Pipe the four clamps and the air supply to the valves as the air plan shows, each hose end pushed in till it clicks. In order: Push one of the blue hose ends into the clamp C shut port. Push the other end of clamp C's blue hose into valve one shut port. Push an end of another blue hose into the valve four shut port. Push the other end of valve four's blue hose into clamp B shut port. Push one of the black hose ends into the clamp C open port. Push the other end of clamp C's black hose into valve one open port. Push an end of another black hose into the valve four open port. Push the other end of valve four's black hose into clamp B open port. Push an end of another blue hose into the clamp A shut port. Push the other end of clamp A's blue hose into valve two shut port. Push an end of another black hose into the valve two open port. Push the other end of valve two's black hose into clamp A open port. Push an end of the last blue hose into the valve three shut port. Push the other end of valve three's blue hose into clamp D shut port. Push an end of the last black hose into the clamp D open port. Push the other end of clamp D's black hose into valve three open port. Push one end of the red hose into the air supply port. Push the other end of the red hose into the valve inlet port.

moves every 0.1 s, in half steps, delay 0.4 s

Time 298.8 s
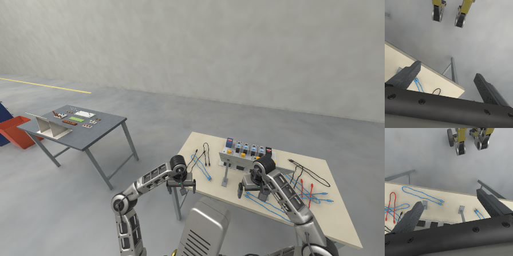C537 R562671339500600500400500498110e592651283 L480681351500600500400500498110e420659329

hold
R500496500 L500496500
R500486500e500486500 L500486500e500486500
R500474500e500472500 L500474500e500472500
R500464500e500464500 L500464500e500462500
R500454500e497460501 L500454500e503460499
R500450500e496458502 L500450500e505458499
R500456500e497460501 L500456500e503460499
R500462500e500460500 L501462498e500462500
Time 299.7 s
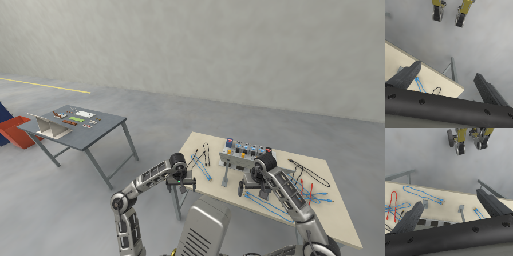C537 R562667339500600500400500498110e591647283 L480676351500600500400500498110e420656329

R500462500e500460500 L500462500e500460500
R500462500e503460499 L500464500e497460501
R500460500e500458500 L500460500e500458500
R500458500e500458500 L500458500e500460500
R500460500e500460500 L500460500e500460500
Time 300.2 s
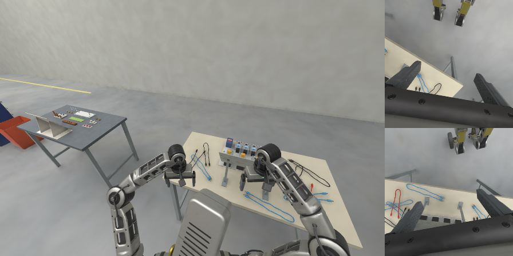C537 R562654339500600500400500498110e591636283 L480664351500600500400500498110e420645329

R500460500e500460500 L500460500e500460500
R500460500e500460500 L500460500e500460500
R500462500e500460500 L500462500e500460500
R500462500e500462500 L500462500e500462500
R500466500e503464499 L500466500e497464501
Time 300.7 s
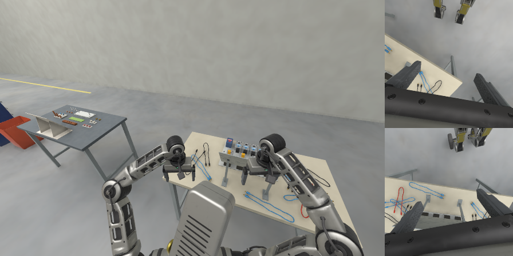C537 R562643339500600500400500498110e591625283 L480653351500600500400500498110e420634329

R500478500e506468497 L500476500e494468503
R500490500e505482499
R500498500
hold
hold
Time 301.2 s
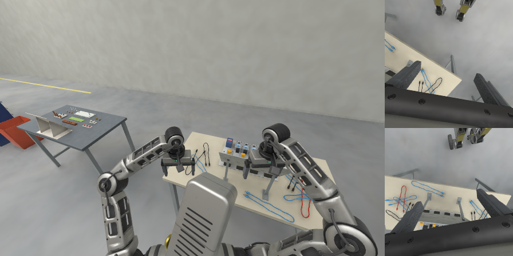C537 R562633339500600500400500498110e591614283 L480643351500600500400500498110e420623329

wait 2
R499500502
R496502502502502504500
R493502505504502509500
R488504509504504514500
R481504512505506519500
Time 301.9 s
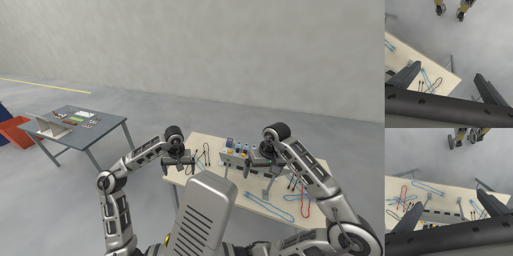C537 R562633339500600500400500498110e592612283 L480642351500600500400500498110e419621329

R476504514507508525500
R472502516508510530500e516512493
R467500518508512534500
R461494519508514539500
R458488522506516545500
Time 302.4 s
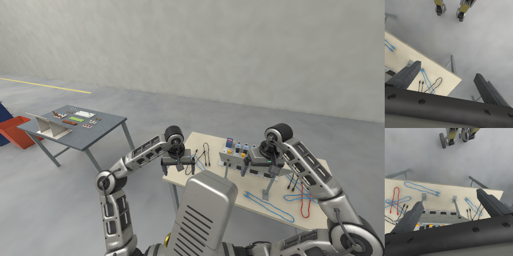C537 R560633341490599504401490501110e594613283 L480642351500600500400500498110e419621329

R455480523505518551500e526524492
R457470524502522557500e527526490
R458460522499524562500e529532494
R463450525494524566500e531538495
R471438527489526572500e532540497
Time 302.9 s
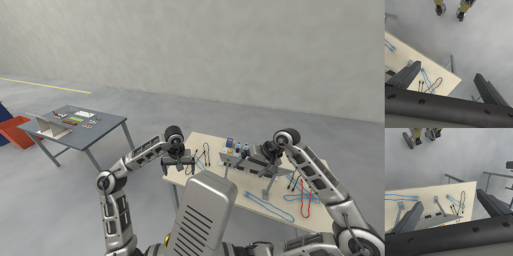C537 R550633347458589514411456511110e600618282 L479642351500600500400500498110e419621329

R481428529484526576500e533542496
R496420528479526580500e533546496
R513416530475526585500e532550497
R530418536468524588500
R550422542462522591500
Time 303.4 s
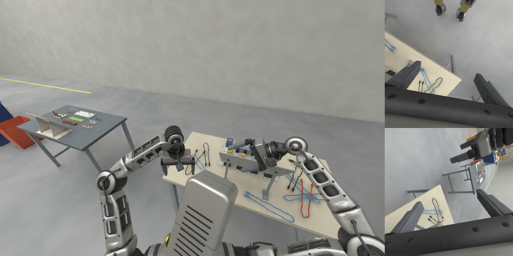C537 R539620354418551527457415530110e607627280 L479642351500600500400500498110e420621329

R567434548455518594500
R583450552450514596500
R595472559445512595500
R599498564443510596500
R600524567439506594500
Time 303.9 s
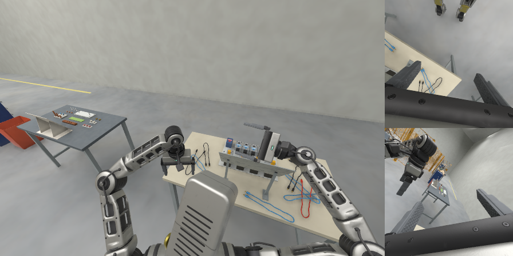C537 R545598363411487544538425555110e615641280 L479642351500600500400500498110e420621329

R595554568437502593500
R582580566434500591500
R567604564430498589500
R550620554431498585500
R544636548430502578500e500564523 Le498500499
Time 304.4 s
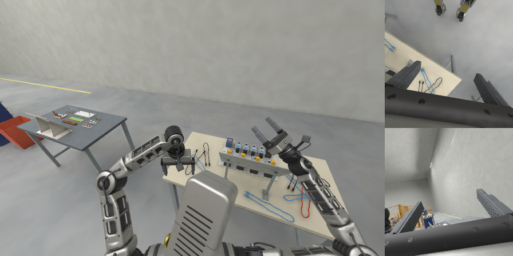C537 R570594379450451571574518565110e621657282 L480642351500600500400500498110e420621329

R551642543431508569500e497546517
R576640537435520557500e497538514
R611636527437530545500e496528511
R643638515435536537500e498516503
R655638494436538530500e498512503
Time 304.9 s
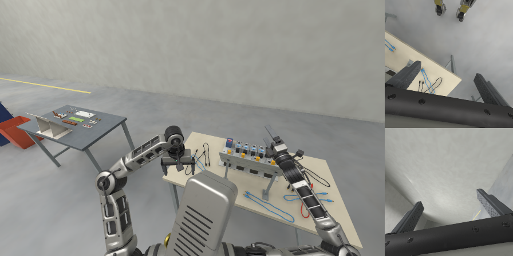C537 R588623395483478596521594525110e622674287 L480642351500600500400500498110e419621329

R644636474440536528500e498512503
R629650456437530526500e498512499
R513506498499500502500e500500500 B500500500
R497484510516492493519
hold
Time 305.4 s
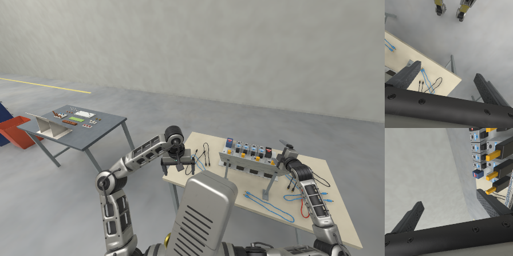C537 R619659400507533594475592469104e621682289 L479642351500600500400500498110e419621329

hold
R493506505 L498498499
R493508505504496498500
L513502498496502491500e495498497
L532510497492506477500e487502499
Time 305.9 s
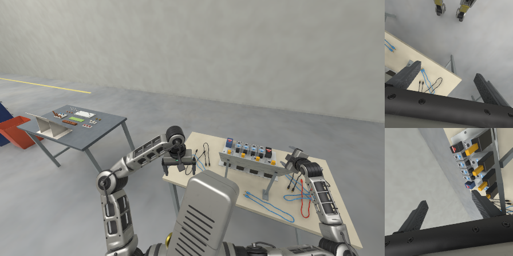C537 R629665397513548587458582460091e622675288 L480642351500600500400500498110e419621329

L547514495488510465500e482518511
R495510504 L557514493484510456500e478534522
L562506492480510447500e474544529
L566494489478508441500e472554532
L566480489475502435500e471564534
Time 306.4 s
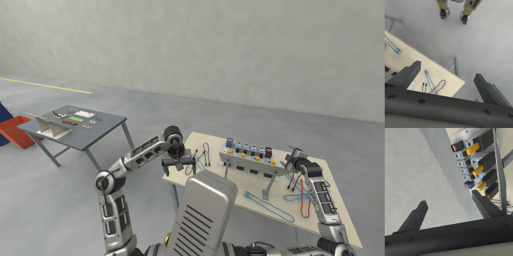C537 R628664397511548587461583460091e622676288 L483643350508600497400508500110e418621329

L563466495473498431500
R498510503 L555448504468492427500
L547434515465486425500
L527424534463478424500
L509418553459472423500
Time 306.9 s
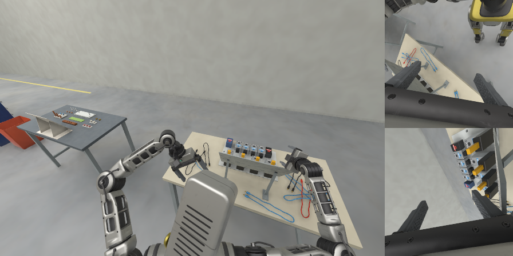C537 R628664397511548587461583460091e622677289 L498644348549585479414551502110e411633336

L485422579455464426500e460578498
L463432601450456430500
L439452619447450435500
L419480633445446443500
L401514641440442452500
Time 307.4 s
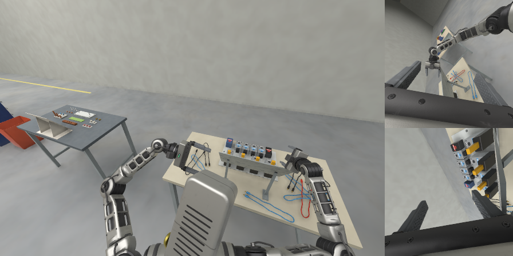C537 R628664397511548587461583460091e622677289 L509625354595515473475590465110e403655342

L390548640438440460500
L383582629436438468500
L378610612433440476500e449480448
L378634589433444485500e457476450
L382656566432446493500
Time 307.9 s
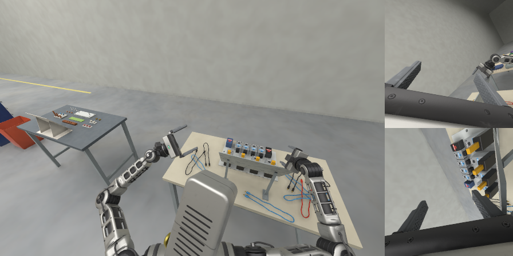C537 R628664397511547587461583460091e622677289 L491616388587460528547556432110e391672337

L386664538434450499500
L396664512435456504500
L407658488438462508500
L416646470441466510500
L425630457446472510500
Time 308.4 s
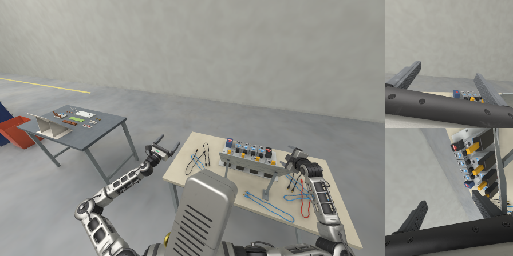C537 R628664397511547587461583460091e622678289 L458648416547485587588504453110e378669323

L438616448450476511500
L448596445457480510500
L456580447462484510500
L471552463473490507500
L488520484
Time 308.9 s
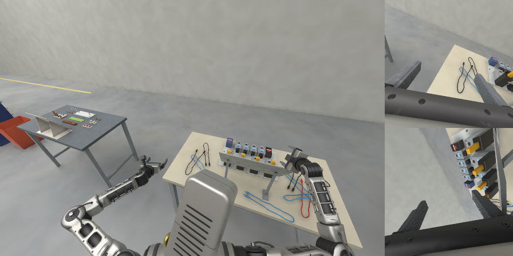C537 R628664397511547587461583460091e622678289 L433690412513540591599494488110e372667314

hold
hold
hold
hold
hold
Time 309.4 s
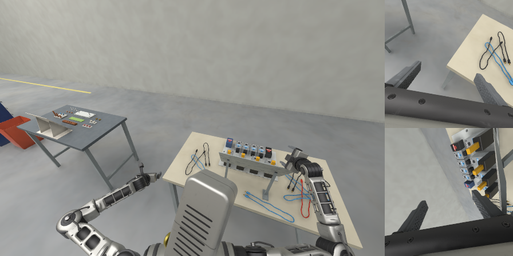C537 R628664397511547587461583460091e622678289 L423708401499564577600500501110e370668311

L502498501
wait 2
R501510503502500497481 L502500501500500500462
R521516496504500498500 L503500499
R550518485508502498500 L505500499
R580524470508504498500
R599544455505504499500
R607580442497506498500
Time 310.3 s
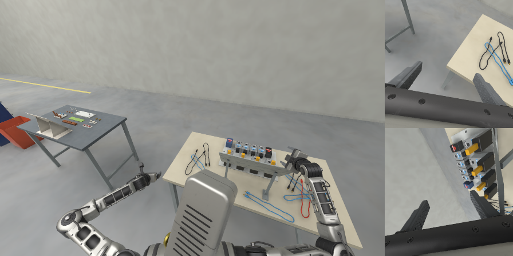C537 R628666397511548587461583459072e622678289 L423708401499564577600500501090e370668311

R594604436489508496500
R555602437479512493500
R521614436469516489500
R494622441460518489500 L496500500
R475624444456518489500
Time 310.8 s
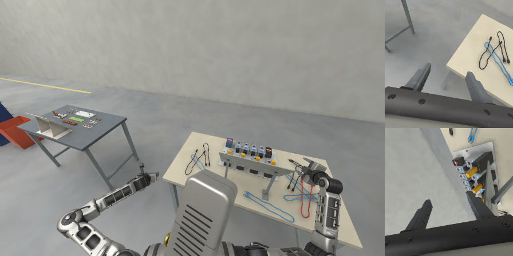C537 R651679385515547587459583462072e617697289 L424708401499564577600500501072e370668311

R465622445456520489500 L500500500
R461622443456520489500
R461622443456520489500 L502500501
R465616445458520492500
R478588462464516519500
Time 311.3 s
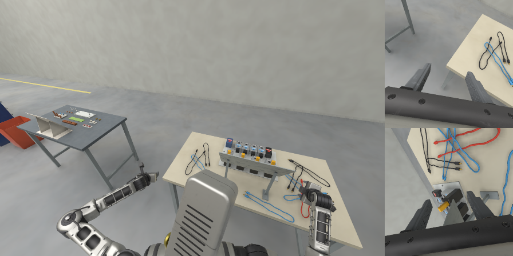C537 R652711368532571563458570443072e611711279 L423708401499564577600500501072e370668311

R495554481473512547500
R511514502488508565500
R518488517498506572500
R519502523503504566500
R519540520504504553500 L500502500
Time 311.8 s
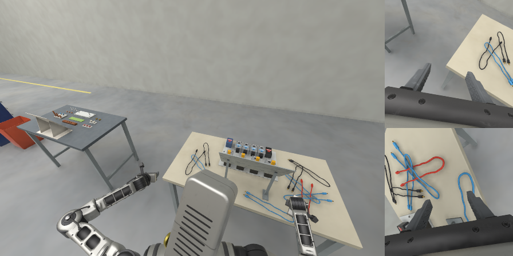C537 R644740355535590527445543429072e608715273 L423708401499564577600500501072e370668311

R512560511502502536500
R507558504
R502542501
R500520500
hold
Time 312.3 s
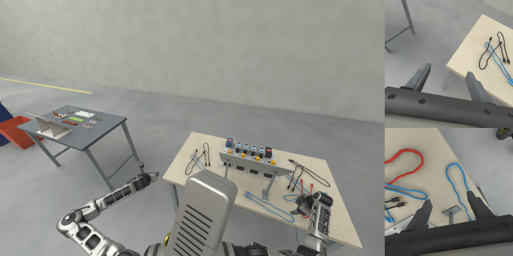C537 R648746359480595525428503431072e613706290 L423708401499564577600500501072e370668311

hold
hold
hold
hold
hold
R499500502 L498502499
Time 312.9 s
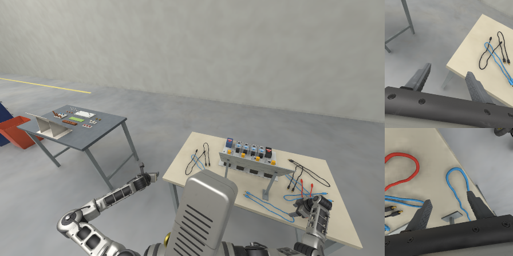C537 R649753359478594526428502431072e612708293 L423708401499564577600500501072e370668311

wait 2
R500502500500500500460
R502518501500496500460
R502536501500492500460
R501542503500492500488
R501540503500492500500
R502532501
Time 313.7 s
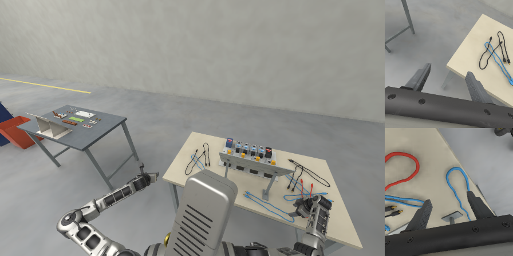C537 R649753360478594526428502431071e612708293 L423708401499564577600500501072e370668311

R500522500
R500516500
R500516500
hold
R500504500
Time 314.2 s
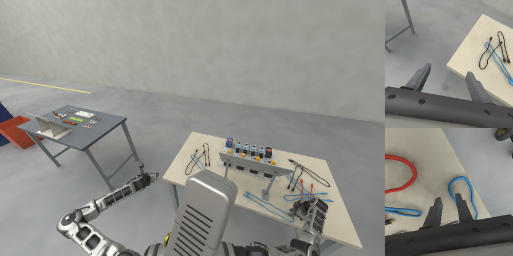C537 R649763360476594524432501426028e611709296 L423708401499564577600500501072e370668311

hold
hold
R500508500
R502512501
R500514500 L502500501
hold
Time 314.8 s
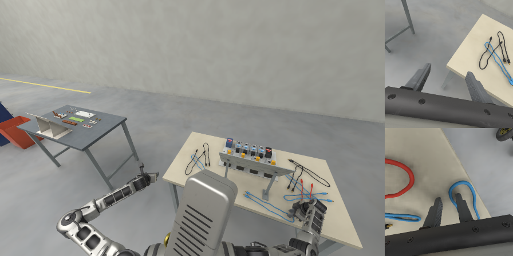C537 R649766360476594524432502427028e610709297 L423708401499564577600500501072e370668311

hold
hold
R500510500 L480500502500496500500
L454500504499492502500
R500508500 L430500506499490502500
R500508500500500500472 L415500507500488500500
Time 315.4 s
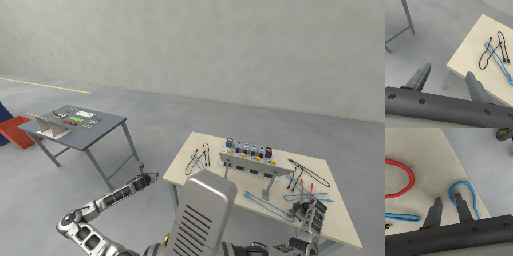C537 R649766360476594524432502427028e610709298 L423708401499564577600500501072e370668311

L428500505500488500500
L451500504500490500500
L477502503
L492502502
L500500500
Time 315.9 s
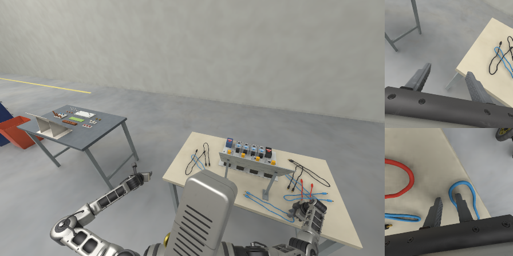C537 R649766360476594524432501427028e610709298 L411708402494564576600501508072e367669304

R502506504 L503500502
R502502504
R503494502
R504478500
R505462499
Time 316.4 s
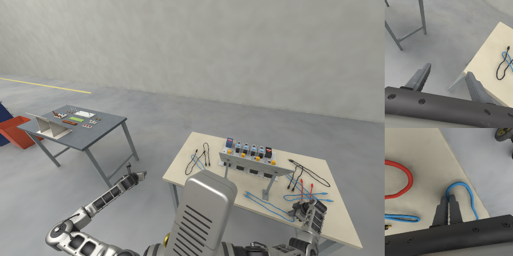C537 R649766360475594524432501426005e610709298 L401708402490564576599500513072e366669302

R506446494
R506434494
R501422494
R494412494501500503500
R479408497501500505500
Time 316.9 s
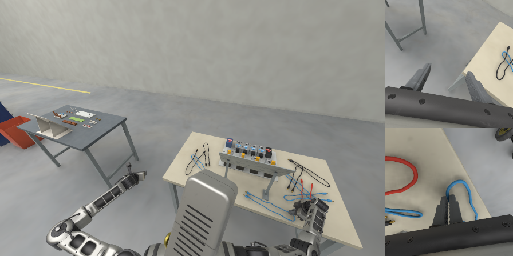C537 R650762360476594524432501427005e611708296 L402708403490564576599500513072e366669302

R465410501501500505500e515478478
R450414506503502506500e518472469 Le500494500
R435422509504502509500e517468466
R416436514505502512500e512474470
R400450521505504512500e506488478
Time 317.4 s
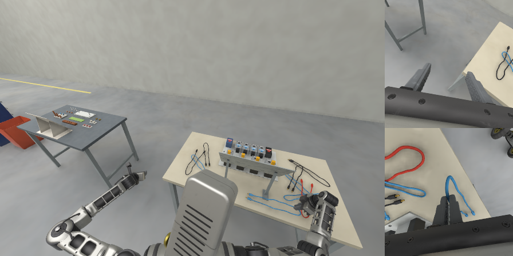C537 R648739358475594525432501427005e615703292 L402708403490564576599500513072e366669302

R384464526506504513500e502500485
R373472529506504513500e497510494
R369480531506504513500
R367482535505504512500
R366484534503504511500
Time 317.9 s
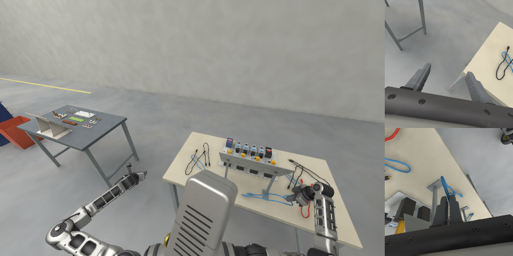C537 R628720362469591529430499429005e618696285 L402708403490564576599500513072e366668302

R366482534504506509500e498496536
R370480534503506506500e493498552
R373478536501506505500e483506571
R376476535501508503500e466520591
R374474534500508500500e455520603
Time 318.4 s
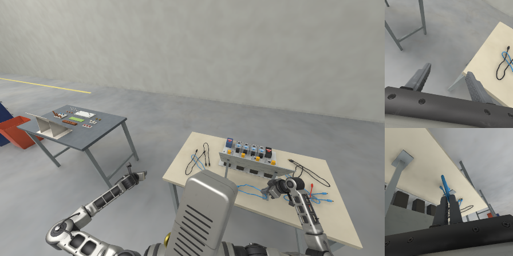C537 R593714371462586533427495431005e618697287 L402708403490564576599500513072e366668302

R373470536498508499500e438512617
R373468536496510495500
R374466534495510493500
R374464531495510493500e411462608
R376464531495512493500e417434593
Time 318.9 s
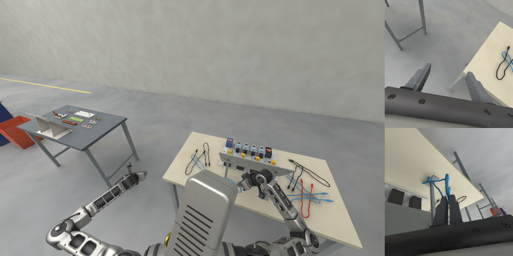C537 R558708380463586536423493437005e611699308 L402708403490564576599501513072e366668302

R383464532495512493500e416422579
R393466531495510493500e410428564
R402470527495508493500e415430548
R415476523497508494500e420438535
R429478519497508494500
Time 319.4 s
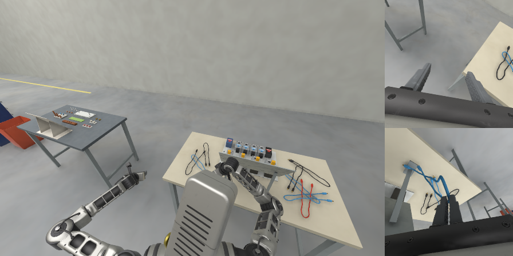C537 R523699389473590534416496445005e588692340 L402708403490564576599500513072e366669302

R444482517498506496500
R456486512499504497500
R470492508498504499500
R481494505
R491496504500500500500
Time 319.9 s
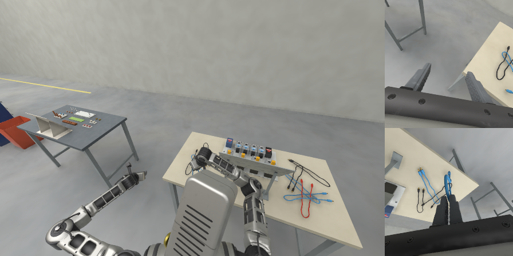C537 R498691397483593532412500453005e565674353 L402708403490564576599500513072e366668302

hold
hold
hold
B500500501
B502500505
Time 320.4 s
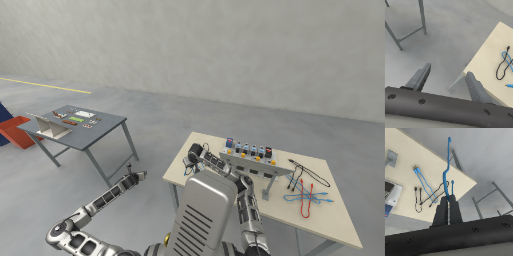C537 R490689399486594531411501455005e556671354 L402708403490564576599500513072e366668302

B504500511
B506500518
B508500524
R498500499 L498500499 B510501531
L498500499 B512501537
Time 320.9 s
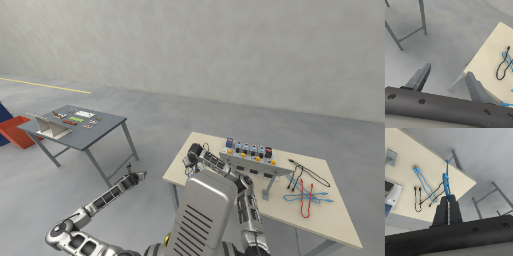C537 R489689399485594531411501455005e555671355 L401708402489564576599500514072e366668301

B514500543
B516500549
R500500500 L500500500 B518501554
R497500501 B520501559
B521501563
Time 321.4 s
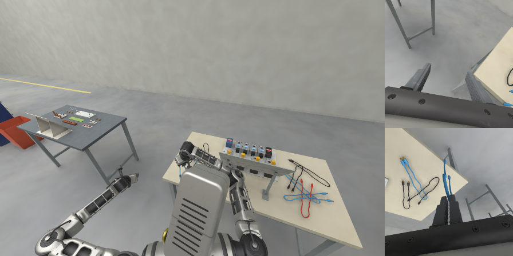C537 R475689403482594529416501446005e545671366 L387708397481564574597500524072e363668293

B522502567
L501500498 B524502571
B525502575
R498500499 L498500499 B525502578
B526502580
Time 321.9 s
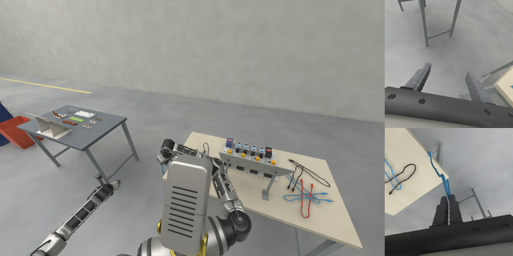C537 R445689406477594525430501429005e521671385 L360708382466564569590500544072e359668274

B527502581
B527502582
B527502582
B527502583
B527502582
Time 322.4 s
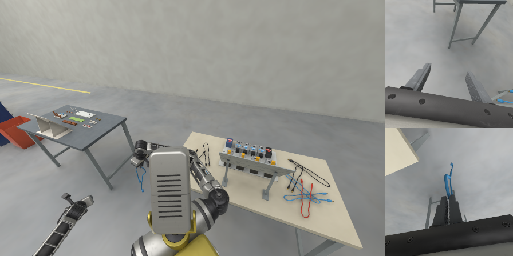C537 R404689400470594517453501412005e483670402 L330708352448564556573500568072e360668249

B527502581
B526502579
B526501577
B525501575
B523502572
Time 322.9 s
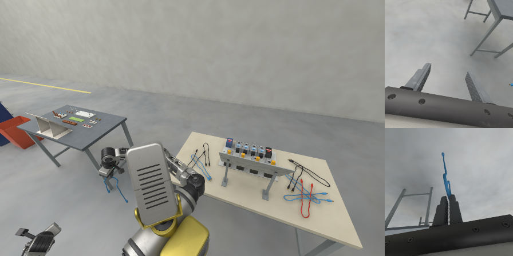C537 R364689380467594507483501401005e439670407 L309708311433564537548500588072e370668223

B522502567
B521501563
B520501559
L499500502 B518501554
B516501548
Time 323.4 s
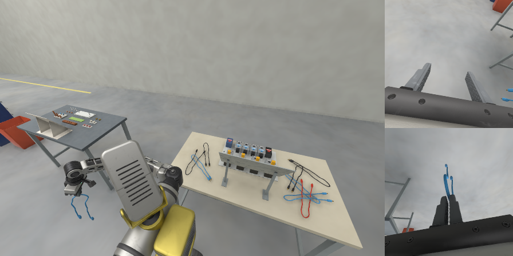C537 R334689352466594497513501401005e398670399 L302708270425564515520500598072e386668203

B514500542
R501498503 L501500503 B512500537
B510500531
B508500524
R500500500 B505500517
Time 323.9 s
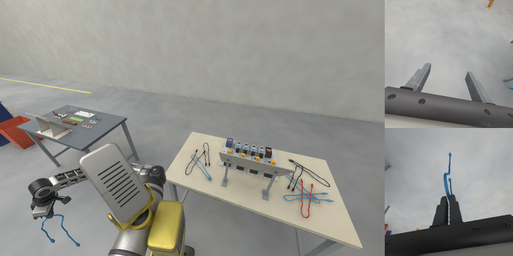C537 R318689325467594490534501406005e370670385 L304708238423564499498500600072e400668191

R501500503 L498498503 B503500511
hold
B503500498
B507500492
B512500487
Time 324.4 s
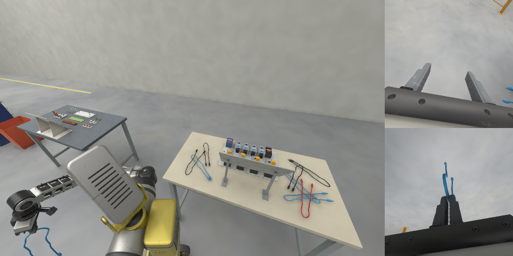C537 R312689311469594486544501410005e357670377 L308708223424564490488500599072e409668187

B518500482
L500502500 B523500477
L499502502 B527499472
R499500502 B531499468
B535499463
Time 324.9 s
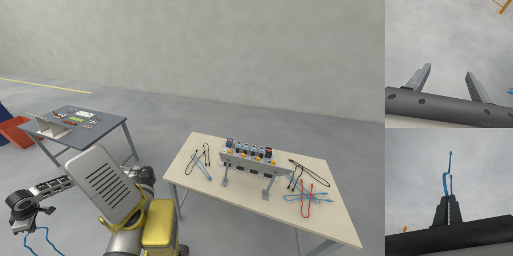C537 R309689313468594486543501410005e355671378 L304708225424564491489500599072e403668188

L497500501 B540499458
B544498454
B548498450
B552497446
R499500502 B555497442
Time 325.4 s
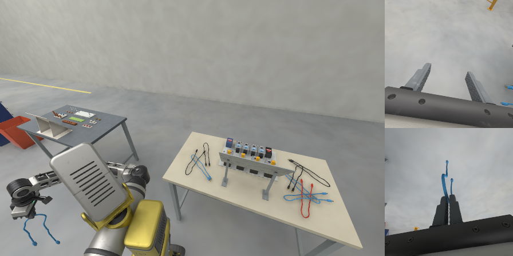C537 R295689329467594490532501405005e347671388 L279708242423564500500500600072e374668194

B558497439
L501500503 B561496436
B564496433
R501502503500502500500 B566496431
B567496429
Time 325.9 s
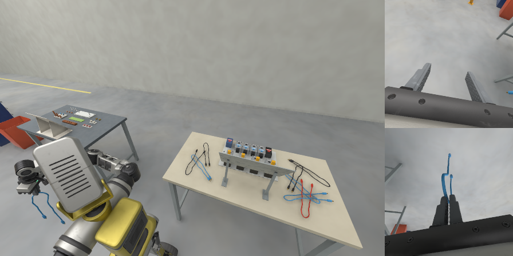C537 R273689361466594497513501401005e337671408 L240708279425564515520500598072e324668212

B569495427
B571495425
B572495424
B573495424
R502498501 B573495424
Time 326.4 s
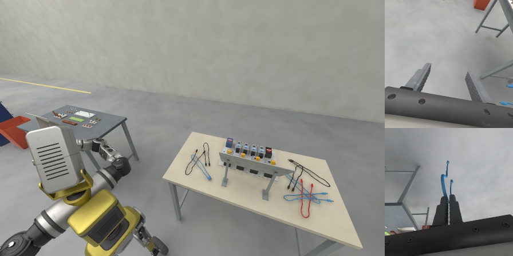C537 R256689408466594506486501401005e330671437 L203708337431564534545500589072e266668251

B573495423
B572494423
B572494424
L502498501 B571495426
B570496427
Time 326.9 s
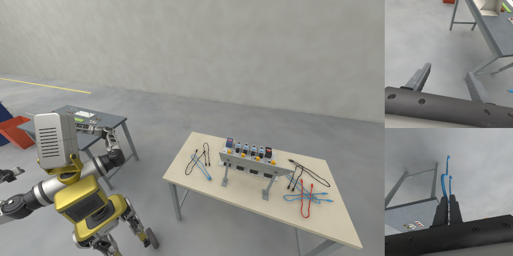C537 R252689463469594516458501409005e331671470 L180708411444564553569500573072e216668310

B568496429
B566496431
B563496433
B561496435
B558497439
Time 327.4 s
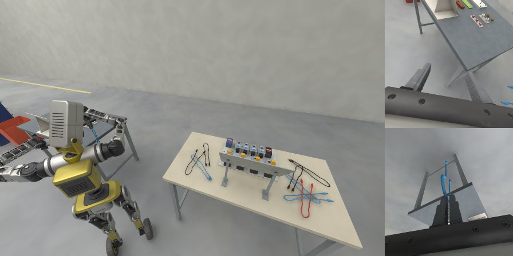C537 R264689518475594524433501425005e341671501 L180708488462564566587500550072e185668382

B555497442
B552497446
B548498450
R498500499 B544498454
L498500496 B540499458
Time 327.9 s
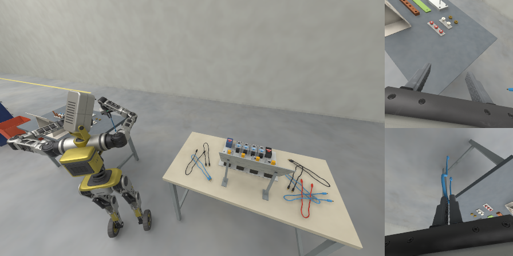C537 R287689561482594529417501445005e358671525 L199708553480564574597500526072e177668449

B536499462
B531499467
B526499472
B522500477
B518500482
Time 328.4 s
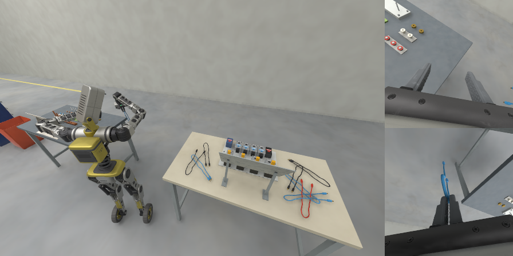C537 R310689588488594532408501461005e373671539 L223708597494564576600500507072e181668499

R497498501 L497498498 B513500487
R498498499500498500500 B507500492
L499498497 B503500496
B507500497
B517500495
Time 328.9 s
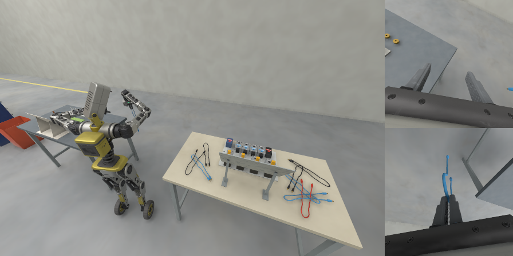C537 R325689601491594533404501471005e383671546 L239708619502564577600500497072e187668525

B529500492
B540499488
B549499485
B556499483
B560499481
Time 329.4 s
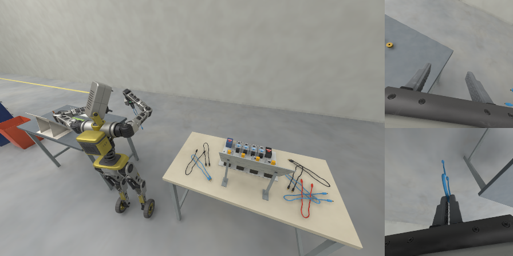C537 R328688603492594534404501472005e385671549 L242708623504564577600500495072e189668532

B563499480
B564499480
L502500501 B563499481
L500500500 B559499482
B554499483
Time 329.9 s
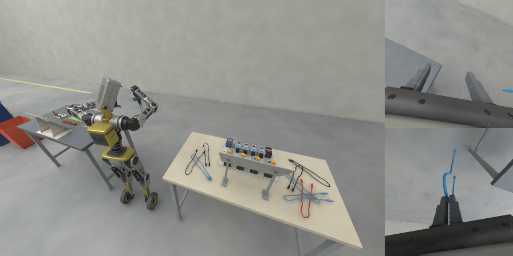C537 R342689631494594534402501478005e395671572 L257708656508564576599500489072e198668566

B546499486
B537500489
B527500492
B516500495
hold
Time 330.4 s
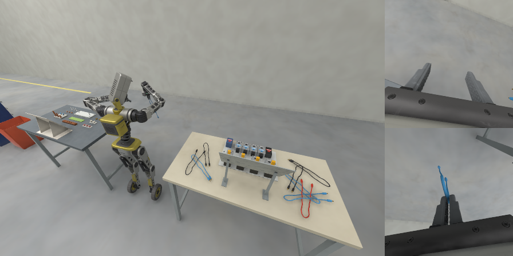C537 R360689661496594534401501485005e408671598 L277708692514564575598500482072e212668607

hold
B501500499
B503500499
B504500499
B505500498
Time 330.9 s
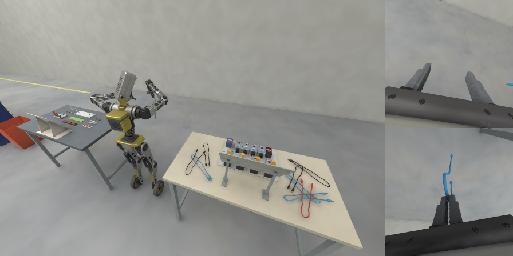C537 R367689673497594534401501488005e414671608 L285708706516564575598500479072e218668622

B506500498
B507500498
B508500498
B508500498
R500500500 B509500497
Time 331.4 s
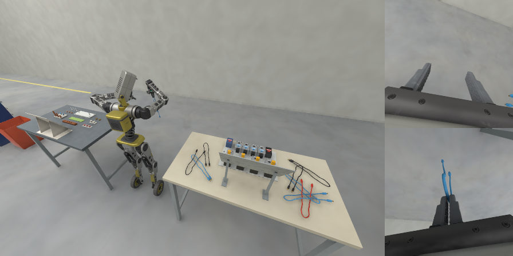C537 R368689673497594534401501488005e414671609 L286708707516564575598500479072e219668624

B509500497
B509500497
B510500497
B511500497
B510500497
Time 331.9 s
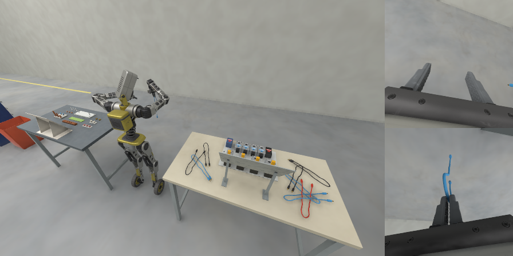C537 R370689676497594534401501489005e416671612 L289708711517564575598500478072e221668629

B510500497
B510500497
B511500497
B510500496
B510500497
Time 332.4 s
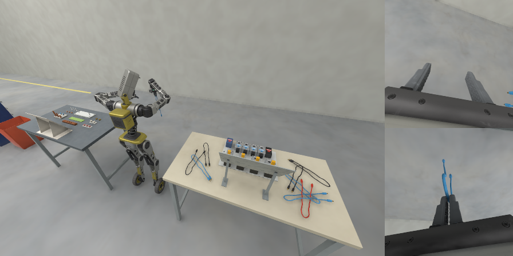C537 R374689682498594534400501490005e419671616 L293708717518564575597500477072e223668635

B509500497
B509500497
B508500497
B508500498
B507500498
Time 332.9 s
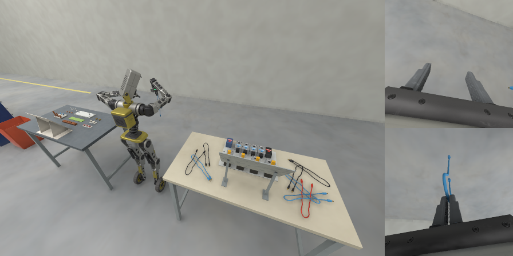C537 R377689686498594534400501491005e422671621 L297708723519564574597500475072e226668642

B506500498
B505500498
B504500499
B503500499
B502500499
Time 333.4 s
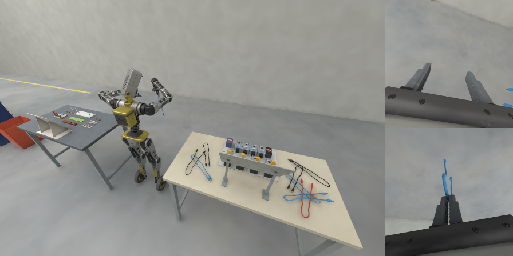C537 R380689690499594534400501492005e424671624 L300708727519564574597500474072e229668647

hold
hold
B501500500
hold
hold
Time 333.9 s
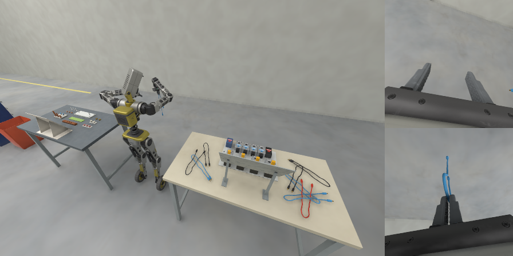C537 R381689692499594534400501493005e425671625 L301708729520564574597500474072e230668650

B501500500
B502500500
B503500499
B503500499
B503500499
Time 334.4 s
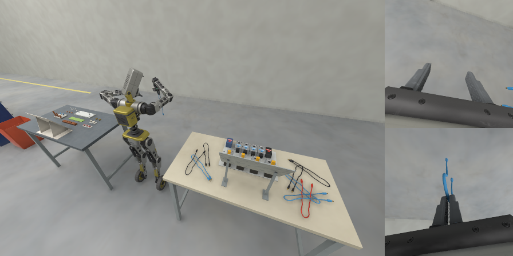C537 R382689692499594534400501493005e425671626 L302708730520564574597500474072e230668650

B503500499
B503500499
B503500499
B504500499
B504500499
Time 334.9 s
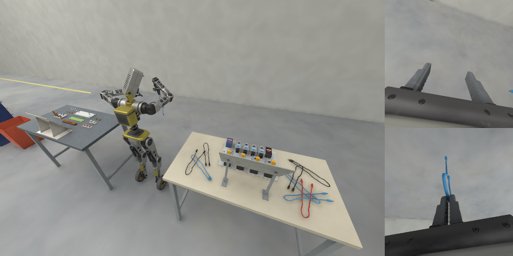C537 R382689693499594534400501493005e426671627 L303708731520564574596500474072e231668652

B504500499
B505500498
B505500498
B505500499
B505500499
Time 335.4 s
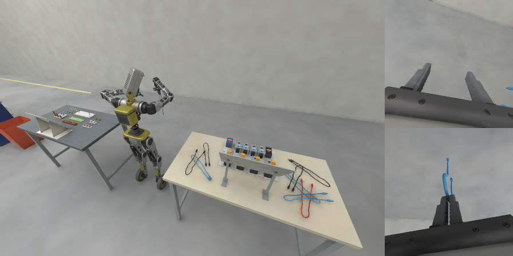C537 R384689695499594534400501494005e427671628 L304708733520564574596500473072e232668654

B505500498
B505500498
B505500498
B505500499
B505500499
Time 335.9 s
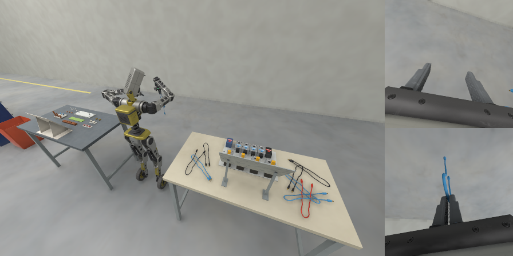C537 R385689697499594534400501494005e428671630 L306708735521564574596500473072e233668657

B506500498
B506500498
B505500498
B505500498
B505500499
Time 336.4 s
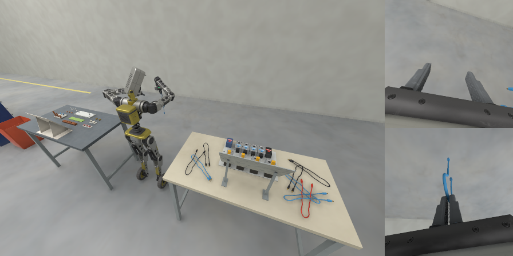C537 R387689699499594534400501495005e429671632 L308708738521564574596500472072e235668660

B505500499
B505500499
B505500498
B504500498
B504500499
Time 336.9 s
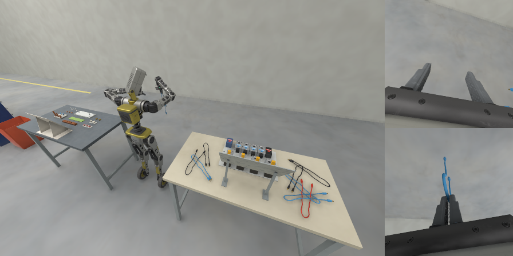C537 R389689702500594534400501496005e431671634 L310708741522564574596500472072e237668664

B504500499
B504500499
B503500499
B503500499
B503500499
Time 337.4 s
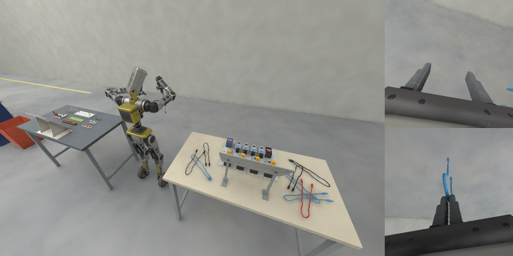C537 R391689704500594534400501496005e432671636 L312708744522564573596500471072e238668667

B503500499
hold
B502500499
hold
hold
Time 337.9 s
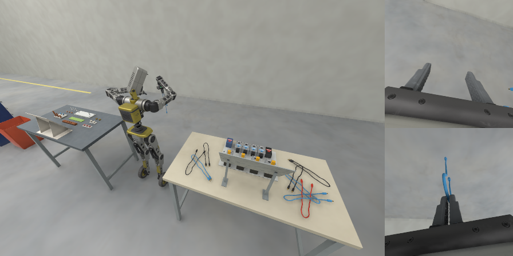C537 R392689705500594534400501496005e433671637 L314708745522564573596500471072e239668669

B501500500
hold
B502500499
B509500497
B521500494
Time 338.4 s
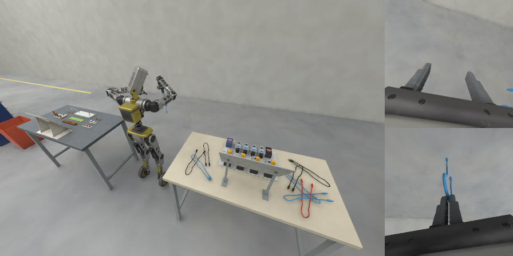C537 R393689706500594534400501497005e434671638 L314708746522564573596500470072e240668670

B532499491
B542499487
B550499484
B557499482
B562499481
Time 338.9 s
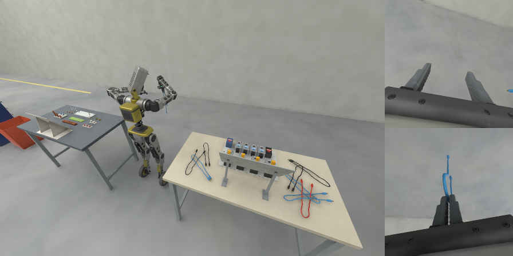C537 R395688709501594535400502498005e436671641 L317708750523564573595500469072e242668675

B564499481
B564499481
B563499481
B559499481
B554499483
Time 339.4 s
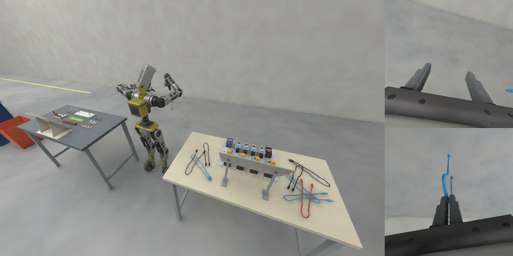C537 R416689731503594534400501504005e452671661 L340708777528564571593500464072e261668706

B547499485
B538500488
B527500491
B516500495
B506500498
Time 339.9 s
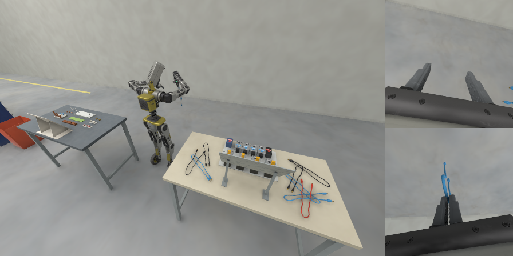C537 R441689756505594534401501511005e472671683 L369708808533564569590500457072e284668742

hold
B501500500
B503500500
B504500499
B505500498
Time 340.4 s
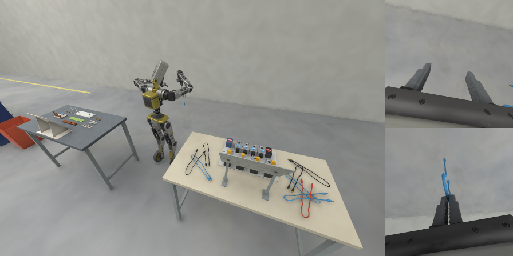C537 R451689766506594533401501514005e480671691 L381708819535564568589500454072e294668756

B506500498
B507500498
B508500498
B508500498
B508500497
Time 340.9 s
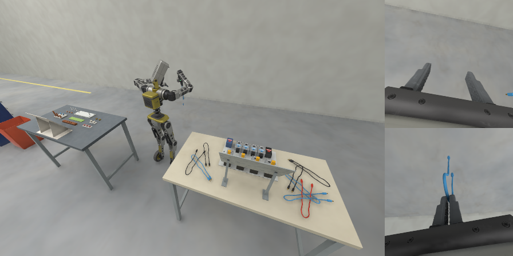C537 R452689766506594534401501514005e481671692 L382708820535564568589500454072e295668757

B509500497
B510500497
B510500497
B510500497
B510500497
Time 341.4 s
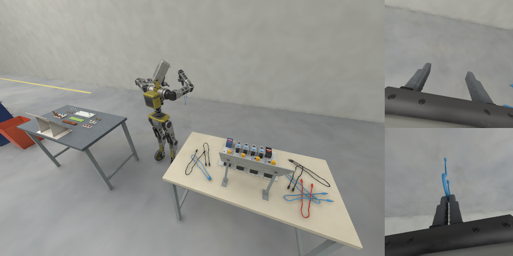C537 R456689769506594534401501515005e483671695 L386708823535564568588500453072e299668761

B510500497
B511500497
B511500497
B510500497
B509500497
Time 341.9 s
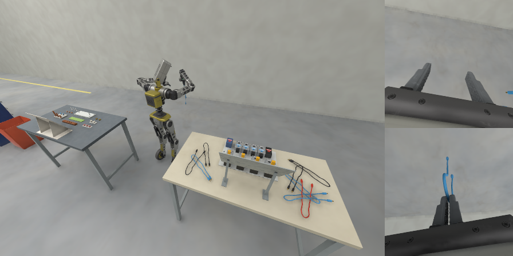C537 R460689773507594534401501516005e487671698 L391708828536564568588500452072e303668767

B509500497
B509500497
B509500497
B508500497
B507500498
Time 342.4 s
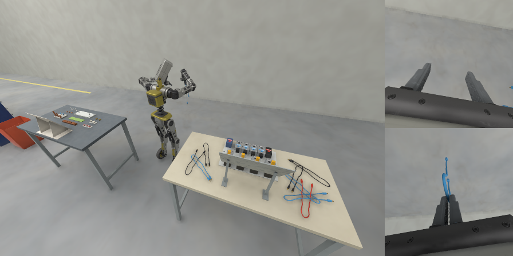C537 R465689776507594533402501517005e491671702 L396708832537564567587500451072e307668773

B506500498
B505500498
B504500499
B503500499
B502500499
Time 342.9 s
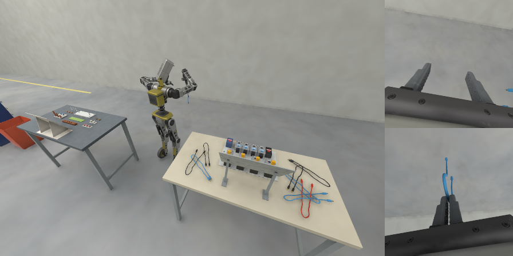C537 R468689779507594533402501518005e494671704 L401708836538564567587500450072e311668777

hold
hold
B501500500
hold
hold
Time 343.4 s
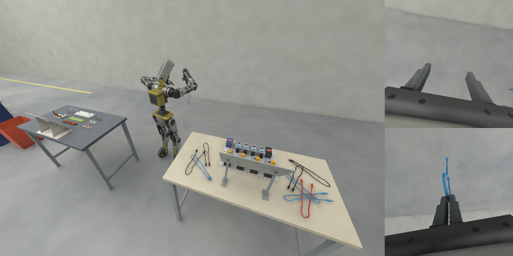C537 R470689781508594533402501519005e495671705 L403708837538564566587500450072e313668779

B502500500
hold
B502500499
B502500499
B503500499
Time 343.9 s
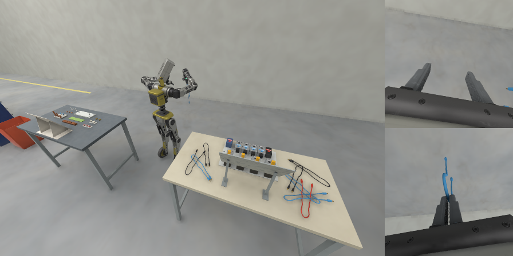C537 R470689781508594533402501519005e495671706 L403708838538564566587500450072e313668779

B503500499
B504500499
B504500499
B504500499
B504500499
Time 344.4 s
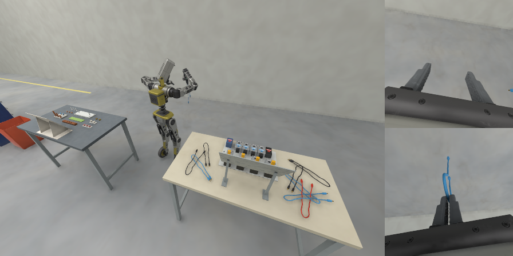C537 R471689782508594533402501519005e496671706 L404708838538564566586500450072e314668781

B504500498
B504500498
B505500499
B505500499
B505500498
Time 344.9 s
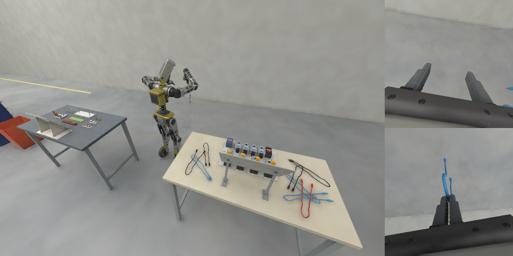C537 R473689783508594533402501520005e497671708 L406708840539564566586500449072e316668783

B505500498
B506500498
B506500499
B505500499
B505500498
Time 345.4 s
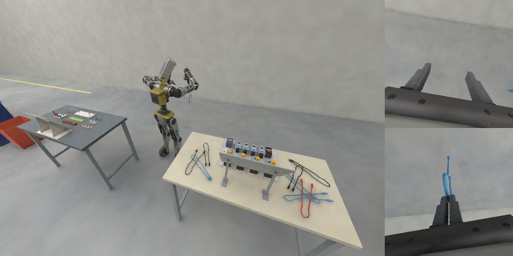C537 R475689785508594533402501520005e499671709 L409708842539564566586500449072e318668785

B505500498
B505500498
B505500499
B505500499
B505500498
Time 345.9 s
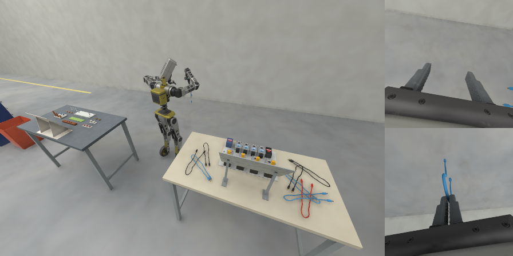C537 R478689787508594533402501521005e501671711 L411708845539564566586500448072e321668788

B505500498
B505500499
B505500499
B504500498
B504500498
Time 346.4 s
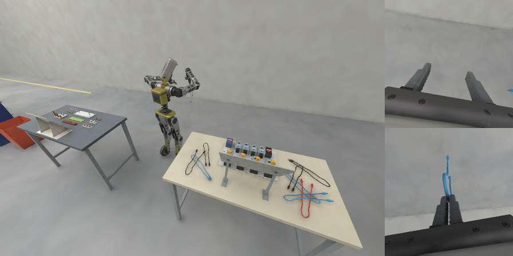C537 R480689788509594533402501521005e503671712 L414708847540564565585500448072e323668791

B504500499
B504500499
hold
B503500499
hold
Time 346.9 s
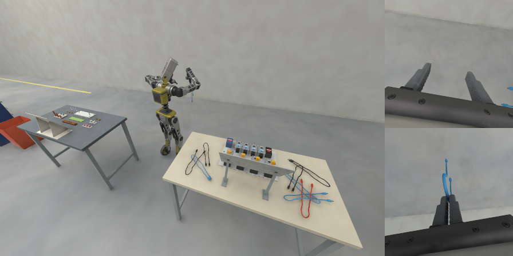C537 R482689790509594533402501522005e505671714 L417708849540564565585500447072e325668793

B502500500
B502500500
hold
B501500499
hold
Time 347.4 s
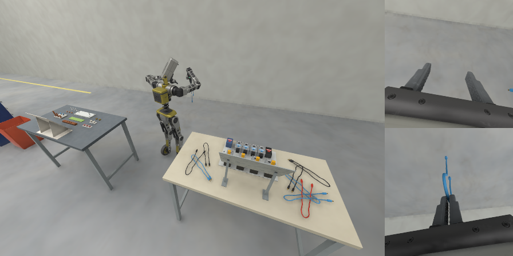C537 R484689791509594533403501522005e506671715 L418708850540564565585500447072e327668795

hold
B502500499
B505500496
B509499491
B514499485
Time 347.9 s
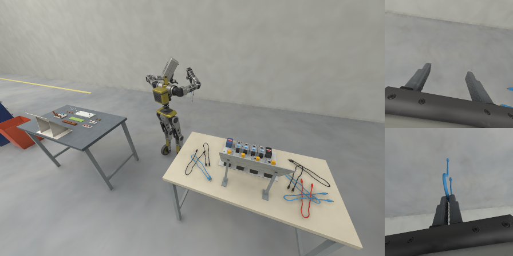C537 R484689791509594533403501523005e506671715 L419708851541564565585500447072e327668796

B519500479
L503500502 B524500474
R502500501 B529499469
B534499464
L503500499 B538499460
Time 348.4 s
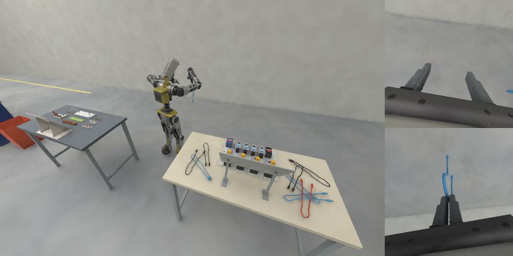C537 R489689792510594533403501525005e510671715 L426708853542564564583500445072e333668800

B542498455
B546498451
R503502499 B550498447
R503502499 L503502499 B553497443
B556496439
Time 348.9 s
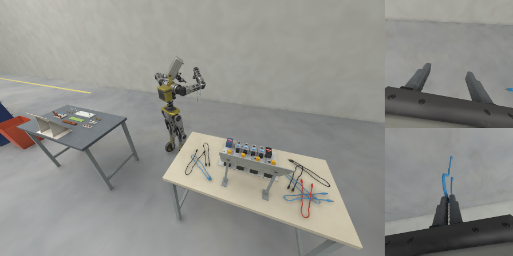C537 R513689792514594531407501537005e524671714 L458708861550564558576500435072e359668821

B559496436
R501500498500502500500 B563496433
B565496430
B567496428
L501498498 B569496426
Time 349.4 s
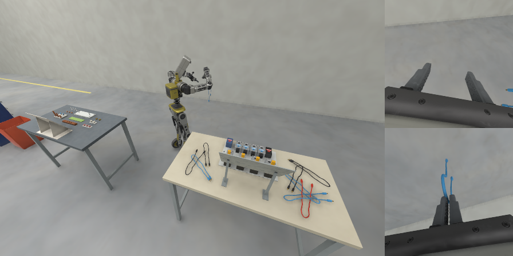C537 R548689788520594528416501554005e546671708 L507708866560564548562500422072e408668847

B570495425
B571495424
B572495423
B573495422
B573494421
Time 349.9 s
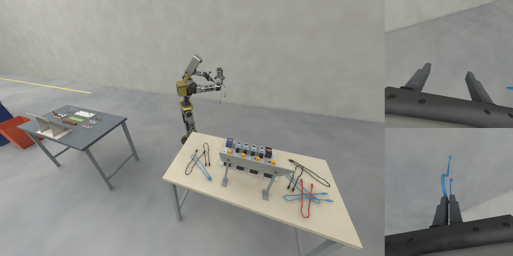C537 R600689768527594521436501577005e573671693 L584708854571564528536500407072e477668865

B573494422
B572495423
B571495423
B570495424
B568496427
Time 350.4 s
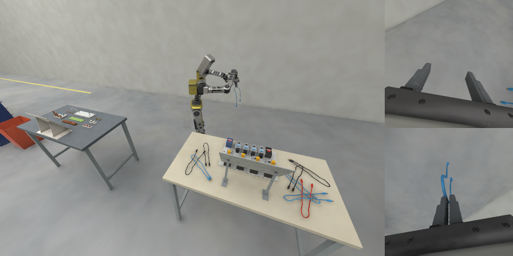C537 R645689732532594512462501592005e596671670 L655708820576564506507500400072e556668862

B566496429
B564496431
B562496434
B559496437
B556497440
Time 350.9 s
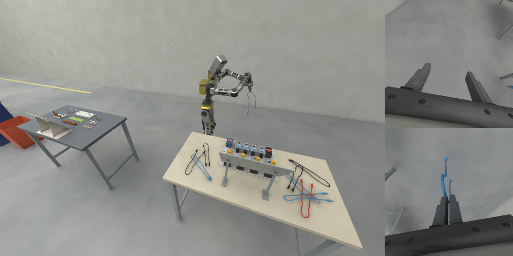C537 R676689686534594502490501599005e611671641 L711708768575564483478500403072e629668836

B552498444
B549498448
B545498452
B541498456
B536499461
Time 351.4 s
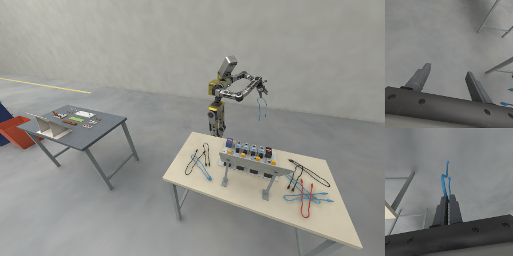C537 R691689641533594494515501599005e617671613 L745708711568564465454500411072e683668798

R499498502 L498498503 B532499465
R501498503 B527499470
B523499476
B518500481
B513500486
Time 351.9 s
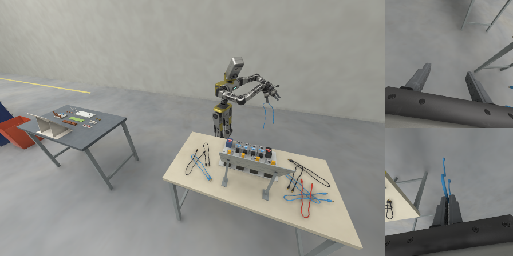C537 R695689607532594488533501594005e617671593 L761708666561564453439500421072e715668763

R501498503498498499500 L500500504 B508500491
hold
B506500497
B516500492
B529500485
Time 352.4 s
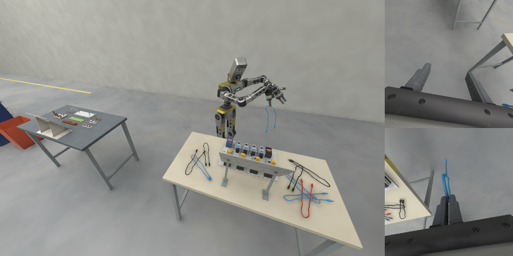C537 R695689591531594485541501591005e616671584 L765708644556564448432500427072e728668745

L504504493 B540500480
B549499476
B556498472
R499502497 L499500497 B560498469
R499502497 L500502496 B563498467
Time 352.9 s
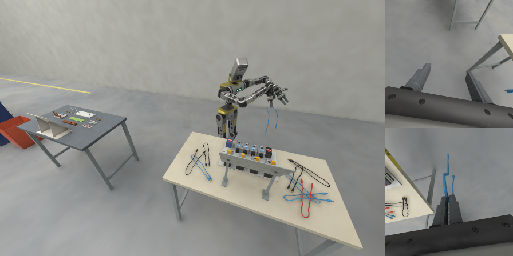C537 R696688584531594483543502590005e617671578 L768708635555564446430500429072e734668736

B564498467
B563498468
B559499470
B552499473
B545499477
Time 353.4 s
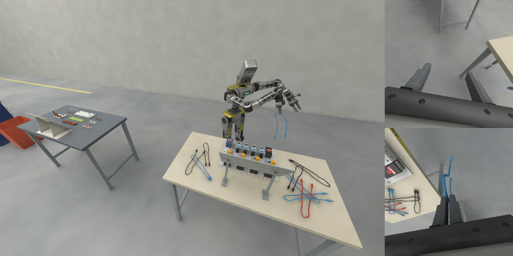C537 R703689549529594480553502585005e623671553 L780708592548564441422500437072e757668696

B536499482
L500498504 B525499487
R501498503 L500498504 B513500493
hold
B500500500
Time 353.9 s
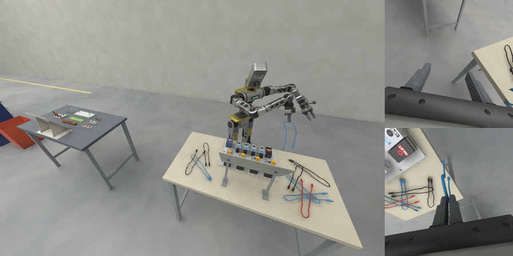C537 R705689515526594478562502579005e627671527 L787709549542564436416500446072e776668655

B501500499
B504500498
B505500498
R500500500 B505500498
B506500497
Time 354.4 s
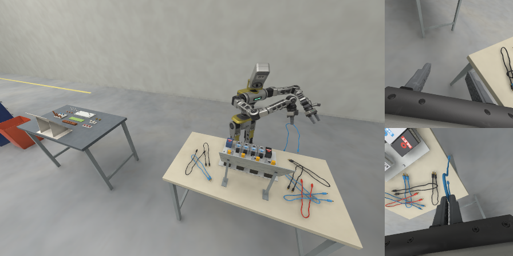C537 R705689507526594477564502577005e627671521 L788708539540564435415500448072e779668646

B507500496
B508500496
B508500496
B509500496
B509500495
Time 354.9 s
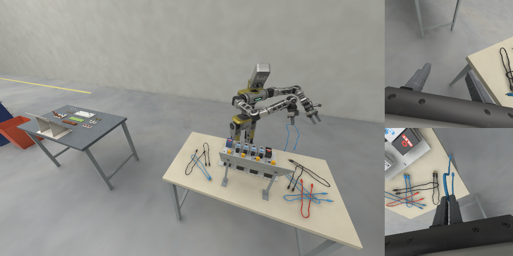C537 R705689505525594476564502577005e627671520 L788708536540564434414500449072e781668643

B510500495
B510500495
B510500495
B510500495
B511500494
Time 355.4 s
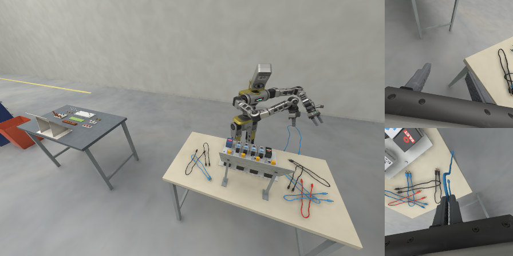C537 R705689499525594476566502575005e628671516 L788708529538564434413500450072e783668636

B511500494
B510500495
B510500495
B510500495
B509500495
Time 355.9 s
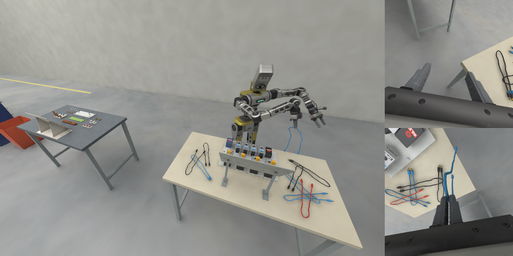C537 R705689493525594476567502574005e628671511 L789708521537564433412500452072e785668628

B508500496
B508500496
B508500496
B507500496
B506500497
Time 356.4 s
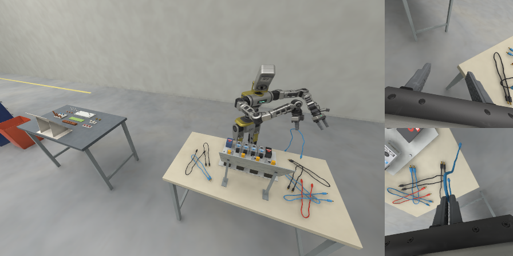C537 R705689487524594475569502573005e628671506 L789708513536564432411500454072e788668620

B505500498
B504500498
B503500498
hold
hold
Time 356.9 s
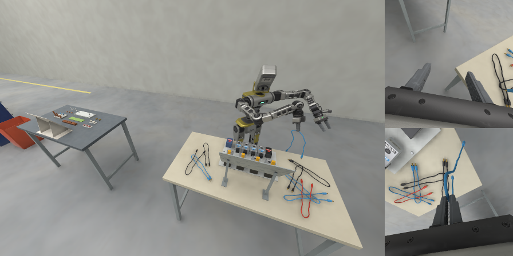C537 R704689482524594475570502572005e628671503 L789708508535564432411500455072e789668615

hold
B501500500
hold
B501500499
B501500499
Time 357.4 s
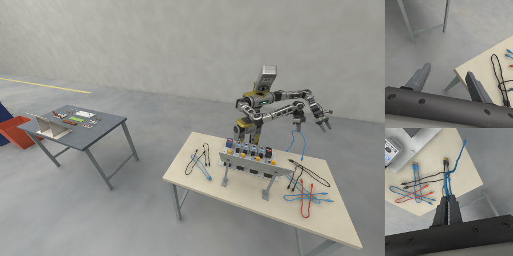C537 R704689481524594475570502571005e628671502 L789708506534564432410500455072e790668613

B502500499
B503500499
B503500499
B503500499
B503500498
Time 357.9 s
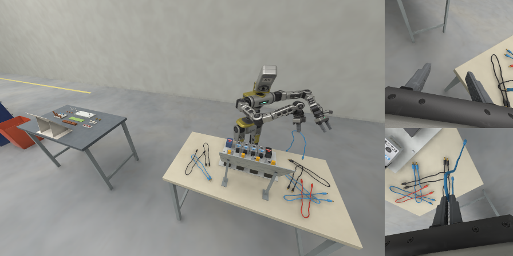C537 R704689481523594475570502571005e627671502 L789708505534564431410500456072e790668612

B503500498
B503500498
B504500498
B504500498
B504500498
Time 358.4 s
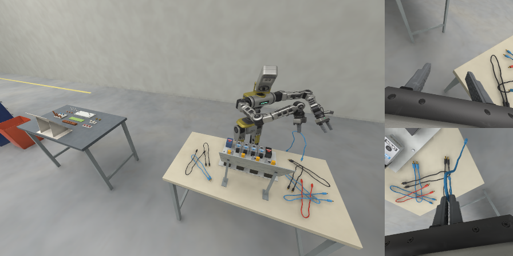C537 R704689479523594474570502571005e627671500 L789708503534564431410500456072e790668610

B505500498
B505500497
B505500497
B505500498
B505500498
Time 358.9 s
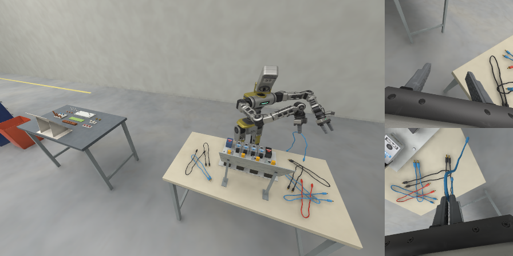C537 R704689476523594474571502570005e627671499 L789708500533564431410500457072e791668607

B505500497
B505500497
B506500497
B506500497
B505500497
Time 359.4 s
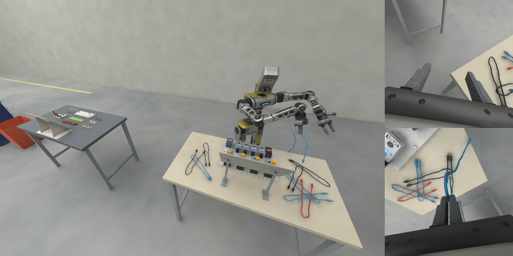C537 R703689473523594474572502570005e627671496 L789708496533564431409500458072e792668603

B505500498
B505500498
B505500497
B505500497
B505500498
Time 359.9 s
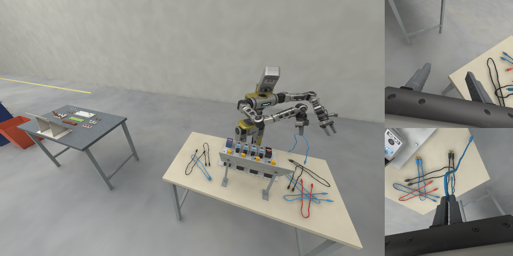C537 R703689470523594474572502569005e627671494 L788708492532564430409500459072e793668599

B505500498
B505500497
B504500497
B504500498
B504500498
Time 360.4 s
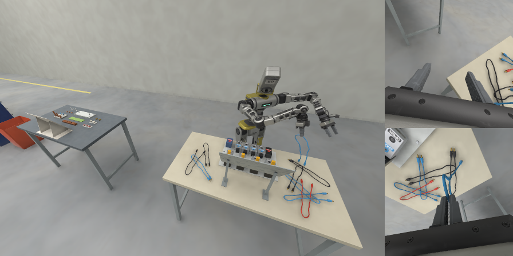C537 R703689467522594474573502568005e627671491 L788708488531564430409500459072e794668595

B504500498
B503500499
B503500499
B503500498
B503500498
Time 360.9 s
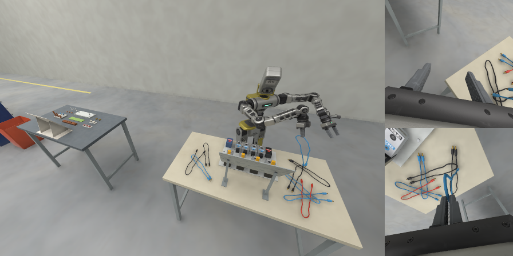C537 R702689464522594473574502568005e627671489 L788708485531564430408500460072e795668591

hold
B501500500
B501500499
B502500499
hold
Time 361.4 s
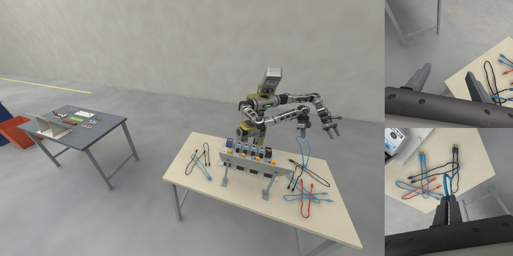C537 R702689462522594473574502567005e627671488 L788708482530564430408500461072e795668589

hold
B504500498
B513499493
B521499489
B519500491
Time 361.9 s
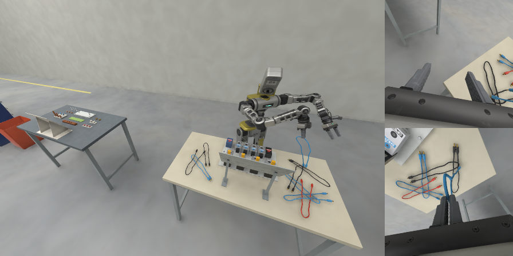C537 R702689461522594473574502567005e627671487 L788708481530564430408500461072e795668588

hold
hold
hold
hold
hold
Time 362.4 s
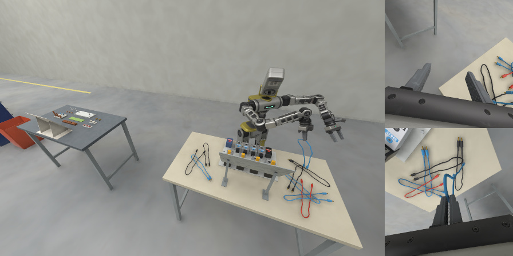C537 R700689453521594473576502565005e626671481 L787709471528564429407501463072e797668578

hold
hold
hold
hold
R506500501
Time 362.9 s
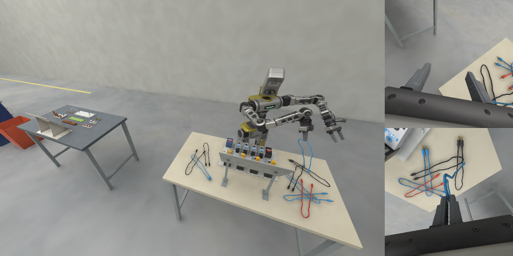C537 R700689454521594473576502565005e626671481 L787708471528564429407500463072e797668578

R515498506
R526496510
R537498512
R550500517
R560502525501500498500
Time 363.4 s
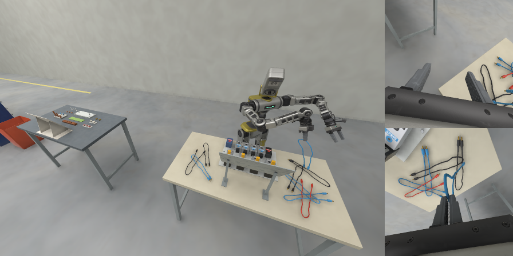C537 R701689454521594473576502565005e626671481 L787708471528564429407500463072e797668578

R564510530
R563518531
R558530536
R552540539501500498500
R536552541
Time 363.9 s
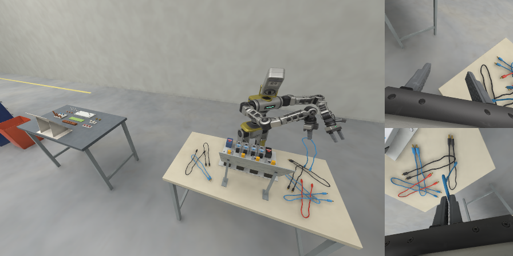C537 R712689458521594473576501565005e637669484 L787708471528564429407500463072e797668578

R519562543
R498574543e484546496
R481582545e468552491
R465590545e459560491
R455596546
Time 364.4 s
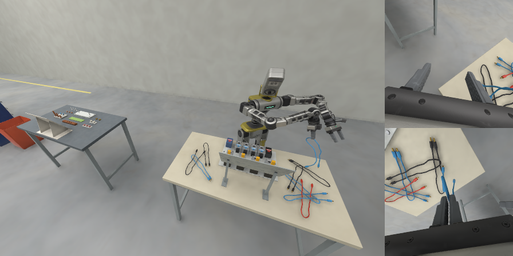C537 R727698468522594474576500565005e648673488 L787708471528564429407500463072e797668578

R451598546
R449598545 L497502501
R450596543 L483510502503494502500
R454594540 L462522501508488507500
R460586534 L437534501514480512500
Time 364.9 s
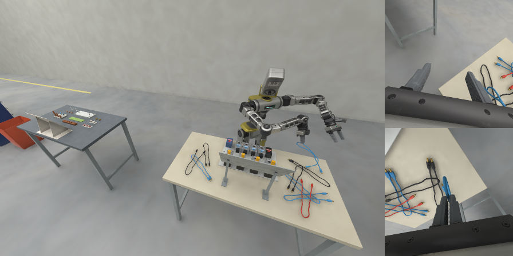C537 R721722481522594473576500565005e640688487 L787708471528564429407500463072e797669578

R465578528e465536512 L417546503517474514500
R473568524e471528511 L405554505519470515500
R477558519e478524510 L400556505520466514500
R485546514 L405552505519468511500
R490536510 L414546506516470509500
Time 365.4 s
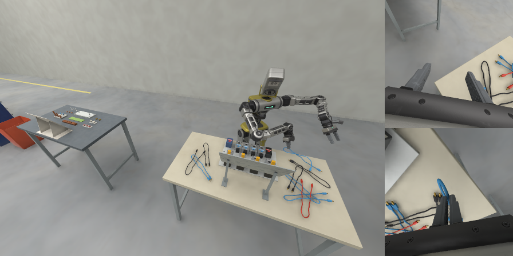C537 R709748492522594473576500565005e627705489 L779713472531570435411498455072e796668571

R493524505 L435534504510476506500
R495514504 L457522503507486504500
R499506502 L480510502503494502500
R500502500 L495504501502498501500
hold
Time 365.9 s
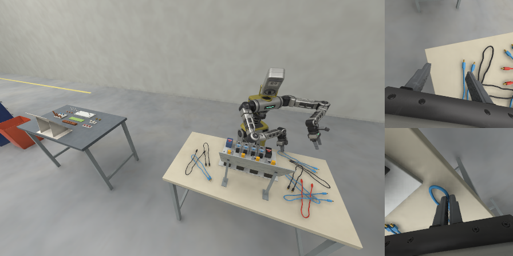C537 R703763497522594474576500565005e622711492 L753727474538583459428499431072e786670544

hold
hold
hold
hold
R499498502
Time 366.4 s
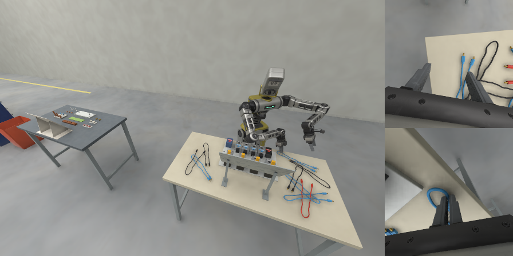C537 R703765498522594474576500565005e621712493 L747730474539585465433500426072e781671538

hold
R500500500
hold
hold
hold
R500500500500500500540 L522482499495498493500
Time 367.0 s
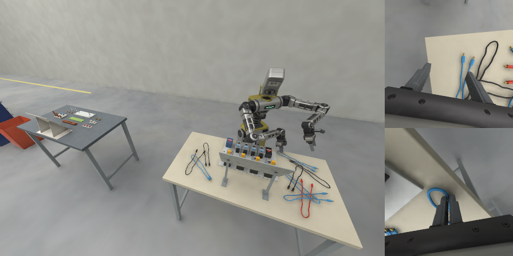C537 R702764498522594474576500565005e621712493 L747730474539585464433500426072e782671538

L548460497487496483500
L575438494478496474500e521468533
R500494500 L594420494473494466500e526470543
R500472500 L600412495472494465500e524478546
R501450498500496500527 L595416495472494465500e525478549
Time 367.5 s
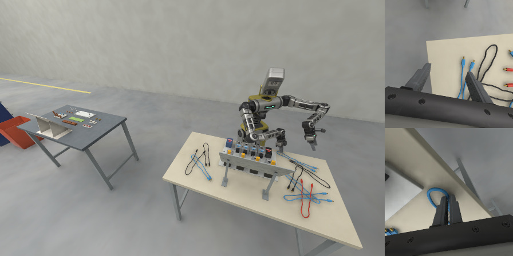C537 R702765498522594474576500565019e621712493 L751727474543582462434500425072e782671539

R508430491492480502500 L574434496478496474500e518490538
R516418479481462505500 L548456497485496482500e511492525
R524440470473446510500 L523478500492498491500e505494512
R527472465469436514500 L507492500e501500503
R528488463465434517500
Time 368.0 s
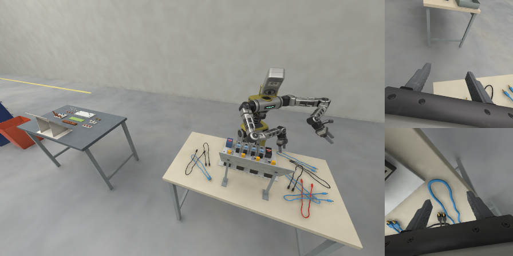C537 R703757497523594474574501567072e621710491 L776706472566554448438500422072e789664550

R528492463462434518500 L500502500
R529492461460434518500
R528492463460434521500
R528492463458436525500e520454493
R528492463457440526500e524452495
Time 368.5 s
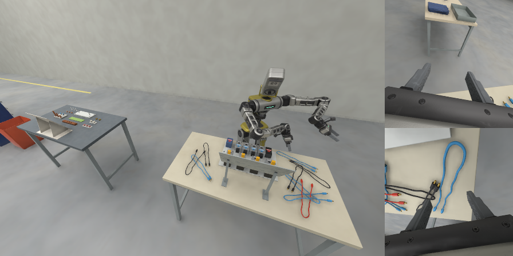C537 R710745488530588462526531592072e625696485 L780701472569547446439500421072e790663554

R530490464456440525500e524454498
R528492463455442527500
R528492463454444531500
R527492465453446533500
R527490465452448532500
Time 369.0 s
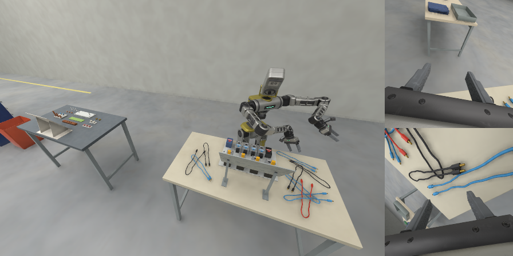C537 R717743478538578450463562569072e630684483 L780702472569547446439500421072e790663554

R528490463451450534500
R528490463451452537500
R527492465450454538500
R527492465448456539500e533486514
R527496465448458539500e526510510
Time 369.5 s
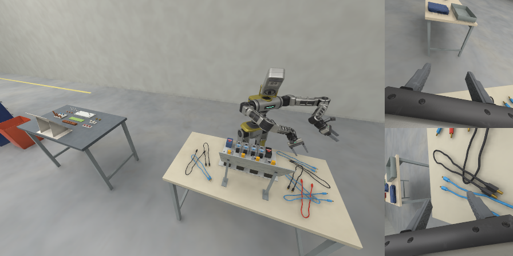C537 R725741468545565439421561508072e638673484 L780702472569547446439500421072e790663554

R525524468454464536500e515544506 Le500502500
R521550475462472531500e510572506
R510558487476484518500e501578505
R502552497e493566505
R498530499e494538503
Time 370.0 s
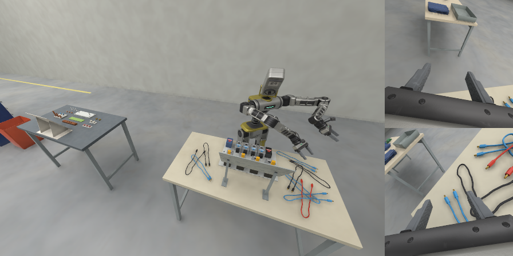C537 R733740458550552431415518451072e646668487 L780702472569547446439500421072e790663554

hold
R499500502500500500500
R500500500
R502502497500500500460
R514514483500500500460e500528507
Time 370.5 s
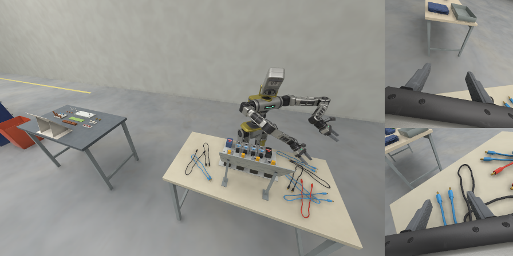C537 R735751455552547429419500441072e647685489 L780702472569547446439500421072e790663554

R526526467500500500471e513546517
R531536458e522550526
R531540458499500497500e528556535
R520542472e524550535
R509536489
R501522498
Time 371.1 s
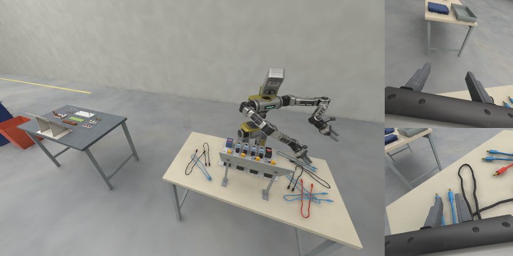C537 R738754451552548429419500441026e648690491 L780702472569547446439500421072e790663554

R500508500500500500474
hold
hold
hold
hold
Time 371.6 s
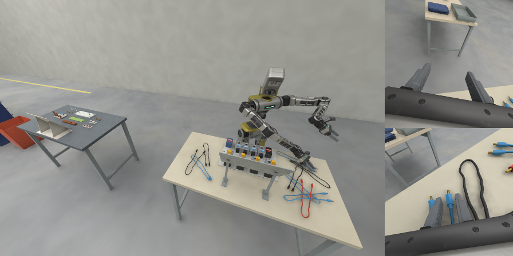C537 R742764445552547429419500441026e654701498 L780702472569547446439500421072e790663554

hold
R500494500
R498476499
R490460497500498500500 L497502498
R463456488500494500500 L481516494
R437458478500490500500 L461536487500502500500
R412466468502486501500 L436558479501506498500
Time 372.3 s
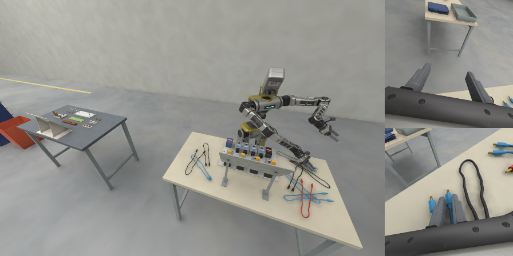C537 R742763445552547428419500441014e654700498 L780702472569547446439500421072e790663554

R397476466502482501500 L418574474500508500500
R393480466500480500500 L408582471500508500500
R393482466500480500500 L406586471500506500500
R399484467500482500500 L406588471500506500500e430546425
R408484471498484499500 L412590473500508500500e431552440
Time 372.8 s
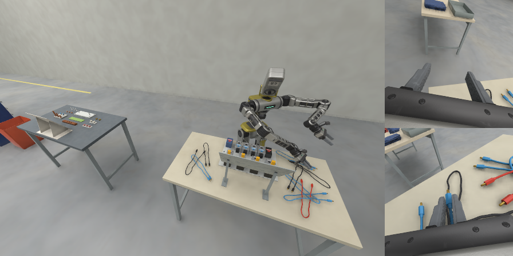C537 R726752440558547433424500435014e637690486 L769711469568547444436500423072e787666546

R431486476498488499500 L431594479e441560459
R453492485500492500500 L455594486500504500500e450558474
R478498494 L477580492e468548488
L492558498e485532498
L499530502e494512499
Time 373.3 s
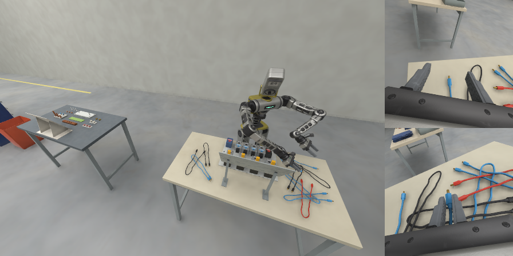C537 R699747431568546443436500423014e606684482 L744736461564547440432500427072e769679526

Le500502500
hold
hold
hold
hold
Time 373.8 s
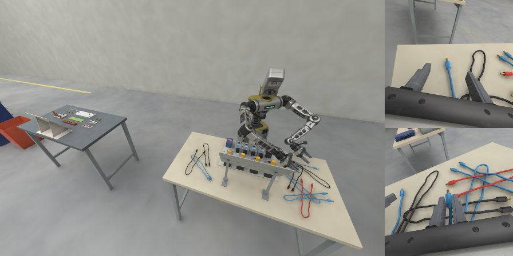C537 R695746430569547445438500421014e600683483 L740752460564547439431500428072e761690522

L510508490501492503460
L521516480502482504460
L531524470502474504460
L537530464501470503500
L532532468500472500500
L523532476500478500460
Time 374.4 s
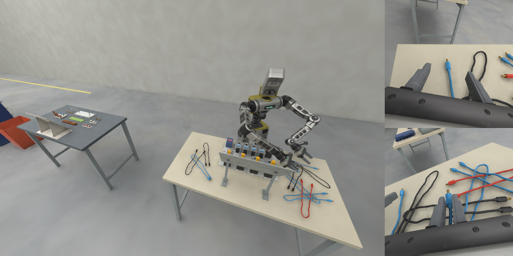C537 R695746430569547445438500421014e600683483 L742753458566548442434500425072e760691522

L512530486500488500486
L505528496
L500518500
L500506500
hold
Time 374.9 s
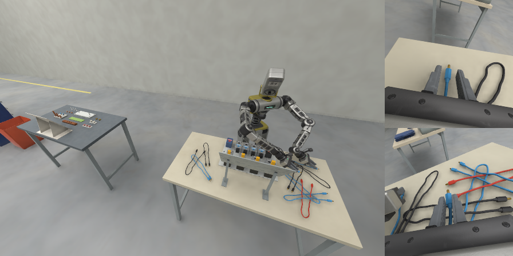C537 R695746430569547445438500422014e600683483 L749761450577549460454500411026e750698519

hold
L500500500500500500474
hold
hold
hold
hold
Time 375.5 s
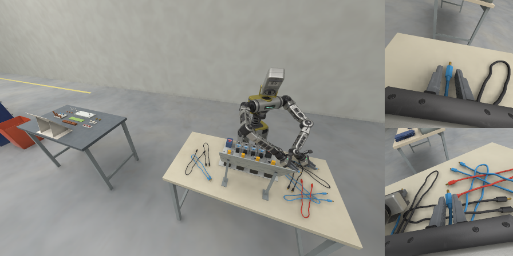C537 R695746430569547445438500421014e600683483 L750764450577549460454500411026e747700519

hold
R495492497514510492500 L500476500
R489482496530522485500 L500448500499500502500
R485476494539528481500 L495418501490494510500
R485474494544534479500 L489402503478488522500e543446502
R483470493548540477500 L480408502467480537500
R481468494549544475500 L472424505458472550500
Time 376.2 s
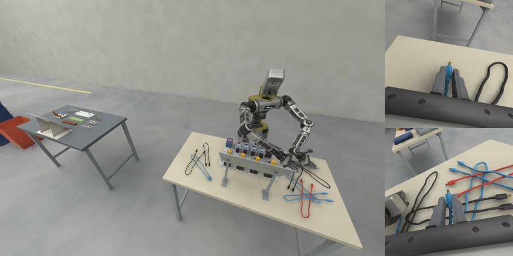C537 R694745430568548445434508425014e599682483 L750760450577549460454500411014e748699519

R479468493549546475500 L469438505454466557500
R479468493549548475500e502456501 L469444505455464559500
R482468492547550474500e501460503 L467446506457462558500
R482468492544550475500e501468503 L467444506462460559500
R481468494543552474500e493476505 L467446506465458561500
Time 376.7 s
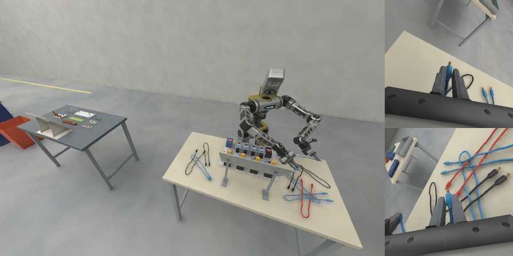C537 R689737428560557444420550466014e598672483 L744737451566561457477462410014e759688521

R481466494541554473500e491486504 L467446504467456562500
R481468494538554474500e491490504 L467444504471454562500
R479468493536556474500e494490503 L465444505474454561500
R479466493536558474500e496490502 L465444505478452563500
R481466494534558473500e499490502 L465444505482452563500
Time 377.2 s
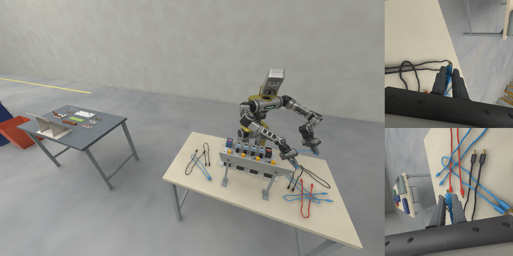C537 R684728426549567444436571530014e597662484 L735722453543577452540436434014e766689525

R482468492531560474500 L467444506485452563500
R480468491528562475500 L467446506488454558500
R479466493527562474500 L475458504494462547500e492498493
R481466494524562474500 L480470502496474535500e505484499
R479466493524564474500 L490482501498486520500e510488503
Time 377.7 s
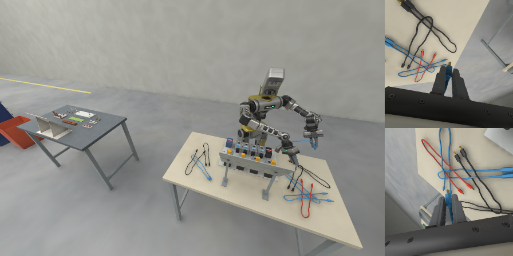C537 R678719424536575445485563576014e595659485 L726706454516584449592468477014e765692526

R481466494522564473500 L497496501
R479466493519564474500
R479466493517566475500e512478502
R481466494514568476500
R481466494511566476500
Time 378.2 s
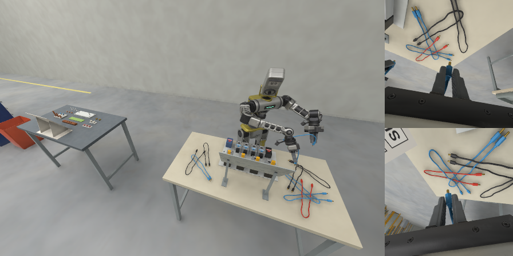C537 R672709422523581446548539578014e596656485 L720697456501585447600501503014e764691525

R481468494508560477500
R483472493507554479500
R487476495505548482500
R489480496502540488500
R492488498501522494500
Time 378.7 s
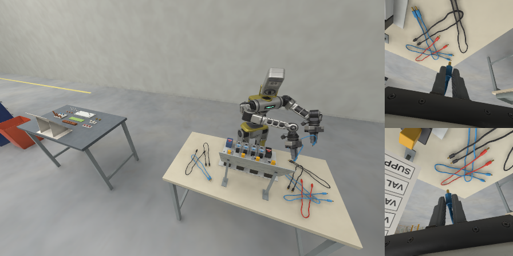C537 R667700420509584447592513536014e599652485 L720698455501585447600500503014e764691525

hold
hold
R502500501500500500500
hold
R500500500
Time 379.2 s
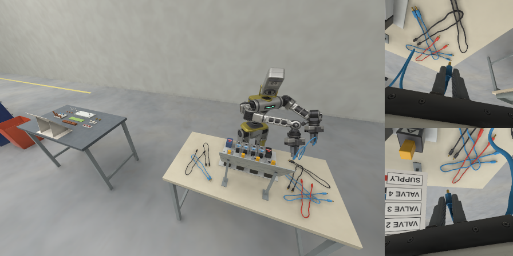C537 R664695419501586448600501503014e601650485 L720698455501585447600500503014e764691525

B498500497
B491500487
B482500472
R495498504499500497500 L496496502 B472501457
L495496501498500499500 B465502445
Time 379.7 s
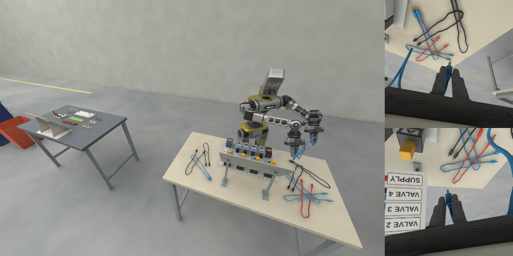C537 R664695419501586448600501503014e602650485 L720698455501585447600500503014e764691525

L496498502 B460503436
R499498502 B457503432
B456502432
B459502436
B464502443
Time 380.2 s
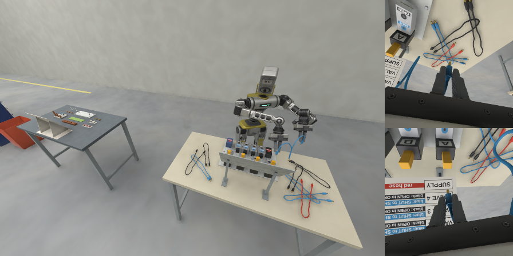C537 R636695435494586449599500488014e587650505 L698698462494585447599500488014e754691524

B471502454
B479501467
R502502497 B489500482
R503502495 L502502497
L505502496
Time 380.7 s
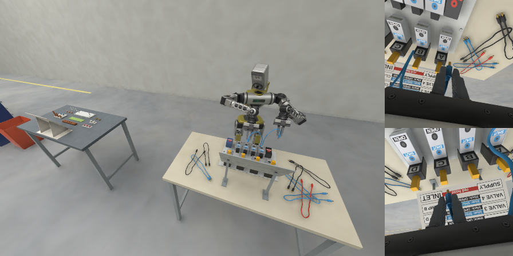C537 R599695469482585451594500465014e567650550 L665698480481585450594500465014e733691527

hold
hold
hold
hold
hold
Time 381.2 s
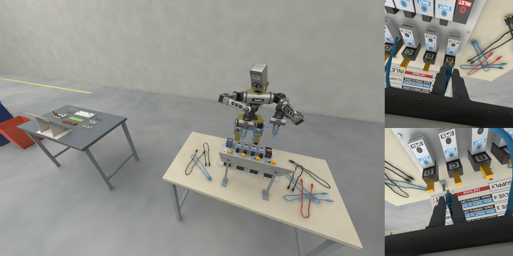C537 R593695475479586453592500460014e565650562 L660698484479585451592500460014e729691528

hold
hold
hold
hold
hold
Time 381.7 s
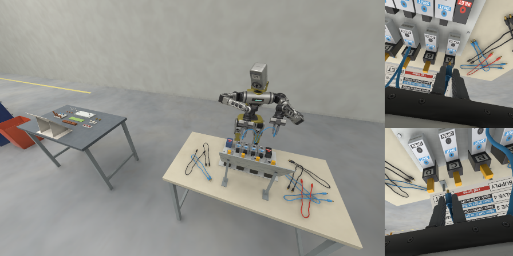C537 R593695476479586453592500460014e565650562 L660698484479585451592500460014e729691528

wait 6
R507520492
R514546483500498500500
R519574471500496500500
R518594469498496499500
R515602474498496499500e520544477
R509600480
R503598486
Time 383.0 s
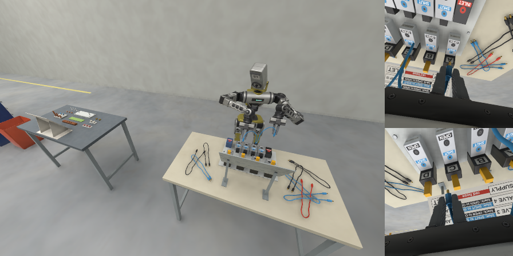C537 R594700474480586453592500461014e566653560 L660698484479585451592500460014e729691528

R499596490
R498576492
R499552495
R499526497
hold
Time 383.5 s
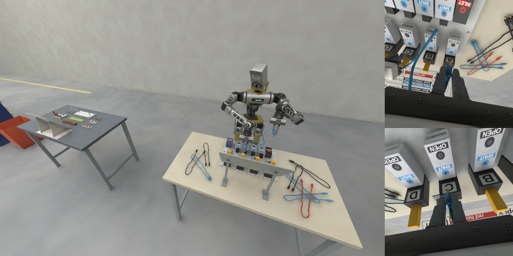C537 R598730467481586452593500463014e571666554 L660698484479585451592500460014e729691528

hold
hold
hold
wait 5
R500514500503500499500
R500528500504500498500
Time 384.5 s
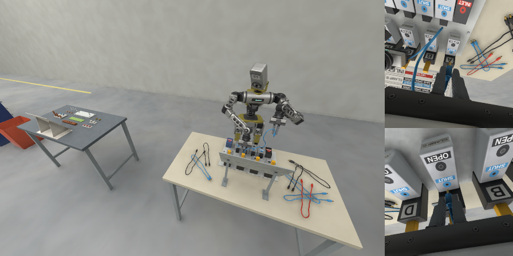C537 R597739466481585451593499463014e573673553 L660698484479585451592500460014e729691528

R500528500e507512495
R500520500e507502495
R502512501e503502499
hold
hold
hold
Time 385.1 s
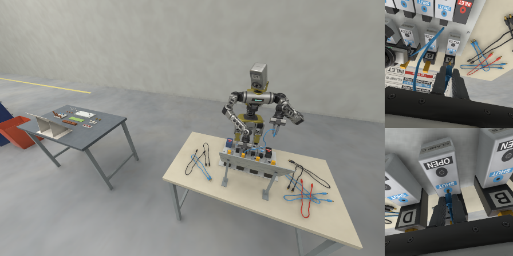C537 R597744466482586453593499463014e574675553 L660698484479585451592500460014e729691528

hold
R499512502
R499520502
R500524500
R500526500
R499524502
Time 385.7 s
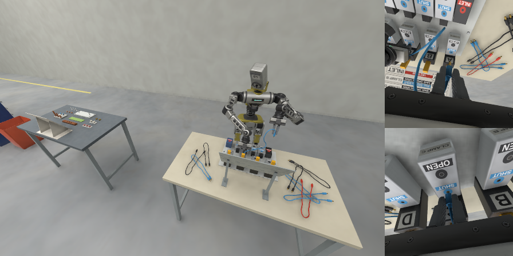C537 R597745466482586452593499463014e574675552 L660698484479585451592500460014e729691528

R499516502
R499506502
R499496502
hold
hold
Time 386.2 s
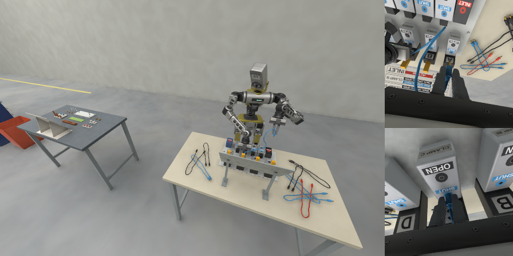C537 R597747466482586452593499463014e575677552 L660697484479585451592500460014e729691528

hold
hold
hold
hold
hold
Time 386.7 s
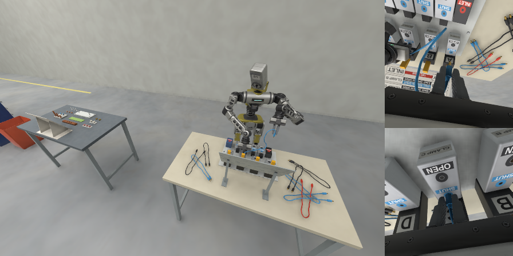C537 R597747466482586453593499463014e574677552 L660698484479585451592500460014e729691528

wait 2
R500498500500500500514 L489518515
R500500500 L477540528499498502500
L467566537497496501500
R501500503 L465588537
R505482512 L472600525499498502500
R508458523 L482604511
R512434532e474452513 L490604501
R511416536 L494600494
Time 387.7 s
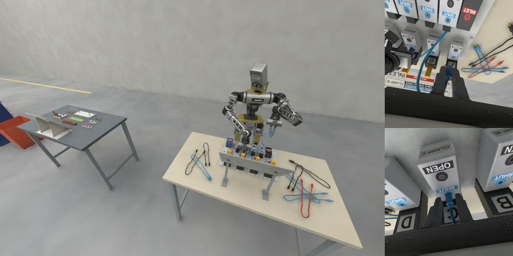C537 R597746466483586453593499463028e575677552 L656706489479584450592500462014e727697530

R509402544 L498580492
R500398556500498500500 L500554496
R478418575499492502500 L500528500
R454444593499488502500e419466578 L500508500
R436468599497486501500e413480595
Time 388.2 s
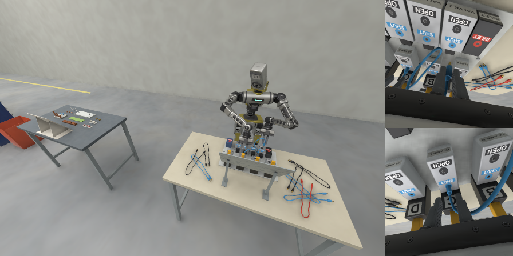C537 R599733472482586453593499463028e569667556 L651734492479584450593501463014e728711537

R431482601497484501500 Le500492496
R432488599497484501500
R437488590497486501500 L500500500
R451492569499490502500
R469496547499494502500
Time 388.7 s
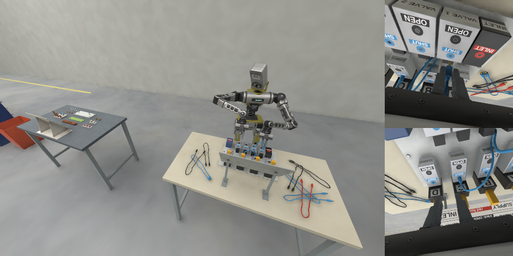C537 R593714491485585450595499470028e550657574 L651742492479584450593501462014e729714539

R484500523
hold
R498500499502500501500
hold
R500500500
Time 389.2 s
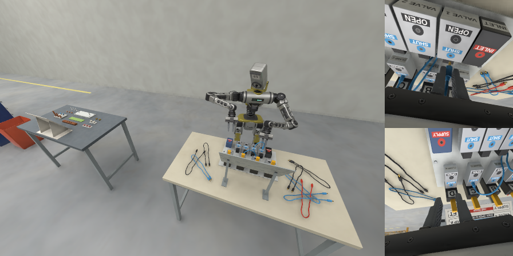C537 R577710515490583445598499482028e536661600 L651742491479584450593501462014e729713538

hold
hold
hold
L498500499
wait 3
L499514502501500498500
L498528503
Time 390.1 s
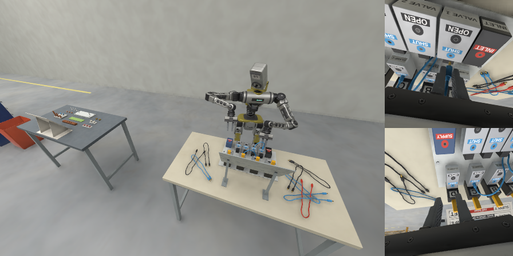C537 R577710516490583445598500482028e536662601 L650742491479584450593501462014e729713538

L499530502
L502524501502498501500
hold
L500508500
hold
hold
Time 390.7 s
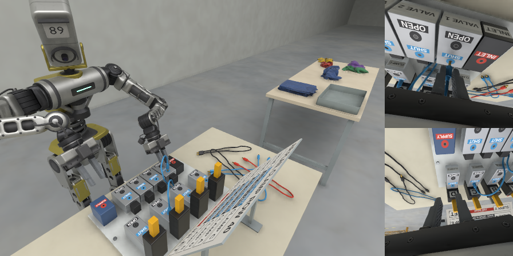C530 R427625375548583473549500587028e333577364 L474661437541584465565500576014e454629527

L500512500
L500520500
L500524502
L498526502
L498524502
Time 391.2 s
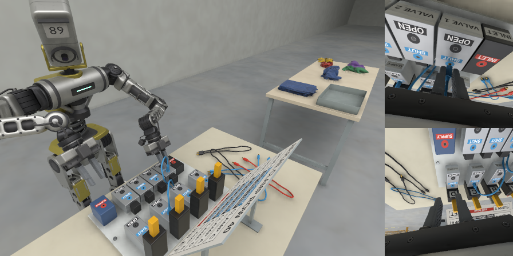C530 R427625375548583473549500587028e333577364 L474663437540584465565501576014e454630527

L498516502
L498506502
L498496502
hold
L500496500
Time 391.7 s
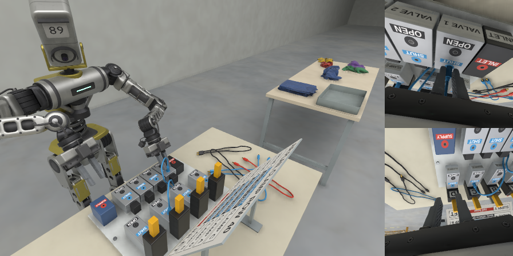C530 R427625376549583473549500587028e333577364 L474665437542583464565501576014e453631528

hold
hold
R496484509502492513540 L500498500500500498514
R490468520503482527540 L500500500
R490452533502470541540
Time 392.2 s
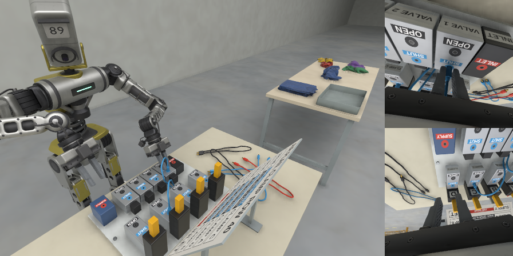C530 R427625375548583473549500587028e333577364 L474665437540585465565501576014e453631527

R492444541502460551515 L498498502
R505446548503452556500 L490480510
R517458548503446558500e608448533 L480454519
R534478545500444555500e620458546 L473426525
R549496540498442551500e627476557 L468406528500502502540
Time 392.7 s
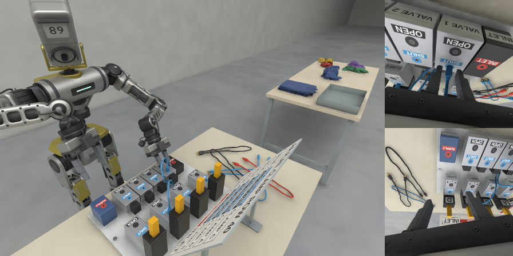C530 R425617381531593482532508594072e339572365 L474664437541584465565500576028e453631527

R560512536499442547500 L472394537502506500540e527458509
R565520533500446541500 L479396555505512495537
R552520524500458531500e591508567 L497432587512530488500
R536516515500472520500e557500554 L519478614518546483500
R519506508500486510500e527498530 L531506624521556478500
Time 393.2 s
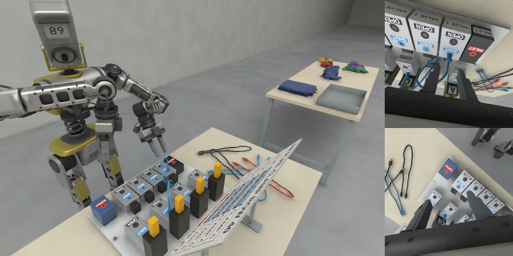C530 R434610393487598488475509596072e369560375 L467646444540584464566500575051e456627529

L536518621523562474500
L538514599528564471500
L540506575531564465500
L543500553532564459500
L542496537533564457500
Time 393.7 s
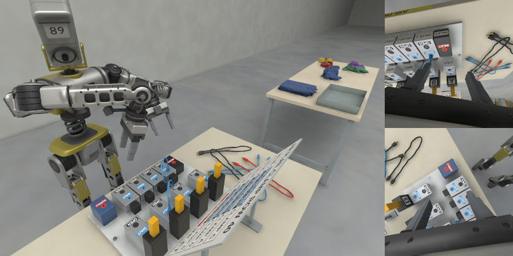C530 R444614398470594483448499585072e391561390 L471635471539583461587480544072e459616555

L543488521535562458500
L541484510539562457500
L540482502541560455500
L541482498542560453500
L542482496544558453500
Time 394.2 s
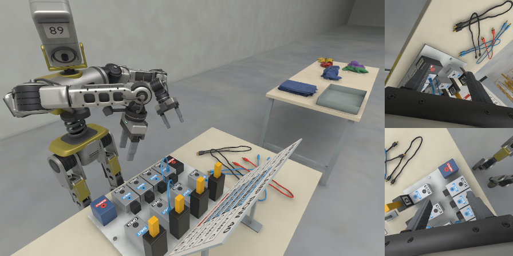C530 R444614398470594483448499585072e390561390 L482636487544580459580444478072e450604580

L540480495545558456500
L540480495547556456500
L540480495548554454500
L540480495549554457500
L540480495551552459500
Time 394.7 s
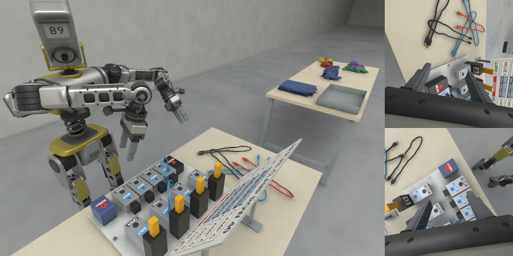C530 R444614397470594483448499585072e390561390 L492631487554574461530439426072e452601579

L533482496544542464500
L523486498534530472500
L513494498519518485500
hold
L500500500
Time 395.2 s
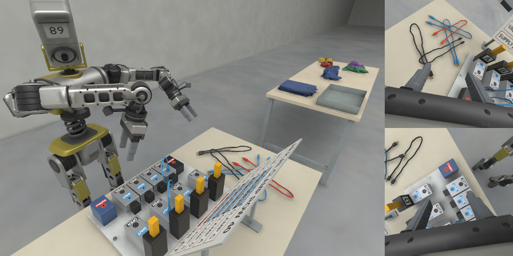C530 R444614397470594483448499585072e390561390 L505625486565567463462486409072e454599576

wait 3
B501500502
B504500509
B507500519
B510500529
R502500502 L502502502 B514501538
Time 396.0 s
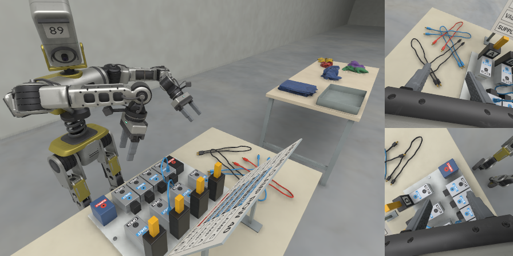C530 R444614397470594483448499585072e390561390 L507624485567565463452500413072e455598576

R502500502 B517501547
L502502502 B520501555
B523501561
L500500502 B525501567
B526502572
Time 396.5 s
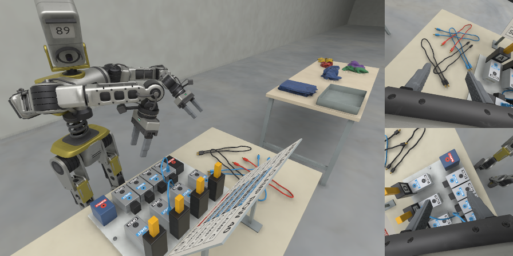C530 R456614403472594480441499581072e403561391 L511624497570565469459500409072e451598582

R502500502 B527502575
B528502577
L500500500500498500500 B529502579
B529502579
B528502577
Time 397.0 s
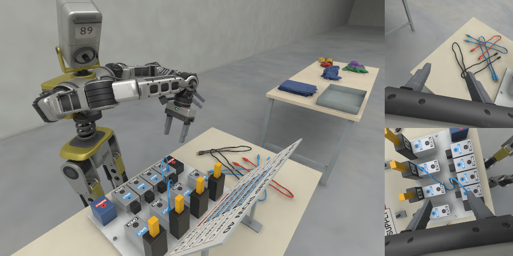C530 R487614426477594474423499564072e438561401 L517624529575565487483500402072e438598598

B526502573
B525502569
B524502564
B521501559
B518501551
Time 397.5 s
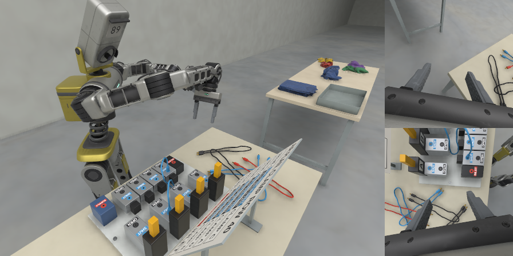C530 R516614463486594469407499538072e476561425 L514624570576565510513500401072e418598612

B515500543
R498500498 L500498498 B513500534
B509500525
R501500496 L502500498 B505500515
L500500498500502500500
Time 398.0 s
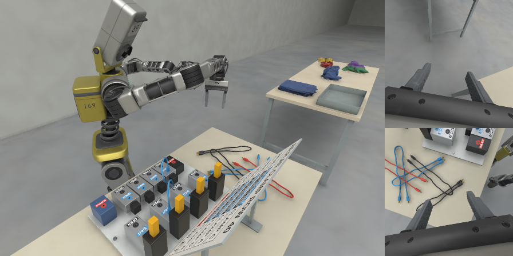C530 R530614497494594466401499515072e500561451 L502624601571565528537500407072e400598619

hold
hold
hold
R503502496
R510512478
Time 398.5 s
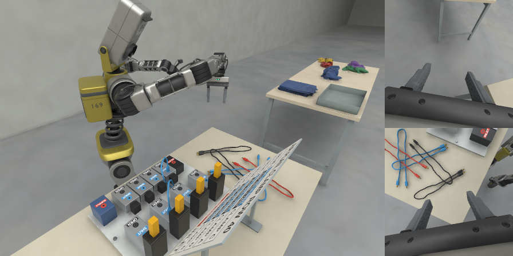C530 R532614509497594466400499507072e507561460 L497624611569565533544500410072e393598620

R521528455
R534542427
R545554407e513520423
R549560395e508522418
R549562393e503526421
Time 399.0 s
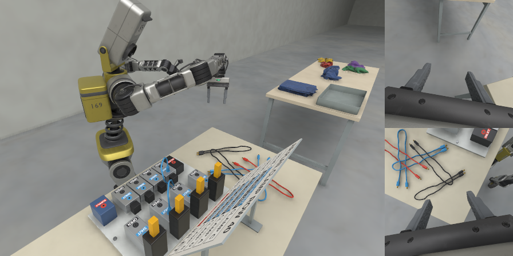C530 R533615506497594466400499507072e508561458 L497624610569565533543500410072e393598620

R552562392
R552562392
R550562391
R552562392e492530447
R552562392500500498500e492524458
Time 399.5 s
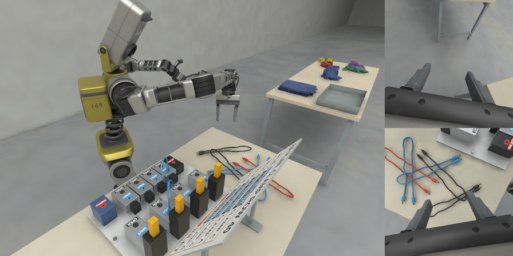C530 R545630481497594466400499507072e510568438 L497624610569565533543500410072e393598620

R552562392
R551562394498498498500
R549562393
R548558397
R545552407
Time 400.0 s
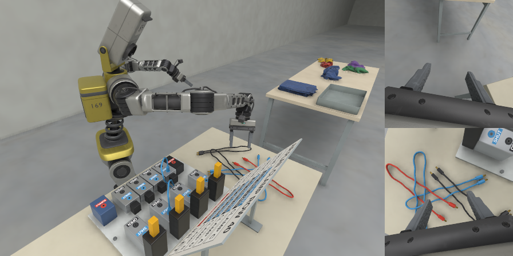C530 R559647451497594466400499507072e509577423 L497624610569565533543500410072e393598620

R536540428
R526530450
R513516476
R505504495500500498500
hold
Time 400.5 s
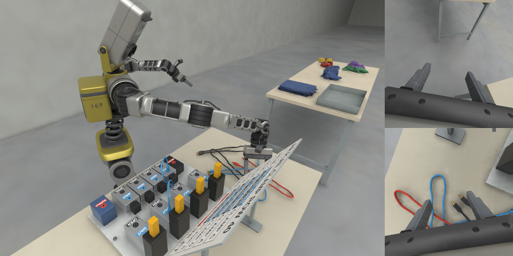C530 R571663422497594466400499506072e508588419 L497624610569565533543500410072e393598620

hold
R498510500500502500460 L494500521500496500500
R494518499500504500460 L485500544500492500500
R492522498500504500460 L477500567500490500500
R493524497500504500500e501506504 L473500578500488500500
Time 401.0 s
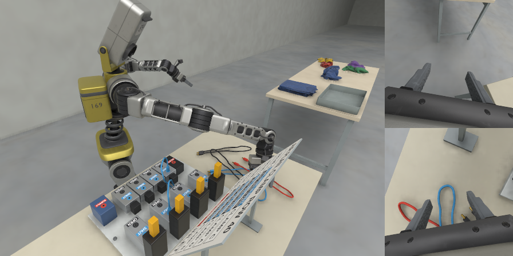C530 R575668415498594466400500506072e509592421 L497624610569565533543500410072e393598620

R493534497500506500500 L475500568500490498500
R493540497500506500500 L483500548500492498500
R494540497500504500500 L491500525
R498532500
R498518500
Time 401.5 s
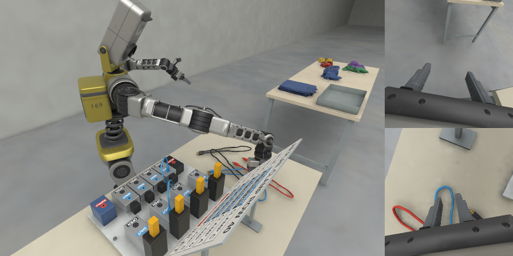C530 R573672414497594466400500509028e509594422 L492624624566565538550500413072e387596620

R500506500500500500472
hold
hold
hold
hold
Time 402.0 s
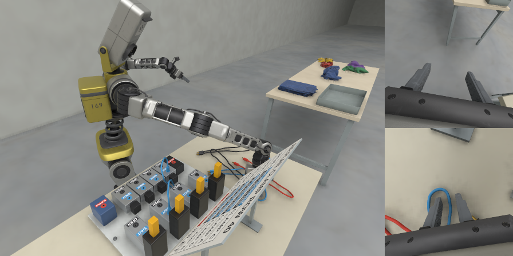C530 R572681414496594466401500512028e509599425 L490624630565564540553500415072e383595620

hold
R500502498
hold
R500498500
R500476502502500498500
R498448510506500499500
R496420532519500496500
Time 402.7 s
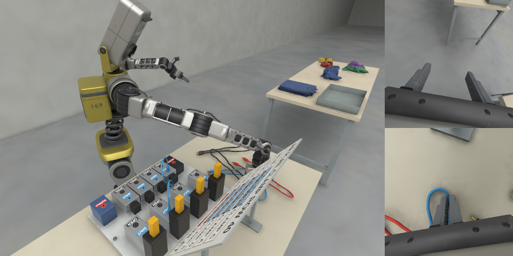C530 R572681414496594466401500512005e509600425 L490624630565564540553500415072e383595620

R493404558534500492500e480434435
R490394573542500492500
R489388579547500491500
R491384569544500492500
R492384553538500493500
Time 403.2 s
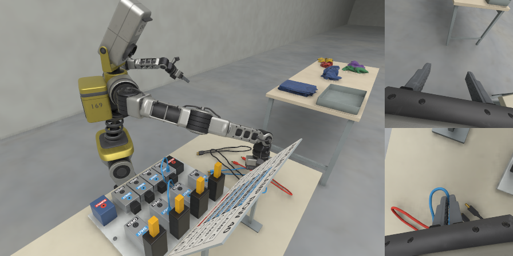C530 R572668419499597476401502512005e507592417 L490624630565564540553500415072e383595620

R491394537529498496500e480474476
R492404521521498498500e488472488
R495408507516500501500
R494408499514500503500
R493410493510500502500
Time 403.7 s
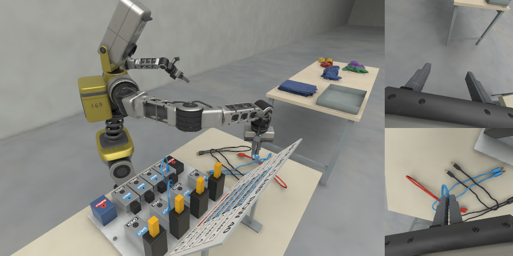C530 R569637436507599513401506513005e499580402 L490624630565564540553500415072e383595620

R494412489508500502500
R494412487508498502500
R494412487506498503500
R494410487506500503500
R494414489506500501500e507458526
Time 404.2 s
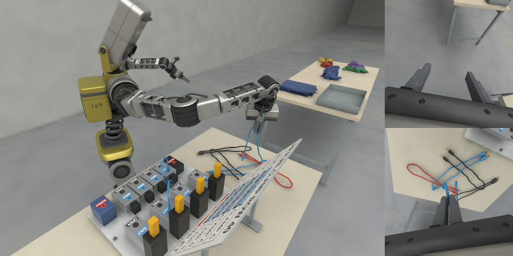C530 R567611437507596526401504513005e496574401 L490624630565564540553500415072e383595620

R496428491506500501500e501460525
R498444491504500501500
R499470496
hold
hold
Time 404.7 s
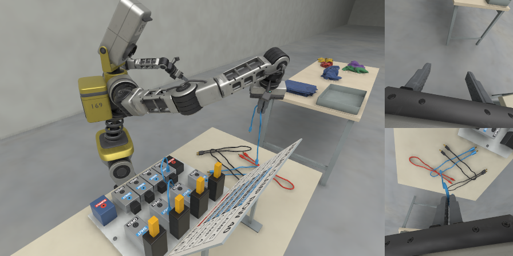C530 R566587433505594533401501513005e497565405 L490624630565564540553500415072e383595620

hold
R500500500502500500500
hold
hold
hold
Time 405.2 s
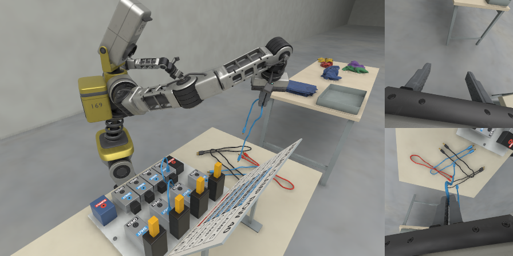C530 R565581433505594534401500513005e498561409 L490624630565564540553500415072e383595620

hold
hold
hold
hold
hold
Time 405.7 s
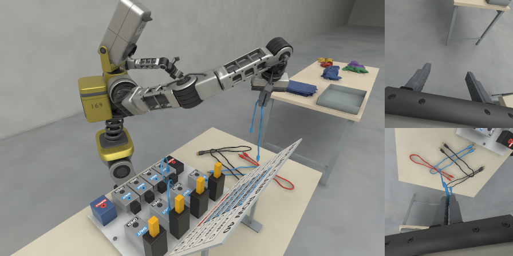C530 R565581433504594534401500513005e498561409 L490624630565564540553500415072e383595620

hold
hold
hold
hold
hold
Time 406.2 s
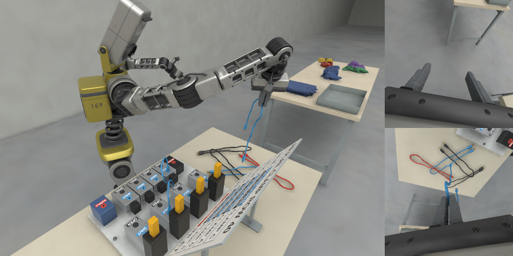C530 R565581433504594534401500513005e498561409 L490624630565564540553500415072e383595620

hold
hold
hold
hold
hold
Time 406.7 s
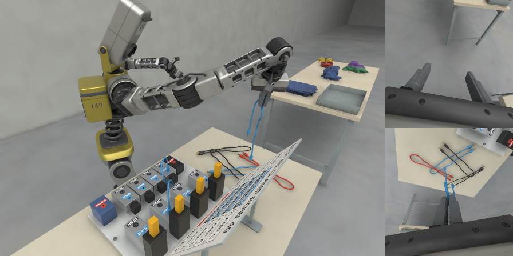C530 R565581433505594534401500513005e498561409 L490624630565564540553500415072e383595620

hold
R497500504
R494502509
R488502518498502502500
R482504529
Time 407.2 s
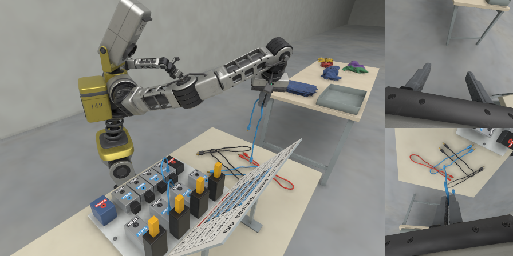C530 R565581433505594534401500513005e498561409 L490624630565564540553500415072e383595620

R476506542496502501500
R468508551496502501500
R461510564495502503500
R455512575495504503500
R447514585493504503500e498494500
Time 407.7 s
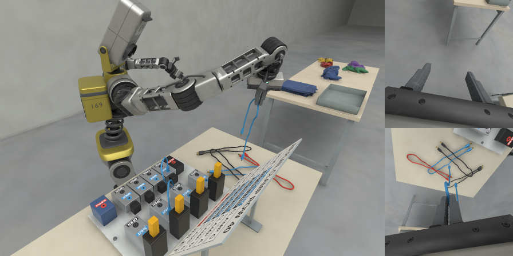C530 R563582437504594533401500513005e497562407 L490624630565564540553500415072e383595620

R441514594491504502500
R437514602491504504500
R437516604491504504500
R437518606491506504500e516476544
R434516607491506502500e516470554
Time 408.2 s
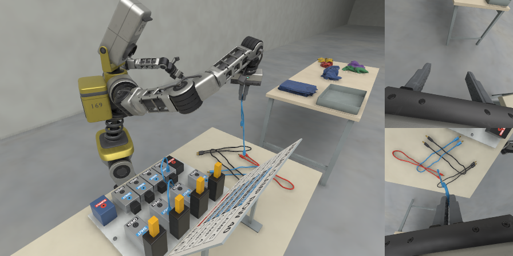C530 R552585455504596527401499517005e496564404 L490624630565564540553500415072e383595620

R434516607491504502500e518470567
R434516607491504504500e518472577
R434516607491506502500e514472586
R434516607491506502500e508474593
R435518606491506502500e503478600
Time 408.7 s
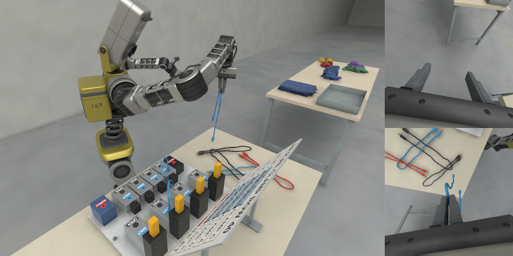C530 R533590488502599516402498522005e500558415 L490624630565564541553500415072e383595620

R435518606491506502500e497482607
R437516606491506502500e488486612
R437514606491504502500e480492614
R438516600492504500500e472498613
R441516596494504501500e465504607
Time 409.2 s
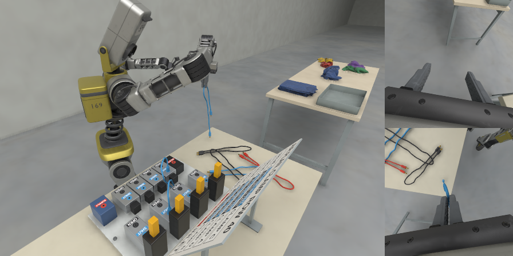C530 R515595517500600506404498528005e503550440 L490624630565564541553500415072e383595620

R446514587494504501500e461510598
R453510576494504501500e459514588
R461510564496504501500e459514574
R467508555498504502500
R476506542498502500500
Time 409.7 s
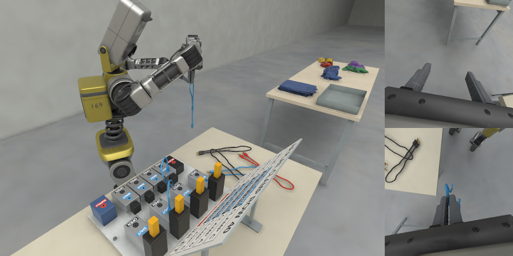C530 R498600546498600497405499532005e497549472 L490624630565564541553500415072e383595620

R482504531498500500500
R488502520498500500500
R494502511
R497502506
hold
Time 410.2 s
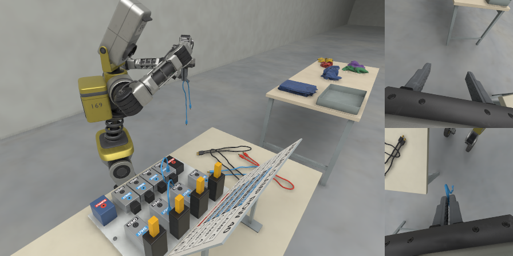C530 R489602561497600493406500535005e487553492 L490624630565564540553500415072e383595620

hold
hold
hold
B501500494
B502500482
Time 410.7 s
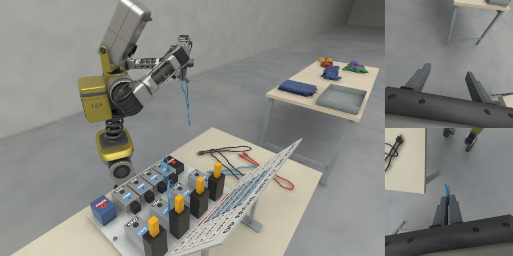C530 R487603563497600492406500535005e484555496 L490624630565564540553500415072e383595620

B504500468
R502500498500502500500 L505500497 B506500455
R502500498 B507500444
R502500498 B508499436
L500500498 B509499431
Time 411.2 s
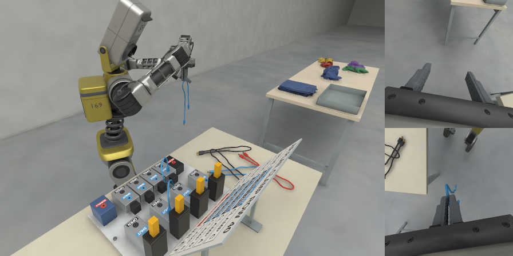C530 R490603561497600492408500538005e484555494 L495624627567564538550500413072e387595621

R500498498 B510499429
B510500430
L500500500 B509500434
B507499442
B506499452
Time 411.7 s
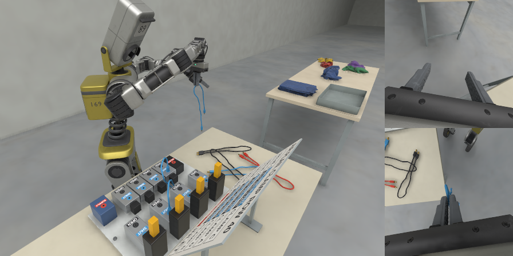C530 R508603539495600493420500560005e487555478 L529624603574564521528500404072e420595622

L498498502 B505500463
R500500502 B503500476
L499500504
R497500504 L497500504
hold
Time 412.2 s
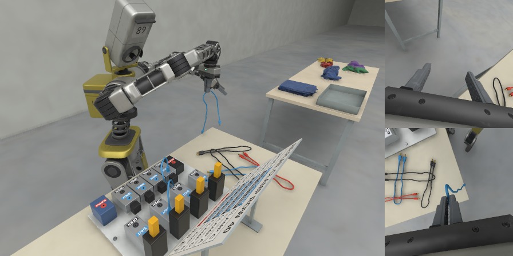C530 R521602516494600495435500576005e486555460 L555624573577564505506500400072e455595616

hold
R502500498
hold
hold
hold
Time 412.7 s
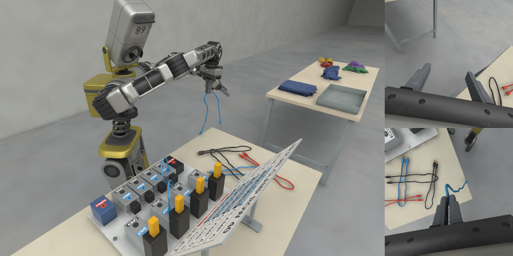C530 R522602514493600494437500578005e485555457 L558624570577564502503500400072e460595615

hold
hold
hold
hold
R498504500
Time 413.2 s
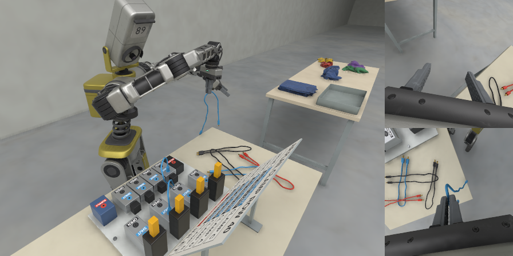C530 R522603513493600494437500578005e485555457 L558624570577564502503500400072e460595615

R494512497
R491520494
R487528491
R482540488
R476550485
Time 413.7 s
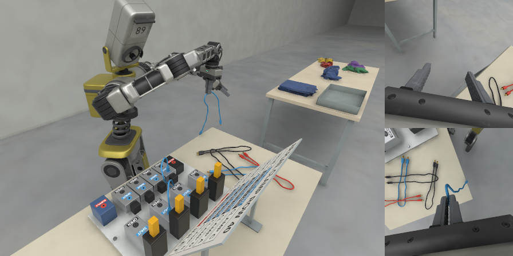C530 R521603513493600494437500578005e485555457 L558624570577564502503500400072e460595615

R469560482e511506463
R461568478e509506463
R454578473e510510461
R449586470e512516461
R443588469e511518465
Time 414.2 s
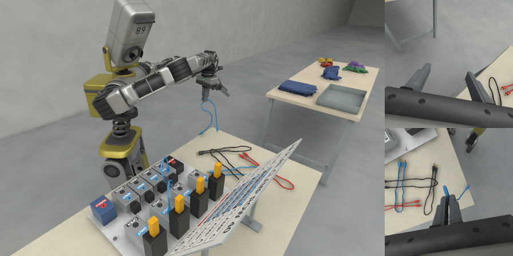C530 R516614510494600494437500578005e488556450 L558624570577564502503500400072e460595615

R441590466e509520473 L496500497
R441592466e510524482 L485500485499496504500
R443592469e510528490 L472498466497490507500
R445590469e509528496 L456496445495484513500
R449588470e509532504 L441494427495480517500
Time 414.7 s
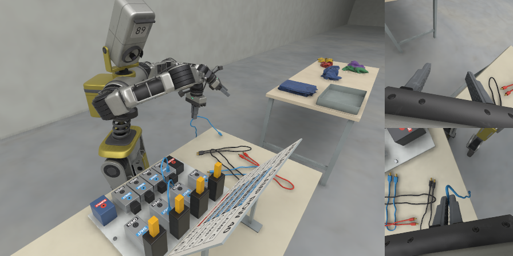C530 R502637503494600495437500578005e490559439 L558624570577564502503500400072e460595615

R456582475e509532508 L431492415495478517500
R463574479e508534512 L424494410494474519500
R470564484e506530513 L422494409494472519500
R478554488 L424492410497474518500e586486423
R483542491 L427492415497474518500e578458421
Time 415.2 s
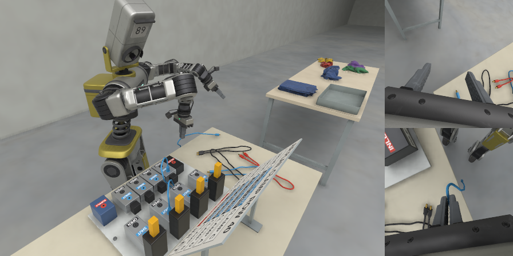C530 R487662494493600494437500578005e493567437 L546623556569572509516497401072e467596611

R487532493 L435492424499476516500e568452424
R493524495 L450496443500482512500e547454438
R496514497 L466498463500488508500e526456458
R500506500 L483498480499494504500
hold
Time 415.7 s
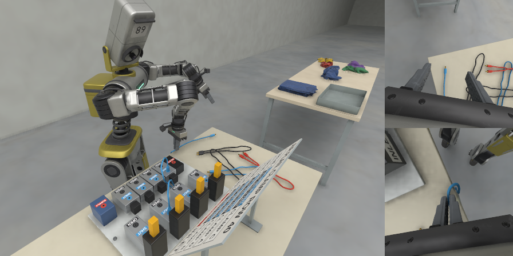C530 R480678491493600494437500578005e495575440 L525621532552582521540498409072e488594593

hold
hold
hold
hold
hold
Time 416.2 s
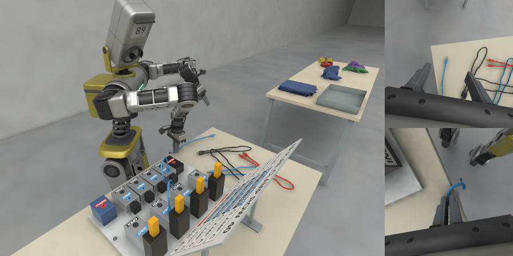C530 R479680490493600495437500578005e495577441 L519621526547585525547500412072e495586583

hold
hold
hold
hold
hold
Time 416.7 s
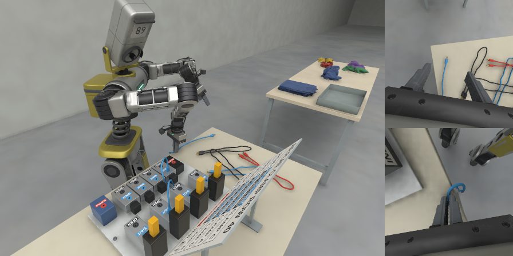C530 R479680490493600494437500578005e495577441 L519621526547585525547500412072e495586583

hold
hold
hold
hold
hold
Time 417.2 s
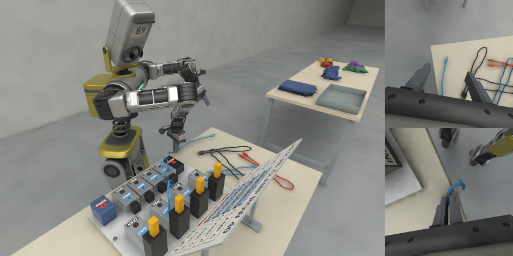C530 R479680490493600494437500578005e495577441 L519621526547585525547500412072e495586583

hold
hold
hold
hold
hold
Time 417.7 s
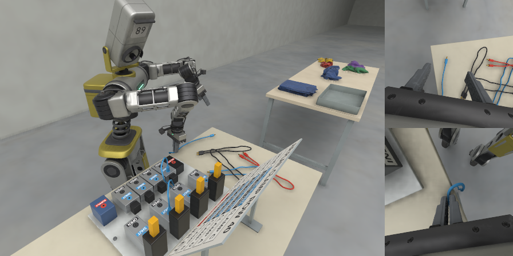C530 R479680490493600494437500578005e495577441 L519621526547585525547500412072e495586583

hold
hold
hold
hold
hold
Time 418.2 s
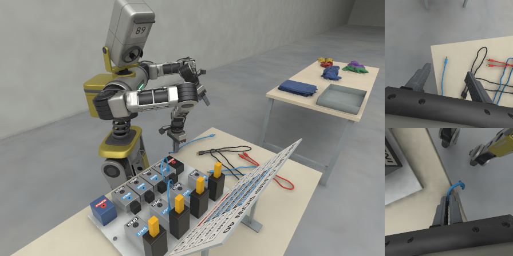C530 R479680490493600494437500578005e495577441 L519621526547585525547500412072e495586583

hold
R500502500500500500540 L498516522504496499500e491486517
L497534546510494500500e479474533
L496552573514492501500e469468545
R500494500 L496568593518490500500e462470548
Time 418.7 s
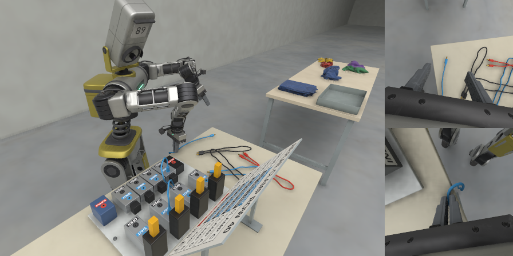C530 R479680490493600494437500578005e495577441 L519621526547585525547500412072e495586583

R500472500 L494574605521488498500e460478547
R502448502500496500527 L493576611521486498500e461506543
R511426508505478495500 L492572613520488494500e456528547
R521420518508460489500 L492568613519490485500e449538551
R530444526512442482500 L495552611514492470500e436534555
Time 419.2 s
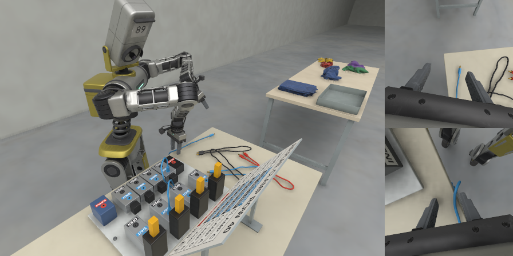C530 R479680490493600494437500578045e495577441 L518634544545580539554511416072e489579592

R535474529510430478500e496484499 L496532605508494459500e417536559
R539490532509426475500e496488511 L497514581504496460500e417534551
R538494534505426473500 L498504553500498467500e434528534
R539492532502428470500 L499498524500500482500
R537494532500428469500 L500500508
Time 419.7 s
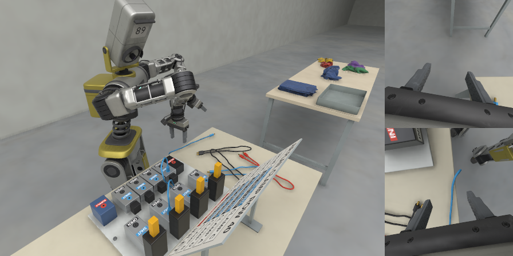C530 R485662494505600501414504551072e492565437 L517651574553565555564512424072e475585606

R537494532496428467500
R539492532493430464500e490482531
R536490534489432461500e496496522
R537490532487434461500e502512513
R537492532484436458500e510528500
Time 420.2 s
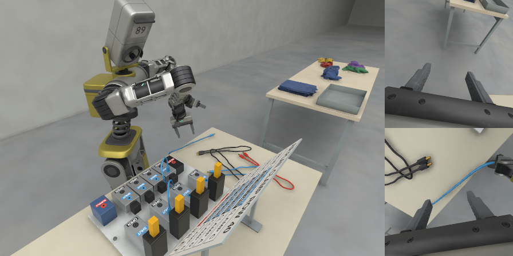C530 R495661503527595515406529484072e491561441 L517652584563553556566500425072e461591615

R539492532480438455500e513536496
R539490532478440455500e510532500
R537490532476442455500e511534498
R537490532473444452500e511540498
R535490529471446450500e507538503
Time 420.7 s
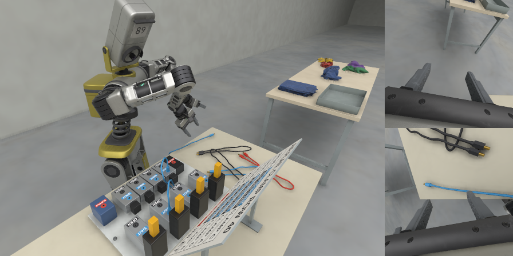C530 R505659511546585526445550433072e491563446 L517652584563553556566500425072e461591615

R535490531467450449500e507540503
R535496531465454448500e507552503
R531522528469460451500e508570502 L500500500
R526548521473468458500e503586505 Le502498498
R514556513485482475500e500580500
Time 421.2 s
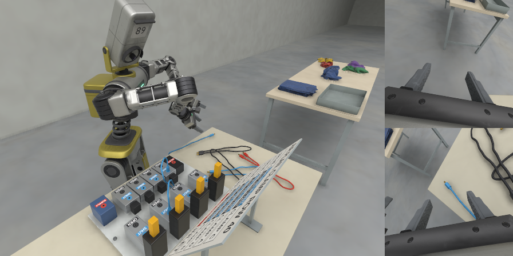C530 R516656521564567537518534408072e494572446 L517652584563553556566500425072e461591615

R503552505494494491500e497566493
R500530500e498538491
Re499514494
hold
hold
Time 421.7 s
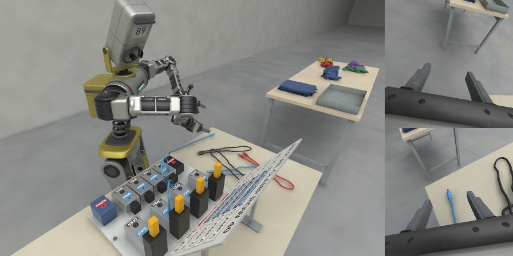C530 R523665527574552543550500414072e495591447 L517652584563553556566500425072e461591615

hold
hold
hold
hold
hold
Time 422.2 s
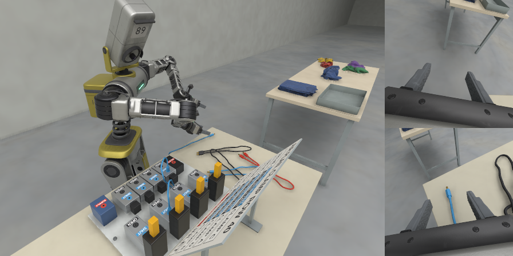C530 R523667527574552543550500414072e495596446 L517652584563553556566500425072e461591615

hold
hold
hold
hold
R509506506500496500460e499514494
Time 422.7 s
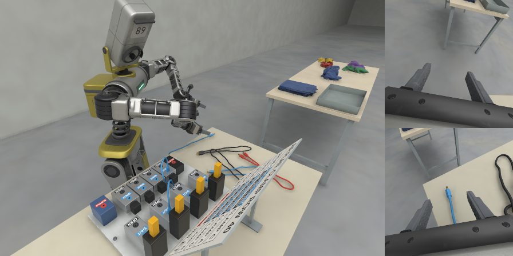C530 R523667527574552543550500414072e495596446 L517652584563553556566500425072e461591615

R518514512500494500460e497532485
R524516515500496498460e495530493
R525516517502494498483e494530497
R532526525502492498500e490542498
R542538526503492496500
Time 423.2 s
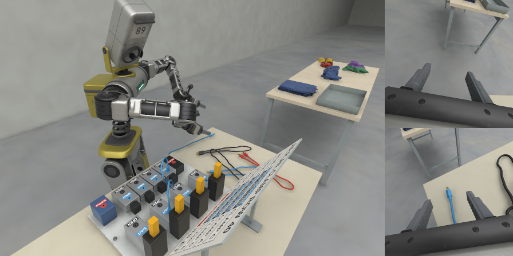C530 R524668528573552544552500414055e495598445 L517652584563553556566500425072e461591615

R529542520502492498500e486544509
R511538508e486544499
R504522501e490528498
R500506500500500498477e496510499
Re498502500
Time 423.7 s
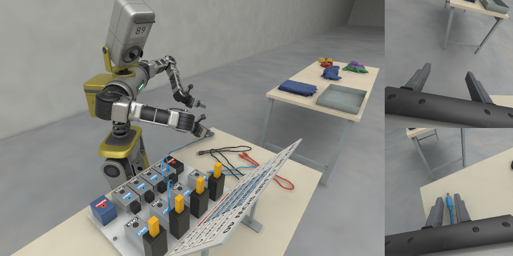C530 R533676533571550549557500418023e492608445 L517652584563553556566500425072e461590615

R500502502
hold
hold
hold
R500498500
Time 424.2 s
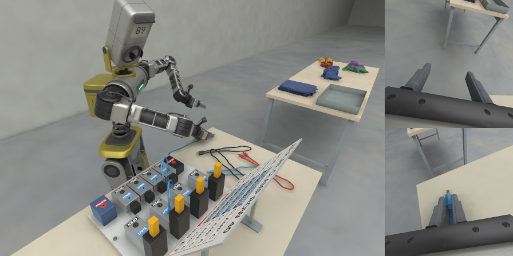C530 R534679534571549550558500418014e490614445 L517652584563553556566500425072e461590615

R500478498
R505456493497500504500
R518446469494500509500
R532446441491498515500 L501500496
R539450416488498518500 L501500476
R537456401488500518500 L502500449
R521458390494500509500 L503502419
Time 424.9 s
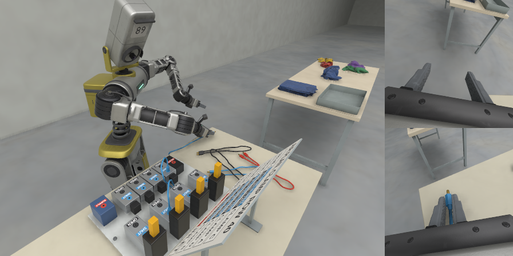C530 R534673532570551550558500418014e492610444 L517652584563553556566500425072e461590614

R501458388500500498500 L506504397
R487460400508500489500 L505502389
R476464414511500484500 L505502389e604498386
R474472432509502483500 L506504387e605462357
R483480450509502487500 L506504383e585462347
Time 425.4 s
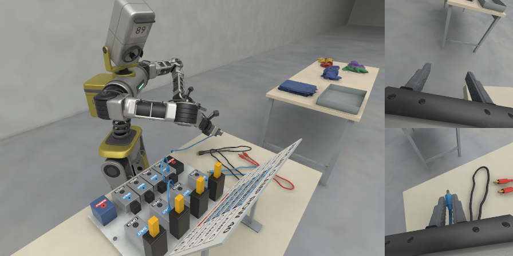C530 R542660507563562546558501419014e495589425 L517653571563553556566500425072e473593608

R491490472505500493500 L504528397e556482358
R496498491 L503556421e529518392
L503562454e510538437
L500556482e502534470
L499534496e498524489
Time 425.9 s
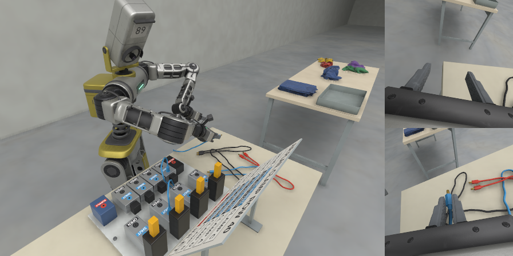C530 R536652487571550550558500418014e486590399 L518654539563553557567500425072e499591573

L500512500e498510500
Le500500502
R500500500 L500500500
L500500500
hold
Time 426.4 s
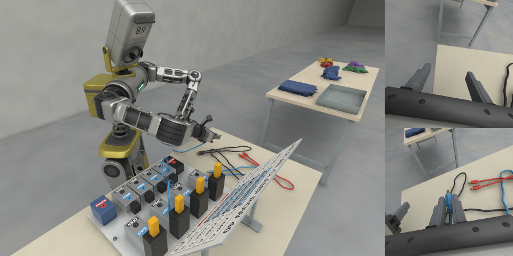C530 R536652487571550550558500419014e485590397 L518667531563553557567500426072e503597556

hold
hold
hold
hold
hold
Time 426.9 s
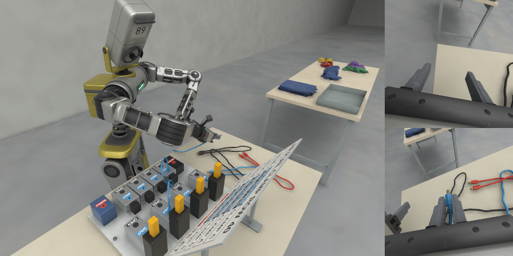C530 R536652487571550550558500419014e485590397 L519667531563553556566500425072e503597557

hold
hold
hold
hold
hold
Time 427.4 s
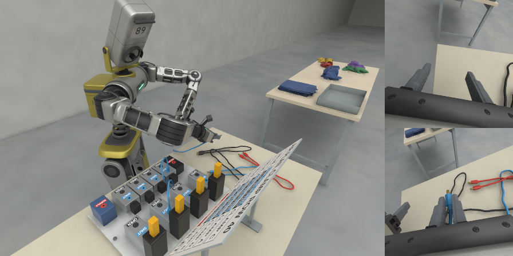C530 R536652487571550550558500419014e485590397 L519667531563553556566500425072e503597557

hold
hold
hold
hold
hold
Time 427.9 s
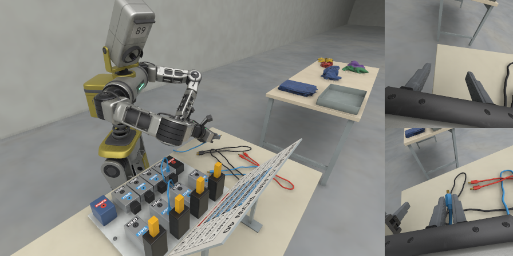C530 R536652487571550550558500419014e485590397 L519667531563553556566500425072e503597557

hold
hold
hold
hold
hold
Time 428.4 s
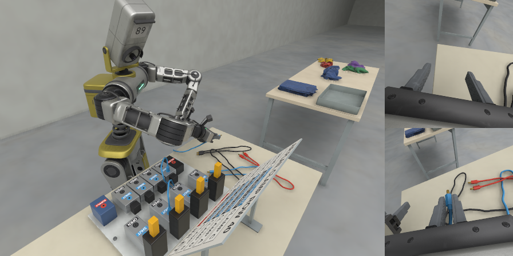C530 R536652487571550550558500419014e485590397 L519667531563553556566500425072e503597557

hold
hold
hold
hold
hold
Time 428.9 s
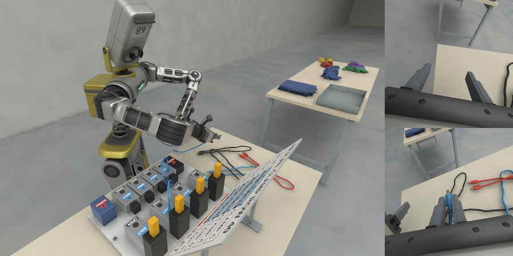C530 R536652487571550550558500419014e485590397 L519667531563553556566500425072e503597557

hold
hold
R500496500 L508500489476494495500
R500488500 L519500477453484491500
R500478498500502498500 L526500468435476489500
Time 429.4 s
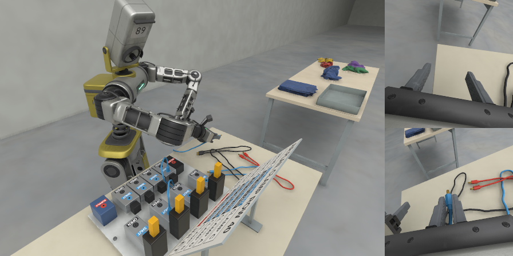C530 R536652487571550550558500419014e485590397 L519667531563553556566500425072e503597557

R501468496500504498500 L528498461423470489500
R501456496501504496500 L530496459418464492500
R503442496501506496500 L531496457419460497500e476508561
R503430496501506496500 L531496457420458501500e475510554
R503418494501508494500 L531496457419458507500e472516550
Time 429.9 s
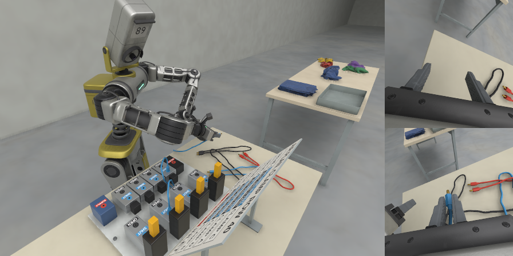C530 R536649487571549550558500418014e484589397 L522667527561566544573475437072e502597564

R502406492503508494500 L529494457422456511500
R501396494503508494500 L529492457423454518500
R503392493503510493500 L529492457426454522500
R503388493503510493500 L528492461430456525500
R503388493503510493500e469428500 L523492466442464525500
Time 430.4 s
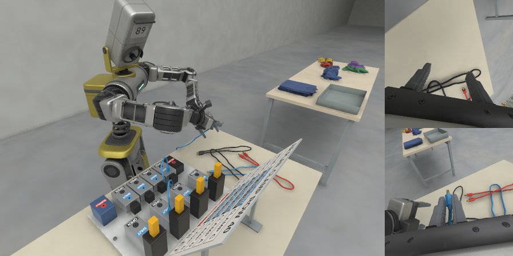C530 R536630485577545546552498415014e483578395 L531666513550587502586450510072e495600581

R502388492503510493500 L517494475457474520500
R502386492503508493500 L509496485477486512500
R502386492504508491500
R502386492504510491500
R503386493504510491500 L498502500500500500500
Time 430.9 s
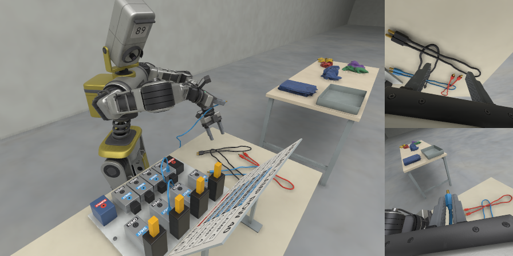C530 R537599483583538540544498410014e476559394 L538663503537586464577493563072e489607587

R503386493504508491500
R503388493504508491500e466458508 L500500500
R507392493504508491500e471462513
R513400494503508493500e480470517
R523412496505506493500e490478518
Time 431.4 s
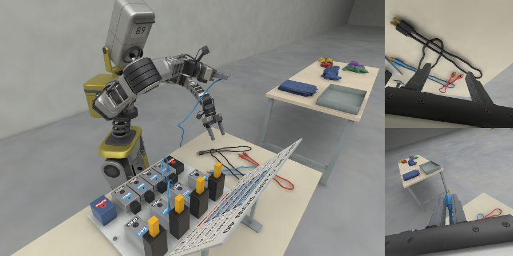C530 R537567481589530534536498407014e466545394 L539663501535585460574500567072e488609588

R533422498503504493500
R543436500503504494500
R552450504503504494500
R562466506
R570478505501502496500
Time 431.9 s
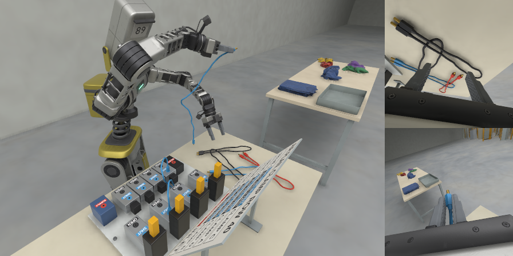C530 R541540480593522529530499404014e460536398 L539663501535585460575500567072e488609588

R576490507
R580498509
R577504511e534514543
R571508510
R560508507
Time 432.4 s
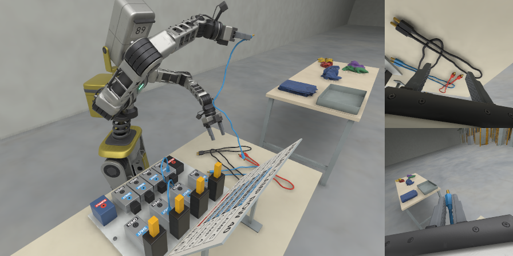C530 R558529481595518526527499404014e466535406 L539663501535585461574500567072e488609588

R552506506
R542504504
R532502504
R520502504
R512502502
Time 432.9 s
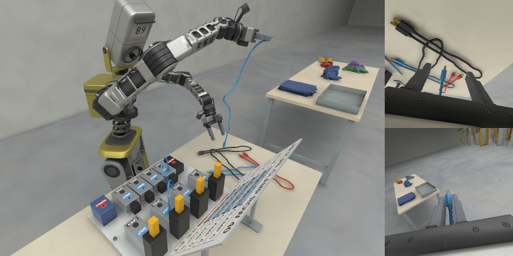C530 R578531483595518526527500404014e476539418 L539663501535585461574500567072e488609588

R506502501
R502500498
hold
hold
hold
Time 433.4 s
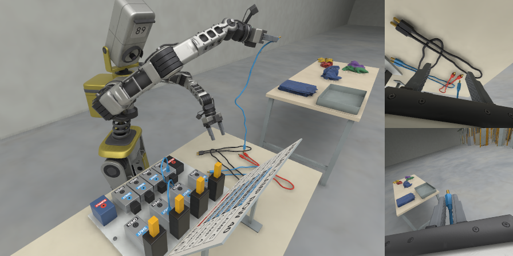C530 R584531484595517526527499404014e480543424 L539663501535585460575500567072e488609588

hold
L498500502
hold
hold
hold
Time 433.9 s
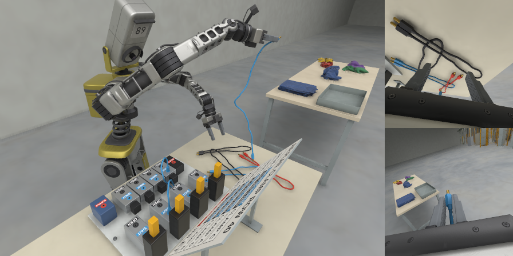C530 R585531484595517526527499404014e480543424 L539663501535585460575500567072e488609588

R500518500
R500536500
R502544500
R500544500e500506488
R500544500e500506488
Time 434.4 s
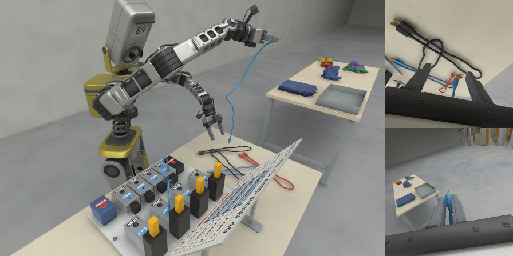C530 R585531484595517526527499404014e480543424 L539663502535585460574500567072e488609588

R500542500e504510489 L500500500
R500544500
R500538500
R500522500
hold
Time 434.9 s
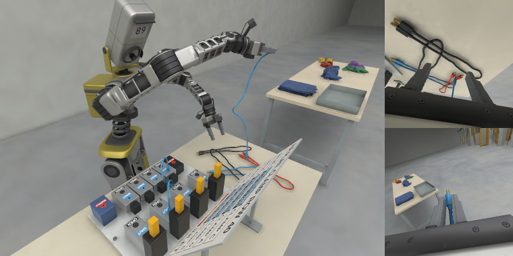C530 R585544484595517526527499404014e481545420 L539663502535585460575500567072e488609588

hold
hold
hold
hold
hold
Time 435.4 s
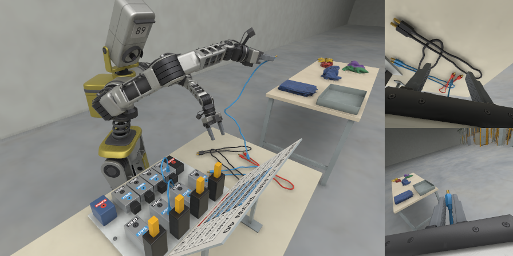C530 R585550484595517526527499404014e482547418 L539663502535585460575500567072e488609588

L523506486500500492483
L550514471499498484500
L567518460500498480500e524516452
L576520454498498477500e525516444
L581520452499498475500
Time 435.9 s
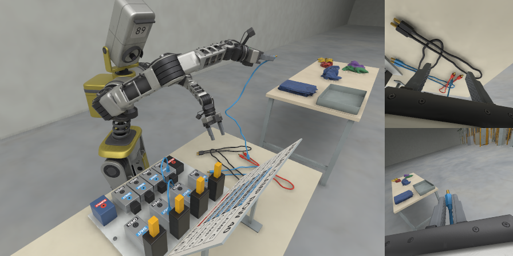C530 R585550484595517526527499404014e482547418 L539663501536585460575500567072e488609588

L578520454499498475500
L567516460498498477500
L551512469499498484500
L527506485500498490500
L509500496
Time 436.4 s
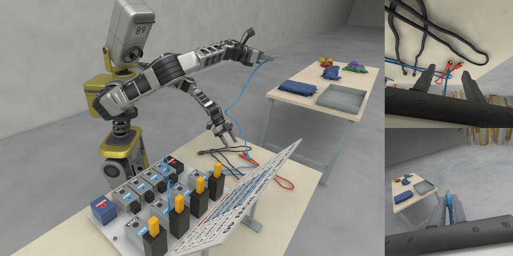C530 R585550484595517526527499404014e482547418 L559669489553575460572485568055e494614574

hold
hold
hold
hold
L502500502
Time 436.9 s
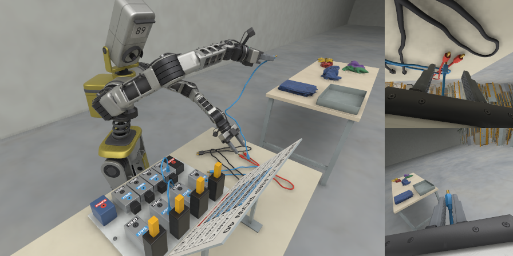C530 R585550484595517526527499404014e482547418 L568671484561569461569478569055e496618564

hold
L502500500
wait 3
L510506490500500500485
L521512478498500500500
L526516470
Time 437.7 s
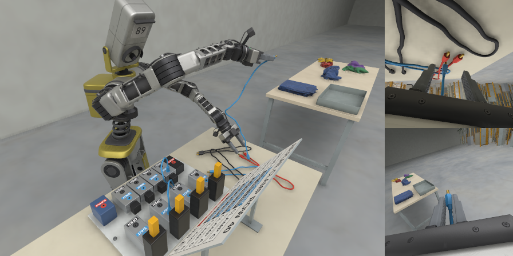C530 R585550484595517526527499404014e482547418 L568671484561569461569478569055e496618564

L526516472498500500500
L521514476
L518512481
L510508490
L503502496
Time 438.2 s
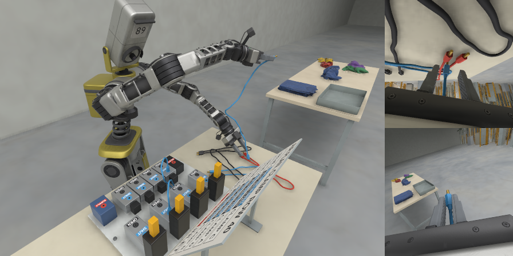C530 R585550484595517526527499404014e482547418 L572673480561568460569479569040e497618558

hold
hold
L500500500500500502460
hold
hold
hold
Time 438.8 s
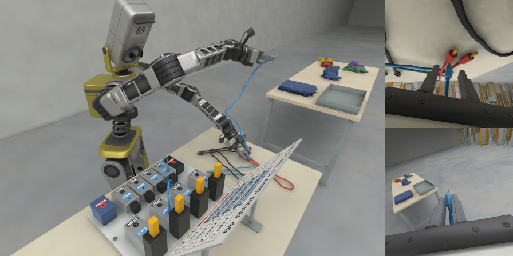C530 R585550484595517526527499404014e482547418 L576676475561568459569479569040e497619550

hold
hold
R490512488517504509500
R480526476535510521500
R474536464548514528500
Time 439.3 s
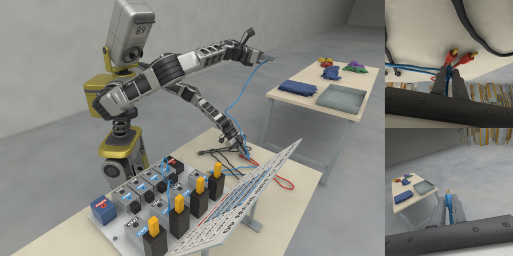C530 R585550484595517526527499404014e482547418 L576676475560568459569480569013e497619550

R471542462553518533500 L500496500
R468546457559522534500 L500474500
R464548456561526534500e489518453 L500446500
R464550454560528536500e486516457 L500414500499494504500
R464548454560530536500 L500390502498484510500e520442514
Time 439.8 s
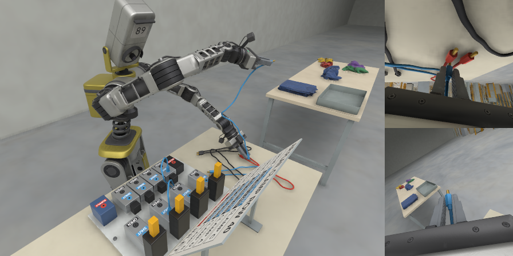C530 R581555479594523525519525405014e481550412 L576676475560568459569480569013e497619550

R464548454559534534500 L497378504497472518500e523434498
R464548454557536531500 L495374503495460524500e520432481
R464548454557538531500 L495372503493450527500e517428465
R462550454557540531500 L495374503493444525500e514424448
R462548454555544531500 L495382505496446522500e507426444
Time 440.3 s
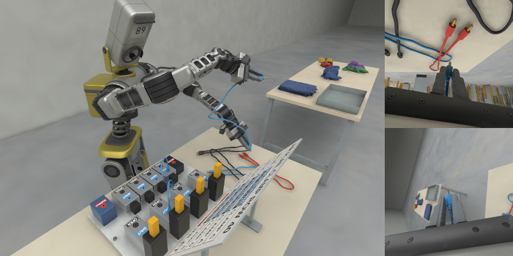C530 R571568467589540520481573435014e478555399 L576658476561570462566483573013e500610554

R464548454553546531500 L495392505497450518500e502426439
R464548454552548528500 L495418503498462512500
R462548454550550526500 L496448501499474506500
R464548454548552526500 L500476502
R464548454546554525500
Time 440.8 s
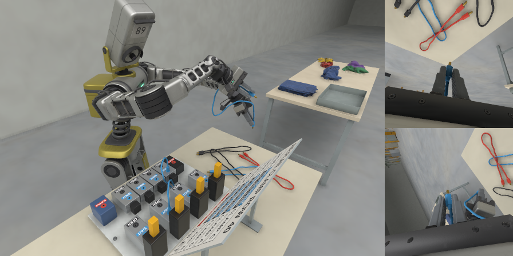C530 R560582454582556514444583495014e473562389 L575624477556582485529498596013e504591544

R462548454544556523500 L500500500500500500500
R462546454544558523500
R462546454543558521500e474514477
R462546454539560520500
R466542457535558517500
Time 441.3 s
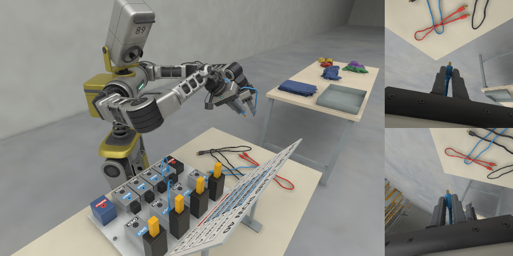C530 R550595441571570507441555559014e468569381 L574611478553585495508500600013e503582537

R467540461531556516500
R472534466524548513500
R479526473519538508500
R489514486511522504500
R495504495
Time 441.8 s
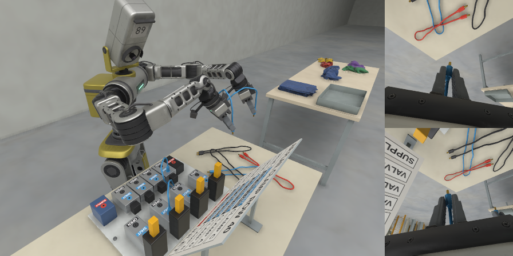C530 R539607429559581500480515597014e461574374 L574611478553585496508500600013e503582537

R500500500
hold
hold
R500500500
B499500497
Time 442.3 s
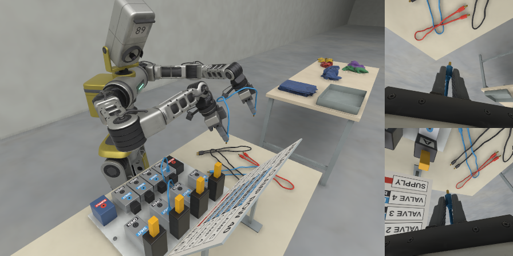C530 R534613423553585496508500600014e458577372 L574611478553585496508500600013e503582537

B495500488
B489500475
R496498497 L496498497 B483501462
L497498495 B477501451
L498498498 B473501442
B471501434
R498500500 L498498500 B469502429
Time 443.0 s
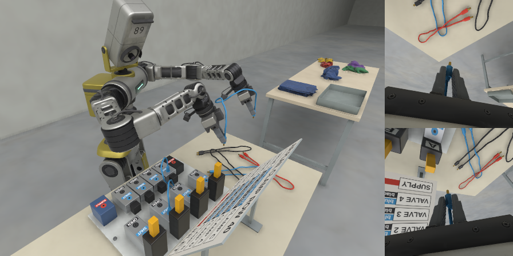C530 R532613420553585495510500599014e451577371 L573611474553585494511500599013e503582533

R498500500 B467503427
L498498500 B467503427
B469502428
B471502433
L502502500 B473502440
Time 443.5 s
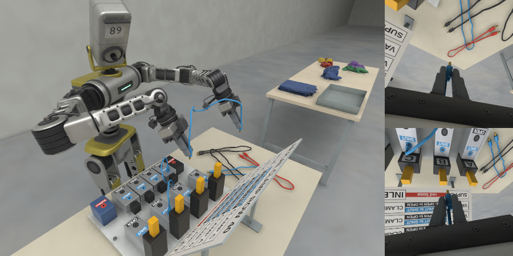C530 R495613396550585482534500594014e407577368 L547611438550585482534500594013e495582514

B477501449
L504500503 B482500459
L504502501 B488500471
R504502499 L504502501 B494500484
R506500501 L506502503
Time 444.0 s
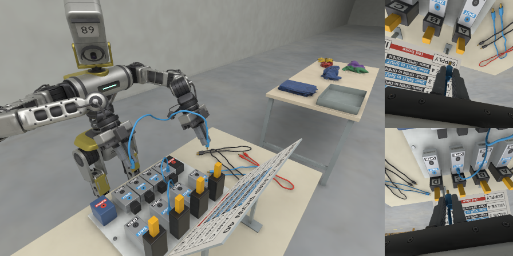C530 R450613382544585470557500582014e357577378 L511611408543585469558500582013e481581495

hold
L500500500
hold
hold
hold
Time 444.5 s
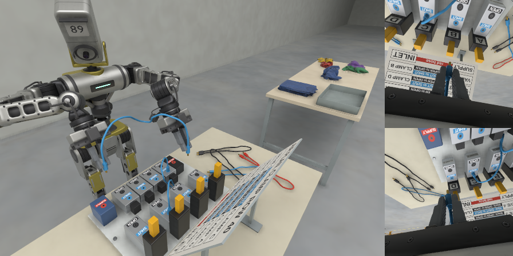C530 R433613380541585465565500576014e341577384 L497611401540585465565500576013e475582490

hold
L510522512498500500500
L516546521496500499500
L498558510500498502500
L473562491505498505500
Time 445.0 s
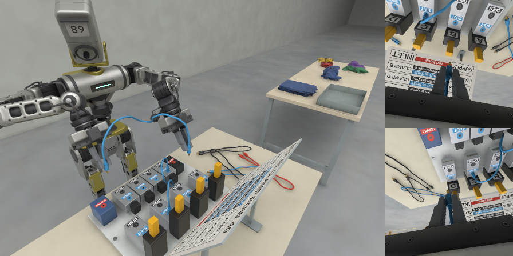C530 R434613380540585466565500576014e342577384 L498611401540585465565500576013e476582490

L483582482
L509604487500500500500
L518614491
L514608492e488546498
L505588495e489534496
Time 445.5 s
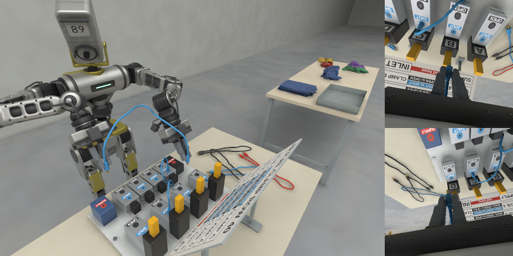C530 R434613380540585465565500576014e342577384 L496625402539586466565501576013e478589492

L503562496
L502532498
hold
hold
hold
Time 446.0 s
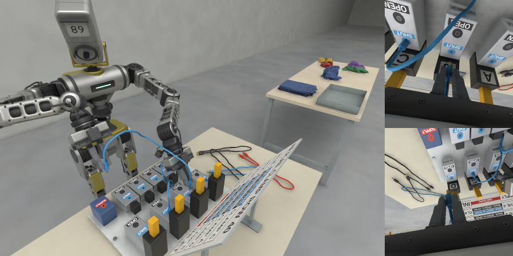C530 R434613380540585465565500576014e341577384 L499652399539585466565501576013e474602490

hold
L500514500502500500500
L500528500504500503500
L498528500
L498520500
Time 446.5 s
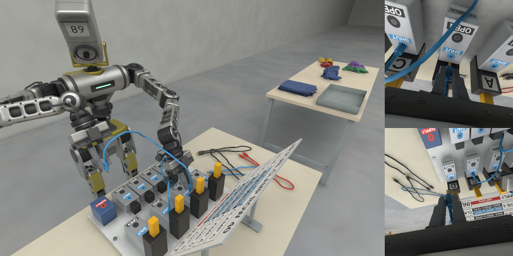C530 R434613380540585465565500576014e341577384 L499655399539585466565501576013e473604490

L500512502
hold
hold
L500514502
L500522502
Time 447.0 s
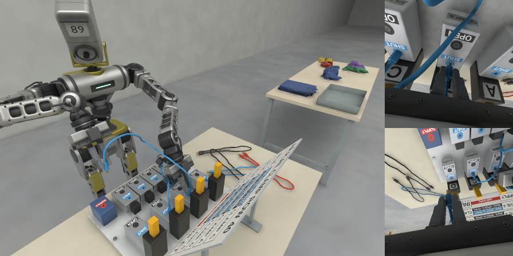C530 R434613380540585465565500576014e341577384 L499660399538586467565501576013e471606489

L500524500
L500526500
L500524502
L500516502
L500506502502500502500
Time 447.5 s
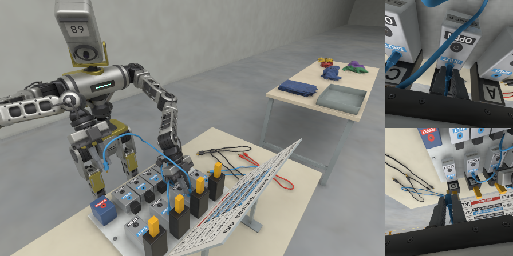C530 R433613380541585465565500576014e341577384 L499661399539586466565501576013e471606489

L500496502
hold
hold
hold
hold
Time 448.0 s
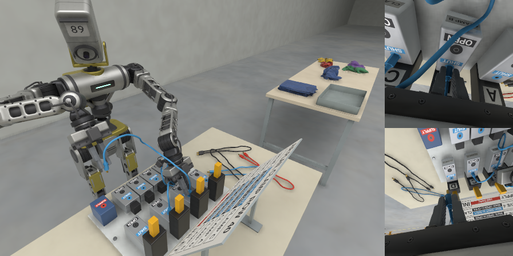C530 R434613380540585465565500576014e341577384 L499662399539586466565501576013e471607489

R504514523 L500498500500500500515
R509534549 L500500500
R516560566500500498500
R520584573 L500498502
R519598559 L490478508
R515604538500498498500e535538499 L480454517
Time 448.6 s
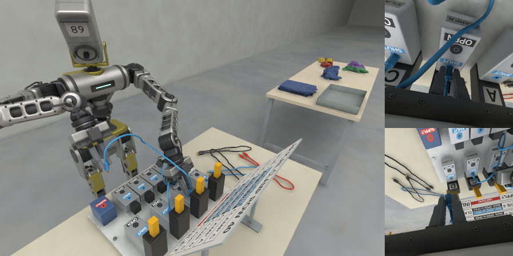C530 R434614381540585466565500576014e342577384 L499662399538586467564501576028e471607489

R511608518e524540501 L473428523
R507606503 L470410529e536462525
R505586497500500500500 L473394535e537452532
R503558496 L483386548501500504500
R500530498 L510404573502502511500
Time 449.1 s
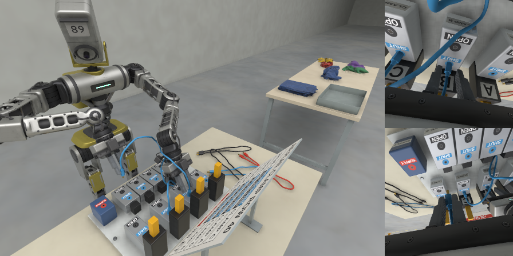C530 R439637397541584466565499576014e352585383 L497657401538586467565501576028e474605492

L539428593503502515500
L557448605505502515500
L558462613503502515500e541486602
L550478620
L541490626500500500500
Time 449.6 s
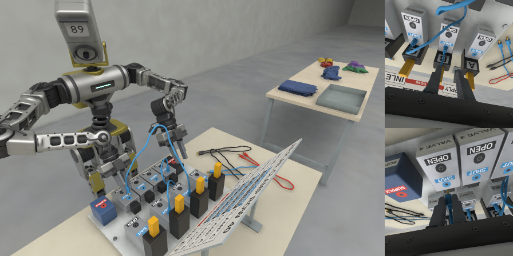C530 R440657397542584466565499576014e356593383 L493630414535587467565503576028e485595503

L528504630498500491500
L517514632497498485500
L512518629497498483500
L510518618497498485500
L507514591496498489500
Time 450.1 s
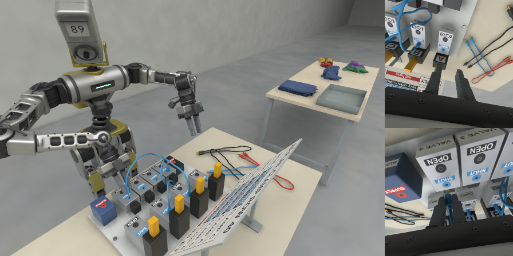C530 R440657397542584466565499576014e355593383 L506621442527590467566507575028e496593532

L504510562498500491500
L502506531
hold
hold
hold
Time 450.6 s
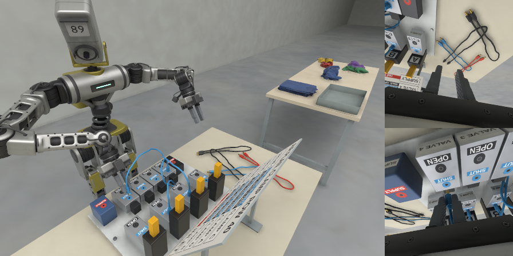C530 R440657397542584466565499576014e356593383 L511624477541584464565501576028e492595567

hold
R502514500498500500500
R502528500
R500530500
R500522500
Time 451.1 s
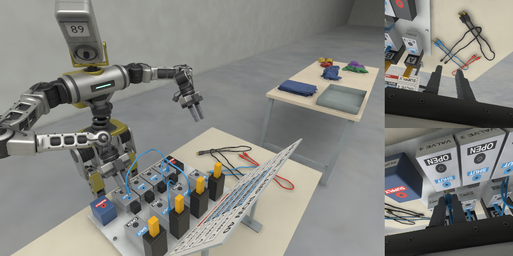C530 R440657397542584466565499576014e356593383 L511625481542583463565500576028e490594572

R500512500
hold
hold
hold
R500512500
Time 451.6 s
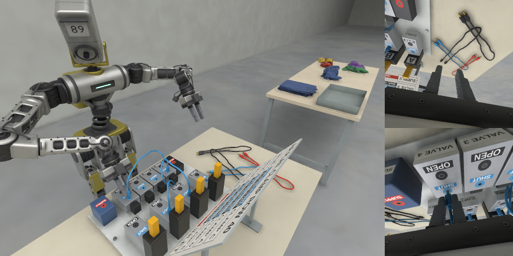C530 R441663397542584465565500576014e357596384 L511625481542583464565500576028e490594572

R500520500
R500524502
R500526502
R500522502
R500516502
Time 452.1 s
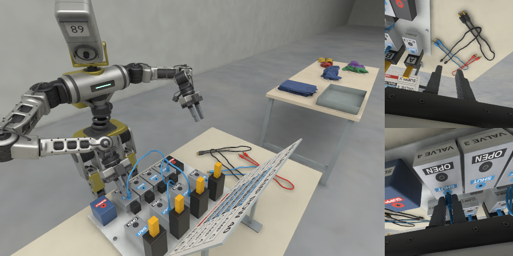C530 R441664397542584464565500576014e357597384 L511625481542583464565500576028e490594572

R500508502
R500498502
R500496502
R500498502
hold
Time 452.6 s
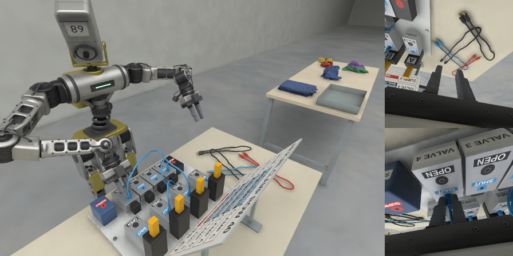C530 R441665397543583463565500576013e357598384 L511625481542583463565500576028e490594572

hold
hold
R500500502500500500515 L478506496501496515540
L451512490504492531540e511496474
L423516485509488547530
R498498500 L402520481513484562500
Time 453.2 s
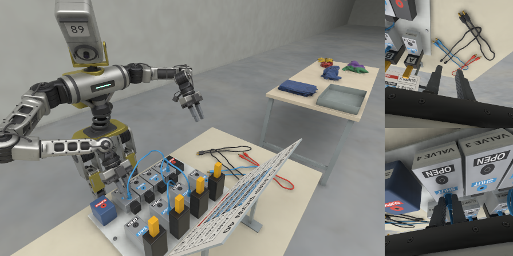C530 R441665397542584465565500576013e357598384 L511625481542583464565500576028e490594572

R488480508 L388520478517482571500
R478452518 L380518479520480573500
R471426523e479462494 L378518478524480574500
R468406526502500502500e481450494 L380516479527480572500e505528444
R466392530504500511500e488442498 L380512479531482571500e500532445
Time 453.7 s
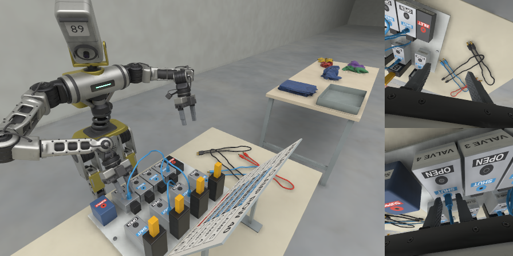C530 R440665397542584465565500576028e357598384 L495629478514595472555516582072e493595563

R463392532510498524540e502438500 L382508479533482570500e495540444
R467428532521494547540e532446504 L390508479534484566500e489548451
R471466535532492565524 L402506481531488559500e486548459
R477488534537490572500 L425504486524492545500
R479498533540488575500 L451502490517496530500
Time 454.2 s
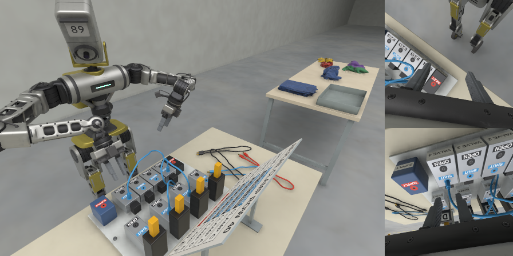C530 R433643404539585466565501576028e352587383 L462633473452587493524521595072e495602546

R479500533543488573500e587500523 L476500495509498514500
R480498531545488572500e586484531
R480496529546490570500e588476539
R483492527544492566500e585488543 L500500500
R488492522538494554500e575496543
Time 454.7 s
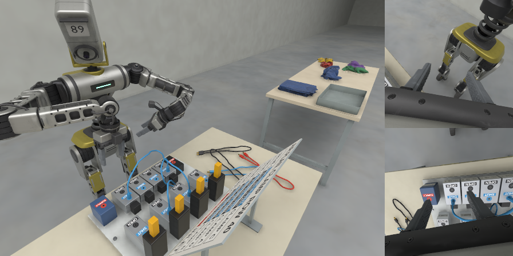C530 R425633413486599495554512583072e367579385 L438634469417555506508501600072e492613536

R491494517532496543500e565486545
R496496509518498524500e539484532
R500498502505500507500e514490513
R498500500
hold
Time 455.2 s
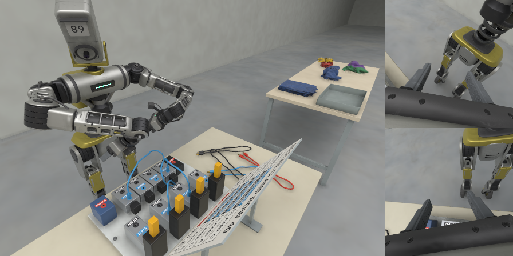C530 R420632420431566528540503591072e390575395 L438634468416554507508500600072e491614536

hold
hold
B500500502
B498500509
B495500520
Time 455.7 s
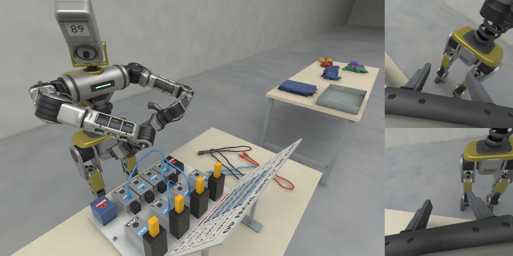C530 R420631422424556533539500592072e395573399 L437634468416554507508500600072e491614536

B492500531
R502500502 B490500541
R502500502 L502500502 B487499550
B485499557
B484499564
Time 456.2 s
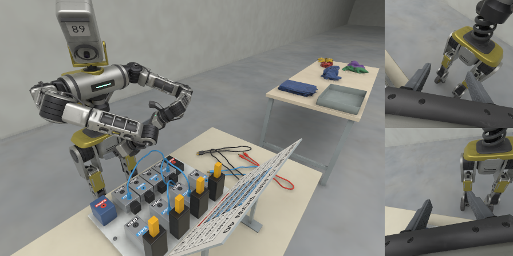C530 R422631424423556529536500593072e397573400 L438634472416554503503500600072e490614540

R500500500500498500500 B483499570
R502500500 B481499574
B481499576
B481498577
B481498577
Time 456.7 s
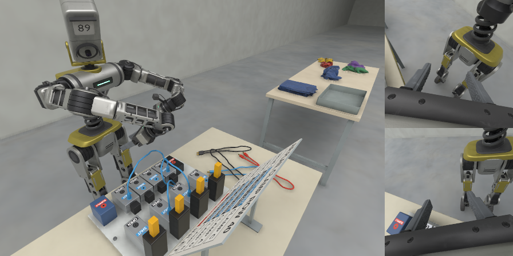C530 R433631441418556512515500599072e412573411 L438634491417554485482500598072e475614566

B481499574
B482499570
B484499565
B486499558
B488499550
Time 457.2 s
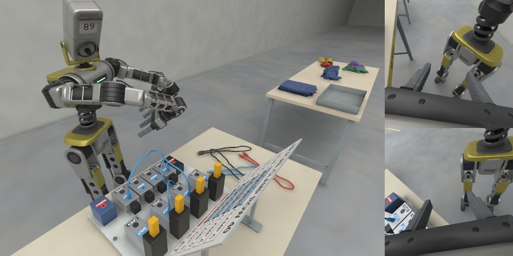C530 R441631466418556487484500599072e430573432 L431634515425554461454500589072e445614598

B490500541
R498500498 B492500531
L500500498 B494500520
R500500498500502500500 B497500510
B503500502
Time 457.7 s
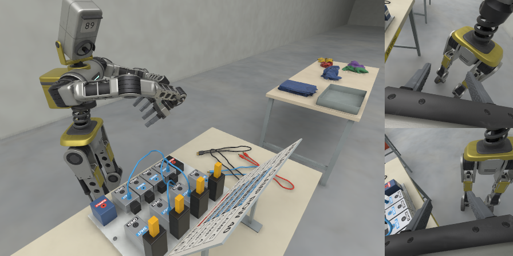C530 R442631486423556469462500593072e440573451 L421634532436554446435500576072e414614616

B513500498
B523500496
R504502499 B533500495
B542500494
B551500493
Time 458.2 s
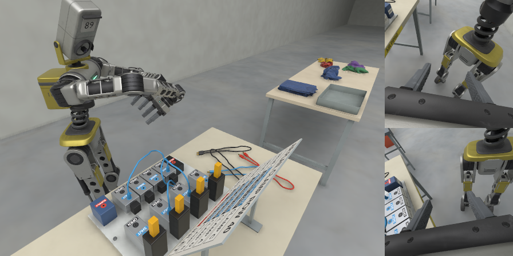C530 R442631490425556465458500591072e442573457 L419634535439554442431500573072e405614620

B557499492
B561499492
B564500491
B565500491
B565499491
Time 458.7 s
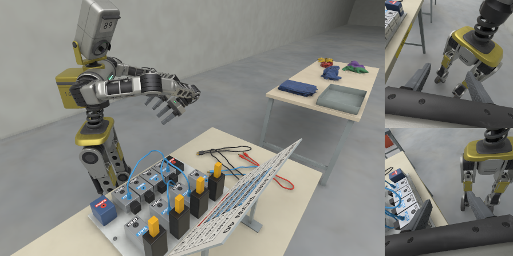C530 R464631490424556467461500592072e460573457 L442634536437554444433500574072e427614621

B562499491
B558500491
B552500492
B545500494
B536500495
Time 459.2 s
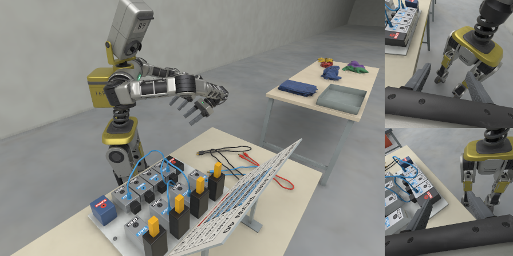C530 R499631490423556470464500593072e493573457 L479634536435554446436500577072e466614622

B526500496
B515499498
B506500500
hold
hold
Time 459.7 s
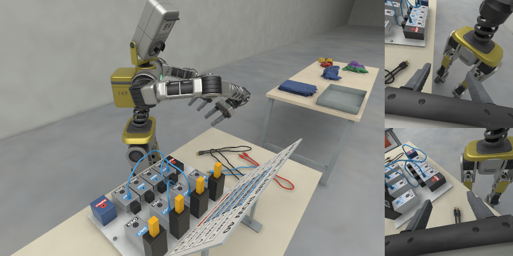C530 R523631489422556472466500594072e519573456 L504634536434554448438499578072e496614622

hold
hold
R500522500500502498500
R500548500501502494500
R502578498503504493500
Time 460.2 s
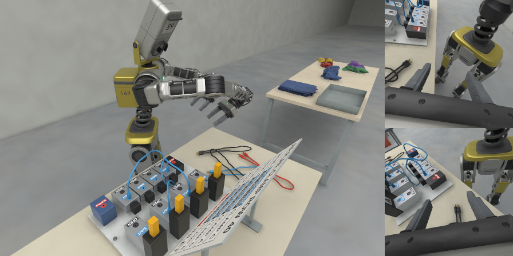C530 R525631490422556472466500594072e522573456 L506634536434554448438500578072e500614622

R502598498504506491500e506546501
R502602500503504493500e504548509
R502594500503502494500e505548515
R500574500
R500550500
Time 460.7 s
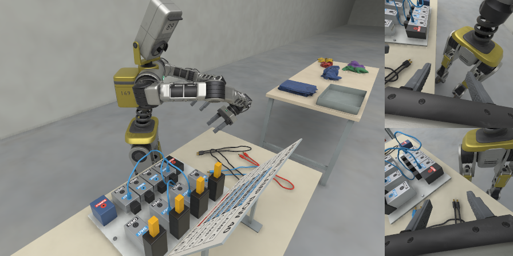C530 R526644489424560475469500595072e523578456 L507634536434554448438500578072e500614622

R500524500500500498500
hold
R500500500
hold
hold
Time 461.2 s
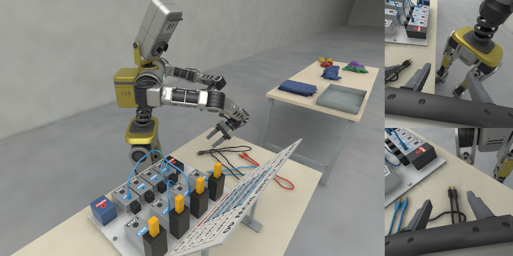C530 R526664489425562477470500596072e524590459 L507634536434554448438500578072e500614622

hold
R490522488500500500460
R482542478500502500460
R483550480500502500460
R490546490e495542493
R493534503
R493518513500500500500
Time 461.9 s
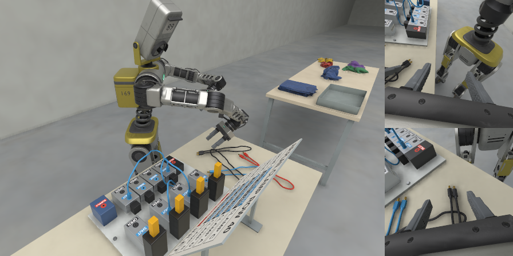C530 R525666488426563477470500596072e524592458 L507634536434554448438500578072e500614622

R493508525500500500487
R492498529
R495478517
R501458504500500500540
R510450490500500500540
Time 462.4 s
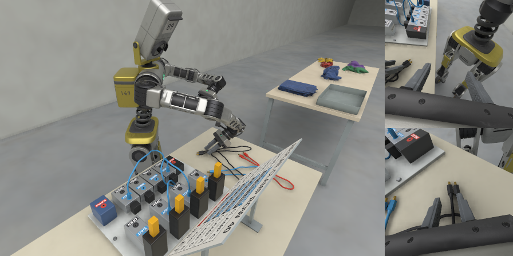C530 R522676487425562478471500596032e523600457 L507634536434554448438500578072e500614622

R516454483500500500538
R511472488e502478492
hold
hold
hold
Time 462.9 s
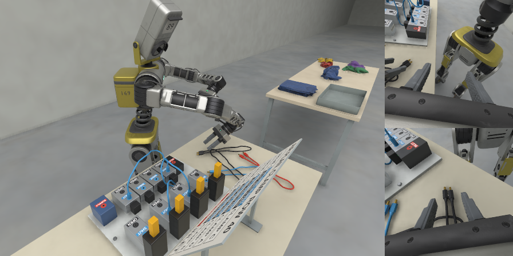C530 R522669490425563478471500596065e523596456 L507634536434554448438500578072e500614622

hold
hold
hold
R500502500
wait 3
R498520489500500500460
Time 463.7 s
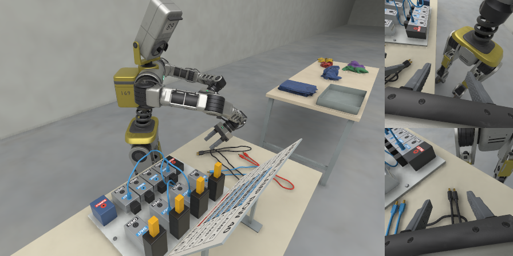C530 R523666488425563478471500596072e523593455 L507634536434554448438500578072e500614622

R496542481500500500460
R495548483500500500475
R497542493
R497528507
R494512519
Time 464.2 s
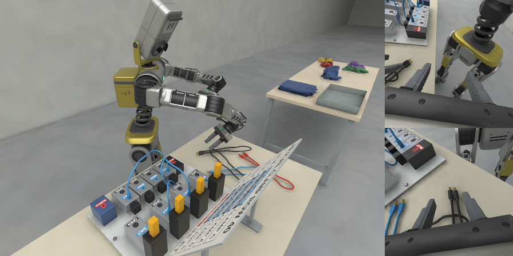C530 R523668488425563478471500596055e523594455 L507634536434554448438500578072e500614622

R493502527
R491496527500500500540
R495476515500500500540e504480503
R502456502500500500540e505466493
R510452490e501466482
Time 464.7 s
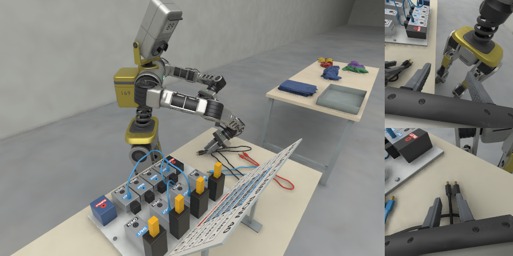C530 R521677488425563478471500596030e523600457 L507634536434554448438500578072e500614622

R516458483e501472484
R511474486
R503492494500500500500
hold
hold
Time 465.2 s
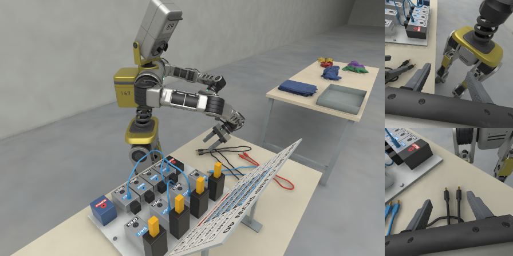C530 R522668490425563478471500596072e523595457 L507634536434554448438500578072e500614622

R485516495500502502460
R470534488499504506460
R464546485499504506460
R466548487499502506500
R477544492499502504500
R491536496500502500460
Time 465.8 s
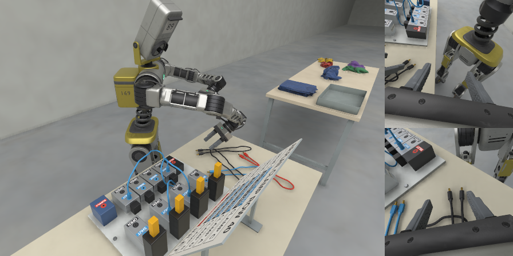C530 R522667488425562478472500596072e523593455 L507634536434554448438500578072e500614622

R500500500500500500500
R496502499500500500509
hold
hold
hold
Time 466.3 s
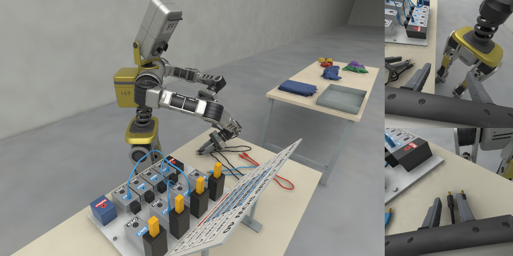C530 R515676486422559480474499597031e522600453 L507634536434554448438500578072e500614622

R500500500500500500486
R500504502500502500500
R498510502498504500500
R498514502498506500500
R498514502
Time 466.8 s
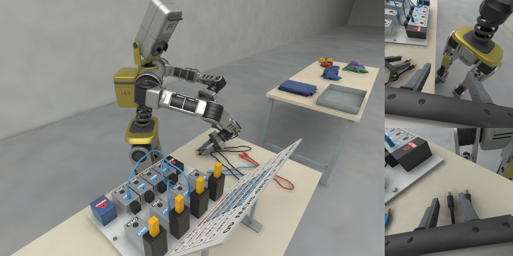C530 R515677485422559480474499597040e522600452 L507634536434554448438500578072e500614622

R500508500500502498500
R500502500500502498474
hold
hold
hold
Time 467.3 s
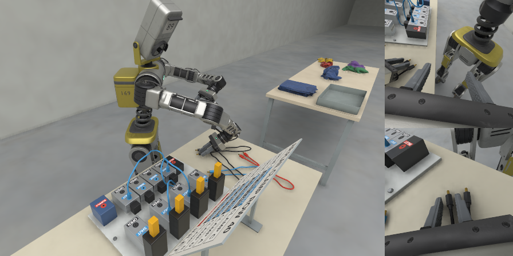C530 R514679486421558482477500597026e521602453 L507634536434554448438500578072e500614622

hold
R500500500
R500496500 L501502496
R503474496 L503508482500504498500
R507452487 L505518464501510496500
R523450454 L508530438503516496500
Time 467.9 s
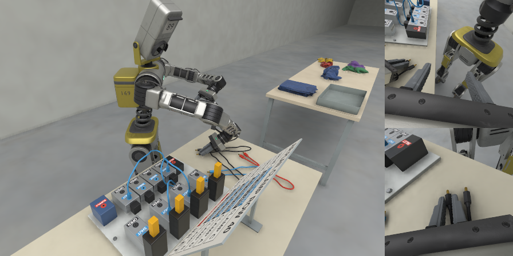C530 R514680486421559482478500598014e521602452 L507634536434554448438500578072e500614622

R540456420e493464460 L512540419503522496500
R553466396 L514544407503526494500
R557472387 L515548401503526494500
R557476387 L515554401501526496500
R553478396 L514558409500524498500
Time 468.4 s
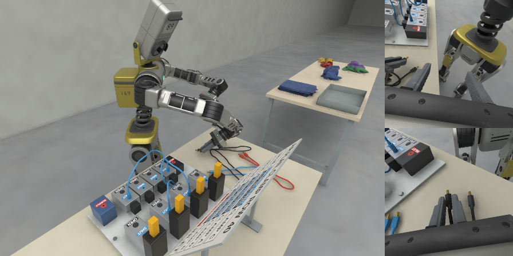C530 R516671481422559482478500598014e521596447 L508638528431556453444500583072e505616613

R540484418e499498496 L509568432500518498500
R525490444 L506578458500512498500
R513494474 L503568482
R505498493 L501548494
L502526500
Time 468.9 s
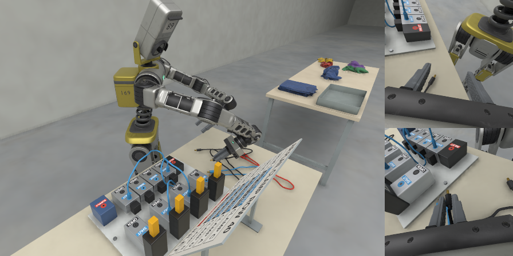C530 R531663452421559483479499598014e518593437 L511652502423558472466500594072e513617577

hold
hold
L500500500
L504500501
L520500510500492498500
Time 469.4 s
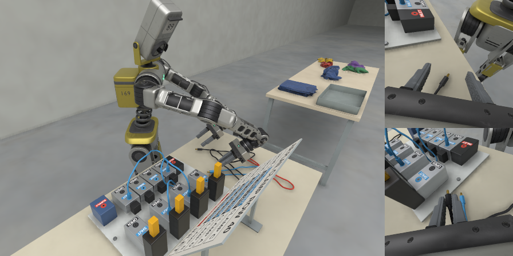C530 R535662444421559482478500598014e518592438 L512667496422558477471500596072e510621564

L537500521500484498500
L542500524500482500500
L537500521500484502500e506492520
L522500512500490502500
hold
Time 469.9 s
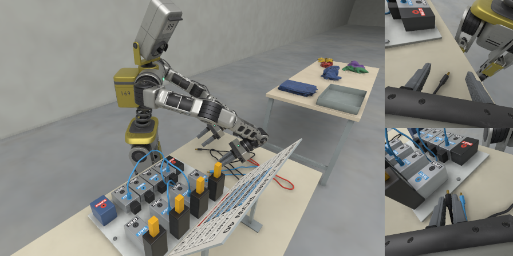C530 R534662444421559482478500598014e518593438 L514667497423559475469500595072e511621565

hold
hold
hold
hold
L498500498
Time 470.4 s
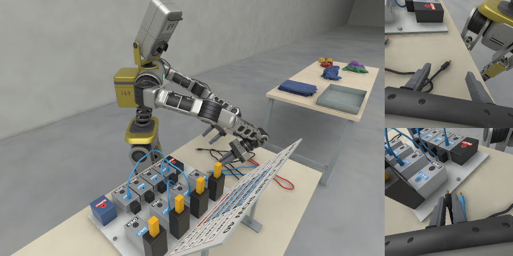C530 R534662444421559482478500598014e518592438 L521667501426559466458500591072e512619570

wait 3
L482514490500500498470
L461528480
L453538479
L457542479
L472540486
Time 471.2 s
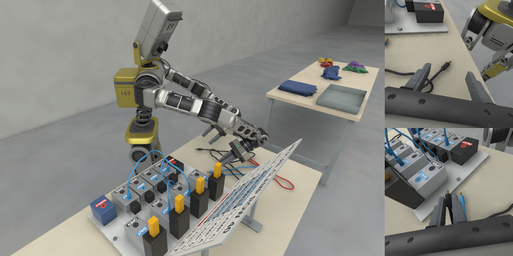C530 R535662444421559482478500598014e518592438 L521667501427559466458500591072e512619570

L487534493
L496520499
L500508500
hold
hold
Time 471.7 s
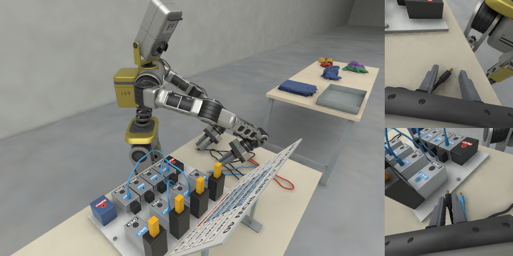C530 R534662444421559482478500598014e518592438 L511677496427559466458500591042e508626570

L500500500500500500460
L500500500500500500460
L500500500500500500460
L500500500500500500492
L500500500500500500494
L500500500500500500494
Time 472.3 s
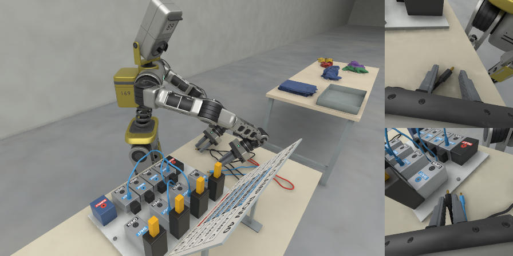C530 R535662444421559482478500598014e518592438 L510680496427559466458500591042e507627569

L500500500500500500494
hold
hold
hold
hold
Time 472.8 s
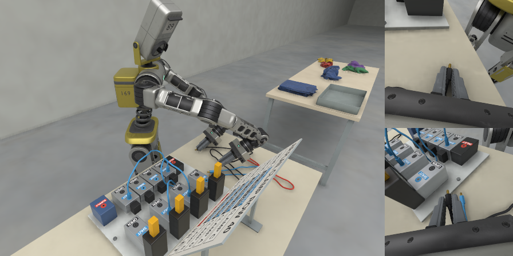C530 R535662444421559482478500598014e518592438 L510680496427559466458500591012e507627569

R514486503500500488500 L500476500
R532472504499502473500 L502448500500500498500
R549456508500504457500 L513420505500502490500e524464533
R565442511500506445500 L527404507500504480500e532446535
R581428512502508435500 L553404512502506460500e536428534
R589420513504510429500 L576412519503510442500
R591416514504510425500e457436459 L591418524507512432500
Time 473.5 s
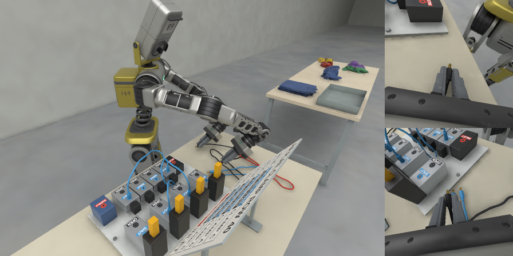C530 R539658445430569483479504598014e517588435 L511672496428560466458501591012e509626571

R591414514506510426500e456444463 L599420523508514426500
R591412514508510428500e459458468 L601420524511518425500
R589410513510510429500e461470470 L601418526514518425500
R583414512511510433500e466478475 L601416526518518428500
R571424512511508443500 L601414526520518430500
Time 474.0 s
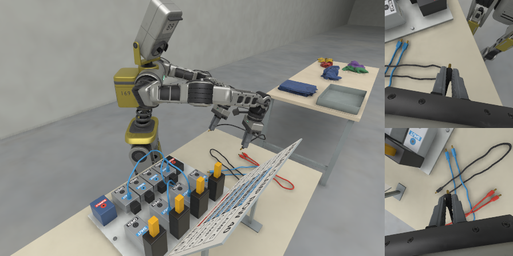C530 R563637448486598488493511599014e508569425 L530647501463589474471516594012e518605579

R553442508508504457500 L593418522521516435500
R536462505506502471500 L580428520521512443500
R518482503503502486500 L558446515516510458500
L539464510512506472500
R500500500500500500500 L519482506505502485500
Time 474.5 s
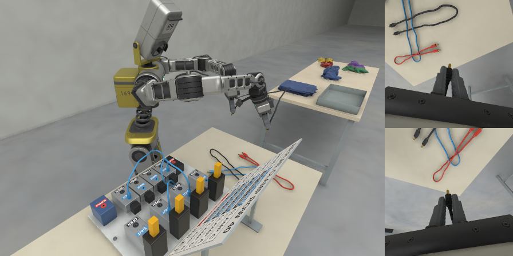C530 R585614451544590495506503600014e499561418 L558624507526596489499512599012e520582581

L506494501
hold
hold
hold
hold
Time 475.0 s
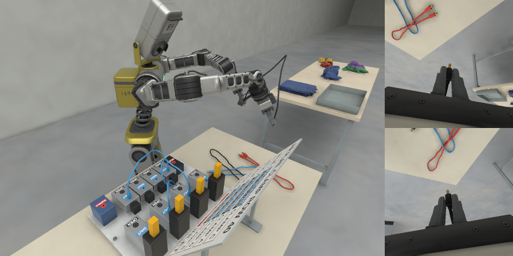C530 R588610452552585496508500600014e497561417 L570613510553585496508500600012e519573581

B498500496
B492500486
B485500472
R497498495 L494498497 B478501460
R497498495 L495498495 B472501449
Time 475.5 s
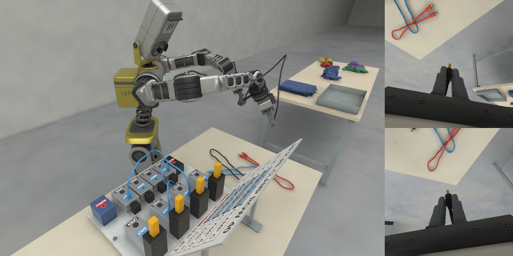C530 R588610451552585496508500600014e497561417 L570613510553585496508500600012e519573581

B467502440
R496498499 B464502434
L498498500 B461503429
B460503426
B460503426
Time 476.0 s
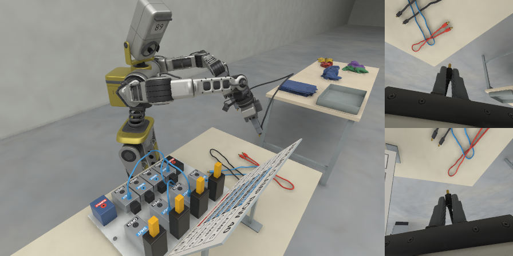C530 R565611430551585488522500598014e475561410 L556613491552585488522500598012e516573570

R500500500 B462502429
B464502435
L502500500500502500500 B468502442
R502500502 B473502450
R504500503 B479501460
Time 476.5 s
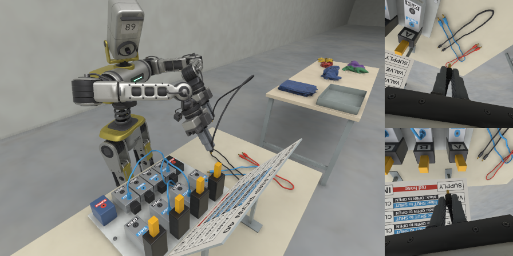C530 R512610400546585475548500588014e421561406 L520613461547585475548500588012e504573548

B486500473
L504502501 B493500486
R506502501 L504502503
hold
L502500500
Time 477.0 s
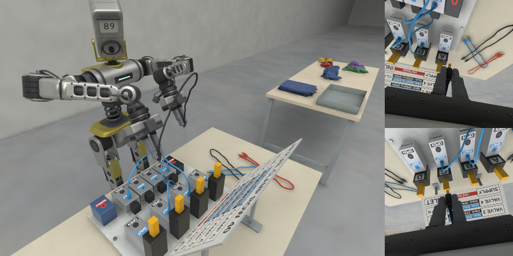C530 R472610389540585466564500577014e380561412 L491613447541585466564500576012e491573535

L500500500500498500500
hold
L500500500
hold
hold
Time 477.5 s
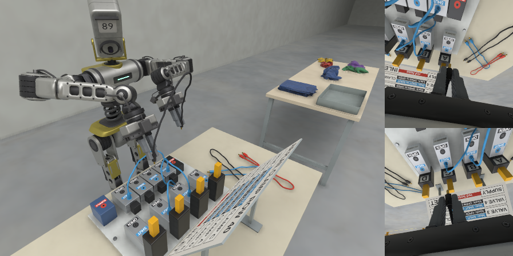C530 R470611388540585466565500576014e376561414 L490613446540585465565500576012e490573534

hold
hold
hold
hold
hold
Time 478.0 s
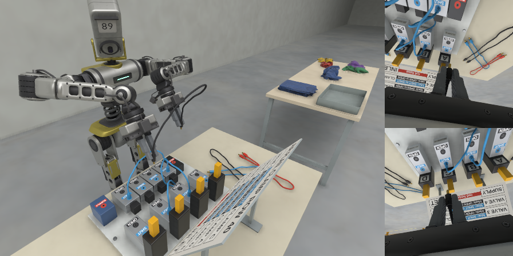C530 R470611388540585466565500576014e376561414 L490613446540585466565500576012e490573533

hold
hold
hold
R502524488499500496500
R501550482499498494500
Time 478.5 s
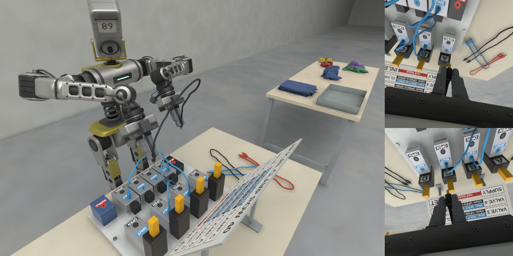C530 R470611388540585466565500576014e376561414 L490613446540585466565500576012e490573533

R497560504500500498500
R493560527501502504500
R501578516499500504500e517518497
R510602492e522542492
R511614484e522558490
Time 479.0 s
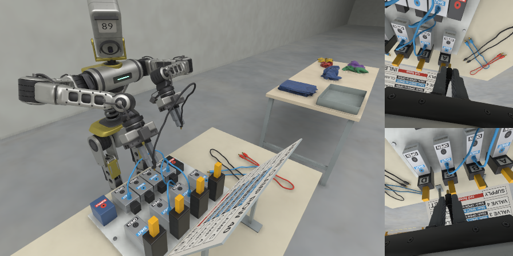C530 R470618386542584466565499576014e375564413 L490613446540585466565500576012e490573533

R508610489500500498500e524550494
R507586495
R505560497
R503532496
R500510498
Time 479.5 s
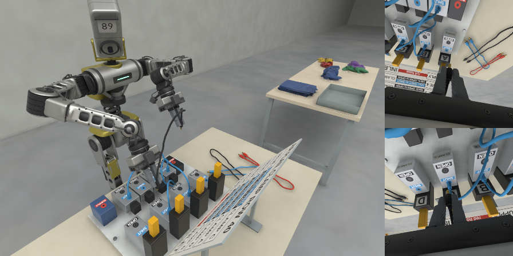C530 R471643387540585466565500576014e380573411 L490613446540585466565500576012e490573533

hold
hold
hold
hold
hold
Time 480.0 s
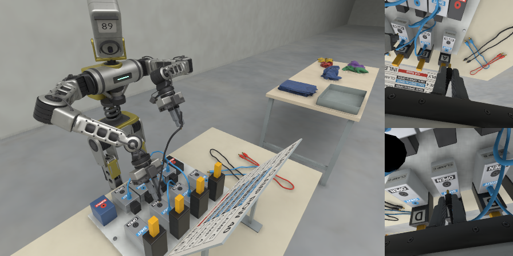C530 R472655387540585466565500576014e384579411 L490613446540585466565500576012e490573533

R500498498
hold
hold
hold
R502516502
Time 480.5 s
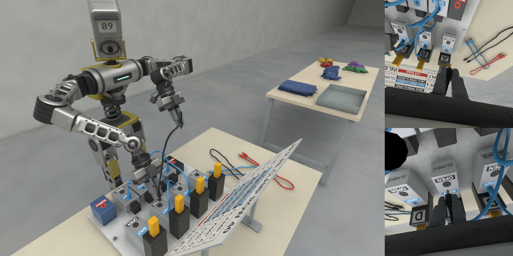C530 R472655387540585466565500576014e384579411 L490613446540585466565500576012e490573533

R502530502498500498500
R500530500
R500524500
R500512500
hold
hold
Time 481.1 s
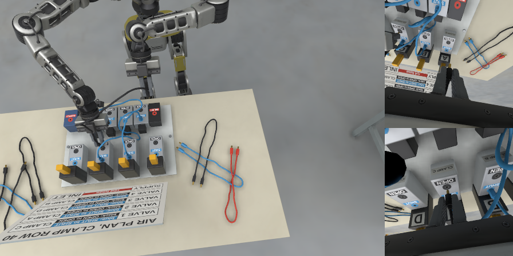C566 R407736336506584447599500511014e359659414 L460691368506585447599500511012e520651431

R500514500
R500522500
R500524500
R500526500
R500524500
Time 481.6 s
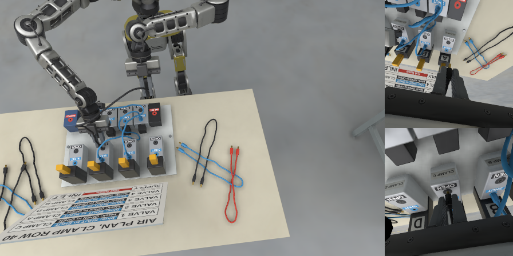C566 R407738336506584446599500511014e359660413 L460691368506585447599500511012e520651431

R500516500
R500506500
R500498500
R500496500
R500498500
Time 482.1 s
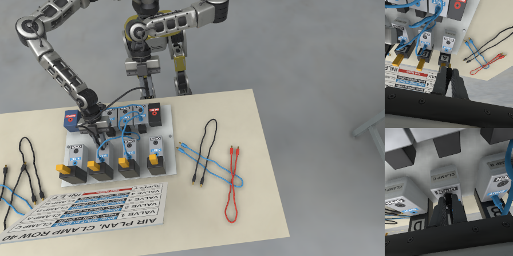C566 R407740336506583445599500511014e360662413 L460691368506585447599500511012e520651431

hold
hold
hold
hold
R500500500500500500514 L482504521502504503500
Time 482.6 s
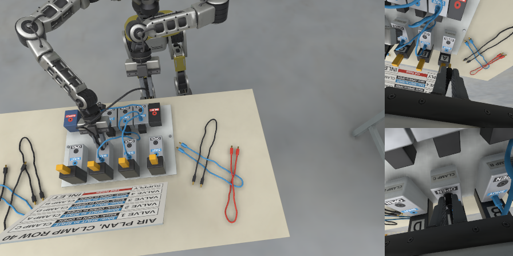C566 R407740336506584446599500511014e360662413 L460691368506585447599500511012e520651431

R500502500 L458510543503510508500
L432514569504518510500
R499498503 L419524582505524511500
R498478515e490480506 L434554560494526501500e490522495
R496452528 L461586529485526491500e490528495
R496424538 L483604506487518491500
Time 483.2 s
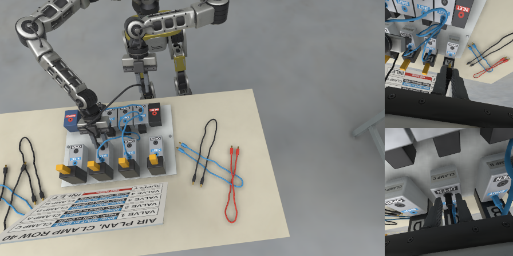C566 R407740336506584446599500511028e360662413 L454692374500586448600503506012e520652431

R493404542 L494610494495508496500
R489386540e457454541 L499612491
R481376533498498501500e461454543 L499608491
R459380514495496503500 L500586493
R438390503494494501500 L501562494
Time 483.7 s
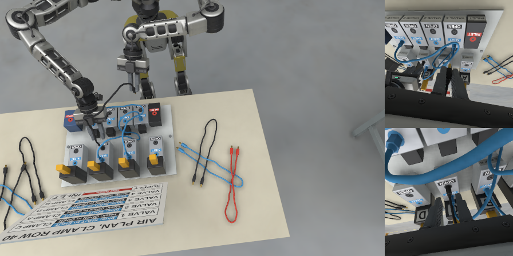C566 R406728343506584446599500511028e354656417 L442713385491582444599501486012e518660429

R442408536497492499500 L501532497
R458428576502492499500
R472450576504496500500
R483468556504498500500 L500500500
R494486528
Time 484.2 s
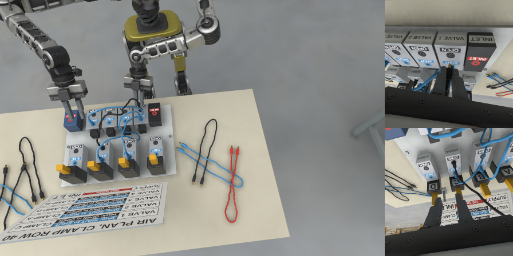C566 R396696349508582443599501515028e342648430 L442736383491582444599501485012e515674429

hold
R500500500
hold
hold
hold
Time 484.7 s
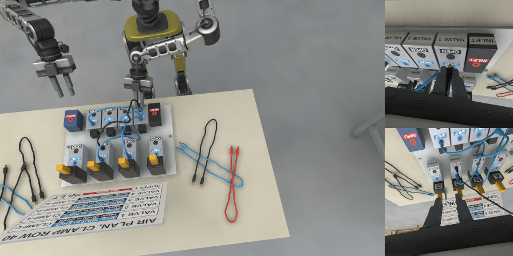C566 R390686364510583445598500519028e332651443 L442737383491582444599501485012e515675430

hold
hold
L500502500
L499514503
L499526506498500501500
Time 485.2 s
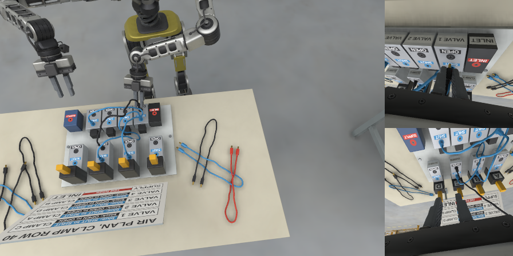C566 R390686364510583445598500518028e332651443 L442737383491582444599501485012e515675430

L500528504e496508500
L501522502e496506500
L500512500
hold
hold
hold
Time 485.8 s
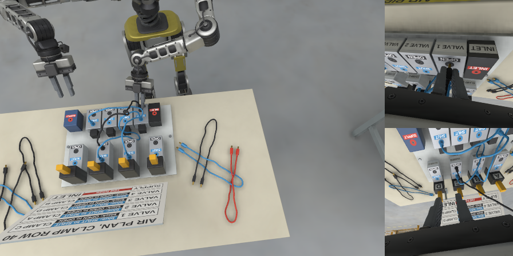C566 R390686364510583445598500518028e332651443 L442741383491582443599501485012e515677430

L501512502
L501520502
L501522502
L501524502
L501522502
L501516502
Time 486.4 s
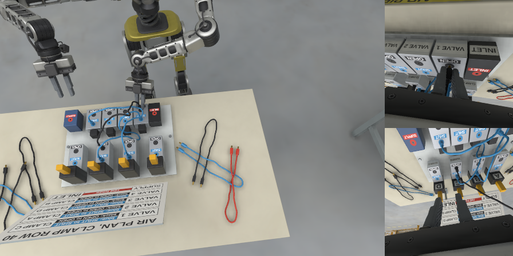C566 R390686364510583445598500518028e332651443 L442743383491581443599501485012e514678430

L501506502
L501496502
hold
hold
hold
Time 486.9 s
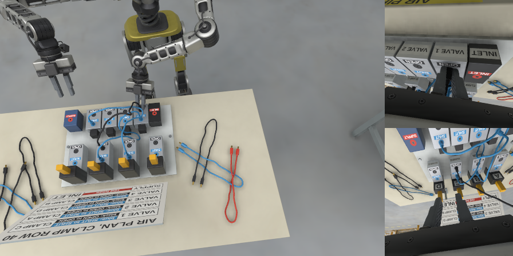C566 R390686364510583445598500518028e332651443 L442744383491581442599501485012e514679430

hold
hold
hold
hold
hold
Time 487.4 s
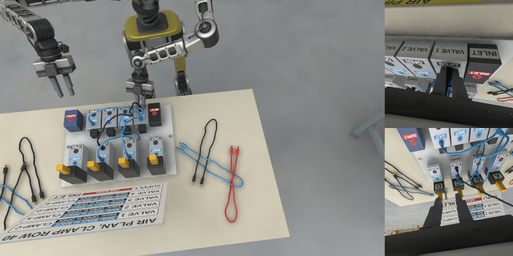C566 R390686364510583445598500518028e332651443 L442744383491582443599501485012e514679430

L501498502500500500516
R504500502500498500540 L501500502
R521502508503488508540
R545504515504474518537 L500498504
R574506524509456530500e538456459 L502480515
R597508534513440536500e559442447 L504456526
R609508538514432538500e573444440 L505432535
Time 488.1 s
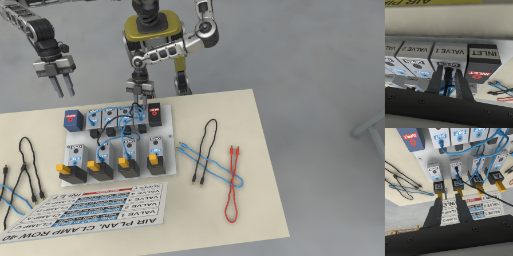C566 R391686364510583445598500519035e332651443 L442744383491582443599501485028e514679430

R613510540516430537500e584450438 L507414538e520446497
R613510540517428534500e590458441 L510396539501502497500e519434500
R613510540516426530500e596468447 L520386535499508491540e524430504
R613508540519424526500e600478452 L546402525495526477540e541428512
R613508540519422523500e606488457 L574428513492544460527e562428523
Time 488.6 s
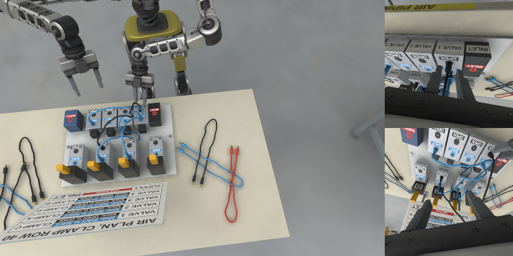C566 R412688371508590458576521561072e345639430 L442735389491582443599501485028e517675430

R615508541519422519500e609498463 L592460499491554451500e570440532
R613508540520422516500e610508469 L598484491490558447500e571454538
R606508537517424513500e607514475 L599492488491558444500e569460542
R597508534517432508500e598520483 L600494489493558443500e565462547
R575504526515448505500e577518492 L600494489494558442500
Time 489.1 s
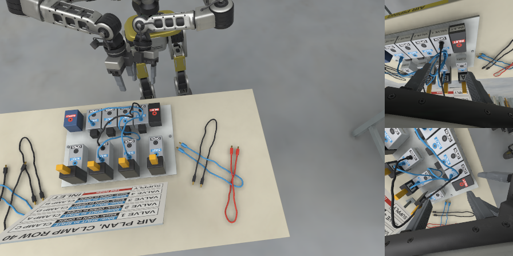C566 R443690382504598479510520597072e373631415 L453709396493581441593484467072e528656432

R552502519511464503500 L597494489494556442500
R525502510504480500500 L597492489496556441500
L597492489498556440500
L597494489498554440500
L597494489500554439500e538478561
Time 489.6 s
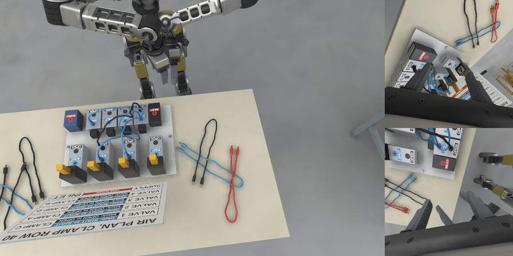C566 R471692391500600498446502584072e401635409 L480706393501577436542442430072e547644445

L598494491501552438500e534486559
L597492489501552438500e547520560
L597492489501552438500e547540560
L600494489503550437500e541538562
L592494489504546439500e531532554
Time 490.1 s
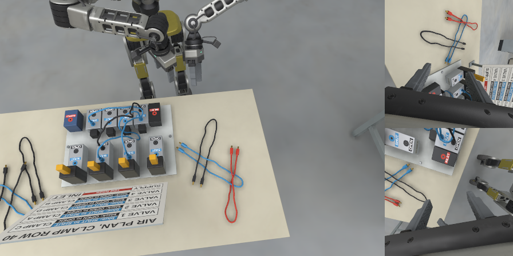C566 R474692393500600500439500579072e404636409 L507705390508572432467437430072e561638461

L582494491504542443500e527534547
L564496493505534455500e518524536
L549498495503524467500e510512527
L526496496501512483500e506508513
L509498499e502504503
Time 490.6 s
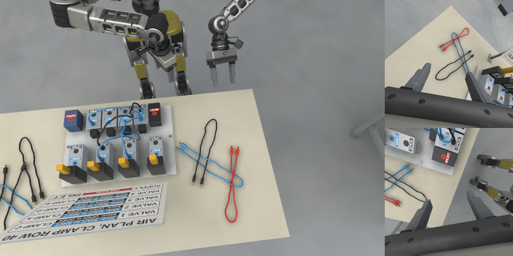C566 R474692393500600500439500579072e404636409 L534703387515567427412475460072e573646477

L500500500499500498500e500498500
hold
hold
B501500499
B504500492
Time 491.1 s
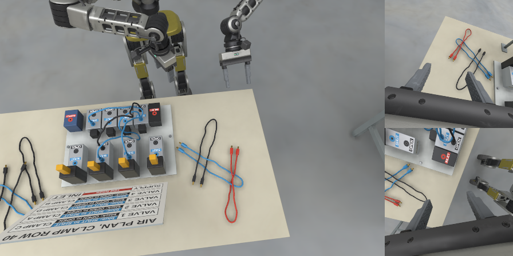C566 R474692393500600500439500579072e404636409 L545702385517564425403500477072e576650484

B510500478
B518499462
L498502497 B525499449
R497502495 L497502495 B529499440
B532498434
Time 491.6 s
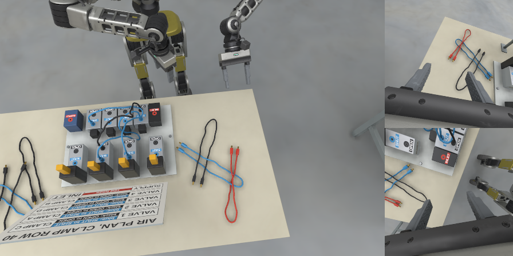C566 R473692392500600500440500580072e403636409 L544702384517564425402500478072e576650482

R498500501 B533498431
L497500499 B531498433
B528498440
B524498449
L502498503 B518499461
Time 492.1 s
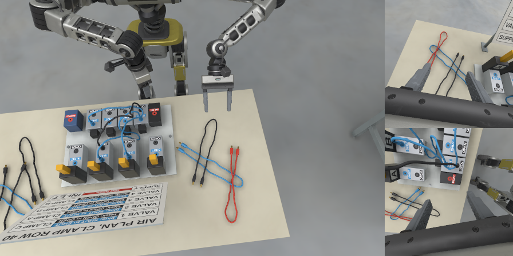C566 R453692375500600500457500590072e387636406 L520702353502564423400500498072e571649443

B511500476
R504498502 L505498504
L507498503 B501500506
B501500518
B502500528
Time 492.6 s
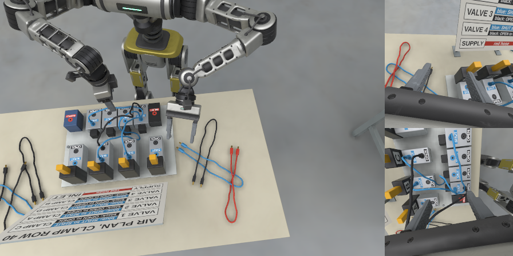C566 R428692363501600500476500597072e369636407 L489702328486564424402500518072e556649403

R502502499 L502502499 B503500537
R503500501 B504500547
B505500555
R502500499 B506501562
R502500499 B506501568
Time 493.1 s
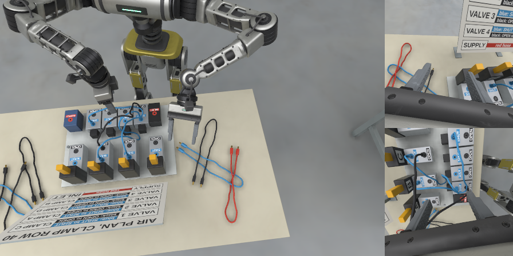C566 R430692361501600500474500597072e371636403 L493702327488564424401500516072e559650406

L503500501 B506500573
B506500576
B506500578
B506501577
B507501575
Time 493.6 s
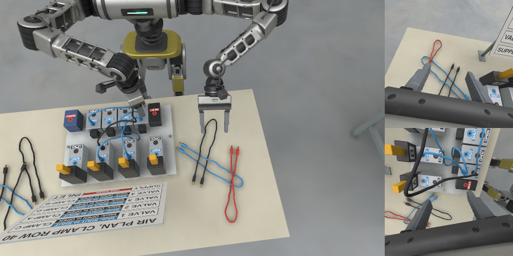C566 R455692357500600500454500589072e389636385 L523702338505564423400500494072e571650429

B506500572
B505500567
B505500561
B505500553
L499502498 B504500545
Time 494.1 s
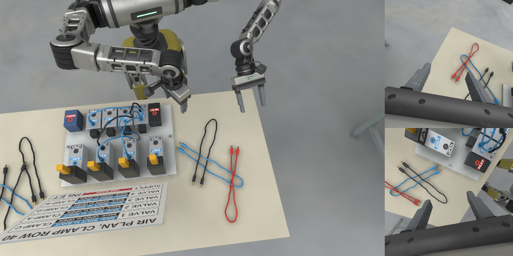C566 R489692360500600500430500571072e417636368 L560702362527564428406500465072e578650464

B503500535
B502500525
R499500498 L499498498 B501500514
R498500497 L498500497
hold
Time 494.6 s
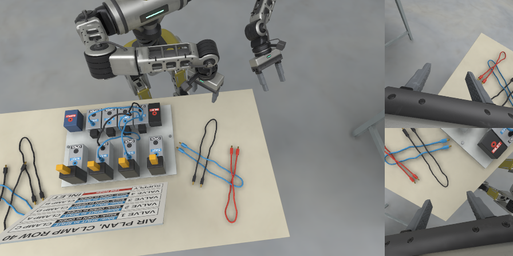C566 R512692369500600500416500554072e441636361 L581702387542564436416500445072e576650490

hold
hold
hold
R500526500
R500556500500502500500
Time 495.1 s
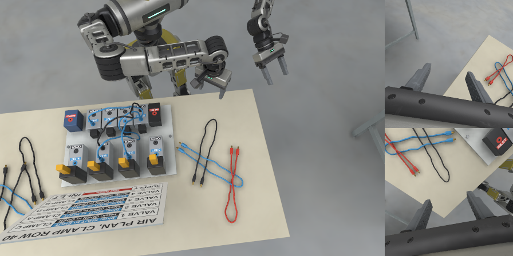C566 R517692372500600500413500550072e446636360 L584702393545564438419500441072e575650495

R501588502500504500500
R501612502500506500500e512546490
R501626502500506500500e514554492
R501628502500506500500e518558496
R502624503500506500500
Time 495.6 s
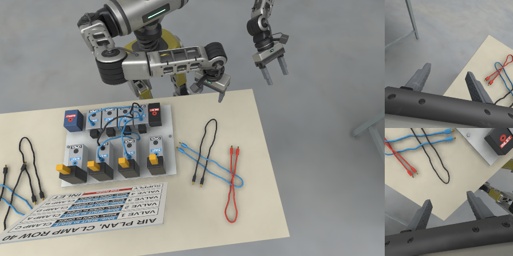C566 R517701372500600500414500550072e446639359 L584702393545564438419500441072e575650495

R501612502499506498500
R499588503499504498500
R500560500
R500530500500502500500
hold
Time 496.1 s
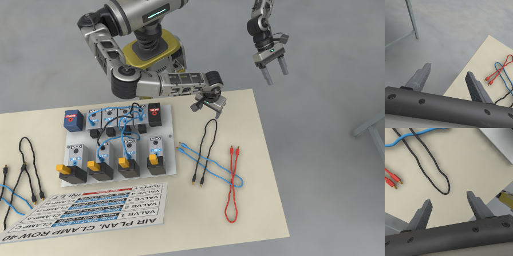C566 R517735373500600500417499555072e451655357 L584702393545564438419500441072e575650495

hold
hold
R502508499500500500460
R502518499500500500460e505504504
R501524502500498500460
R501524502500498500485
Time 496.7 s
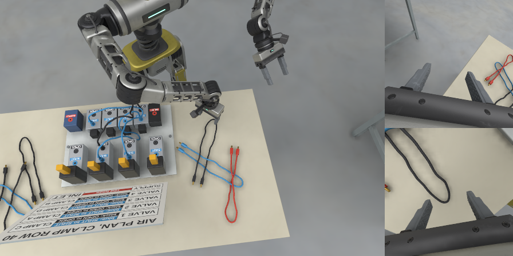C566 R517746373500600500418500557072e452663357 L584702393545564438419500441072e575650495

R500534500
R499542498
R500540500
R501530502500498500506
R500518500
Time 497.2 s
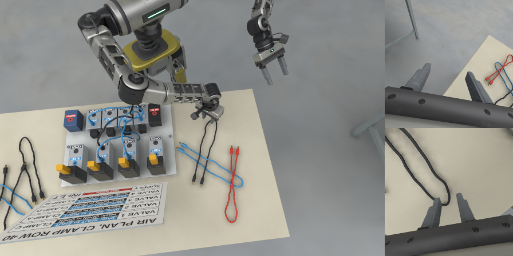C566 R518751373500600500417500556032e454666358 L584702393545564438419500441072e575650495

hold
hold
hold
R499502498500502500472
hold
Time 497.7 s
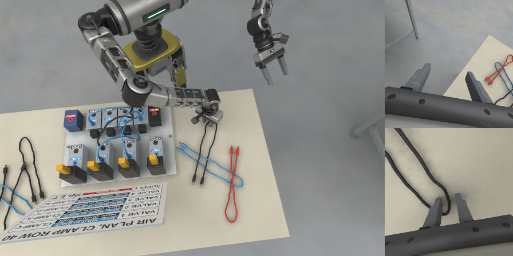C566 R518760373500600500417500556028e455672359 L584702393545564438419500441072e575650495

hold
hold
hold
R500500500
R500486500
R499462498
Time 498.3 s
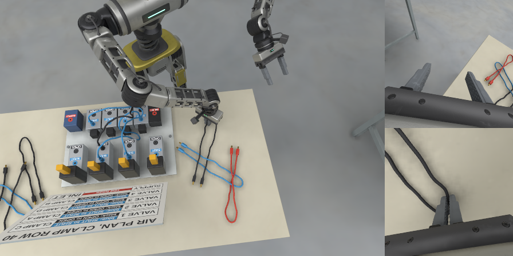C566 R518760373500600500417500556005e455672359 L584702393545564438419500441072e575650495

R499436494e495456492
R498420489
R498414485
R498414482
R497414480
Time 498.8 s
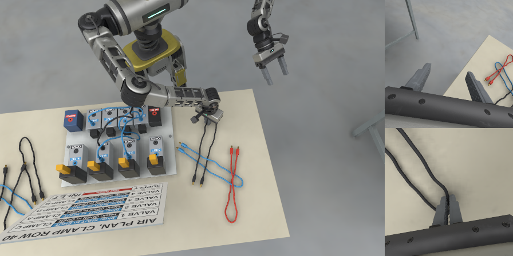C566 R517756373500600500417500556005e454669358 L584702393545564438419500441072e575650495

R497414480e482450497
R497414480
R497412480
R497412480
R497414480
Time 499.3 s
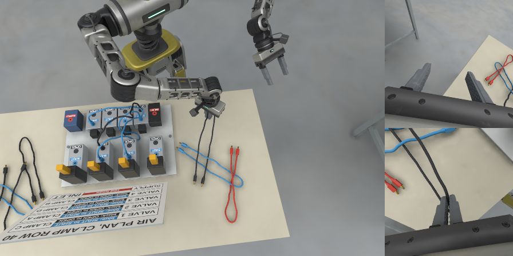C566 R517733368500600500417500556005e449656356 L584702393545564438419500441072e575650495

R497416480e491458508
R497414480
R497414480
R497414480
R497414480
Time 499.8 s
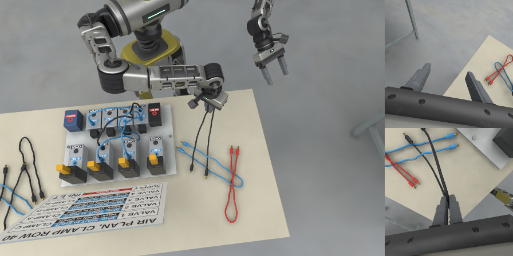C566 R516708363500600500417500556005e445645356 L584702393545564438419500441072e575650495

R497414480e500464519
R497414480e505462523
R496412482
R496414482
R497416480
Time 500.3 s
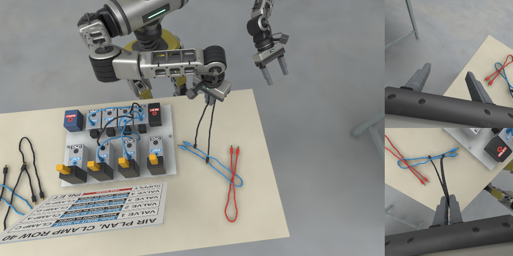C566 R515684357500600500417500556005e443635359 L584702393545564438419500441072e575650495

R498426482
R499440487
R499460491
R500482496
hold
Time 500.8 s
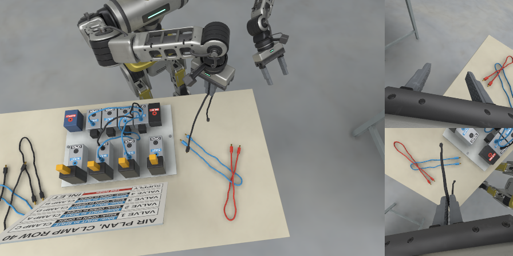C566 R514660352500600501417500556005e446627365 L584702393545564438419500441072e575650495

hold
hold
hold
hold
hold
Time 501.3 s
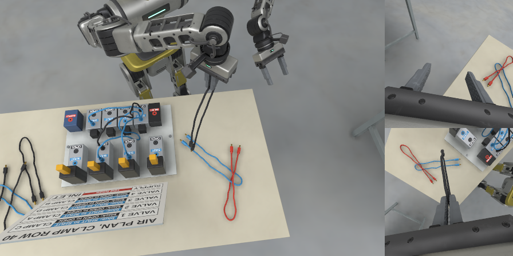C566 R514651350500600500417500556005e451624370 L584702393545564438419500441072e575650495

hold
hold
hold
hold
hold
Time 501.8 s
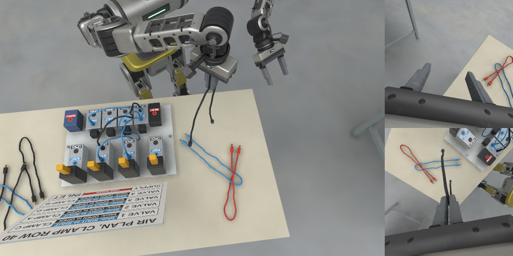C566 R514651350500600500417500556005e451625370 L584702393545564438419500441072e575650495

hold
hold
hold
hold
R502504503498494501500
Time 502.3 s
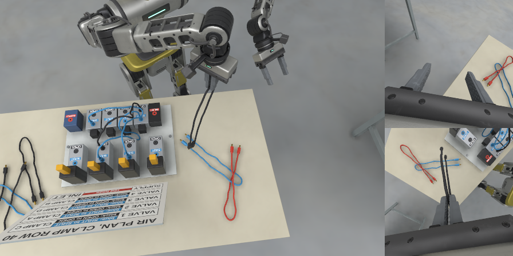C566 R514651350500600500417500556005e451625370 L584702393545564438419500441072e575650495

R506508506498490501500
R509514511500482500500
R512520516500474500500e499502498
R517528520500466500500e500504500
R523534526500456500500
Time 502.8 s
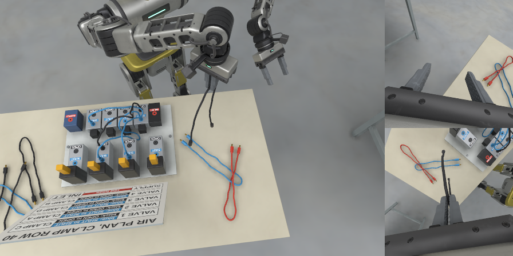C566 R514651350500600500416500555005e451625370 L584702393545564438419500441072e575650495

R527544532500446500500
R530554536500440500500
R527564540502436499500
R525572543502436499500e507528489
R519578542499440498500
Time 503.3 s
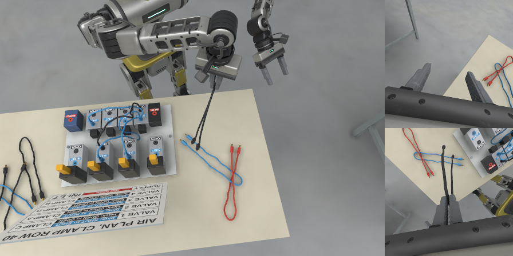C566 R518658355500600500404500529005e452626369 L584702393545564438419500441072e575650495

R510582543499446498500
R499586540500454500500
R488590538500464500500e491534478
R475594539500474500500e481532474
R462598538500480500500e477534472
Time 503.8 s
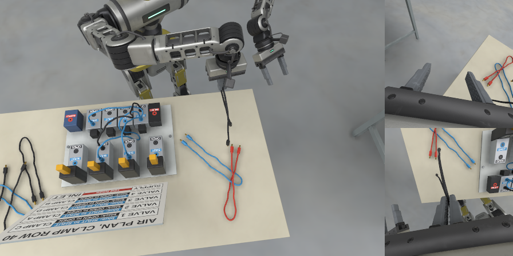C566 R525677366500600500405500470005e454634366 L584702393545564438419500441072e575650495

R452600537502488499500e475538471
R445602537e473540472
R441602534e476538477
R440602535501500502500 L497502499
R441600534 L483510499502496503500
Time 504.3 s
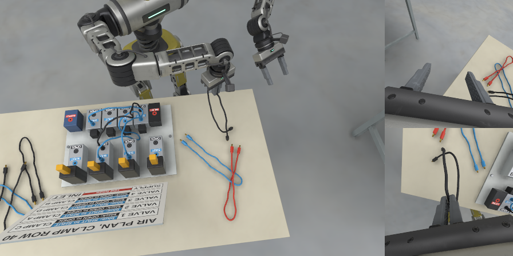C566 R521702377500600499419500441005e451644359 L584702393545564438419500441072e575650495

R445598532 L465520496505490508500
R449590527 L442534494510484512500
R457582525e498536497 L423546494513478518500
R467572518 L411554494516472518500
R475560516 L404556494516470518500
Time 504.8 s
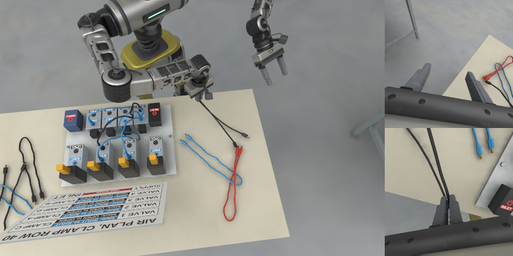C566 R505731387500600500420500439005e444656353 L583703393545565439420500440072e575650494

R480548510 L409552494515472517500
R485536507 L421544495513474513500
R492524505 L441534497511480510500e477506429
R495516503 L461522498509488506500e479500452
R498508501 L481510500e492504479
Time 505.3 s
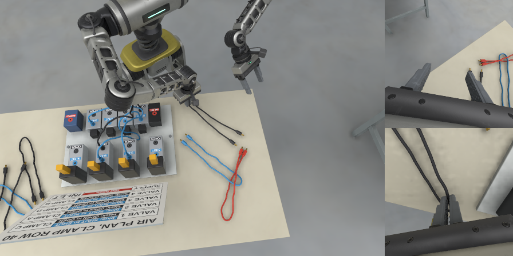C566 R494752394500600500420500440005e443667352 L562715391546578458435497424072e574648471

Le497500495
L500500500
hold
hold
hold
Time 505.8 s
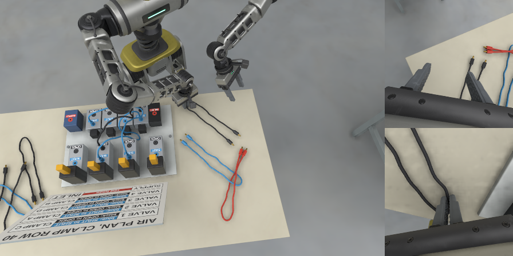C566 R492759395500600500420500440005e443671353 L547723391546585473448500414072e569650454

L502500499
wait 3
R500500500500500500540 L522494491494502494500
L549486481489506486500
L578476470483510477500
R500494500 L597468463479514471500
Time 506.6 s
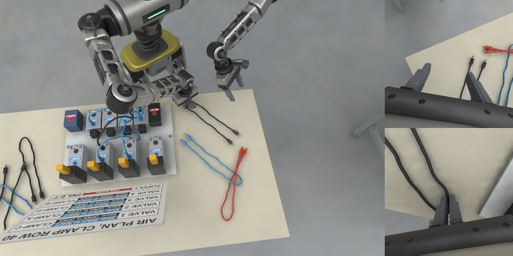C566 R492759395500600500420500440005e443671353 L547723391545585473448500415072e568649454

R500470500 L606466462477514467500
R505444497496498498527 L602466462478512469500
R527422476485498488500e495438496 L576474471482510476500
R556412451474496474500 L550482483488506481500
R585434425458492460500 L525492491
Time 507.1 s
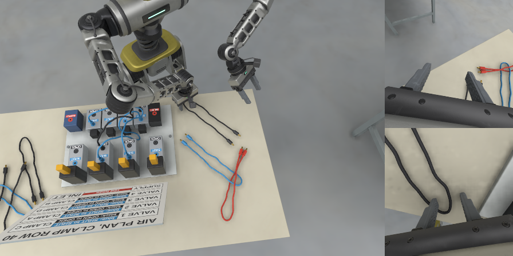C566 R492758395500600500420500440045e443671352 L566718383557570457441499419072e571649460

R607462407446492451500
R618470398441492447500
R616474399438492447500 L500500500
R600502414445494454500
R577534435458496463500
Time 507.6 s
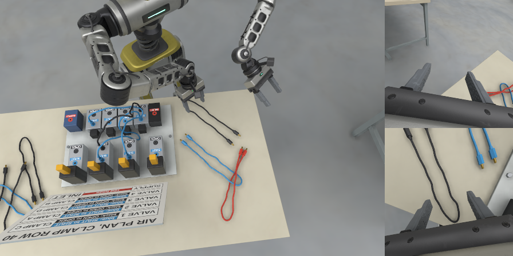C566 R506739382524594476423502436072e443657352 L581713377565554446436500423072e573651465

R545550462475496478500
R514552489490498492500
R500534500
R498514501
hold
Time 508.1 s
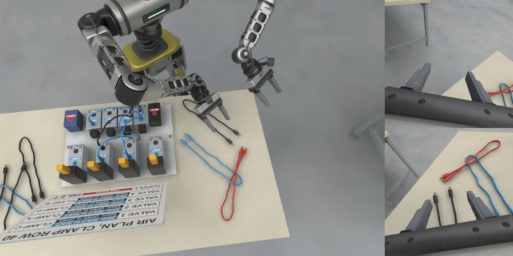C566 R532739359557557440428500431072e452665357 L582713377565554446436500423072e573651465

hold
hold
hold
R500502500
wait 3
R517514485499500498460
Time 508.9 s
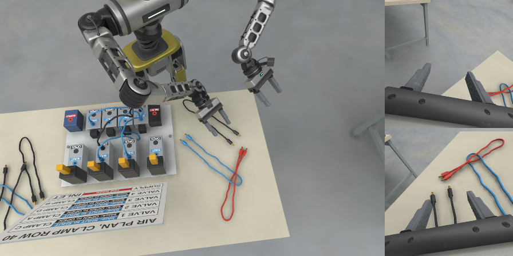C566 R533745358558554440428500431072e454672358 L581713377565554446436500423072e573651465

R532528468499500498460e503538508
R538536462497500499460
R533540463497498499489
R523540476
R510536489
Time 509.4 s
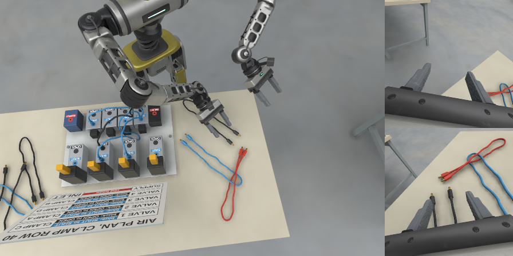C566 R535748356559554439428500431052e454673359 L581712377565554446436500423072e573651465

R502522496
R500506500500500500474
hold
hold
hold
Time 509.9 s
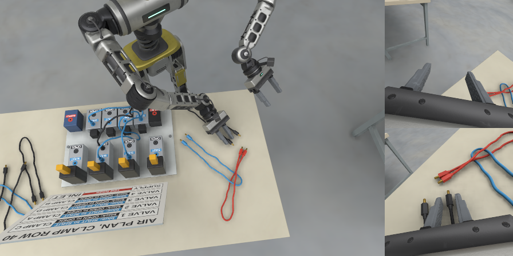C566 R542757349559553439428500430026e456683363 L581713377565554446436500423072e573650465

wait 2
R499498498e490506495
R494476499501502502500e482500486
R486450500502502503500 L496500498
R451440500504502510500 L481508496
R411444501505504516500 L460518492
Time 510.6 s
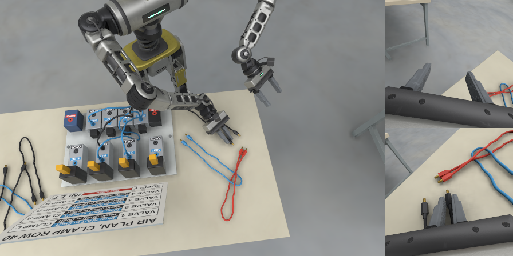C566 R542757349559553439429500430014e456683363 L581713377565554446436500423072e573650465

R387446493505504511500 L433530483e483510447
R378446482 L415538478499500498500
R379448472497498495500 L402544476
R391448469494496487500 L398546477
R419460476497498488500 L401552477
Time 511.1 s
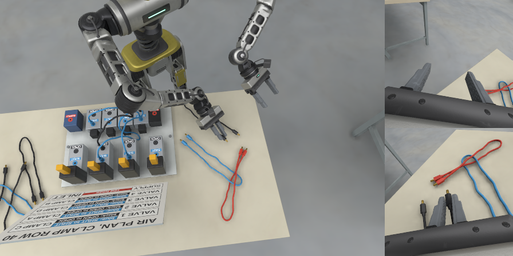C566 R530746350554559440427497431014e447675355 L577715376564554446436500423072e572652462

R444474483497500492500 L408558477
R473486491497500495500 L433570483
Re477512500 L458576489
R500500500e488514500 L481566496e483534485
L493548500
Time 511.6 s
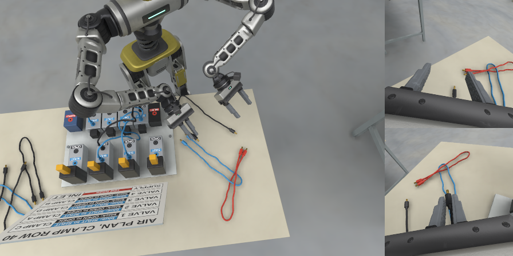C566 R501732344558555440428499431014e416664346 L551727370565553446436500423072e562661441

L498524501
hold
hold
L500500500
hold
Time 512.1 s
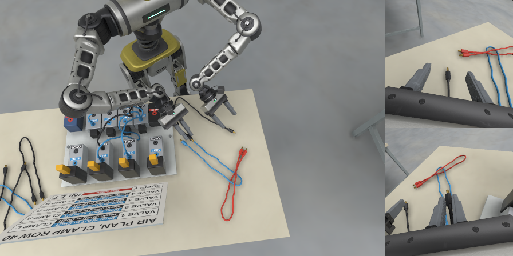C566 R497730343559553439428500431014e410666346 L540744368565553446436500423072e553674431

hold
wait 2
L508516490500502500460
L518532479
L519540478500504500500
L514540482
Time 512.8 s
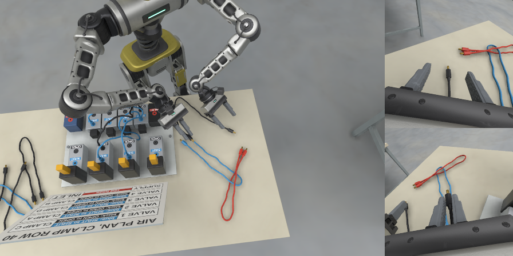C566 R497730343559553439428500431014e410666346 L540745368565554446436500423072e553674431

L507538489
L501532494
L500518500e499518506
hold
hold
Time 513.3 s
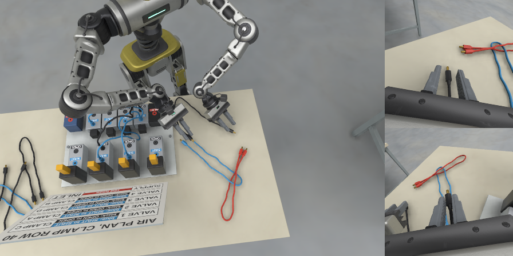C566 R497730343559553439428500431014e410666346 L544753363564554445434500425032e552679431

hold
L500500500500500500468
hold
hold
hold
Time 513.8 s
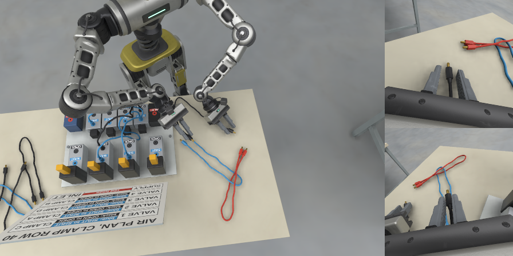C566 R497730343559553439428500431014e410666346 L544757363564554444434500425032e551683431

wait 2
R508484483508500502500 L500474500
R515468464517504504500 L502442499498498504500
R523448443529510505500 L503414493488488515500
R529434430540518501500 L505400490478478525500
R527428431551532491500 L507412484470466538500
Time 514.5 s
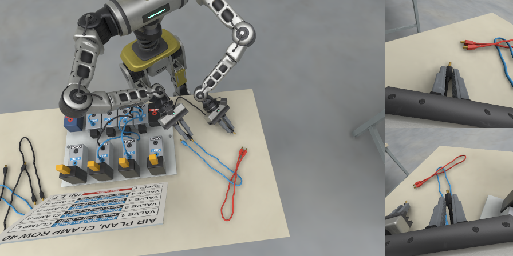C566 R497730343559553439428500431014e410666346 L544757363564554444434500425014e551683431

R519432441556544484500 L507436481461458548500
R512444455554550478500 L506452480458454550500e510504512
R505458466549556476500 L506454480458450550500e509502511
R497468473546560476500 L508454479460450549500
R496474482542560473500e498494501 L509454480460448546500
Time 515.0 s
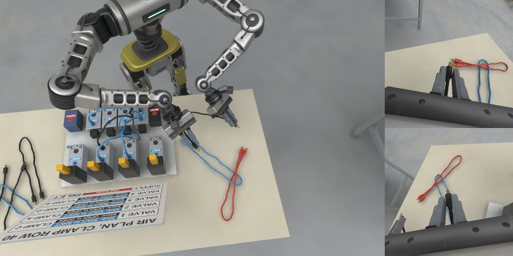C566 R503716327551570450419521445014e408652347 L545736361562557446449477417014e558673436

R493480488540562473500 L509456480460448546500
R492482491540564473500 L506456480461446548500
R490486492540564473500 L507454481463444547500
R489484490537564472500 L506454480464444544500
R490484492537564472500 L509454480465442543500
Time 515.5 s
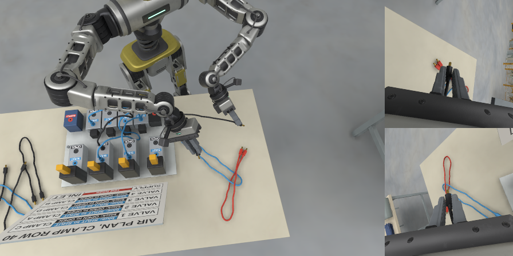C566 R504704318546579460416554510014e408649348 L547722355557566451512434426014e560675438

R491484494537564472500e496498500 L507456481465442543500
R490484492537564472500e498494501 L506456480467440542500
R490482492538566474500 L506454480467438542500
R490484492538566474500 L507452481469438541500
R490484492535566473500 L507454481471438540500
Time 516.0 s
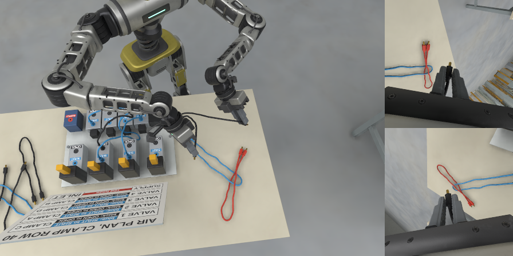C566 R502699316543581461458556571014e407650347 L549710350551574456571435473014e557677436

R490484492535566473500 L506454480471436537500e474476474
R490484492535564476500 L507456481473436536500
R491486494529554479500 L505462485477448531500
R495490496523542483500e501492502 L504474488483462522500
R499494498511524491500 L503486493492478510500
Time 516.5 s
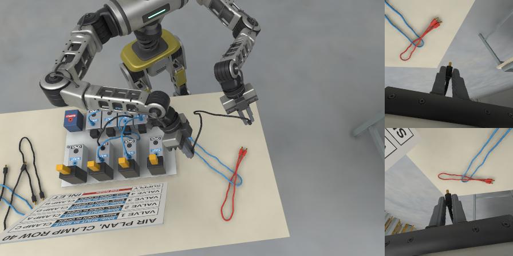C566 R499695314541583463524529593014e405650348 L551697344544581461588470538014e551676429

R500496500503508498500
hold
hold
R500500500
B499500498
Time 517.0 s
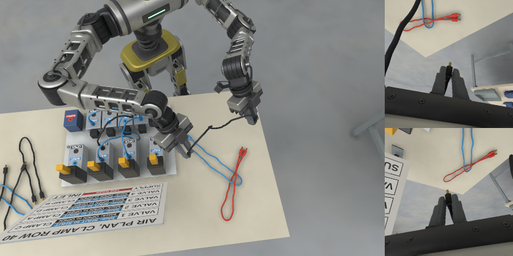C566 R497691312540585465566500575014e405649348 L552689340540585465566500575014e545670424

B496500490
L497498499 B492500478
R496500500 B487500466
B483501456
L497498499 B479501447
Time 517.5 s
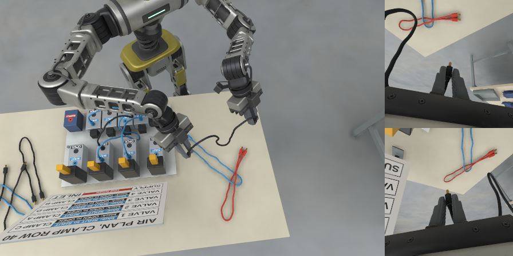C566 R497691312540585465566500575014e405648348 L552689340540585465566499575014e545670424

R498498501 L497498499498500501500 B477501439
B474502432
B472502428
B471502425
B472502425
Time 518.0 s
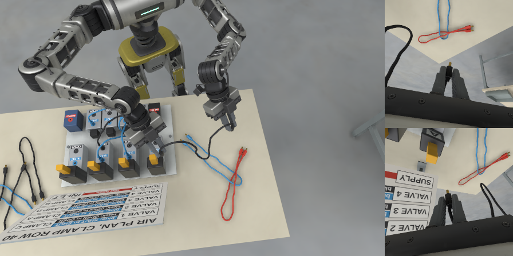C566 R471692313534585460576500565014e385649362 L529689334535585460576499565014e534670418

R500500500 B472502426
B473502429
L500500500 B475502434
B478501441
B481501449
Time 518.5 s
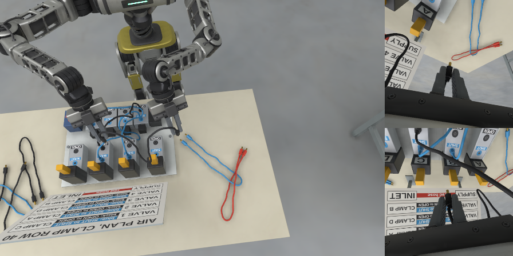C566 R421691327522585452591500542014e352649398 L483688330522585452591500542014e511670410

L502502499 B484501458
R503500498 L504500500 B488500469
B493500481
R503502498
L503504498
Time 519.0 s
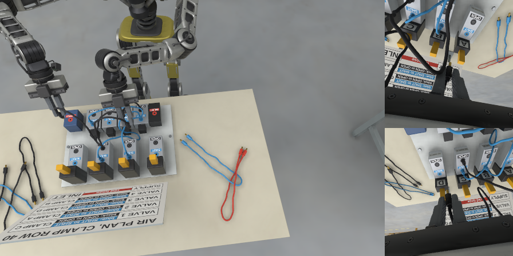C566 R383691350510585448598500519014e333649435 L443688338510585448598500518014e490670408

hold
R500500500
hold
hold
hold
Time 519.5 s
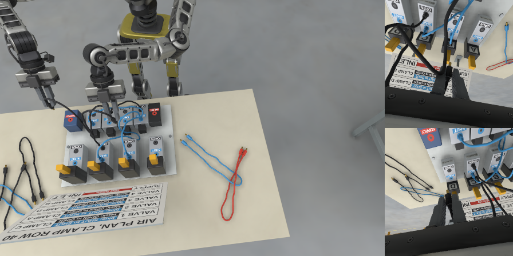C566 R375691357506585447599500512014e330649445 L434689341506585447599500512014e485670409

hold
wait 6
L515524498497500499500
L524548497494500499500
L503560508
L474564519501500502500
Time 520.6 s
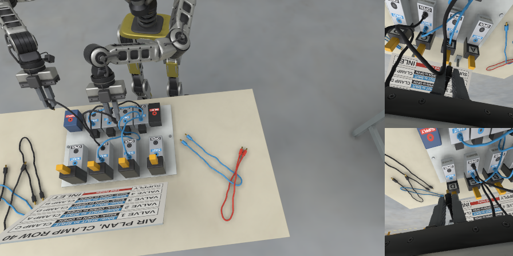C566 R375691357506585448599500512014e330649445 L434689342506585447599500512014e485671409

L475582506502502503500
L496602486499502503500
L507612481
L503608486e504544514
L500588493e500532512
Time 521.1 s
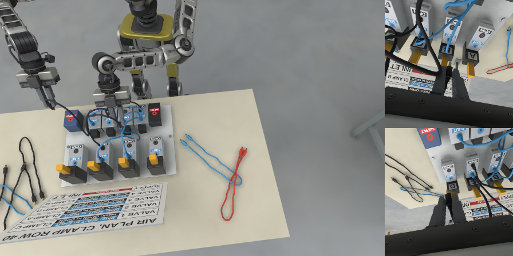C566 R375691357506585448599500512014e330649445 L435701343506584446599500512014e488679410

L501562494e499522510
L502534496
hold
hold
hold
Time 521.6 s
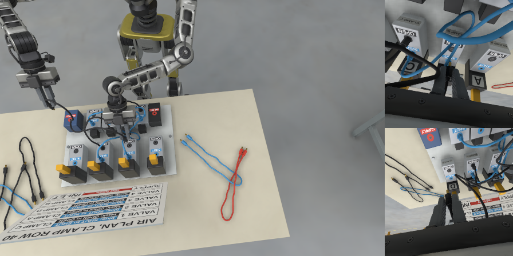C566 R375691357506585447599500512014e330649445 L434728340505584445599502511014e489692413

hold
hold
hold
hold
hold
L497514499498498501500
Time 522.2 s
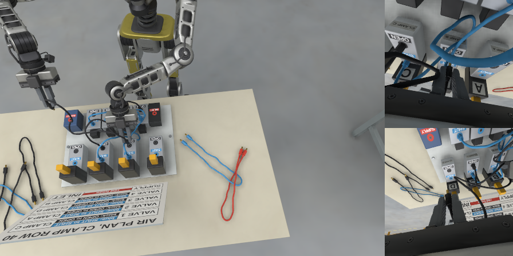C566 R375691357506585448599500512014e330649445 L434733340505584445599502511014e489693414

L496528500
L498530501
L498524501
L500514500
hold
L500506500
hold
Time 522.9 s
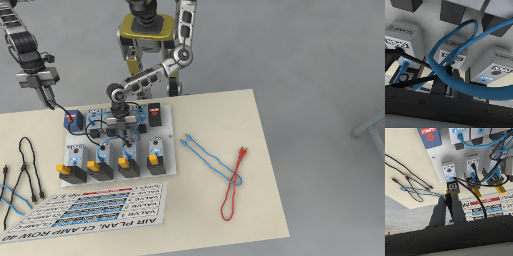C566 R375691357506585448599500512014e330649445 L434737340505583445599503512014e488695415

hold
L500514500
L500524500
L500526500
L498526501
L500526500
L500520500
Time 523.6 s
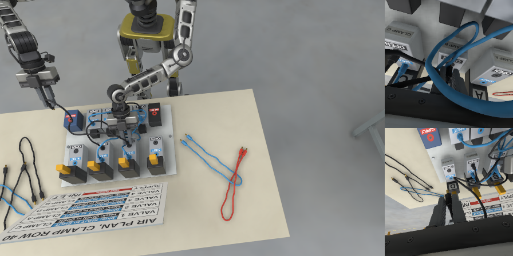C566 R375691357506585447599500512014e330649445 L434739340505583444599503512014e488696415

L500506500
L498496501
hold
hold
hold
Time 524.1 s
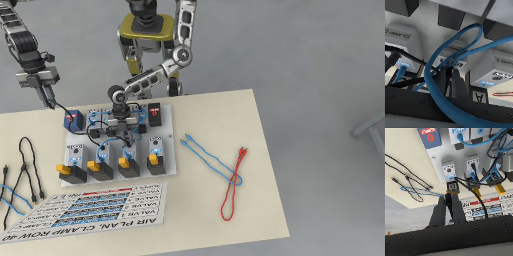C566 R375691357506585447599500512014e330649445 L434740340505582444599502512014e487697416

hold
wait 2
R506504529503500501500 L498498501500500500514
R514508560507500503500 L498500501
R522512592509502504500
R532524607509502504500e475496532 L502502503
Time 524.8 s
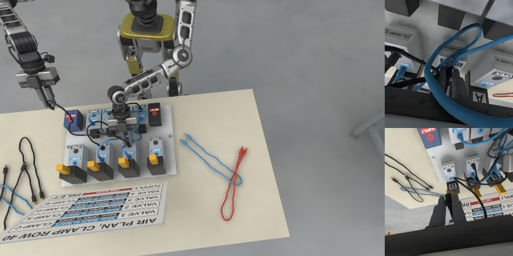C566 R375691357506585448599500512014e330649445 L434740340505583445599502512014e487696415

R548550581499500498500e486508516 L502482515
R559576541490500492500e499524494 L499456529
R544598510491500494500 L496428535
R522608493495498496500 L498406542500500500500
R509612487 L508390547499502503500e531468485
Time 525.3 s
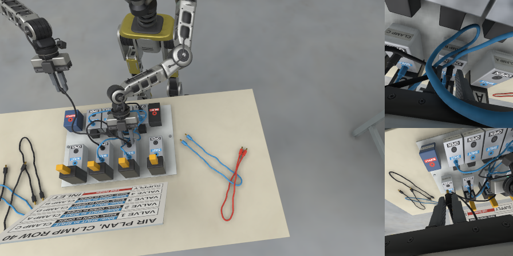C566 R381696377504587451599502511014e325648451 L434739341505583445599502512028e487696415

R503606489 L529386546498504504500
R502586492e511538484 L565406540497506507500
R501562494e510526489 L599432534496510512500
R501532497e504512495 L622454532496514512500
R500510500 L627470534496514509500
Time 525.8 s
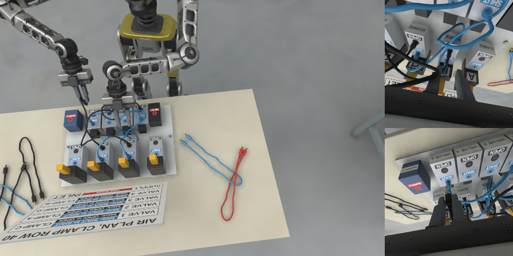C566 R389724378508585447599498512014e326659447 L435715352503583444599504510028e494692413

L627482541497512502500
L629494547501512494500
L623506553504510488500
L614516554504508483500
L587516545504508483500e571476569
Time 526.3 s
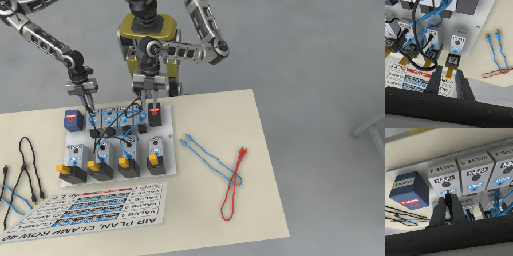C566 R390735377508584447599498512014e328665444 L464701361489580441599513499028e523691419

L560512531504506488500e547474548
L528506515
L509502504
hold
hold
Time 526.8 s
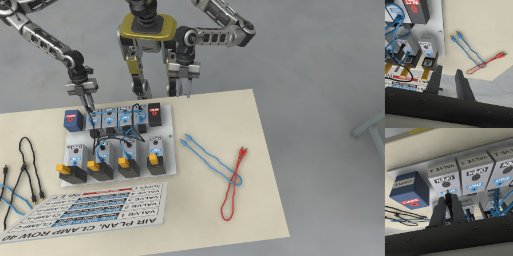C566 R390735377508584447599498512014e328665444 L493703374493582444600502490028e550688439

L500500500
hold
hold
hold
hold
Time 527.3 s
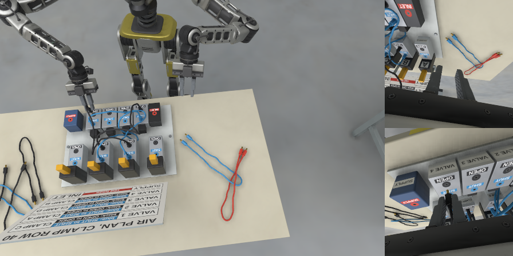C566 R389735377508584447599498512014e328665444 L495703375494583444599501490028e554686443

hold
hold
hold
hold
hold
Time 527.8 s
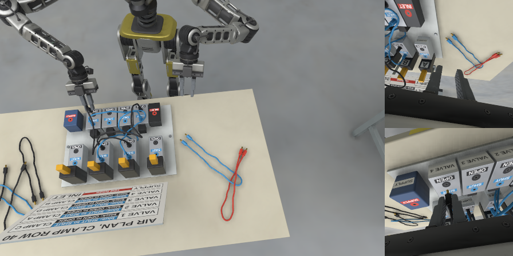C566 R389735377508584447599498512014e328665444 L495704375494583444600501490028e554686443

hold
R501514497498502501500
R501526497497502502500
R500528500
R500522500
R500512500
hold
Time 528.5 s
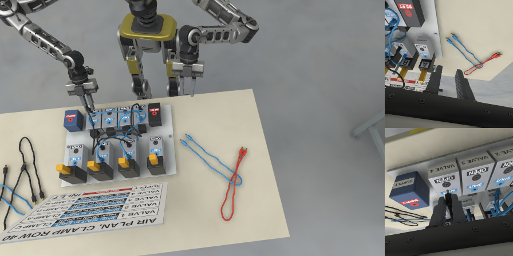C566 R390736377507584446599499511014e329666444 L495703375494583444600501490028e554686443

hold
R500514500
R500520500
R500522500
R500526500
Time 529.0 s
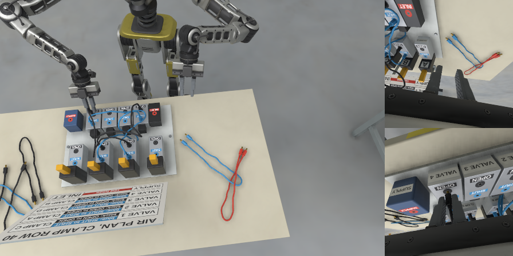C566 R389740377506583445599500511014e329668443 L495703375494583444600501490028e554686443

hold
hold
R500506500
R501496502
hold
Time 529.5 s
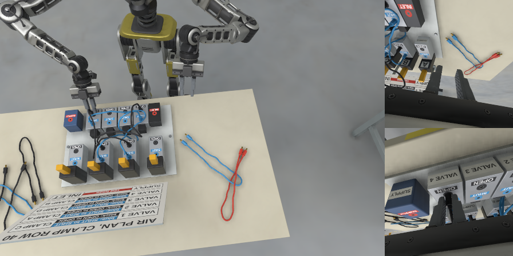C566 R390743377506583444599500511014e330670443 L495703376494583444600501490028e554686443

hold
hold
hold
R500498500500500500514 L501500497497518488540
R500500500500500500504 L500500493493536474540
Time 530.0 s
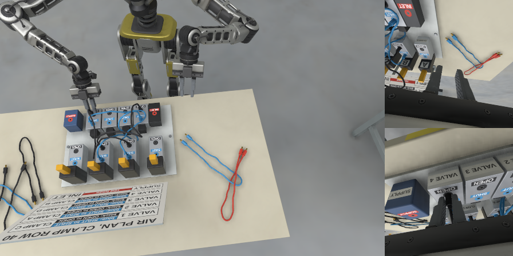C566 R389743377506584446599500511014e330670443 L495704375494583444600500490028e554686443

R498500501 L500500488491550463537
R498500501 L499500487490560457500
R498498501 L499498484490564454500
R500496500500500500482 L500498486489564453500
R500498500 L499500487488564451500
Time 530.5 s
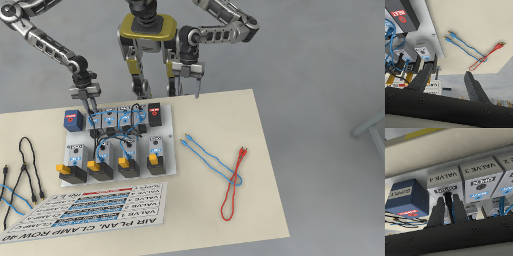C566 R390742377506584445599500511018e330670443 L495703374494582442595487472068e554685443

L499500487488562451500
R500504500 L499498484489562448500
R500508500 L498498485489562448500
R500512500 L499500487489560448500
R500516500 L499498484489558448500
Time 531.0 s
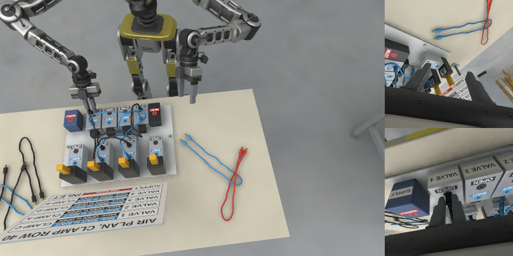C566 R389742377506584446599500511014e329670443 L494703370494578437548447430072e555682443

L499498484488558446500
L497500483488558446500
R500508500 L499500484488558444500
R500502500503500498514e502488496 L499500484488556444500
R500500500e501490497 L499498484488556444500e502486499
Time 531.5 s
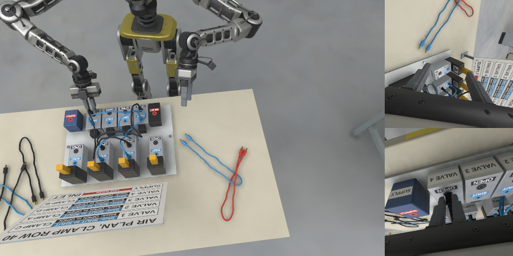C566 R389742377506583444599500511014e329670443 L494703367494574433482433428072e555680443

R500498500e502498499 L498498485488556444500
L499498487487554442500
R499496503 L500500488488550444500
R498478515 L498498489491542451500
R497454530 L499498491494532464500
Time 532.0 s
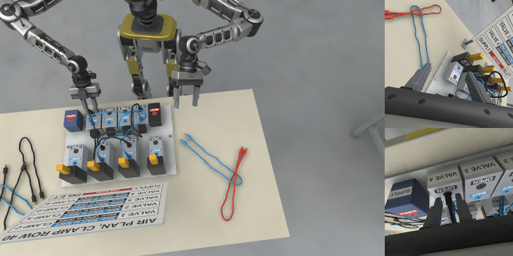C566 R390742377507583445599499511028e329669443 L494702362493568427414458469072e556677443

R496426538 L500500496496518482500
R492404540501500502500
R486388537502504503500e476444534 L500500500499500498500
R472380527505514504540e484438531
R442394498508534509540e500444514
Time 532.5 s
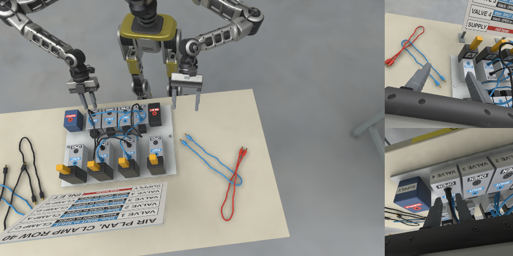C566 R389737380507584445599499511028e327667445 L493702359492565424400497508072e556675442

R416416468512552516537e515452493
R414432434510564515500
R425446410505568511500
R452460389496566505500
R479470376488562500500e589490420
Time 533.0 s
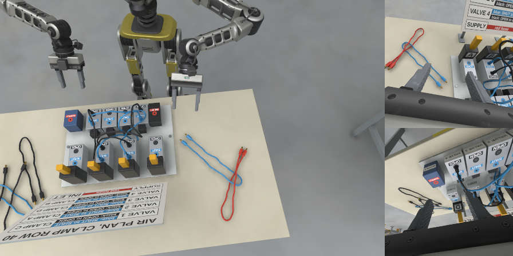C566 R379705386493586449600504493072e322653454 L493702359492564424401500510072e556675442

R496478380485554498500e599496424
R500482391485546498500e601504435
R500488413486536497500e589510449
R502490435487526499500
R502494461491514501500
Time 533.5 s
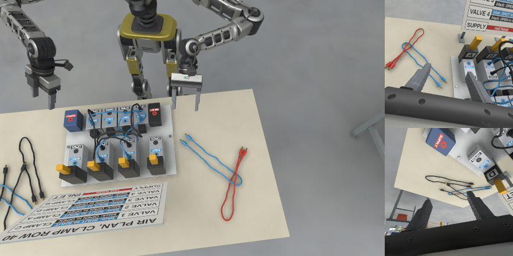C566 R365693359462585463578508438072e338646438 L493702359493564424400500510072e556675442

hold
hold
hold
hold
hold
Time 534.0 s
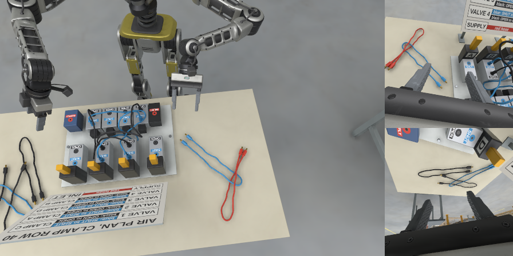C566 R365690341454582466560500420072e359648426 L493702359492564424400500510072e556675442

B495500506
B482500518
B467499532
R506494506 L504496510 B454498544
B447498552
R501498502 L501498502 B446498553
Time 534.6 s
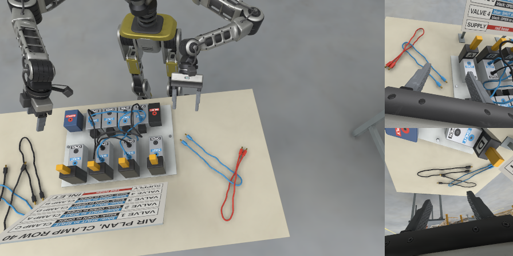C566 R366691341454582465560500420072e360648426 L494702359493564424400500509072e557675444

L502500499 B451498549
B460498540
B473498527
R497504495 L497502495 B489499512
B504500506
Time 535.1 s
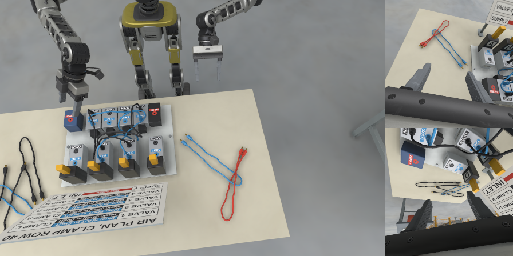C566 R395690356460582458573500431072e375648438 L518702396506564423400500493072e565675489

R497506495 B516501513
B526501525
R504500500 B535501536
L502502499 B543502545
R502502496 B551502553
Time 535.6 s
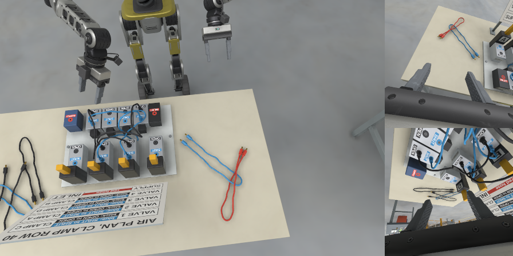C566 R408690364465582454579500438072e381648444 L528702415513564424401500484072e566675512

R503502498 B557503560
R504502500 L503502501 B561504565
B564504567
B565504568
B564504567
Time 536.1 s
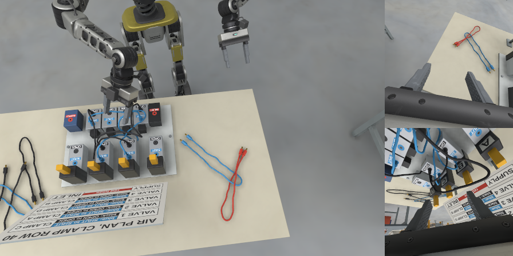C566 R439690341472582450587500451072e400648416 L549702409524564427405500469072e574675511

B561504564
B557503559
L500500500500498500500 B551503553
B544502545
R498498501 L498498501500500500500 B535501536
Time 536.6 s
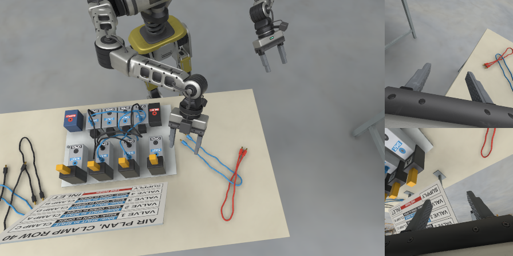C566 R500691314485582444597500474072e443648376 L589702408542564435416500446072e586675512

B525501526
R496498500 B514500516
R494498499 L497498499
R494498499
hold
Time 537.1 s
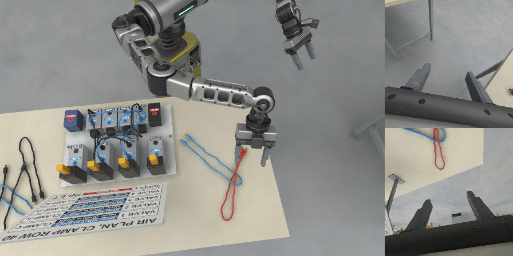C566 R549691304496582443600500493072e481648354 L618702413553564445428500430072e595675514

hold
hold
hold
hold
R498526501
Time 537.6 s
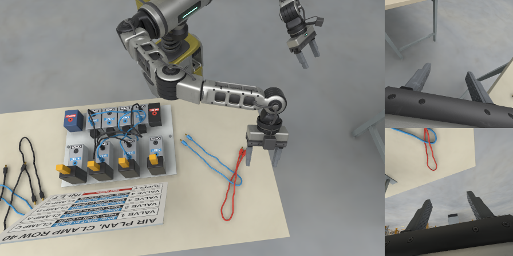C566 R554691303498582442600500496072e486648352 L621702414555564446430500429072e596675515

R497556502
R494590501
R495614503
R493628504e500556493
R493628504e503556498
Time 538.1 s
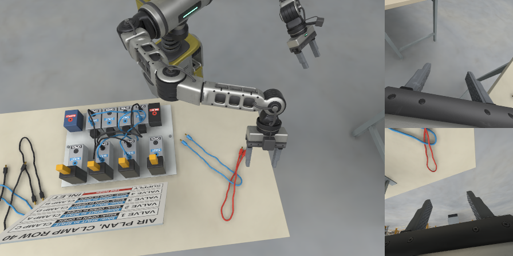C566 R554695303498582442600500496072e485649351 L622702414555564446430500429072e596675515

R493624504e507558503
R493616504e507558507
R495590503e508546509
R497560502
R498530501
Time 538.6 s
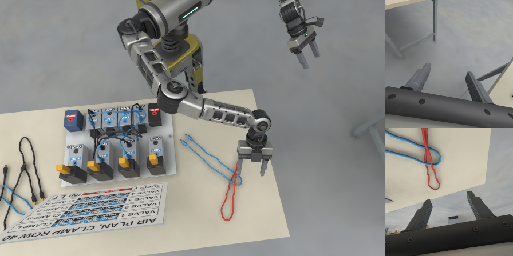C566 R553727304498582442600500496072e485663349 L622702414555564446430500429072e596675515

hold
hold
hold
hold
hold
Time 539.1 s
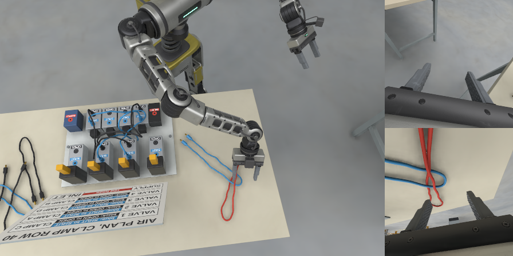C566 R552745305498582442600500496072e487674351 L622702414555564446430500429072e596675515

R498498501
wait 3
R501510497500502500460
R500518496500506500460
R500522496500508500464
R500524496500508500500
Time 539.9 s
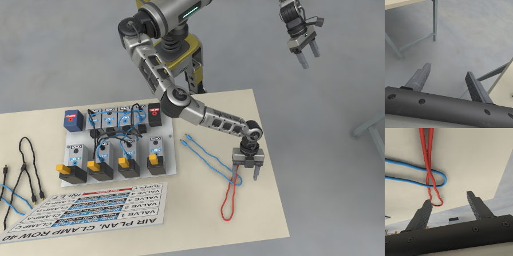C566 R551745305498582442600500496072e487674351 L622702414555564446430500429072e596675515

R499534494500508500500
R500544493500508500500
R500540496500506500500
R502532499
R500518500
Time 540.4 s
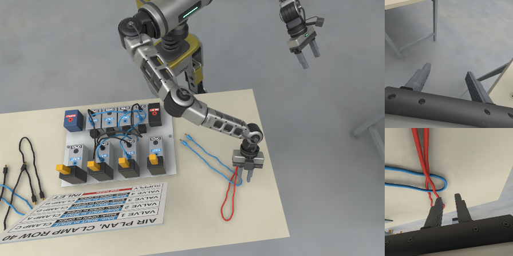C566 R551749304495582443600500491025e489677353 L622702414555564446430500429072e596675515

R500506500
hold
R500502500500500500475
hold
hold
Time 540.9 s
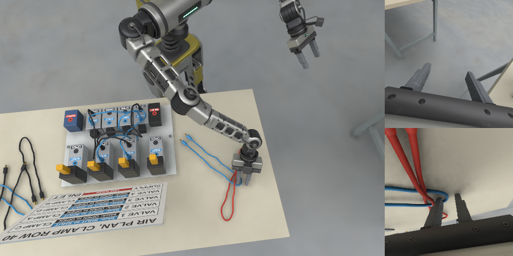C566 R551758303492582443599500487025e494685359 L622702414555564446430500429072e596675515

hold
hold
hold
R499496498
R499474498
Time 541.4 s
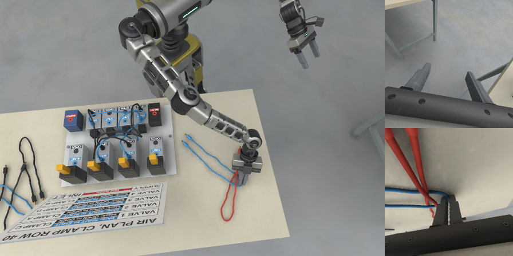C566 R551758303492582443599500487005e494685359 L622702414555564446430500429072e596675515

R500446500
R497424502e483446468
R495414503
R495410503
R495410503
R493410504
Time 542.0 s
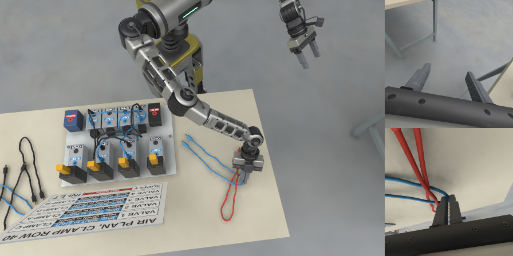C566 R551750303493582443599500487005e492681356 L622702414555564446430500429072e596675515

R493410504e486446490
R495410503
R495410503
R493410504
R493410504
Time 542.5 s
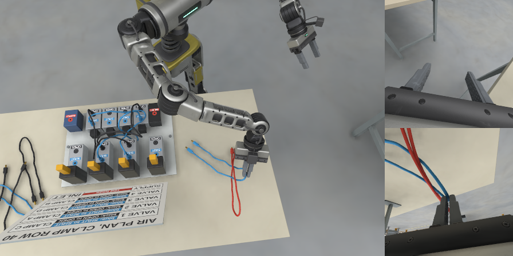C566 R550725304493582443599500487005e485666349 L622702414555564446430500429072e596675515

R496410505e494454506
R496410505e498454508
R493410504e498458508
R493412504e497460511
R495410503e502460515
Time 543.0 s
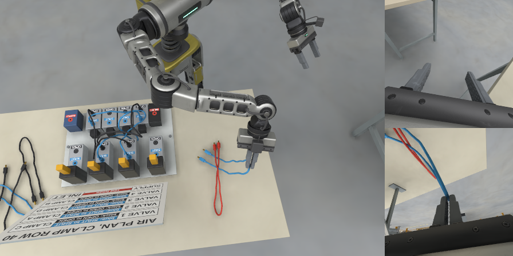C566 R548700305493582443599500487005e481653348 L622702414555564446430500429072e596675515

R496410505e506460517
R494410506
R493412504
R495426503
R497444502
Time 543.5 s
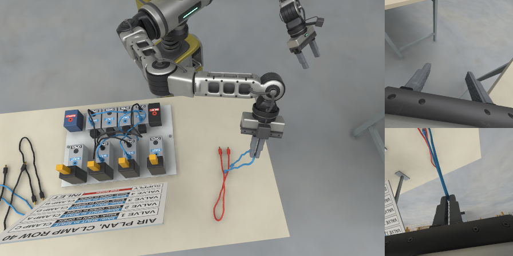C566 R546675306493582443599500487005e480641351 L622702414555564446430500429072e596675515

R498470501
hold
hold
hold
hold
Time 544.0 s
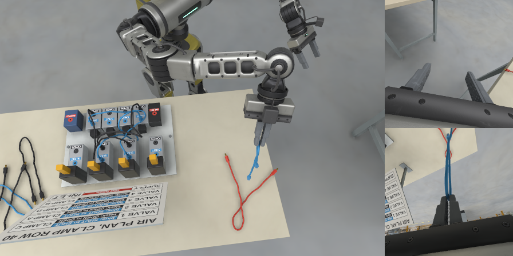C566 R545656307492582443599500487005e482632356 L622702414555564446430500429072e596675515

hold
R500502500
hold
hold
hold
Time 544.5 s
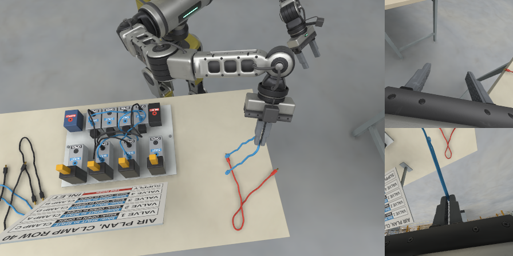C566 R545655307492582443599500487005e483632356 L622702414555564446430500429072e596675515

hold
hold
hold
hold
hold
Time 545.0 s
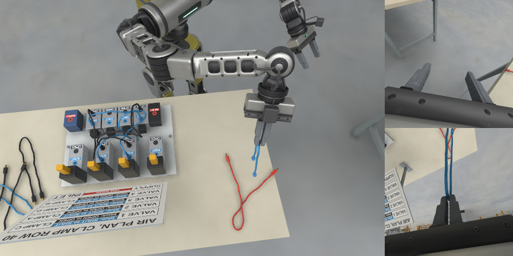C566 R545656307492582443599500487005e483632356 L622702414555564446430500429072e596675515

hold
hold
hold
hold
hold
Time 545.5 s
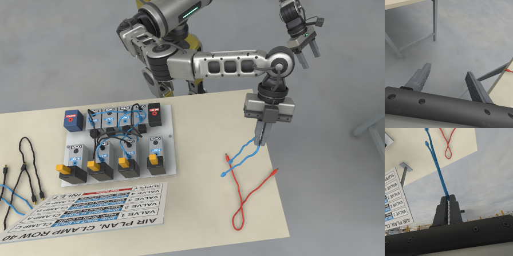C566 R545656307492582443599500487005e483632356 L622702414555564446430500429072e596675515

hold
hold
hold
hold
hold
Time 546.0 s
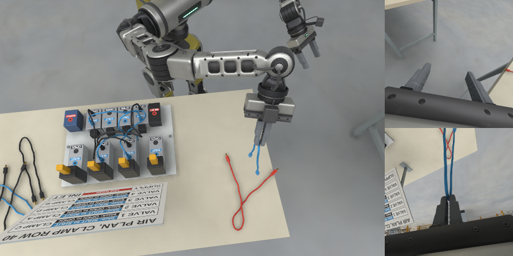C566 R545656307492582443599500487005e483632356 L622702414555564446430500429072e596675515

hold
hold
R501500502501498502500
R499502503505494504500
R499506506509488506500
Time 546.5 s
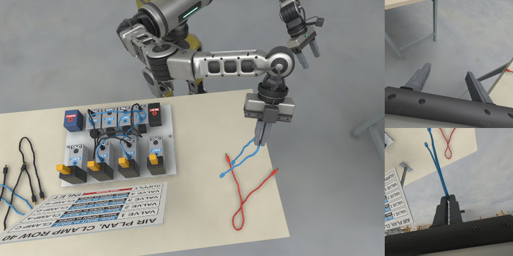C566 R545656307492582443599500487005e483632356 L622702414555564446430500429072e596675515

R498508508510480508500
R496510512514472510500
R495512515517466513500
R495516518521460515500e486500492
R495518522524452516500
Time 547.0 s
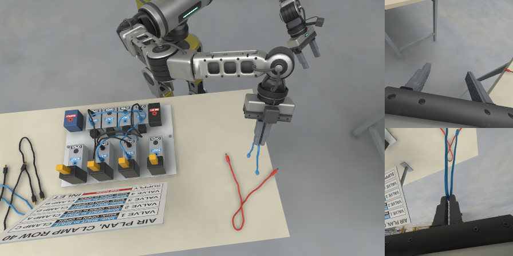C566 R545657308493584446600504494005e483632356 L622702414555564446430500429072e596675515

R493518526526442515500
R491520527527436514500
R492520529526432512500
R493522530526428507500
R493522530524426501500e474518481
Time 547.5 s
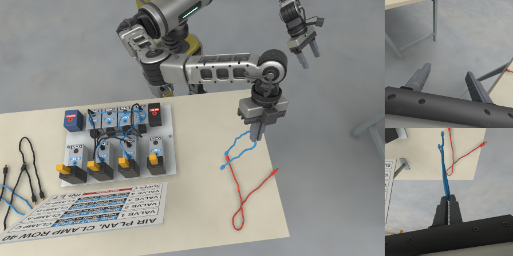C566 R544661313500592462593514534005e479633353 L622702414555564446430500429072e596675515

R492522529522426498500e475518483
R492520529520426494500e478522483
R492520529520426490500e479526482
R493518530518424487500
R491518531517426482500
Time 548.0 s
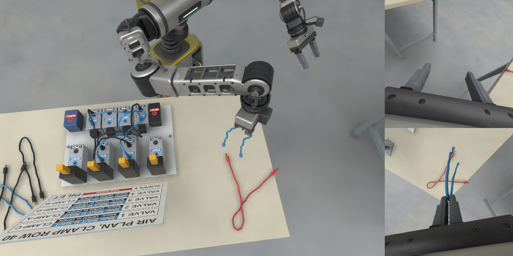C566 R542667321511599489549504587005e472638348 L622702414555564446430500429072e596675515

R491520534515428479500
R487524536513432475500
R486526542511438472500
R482530547509444473500e458538486
R477534554507452474500e452536488
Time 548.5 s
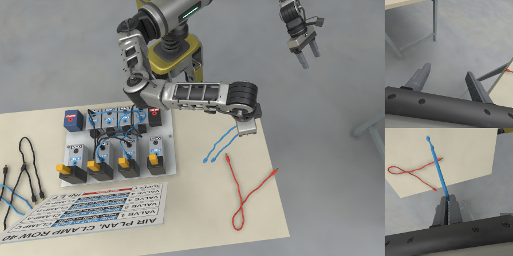C566 R540672330522596518479487597005e466646344 L622702414555564446430500429072e596675515

R473540559507460477500
R469546564504468481500
R468554570502474485500
R465560576501482490500
R461568581501488494500 L496500498
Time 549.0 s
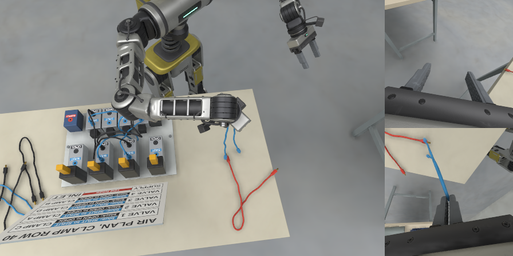C566 R535680343530587539430492570005e455657340 L622702414555564446430500429072e596675515

R460574584499494498500e449522506 L479506485503502501500
R459580582497498502500 L457512465505506504500
R460584579497500502500 L432520444508508505500
R462588576497500502500 L410524429510510505500
R465592569497500502500 L398528420511512507500
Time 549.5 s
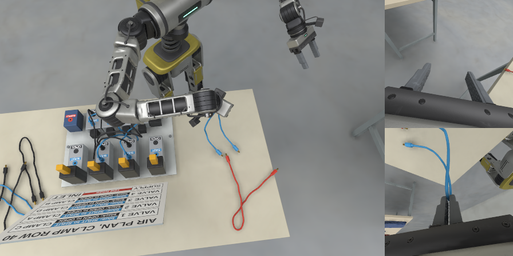C566 R525697364531583546417500556005e440668340 L621702413555564447430500429072e596675515

R468594562497500502500 L397530418511512507500
R471596556 L397528418510514508500
R476596548498500504500e500530504 L394528418510514508500
R479590539 L394528418510514508500
R484582531 L395528419510514508500
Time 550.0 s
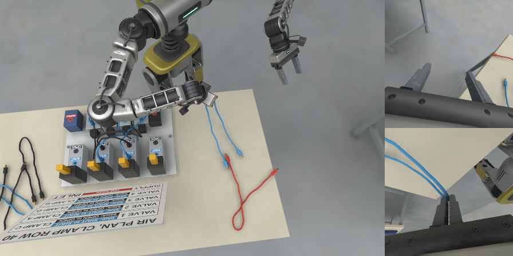C566 R515722385529585543417500555005e430675342 L598709396546572448423502436072e599680494

R488570522 L395528419510514508500
R491560515 L395528419507514507500
R493548511 L399526422507514507500
R495538508 L408524428507514507500
R498526504 L427518444504512507500
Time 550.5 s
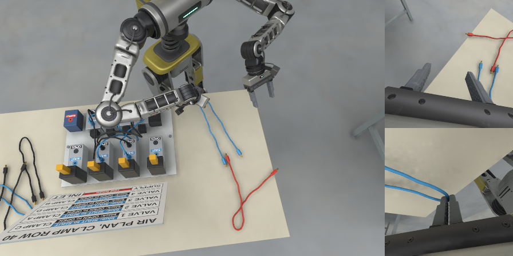C566 R510746397527586542417499555005e430684344 L569717374534580450416502446072e592685463

R499516503 L451514463502508503500
R501506502 L477506482
hold
L500500500
hold
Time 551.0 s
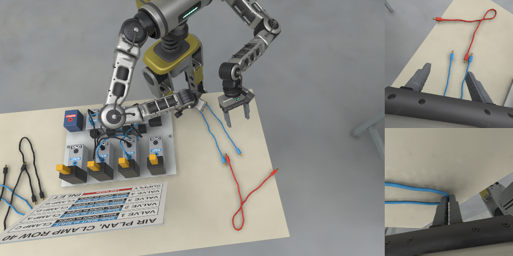C566 R508757399527587542417500555005e431690345 L544723355523585452410500457072e575686440

hold
hold
R486500516
R474500530
R470500535
R472500531
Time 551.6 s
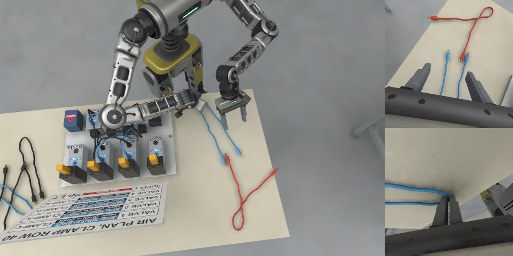C566 R508758399527587542417500555005e431690346 L543723354523585452410500457072e572686438

R483500518
hold
R500500500500500500500
hold
hold
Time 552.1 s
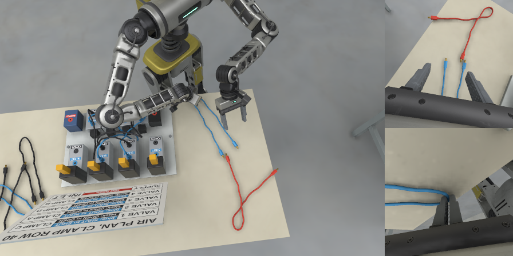C566 R502758407528587542417500555005e428691347 L543723354523585452410500457072e572686438

R500500500500500500540
hold
hold
hold
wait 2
R500492500
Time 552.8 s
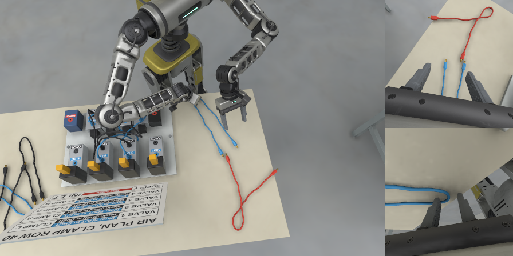C566 R502758407528587542417500555045e428691347 L543723354523585452410500457072e572686438

R500466500
R500444488496498498527
R498434452486490497500
R498444414475480494500
R498482383468472494500
R498512365459468495500 L500504500497500499500
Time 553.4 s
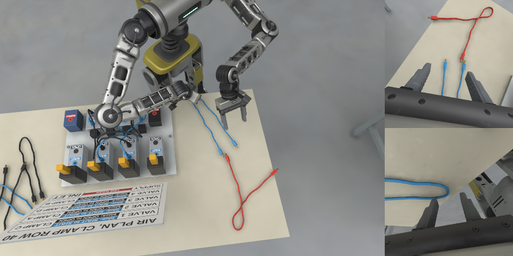C566 R502754407528587542417500555045e427690347 L543723354523585452410500457072e572686438

R500506356451466493500 L499518503492498495500
R501480358444466493500e482464502 L499534506485496491500
R500448365436468495500e482464502 L496552509474492485500
R502420376431472496500 L493564511468492482500
R504404386430474497500 L492566514465492482500
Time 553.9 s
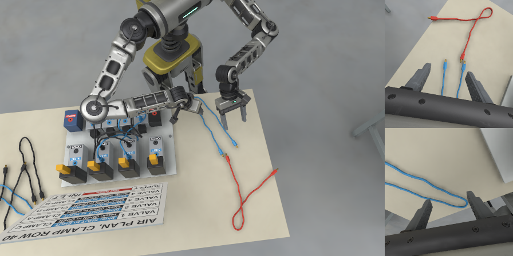C566 R501745378525595520407518532072e420679346 L543724354524584451410500457072e572686438

R505394391429476500500 L491560513468494482500
R504392394428478502500 L492546510475496487500
R503392396430480506500 L494528506483498492500
R503396404434484508500
R502408416441488508500
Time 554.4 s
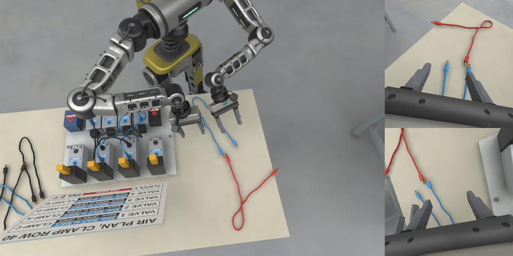C566 R501726343529590469404527489072e415670347 L541740357538564433413501451072e572698443

R502432440455492507500 L500500500
R502456461472496504500
R501480483487498501500
hold
hold
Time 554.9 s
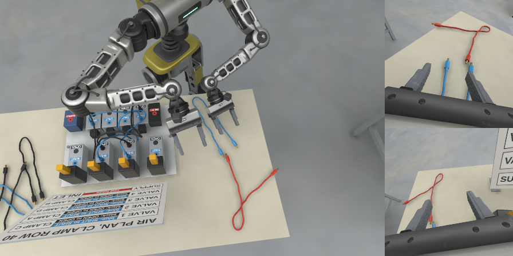C566 R501699317532560427407505463072e412667348 L540745358542554427414500450072e570703446

hold
hold
L512514481500498500460
R500500500 L523528462500498500460
L529538456500500500474
L527540457
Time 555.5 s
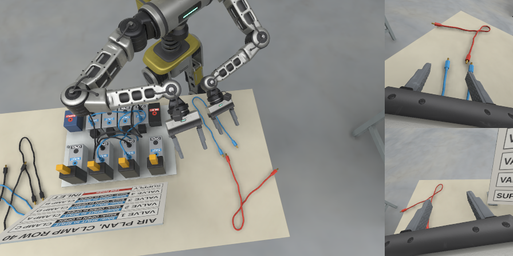C566 R502695314532554422408500461072e412666348 L540745358542554427414500450072e570703446

L518540472
L507536489
L502522499
L500506500500500500474
hold
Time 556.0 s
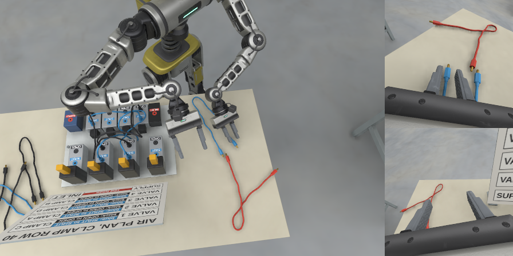C566 R502695314532554422408500461072e412666348 L546754348543554428414500449026e566704443

L500500500
hold
R502502503
R510510515500502507500
R517520532502506515500e555498475 L500496500
R530534552503512524500 L501480502
R539544570504516528500 L507462507
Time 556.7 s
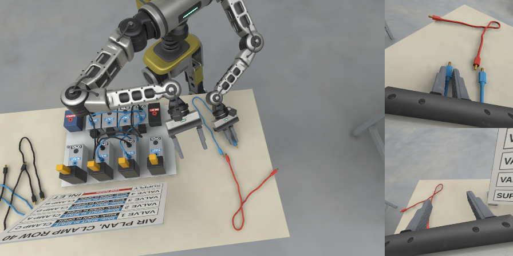C566 R502695314532554422408500461072e412666348 L546757347543554428414500449014e564706443

R547554582503516531500 L520452528
R549558585502514529500e653524489 L532452551
R550568580501506513500e627508503 L546460573
R550580568500496493500e594490510 L554470586
R547590553498488471500e553510509 L554474586
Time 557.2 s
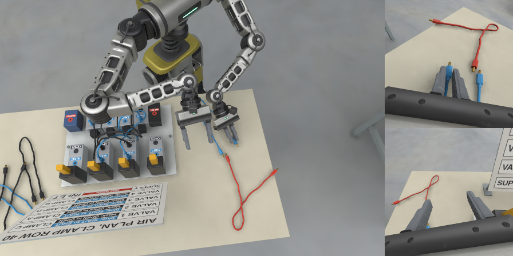C566 R508702325517560422406486469072e432668341 L547753348543554428414500449014e566704443

R542598540498482459500e516544507 L551478577
R527600528500482467500e504556510 L538484557
R515590517501488478500e496562512 L524488539
R507570507500494488500e496552512 L513494520
R502550503
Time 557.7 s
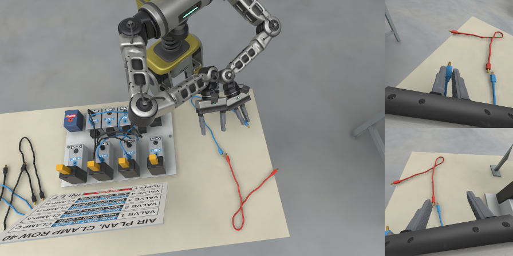C566 R522722344514560421406483470072e462671341 L559743368543554428414500449014e584699460

R500526500
R500508500 L500502500
hold
hold
hold
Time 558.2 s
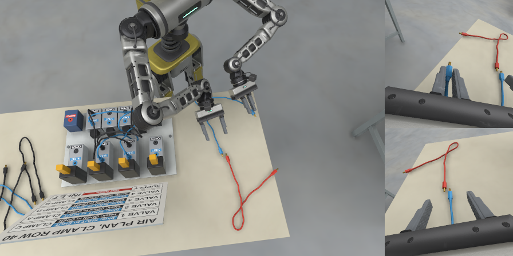C566 R526744349532555422407500462072e463685343 L565740377543554428414500449014e589696469

hold
hold
L498500501
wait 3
R509514480500504500460
R516528462498508501460
R519538455497510499460
R519542459499508498489
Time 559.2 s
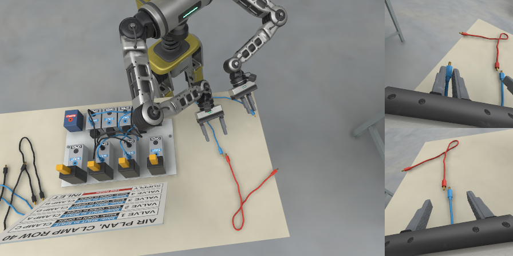C566 R526745349532555423408500462072e463685344 L565740377543554428414500449014e589696469

R514540473
R504534488500502500500
R501520497
hold
hold
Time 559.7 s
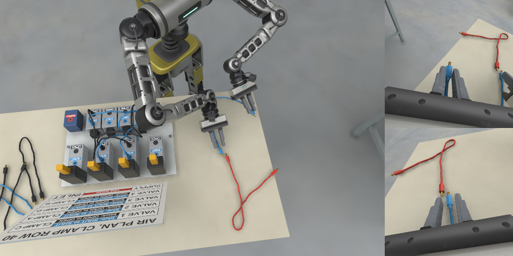C566 R530753339527554420405500468026e465689345 L565740377543554428414500449014e589696469

R500500500500500500474
hold
hold
hold
hold
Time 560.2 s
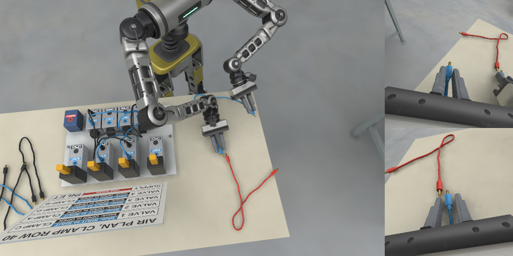C566 R531757338526554420405500469026e466691346 L565740377543554428414500449014e589696469

hold
R500474500 L504490495492488514500
R500444500502502499500 L510480489486474530500
R495414503503506493500 L513472487483466541500
R490394506508514486500e478452481 L514466484480460548500
R480384513515528474500e478456483 L514462482477456550500
R471386518522540463500e474470488 L516462480478452552500
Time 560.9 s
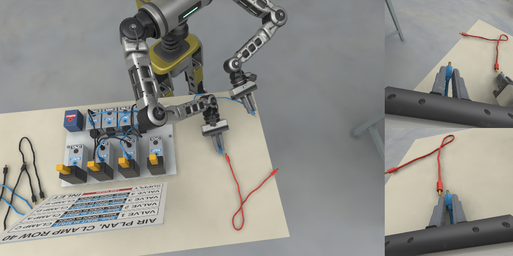C566 R531757338526554420405500469014e465690346 L565740377543555428415498448014e589697469

R470396516525546456500e476478492 L517464482478450552500
R475408509527548452500 L514462482477450550500
R481424500529550449500 L517462482476448548500
R489438493532548445500 L517460482477446545500
R494452487533548444500 L516462480477446545500
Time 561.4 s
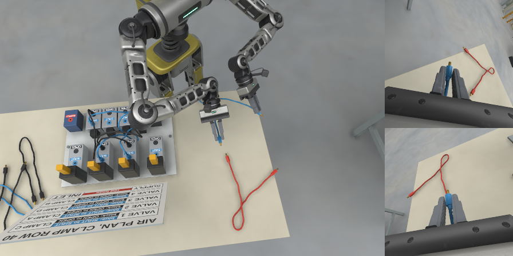C566 R526727341522558422403521489014e459679341 L570730372544562435455452425014e586701467

R499462479536548444500 L516462480477444545500
R503468475538548443500 L517462482475442544500
R506472472539548445500 L517462482476442541500
R506474472540548447500 L514462482477442538500
R506474472541550448500e471500502 L514460482477442538500
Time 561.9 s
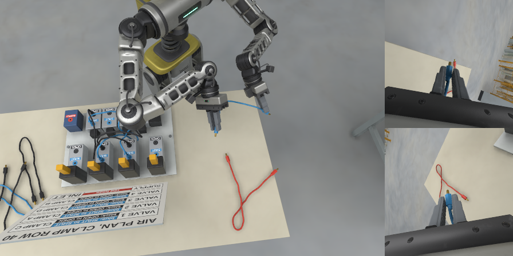C566 R522707341519570431432560541014e451677340 L574719367544569443522430432014e580705460

R506474472545552451500 L517460482477440538500
R507472474547552454500 L517460482476438536500
R507472474547552459500 L516462480476438534500
R507474474547552461500 L516460480475438532500
R505478478539544468500 L515460483475436532500
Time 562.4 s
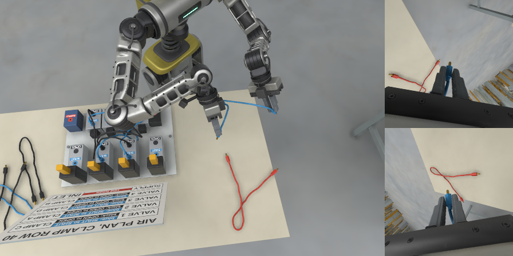C566 R523699333530580448495556583014e442679341 L578709362544575452576440476014e571704448

R504484483531532478500 L515460483477436531500
R502492492517518489500 L515462483478438525500e483452466
L514466484479442523500e500448477
L511472488481452519500e510450486
L508476490486462516500e505458490
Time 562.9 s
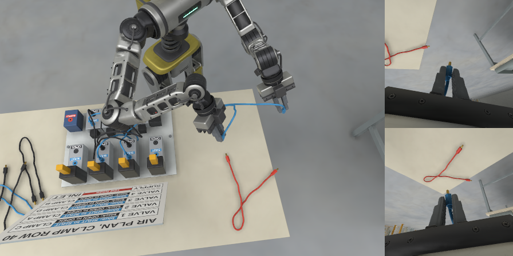C566 R525692326541584466551509586014e439680341 L583698356544581461588471539014e562697436

L506486494492478510500
hold
hold
hold
hold
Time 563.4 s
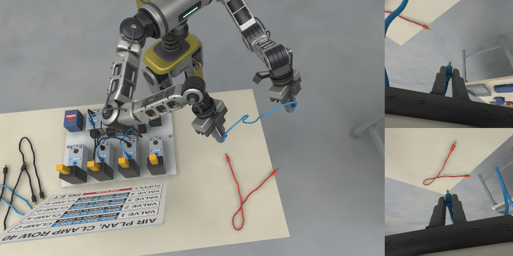C566 R525691325543585469558500581014e439680341 L587689353544584469560497580014e561683429

B499500496
B496500487
B493500476
R496498500 B491500465
L496498498 B489501455
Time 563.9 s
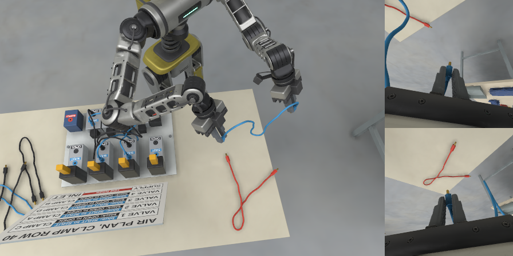C566 R525691325543585469558501582014e439680341 L587689352544584469558499582014e561682429

B487501447
R498500501 B485501439
B484501433
R497500499 L497500499 B482501428
B481501425
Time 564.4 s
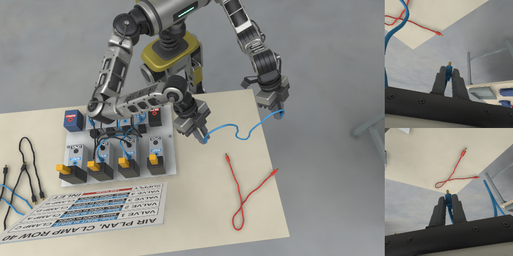C566 R508691324539585465566501575014e424680349 L572689344540585465566499575014e554682423

B481501423
B481502423
B481502424
B482501427
B483501431
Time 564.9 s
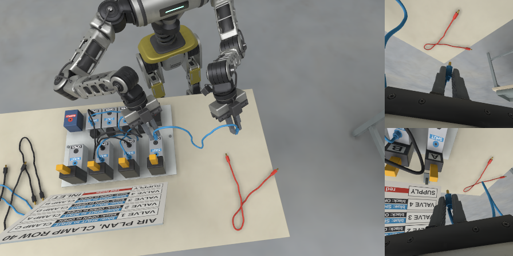C566 R465691328529585456583501555014e390680375 L532689331530585456583499555014e535682412

L500500500 B485501437
B486501445
B488500453
R502500499 B491500462
R502500499 L502500499 B493500472
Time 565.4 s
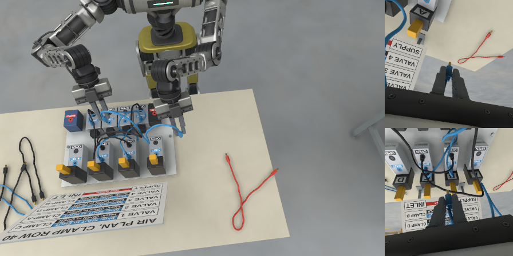C566 R421691346515585449596500529014e363680411 L486689329516584449596499529014e513682406

R503500498 B496500483
R505500497 L504500500 B498500493
hold
L502502499
hold
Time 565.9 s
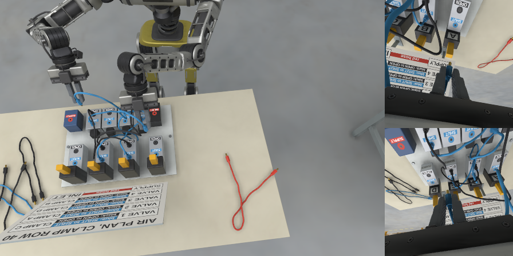C566 R398691362506585447599500513014e352680436 L460689335508584447599499512014e499682405

R499500503
hold
R500500500
hold
hold
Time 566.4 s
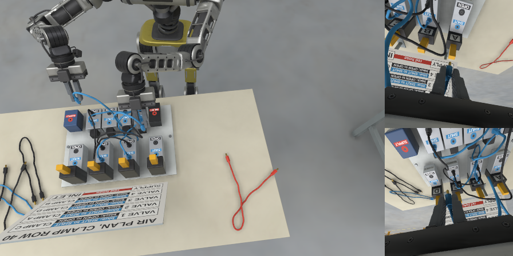C566 R398691363506585447599501511014e352680437 L459689335507584447599499511014e498683405

hold
hold
L505522497
L512548493
L517574489499500503500
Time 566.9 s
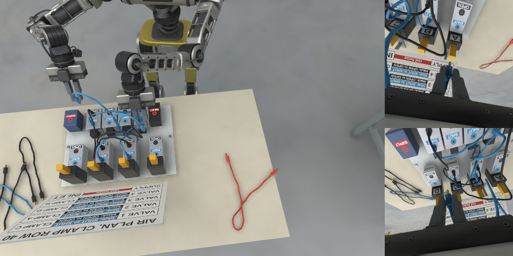C566 R397691363506585447599501511014e352680438 L459689335507584447599499511014e498683405

L519590488
L514600489
L507600489
L503598489
L503592489
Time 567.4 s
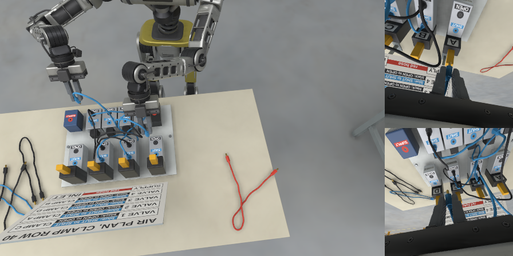C566 R397691363506585447599501511014e352680438 L461701333506584447599500511014e501689407

L503572493
L501550497
L499526498
hold
hold
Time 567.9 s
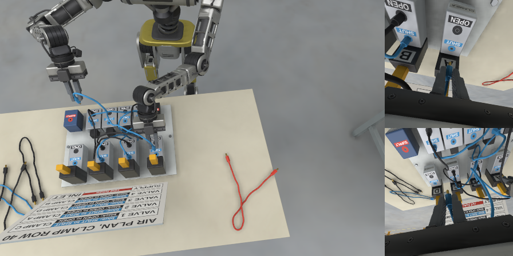C566 R397691363506585447599501511014e352680438 L463728330506585447599500511014e504702412

hold
hold
hold
L500498500
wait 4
L500516500501498502500
L500530500503498501500
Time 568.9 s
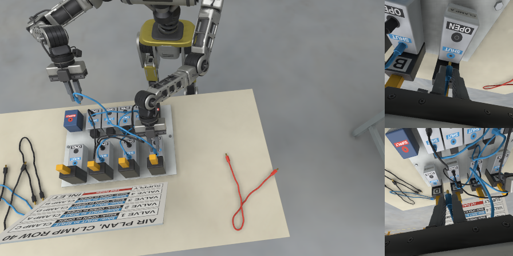C566 R397691363506585447599501511014e352680438 L463732330506584447599500511014e504704413

L500530500503500501500
L498522501
L500512500
L500506500
hold
hold
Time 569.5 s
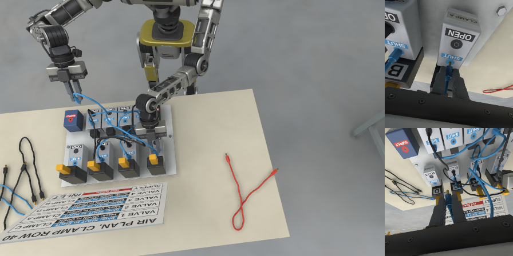C566 R397691363506585447599501511014e352680438 L463737330505585448599501512014e504705414

L500514500
L500522500
L500524500
L500526500
L500526500
L500516500
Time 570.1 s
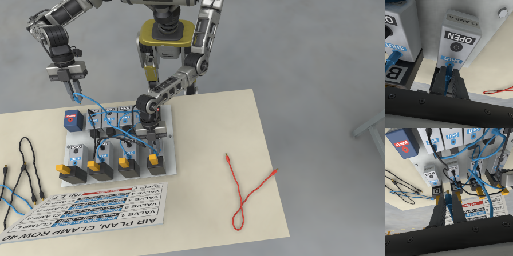C566 R397691363506585447599501511014e352680438 L463739330505585447599501512014e504705414

L501506502
L501496502
hold
L500496500
hold
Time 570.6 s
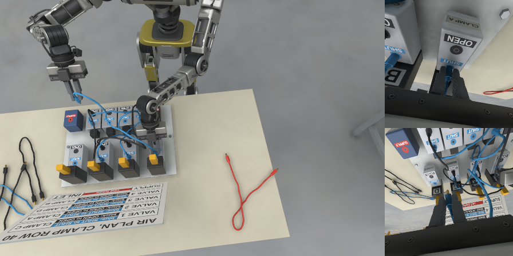C566 R398691363506585447599501511014e352680438 L463740330506584447599501512014e504706415

hold
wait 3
R522502517506500499500 L500500500500500500514
R548506536513500499500
R580512552519500500500e529496463
R598522559519498500500e529480460 L502500503
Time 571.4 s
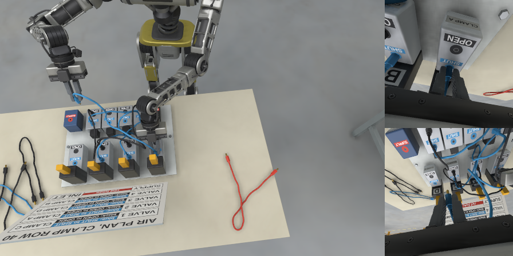C566 R397691363506585447599501511014e352680438 L463740330505585448599501512014e504706414

R596552532500500500500e519490474 L500480514
R578582501480502498500 L498454527e513506499
R549600488479500497500 L495426536
R524608485488498496500e505566523 L498406542
R508614486 L516396540499502503500
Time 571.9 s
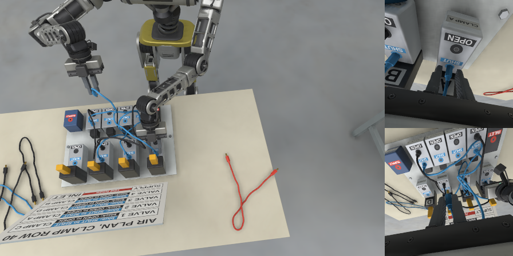C566 R414694373506590458599499512014e357678431 L463740330505585448599501512028e504705414

R501610487497500499500 L541402528499504506500
R499588491 L580446499498508508500
R500562496 L612492475497512514500
R501534497 L629516469495514515500
L630516478496514512500
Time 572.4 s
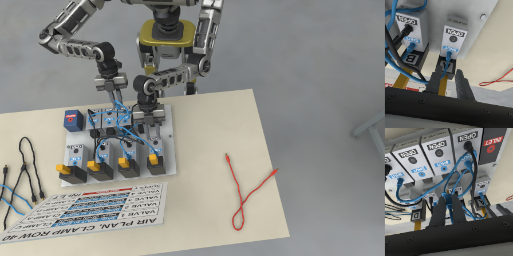C566 R426721371507585448599499512014e360691433 L463719340504585447599502511028e507705413

L627506503495512508500
L623494531496508500500
L610482566499504494500
L592470591500502488500
L575464601499500484500e579502543
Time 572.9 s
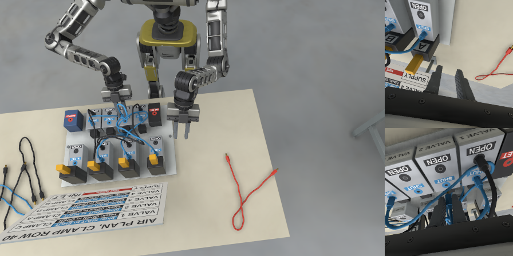C566 R426735370507584447599499511014e360697436 L493714336488583445599514499028e528711416

L563464600501498483500e595480542
L547472579501498487500e585468534
L530484555502498492500e560472524
L515494528e531484511
hold
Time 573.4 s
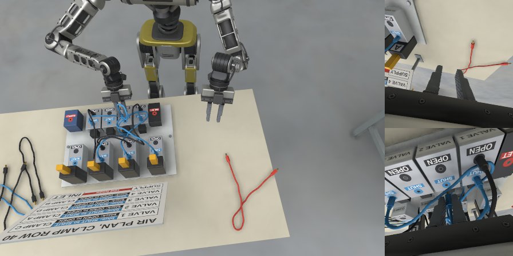C566 R426735370507584447599499511014e360697436 L521708354491582443600507494028e551716428

L500500500503500501500
hold
hold
hold
hold
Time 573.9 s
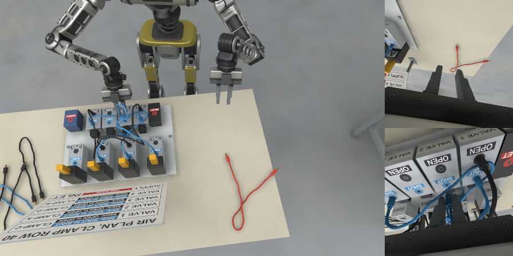C566 R426735370507584447599499511014e360697436 L529704367497582443600500496028e565711434

hold
R499514498501500502500
R500528496
R501530497
R498524501
R500512500
R500508500
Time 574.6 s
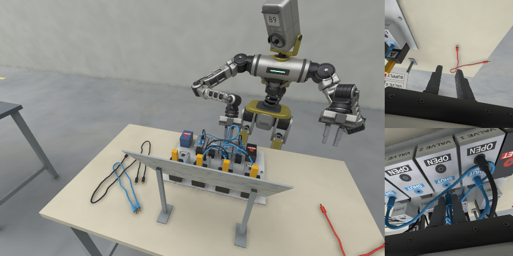C535 R545657438485585449596499471014e512618524 L639625395475583450590500457028e699631441

hold
hold
hold
R500512500
R500520500
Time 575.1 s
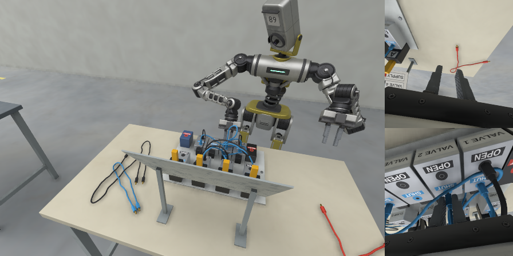C535 R545661437485584448596500471014e512620525 L639624395475583450590500457028e699631441

R500524500
R500526500
R500524500
R500518500
R500508500
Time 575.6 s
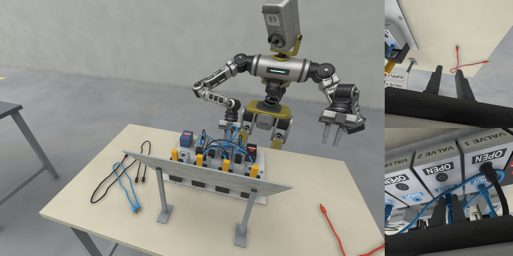C535 R545662437485584448596500471014e512621525 L639624395475583450590500457028e699631441

R500498500
hold
hold
hold
hold
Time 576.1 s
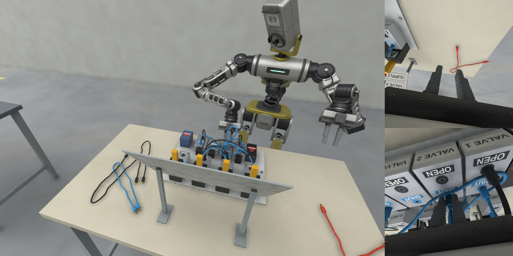C535 R545664437485584448596500471014e513621525 L639625395475583450590500457028e699631441

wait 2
R500500500500500500514 L492498497492518487540e521476490
R500502500 L485494494482536473540e541448480
L481494492475548463540e535444478
R501500503 L476494488472558456512e516456480
R503478514 L475492487473560452500
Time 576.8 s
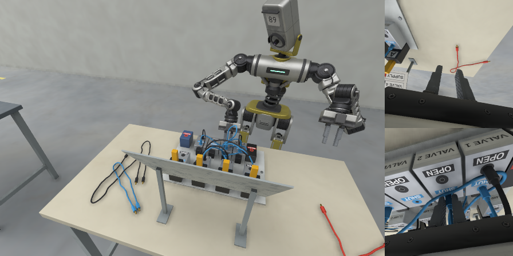C535 R545664437485585449596500471018e513621525 L639625395475583449589499455028e699631441

R506454526 L476492488474558450500
R509428536e483468507 L475492490472558449500
R511406537e481458499 L475490490473558447500
R514386532502496504500e484454484 L474490489474556446500
R518376520504490508540e494450459 L474492489474556446500
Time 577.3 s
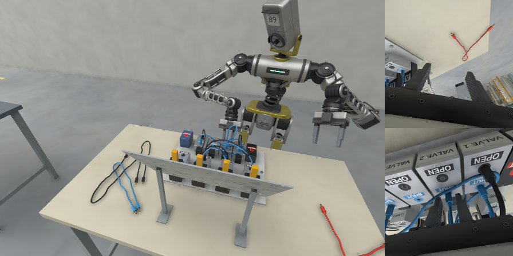C535 R546660439485585449596500471028e512620526 L633623392480578441548455425072e704619435

R525380481510476521540e510442419 L474492489476554444500
R531394441515458535531 L475492490477552442500
R532408415518446541500 L475492487476552440500
R527418409516440543500 L476492488477550438500
R508430415508436542500 L475490490477548438500
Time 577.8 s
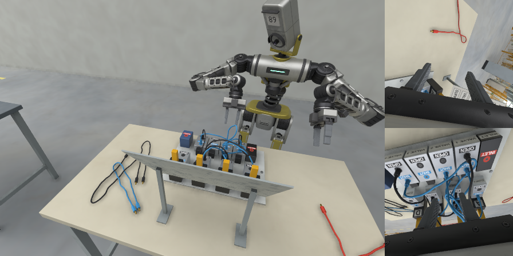C535 R550631447484585449597505477057e508609523 L626620389483571431475430433072e701611431

R488442426499434540500 L472490491478548436500
R469456439488434538500 L472492491480546435500
R454464451480436535500 L474492492480544437500
R441472462475438536500 L479492492484536445500
R440478468471442538500 L485494494488526458500
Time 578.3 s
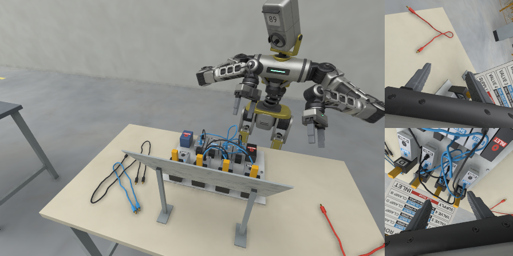C535 R555608424478583449585542532073e517591498 L619618386487563423415453475072e695604426

R445482471470446540500 L492496497493514478500
R451484473471448545500
R462488474475450551500 L500500500500502500500
R474492475478454553500
R488498475483456556500
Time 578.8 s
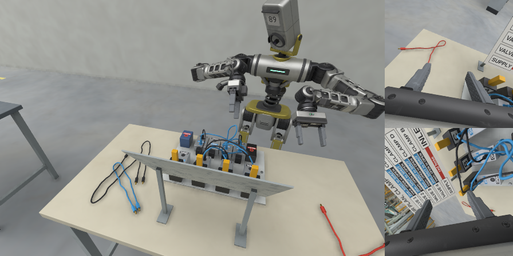C535 R541600413488564424536574557073e510589508 L613616384491556417401499511072e689597423

R501504474488456560500
R515508474491458559500e501486496
R526514477494458561500
R538518477498458562500
R546522476501458562500
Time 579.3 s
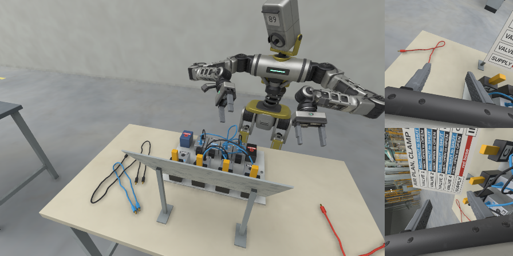C535 R534598405500544410470585542073e506591519 L613616384490555417401500512072e689596423

R553524476502458560500
R556526478501456559500
R556526478499454558500
R554526479497456557500
R544520482497464547500
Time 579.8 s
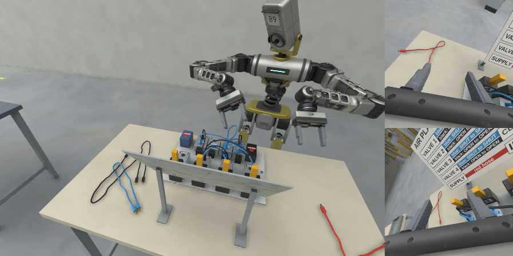C535 R542602399510545411419556519073e508587514 L613616384490555417401500512072e689596423

R531514487499472533500
R516508494499484516500
hold
R499500502500500500500
hold
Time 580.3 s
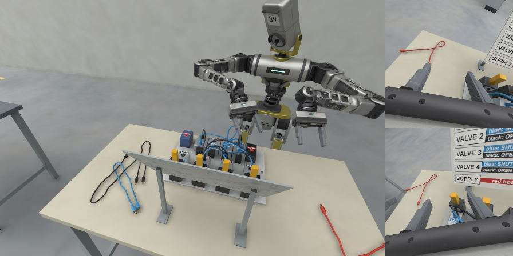C535 R557609393520552417402504480073e513582503 L613616384490555417401500512072e689596423

hold
B495500497
B485500491
B473500485
B463501479
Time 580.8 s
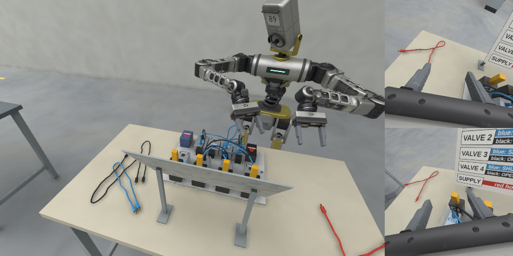C535 R558610392521553418403500475073e514581502 L613616384490555417401500512072e689596423

B455501474
L499500502 B448501470
R499500502 B442502467
B438502464
B435502463
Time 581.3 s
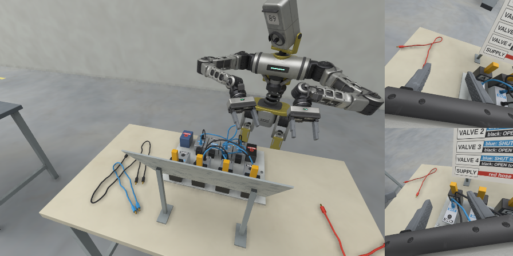C535 R557610408517553417402500480073e518581516 L611616397485556418402500517072e690596430

B434502463
B436503463
B439503464
B443502467
B449501471
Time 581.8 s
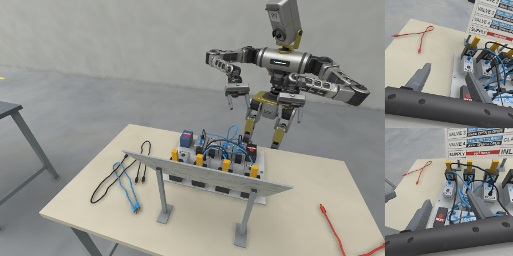C535 R558610448506553415400500494073e533582560 L610616430475555421405500530072e692596452

B457501475
B466501480
B476500486
R501502496 L501502496 B487500492
B497500496
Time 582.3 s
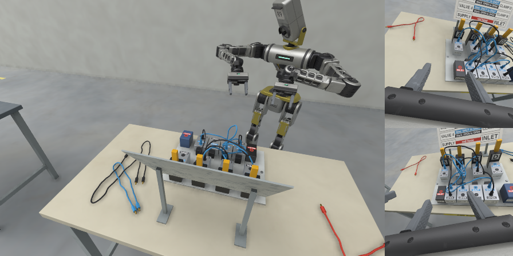C535 R564609486495553415400500506073e554582601 L613616461465555425409500542072e697596473

B506500492
B514500481
R494502501 L496500502 B521499469
B528499458
R496502502 L496500499 B534498449
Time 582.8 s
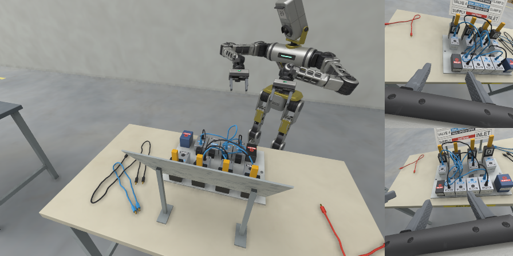C535 R566610496491553416401500511073e563582614 L614616470461555426411500546072e700596480

B539498441
L497502501 B543497434
R499500502 B547497429
L499500502 B550496425
L499500502 B551496423
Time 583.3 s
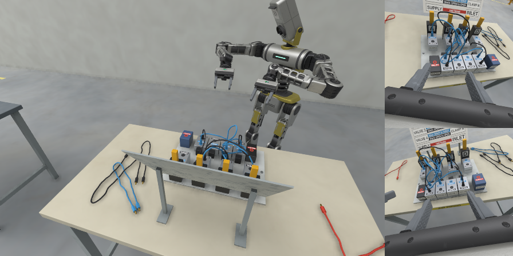C535 R540610506478553418403500525073e556582622 L583616472451555433419500559072e674596470

B551496424
B550497426
B547497429
B543497434
B539498441
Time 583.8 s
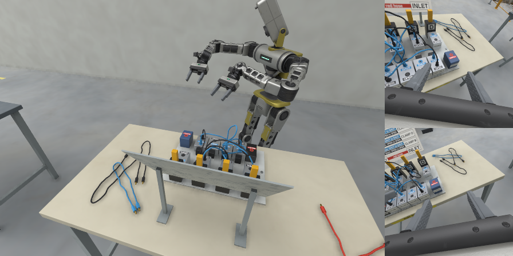C535 R496610534456553427414500552073e545582641 L528616490434556449439500579072e617596463

B534498449
B528499458
R501498498 L501498498 B521500468
B514500479
R502498497 L503498495 B506500491
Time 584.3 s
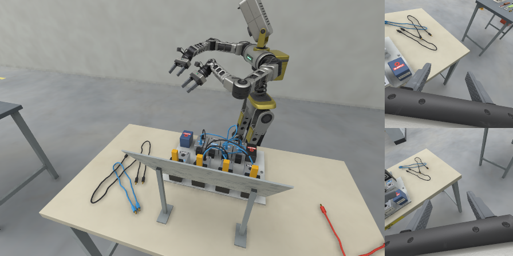C535 R466610569440553441430500571073e539582660 L485616518424556467461500592072e562596470

R502500497 B504500502
B508500512
B515500522
R494504498 L497504498 B523501532
R497502498 B530501540
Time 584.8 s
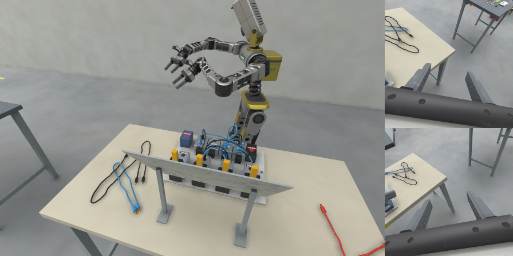C535 R457610582435553446436500577073e538581668 L473616529421556474469500595072e541596476

L499502497500498500500 B536501548
R499500497 B541502556
L498502499 B545503563
B549503568
B552503573
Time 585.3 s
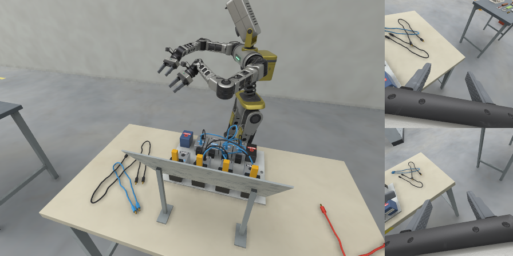C535 R446610563441553439428500569073e520582660 L468616512424555465458500591072e541596469

L500500500 B554504576
L501500498 B555504578
B556504578
R501500498 B556504578
B555504577
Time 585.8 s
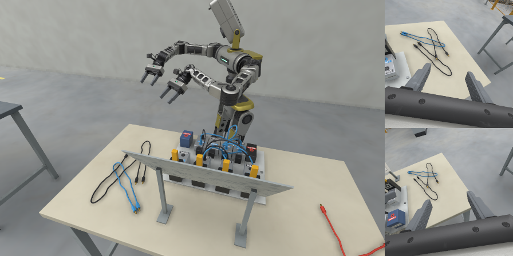C535 R428610517459553426413500549073e476581631 L462616474436555446436500577072e544596452

B553504574
B550504569
B545503564
B541502558
R501498503 B536501550
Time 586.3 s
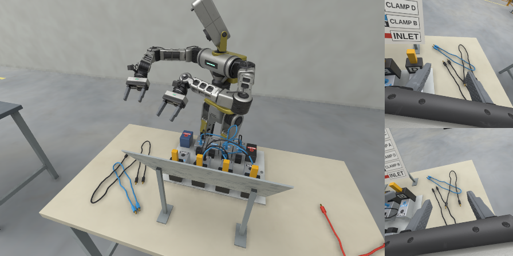C535 R423610460483553417402500520073e435581583 L468616429455555430416500554072e553596432

L499500502 B530501542
B524501534
R501498503 B517501525
L499498502 B510500515
R498498506
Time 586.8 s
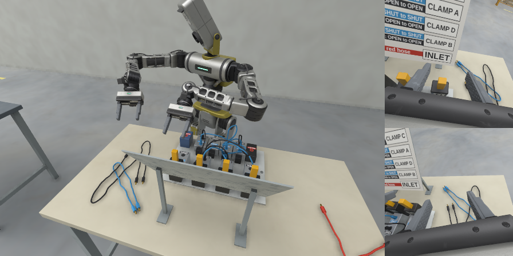C535 R430610418502553415400500498073e414582538 L482616398472555422406500534072e564596419

hold
R499498502
hold
hold
hold
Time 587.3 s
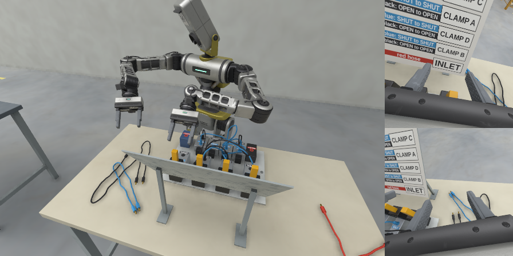C535 R434610407507553416400500492073e409582522 L487616390477555420404500528072e569596416

hold
R500526500
R497560501
R496596502
R495620504500502500500
R495632504
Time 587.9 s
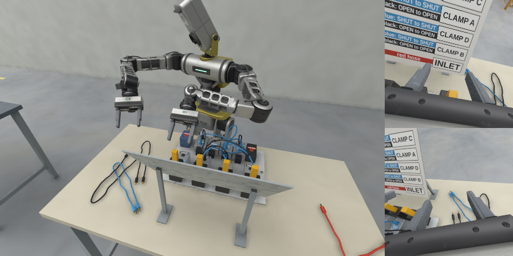C535 R434610407507553416400500492073e409582523 L487616390477555420404500528072e568596416

R496634502
R496628502502500501500
R499616502
R499590502
R499564502
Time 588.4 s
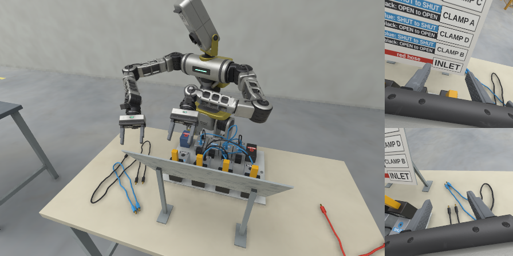C535 R433636408507553416400500492073e410596522 L487616390477555420404500528072e568596416

R500532500
hold
hold
hold
R500512478500500500460
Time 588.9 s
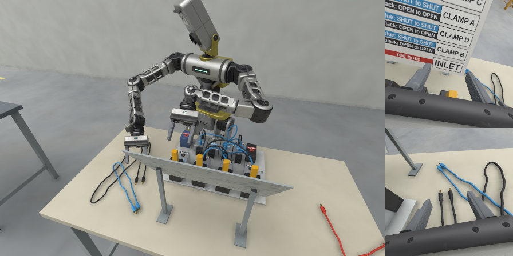C535 R433665408506554416400500492073e415611521 L487616390477555420404500528072e568596416

R502528455500500500460
R506538446500500500460
R504542449500500500484
R501538467
R499530484
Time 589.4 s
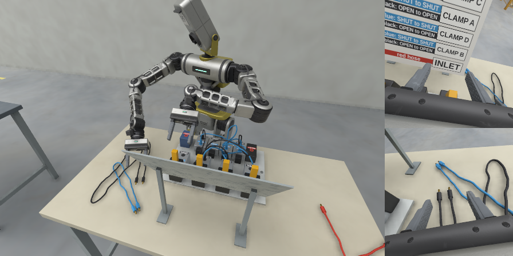C535 R433668405507554416400500492056e417612519 L487616390477555420404500528072e568596416

R498522496
R498508499500500500476
R500500500
hold
hold
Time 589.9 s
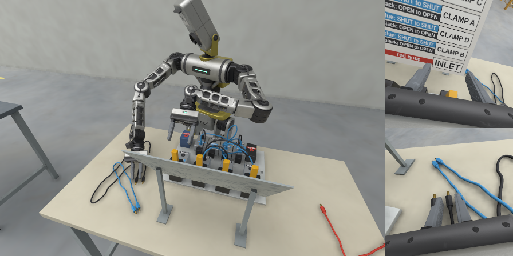C535 R434678395507554416400500492024e428611504 L487616390477555420404500528072e568596416

L498500503
L485500521505498496500
R500496500 L468502543512496494500
R496474502 L446508567516492491500
R485452504 L427516583518490488500e385488515
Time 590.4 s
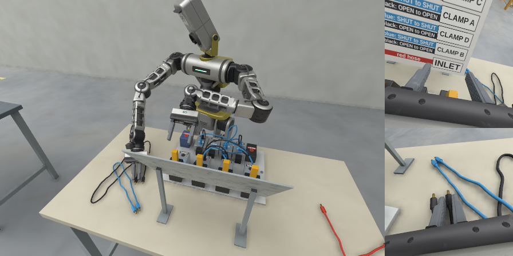C535 R433678395507554416400500492014e429611503 L487616390477555420404500528072e568596416

R451448517 L414536582514490490500e381470524
R419458532 L408556563506490495500e386468535
R392466540 L411578530496490499500e404494540
R380470543e479442510 L416594502488492506500
R382472544e476472524 L424604484484496509500
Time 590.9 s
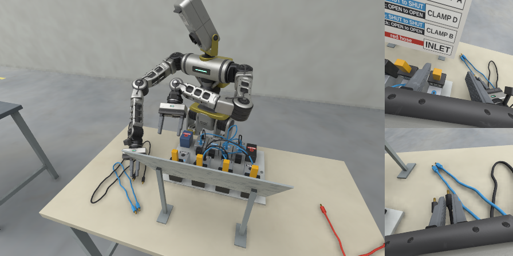C535 R432673396506554416400500492014e425608505 L476618404485565426403504523072e549595418

R390480543e479494527 L430606478482498509500
R415484531e486504520 L446608480484500509500e459570552
R444492522e494506513 L466606486490500508500
R473496511 L485588494
L494560498
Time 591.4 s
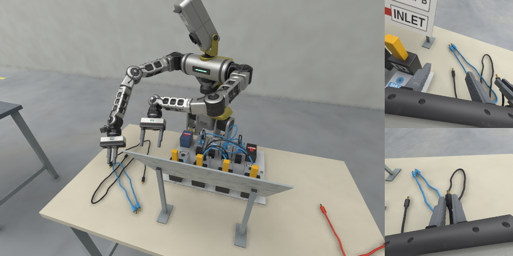C535 R404663407507554416400500492014e418591509 L452640411491561422401504514072e524597430

R500500500 L499532497
L501512498500502500500
hold
hold
hold
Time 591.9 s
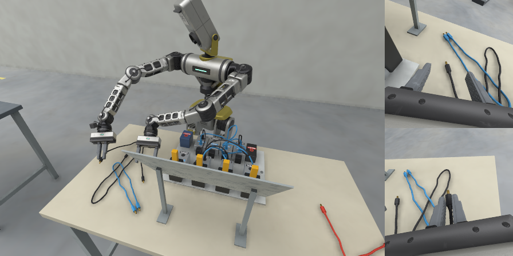C535 R390661412507554416400500492014e416592512 L443665408490554417401500512072e516611442

hold
L501502498
hold
L502502501
hold
L500500500
hold
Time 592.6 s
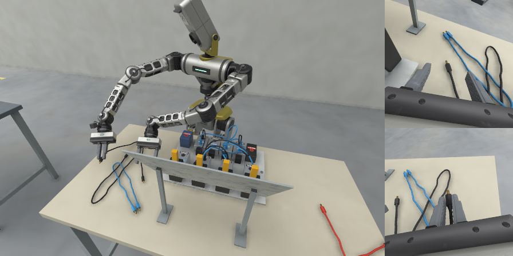C535 R390661412507554416400500492014e416592512 L443666408489554417401500513072e516612442

L498508489500504500470
L496520471500510500500
L496532453500516500500
L495540448502518501500
L495542458503514499500
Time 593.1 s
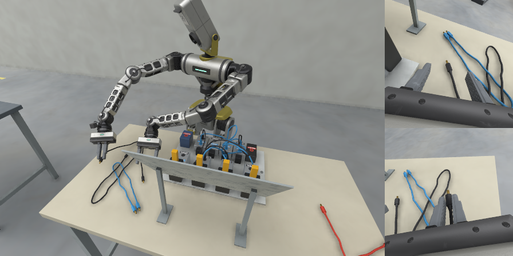C535 R390661412507554416400500492014e416592512 L443666408489554417401500514067e517612442

L498538479500508500500
L498528496500504500500
L498512499
hold
hold
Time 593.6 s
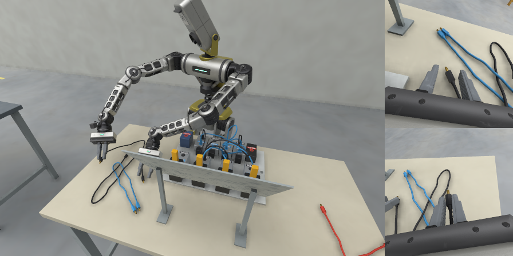C535 R390661412507554416400500492014e416592512 L442676396479555419403500526042e520615440

L502500501500500500460
L500500500500500500460
L500500500500500500460
L500502500500500500492
L500502500500500500493
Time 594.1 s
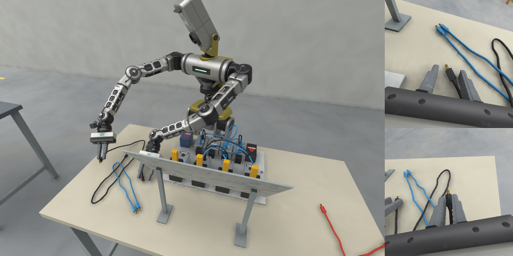C535 R390661412507554416400500492014e416592512 L442678396478555420404500527042e519617442

L500502500500500500493
L500502500500500500493
hold
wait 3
R509494501501512484500 L500476500
R521488505504526466500e484478523 L502446501502498501500
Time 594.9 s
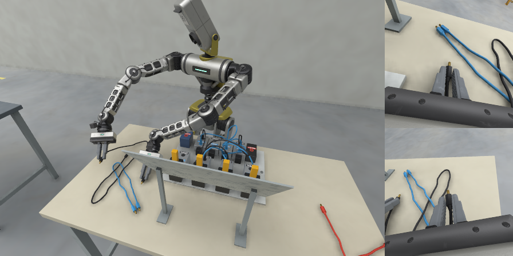C535 R390661412507554416400500492014e416592512 L442678396478554419404500527014e519617442

R531480507506536453500e478476531 L510410502503492502500
R538476509506542446500 L521390512505484503500
R540474509506546443500 L540384523509468508500
R542478510505546440500 L556388532510454514500
R542478510505546440500 L564394530508448520500e509458480
R540478509504546442500 L566402521508444527500
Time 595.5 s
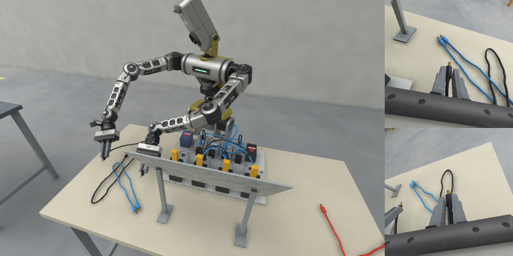C535 R395657413503554416405527514014e413589516 L443664397480556419403498523013e522612436

R540478509501548442500 L563418505509444540500
R542478510499548441500 L557436488510446553500
R540476509499546441500 L550452474511448561500
R541476507500546444500 L543464462512450564500
R543474508500548444500 L540472457513450565500
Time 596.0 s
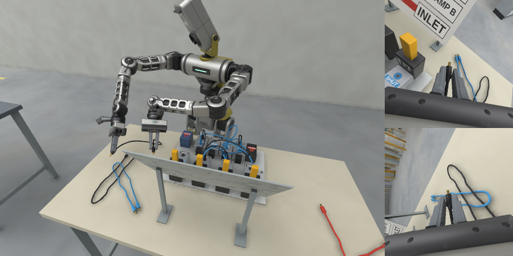C535 R407651415497557418449570550014e409582522 L459635404503562421405478479013e526600429

R543472508500550444500 L538474453516450567500
R544470506502552445500 L538474453519450567500
R547470506503552446500 L536476455519450564500
R547468506502552448500 L536476455520448563500
R550466505501554450500 L535474454524446560500
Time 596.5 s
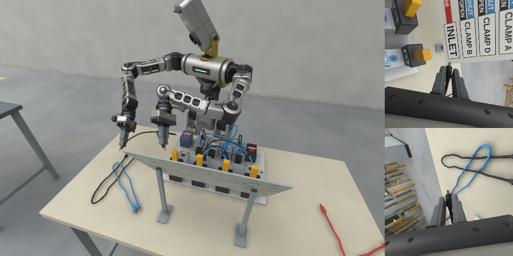C535 R417645418492559420511581558014e406592529 L471624396500572430446442440013e539602422

R550462505503556451500 L535474454527444560500
R550460505504556452500 L538474453529444557500
R553458505505558457500 L536474455531446553500
R555456504506560460500 L534476458531446551500
R555452504505562462500e540478435 L528482466526456540500
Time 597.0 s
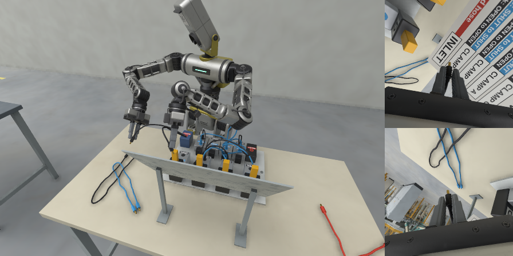C535 R432635420484566427578554532014e409597526 L481616382483581444527449418013e551608420

R555450504506562463500e546468434 L520486475521470526500
R555450504506564467500e552462436 L509490487513484514500
R553452505504562473500e554462440
R542462502502550480500
R528474502502534487500
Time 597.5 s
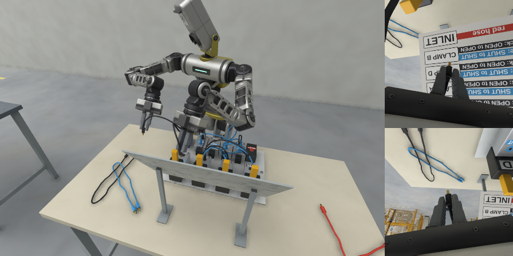C535 R447622421475577442597518482014e417595511 L490610370469585456577495436013e555611420

R513486502500518493500 L499500502
R504496501
hold
hold
hold
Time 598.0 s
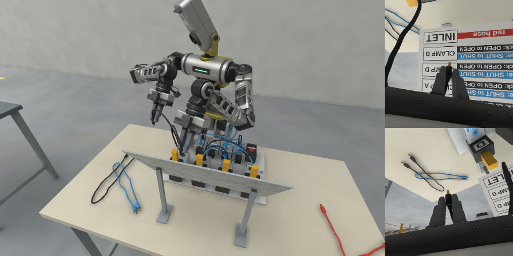C535 R458612422468585458581500441014e429587497 L491609369468585458580500440013e555610420

hold
B496500504
B487500516
B474499533
R506494502 L508494503499498502500 B461498548
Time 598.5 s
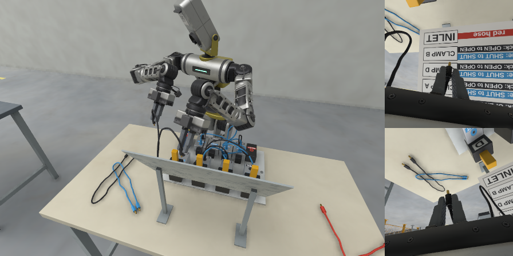C535 R458612422468585458580500440014e430587496 L491610369468585458580500439013e555610420

R508494503 B452498559
L505498503 B448497564
L502500501 B449497564
B453497558
B461498548
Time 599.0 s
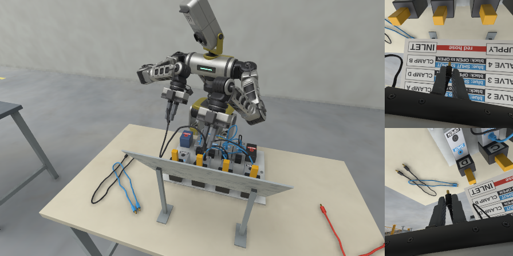C535 R478612425474585454586500450014e439587496 L517610377474585454586500450013e571610432

B473499535
R495502497 L495502497 B487500518
hold
L493504495
R498502499
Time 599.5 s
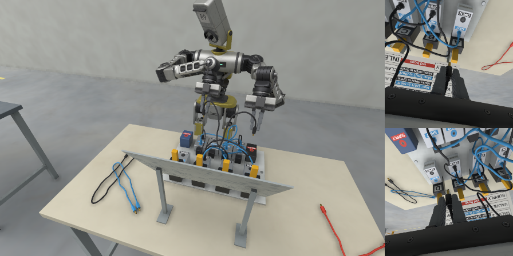C535 R516611440484585449595500469014e463587500 L564609401484585449595500470013e606610467

hold
hold
hold
hold
hold
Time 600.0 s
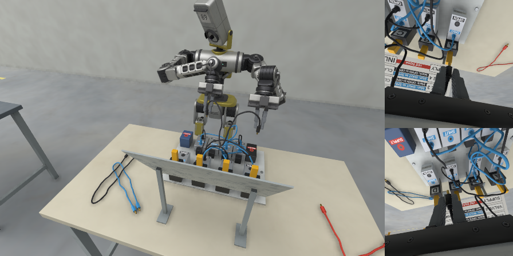C535 R518612440485585449596500471014e465587500 L566610402485585449596500471013e609610472

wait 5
L503520499
L506546499
L508576496498500499500
L507594493497500501500
L503602492
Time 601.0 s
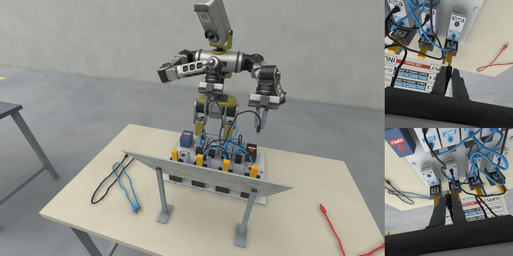C535 R518612440485585449596500471014e465587501 L567610403485585449596500471013e610610472

L501600491
L498598492
L498592492
L497572493
L498550496
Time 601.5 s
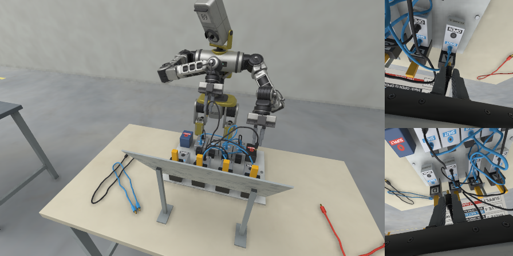C535 R518612440485585449596500471014e465587501 L568633401485584448596500471013e614622479

L498526499
hold
hold
hold
hold
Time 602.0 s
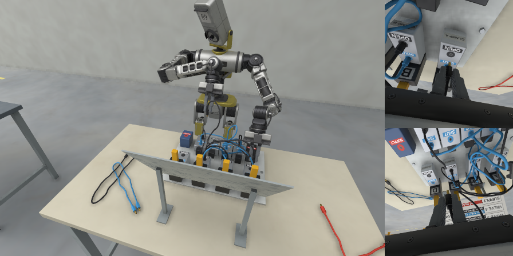C535 R518612440485585449596500471014e465587501 L568653399485584448596500472013e614630484

hold
L498498499
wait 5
L502516501498500499500
L502530504496500499500
L502532504
L502524501
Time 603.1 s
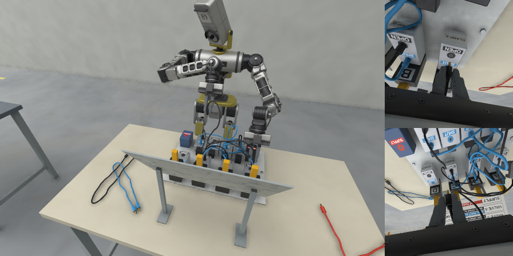C535 R518612440485585449596500471014e465587501 L567653399485584448596500471013e614630484

L500512500
hold
hold
L500514500
L500522500
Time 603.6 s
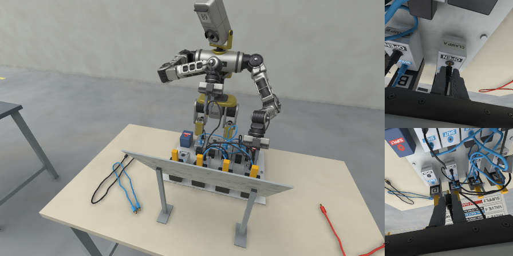C535 R518612440485585449596500471014e465587501 L568659400485583446596499471013e614633487

L500526500
L502528501
hold
L502518501
L502506501504500498500
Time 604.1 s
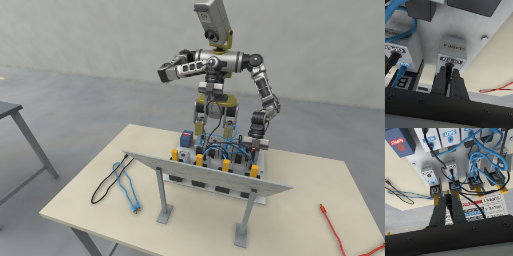C535 R518611441485585449596500471014e465587501 L568660399485582445596499471013e614633487

L502498501
L502496501
hold
L502498501
hold
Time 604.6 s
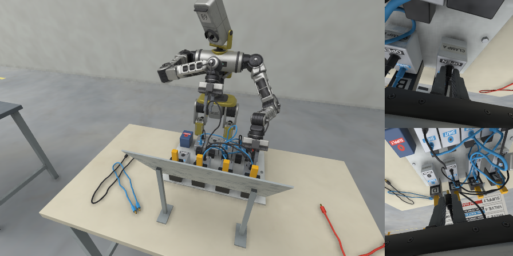C535 R518612440485585449596500471014e465587501 L568661399485583446596499471013e614634488

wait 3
R521504515501500503500 L502500501500500500514
R548512533500502507500e531488490 L502500501500500500505
R577520551499504512500e556458486
R597530557499502512500e575446486 L500498500
R605550541499500502500e581478488 L500498500
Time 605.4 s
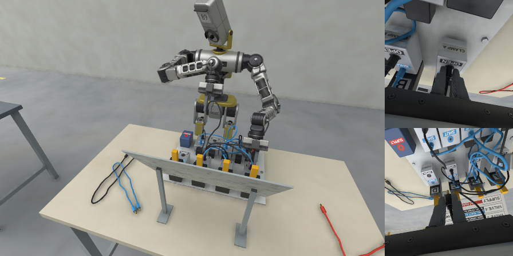C535 R518612440485585449596500471014e465587501 L568661399485583446596499471013e614633487

R601570519501496488500e571524493 L500496500500500500482
R569592502501496488500e542550495 Le502498497
R532604493500496493500e517558500
R507610490e503558502 L499502497
R498612492e502556504 L500508500
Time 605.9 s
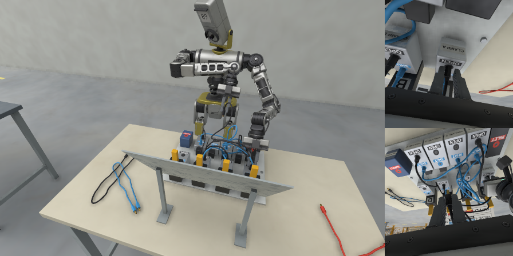C535 R542621452479583449595505470014e482579497 L568661400485583446596499471014e614633487

R497588491 L500512500
R497562493 L500516500
R498532496
R499510497
L500508500
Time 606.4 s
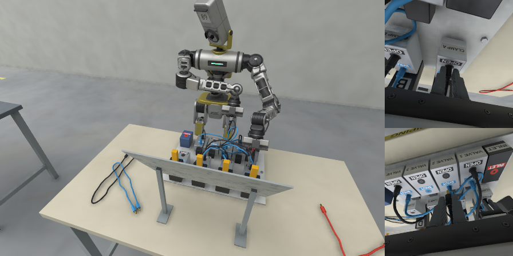C535 R549650450484584449596501472014e488594497 L568661400485583446596499471013e615633487

L500502500504500498515
L500498500
R500500500 L500496500
hold
hold
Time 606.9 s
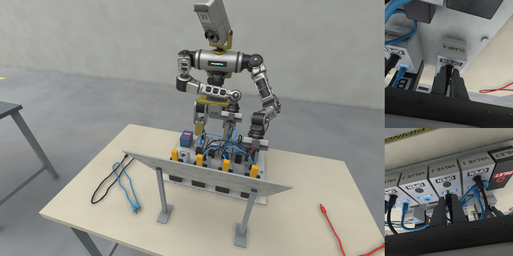C535 R549656450484584449596501472014e489599498 L568661400485583446596499471015e615633487

hold
L501496503
L504476515
L508454530
L511426540
L515406542
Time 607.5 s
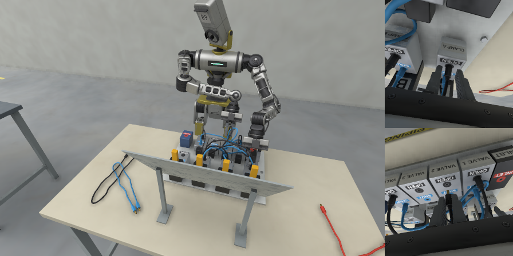C535 R549656449484584449596501472014e489599498 L568661400485583446596498471028e615633487

L532400532497498498500
L552410519495496497500
L580450514495492497500
L598484520495492497500
L588480552500494500500
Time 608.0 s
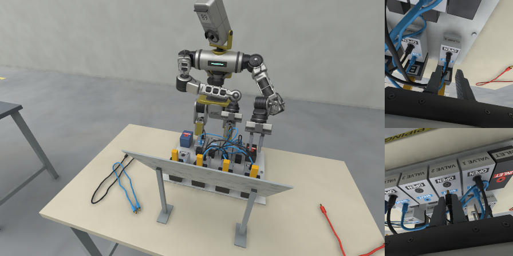C535 R549656449484584449596501472014e489599498 L571642408485583446596498471028e620631487

L566458580505498506500
L542458576507500507500
L527472553
L513486526504498501500
hold
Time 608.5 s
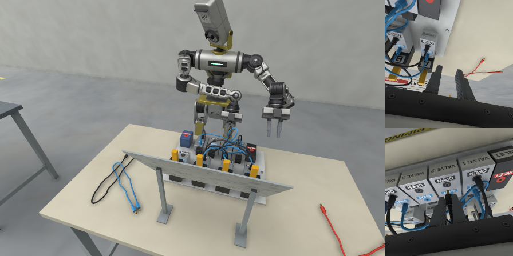C535 R549656449484584449596501472014e489599498 L593630418490581443597496477028e635627493

hold
hold
hold
hold
L500502500
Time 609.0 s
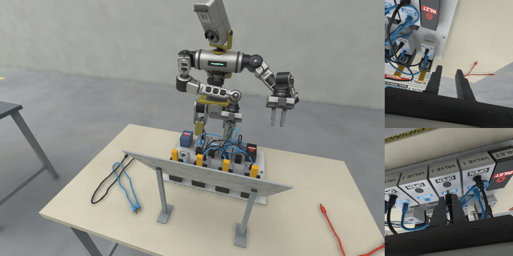C535 R549656449484584449596501472014e489599498 L598624428488583445597499478028e643625498

R501500498
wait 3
R498514499498500499500
R500528500
R500530500
R500522500
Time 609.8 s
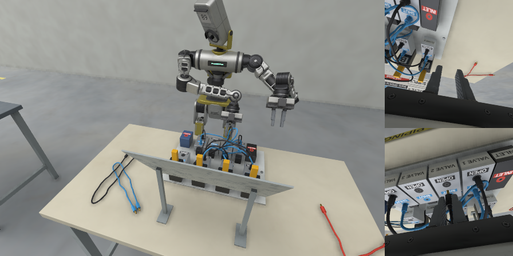C535 R549656449484584449596501472014e489599498 L598624428488583445597499478028e643625498

R499512502
R500508500500500500500
R500506500
hold
hold
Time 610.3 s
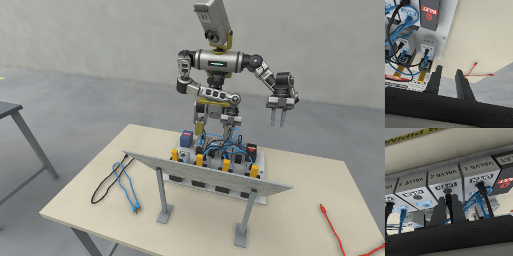C535 R549661449485584448596500472014e489602498 L598624428488583445597499478028e643625498

R500510500
R500520500
R500524500
R500526500
hold
hold
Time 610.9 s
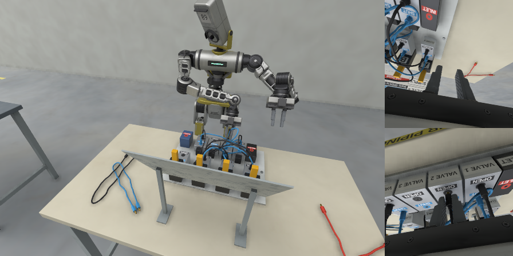C535 R549662449484584448596500472014e489602499 L598624428488583445597499478028e643625498

R500506500
R500496500
hold
hold
R500498500
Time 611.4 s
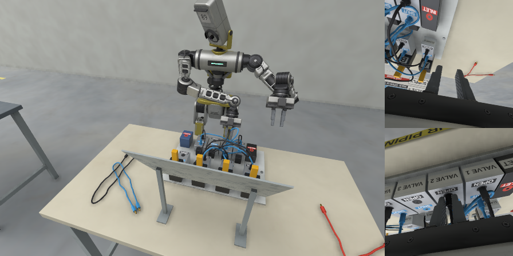C535 R549664449484583446596500472014e490603499 L598624428488583445597499478028e643625498

hold
hold
R500500500500500500514 L486498493502492501540e489494485
L468492483504480501540e476480461
R499502502 L447486471507466500533e460462435
R499498504 L431482462507456500500e441452420
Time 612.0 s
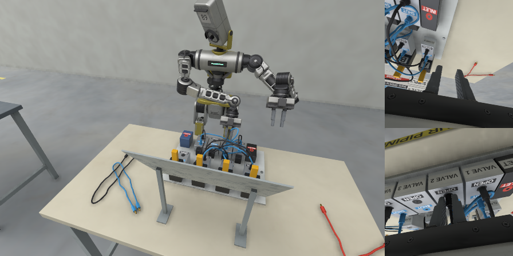C535 R549664449485584448596500472014e489603499 L598624427488583445597499478028e642625498

R503478514e498484496 L419478456504448501500e420440415
R506454526e496472495 L412474451503442499500e405426417
R509426536e495464494 L408472451499440497500e395416427
R511406540e496456492 L408472451495442497500e386412443
R505388542503496502500e493444493 L418474457492448497500e387426463
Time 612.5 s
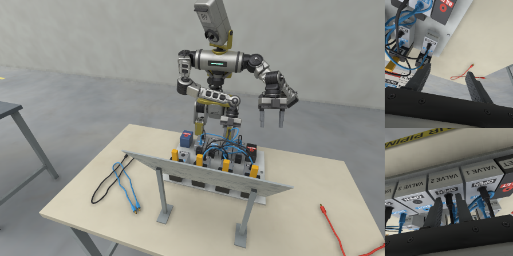C535 R549663450485584448596500472028e489603499 L587622422501585448600500501072e633618485

R492380543505488506540e482438495 L430478464491456499500e392446481
R460392543514470512540e446440501 L446484472491468499500
R427408542523450519537 L464490482494480498500
R404424540528436522500 L480498491497490498500
R396436537528430522500e383448535
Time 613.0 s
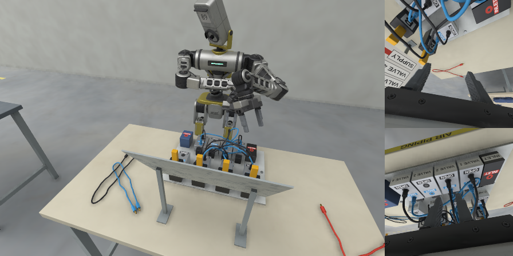C535 R551642459485584448596501473028e487592497 L563615409530584455584498554072e603596468

R394444533525426520500e384450548
R395450529521424519500e390466557 L500500500501502503500
R393462521514424522500 L500500500
R396472510507422525500
R400484501502422528500
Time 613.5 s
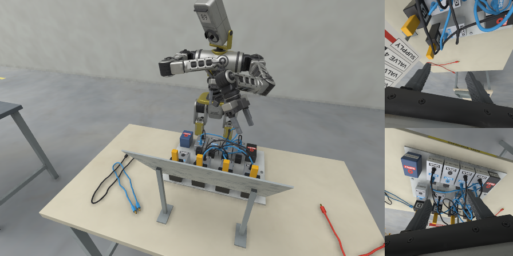C535 R531617471493592461596517522072e464577502 L555612404540581458573499568072e588590468

R402496493497424529500
R405506483492426533500
R408514475487426537500
R413522471484428540500
R415526468482430543500
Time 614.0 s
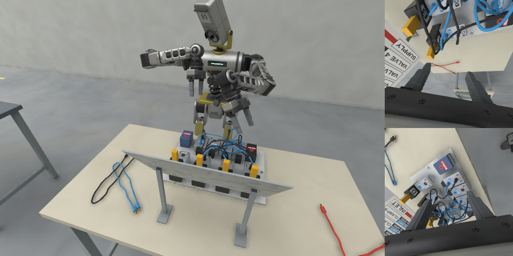C535 R503608476498595468551529581072e438573518 L555612404539582458574500568072e589590467

R416528466481432548500
R417530465481436552500
R417528465482438553500
R417528465484440557500
R417528465486444559500
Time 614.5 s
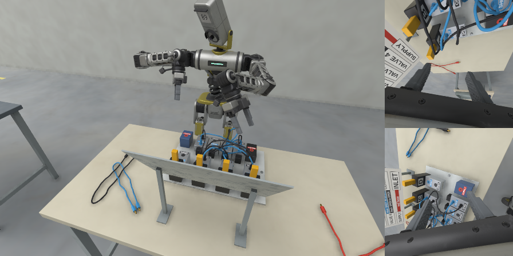C535 R478612469492588453475544586072e424579535 L555612404539582458574500568072e589590467

R422526468487450557500
R439520475491460548500
R458512483493474534500
R480506491496488517500
R495502497498496506500
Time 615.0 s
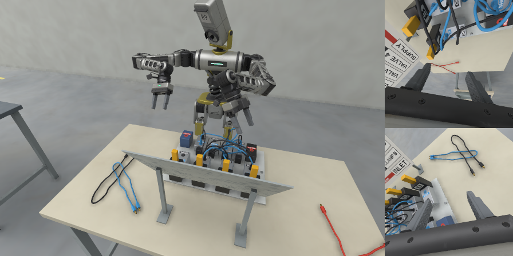C535 R457619461484574435419527552072e418585551 L555612404539582458574500568072e589590467

R500500500
hold
B501500499
B502500494
B505500484
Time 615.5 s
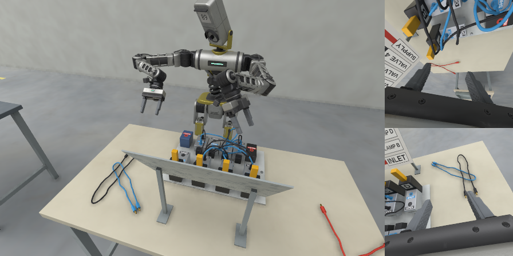C535 R445623456480564426404500527072e416587557 L555612404539582458574500568072e589590467

B508500471
R497500501 L496500499 B512499460
B514499450
R497500501 B517499442
R499500502 B519499435
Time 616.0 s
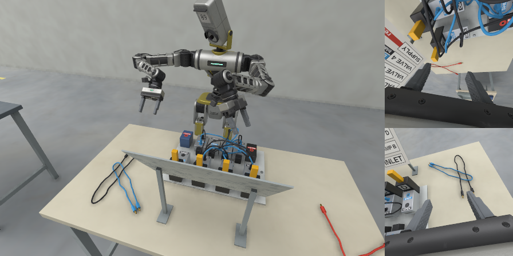C535 R441623458477564427405500530072e416587559 L549612403537582456576500565072e586590466

L498500499 B520499430
L497500501 B521499426
R499500502 B522499424
B522498425
B521498427
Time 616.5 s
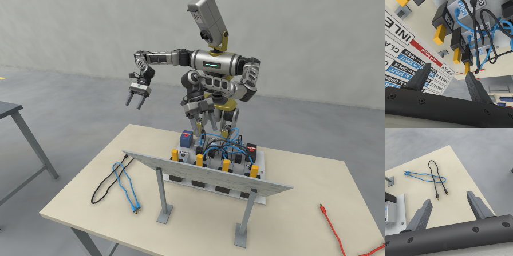C535 R416623475462564433413500550072e413587578 L509612398527582449588500547072e561590452

B519499431
B518499437
B516499445
R501500498 B513499454
R501500498 L501500498 B510500464
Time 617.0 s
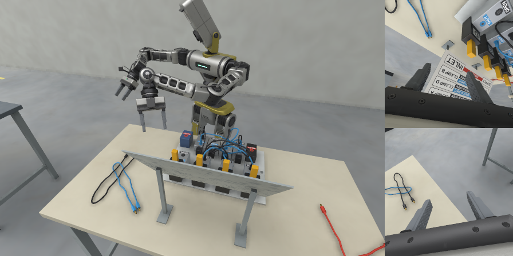C535 R390623506444564447431500573072e417587604 L457612405512582444598500520072e523590442

B507500475
L504500498 B504500487
R499500497 L504502498 B505500494
B516500490
R499502497 B532499481
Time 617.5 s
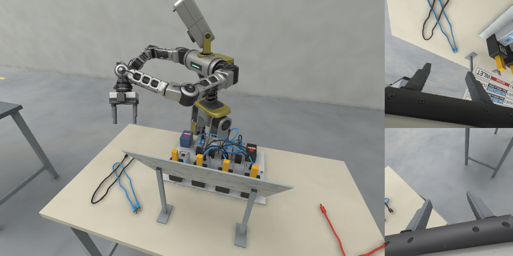C535 R378623528436564458445500584072e424587622 L427612416502582442600500502072e495590441

R494504498 L491504499 B542499474
B541499474
B531500481
R506496502 B514500491
R504498501
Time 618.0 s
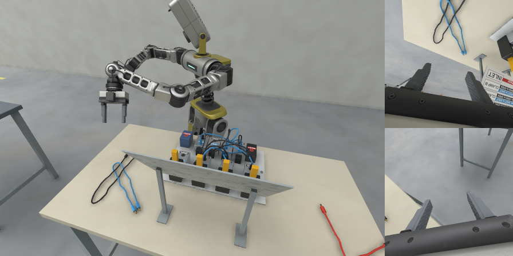C535 R370623531433564462450500587072e421587623 L412612417498582442600500497072e483590439

L506496502
hold
hold
hold
hold
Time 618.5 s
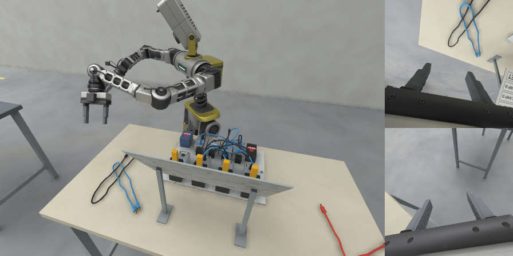C535 R359623532432564465454500589072e414587622 L396612417496582443600500492072e466590435

L500526500
L500556500
L498588499
L498612499
L501626498
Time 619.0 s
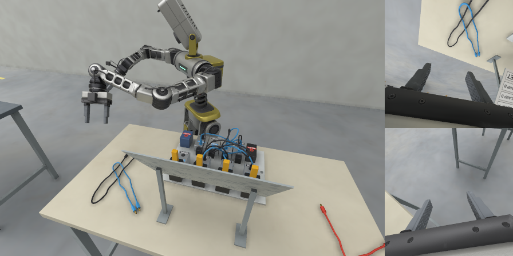C535 R360623533432564465454500589072e414587622 L397612417495582443600500492072e466590435

L501628498e513556506
L500624500e509548511
L499614502
L499588502
L500560500
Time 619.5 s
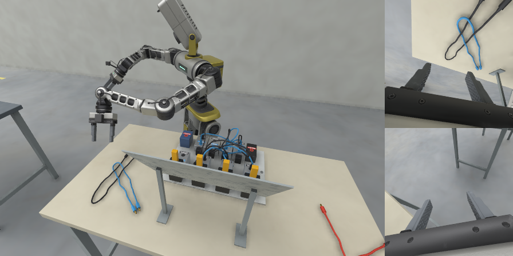C535 R360623532432564465454500589072e414587622 L397641417496582443600500492072e469604435

L500530500
hold
hold
hold
hold
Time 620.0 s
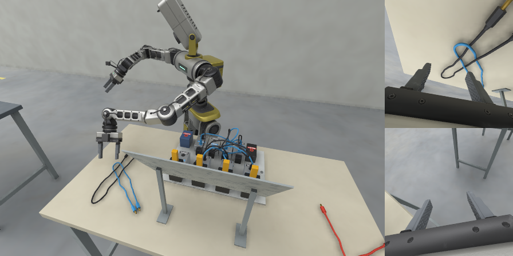C535 R360623532432564465454500589072e414587622 L397665417496582443600500492072e470615439

hold
L500498500
L502496501
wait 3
L501510498500496500460
L501520498500494500460
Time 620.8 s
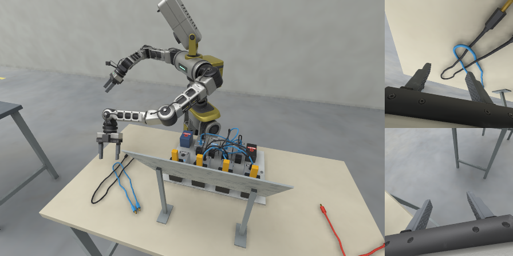C535 R360623532432564465454500589072e414587622 L397665417495582443600500492072e471616439

L503524499500494500460
L503524499500494500484
L504532498500492500500
L503542499500492500500
L500542500
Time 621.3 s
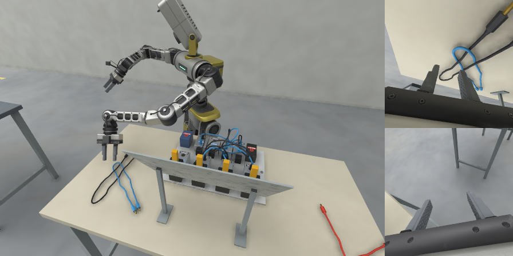C535 R360623532432564465454500589072e414587622 L397668416497582443600500495031e470616440

L500532500500498500500
L500516500
L500506500
hold
hold
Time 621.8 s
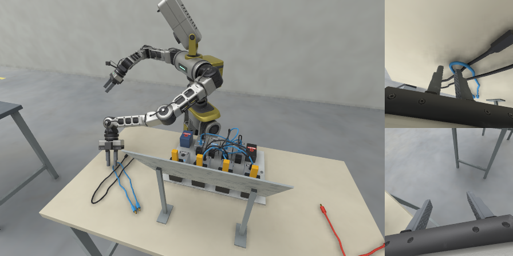C535 R360623532432564465454500589072e414587622 L398678416501582443600500501024e468619445

L500500500500500500476
hold
hold
hold
hold
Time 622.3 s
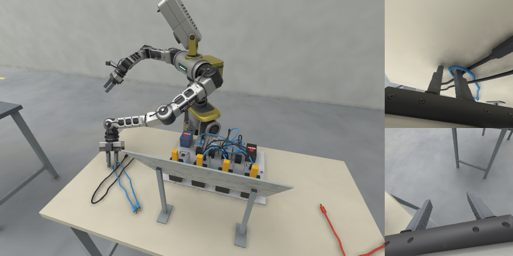C535 R360623532432564465454500589072e414587622 L398679416501582443600500501024e468619447

hold
L500494500
L500472500
L500446500
L502426497e508474467
L503414495e507468466
L505410493e503466471
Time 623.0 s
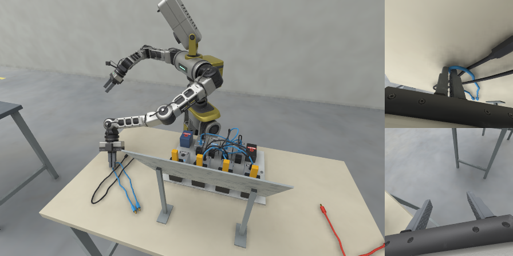C535 R360623532432564465454500589072e414587622 L398679416501582443600500501005e468619446

L503410495
L505410493
L505410493
L505410493
L505410493
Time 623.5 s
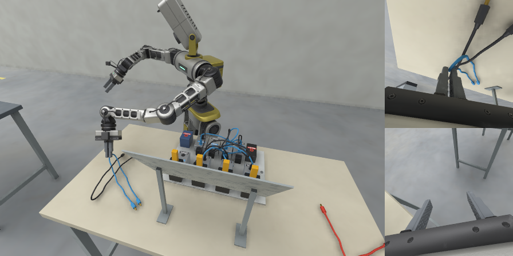C535 R360623532432564465454500589072e414587622 L398659415500582443600500501005e470612438

L503412495
L503412495e496448492
L503410495e496448495
L505410493e492452502
L503412495e493444503
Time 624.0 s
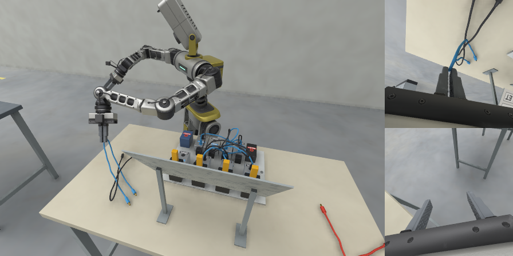C535 R360623532432564465454500589072e414587622 L400633414501582443600500501005e469602434

L503410495e500428500
L506410495e502420501
L506410495e502424508
L503410495e500428517
L503412495e497436525
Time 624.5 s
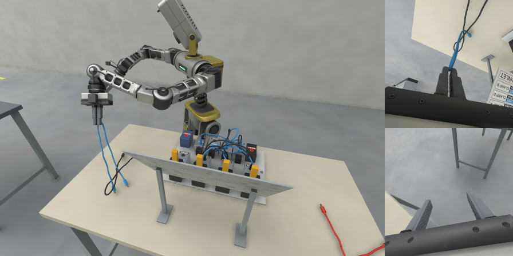C535 R360623532432564465454500589072e414587622 L401609412501582443600500501005e467588433

L503424495e499448526
L502444497
L501470498
hold
hold
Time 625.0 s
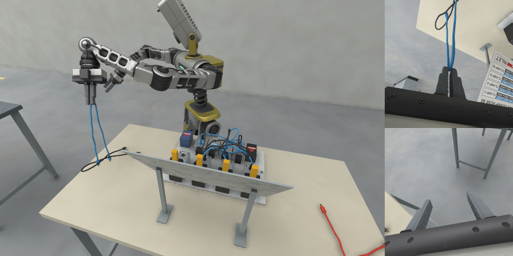C535 R360623532432564465454500589072e414587622 L402584411501582443600500501005e467568437

L501500498
hold
hold
hold
hold
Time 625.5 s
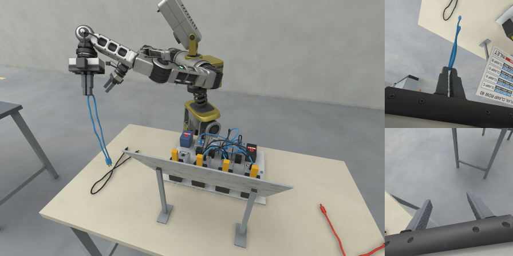C535 R360623532432564465454500589072e414587622 L402576410501582443600500501005e467562440

hold
hold
hold
hold
hold
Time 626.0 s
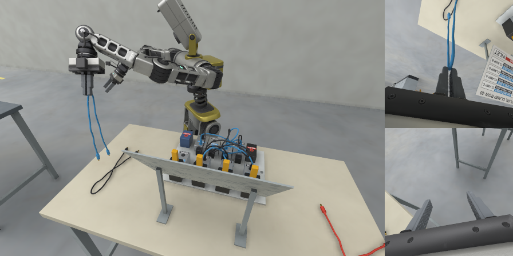C535 R360623532432564465454500589072e414587622 L402576410501582443600500501005e467562440

hold
hold
hold
hold
hold
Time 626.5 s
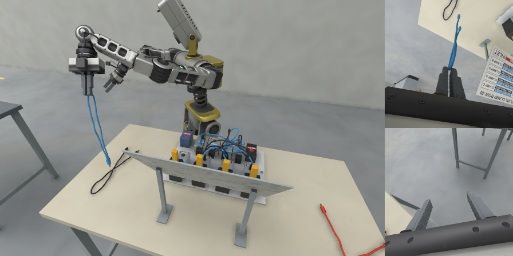C535 R360623532432564465454500589072e414587622 L402576410501582443600500501005e467562440

L502502501502504501500
L505506503503510499500e516500477
L513512506504516498500
L520516509506522499500e539508451
L528524512508530498500e553506442
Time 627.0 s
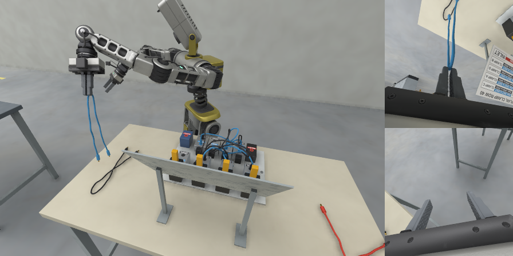C535 R360623532432564465454500589072e414587622 L402576410501582443600500501005e467562440

L535526517508536498500e564504440
L541532521506544499500e578502437
L548540526506552499500e592500437
L554548535504556501500e595504444
L557552544502556501500
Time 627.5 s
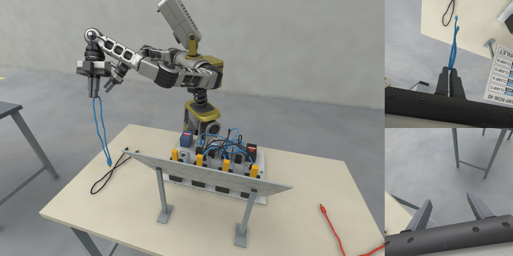C535 R360623532432564465454500589072e414587622 L407580412491584447599499483005e476564428

L555554550499552502500
L552556558498546503500
L549560566499538502500
R502500497 L547564572500530500500
R515506479504496498500 L543568578502522494500e511516495
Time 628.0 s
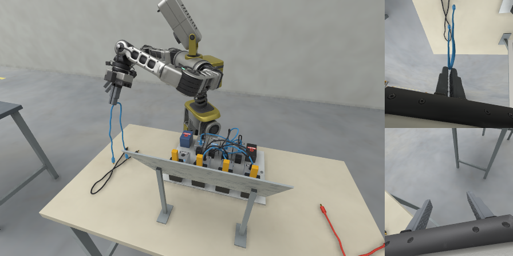C535 R360623532432564465454500589072e414587622 L420592421468585459579500439005e499567412

R531512456505490496500 L539574583505516489500
R547516428509486494500 L538580589511510484500
R561522409511482491500 L535584593514504480500
R569524397511478491500 L533588589513500478500
R574526393511478491500 L533592586514500476500
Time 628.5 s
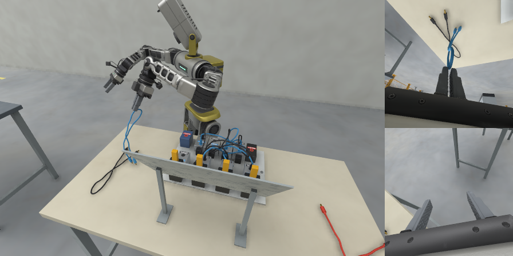C535 R361624530433565465453499588072e413587620 L435609439456585471555500416005e511575407

R576526390511476491500e471500395 L531596582517500475500e441540522
R576526390510476492500e480498391 L527600573516500477500
R575524392508476491500 L524602563514500480500e459570528
R575524392508476491500 L523600558511500484500e467574526
R575524392506474492500 L519592547508502489500e476562524
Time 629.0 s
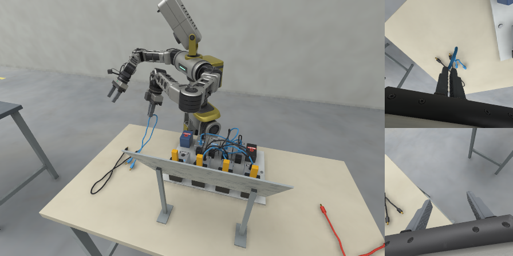C535 R378630505445573460438496578072e403588599 L445633464472595483551499414005e496583411

R577524393506474492500 L514582536506500492500
R577522393505474493500 L511572527503500495500
R575524392503474492500 L506564519
R571522398502476494500 L504550512
R563518410501478496500 L503538509
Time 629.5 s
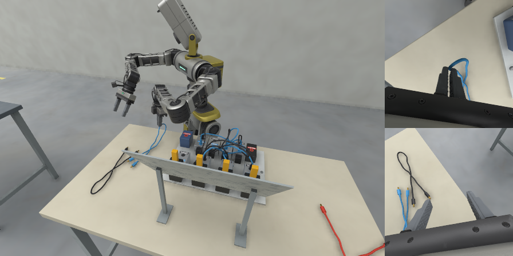C535 R398637475461581456421495561072e401590569 L452660481490599494551500414005e485599418

R549514429501482496500 L503526507
R534510451501486496500 L502518504501500498500
R515504474
hold
R498500499497500501500
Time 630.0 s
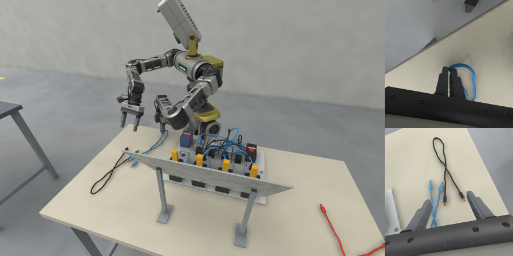C535 R418643446477585452409498541072e410593542 L453676486492600495551500414005e484609423

hold
hold
hold
R475494512495506504500 L500502500500500500540
R446486526486512510500
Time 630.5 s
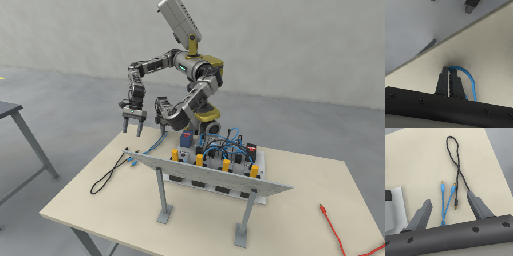C535 R423644439481585451407500536072e414594536 L454679487493600495551500414005e484611423

R413476542477520516500
R393470552470524518500 L500494500
R385468557466526518500 L500472500
R392468554466524518500 L497446498499504502527e492468494
R415474541474518513500 L491422489489518502500e478444497
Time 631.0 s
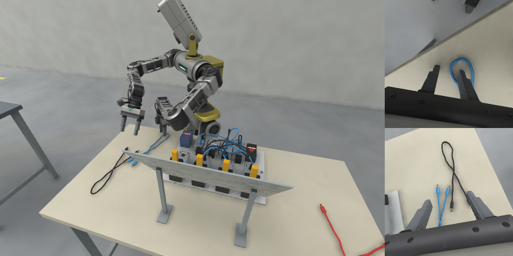C535 R417643442476581447408498540072e411594541 L454679486493600495551500414045e484611423

R443482529482510509500 L482410480478536500500
R471492514489504505500 L476428471468552497500
L470454467462562495500
L466468462457566492500
L466472462455566488500
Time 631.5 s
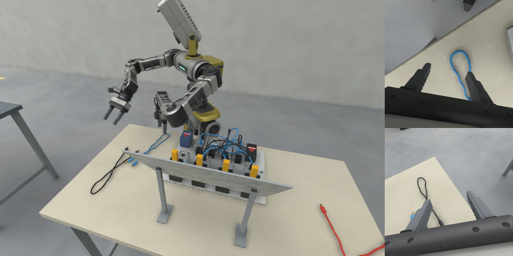C535 R389634456451558435419499559072e403597563 L453668485491599492546497411072e482604422

L466472464454564482500
L466472464452560479500e464446541
L466472464452558474500e466424545
L467472463452558471500e472430547
L470476459452556467500
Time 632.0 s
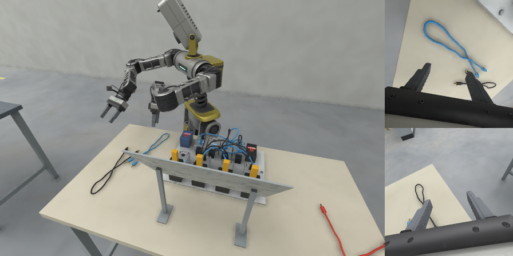C535 R385633458449554433420500561072e402598566 L444654476484592464490462408072e472589428

L473480455455552464500
L477486450459552461500
L481494443461552458500
L487504435465552456500
L491514428469550457500
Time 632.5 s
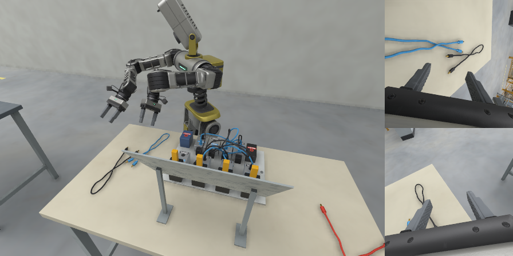C535 R385634458449554433420500561072e402598566 L435647466476573436435439454072e464573439

L496522422472550456500e528496463
L499530421472550456500e537524443
R500500500 L504556432477542462500e534556444
L502576448483532471500e528578453
L501570471489518485500e515574471
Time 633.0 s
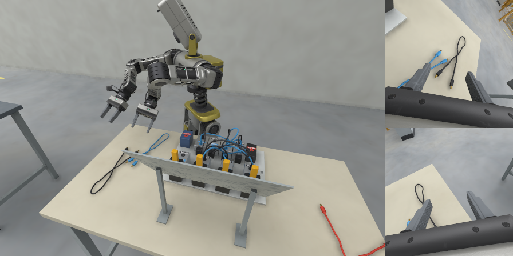C535 R385633458449554433420500561072e402598566 L430646449468559426407466513072e466566439

L501554491496506495500e506560487
L500530500e506536492
L500510500
hold
hold
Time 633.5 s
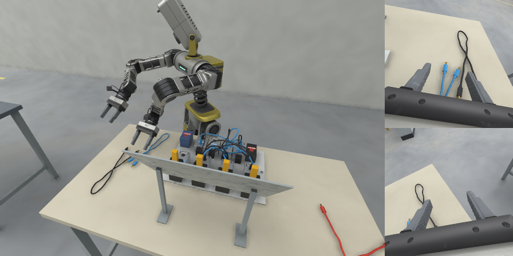C535 R385633458449554433420500561072e402598566 L430662433460556427412500548072e474580426

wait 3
R502498501
hold
R500500500500502500500
hold
hold
Re500502500 L491512482500500500460e516520487
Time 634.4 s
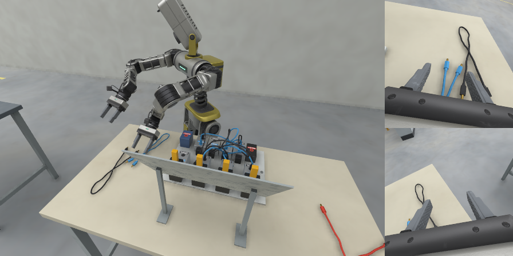C535 R385633458449554433420500561072e402598566 L430666433460556428413500549072e474585425

L482528463501500498460e534542472
L480538452504498498464e534546475
L482542456e534548480
L488540472e524550490
R500498500 L494536488e517544497
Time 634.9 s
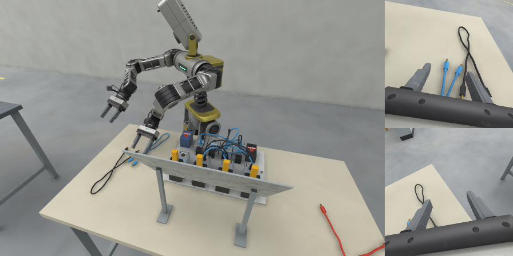C535 R385633458449554434421500561072e402598566 L429666431460556428413500549061e476586424

L497520498e511526498
L500506500500500500474e503506499
hold
hold
hold
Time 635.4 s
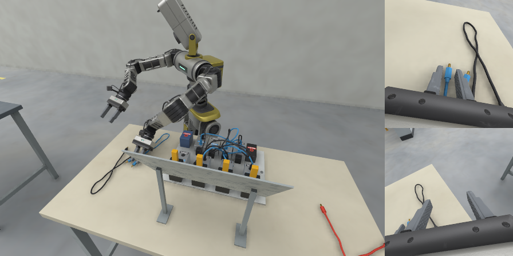C535 R386633458449554434421500561072e402598566 L425677422461558428412500548025e483599420

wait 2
L502496501
L503474502
R503502499 L509448504497498501500
R518508491 L531428514491498499500
R538518480500498500500 L557420523487496498500
R562530470 L584436502490496500500
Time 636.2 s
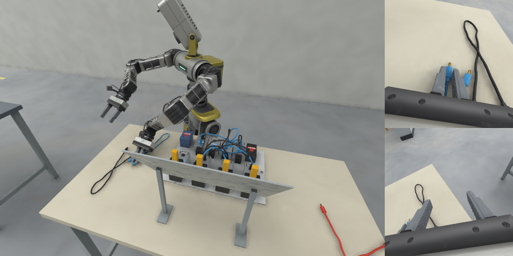C535 R386633458449554434421500561072e402598566 L425678422461558428412500548013e483600420

R581538461500498500500 L604462473
R592544455 L605490447504500501500e617486450
R594546453500498500500 L594508434510502500500e655508456
R594550453500496500500 L573512444510502500500e648516473
R588556457 L549508461507502500500e606508491
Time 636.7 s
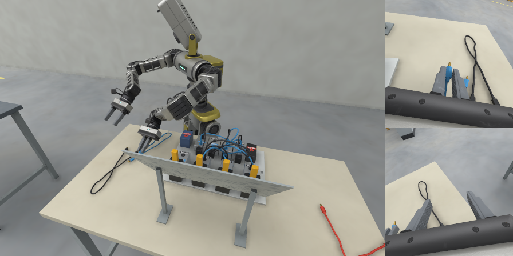C535 R393637454449554433420500561072e404601560 L437660425463553424411504546013e489592415

R567568471500498500500 L523504482
R541578482 L506500495
R518566491 L500500500
R507546497
R502526501
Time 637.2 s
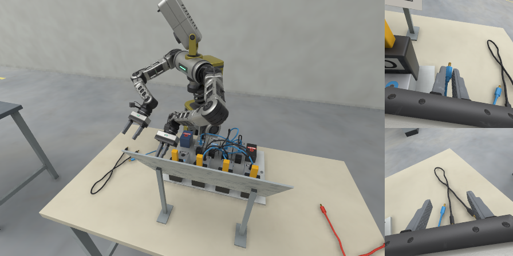C535 R419651441451554432419500559072e415612543 L460660411462558428412500547013e524592405

hold
R500500500
hold
hold
hold
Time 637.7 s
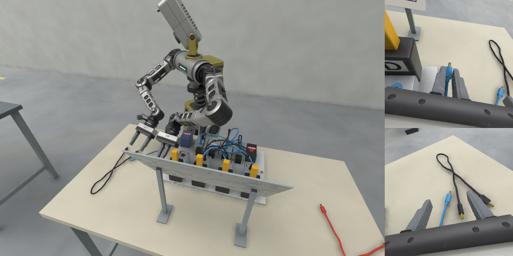C535 R424666438451554432419500558072e421620540 L460660410462558428412500547013e525592405

R493514483500500500460
R484528467500502500500
R483538461
R485542465499502502500
R490542479
R497534491
R501520498
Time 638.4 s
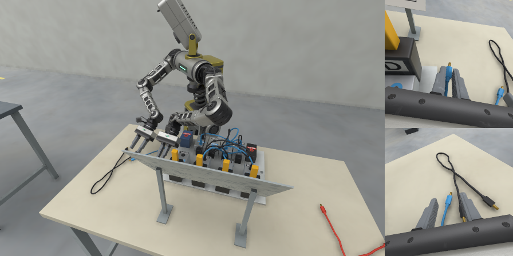C535 R422669435451554432419500559032e424621537 L460660410462558428412500547013e525592405

hold
hold
R500508500501502498468
hold
R502508501501500496500
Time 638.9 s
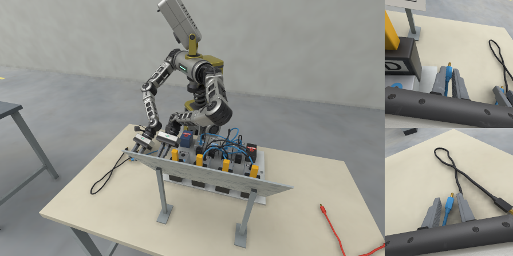C535 R420677429449553432420499559032e430624532 L460660410462558428412500547013e525592405

R502510501
hold
hold
R502484501
R501454503501502496500
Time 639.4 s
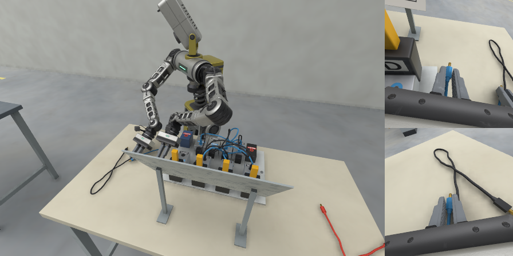C535 R420677429449553432420499560014e430624532 L460660410462558428412500547013e525592405

R488420506493510485500
R480404515487522474500 L497496501
R468416522481534460500 L483480500504502501500e510498500
R460440526475544451500e476494524 L466462500510502500500e513492499
R458456529472548449500 L446438501518500503500e501478498
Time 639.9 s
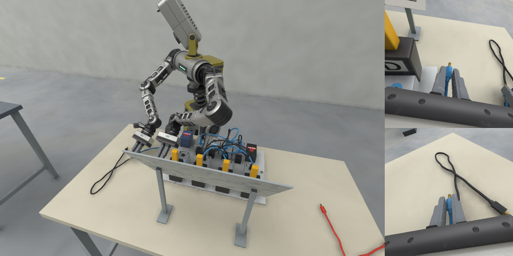C535 R420670430449554433421502561012e428622533 L460660410462558428412500547013e525592405

R458460529472550449500 L429416504524496507500e488462496
R457464531474552450500 L420408510536488515500
R455462530474552453500 L421408516543476525500
R458464529473554455500 L432420521548462533500
R458462529473556455500 L445434523549454539500
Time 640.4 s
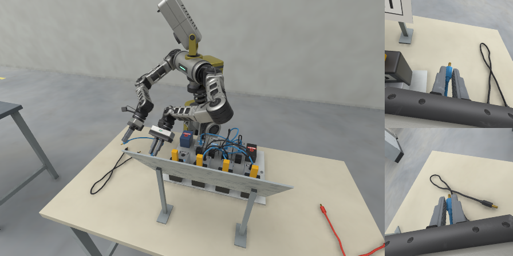C535 R410652437450561439458545579012e420619540 L451650410461564434412494547013e526590405

R458462529472556456500 L460450523547448538500
R459462530472556459500 L468460524547446538500
R458462529474558460500 L476470524545442536500e482496502
R458462529474560460500 L483476525544440535500e483492503
R459462530473562462500 L486480524543440532500
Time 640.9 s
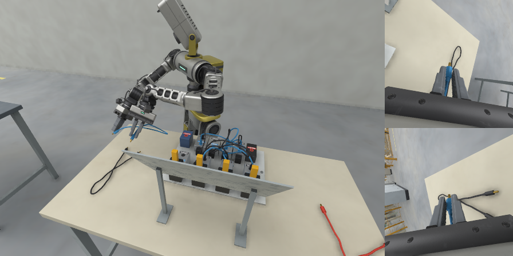C535 R398641445450569448525569567012e420622543 L432628416458577452411456507013e518582405

R459462530473562465500 L486480524545440534500
R458460529472562466500 L486480524546438532500
R459462528474562467500 L486482524545438529500
R458462529473564469500 L486482524545438526500
R458460529474566470500 L486482524547438528500
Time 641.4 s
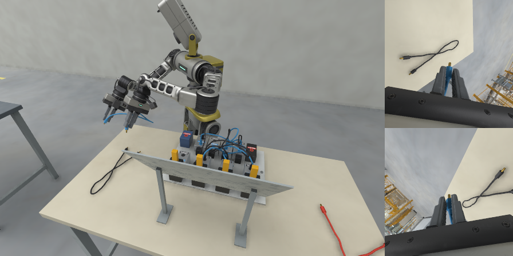C535 R387630454450576457577561518012e421622542 L427620423456581462444442441013e513581406

R457460531473566472500 L486482524548438526500
R459460530474566475500 L487480522544438524500
R461464529476564476500 L491484520538448519500e488496504
R465466527476560478500 L491488516530460513500
R468470524480552484500 L494492508517478507500
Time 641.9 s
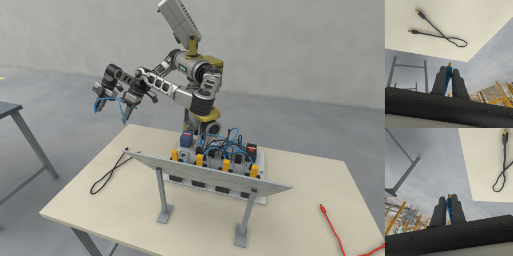C535 R375619462451581468583532454012e422617536 L423615429453584472506471404013e509582407

R475476519486540488500
R487486508492522494500
hold
R500500500 L500500500500500500500
hold
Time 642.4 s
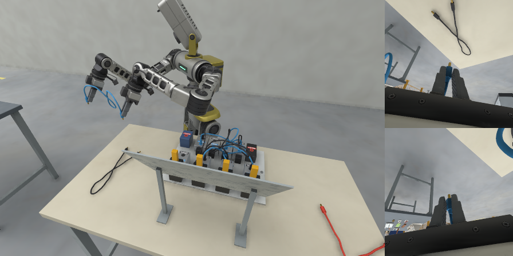C535 R366610470452585476548503412012e421609532 L421611433452585477542500409014e506582408

hold
B499500502
B497500509
B493500520
L504500498 B489500531
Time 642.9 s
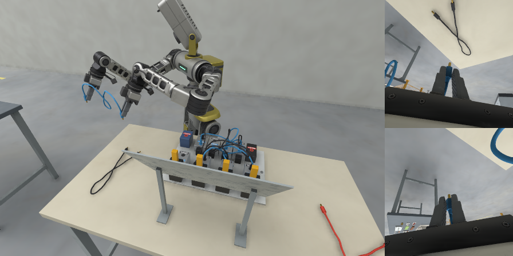C535 R365609470452585477543500410012e421607532 L421611433452585477542500409014e506582408

R504498498 B486499540
B483499549
B481499558
L503500499 B479499565
B477499570
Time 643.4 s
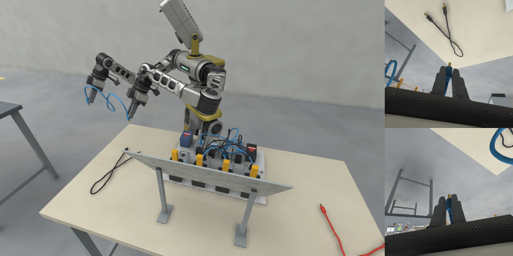C535 R373609462454585474549500413012e423607528 L431611429454585474549500413014e515582409

R501500498 B475498573
L502498501500498500500 B474498576
R502498501 B474498577
B474498577
B475498574
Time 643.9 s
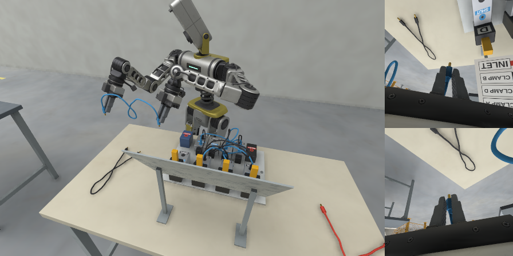C535 R404609437461585464569500427012e437607514 L469612419462585464568500427014e553582419

B477499570
B479499565
B480499559
R497500501 B483499551
L497500501 B486499542
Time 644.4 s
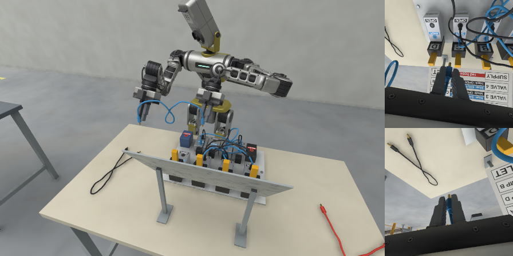C535 R449609418473585454587500450012e458607501 L516611420474585454587500451014e597582445

B489499532
B493500522
R497500501 L497500501 B497500511
R496502499 L497500498500502500500
hold
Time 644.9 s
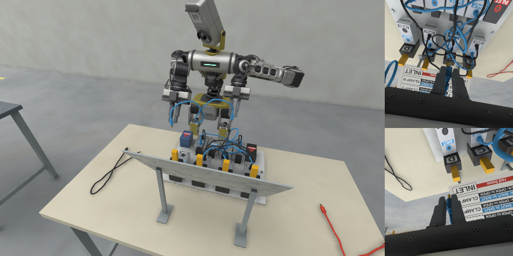C535 R481609413483585449595500469012e474607496 L547611429484585450595500469014e622582471

hold
hold
hold
hold
R500504500
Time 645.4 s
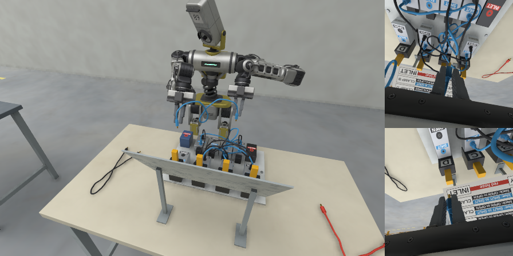C535 R485609413485585449596500471012e477607496 L550611430485585449596500471014e626582476

R502524501503500502500
R503548502505500503500
R504578501508500503500
R503598499508500503500
R499606497505500503500
R499604494
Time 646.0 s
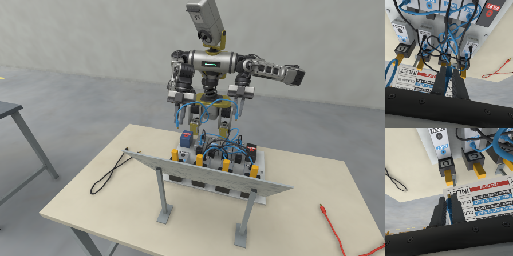C535 R485612413484585450596501471012e477608496 L550611430485585449596500471014e626582476

R498600492
R497596493
R497576493
R498552496
R499526497
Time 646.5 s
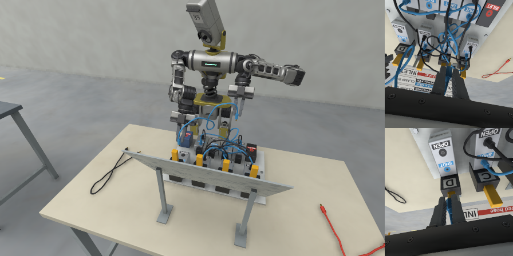C535 R486637413482587454596505471012e478620501 L550611430485585449596500471014e626582476

R498508499
R500500500
hold
hold
R500514500503498499500
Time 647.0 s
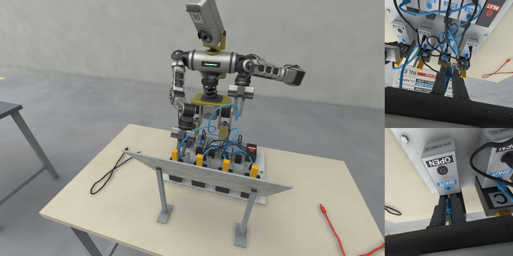C535 R485655411482587454596505471012e479625504 L550611430485585449596500471014e626582476

R500528500
R500528500500498500500
R501522503
R499516502
R499516502
hold
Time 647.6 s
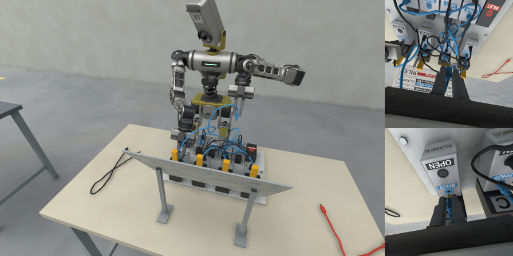C535 R485659411482588455596505472012e479626504 L550611430485585449596500471014e626582476

hold
R499500502
R499484502
R498482499
R500490500
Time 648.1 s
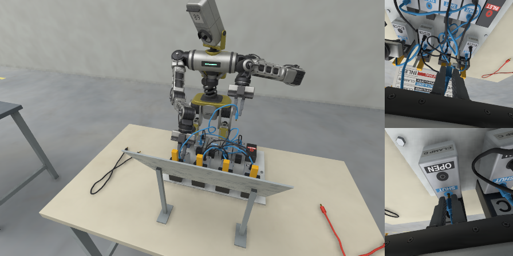C535 R485660411482587453596505473012e479627505 L550611430485585449596500471014e626582476

hold
hold
hold
hold
R501508503499498497500
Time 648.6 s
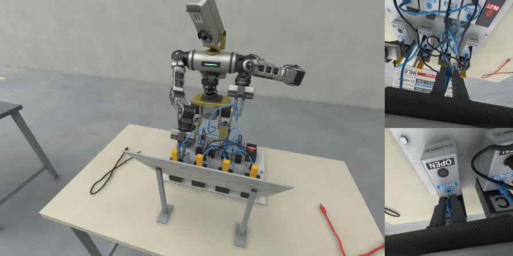C535 R485657411483587455596505473012e479626504 L550611430485585449596500471014e626582476

R501518503501498496500
R501522503501498496500
R501518503
R499516502
R498512499
hold
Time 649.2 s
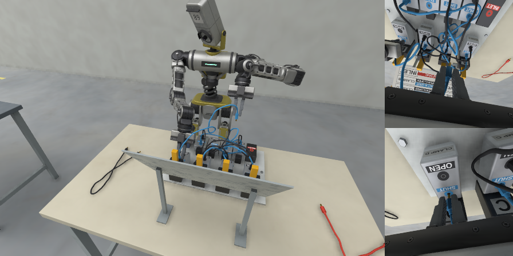C535 R485660411485588455596503474012e478627505 L550611430485585449596500471014e626582476

hold
R498508499
R498510499500500500514
R500512500500500500506
hold
R500500500
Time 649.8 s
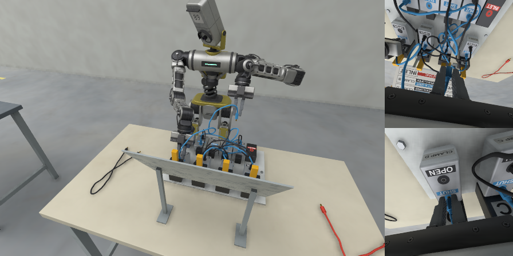C535 R485661412486588454597502474012e478628506 L550611430485585449596500471014e626582476

hold
R500494500
R500490500
R500488500
R500488500
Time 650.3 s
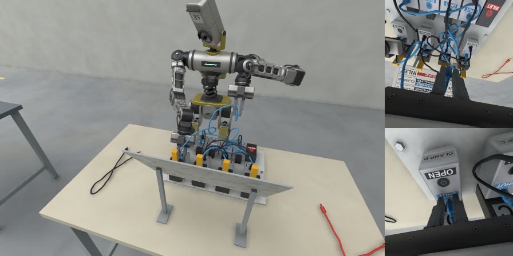C535 R485663412486588454597502475018e478628506 L550611430485585449596500471014e626582476

hold
hold
R500500500500500500482
hold
hold
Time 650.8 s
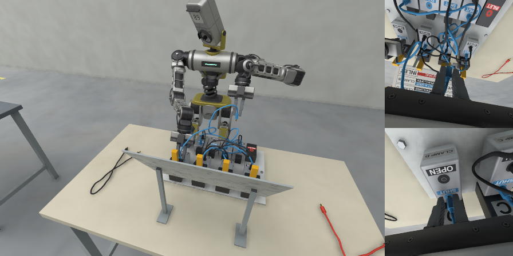C535 R485660412486588454597502474018e478628506 L550611430485585449596500471014e626582476

hold
hold
hold
R500488500
R500478500
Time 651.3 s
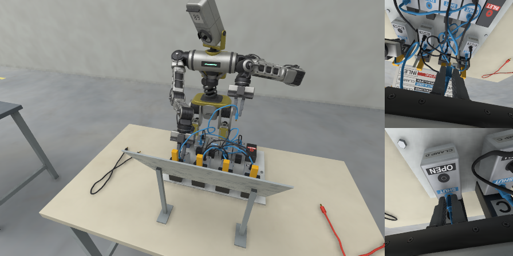C535 R485660412486588454597502474012e478628506 L550611430485585449596500471014e626582476

R500472500
R500478500
hold
R500498500
hold
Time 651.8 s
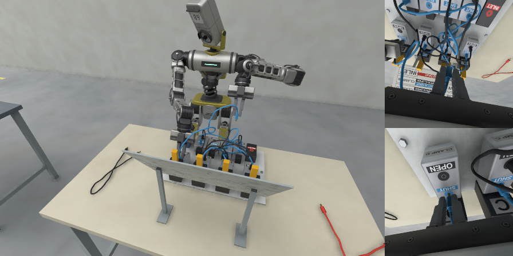C535 R485658412486588454597502475012e478627505 L550611430485585449596500471014e626582476

hold
R500500500
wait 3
R498514499503500499500
R499526497504500501500
R499528497
R500520500
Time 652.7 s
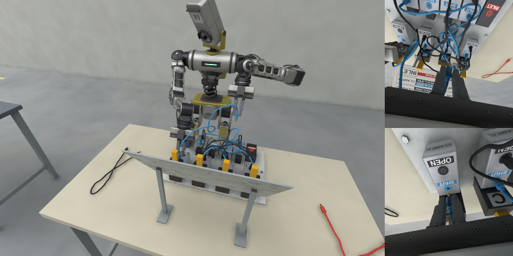C535 R485655412486588454597502474012e478626505 L550611430485585449596500471014e626582476

R499518502
hold
hold
hold
R499514502
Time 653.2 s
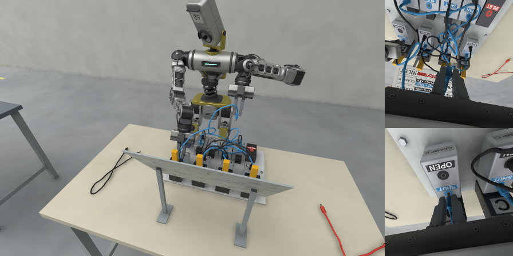C535 R485659411485588455597503475012e478626504 L550611430485585449596500471014e626582476

R499524502
R497530501
R497532501
R499532502506500499500
R498526503
R498514503
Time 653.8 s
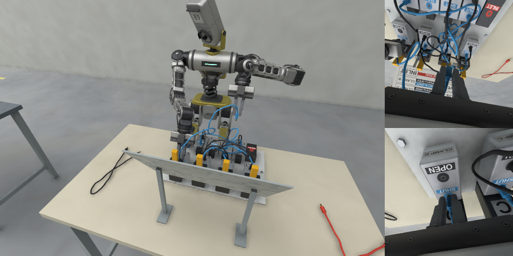C535 R485660411485588454597503475012e478627505 L550611430485585449596500471014e626582476

R498504503
hold
hold
hold
hold
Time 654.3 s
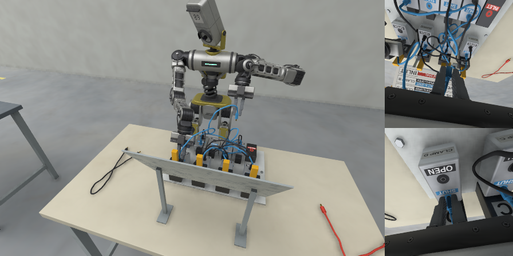C535 R485661411485588454597503475012e478627505 L550611430485585449596500471014e626582476

R499492502
R499480502
R500470500
R500464500
R499480502
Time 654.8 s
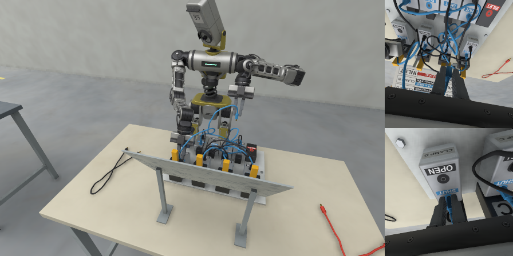C535 R485661411486588455597503475012e478627505 L550611430485585449596500471014e626582476

hold
hold
R500500500
hold
hold
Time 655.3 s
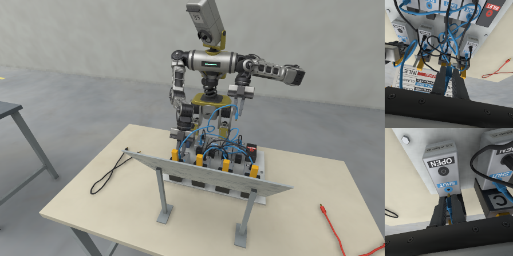C535 R485656411485589456597503475012e478625504 L550611430485585449596500471014e626582476

R501510498496498499500
R503522499494498498500
R500526500
R500520500
R500512500
hold
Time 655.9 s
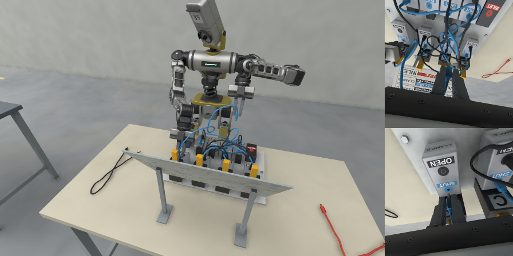C535 R485657411486588455597503475012e478626504 L550611430485585449596500471014e626582476

hold
hold
R500508500
R500510500500500500514
R500510500500500500506
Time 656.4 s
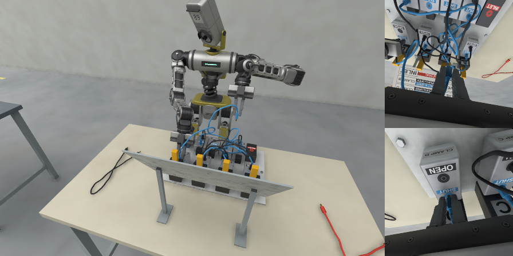C535 R485661411486587453597502475012e478628506 L550611430485585449596500471014e626582476

hold
R500496500
R500492500
R501490498
R500490500
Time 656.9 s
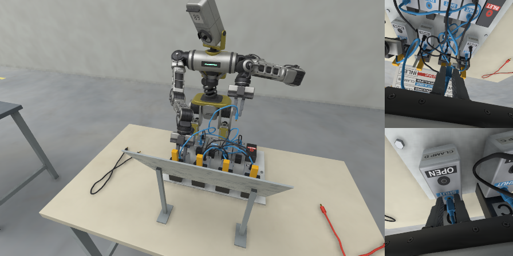C535 R485662411486587453597502475018e478628506 L550611430485585449596500471014e626582476

hold
R500498500
hold
R500500500500500500482
hold
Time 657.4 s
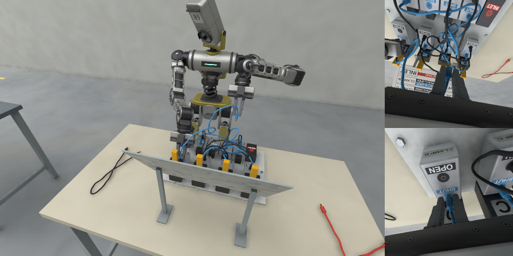C535 R485660411486587453597502475018e478628506 L550611430485585449596500471014e626582476

R500500500
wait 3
R500490500
R500480500
R500472500
R500474500
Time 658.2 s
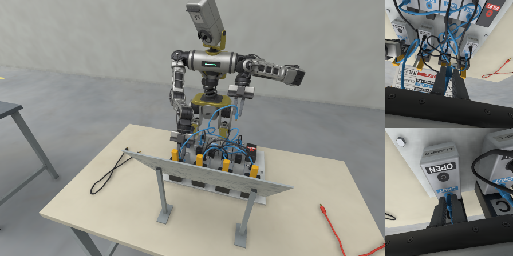C535 R485660411486587453597502475012e478628506 L550611430485585449596500471014e626582476

R500488500
hold
hold
hold
R500500500
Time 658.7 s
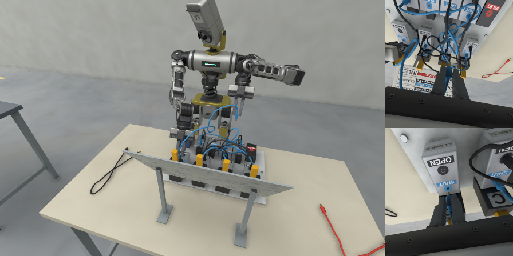C535 R485655411486587453597502475012e478626505 L550611430485585449596500471014e626582476

hold
R500506500
R500518500501498498500
R500526500502498497500
R498524499
R500516500
R500510500
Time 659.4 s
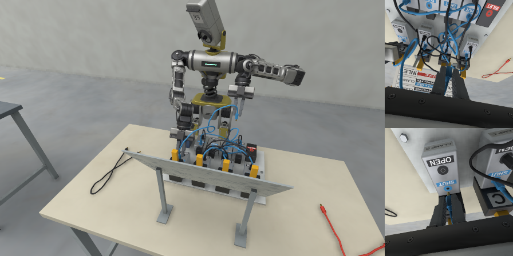C535 R485656411487587453597502476012e478626505 L550611430485585449596500471014e626582476

hold
hold
R500512500
R500522500
R500528500
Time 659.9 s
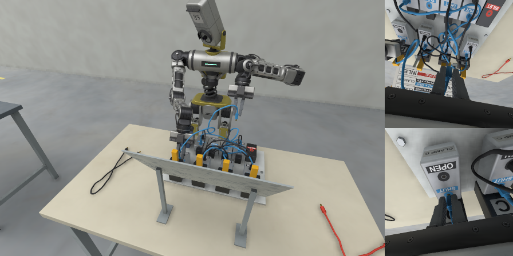C535 R485660411488588454597501476012e478627505 L550611430485585449596500471014e626582476

R500532500
R500528500
R500524500
R500512500
R500500500
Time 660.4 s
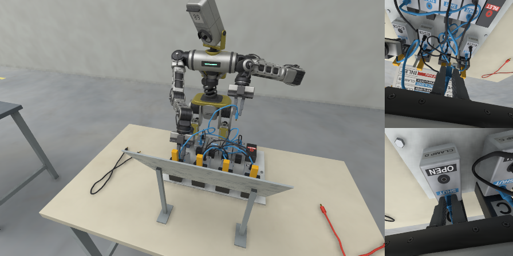C535 R485662411487587453597501476012e478628506 L550611430485585449596500471014e626582476

hold
hold
hold
hold
R500502500500500500516 L477504516496500502500
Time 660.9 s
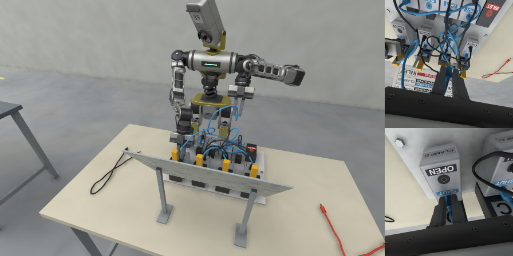C535 R485662411488588454597501476012e478628506 L550612430485585449596500471014e626582476

L450508533495500504500
L423512551492500504500
R499496502 L408520563491502506500
R502476511e492502502 L426550554498502503500
R506454523e489506505 L456582535507500497500
R510430531 L482602512507500497500
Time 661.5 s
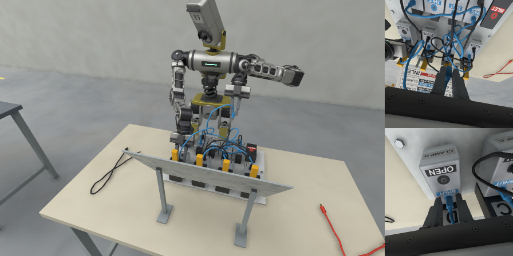C535 R485662411488588454597501476028e478628506 L545612434484584448596500471014e623583474

R510410538 L495610497e498548503
R503394548 L500612490502500501500e503546507
R489390558 L498608492
R455414571497500501500 L499588494
R427448581497502501500 L501562496
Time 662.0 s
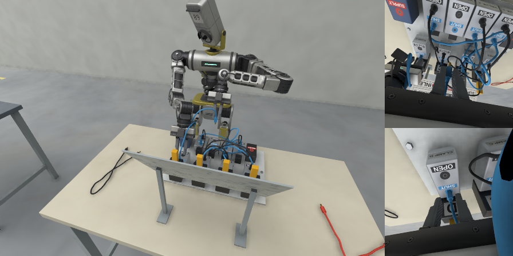C535 R486652416488588454597501476028e476629507 L529629445483583447596501471014e610590468

R420476573497502501500 L499532497501500498500
R428486562497500501500e427520535
R429492560497500501500e389504540
R415492570497502501500e371496556
R405492580496502499500e367490576
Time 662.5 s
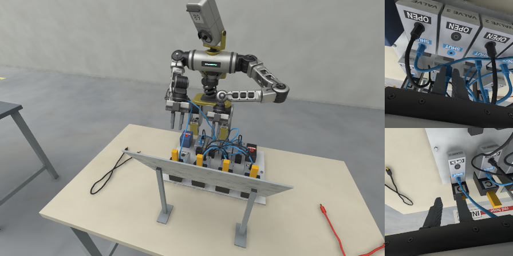C535 R478629433487587452597501476028e470631509 L529655443483583448596501471014e610602470

R404490582496500499500e367476593
R409492578496500499500e378462603
R429492560e408462590
R453494540499500502500e443468565
R477496518e472482534 L500502500
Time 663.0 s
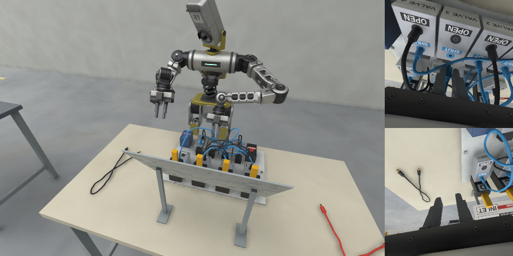C535 R456626452486584448597500475028e441633524 L529656443483584448596501471014e610603470

R494500505500500500500e490494510
hold
R498500499
hold
hold
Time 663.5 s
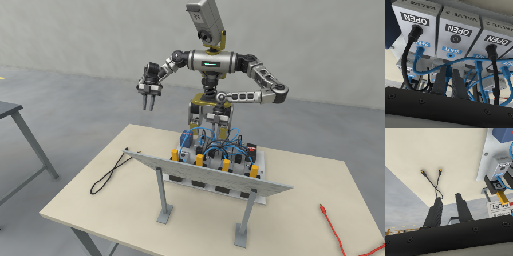C535 R440624467486583446597500475028e420625544 L529656443483584448596501471014e610603470

hold
L498502499
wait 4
L501516503
L499530504
L501530503
L502524501
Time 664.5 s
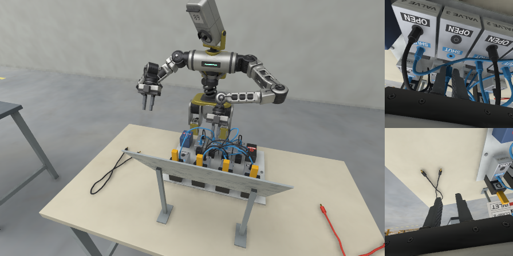C535 R440624467486583446597500475028e420625544 L529656443483584448596501471014e610603470

L502514501
R500500500 L500508500500500500500
hold
hold
L500514500
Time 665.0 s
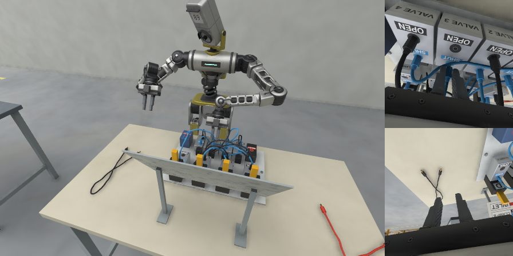C535 R440624467486583446597500475028e420625544 L529661443483584448596501471014e609606471

L500522500e497504501
L500524500e497504501
L502528501e499508502
hold
hold
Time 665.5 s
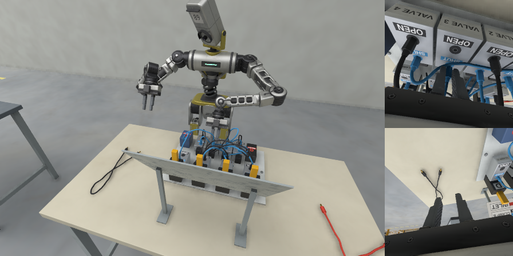C535 R440624467486583446597500475028e420625544 L529662443483583447596501471014e609607471

L502506501
L502498501
L502496501
L502498501
hold
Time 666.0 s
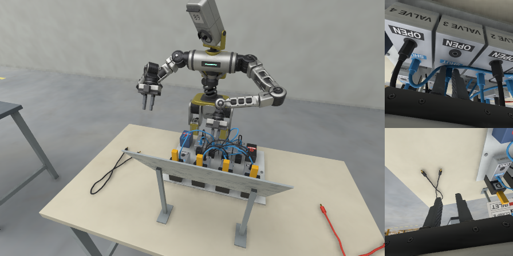C535 R440624467486583446597500475028e420625544 L528664443482582446596501471014e609607471

hold
R499500497501482513540e482476512 L502500501500498500515
R497500493502464526540 L502502501
R495498489502450536533
R497500486505440542500 L501500503
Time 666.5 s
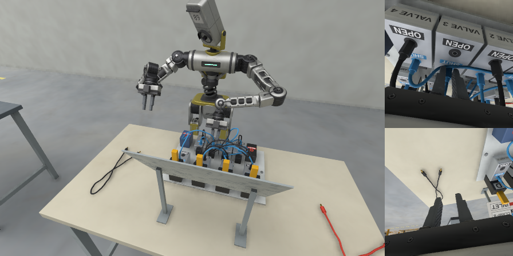C535 R440624467486583446597500475028e420625544 L529664443483584448596501471014e609607471

R496500485506436548500 L504480515
R496500485505436549500 L508456527
R497498486505436549500 L509428536
R495498487505436549500 L511404540499502497500e508452491
R495498487506438551500 L518390541500506490500e504436488
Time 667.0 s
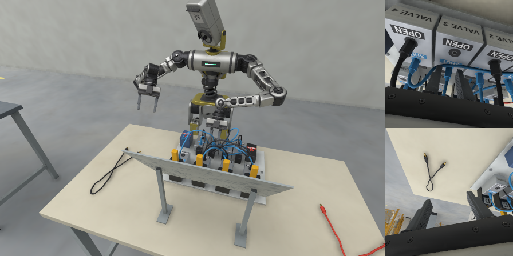C535 R439624464485580442594530517072e415618547 L529663444483584448596501472028e609606471

R497498486505440552500 L524384543501514481540
R497498486505440552500 L537406538502532462540
R497500486505440552500 L549436531504548442539
R496498485506440555500 L551460525510556434500e495432497
R496498485506442555500 L548474521512560433500e491414503
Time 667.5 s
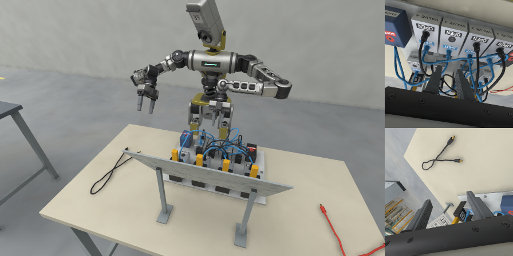C535 R438624460484576437544563564072e411612550 L533639454485584448595497468029e612596470

R496498485506444555500 L551478518517560434500e492408509
R496500488506444558500 L552478517520558436500e493414514
R496500488506444558500 L548478509522560440500e492424519
R497498486506444558500 L544478499524562444500e497432522
R497498486508446559500 L541478487527564448500e502454518
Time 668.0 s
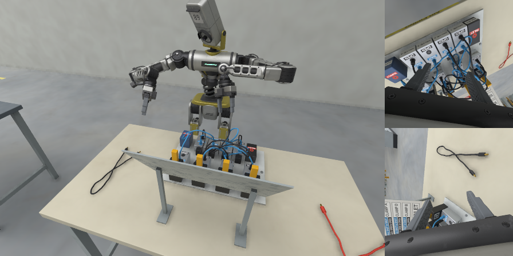C535 R437623456483571432469562573072e410607551 L546625462510589455555457428072e611576469

R496498488507450556500 L535478473526566452500e507464517
R496500488506458548500 L529480455522568457500e512470518
R497500491504468537500 L522480437518568464500e519486515
R499500494502482521500 L514482420513570470500e526502511
R501498498 L507484402509570477500e528508509
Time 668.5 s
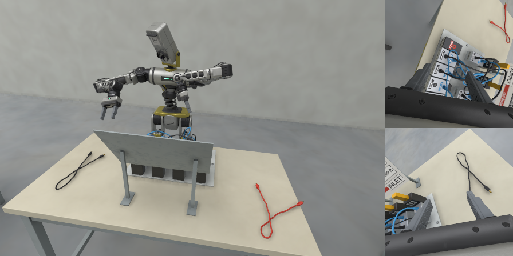C527 R385623511492566426407522530072e343603604 L504618538538586466494466406072e554557558

L518484393508568480500e526518508
L514486395502564480500
L512490418500548486500
L507492446498532490500
L502496472497518494500
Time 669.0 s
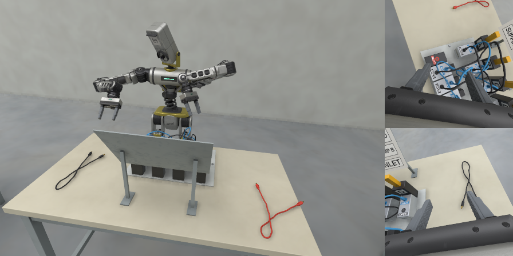C527 R385622509492564424401500510072e342601604 L512613518536582456431491428072e559554563

hold
hold
hold
hold
B500500499
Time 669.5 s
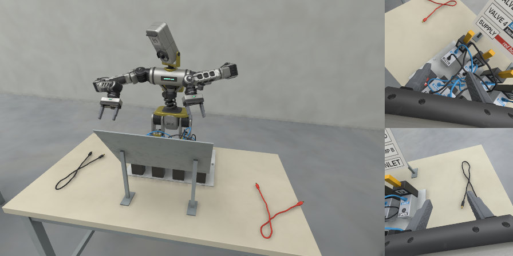C527 R385622509492564424401500510072e342601604 L514611501528579445411500455072e562557564

B502500494
B505500485
B509500474
R497500500 L497500497 B513500463
R497500500 B516499454
L497500500 B518499445
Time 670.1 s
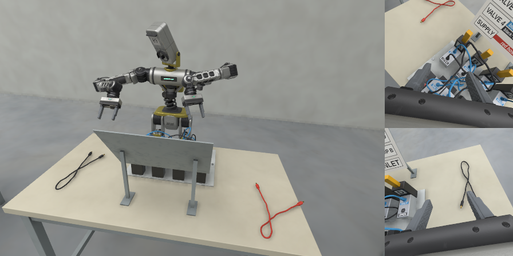C527 R383622510491564424401500512072e342601605 L512611501527578444410500456072e562557563

R497502500 B520499438
B522499432
R499500501 L499500499 B524498428
B526498424
B526498423
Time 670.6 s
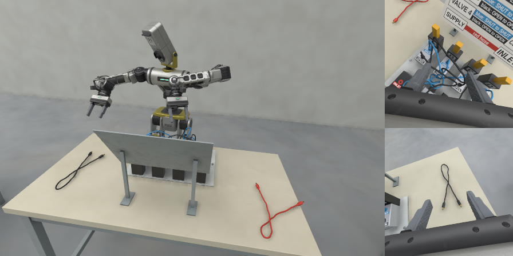C527 R361622518478564426404500528072e337601617 L486611487517578441404500472072e548557542

B525498423
B525498425
B524499428
B522499432
B520499438
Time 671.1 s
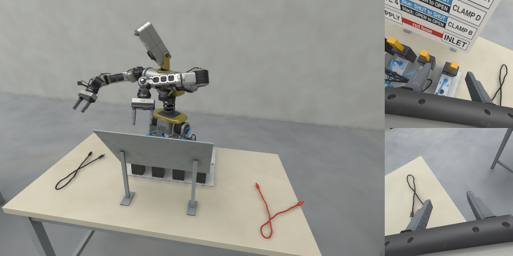C527 R328622540458564436416500554072e333601641 L439611474500579438400500500072e514557510

B518499446
R500500500 B515499455
L503500500 B512499464
R501500499 B509500474
B505500485
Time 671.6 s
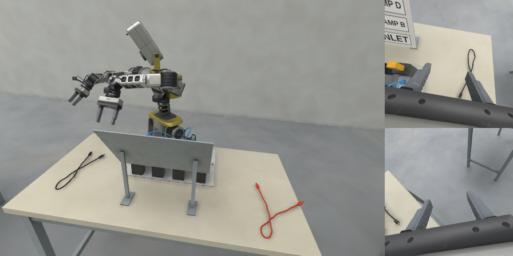C527 R305622567443564449433500574072e336601665 L394611475484579440403500526072e475557489

R501500496 L503500497
hold
hold
hold
hold
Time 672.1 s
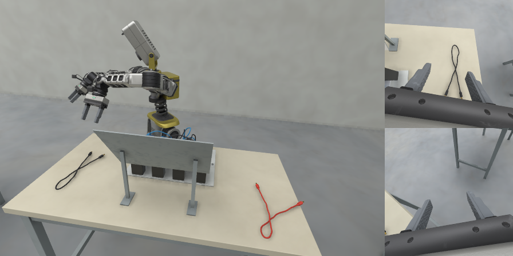C527 R297623579438564455441500581072e340601675 L377611478478579442407500536072e456557483

R500500500 L491520486
L484544468
L475572451
L466590440
L461600433
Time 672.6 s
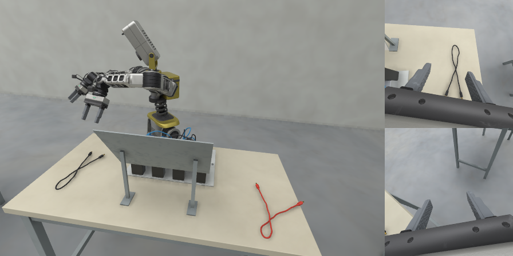C527 R297622579438564455441500581072e339601674 L377611478477578442407500536072e456557483

L460604429500502500500e459550500
L461606428e455552504
L461604430
L461600433
L463592437
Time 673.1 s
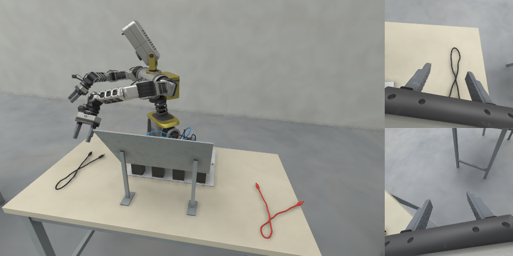C527 R297622579438564455441500581072e339601674 L369634462478579442407500536072e450568482

L472572451
L481548468
L490524485
hold
hold
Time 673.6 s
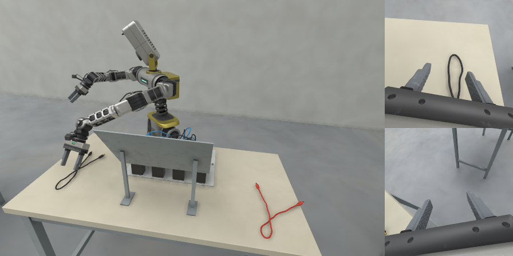C527 R297622579438564455441500581072e339601674 L358661444478579443407500536072e436585485

hold
L497508492500500500460
L495516485500500500460
L494520486500502500464
L494520483
L491530480
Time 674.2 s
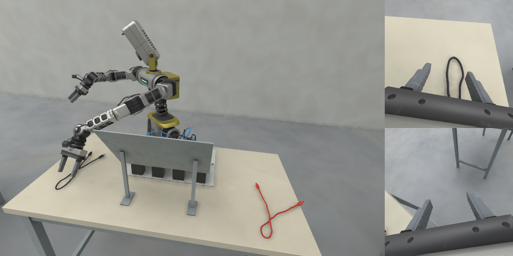C527 R297622579438564455441500581072e339601674 L356666441477579443407500536072e432591487

L491540478
L492540485
L497532494
L499518499
L501506499500500500475
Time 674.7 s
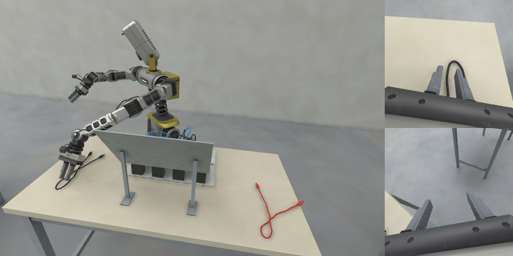C527 R297622579438564455441500581072e339601674 L354672436477579443407500537025e428597491

hold
L500500500
hold
hold
hold
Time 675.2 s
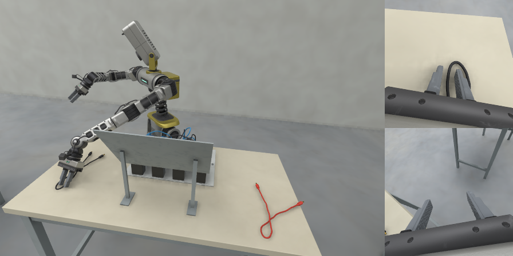C527 R297622579438564455441500581072e339601674 L354679434477579443407500537024e424604496

hold
L500494500
L501488501
L502478504
L500466508
L502452516e515452476
L503440520
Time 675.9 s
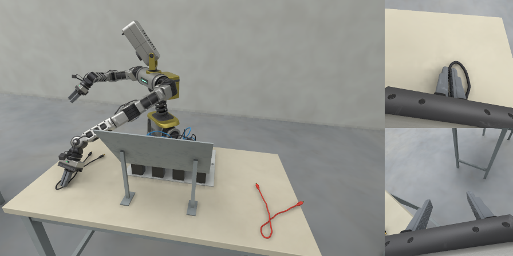C527 R297622579438564455441500581072e339601674 L353678435477579443407500537005e424604495

L505426527
L505416532503498500500
L507406539504494501500
L507398545507490504500e528432488
L510398551510484507500e525432494
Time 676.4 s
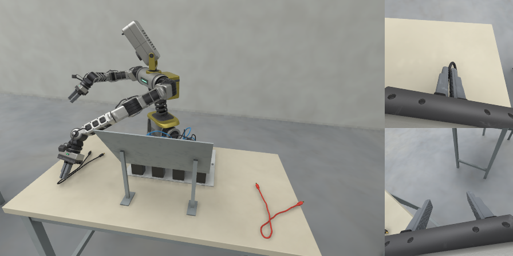C527 R297622579438564455441500581072e339601674 L354667438477579443407500537005e429593490

L513404553514478508500
L511412555519472509500
L514422555523464511500
L516434553527456512500
L517444552532448513500
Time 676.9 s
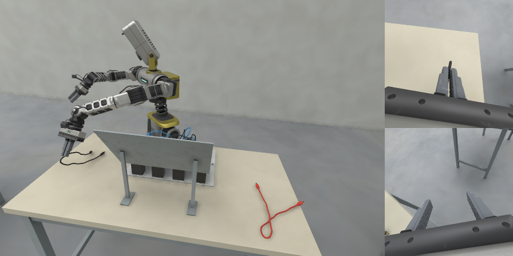C527 R297622579438564455441500581072e339601674 L356641449478581445405495530005e437576485

L517456552532442513500
L517464549533436512500e495480509
L518472548531432508500
L518478545531430505500
L520482543528428502500
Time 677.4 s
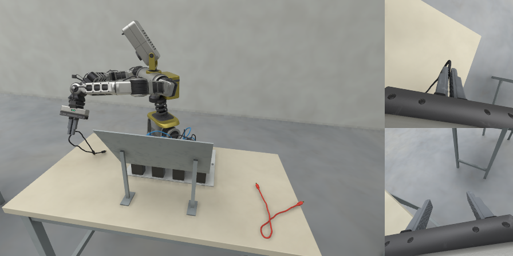C527 R297622579438564455441500581072e339601674 L361621464487590458402482491005e440566485

L521482542525428499500
L520480543522426494500e488490510
L520480543521426489500e486488512
L518478542518426487500e488492510
L518480542518426484500e489494509
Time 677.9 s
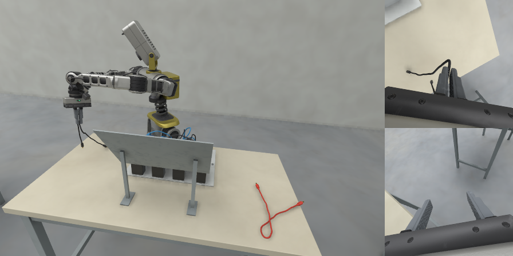C527 R297622579438564455441500581072e339601674 L366613476501598481431487429005e438563487

L520482543515428481500
L521486545512430478500
L523494546511434474500
L524504545509440473500
L524518545506448476500e508504494
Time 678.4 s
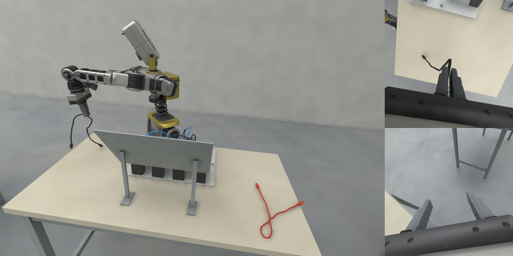C527 R297622579438564455441500581072e339601674 L372608488516599506494507400005e435561490

L525530546505454477500
L528542549502464480500
L530556550502472483500
L533570553501478487500
R503500497 L534580554500484492500
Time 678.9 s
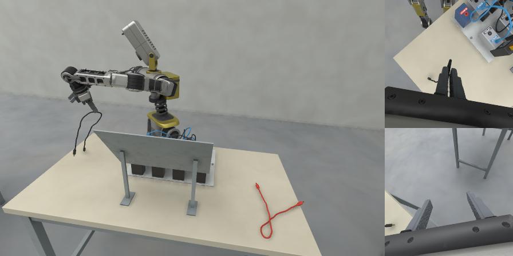C527 R297623579438564455441500581072e339601674 L378608501528592528553509416005e435562490

R515502484503498497500 L536588556501492496500e517530485
R531504464506494497500 L537594557e514528488
R549510442508490494500 L537596557
R564512423511488491500 L536596556
R574514413512486490500 L535596553
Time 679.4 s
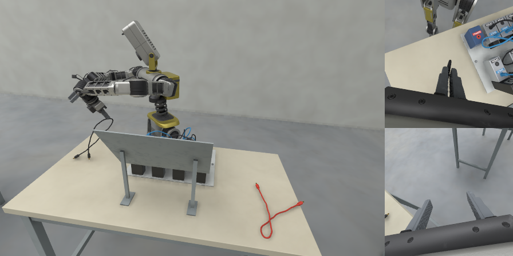C527 R297622579438564455441500581072e339601674 L387624515533587536573500432005e440568485

R578514409512486490500 L533594550e492540500
R579514407510486490500 L530586544e485536505
R579514407510484490500 L525578537
R581514409510482490500 L521568531
R581514409510484490500 L516558524
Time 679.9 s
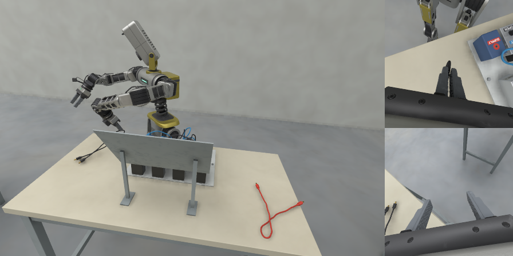C527 R310625564446571455435498576072e334605655 L397648529534586537574500433005e441579483

R577512413510484490500 L512544517
R568510422507484490500 L509536511
R552508442504488493500 L504526507
R533506462501494496500 L502514504
R516502480501496499500 L500506503
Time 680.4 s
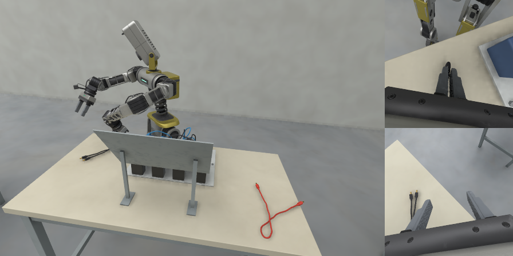C527 R334629536461581456423498564072e335607626 L404672541534586537574500433005e438589484

hold
hold
hold
hold
hold
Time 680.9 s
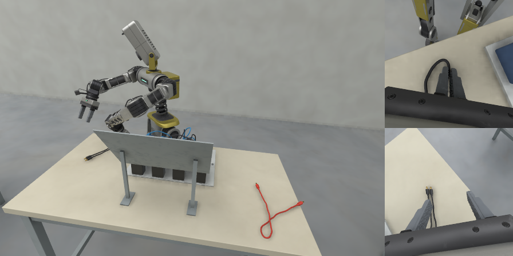C527 R346631521470585456417500556072e340606610 L406678542533587537574500433005e437593485

L501500501
hold
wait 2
L501500499500500500540
hold
L500500500
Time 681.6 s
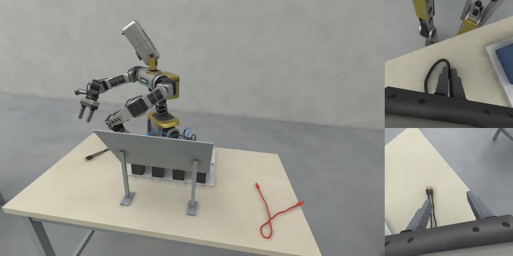C527 R346631521470585456417500556072e340606610 L406678543533587537574500433005e437593485

hold
hold
hold
L500484500
L500460500e505470494
L500430489499506504527
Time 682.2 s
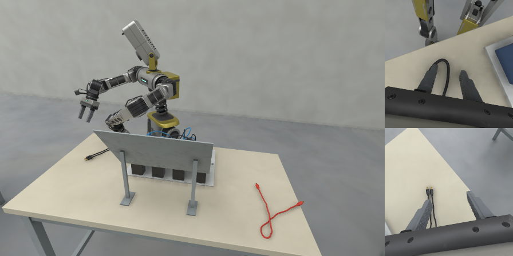C527 R346631521470585456417500556072e340606610 L406678543533587537574500433045e437593485

L503402473500516511500
L508394445501532520500
L513406416501552528500
R505508494496502502500 L514418401500566535500e587456483
R517520485490502507500 L514424395497572535500e590460489
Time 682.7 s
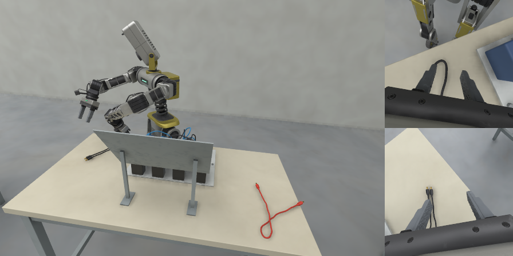C527 R346631521470585456417500556072e340606610 L406666541532588536571502430065e439587484

R532536472482502513500 L511430398492572531500
R545552458474504519500 L507440408488572530500
R555566450467506524500 L502450419484574529500
R561574447464506524500 L497458428479574525500
R552580456469504521500 L494462437474572522500
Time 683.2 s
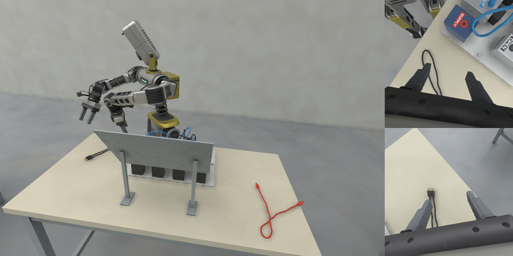C527 R348634519466581452418499557072e341607610 L409642517520596521522516404072e461573478

R536584471478502515500 L491468442471572519500e533492506
R521578484487500507500 L487474449466572515500
R508562494494500503500 L485476455464570512500
R500538500 L483478459459568508500
R499516501 L483482462455566504500
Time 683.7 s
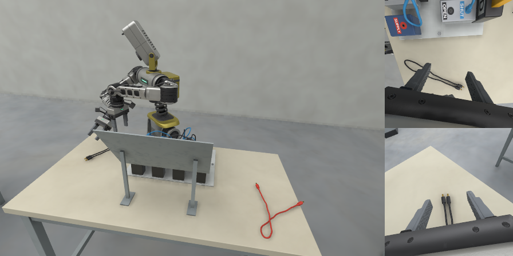C527 R362654506450557435421500561072e352622604 L408629496500600495452496412072e476571478

R499504501 L483484465453564500500
L482484467452562496500e517500502
L482482467449560493500
L482482467443558490500
L484482468442554486500
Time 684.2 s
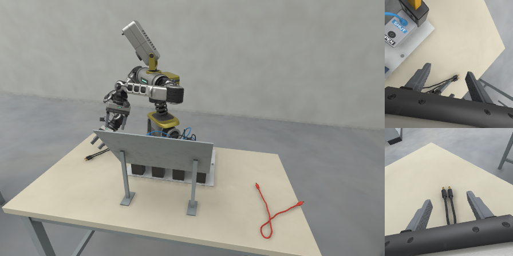C527 R364665505448553433421500561072e357629604 L404623484478591465412466467072e483571479

L484480468439548483500
L485482472443542482500
L488484478453532483500
L492488485469520490500
L496496493486508498500
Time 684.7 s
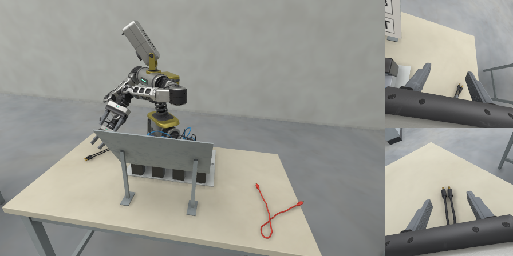C527 R364665505448553433421500561072e357629605 L399618475459568440409477536072e487573480

L499500499
L500500500500500500500
hold
hold
R487516490500500500460
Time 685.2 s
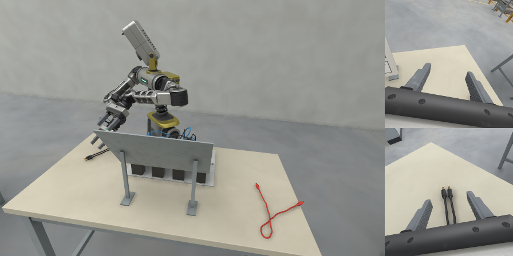C527 R364665505448553433421500561072e357629605 L396615471451552430418500558072e488575480

R475532482500500500460
R473542482501500499462
R478542485
R488536492
R500528494
R513516493
R521508487
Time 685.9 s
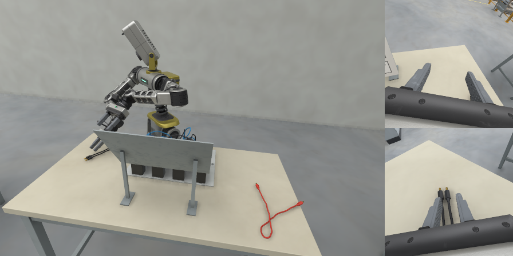C527 R360671502448553433421500561030e358629604 L396615471451552430418500558072e488575480

R521504487
R519498488501500501540
R507478496501500501540
R499456504503500500540
R490450513500500500510
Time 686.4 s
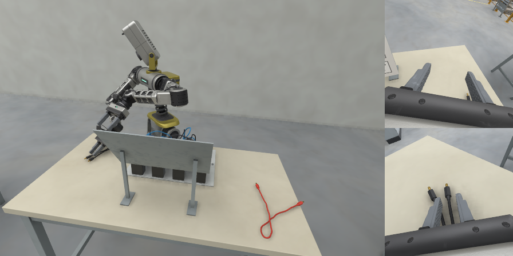C527 R360677499449553433421501561029e362631601 L396615471451552430418500558072e488575480

R489460517500500500500
R490478513
hold
hold
hold
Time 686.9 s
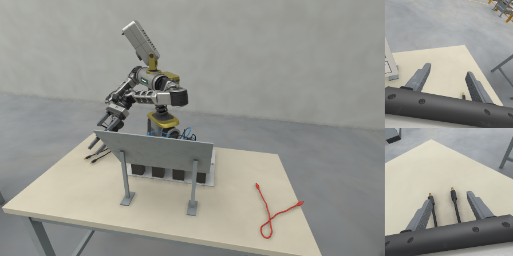C527 R362670498448553433421500561072e360629601 L396615471451552430418500558072e488575480

hold
hold
R503502500
hold
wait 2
R491512489500500500460
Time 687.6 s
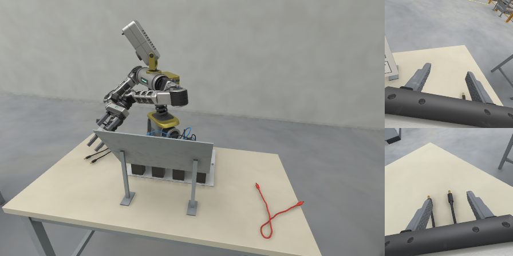C527 R361666501448554433421500561072e358628602 L396615471451552430418500558072e488575480

R482526475500500500460
R479536472500500500461
R484538476
R491536486
R497530494
R497518500
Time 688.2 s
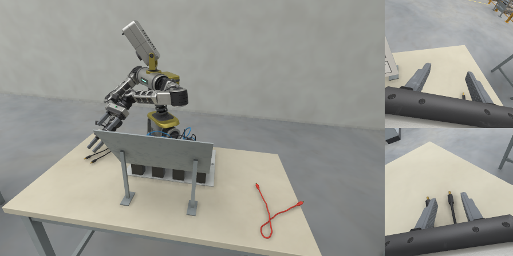C527 R359669498448554433421500561034e360628600 L396615471451552430418500558072e488575480

R500506500500500500474
R500502500
hold
hold
L497502503
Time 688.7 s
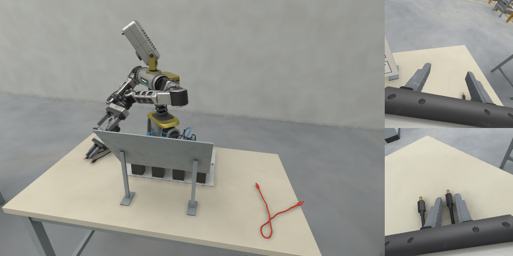C527 R356678495448553433421500561025e364629598 L396615471451552430418500558072e488575480

L488514510500498494500e467482494
R499498501 L472528521501496490500
R496476504 L453544532500492486500
R489452509 L439560544499490480500
R463448534 L431568550499490477500
R435456560 L429572554499488475500
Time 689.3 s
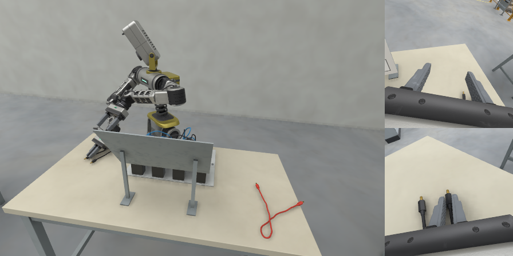C527 R357678494448553433421500561014e364630598 L395617473453554430418502557072e485573480

R416464577 L428572556499490477500
R409472585 L431572556500494486500
R411476586 L449572543502506513500e438544524
R416476580 L470574529503520538500e496550499
R437482561e476488549 L486580517504520539500e511558491
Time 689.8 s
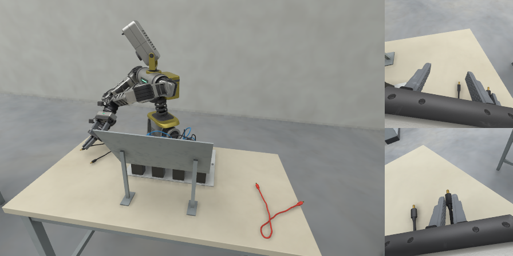C527 R349668502448554433421500561014e354626606 L379633484470560426415518549072e447572482

R456488541e483482547 L495584509502514527500e507560498
R477494522e491484524 L499570501500508514500e500546503
L501552501
L501526501
hold
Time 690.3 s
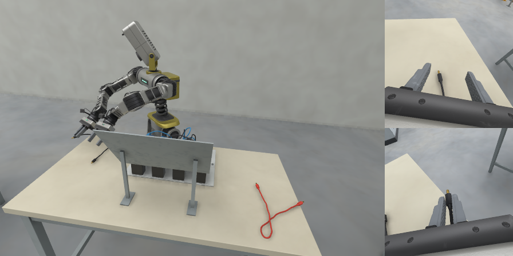C527 R326661525448554433421500561014e340620630 L367656494455555430417503556072e432586487

hold
hold
L502512486501488499460
L505526472501474499500
L505538466501468499500
L505542469500468500500
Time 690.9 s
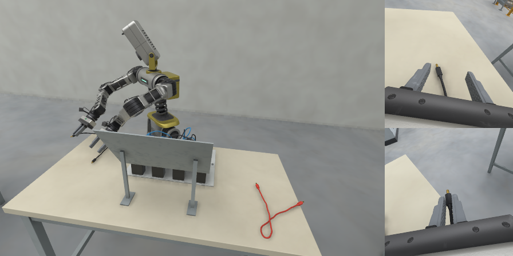C527 R324660527448553433421500561014e339618633 L367665495451553431418500558072e431594488

L504540479499480501500
L501536490500492500500
L500522497
hold
hold
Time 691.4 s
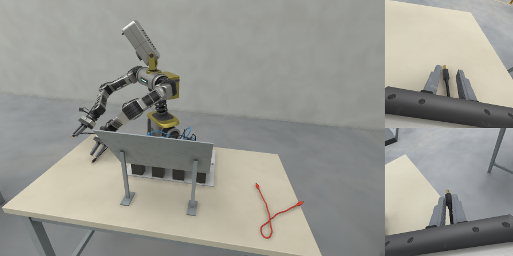C527 R324660527448554433421500561014e339618633 L368673488468554422408500538032e428600491

L501500501500500500468
hold
L500500500
hold
hold
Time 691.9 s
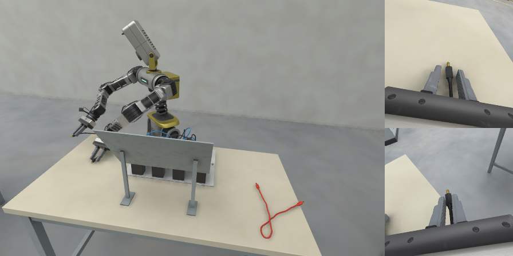C527 R324660527448553433421500561014e339618633 L368678487471554421406500535032e428604493

hold
R500488497492512485500 L500474500
R498476493484524468500 L501444501500498503500
R498468490478534457500 L509414505506490511500e516452477
R497464489473542450500 L520398514511480521500e525450474
R497460489472546448500 L530406523517466535500e526464478
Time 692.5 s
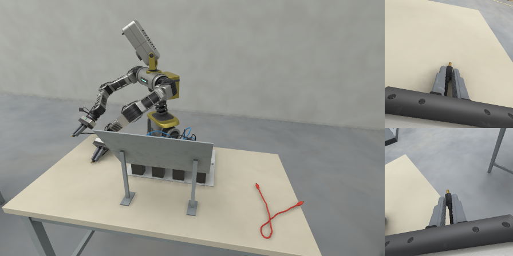C527 R324660527448554434422501562014e339618633 L368677487471554421406500535014e428604493

R497458489472548448500 L539424529520456546500
R497458489472550448500 L539436526521452550500
R497460489472552448500 L537444522524450553500
R498460487472552448500 L530448515526450554500
R498458487473554450500 L519448507528452554500e526484487
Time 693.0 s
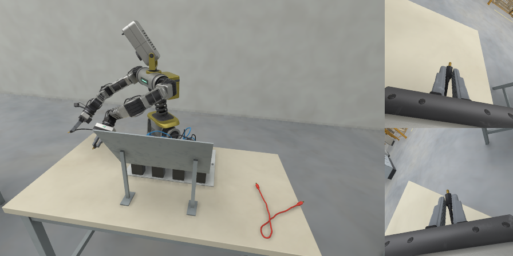C527 R323650524450561438460547579014e341621630 L373654491474557422404477516014e433593487

R497458489473556453500 L508450497531452557500e525454485
R497458489473556455500 L501452490534452557500e535466483
R497458489473556455500 L495456485537454557500
R498456487473558455500 L489458479540454557500
R498458487475560457500 L487458476541452555500
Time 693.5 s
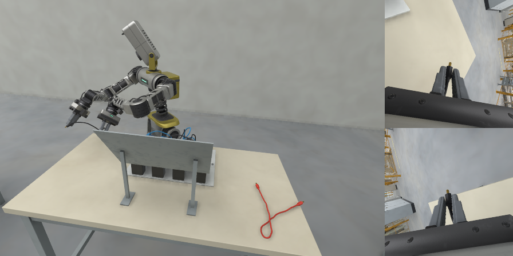C527 R322639520452569446529571565014e345624620 L381638495479564427432436464014e440593483

R497458489475562457500 L487456476543450554500
R498458490475562460500 L487456476545448551500
R498458490476562461500 L487456476547448547500e530496495
R497458489476564461500 L487456476547448544500
R498458487476564464500 L485456478546448541500
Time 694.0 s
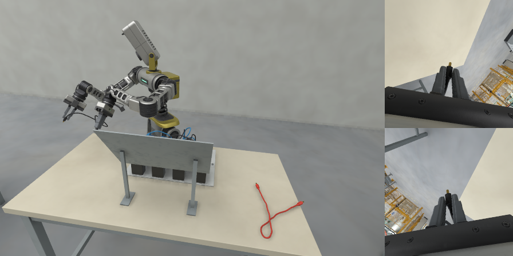C527 R322628518454575452577560521014e351622607 L379627490472576441489436424014e452589479

R500460489479564467500 L488466483539458531500
R498462490479560469500 L493474487529470522500
R497466492482552475500 L496486493514484511500
R498474493487540482500e502466483 L499496499504494504500
R498486496493522490500e496480496
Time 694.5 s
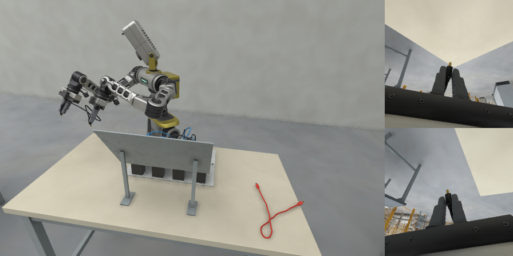C527 R321616514458582461585521452014e357615593 L375614484461584462555488417014e459590478

hold
R500500500499500499500
hold
hold
B499500502
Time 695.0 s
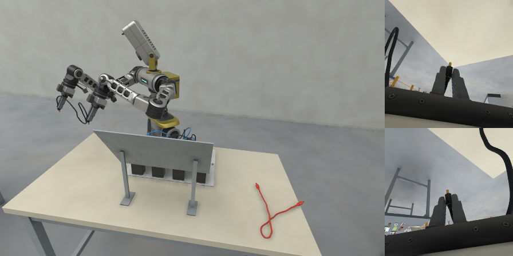C527 R321609513459585467564500423014e359606586 L374611482459585466564501423014e460590478

B495500510
B490500522
R506496500 L504498498500500500500 B484500534
B479499544
R504498498 B474498553
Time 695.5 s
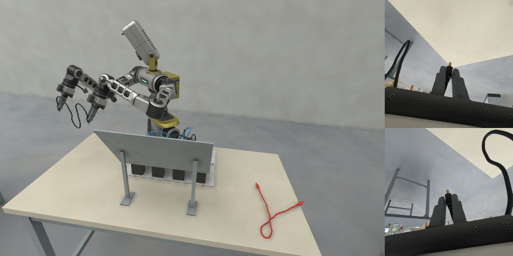C527 R321609512460585466564500424014e359606586 L375611482459585466564500423014e461590478

L501498501 B470498562
B468498568
B466498572
L500500500 B465498575
R500498500 L501500501 B464498576
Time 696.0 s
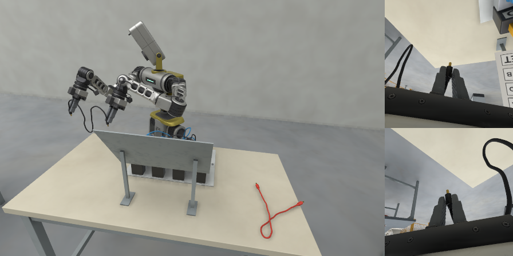C527 R346609500466585460576500435014e370606580 L404611479465585460576500435014e486590487

B465497575
B466497571
B469498566
L497500500 B472499559
B476499551
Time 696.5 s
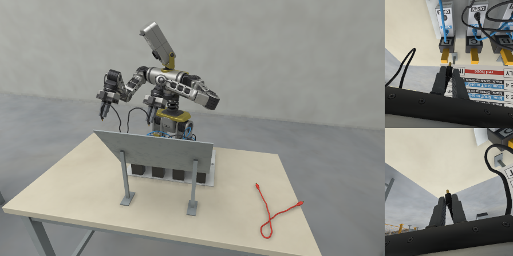C527 R394609489478585452591500459014e394605573 L456611486478585452591500459014e531590516

R497502500 B481499542
L496500499 B486499531
R496502499 B491500519
hold
R497502500 L497502497
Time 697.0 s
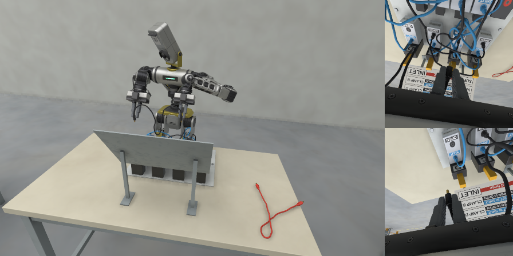C527 R434609491490585448598500481014e415605572 L494611502489585448598500481014e562590550

hold
hold
hold
hold
hold
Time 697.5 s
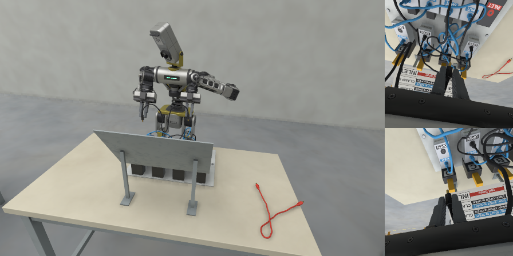C527 R441609492493585448599500486014e420606573 L501611505492585448599500485014e568590559

hold
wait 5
R501520501
R504546501
R504574498
R504594498499498499500
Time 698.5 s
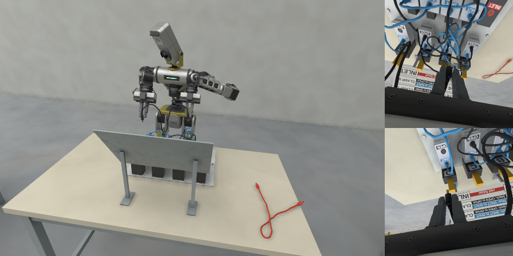C527 R441609492493585448599500486014e420606573 L501611505492585448599500485014e568590559

R503602497
R500600494
R500596492
R500592492
R500572492
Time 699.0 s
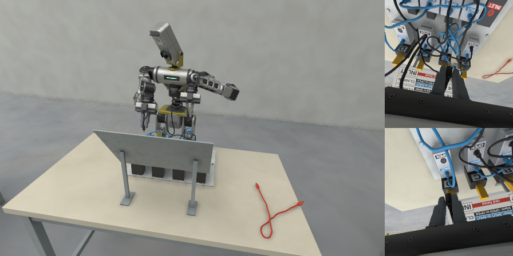C527 R442627492493585448599499486014e420616576 L501611505492585448599500485014e568590559

R500550494
R499526499
hold
hold
hold
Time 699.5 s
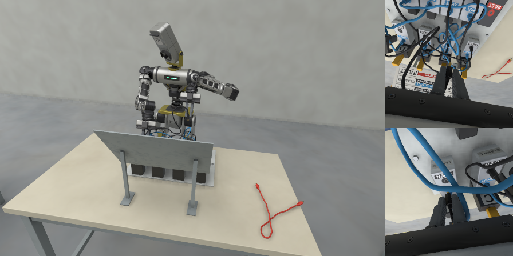C527 R441650490494585447599499486014e420626582 L501611505492585448599500485014e568590559

hold
hold
hold
R499498499
hold
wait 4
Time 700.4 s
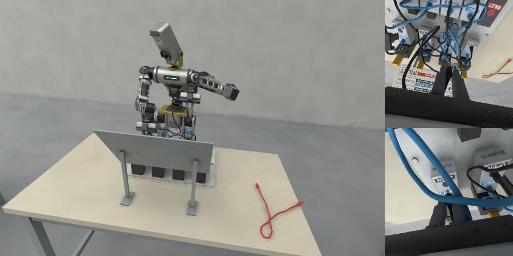C527 R441652490494585447599499487014e420627583 L501611505492585448599500485014e568590559

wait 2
R501516499
R501530499
R501532501
R500522500
R500512500
R500508500
R500506500
hold
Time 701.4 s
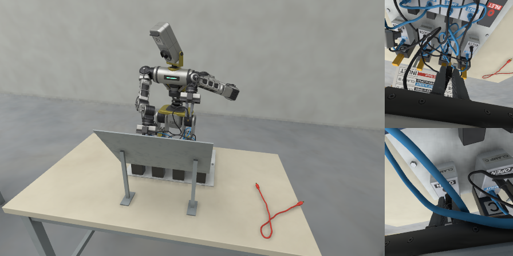C527 R441657489494585447599499487014e420628584 L501611505492585448599500485014e568590559

hold
R500512500
R500520500
R500524500
R500528500
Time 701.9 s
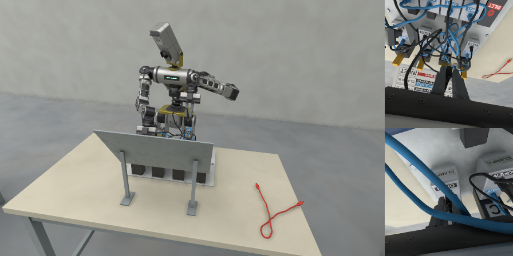C527 R441658490493585447599499486014e420629584 L501611505492585448599500485014e568590559

hold
hold
R501506501
R501496501
hold
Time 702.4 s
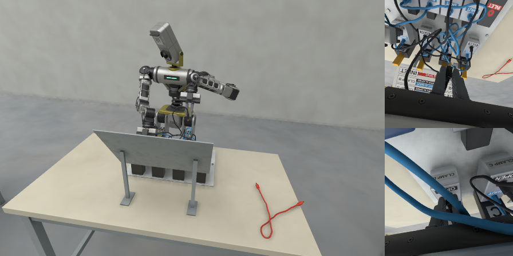C527 R441660489493584446599499486014e420629585 L501611506492585447599500485014e568590559

hold
hold
hold
hold
hold
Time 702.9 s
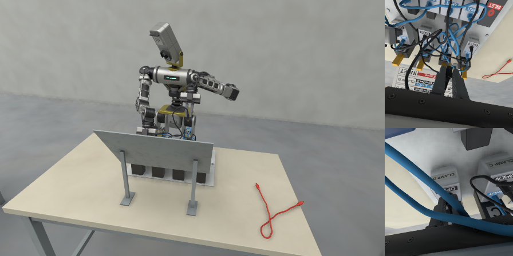C527 R441660489493585447599499486014e420629584 L501611505492585448599500485014e568590559

R500500500500500500514 L489504526503500500500
L475512556504500498500
R500502500 L460522586507498496500
R500500503 L448532602508498497500
R500478514 L427548583500500503500
R501454528 L417568551490502507500
R503428538 L438590522490502507500e464546491
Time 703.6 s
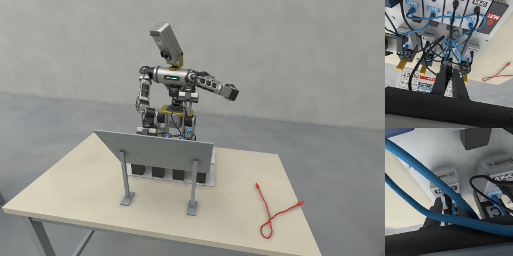C527 R441660489494585447599499487028e420629584 L497613514493586449599499486014e567590559

R501406542 L470604502493500504500e493548507
R486394541499502499500 L491610492497500503500e506552517
R459398535498502496500 L497608489e508548518
R417440515497500492500 L498588490
R381484498493500487500e424512516 L500562494
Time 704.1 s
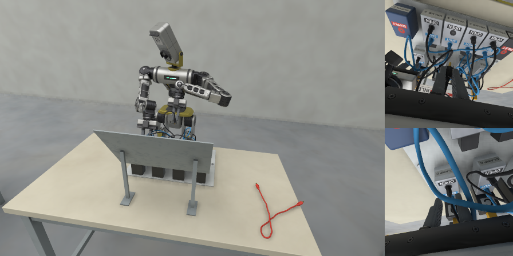C527 R442650495494585447599499487028e419631585 L481629529491584447599501486014e556599554

R365506494491500489500 L500532497
R366510502493500490500 L501510499
R375502530494502495500
R384494561497504500500
R406484590502506504500
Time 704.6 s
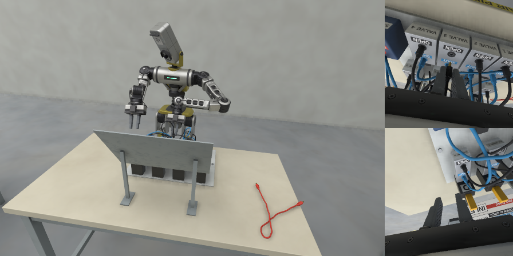C527 R421631501499582443599491486028e408630586 L479655527490584446599502486014e557610558

R431476611505506510500
R450472620507508513500e449512551
R459472616507508513500e429496554
R470478590507506510500e431484547
R481486561506504505500e440478537
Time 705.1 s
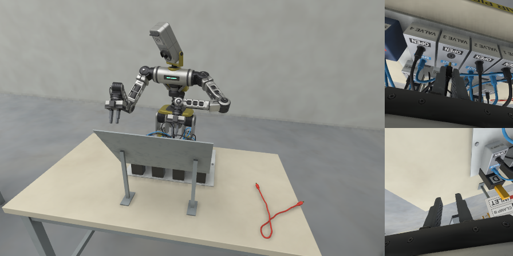C527 R391630517499580441598490484028e389637598 L479655527490584446599503486014e557611558

R492494531504502504500e462484522
R499500510
hold
hold
hold
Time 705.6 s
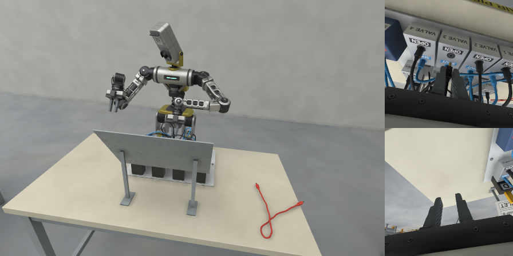C527 R383624541489582444598499479028e373635612 L480655527490584446599502486014e557610558

hold
L499500499
hold
L499500499
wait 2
L499516501499500499500
L499530504
L499532504
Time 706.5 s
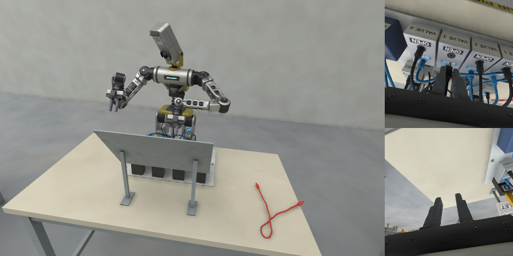C527 R383624542488583446598500479028e371635613 L479655527490584446599502486014e557611558

L500524500501500499500
L500512500
hold
hold
L500504500
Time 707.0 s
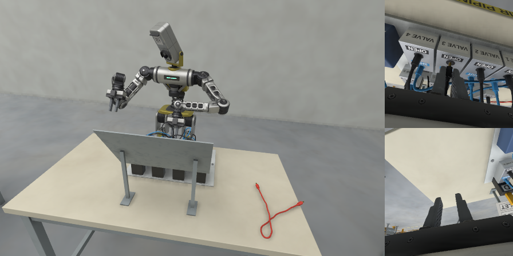C527 R383624542488583446598500479028e371635613 L479661527491583446599501486014e556613559

hold
L500512500
L500520500
L500524500
L500526500
L500520500
L500516500503500500500
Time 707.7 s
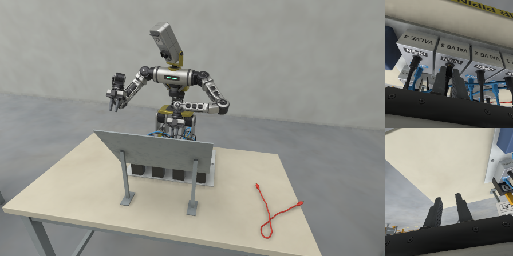C527 R383624542488583445598500479028e371635613 L479662527491583445599501486014e556614559

L499508501
L499498501
L499496501
L499498501
hold
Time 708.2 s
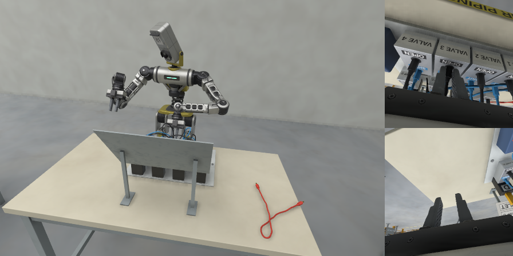C527 R383623543488583445598500479028e371635613 L479663527491582444599501486014e556615560

hold
R492496500503482517540e459470517 L499500501500500500514
R482492502505462535540e423436532
R472488504510452548540e412412538 L500502500
R470488505511444555540e427412536 L501498501
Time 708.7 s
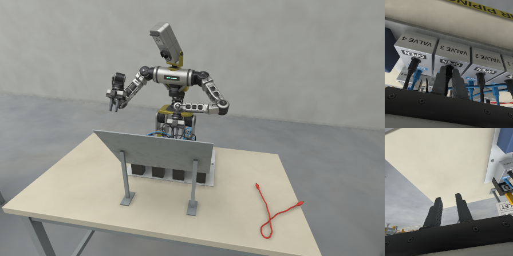C527 R383624542488583446598500479028e371635613 L479663527492583445599501486014e556615560

R469486504514442558540e453434527 L503478514
R470486505519442559524e472452515 L504454528e507480493
R469484504522442559500 L505426535e505470489
R470484502523442557500 L508406538e501464484
R470486502524444559500 L512388536503504497500e501452482
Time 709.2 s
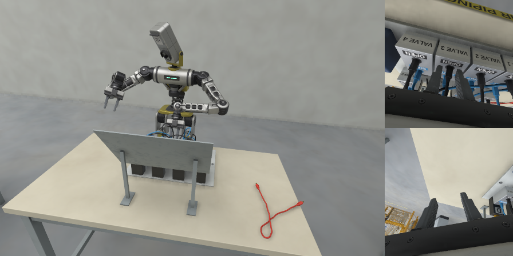C527 R377621543477581446590539520063e354618621 L479663528492583446599501486028e556615560

R469486504527446559500 L521380528503512491540e505440483
R470484505530446559500 L544390500506534479540
R470484505530446559500 L569410474509554467540
R472484504533448558500 L579428457512566464500
R470484502536450558500 L582442448512570464500
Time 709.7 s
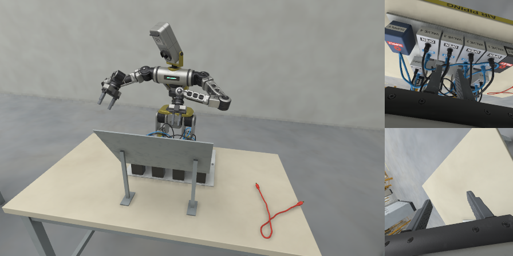C527 R368617544462576447533565568072e348607624 L482638538491584446599500483028e557606556

R470484502538452558500 L580452444506572464500
R472486504538454555500 L579460443503574465500
R475488504532462547500 L576470440499574463500
R482490502525470537500 L575480438493574463500
R492494500516484521500 L570490437488574461500
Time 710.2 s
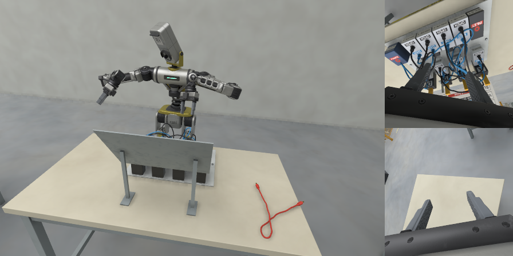C527 R360612545448568448463537585072e346599627 L501616528491591459571477434072e572589563

L568500437483572459500
R500500500500500500500 L563510436479570458500
L560518436477570454500
L558522436475566451500
L556524435474564448500
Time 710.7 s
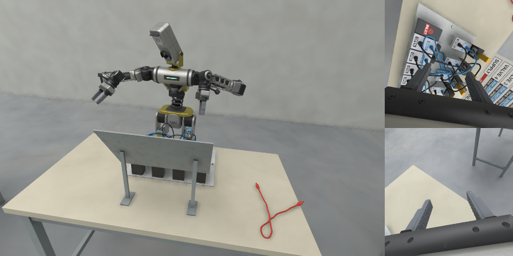C527 R355610546441562449434500575072e345596629 L521610511494591459501459409072e580586570

L556526435476562444500
L555526436474560443500e512502517
L553526438476556441500e510502515
L551522441478552441500
L540520452486540451500
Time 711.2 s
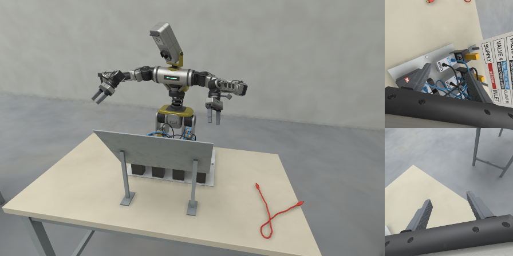C527 R355610546441562448434500575072e345596629 L538616493502581441431459441072e585587576

L527514468489526465500
L512508484492514482500
hold
hold
L499500499500500500500
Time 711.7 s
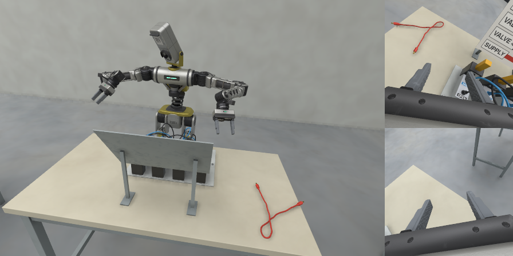C527 R355610546441562448434500575072e345595629 L551622477508566425401495486072e587588578

hold
hold
B500500504
B500500511
B500500520
R501498499 L501498501 B500500528
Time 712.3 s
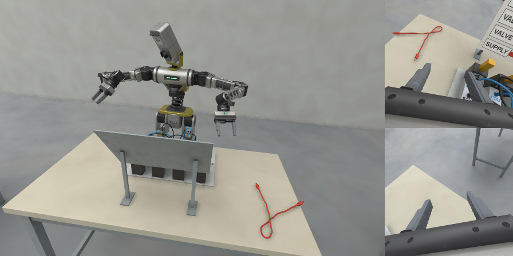C527 R355610546441562448434500575072e345595629 L552622476508564424401500490072e587589578

L503498503 B500500536
B500500543
R501500499 B500500550
B500500557
L503502500 B500500562
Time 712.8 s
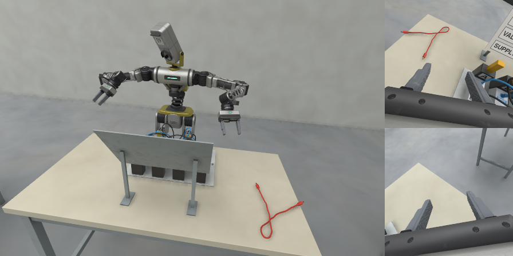C527 R361610539444562445430500572072e346595621 L561622481512564424401500484072e590589585

B500500567
L501500501 B500500571
B500500575
B500500578
R503500500500498500500 B500500580
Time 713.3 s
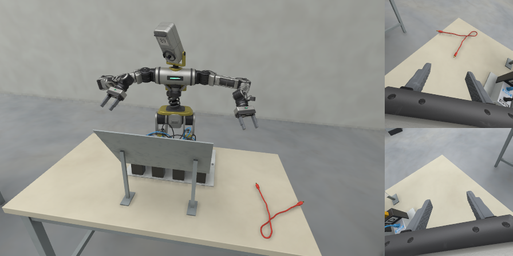C527 R385610518456562435417500556072e353596596 L592622502527564428406500465072e600589610

B500500581
B500500581
B500500580
B500500578
B500500576
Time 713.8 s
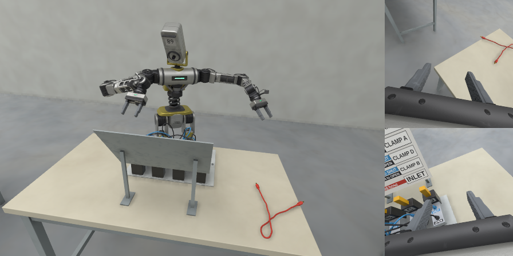C527 R425610498477562425404500529072e373596563 L629622543547564439421500439072e605589648

B500500574
B500500570
B500500565
R497500500 B500500559
B500500553
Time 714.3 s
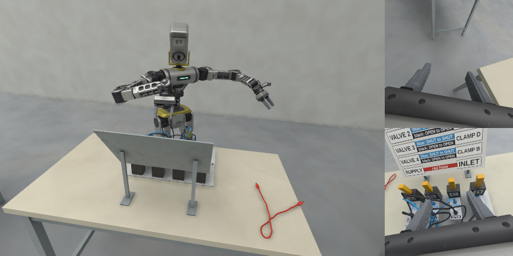C527 R472610490501562422400500499072e402596536 L652622594563564456443500418072e597589688

L499500499 B500500547
B500500540
R499500499 L500500497 B500500532
B500500525
B500500517
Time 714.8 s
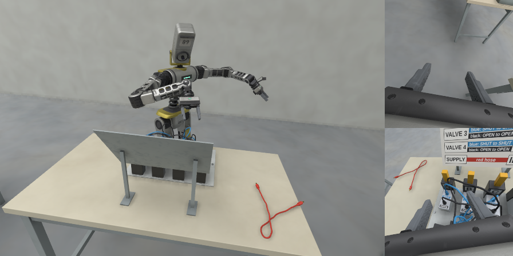C527 R506610494518562424403500476072e430596522 L659622635571564471463500407072e583589716

R499502499500502500500 L501502499 B500500508
B503500501
B511500496
L501500499 B522499493
B532499490
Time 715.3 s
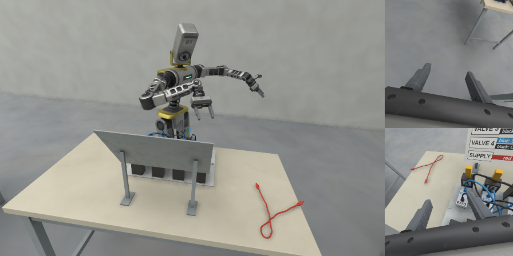C527 R526610499529562427407500464072e444595518 L658622660574564481475500403072e574589728

R503502497 B542500488
B550500486
B556499484
B561499482
B564499480
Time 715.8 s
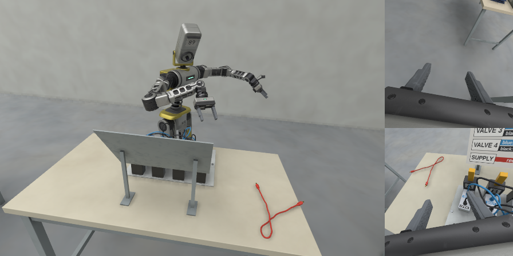C527 R529610495527562426406500465072e450596513 L664622654574564480474500403072e583589722

R500498500 L501500499 B566499480
B565499480
R499500499 B562499481
R500502500 L499500501 B558499483
B553499484
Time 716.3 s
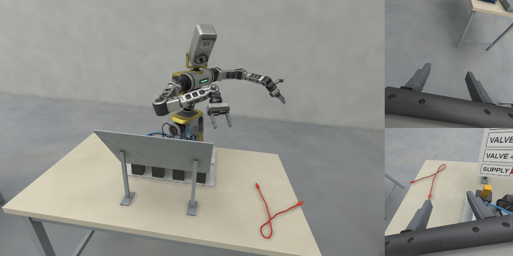C527 R547610472522562425404500472072e467596498 L692622622573564475468500405072e614589697

B546499486
B537499489
B527500492
B517500495
hold
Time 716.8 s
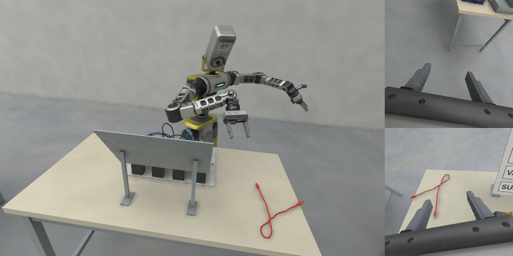C527 R563610449516562423402500479072e485596480 L718622587571564470461500408072e646589668

hold
hold
hold
hold
hold
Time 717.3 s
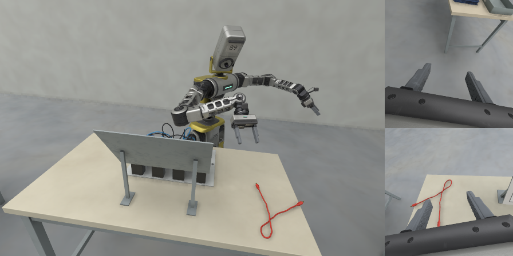C527 R569610439514562423402500482072e492596472 L728623573570564468459500409072e657589656

hold
R503520500502506510500
R506544497503510520500
R511574488505516527500
R512596476505518530500
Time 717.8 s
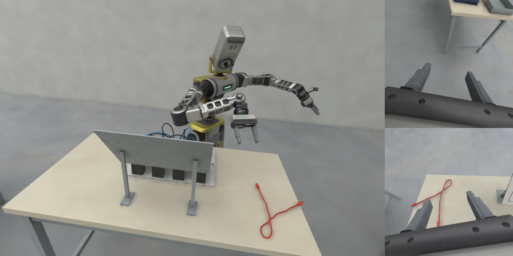C527 R568610439514562423402500482072e491596472 L727622574570564468459500409072e657589656

R517604456502514524500
R518600437499510513500
R519590419499502499500
R517582406497496486500
R518576399495494479500
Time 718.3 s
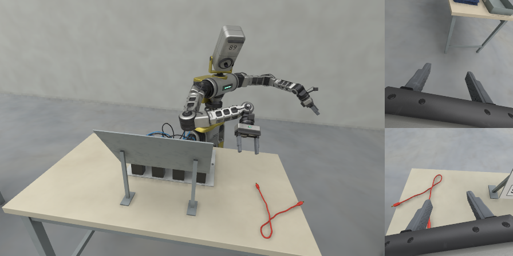C527 R570625436494566425402482492072e503602471 L727622574570564468459500409072e657589656

R520572398497492477500
R520568403495492479500
R517562412495492479500
R512548432497492483500
R509530453497494489500
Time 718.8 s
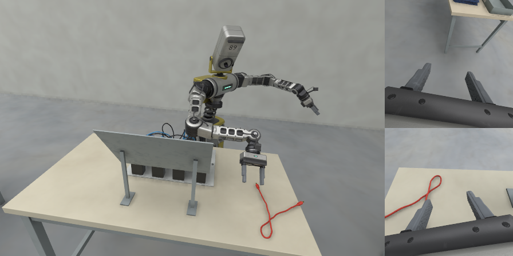C527 R575650414493564424401484495072e508609472 L727622574570564468459500409072e657589656

R506512476
hold
R501498499500500497500
R500498500
R500500500500500500460 L497500497
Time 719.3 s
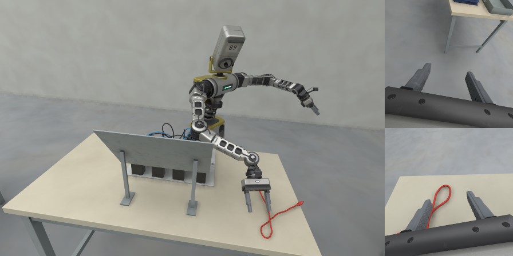C527 R578665393507562422401498489072e516614474 L727622574570564468459500409072e657589656

R503508491500500500460 L483498489500504500500
R504514482500500500477 L463498476500510500500
R502518480 L438500461501514501500
R502520480 L419500449501518501500
R503530473500502500500 L408500440500522503500
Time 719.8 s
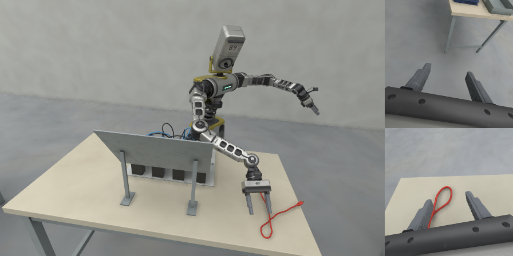C527 R579665392509562422401500489067e516615474 L727622574570564468459500409072e657589656

R506540467 L403502436499524501500
R504540476 L408502440500522500500
R500534492 L418500447500520500500
R499518499 L437498459499516499500
R500506500499500499471 L458500474499510499500
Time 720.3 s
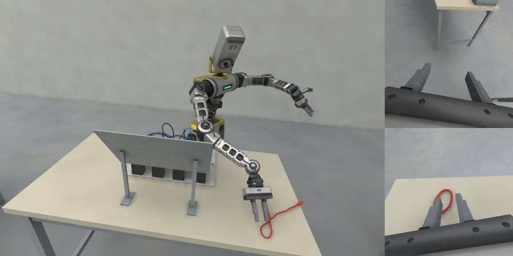C527 R579671386508562422401500490029e524616476 L709622563564565459446500416072e657589655

L480502486
hold
hold
hold
hold
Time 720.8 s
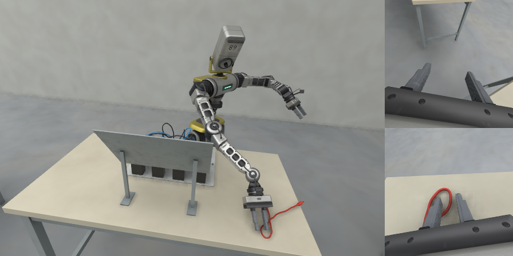C527 R580678382508561422401500490021e534617478 L689622550557564448433500426072e659591651

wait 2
R501500499
R503496500
R501488501
R500476503
R503464506
R510450512
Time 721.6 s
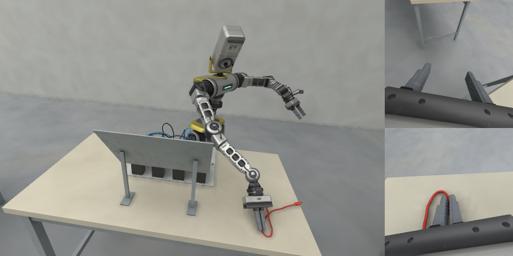C527 R580678382508561421400500490005e534618478 L688622550557564448433500426072e659591650

R513438518
R515424522
R519410526501502501500
R524400536
R525394543503504500500
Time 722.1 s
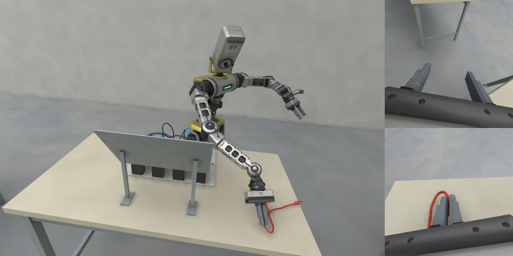C527 R581670384508561421401500490005e527616476 L688622550557564448433500426072e659591650

R524390553504508501500e501458487
R523390563507512501500
R521398574508516500500
R517406582511522500500 L500500500
R514414587514530497500
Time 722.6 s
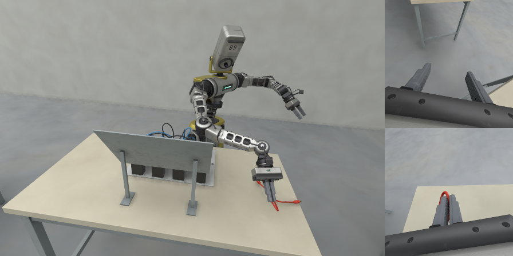C527 R587645393507562422400500492005e521608472 L688622550557564448433500426072e659591650

R511426587515534492500
R508446576514532491500
R505462562514530491500
R506470555511530491500e530460503
R507472559511534488500e514416497
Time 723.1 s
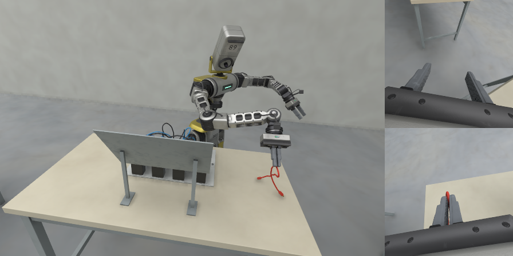C527 R592618414494569428400502510005e527598470 L688622550557564448433500426072e659591650

R506472566514544483500e504390501
R502474571518554478500e512396511
R503480569518562475500e519414518
R506486566516568474500e518436519
R510490562516570474500e519456518
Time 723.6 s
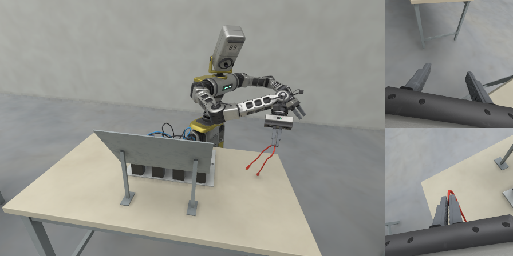C527 R594606432481577439408508539005e536586471 L688622550557564448433500426072e659591650

R510494556515572476500e516470515
R511496552515572478500e512472514
R513498551514574483500e509466517
R511498549515576487500e509466517
R510502551514574491500e507486510
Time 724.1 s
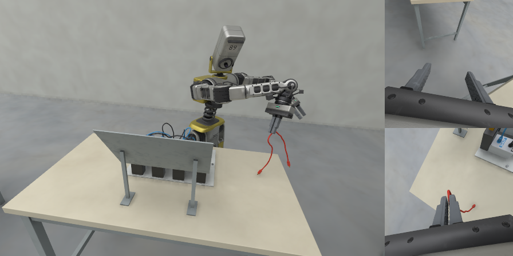C527 R596601451472590466449516585005e540565475 L688622550557564448433500426072e659591650

R507510551514572497500e504504501
R506520552514566500500
R501530551511558503500
R497540552510550507500
R492552553510544507500
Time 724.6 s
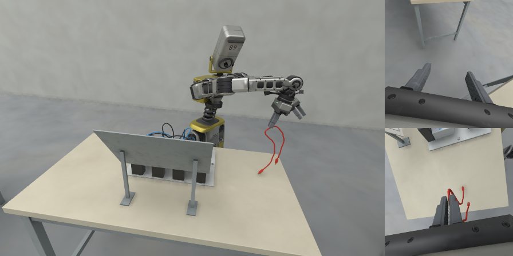C527 R599601463473596495512509599005e543558479 L688622550557564448433500426072e659591650

R489564555509534505500
R480576559506526505500e473526482
R476584560503518503500e474526484 L493500493501502501500
R472592562501510501500e474534484 L475498477501504501500
R469598562501506501500e483540486 L453496453501506501500
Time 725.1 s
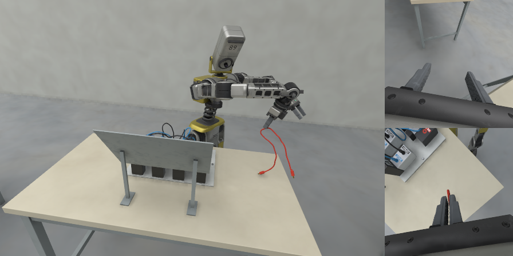C527 R599610479475594522566500575005e541564476 L688622550557564448433500426072e659591650

R466602562e487538490 L429496430504510501500e520500426
R468602560e493538493 L411496413504512501500e521500405
R468598558 L404496407503512503500
R470594555 L404496407503512503500
R474588547 L404494407503514503500
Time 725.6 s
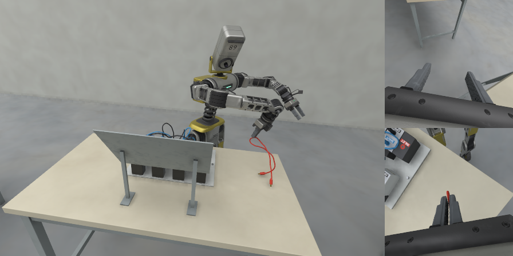C527 R592635496476593528577501564005e535573472 L683622544555565447430500428072e661592645

R479578540 L402494405503514503500
R484568532e510532504 L402494405503514503500
R488556524e511526505 L401494407501514501500
R489544517e511518505 L401494407501514501500
R492534512e507516504 L404494407501514501500
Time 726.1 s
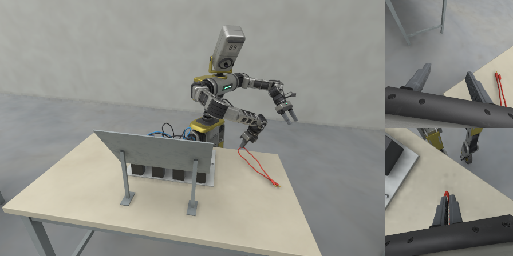C527 R584661512476593529577500564005e535585471 L657620520547568443422501437072e663592615

R496522507 L408494411500514503500
R499514504 L419496423500512503500
L439496442500510500500
L461496463500506500500
L484498485
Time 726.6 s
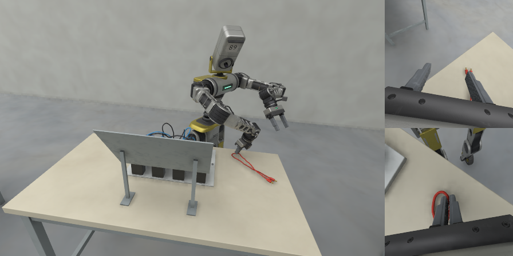C527 R581676519476593529577500564005e538591472 L629619494538570440415501448072e652590584

hold
hold
L500500500
hold
hold
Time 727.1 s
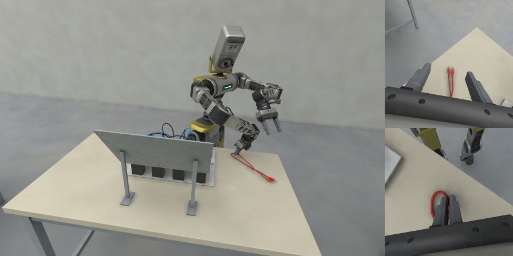C527 R581678519476593529577500564005e538593472 L615618480533571438411501454072e641589570

hold
R500502500500500500540 L524510506494500497500
L554522510489500495500
R500500500 L585534515486498492500
R500494500 L605542517480498489500
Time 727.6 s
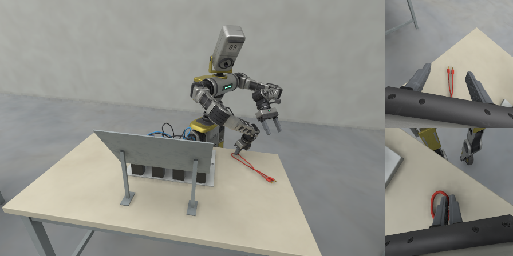C527 R581678519476593529577500564005e538593472 L615618480533571437411500454072e641589571

R500470500 L612544521478498488500
R498452496497498500527 L608542522478498488500
R484472471483496503500 L584532516484498491500
R470508444469492507500 L555522511490500493500
R471546432463478504500e517490505 L528510505494500497500
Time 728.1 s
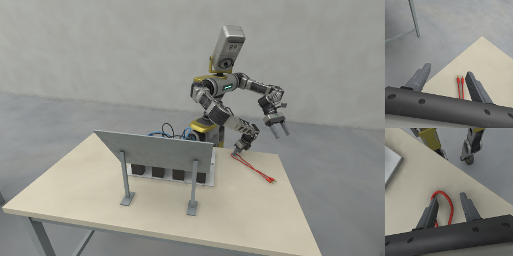C527 R580677519476593529577500564045e538592472 L632625483537561430412500453072e650595582

R481564430466462498500
R500542439476444491500
R508532433481432491500e501510501
R515520437483426495500e496512499
R520508441480426495500e504496501 L501504493
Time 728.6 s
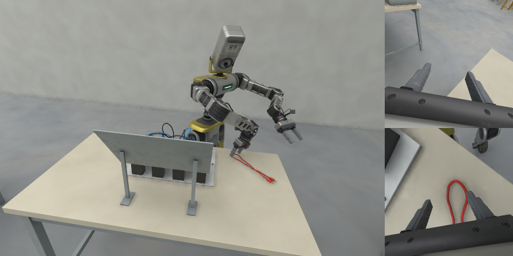C527 R575676509472596508571515569072e538587472 L652632487542549423412500452072e656602595

R523498453477424498500e513484504
R526486458476424499500e506496503
R529478464475424501500e500492500
R530472468475424504500e500488500
R532468469472424506500e499488499
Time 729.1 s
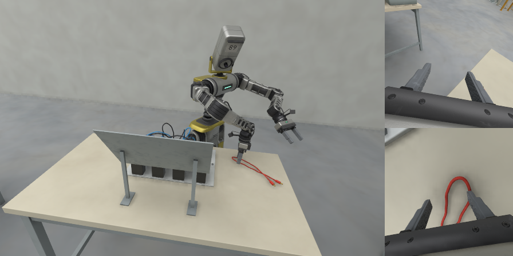C527 R580676497489598484518518597073e536584471 L652633487542548423412500452072e656602595

R532470467471426508500e491496497
R530472468471430511500e491494497
R529470469466432512500e491496497
R529468469462432517500e491502497
R530470471460434520500e493504496
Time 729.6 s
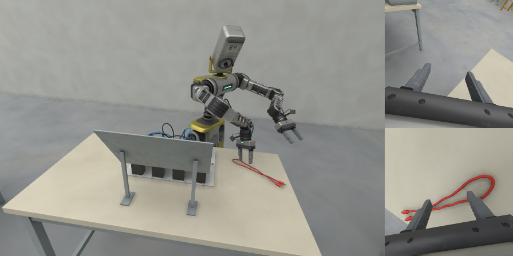C527 R588670487508592461449538578072e535582471 L652632487542549423412500452072e656602595

R530470471457438520500e496506499
R529470469455440521500e490510496
R529468469453444524500e491508497
R529472469448446526500e500506500
R528500474450452527500e504526501 Le500500500
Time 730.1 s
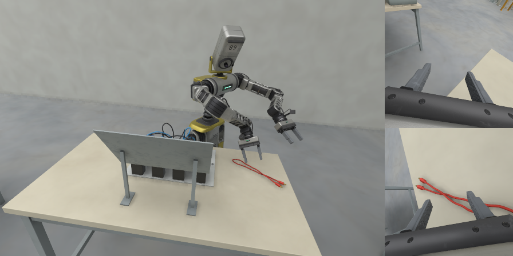C527 R596662478528578445411542515072e533581470 L652632487542549423412500452072e656602595

R522528477457462522500e503550503
R512546487474478513500e503552503
R503550497490492505500e502546504
R500532500e502530504
R500510500500500500500
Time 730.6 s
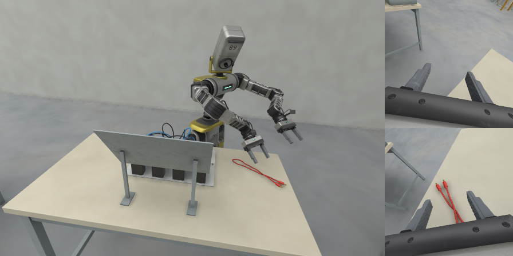C527 R604656470544559432412512453072e532585470 L652632487542549423412500452072e656602595

hold
hold
hold
hold
R499502501
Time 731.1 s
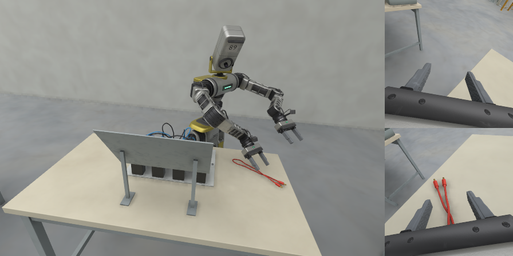C527 R606665468547553430417500444072e533594471 L652633487542549423412500452072e656602595

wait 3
R495482490 L520492514501492501500
R488460478501498501500 L543484533503482503500
R478436462503496503500 L569472552504470504500
R473420453504494504500 L590464565506460503500
R470410447506496503500 L601458576504454501500
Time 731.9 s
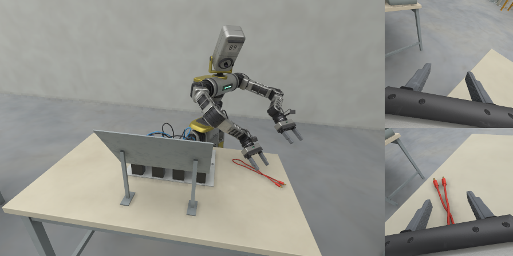C527 R605665468547554430417500444072e533594471 L652633487543549424413500451072e656602595

R469404443506496503500 L607458582500452500500
R469402443506494505500e401464509 L604458579498454496500
R469402443504494504500e407474514 L593460571496458493500
R467404442504496504500 L569470555496468493500
R467404442504496504500 L546480535497480494500
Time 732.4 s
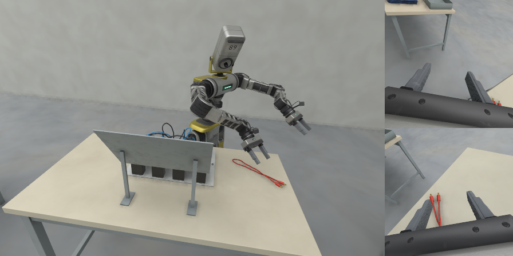C527 R598644456549557434419500441072e515581468 L675623504564552444434500425072e660597602

R469408446504494504500 L525490518498490496500
R472416451504494504500
R479438464
R487460476501498501500
R494480486
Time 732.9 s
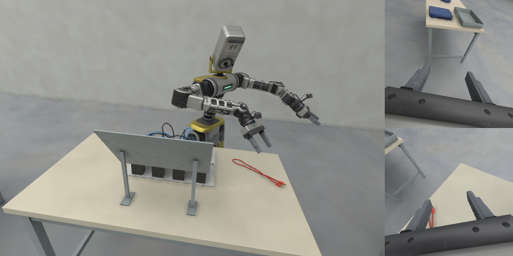C527 R589617441550562439423500437072e492573472 L695615518581547464459500409072e662593609

hold
R500500500
hold
B500500499
B500500491
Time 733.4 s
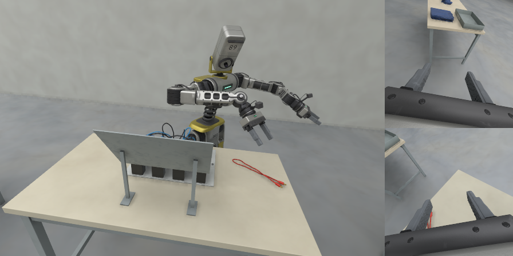C527 R585605433550564442425500434072e486572475 L695615519581547465460500408072e662593609

B500500475
R497498497 L499498499 B500500458
L497496497 B500500446
R496498499 L497498497 B500500438
R499500501 L499500499 B500500435
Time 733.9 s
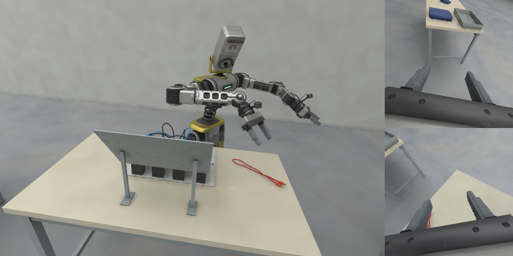C527 R582604433549564441423500436072e485571475 L694615516580547463458500409072e662593608

B500500438
B500500446
B500500459
B500500475
R503500500 L503500503
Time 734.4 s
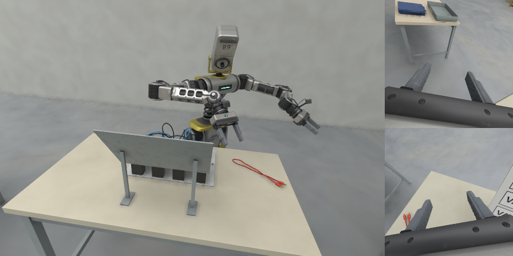C527 R545604428535564432411500455072e461572490 L673615484570547446439500421072e663593583

R506502500 L504502504
hold
hold
L499500499
hold
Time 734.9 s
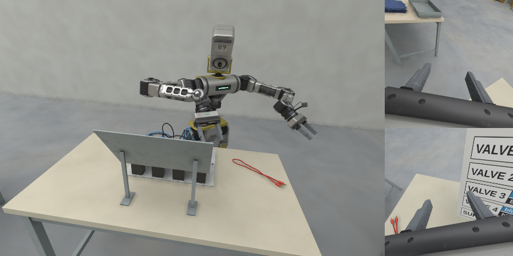C527 R528604429528564428407500464072e449572502 L661615471564547439431500428072e661593567

R500500500
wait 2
R524508509501498501500
R552522521504496504500
R580538532506496505500
R600550540509494505500
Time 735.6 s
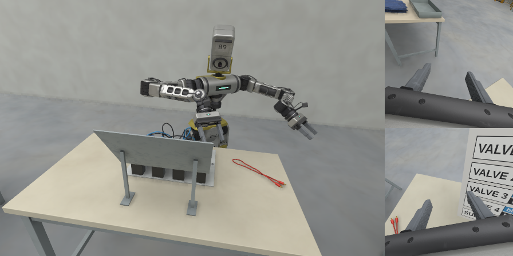C527 R528604429527564428407500464072e449571501 L661615471564547439431500428072e661593567

R613556546509492505500e596478451
R616556546507494507500
R616556546510494507500
R617558548510492507500
R616556549509490505500
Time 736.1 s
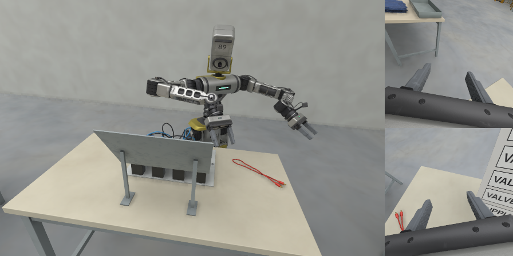C527 R545612435528568433408499461072e461568493 L661615471564547439431500428072e661593567

R616556549509490505500e620514489
R616558546507492504500
R614560545501490499500
R609568536484488485500
R600574528468484473500
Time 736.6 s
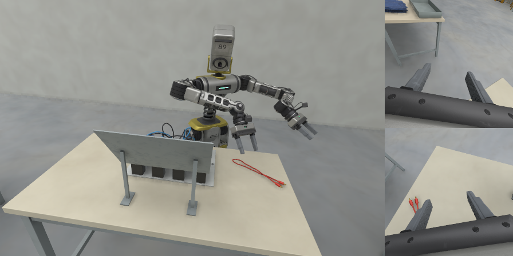C527 R578628448527576441411496454072e493568483 L661615471564547439431500428072e661593567

R576586522467486471500
R550592514471490475500
R523580508481494485500
R506560503
R499532499
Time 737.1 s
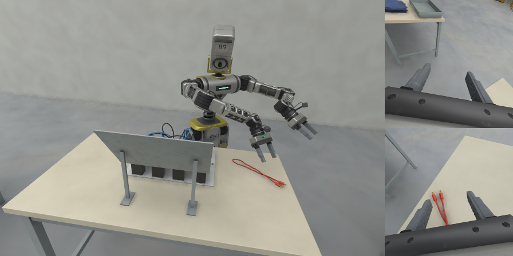C527 R608647458539568438416498446072e521581484 L661615471564547439431500428072e661593567

hold
hold
R499500499
hold
hold
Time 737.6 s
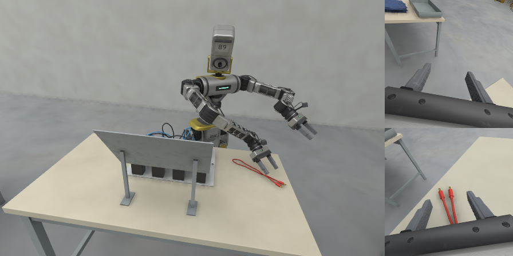C527 R615665460549553431419500442072e528598487 L661615471564547439431500428072e661593567

R500500497
hold
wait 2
R507508490500500500460
R512514481500500500460
R515516478500500500460
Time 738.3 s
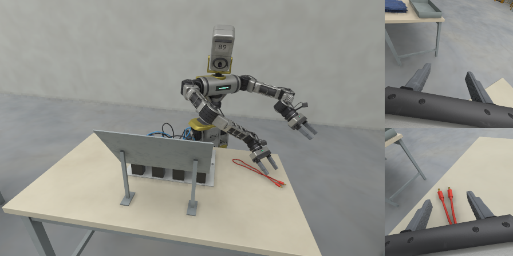C527 R615665460549553431419500442072e527598487 L661615471564547439431500428072e661593567

R516516477500500500485
R520528470
R524538463
R518540473
R508536488
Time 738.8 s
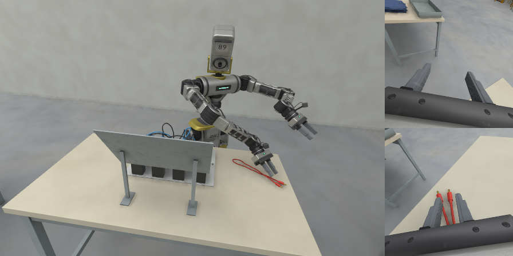C527 R618668456549553431419500442022e529600489 L661615471564547439431500428072e661593567

R501522499
R500506500499500499478
hold
hold
hold
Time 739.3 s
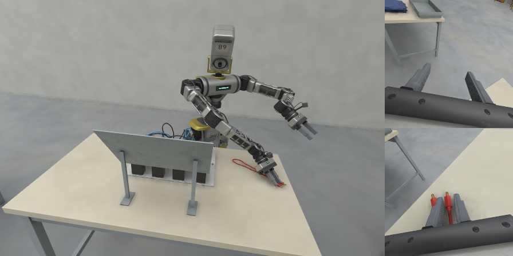C527 R622677449549554431418500442022e535608494 L661615471564547439431500428072e661593567

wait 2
R499496499e504490498 L497502500
R494474497 L482514496
R486452498 L459534491
R447450492 L434556485
R409458486 L415574480
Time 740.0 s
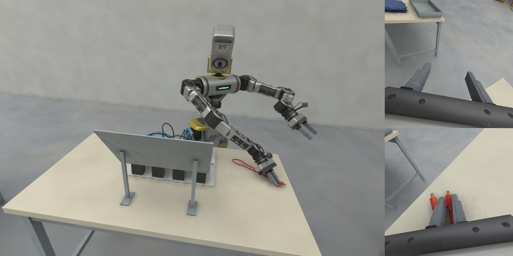C527 R622677449549553431418500442014e535608494 L661615471564547439431500428072e661593567

R383466481 L405582479
R373472480 L402586479
R373476480 L405588479
R381480481e392466489 L409590480
R406486486e416472498 L429594485
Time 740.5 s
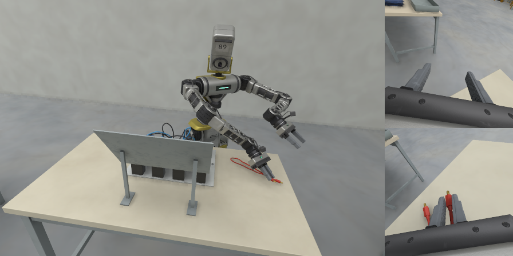C527 R608666447549553431419500442014e523598486 L645629467564547439431500428072e654599560

R437490490e441484502 L452596490
R469496495e470494502 L476582496e462534494
Re490498502 L493558499
L500528500
R500502500
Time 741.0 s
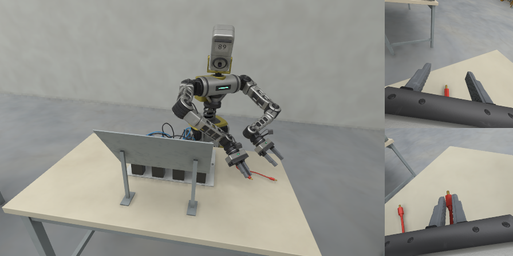C527 R577660443549553431418500442014e494589481 L621654463564546439431500427072e635613549

L500500500
hold
hold
L485498508
L467500518
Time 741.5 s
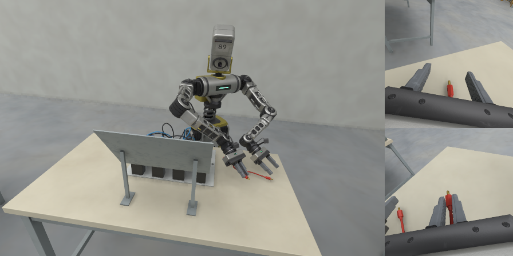C527 R575660443549553431418500442014e490588481 L619665462564547439431500428072e630619548

L448500528501498501500
L442500533
L448502528
L467502521
L482500510501498501500
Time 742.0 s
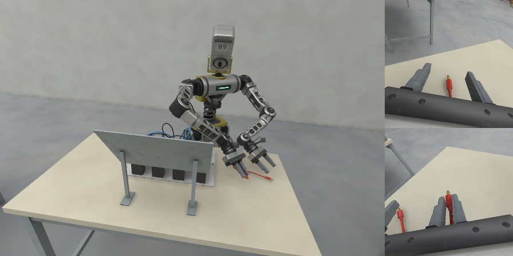C527 R575660443549553431418500442014e490588481 L616665464564547439431500428072e629619548

hold
L500500500500500500500
hold
L506502497500500500460
L518514484
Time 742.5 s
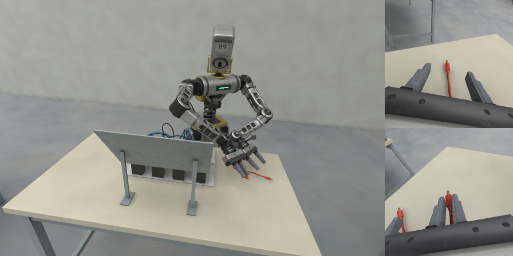C527 R575660443549553431418500442014e490588481 L604665471564548440432500427072e624622548

L532526472
L537536466
L537540466
L523540478
L510536490
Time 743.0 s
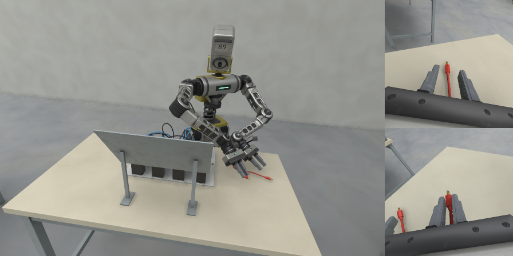C527 R575660443549553431418500442014e490588481 L607667469564548440432500427031e624622548

L503522497501500501500
hold
hold
L499498501500500500468
hold
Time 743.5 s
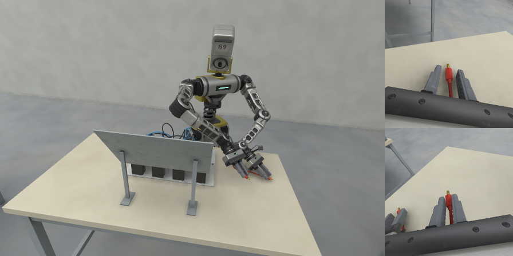C527 R575660443549553431418500442014e490588481 L614677463565548441432500426032e621624548

L500500500
hold
hold
hold
R489484503514508491500 L499474499
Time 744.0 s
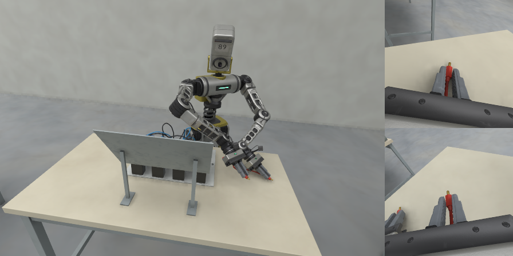C527 R575660443549553431418500442014e490588481 L614677463564549441432500426014e620624548

R476466511531516479500 L499444499497498503500
R462446517547526468500 L494414497489492514500
R453434521560534460500 L487400493480484527500
R448424523565538457500 L478412488470472543500
R447422524568542460500 L473434485462464555500
R448426523567546464500 L470446485461460559500e484498491
R451430520566548468500 L471450484461458559500
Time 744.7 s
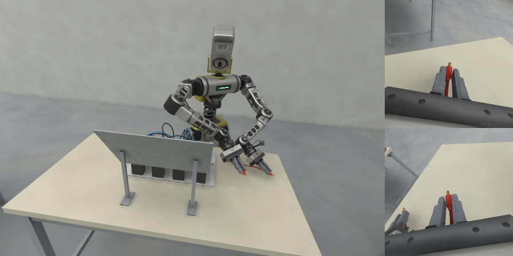C527 R570653445550560437414524455014e480584483 L613666462563550441434494425014e625621547

R452436516563552471500 L471452484464456559500
R452440510560556474500 L470454485466454559500
R455448504556560479500 L470452485468454558500
R456454500552562480500 L470452485468452558500
R459460494546564483500e482488516 L471452484471450557500
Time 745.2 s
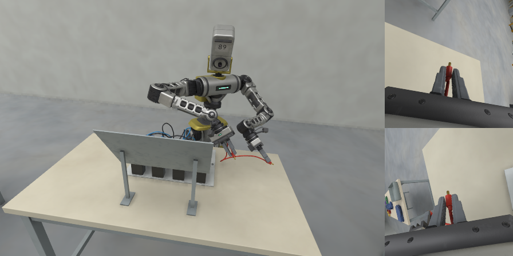C527 R556633451553573457426565519014e459574493 L606647459555561442478444420014e623619545

R460466490542566485500 L470452485472448556500
R463472487538570486500 L470450485473446557500
R464476483532570486500 L470452485476444557500e471462478
R467480480528572485500 L468450484479444554500e491442475
R470482477524572487500 L468450484480444556500e498436476
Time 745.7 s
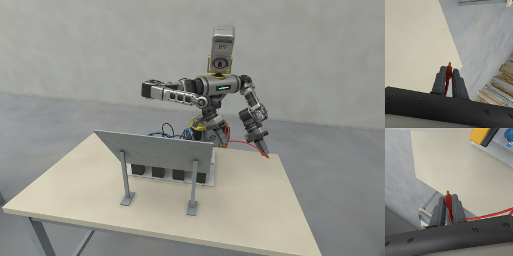C527 R543619452548581467471551581014e451573500 L598634454543572445548431447014e612618541

R470486474519572485500 L470452485483442556500e499434480
R471488473515574484500 L471454487486444553500e498434484
R470490474512574481500 L474460489489454544500e497444489
R471488473511572480500 L483470492492464531500e500456494
R475490477508562483500 L493486496496480516500
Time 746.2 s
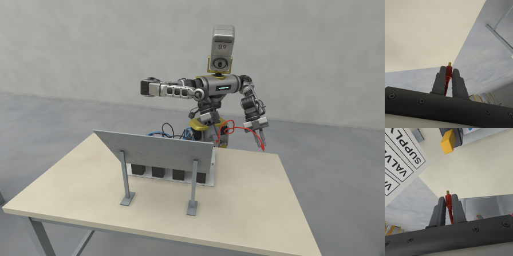C527 R534612448537585463538523590014e450571501 L589620450530580448594465499014e606606535

R483492484504546487500
R491496492501524493500 L500500500499500501500
R497500497500508497500
R500500500
hold
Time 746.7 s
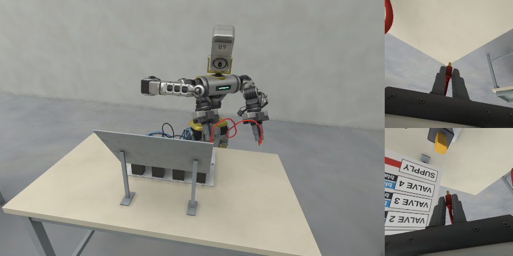C527 R526609440522585452588504548014e450570501 L583611448521585451593499538014e605593532

hold
hold
hold
R501500501 L501500499
hold
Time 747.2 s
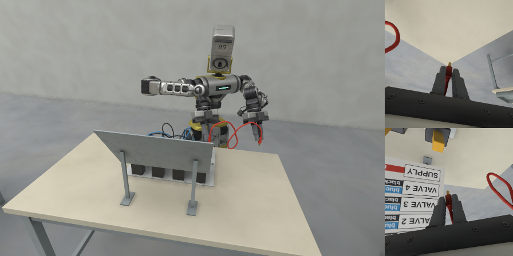C527 R524609439520584450593500537014e450570501 L583611448520585451593500538014e605593533

L500500500
hold
hold
B497500497
B489500487
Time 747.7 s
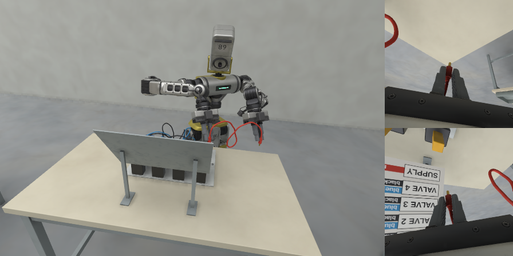C527 R525609439520584450593500537014e450570501 L583611448520585451593500538014e605593533

B477501472
R493494504 L494492503 B465501458
L493492504 B455502446
R496496504 B448503438
L497498503 B444504432
R500498503 B442504429
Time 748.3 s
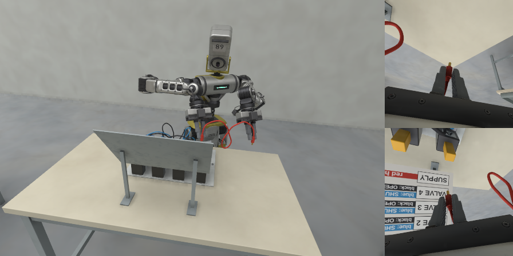C527 R513609447517585449595501532014e445570509 L572612451517585450595500532014e600593534

B442504429
B445503433
B450503439
B458502448
R503500497 L503502497 B468501460
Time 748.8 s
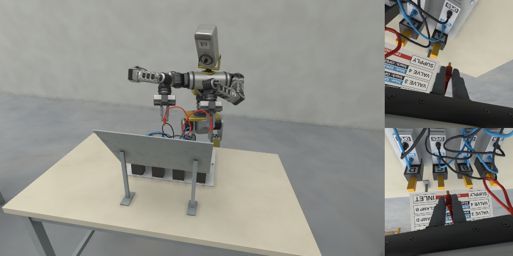C527 R466608488504584447600500507014e417570562 L525611477504585447600500507014e574593549

B479501474
R503502494 L503504494 B490501488
R505506494 L505506494
hold
hold
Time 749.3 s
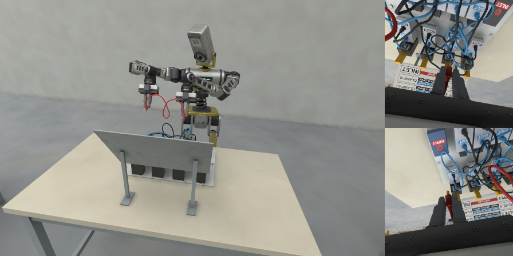C527 R438608527493584447599500487014e404570614 L494610505494584447599500487014e555593567

hold
hold
hold
hold
hold
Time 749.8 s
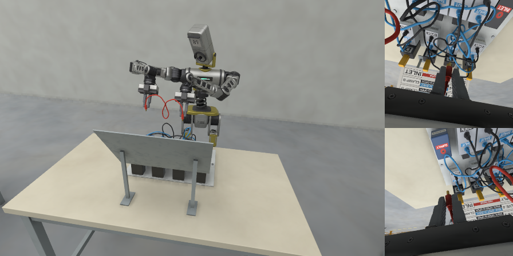C527 R438609529492585447599500486014e404570619 L493611506493585447599500486014e554593569

hold
hold
hold
hold
hold
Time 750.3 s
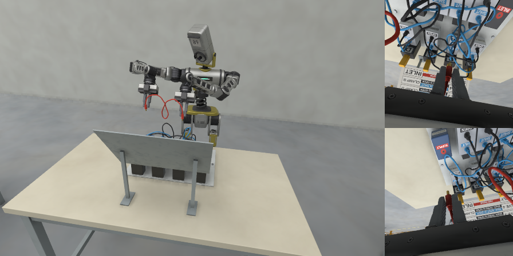C527 R438609529492584447599500486014e404570619 L493611506493585447599500486014e554593569

R500504500
R501518501
R503542503
R503570503499500499500
R503590500
R501598496
R501596493e502516486
R501594493e505514480
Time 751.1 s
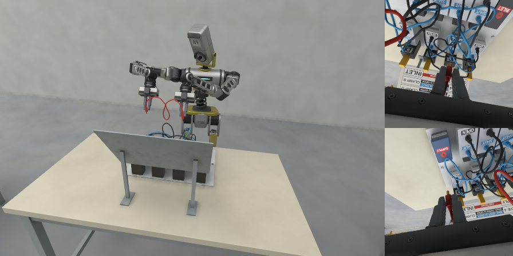C527 R438613529492585447599501486014e404571619 L493611506493585447599500486014e554593569

R500588492e506516479
R500570494e505512483
R498546496
R499522499
R500508500
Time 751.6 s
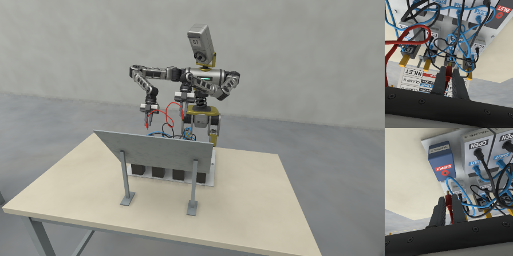C527 R439642528493584447599500486014e404577616 L493611506493585447599500486014e554593569

hold
hold
hold
hold
R499498499
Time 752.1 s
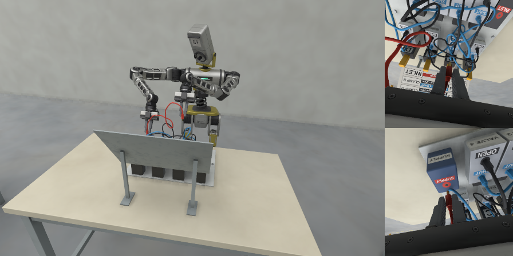C527 R438651527493584446599500486014e405579613 L493611506493585447599500486014e554593569

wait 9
R501514501
R502528504499500499500
R500530503
R500524500
R501512499
R501506501
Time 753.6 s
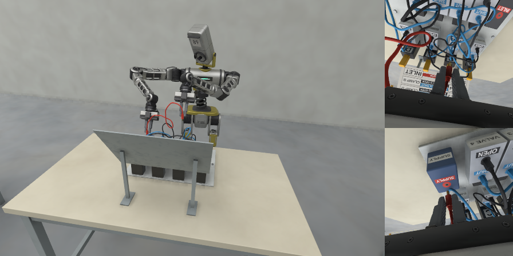C527 R438651527493584446599500486014e405579612 L493611506493585447599500486014e554593569

hold
hold
R501512501
R501520501
R501522501
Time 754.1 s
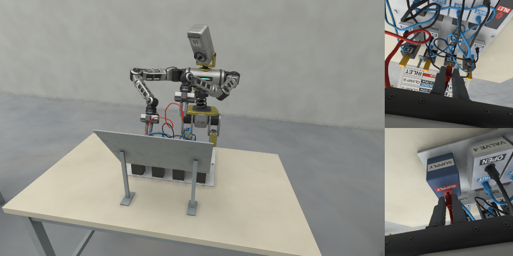C527 R438656527493584445599499486014e405581612 L493611506493585447599500486014e554593569

R501524501
R501522501
R501514501
R501504501
R501496501
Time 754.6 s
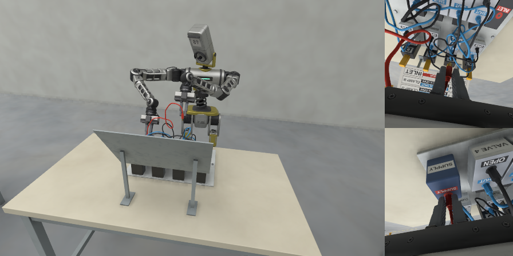C527 R438658527493583445599499486014e405582611 L493611507493585447599500486014e554593569

R501494501
hold
R501496501
hold
hold
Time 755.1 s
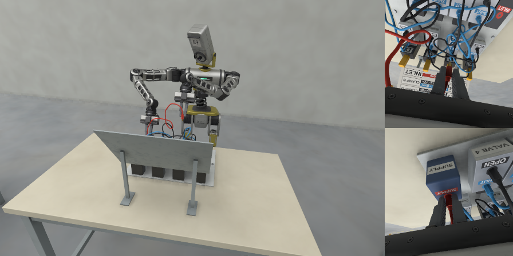C527 R438658527493584446599499486014e405582611 L493611506493585447599500486014e554593569

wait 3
R501498501500500500514 L524504509e534510488
R501500501 L553514517e566528480
R501500501 L583530526501500501500
R500498503 L603542534
R502482513 L608556534503500500500
R504460525 L604570530503500500500
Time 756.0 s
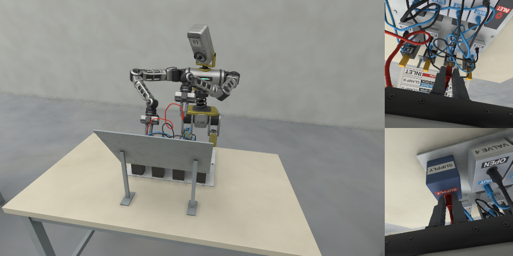C527 R438658527493584446599499486027e406582611 L495611507493584447599500486014e557594568

R504440534 L580586520
R504422537 L553598511
R497406535 L527606501e540548530
R484398529 L511604494
R453414500500502500500 L504584493
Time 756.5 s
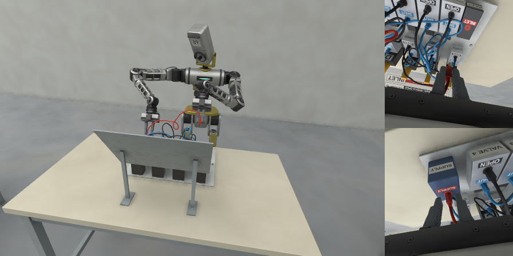C527 R439654530493584446599499486028e404581615 L521624515492585448599501486014e584612567

R421440467499502501500 L501560496
R408464449499502501500 L499532499
R411478446499504501500e504486487
R431486457 L500500500
R454488470
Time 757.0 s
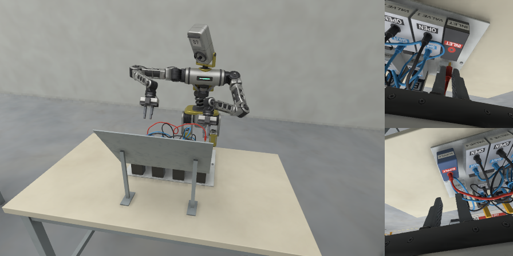C527 R435630537493584445599499486028e400579628 L528651515492585448599501486014e594625575

R478496485
hold
R500500500
hold
hold
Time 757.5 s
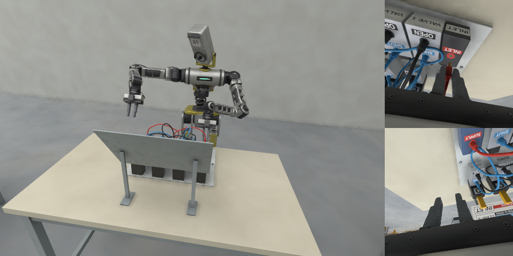C527 R414624525491583445599500484028e401577625 L528655514492585448599501486014e594627576

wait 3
L500516503
L499530504497500500500
L500532503
L500524500
L500514500
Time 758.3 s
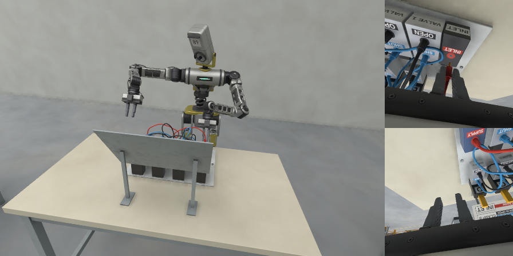C527 R413623525491583445599500484028e401577625 L528655515492585448599501486014e594627576

hold
L500504500
hold
L500504500
L500510500
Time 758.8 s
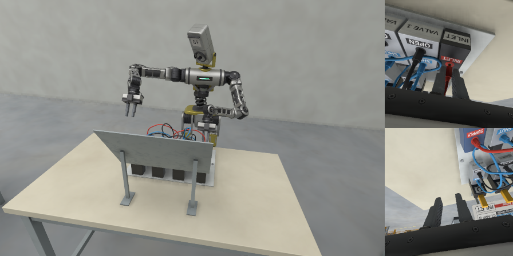C527 R413623525491583445599500483028e401577625 L528661515492584446599501486014e594630578

L500518500
L500522500
L500526500
hold
hold
L500506503
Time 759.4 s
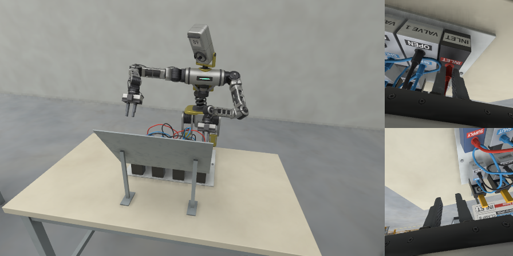C527 R413623525491583445599500483028e401577625 L528662515492584446599501486014e594630579

L500496503
L500494503
L500496503
hold
hold
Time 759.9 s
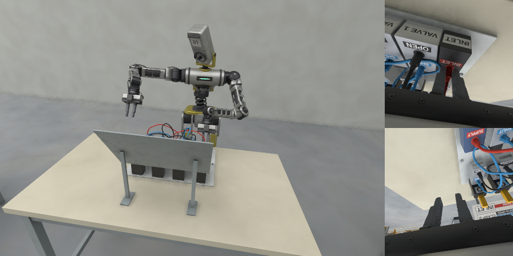C527 R413624525491583445599500483028e401577625 L528663515492584446599501486014e594631579

hold
R517488508503496500540 L499498501500500500514
R537472519506490500540 L499500501
R559456528510482501540
R575446535514476500540 L501498501
R582440536514474500539 L503478514
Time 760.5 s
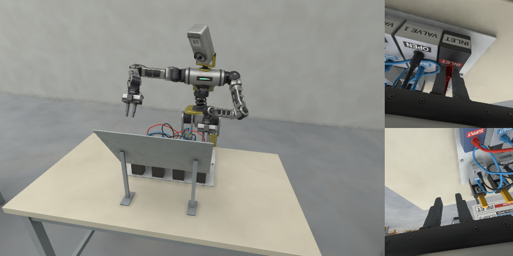C527 R413623525491583445599500483028e401577625 L528663515492584447599501486014e594631579

R579444536514474500500 L505452530e515488492
R560456529511480500500 L505422538
R540470519507486498500 L507402539
R520486508504494498500e504484496 L511388546503504500500
R506496503 L517382555507512498540e511454474
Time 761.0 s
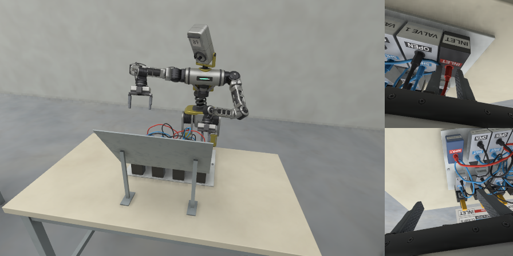C527 R430611532500588452600501501110e402574624 L528661516492584447599501486028e595631579

L529398566511530494540e543432472
L542422572515544492540e574418479
L540452563515540492540e573430492
R500500500 L528472543511530497535e554452501
L515488522507518498500e530476503
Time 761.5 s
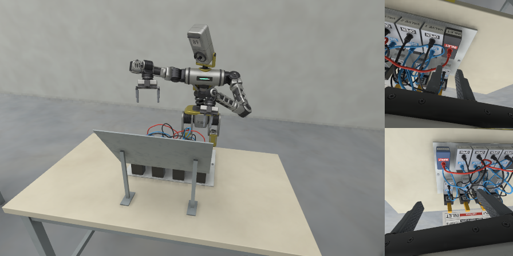C527 R440604536505591458599500512110e403569622 L531634529490585449598501482035e598622574

hold
L500500500
hold
hold
hold
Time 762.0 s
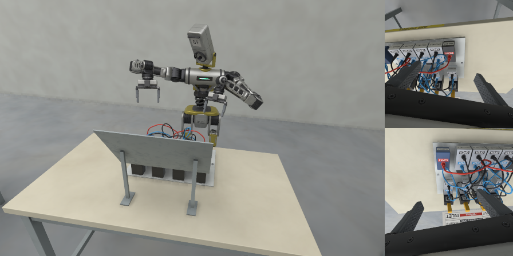C527 R440604537505591458599500512110e403570622 L540622542480590462588500453110e613607572

hold
hold
hold
hold
hold
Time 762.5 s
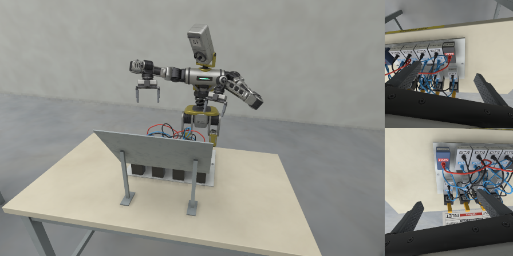C527 R440604537505591458599500512110e403569622 L540622543480591463588500453110e613607571

hold
hold
hold
hold
hold
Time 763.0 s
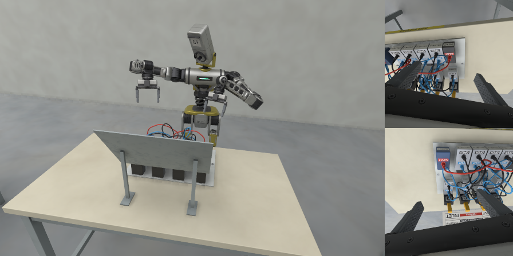C527 R440604537505591458599500512110e403569622 L540622542480591463588500453110e613607571

done
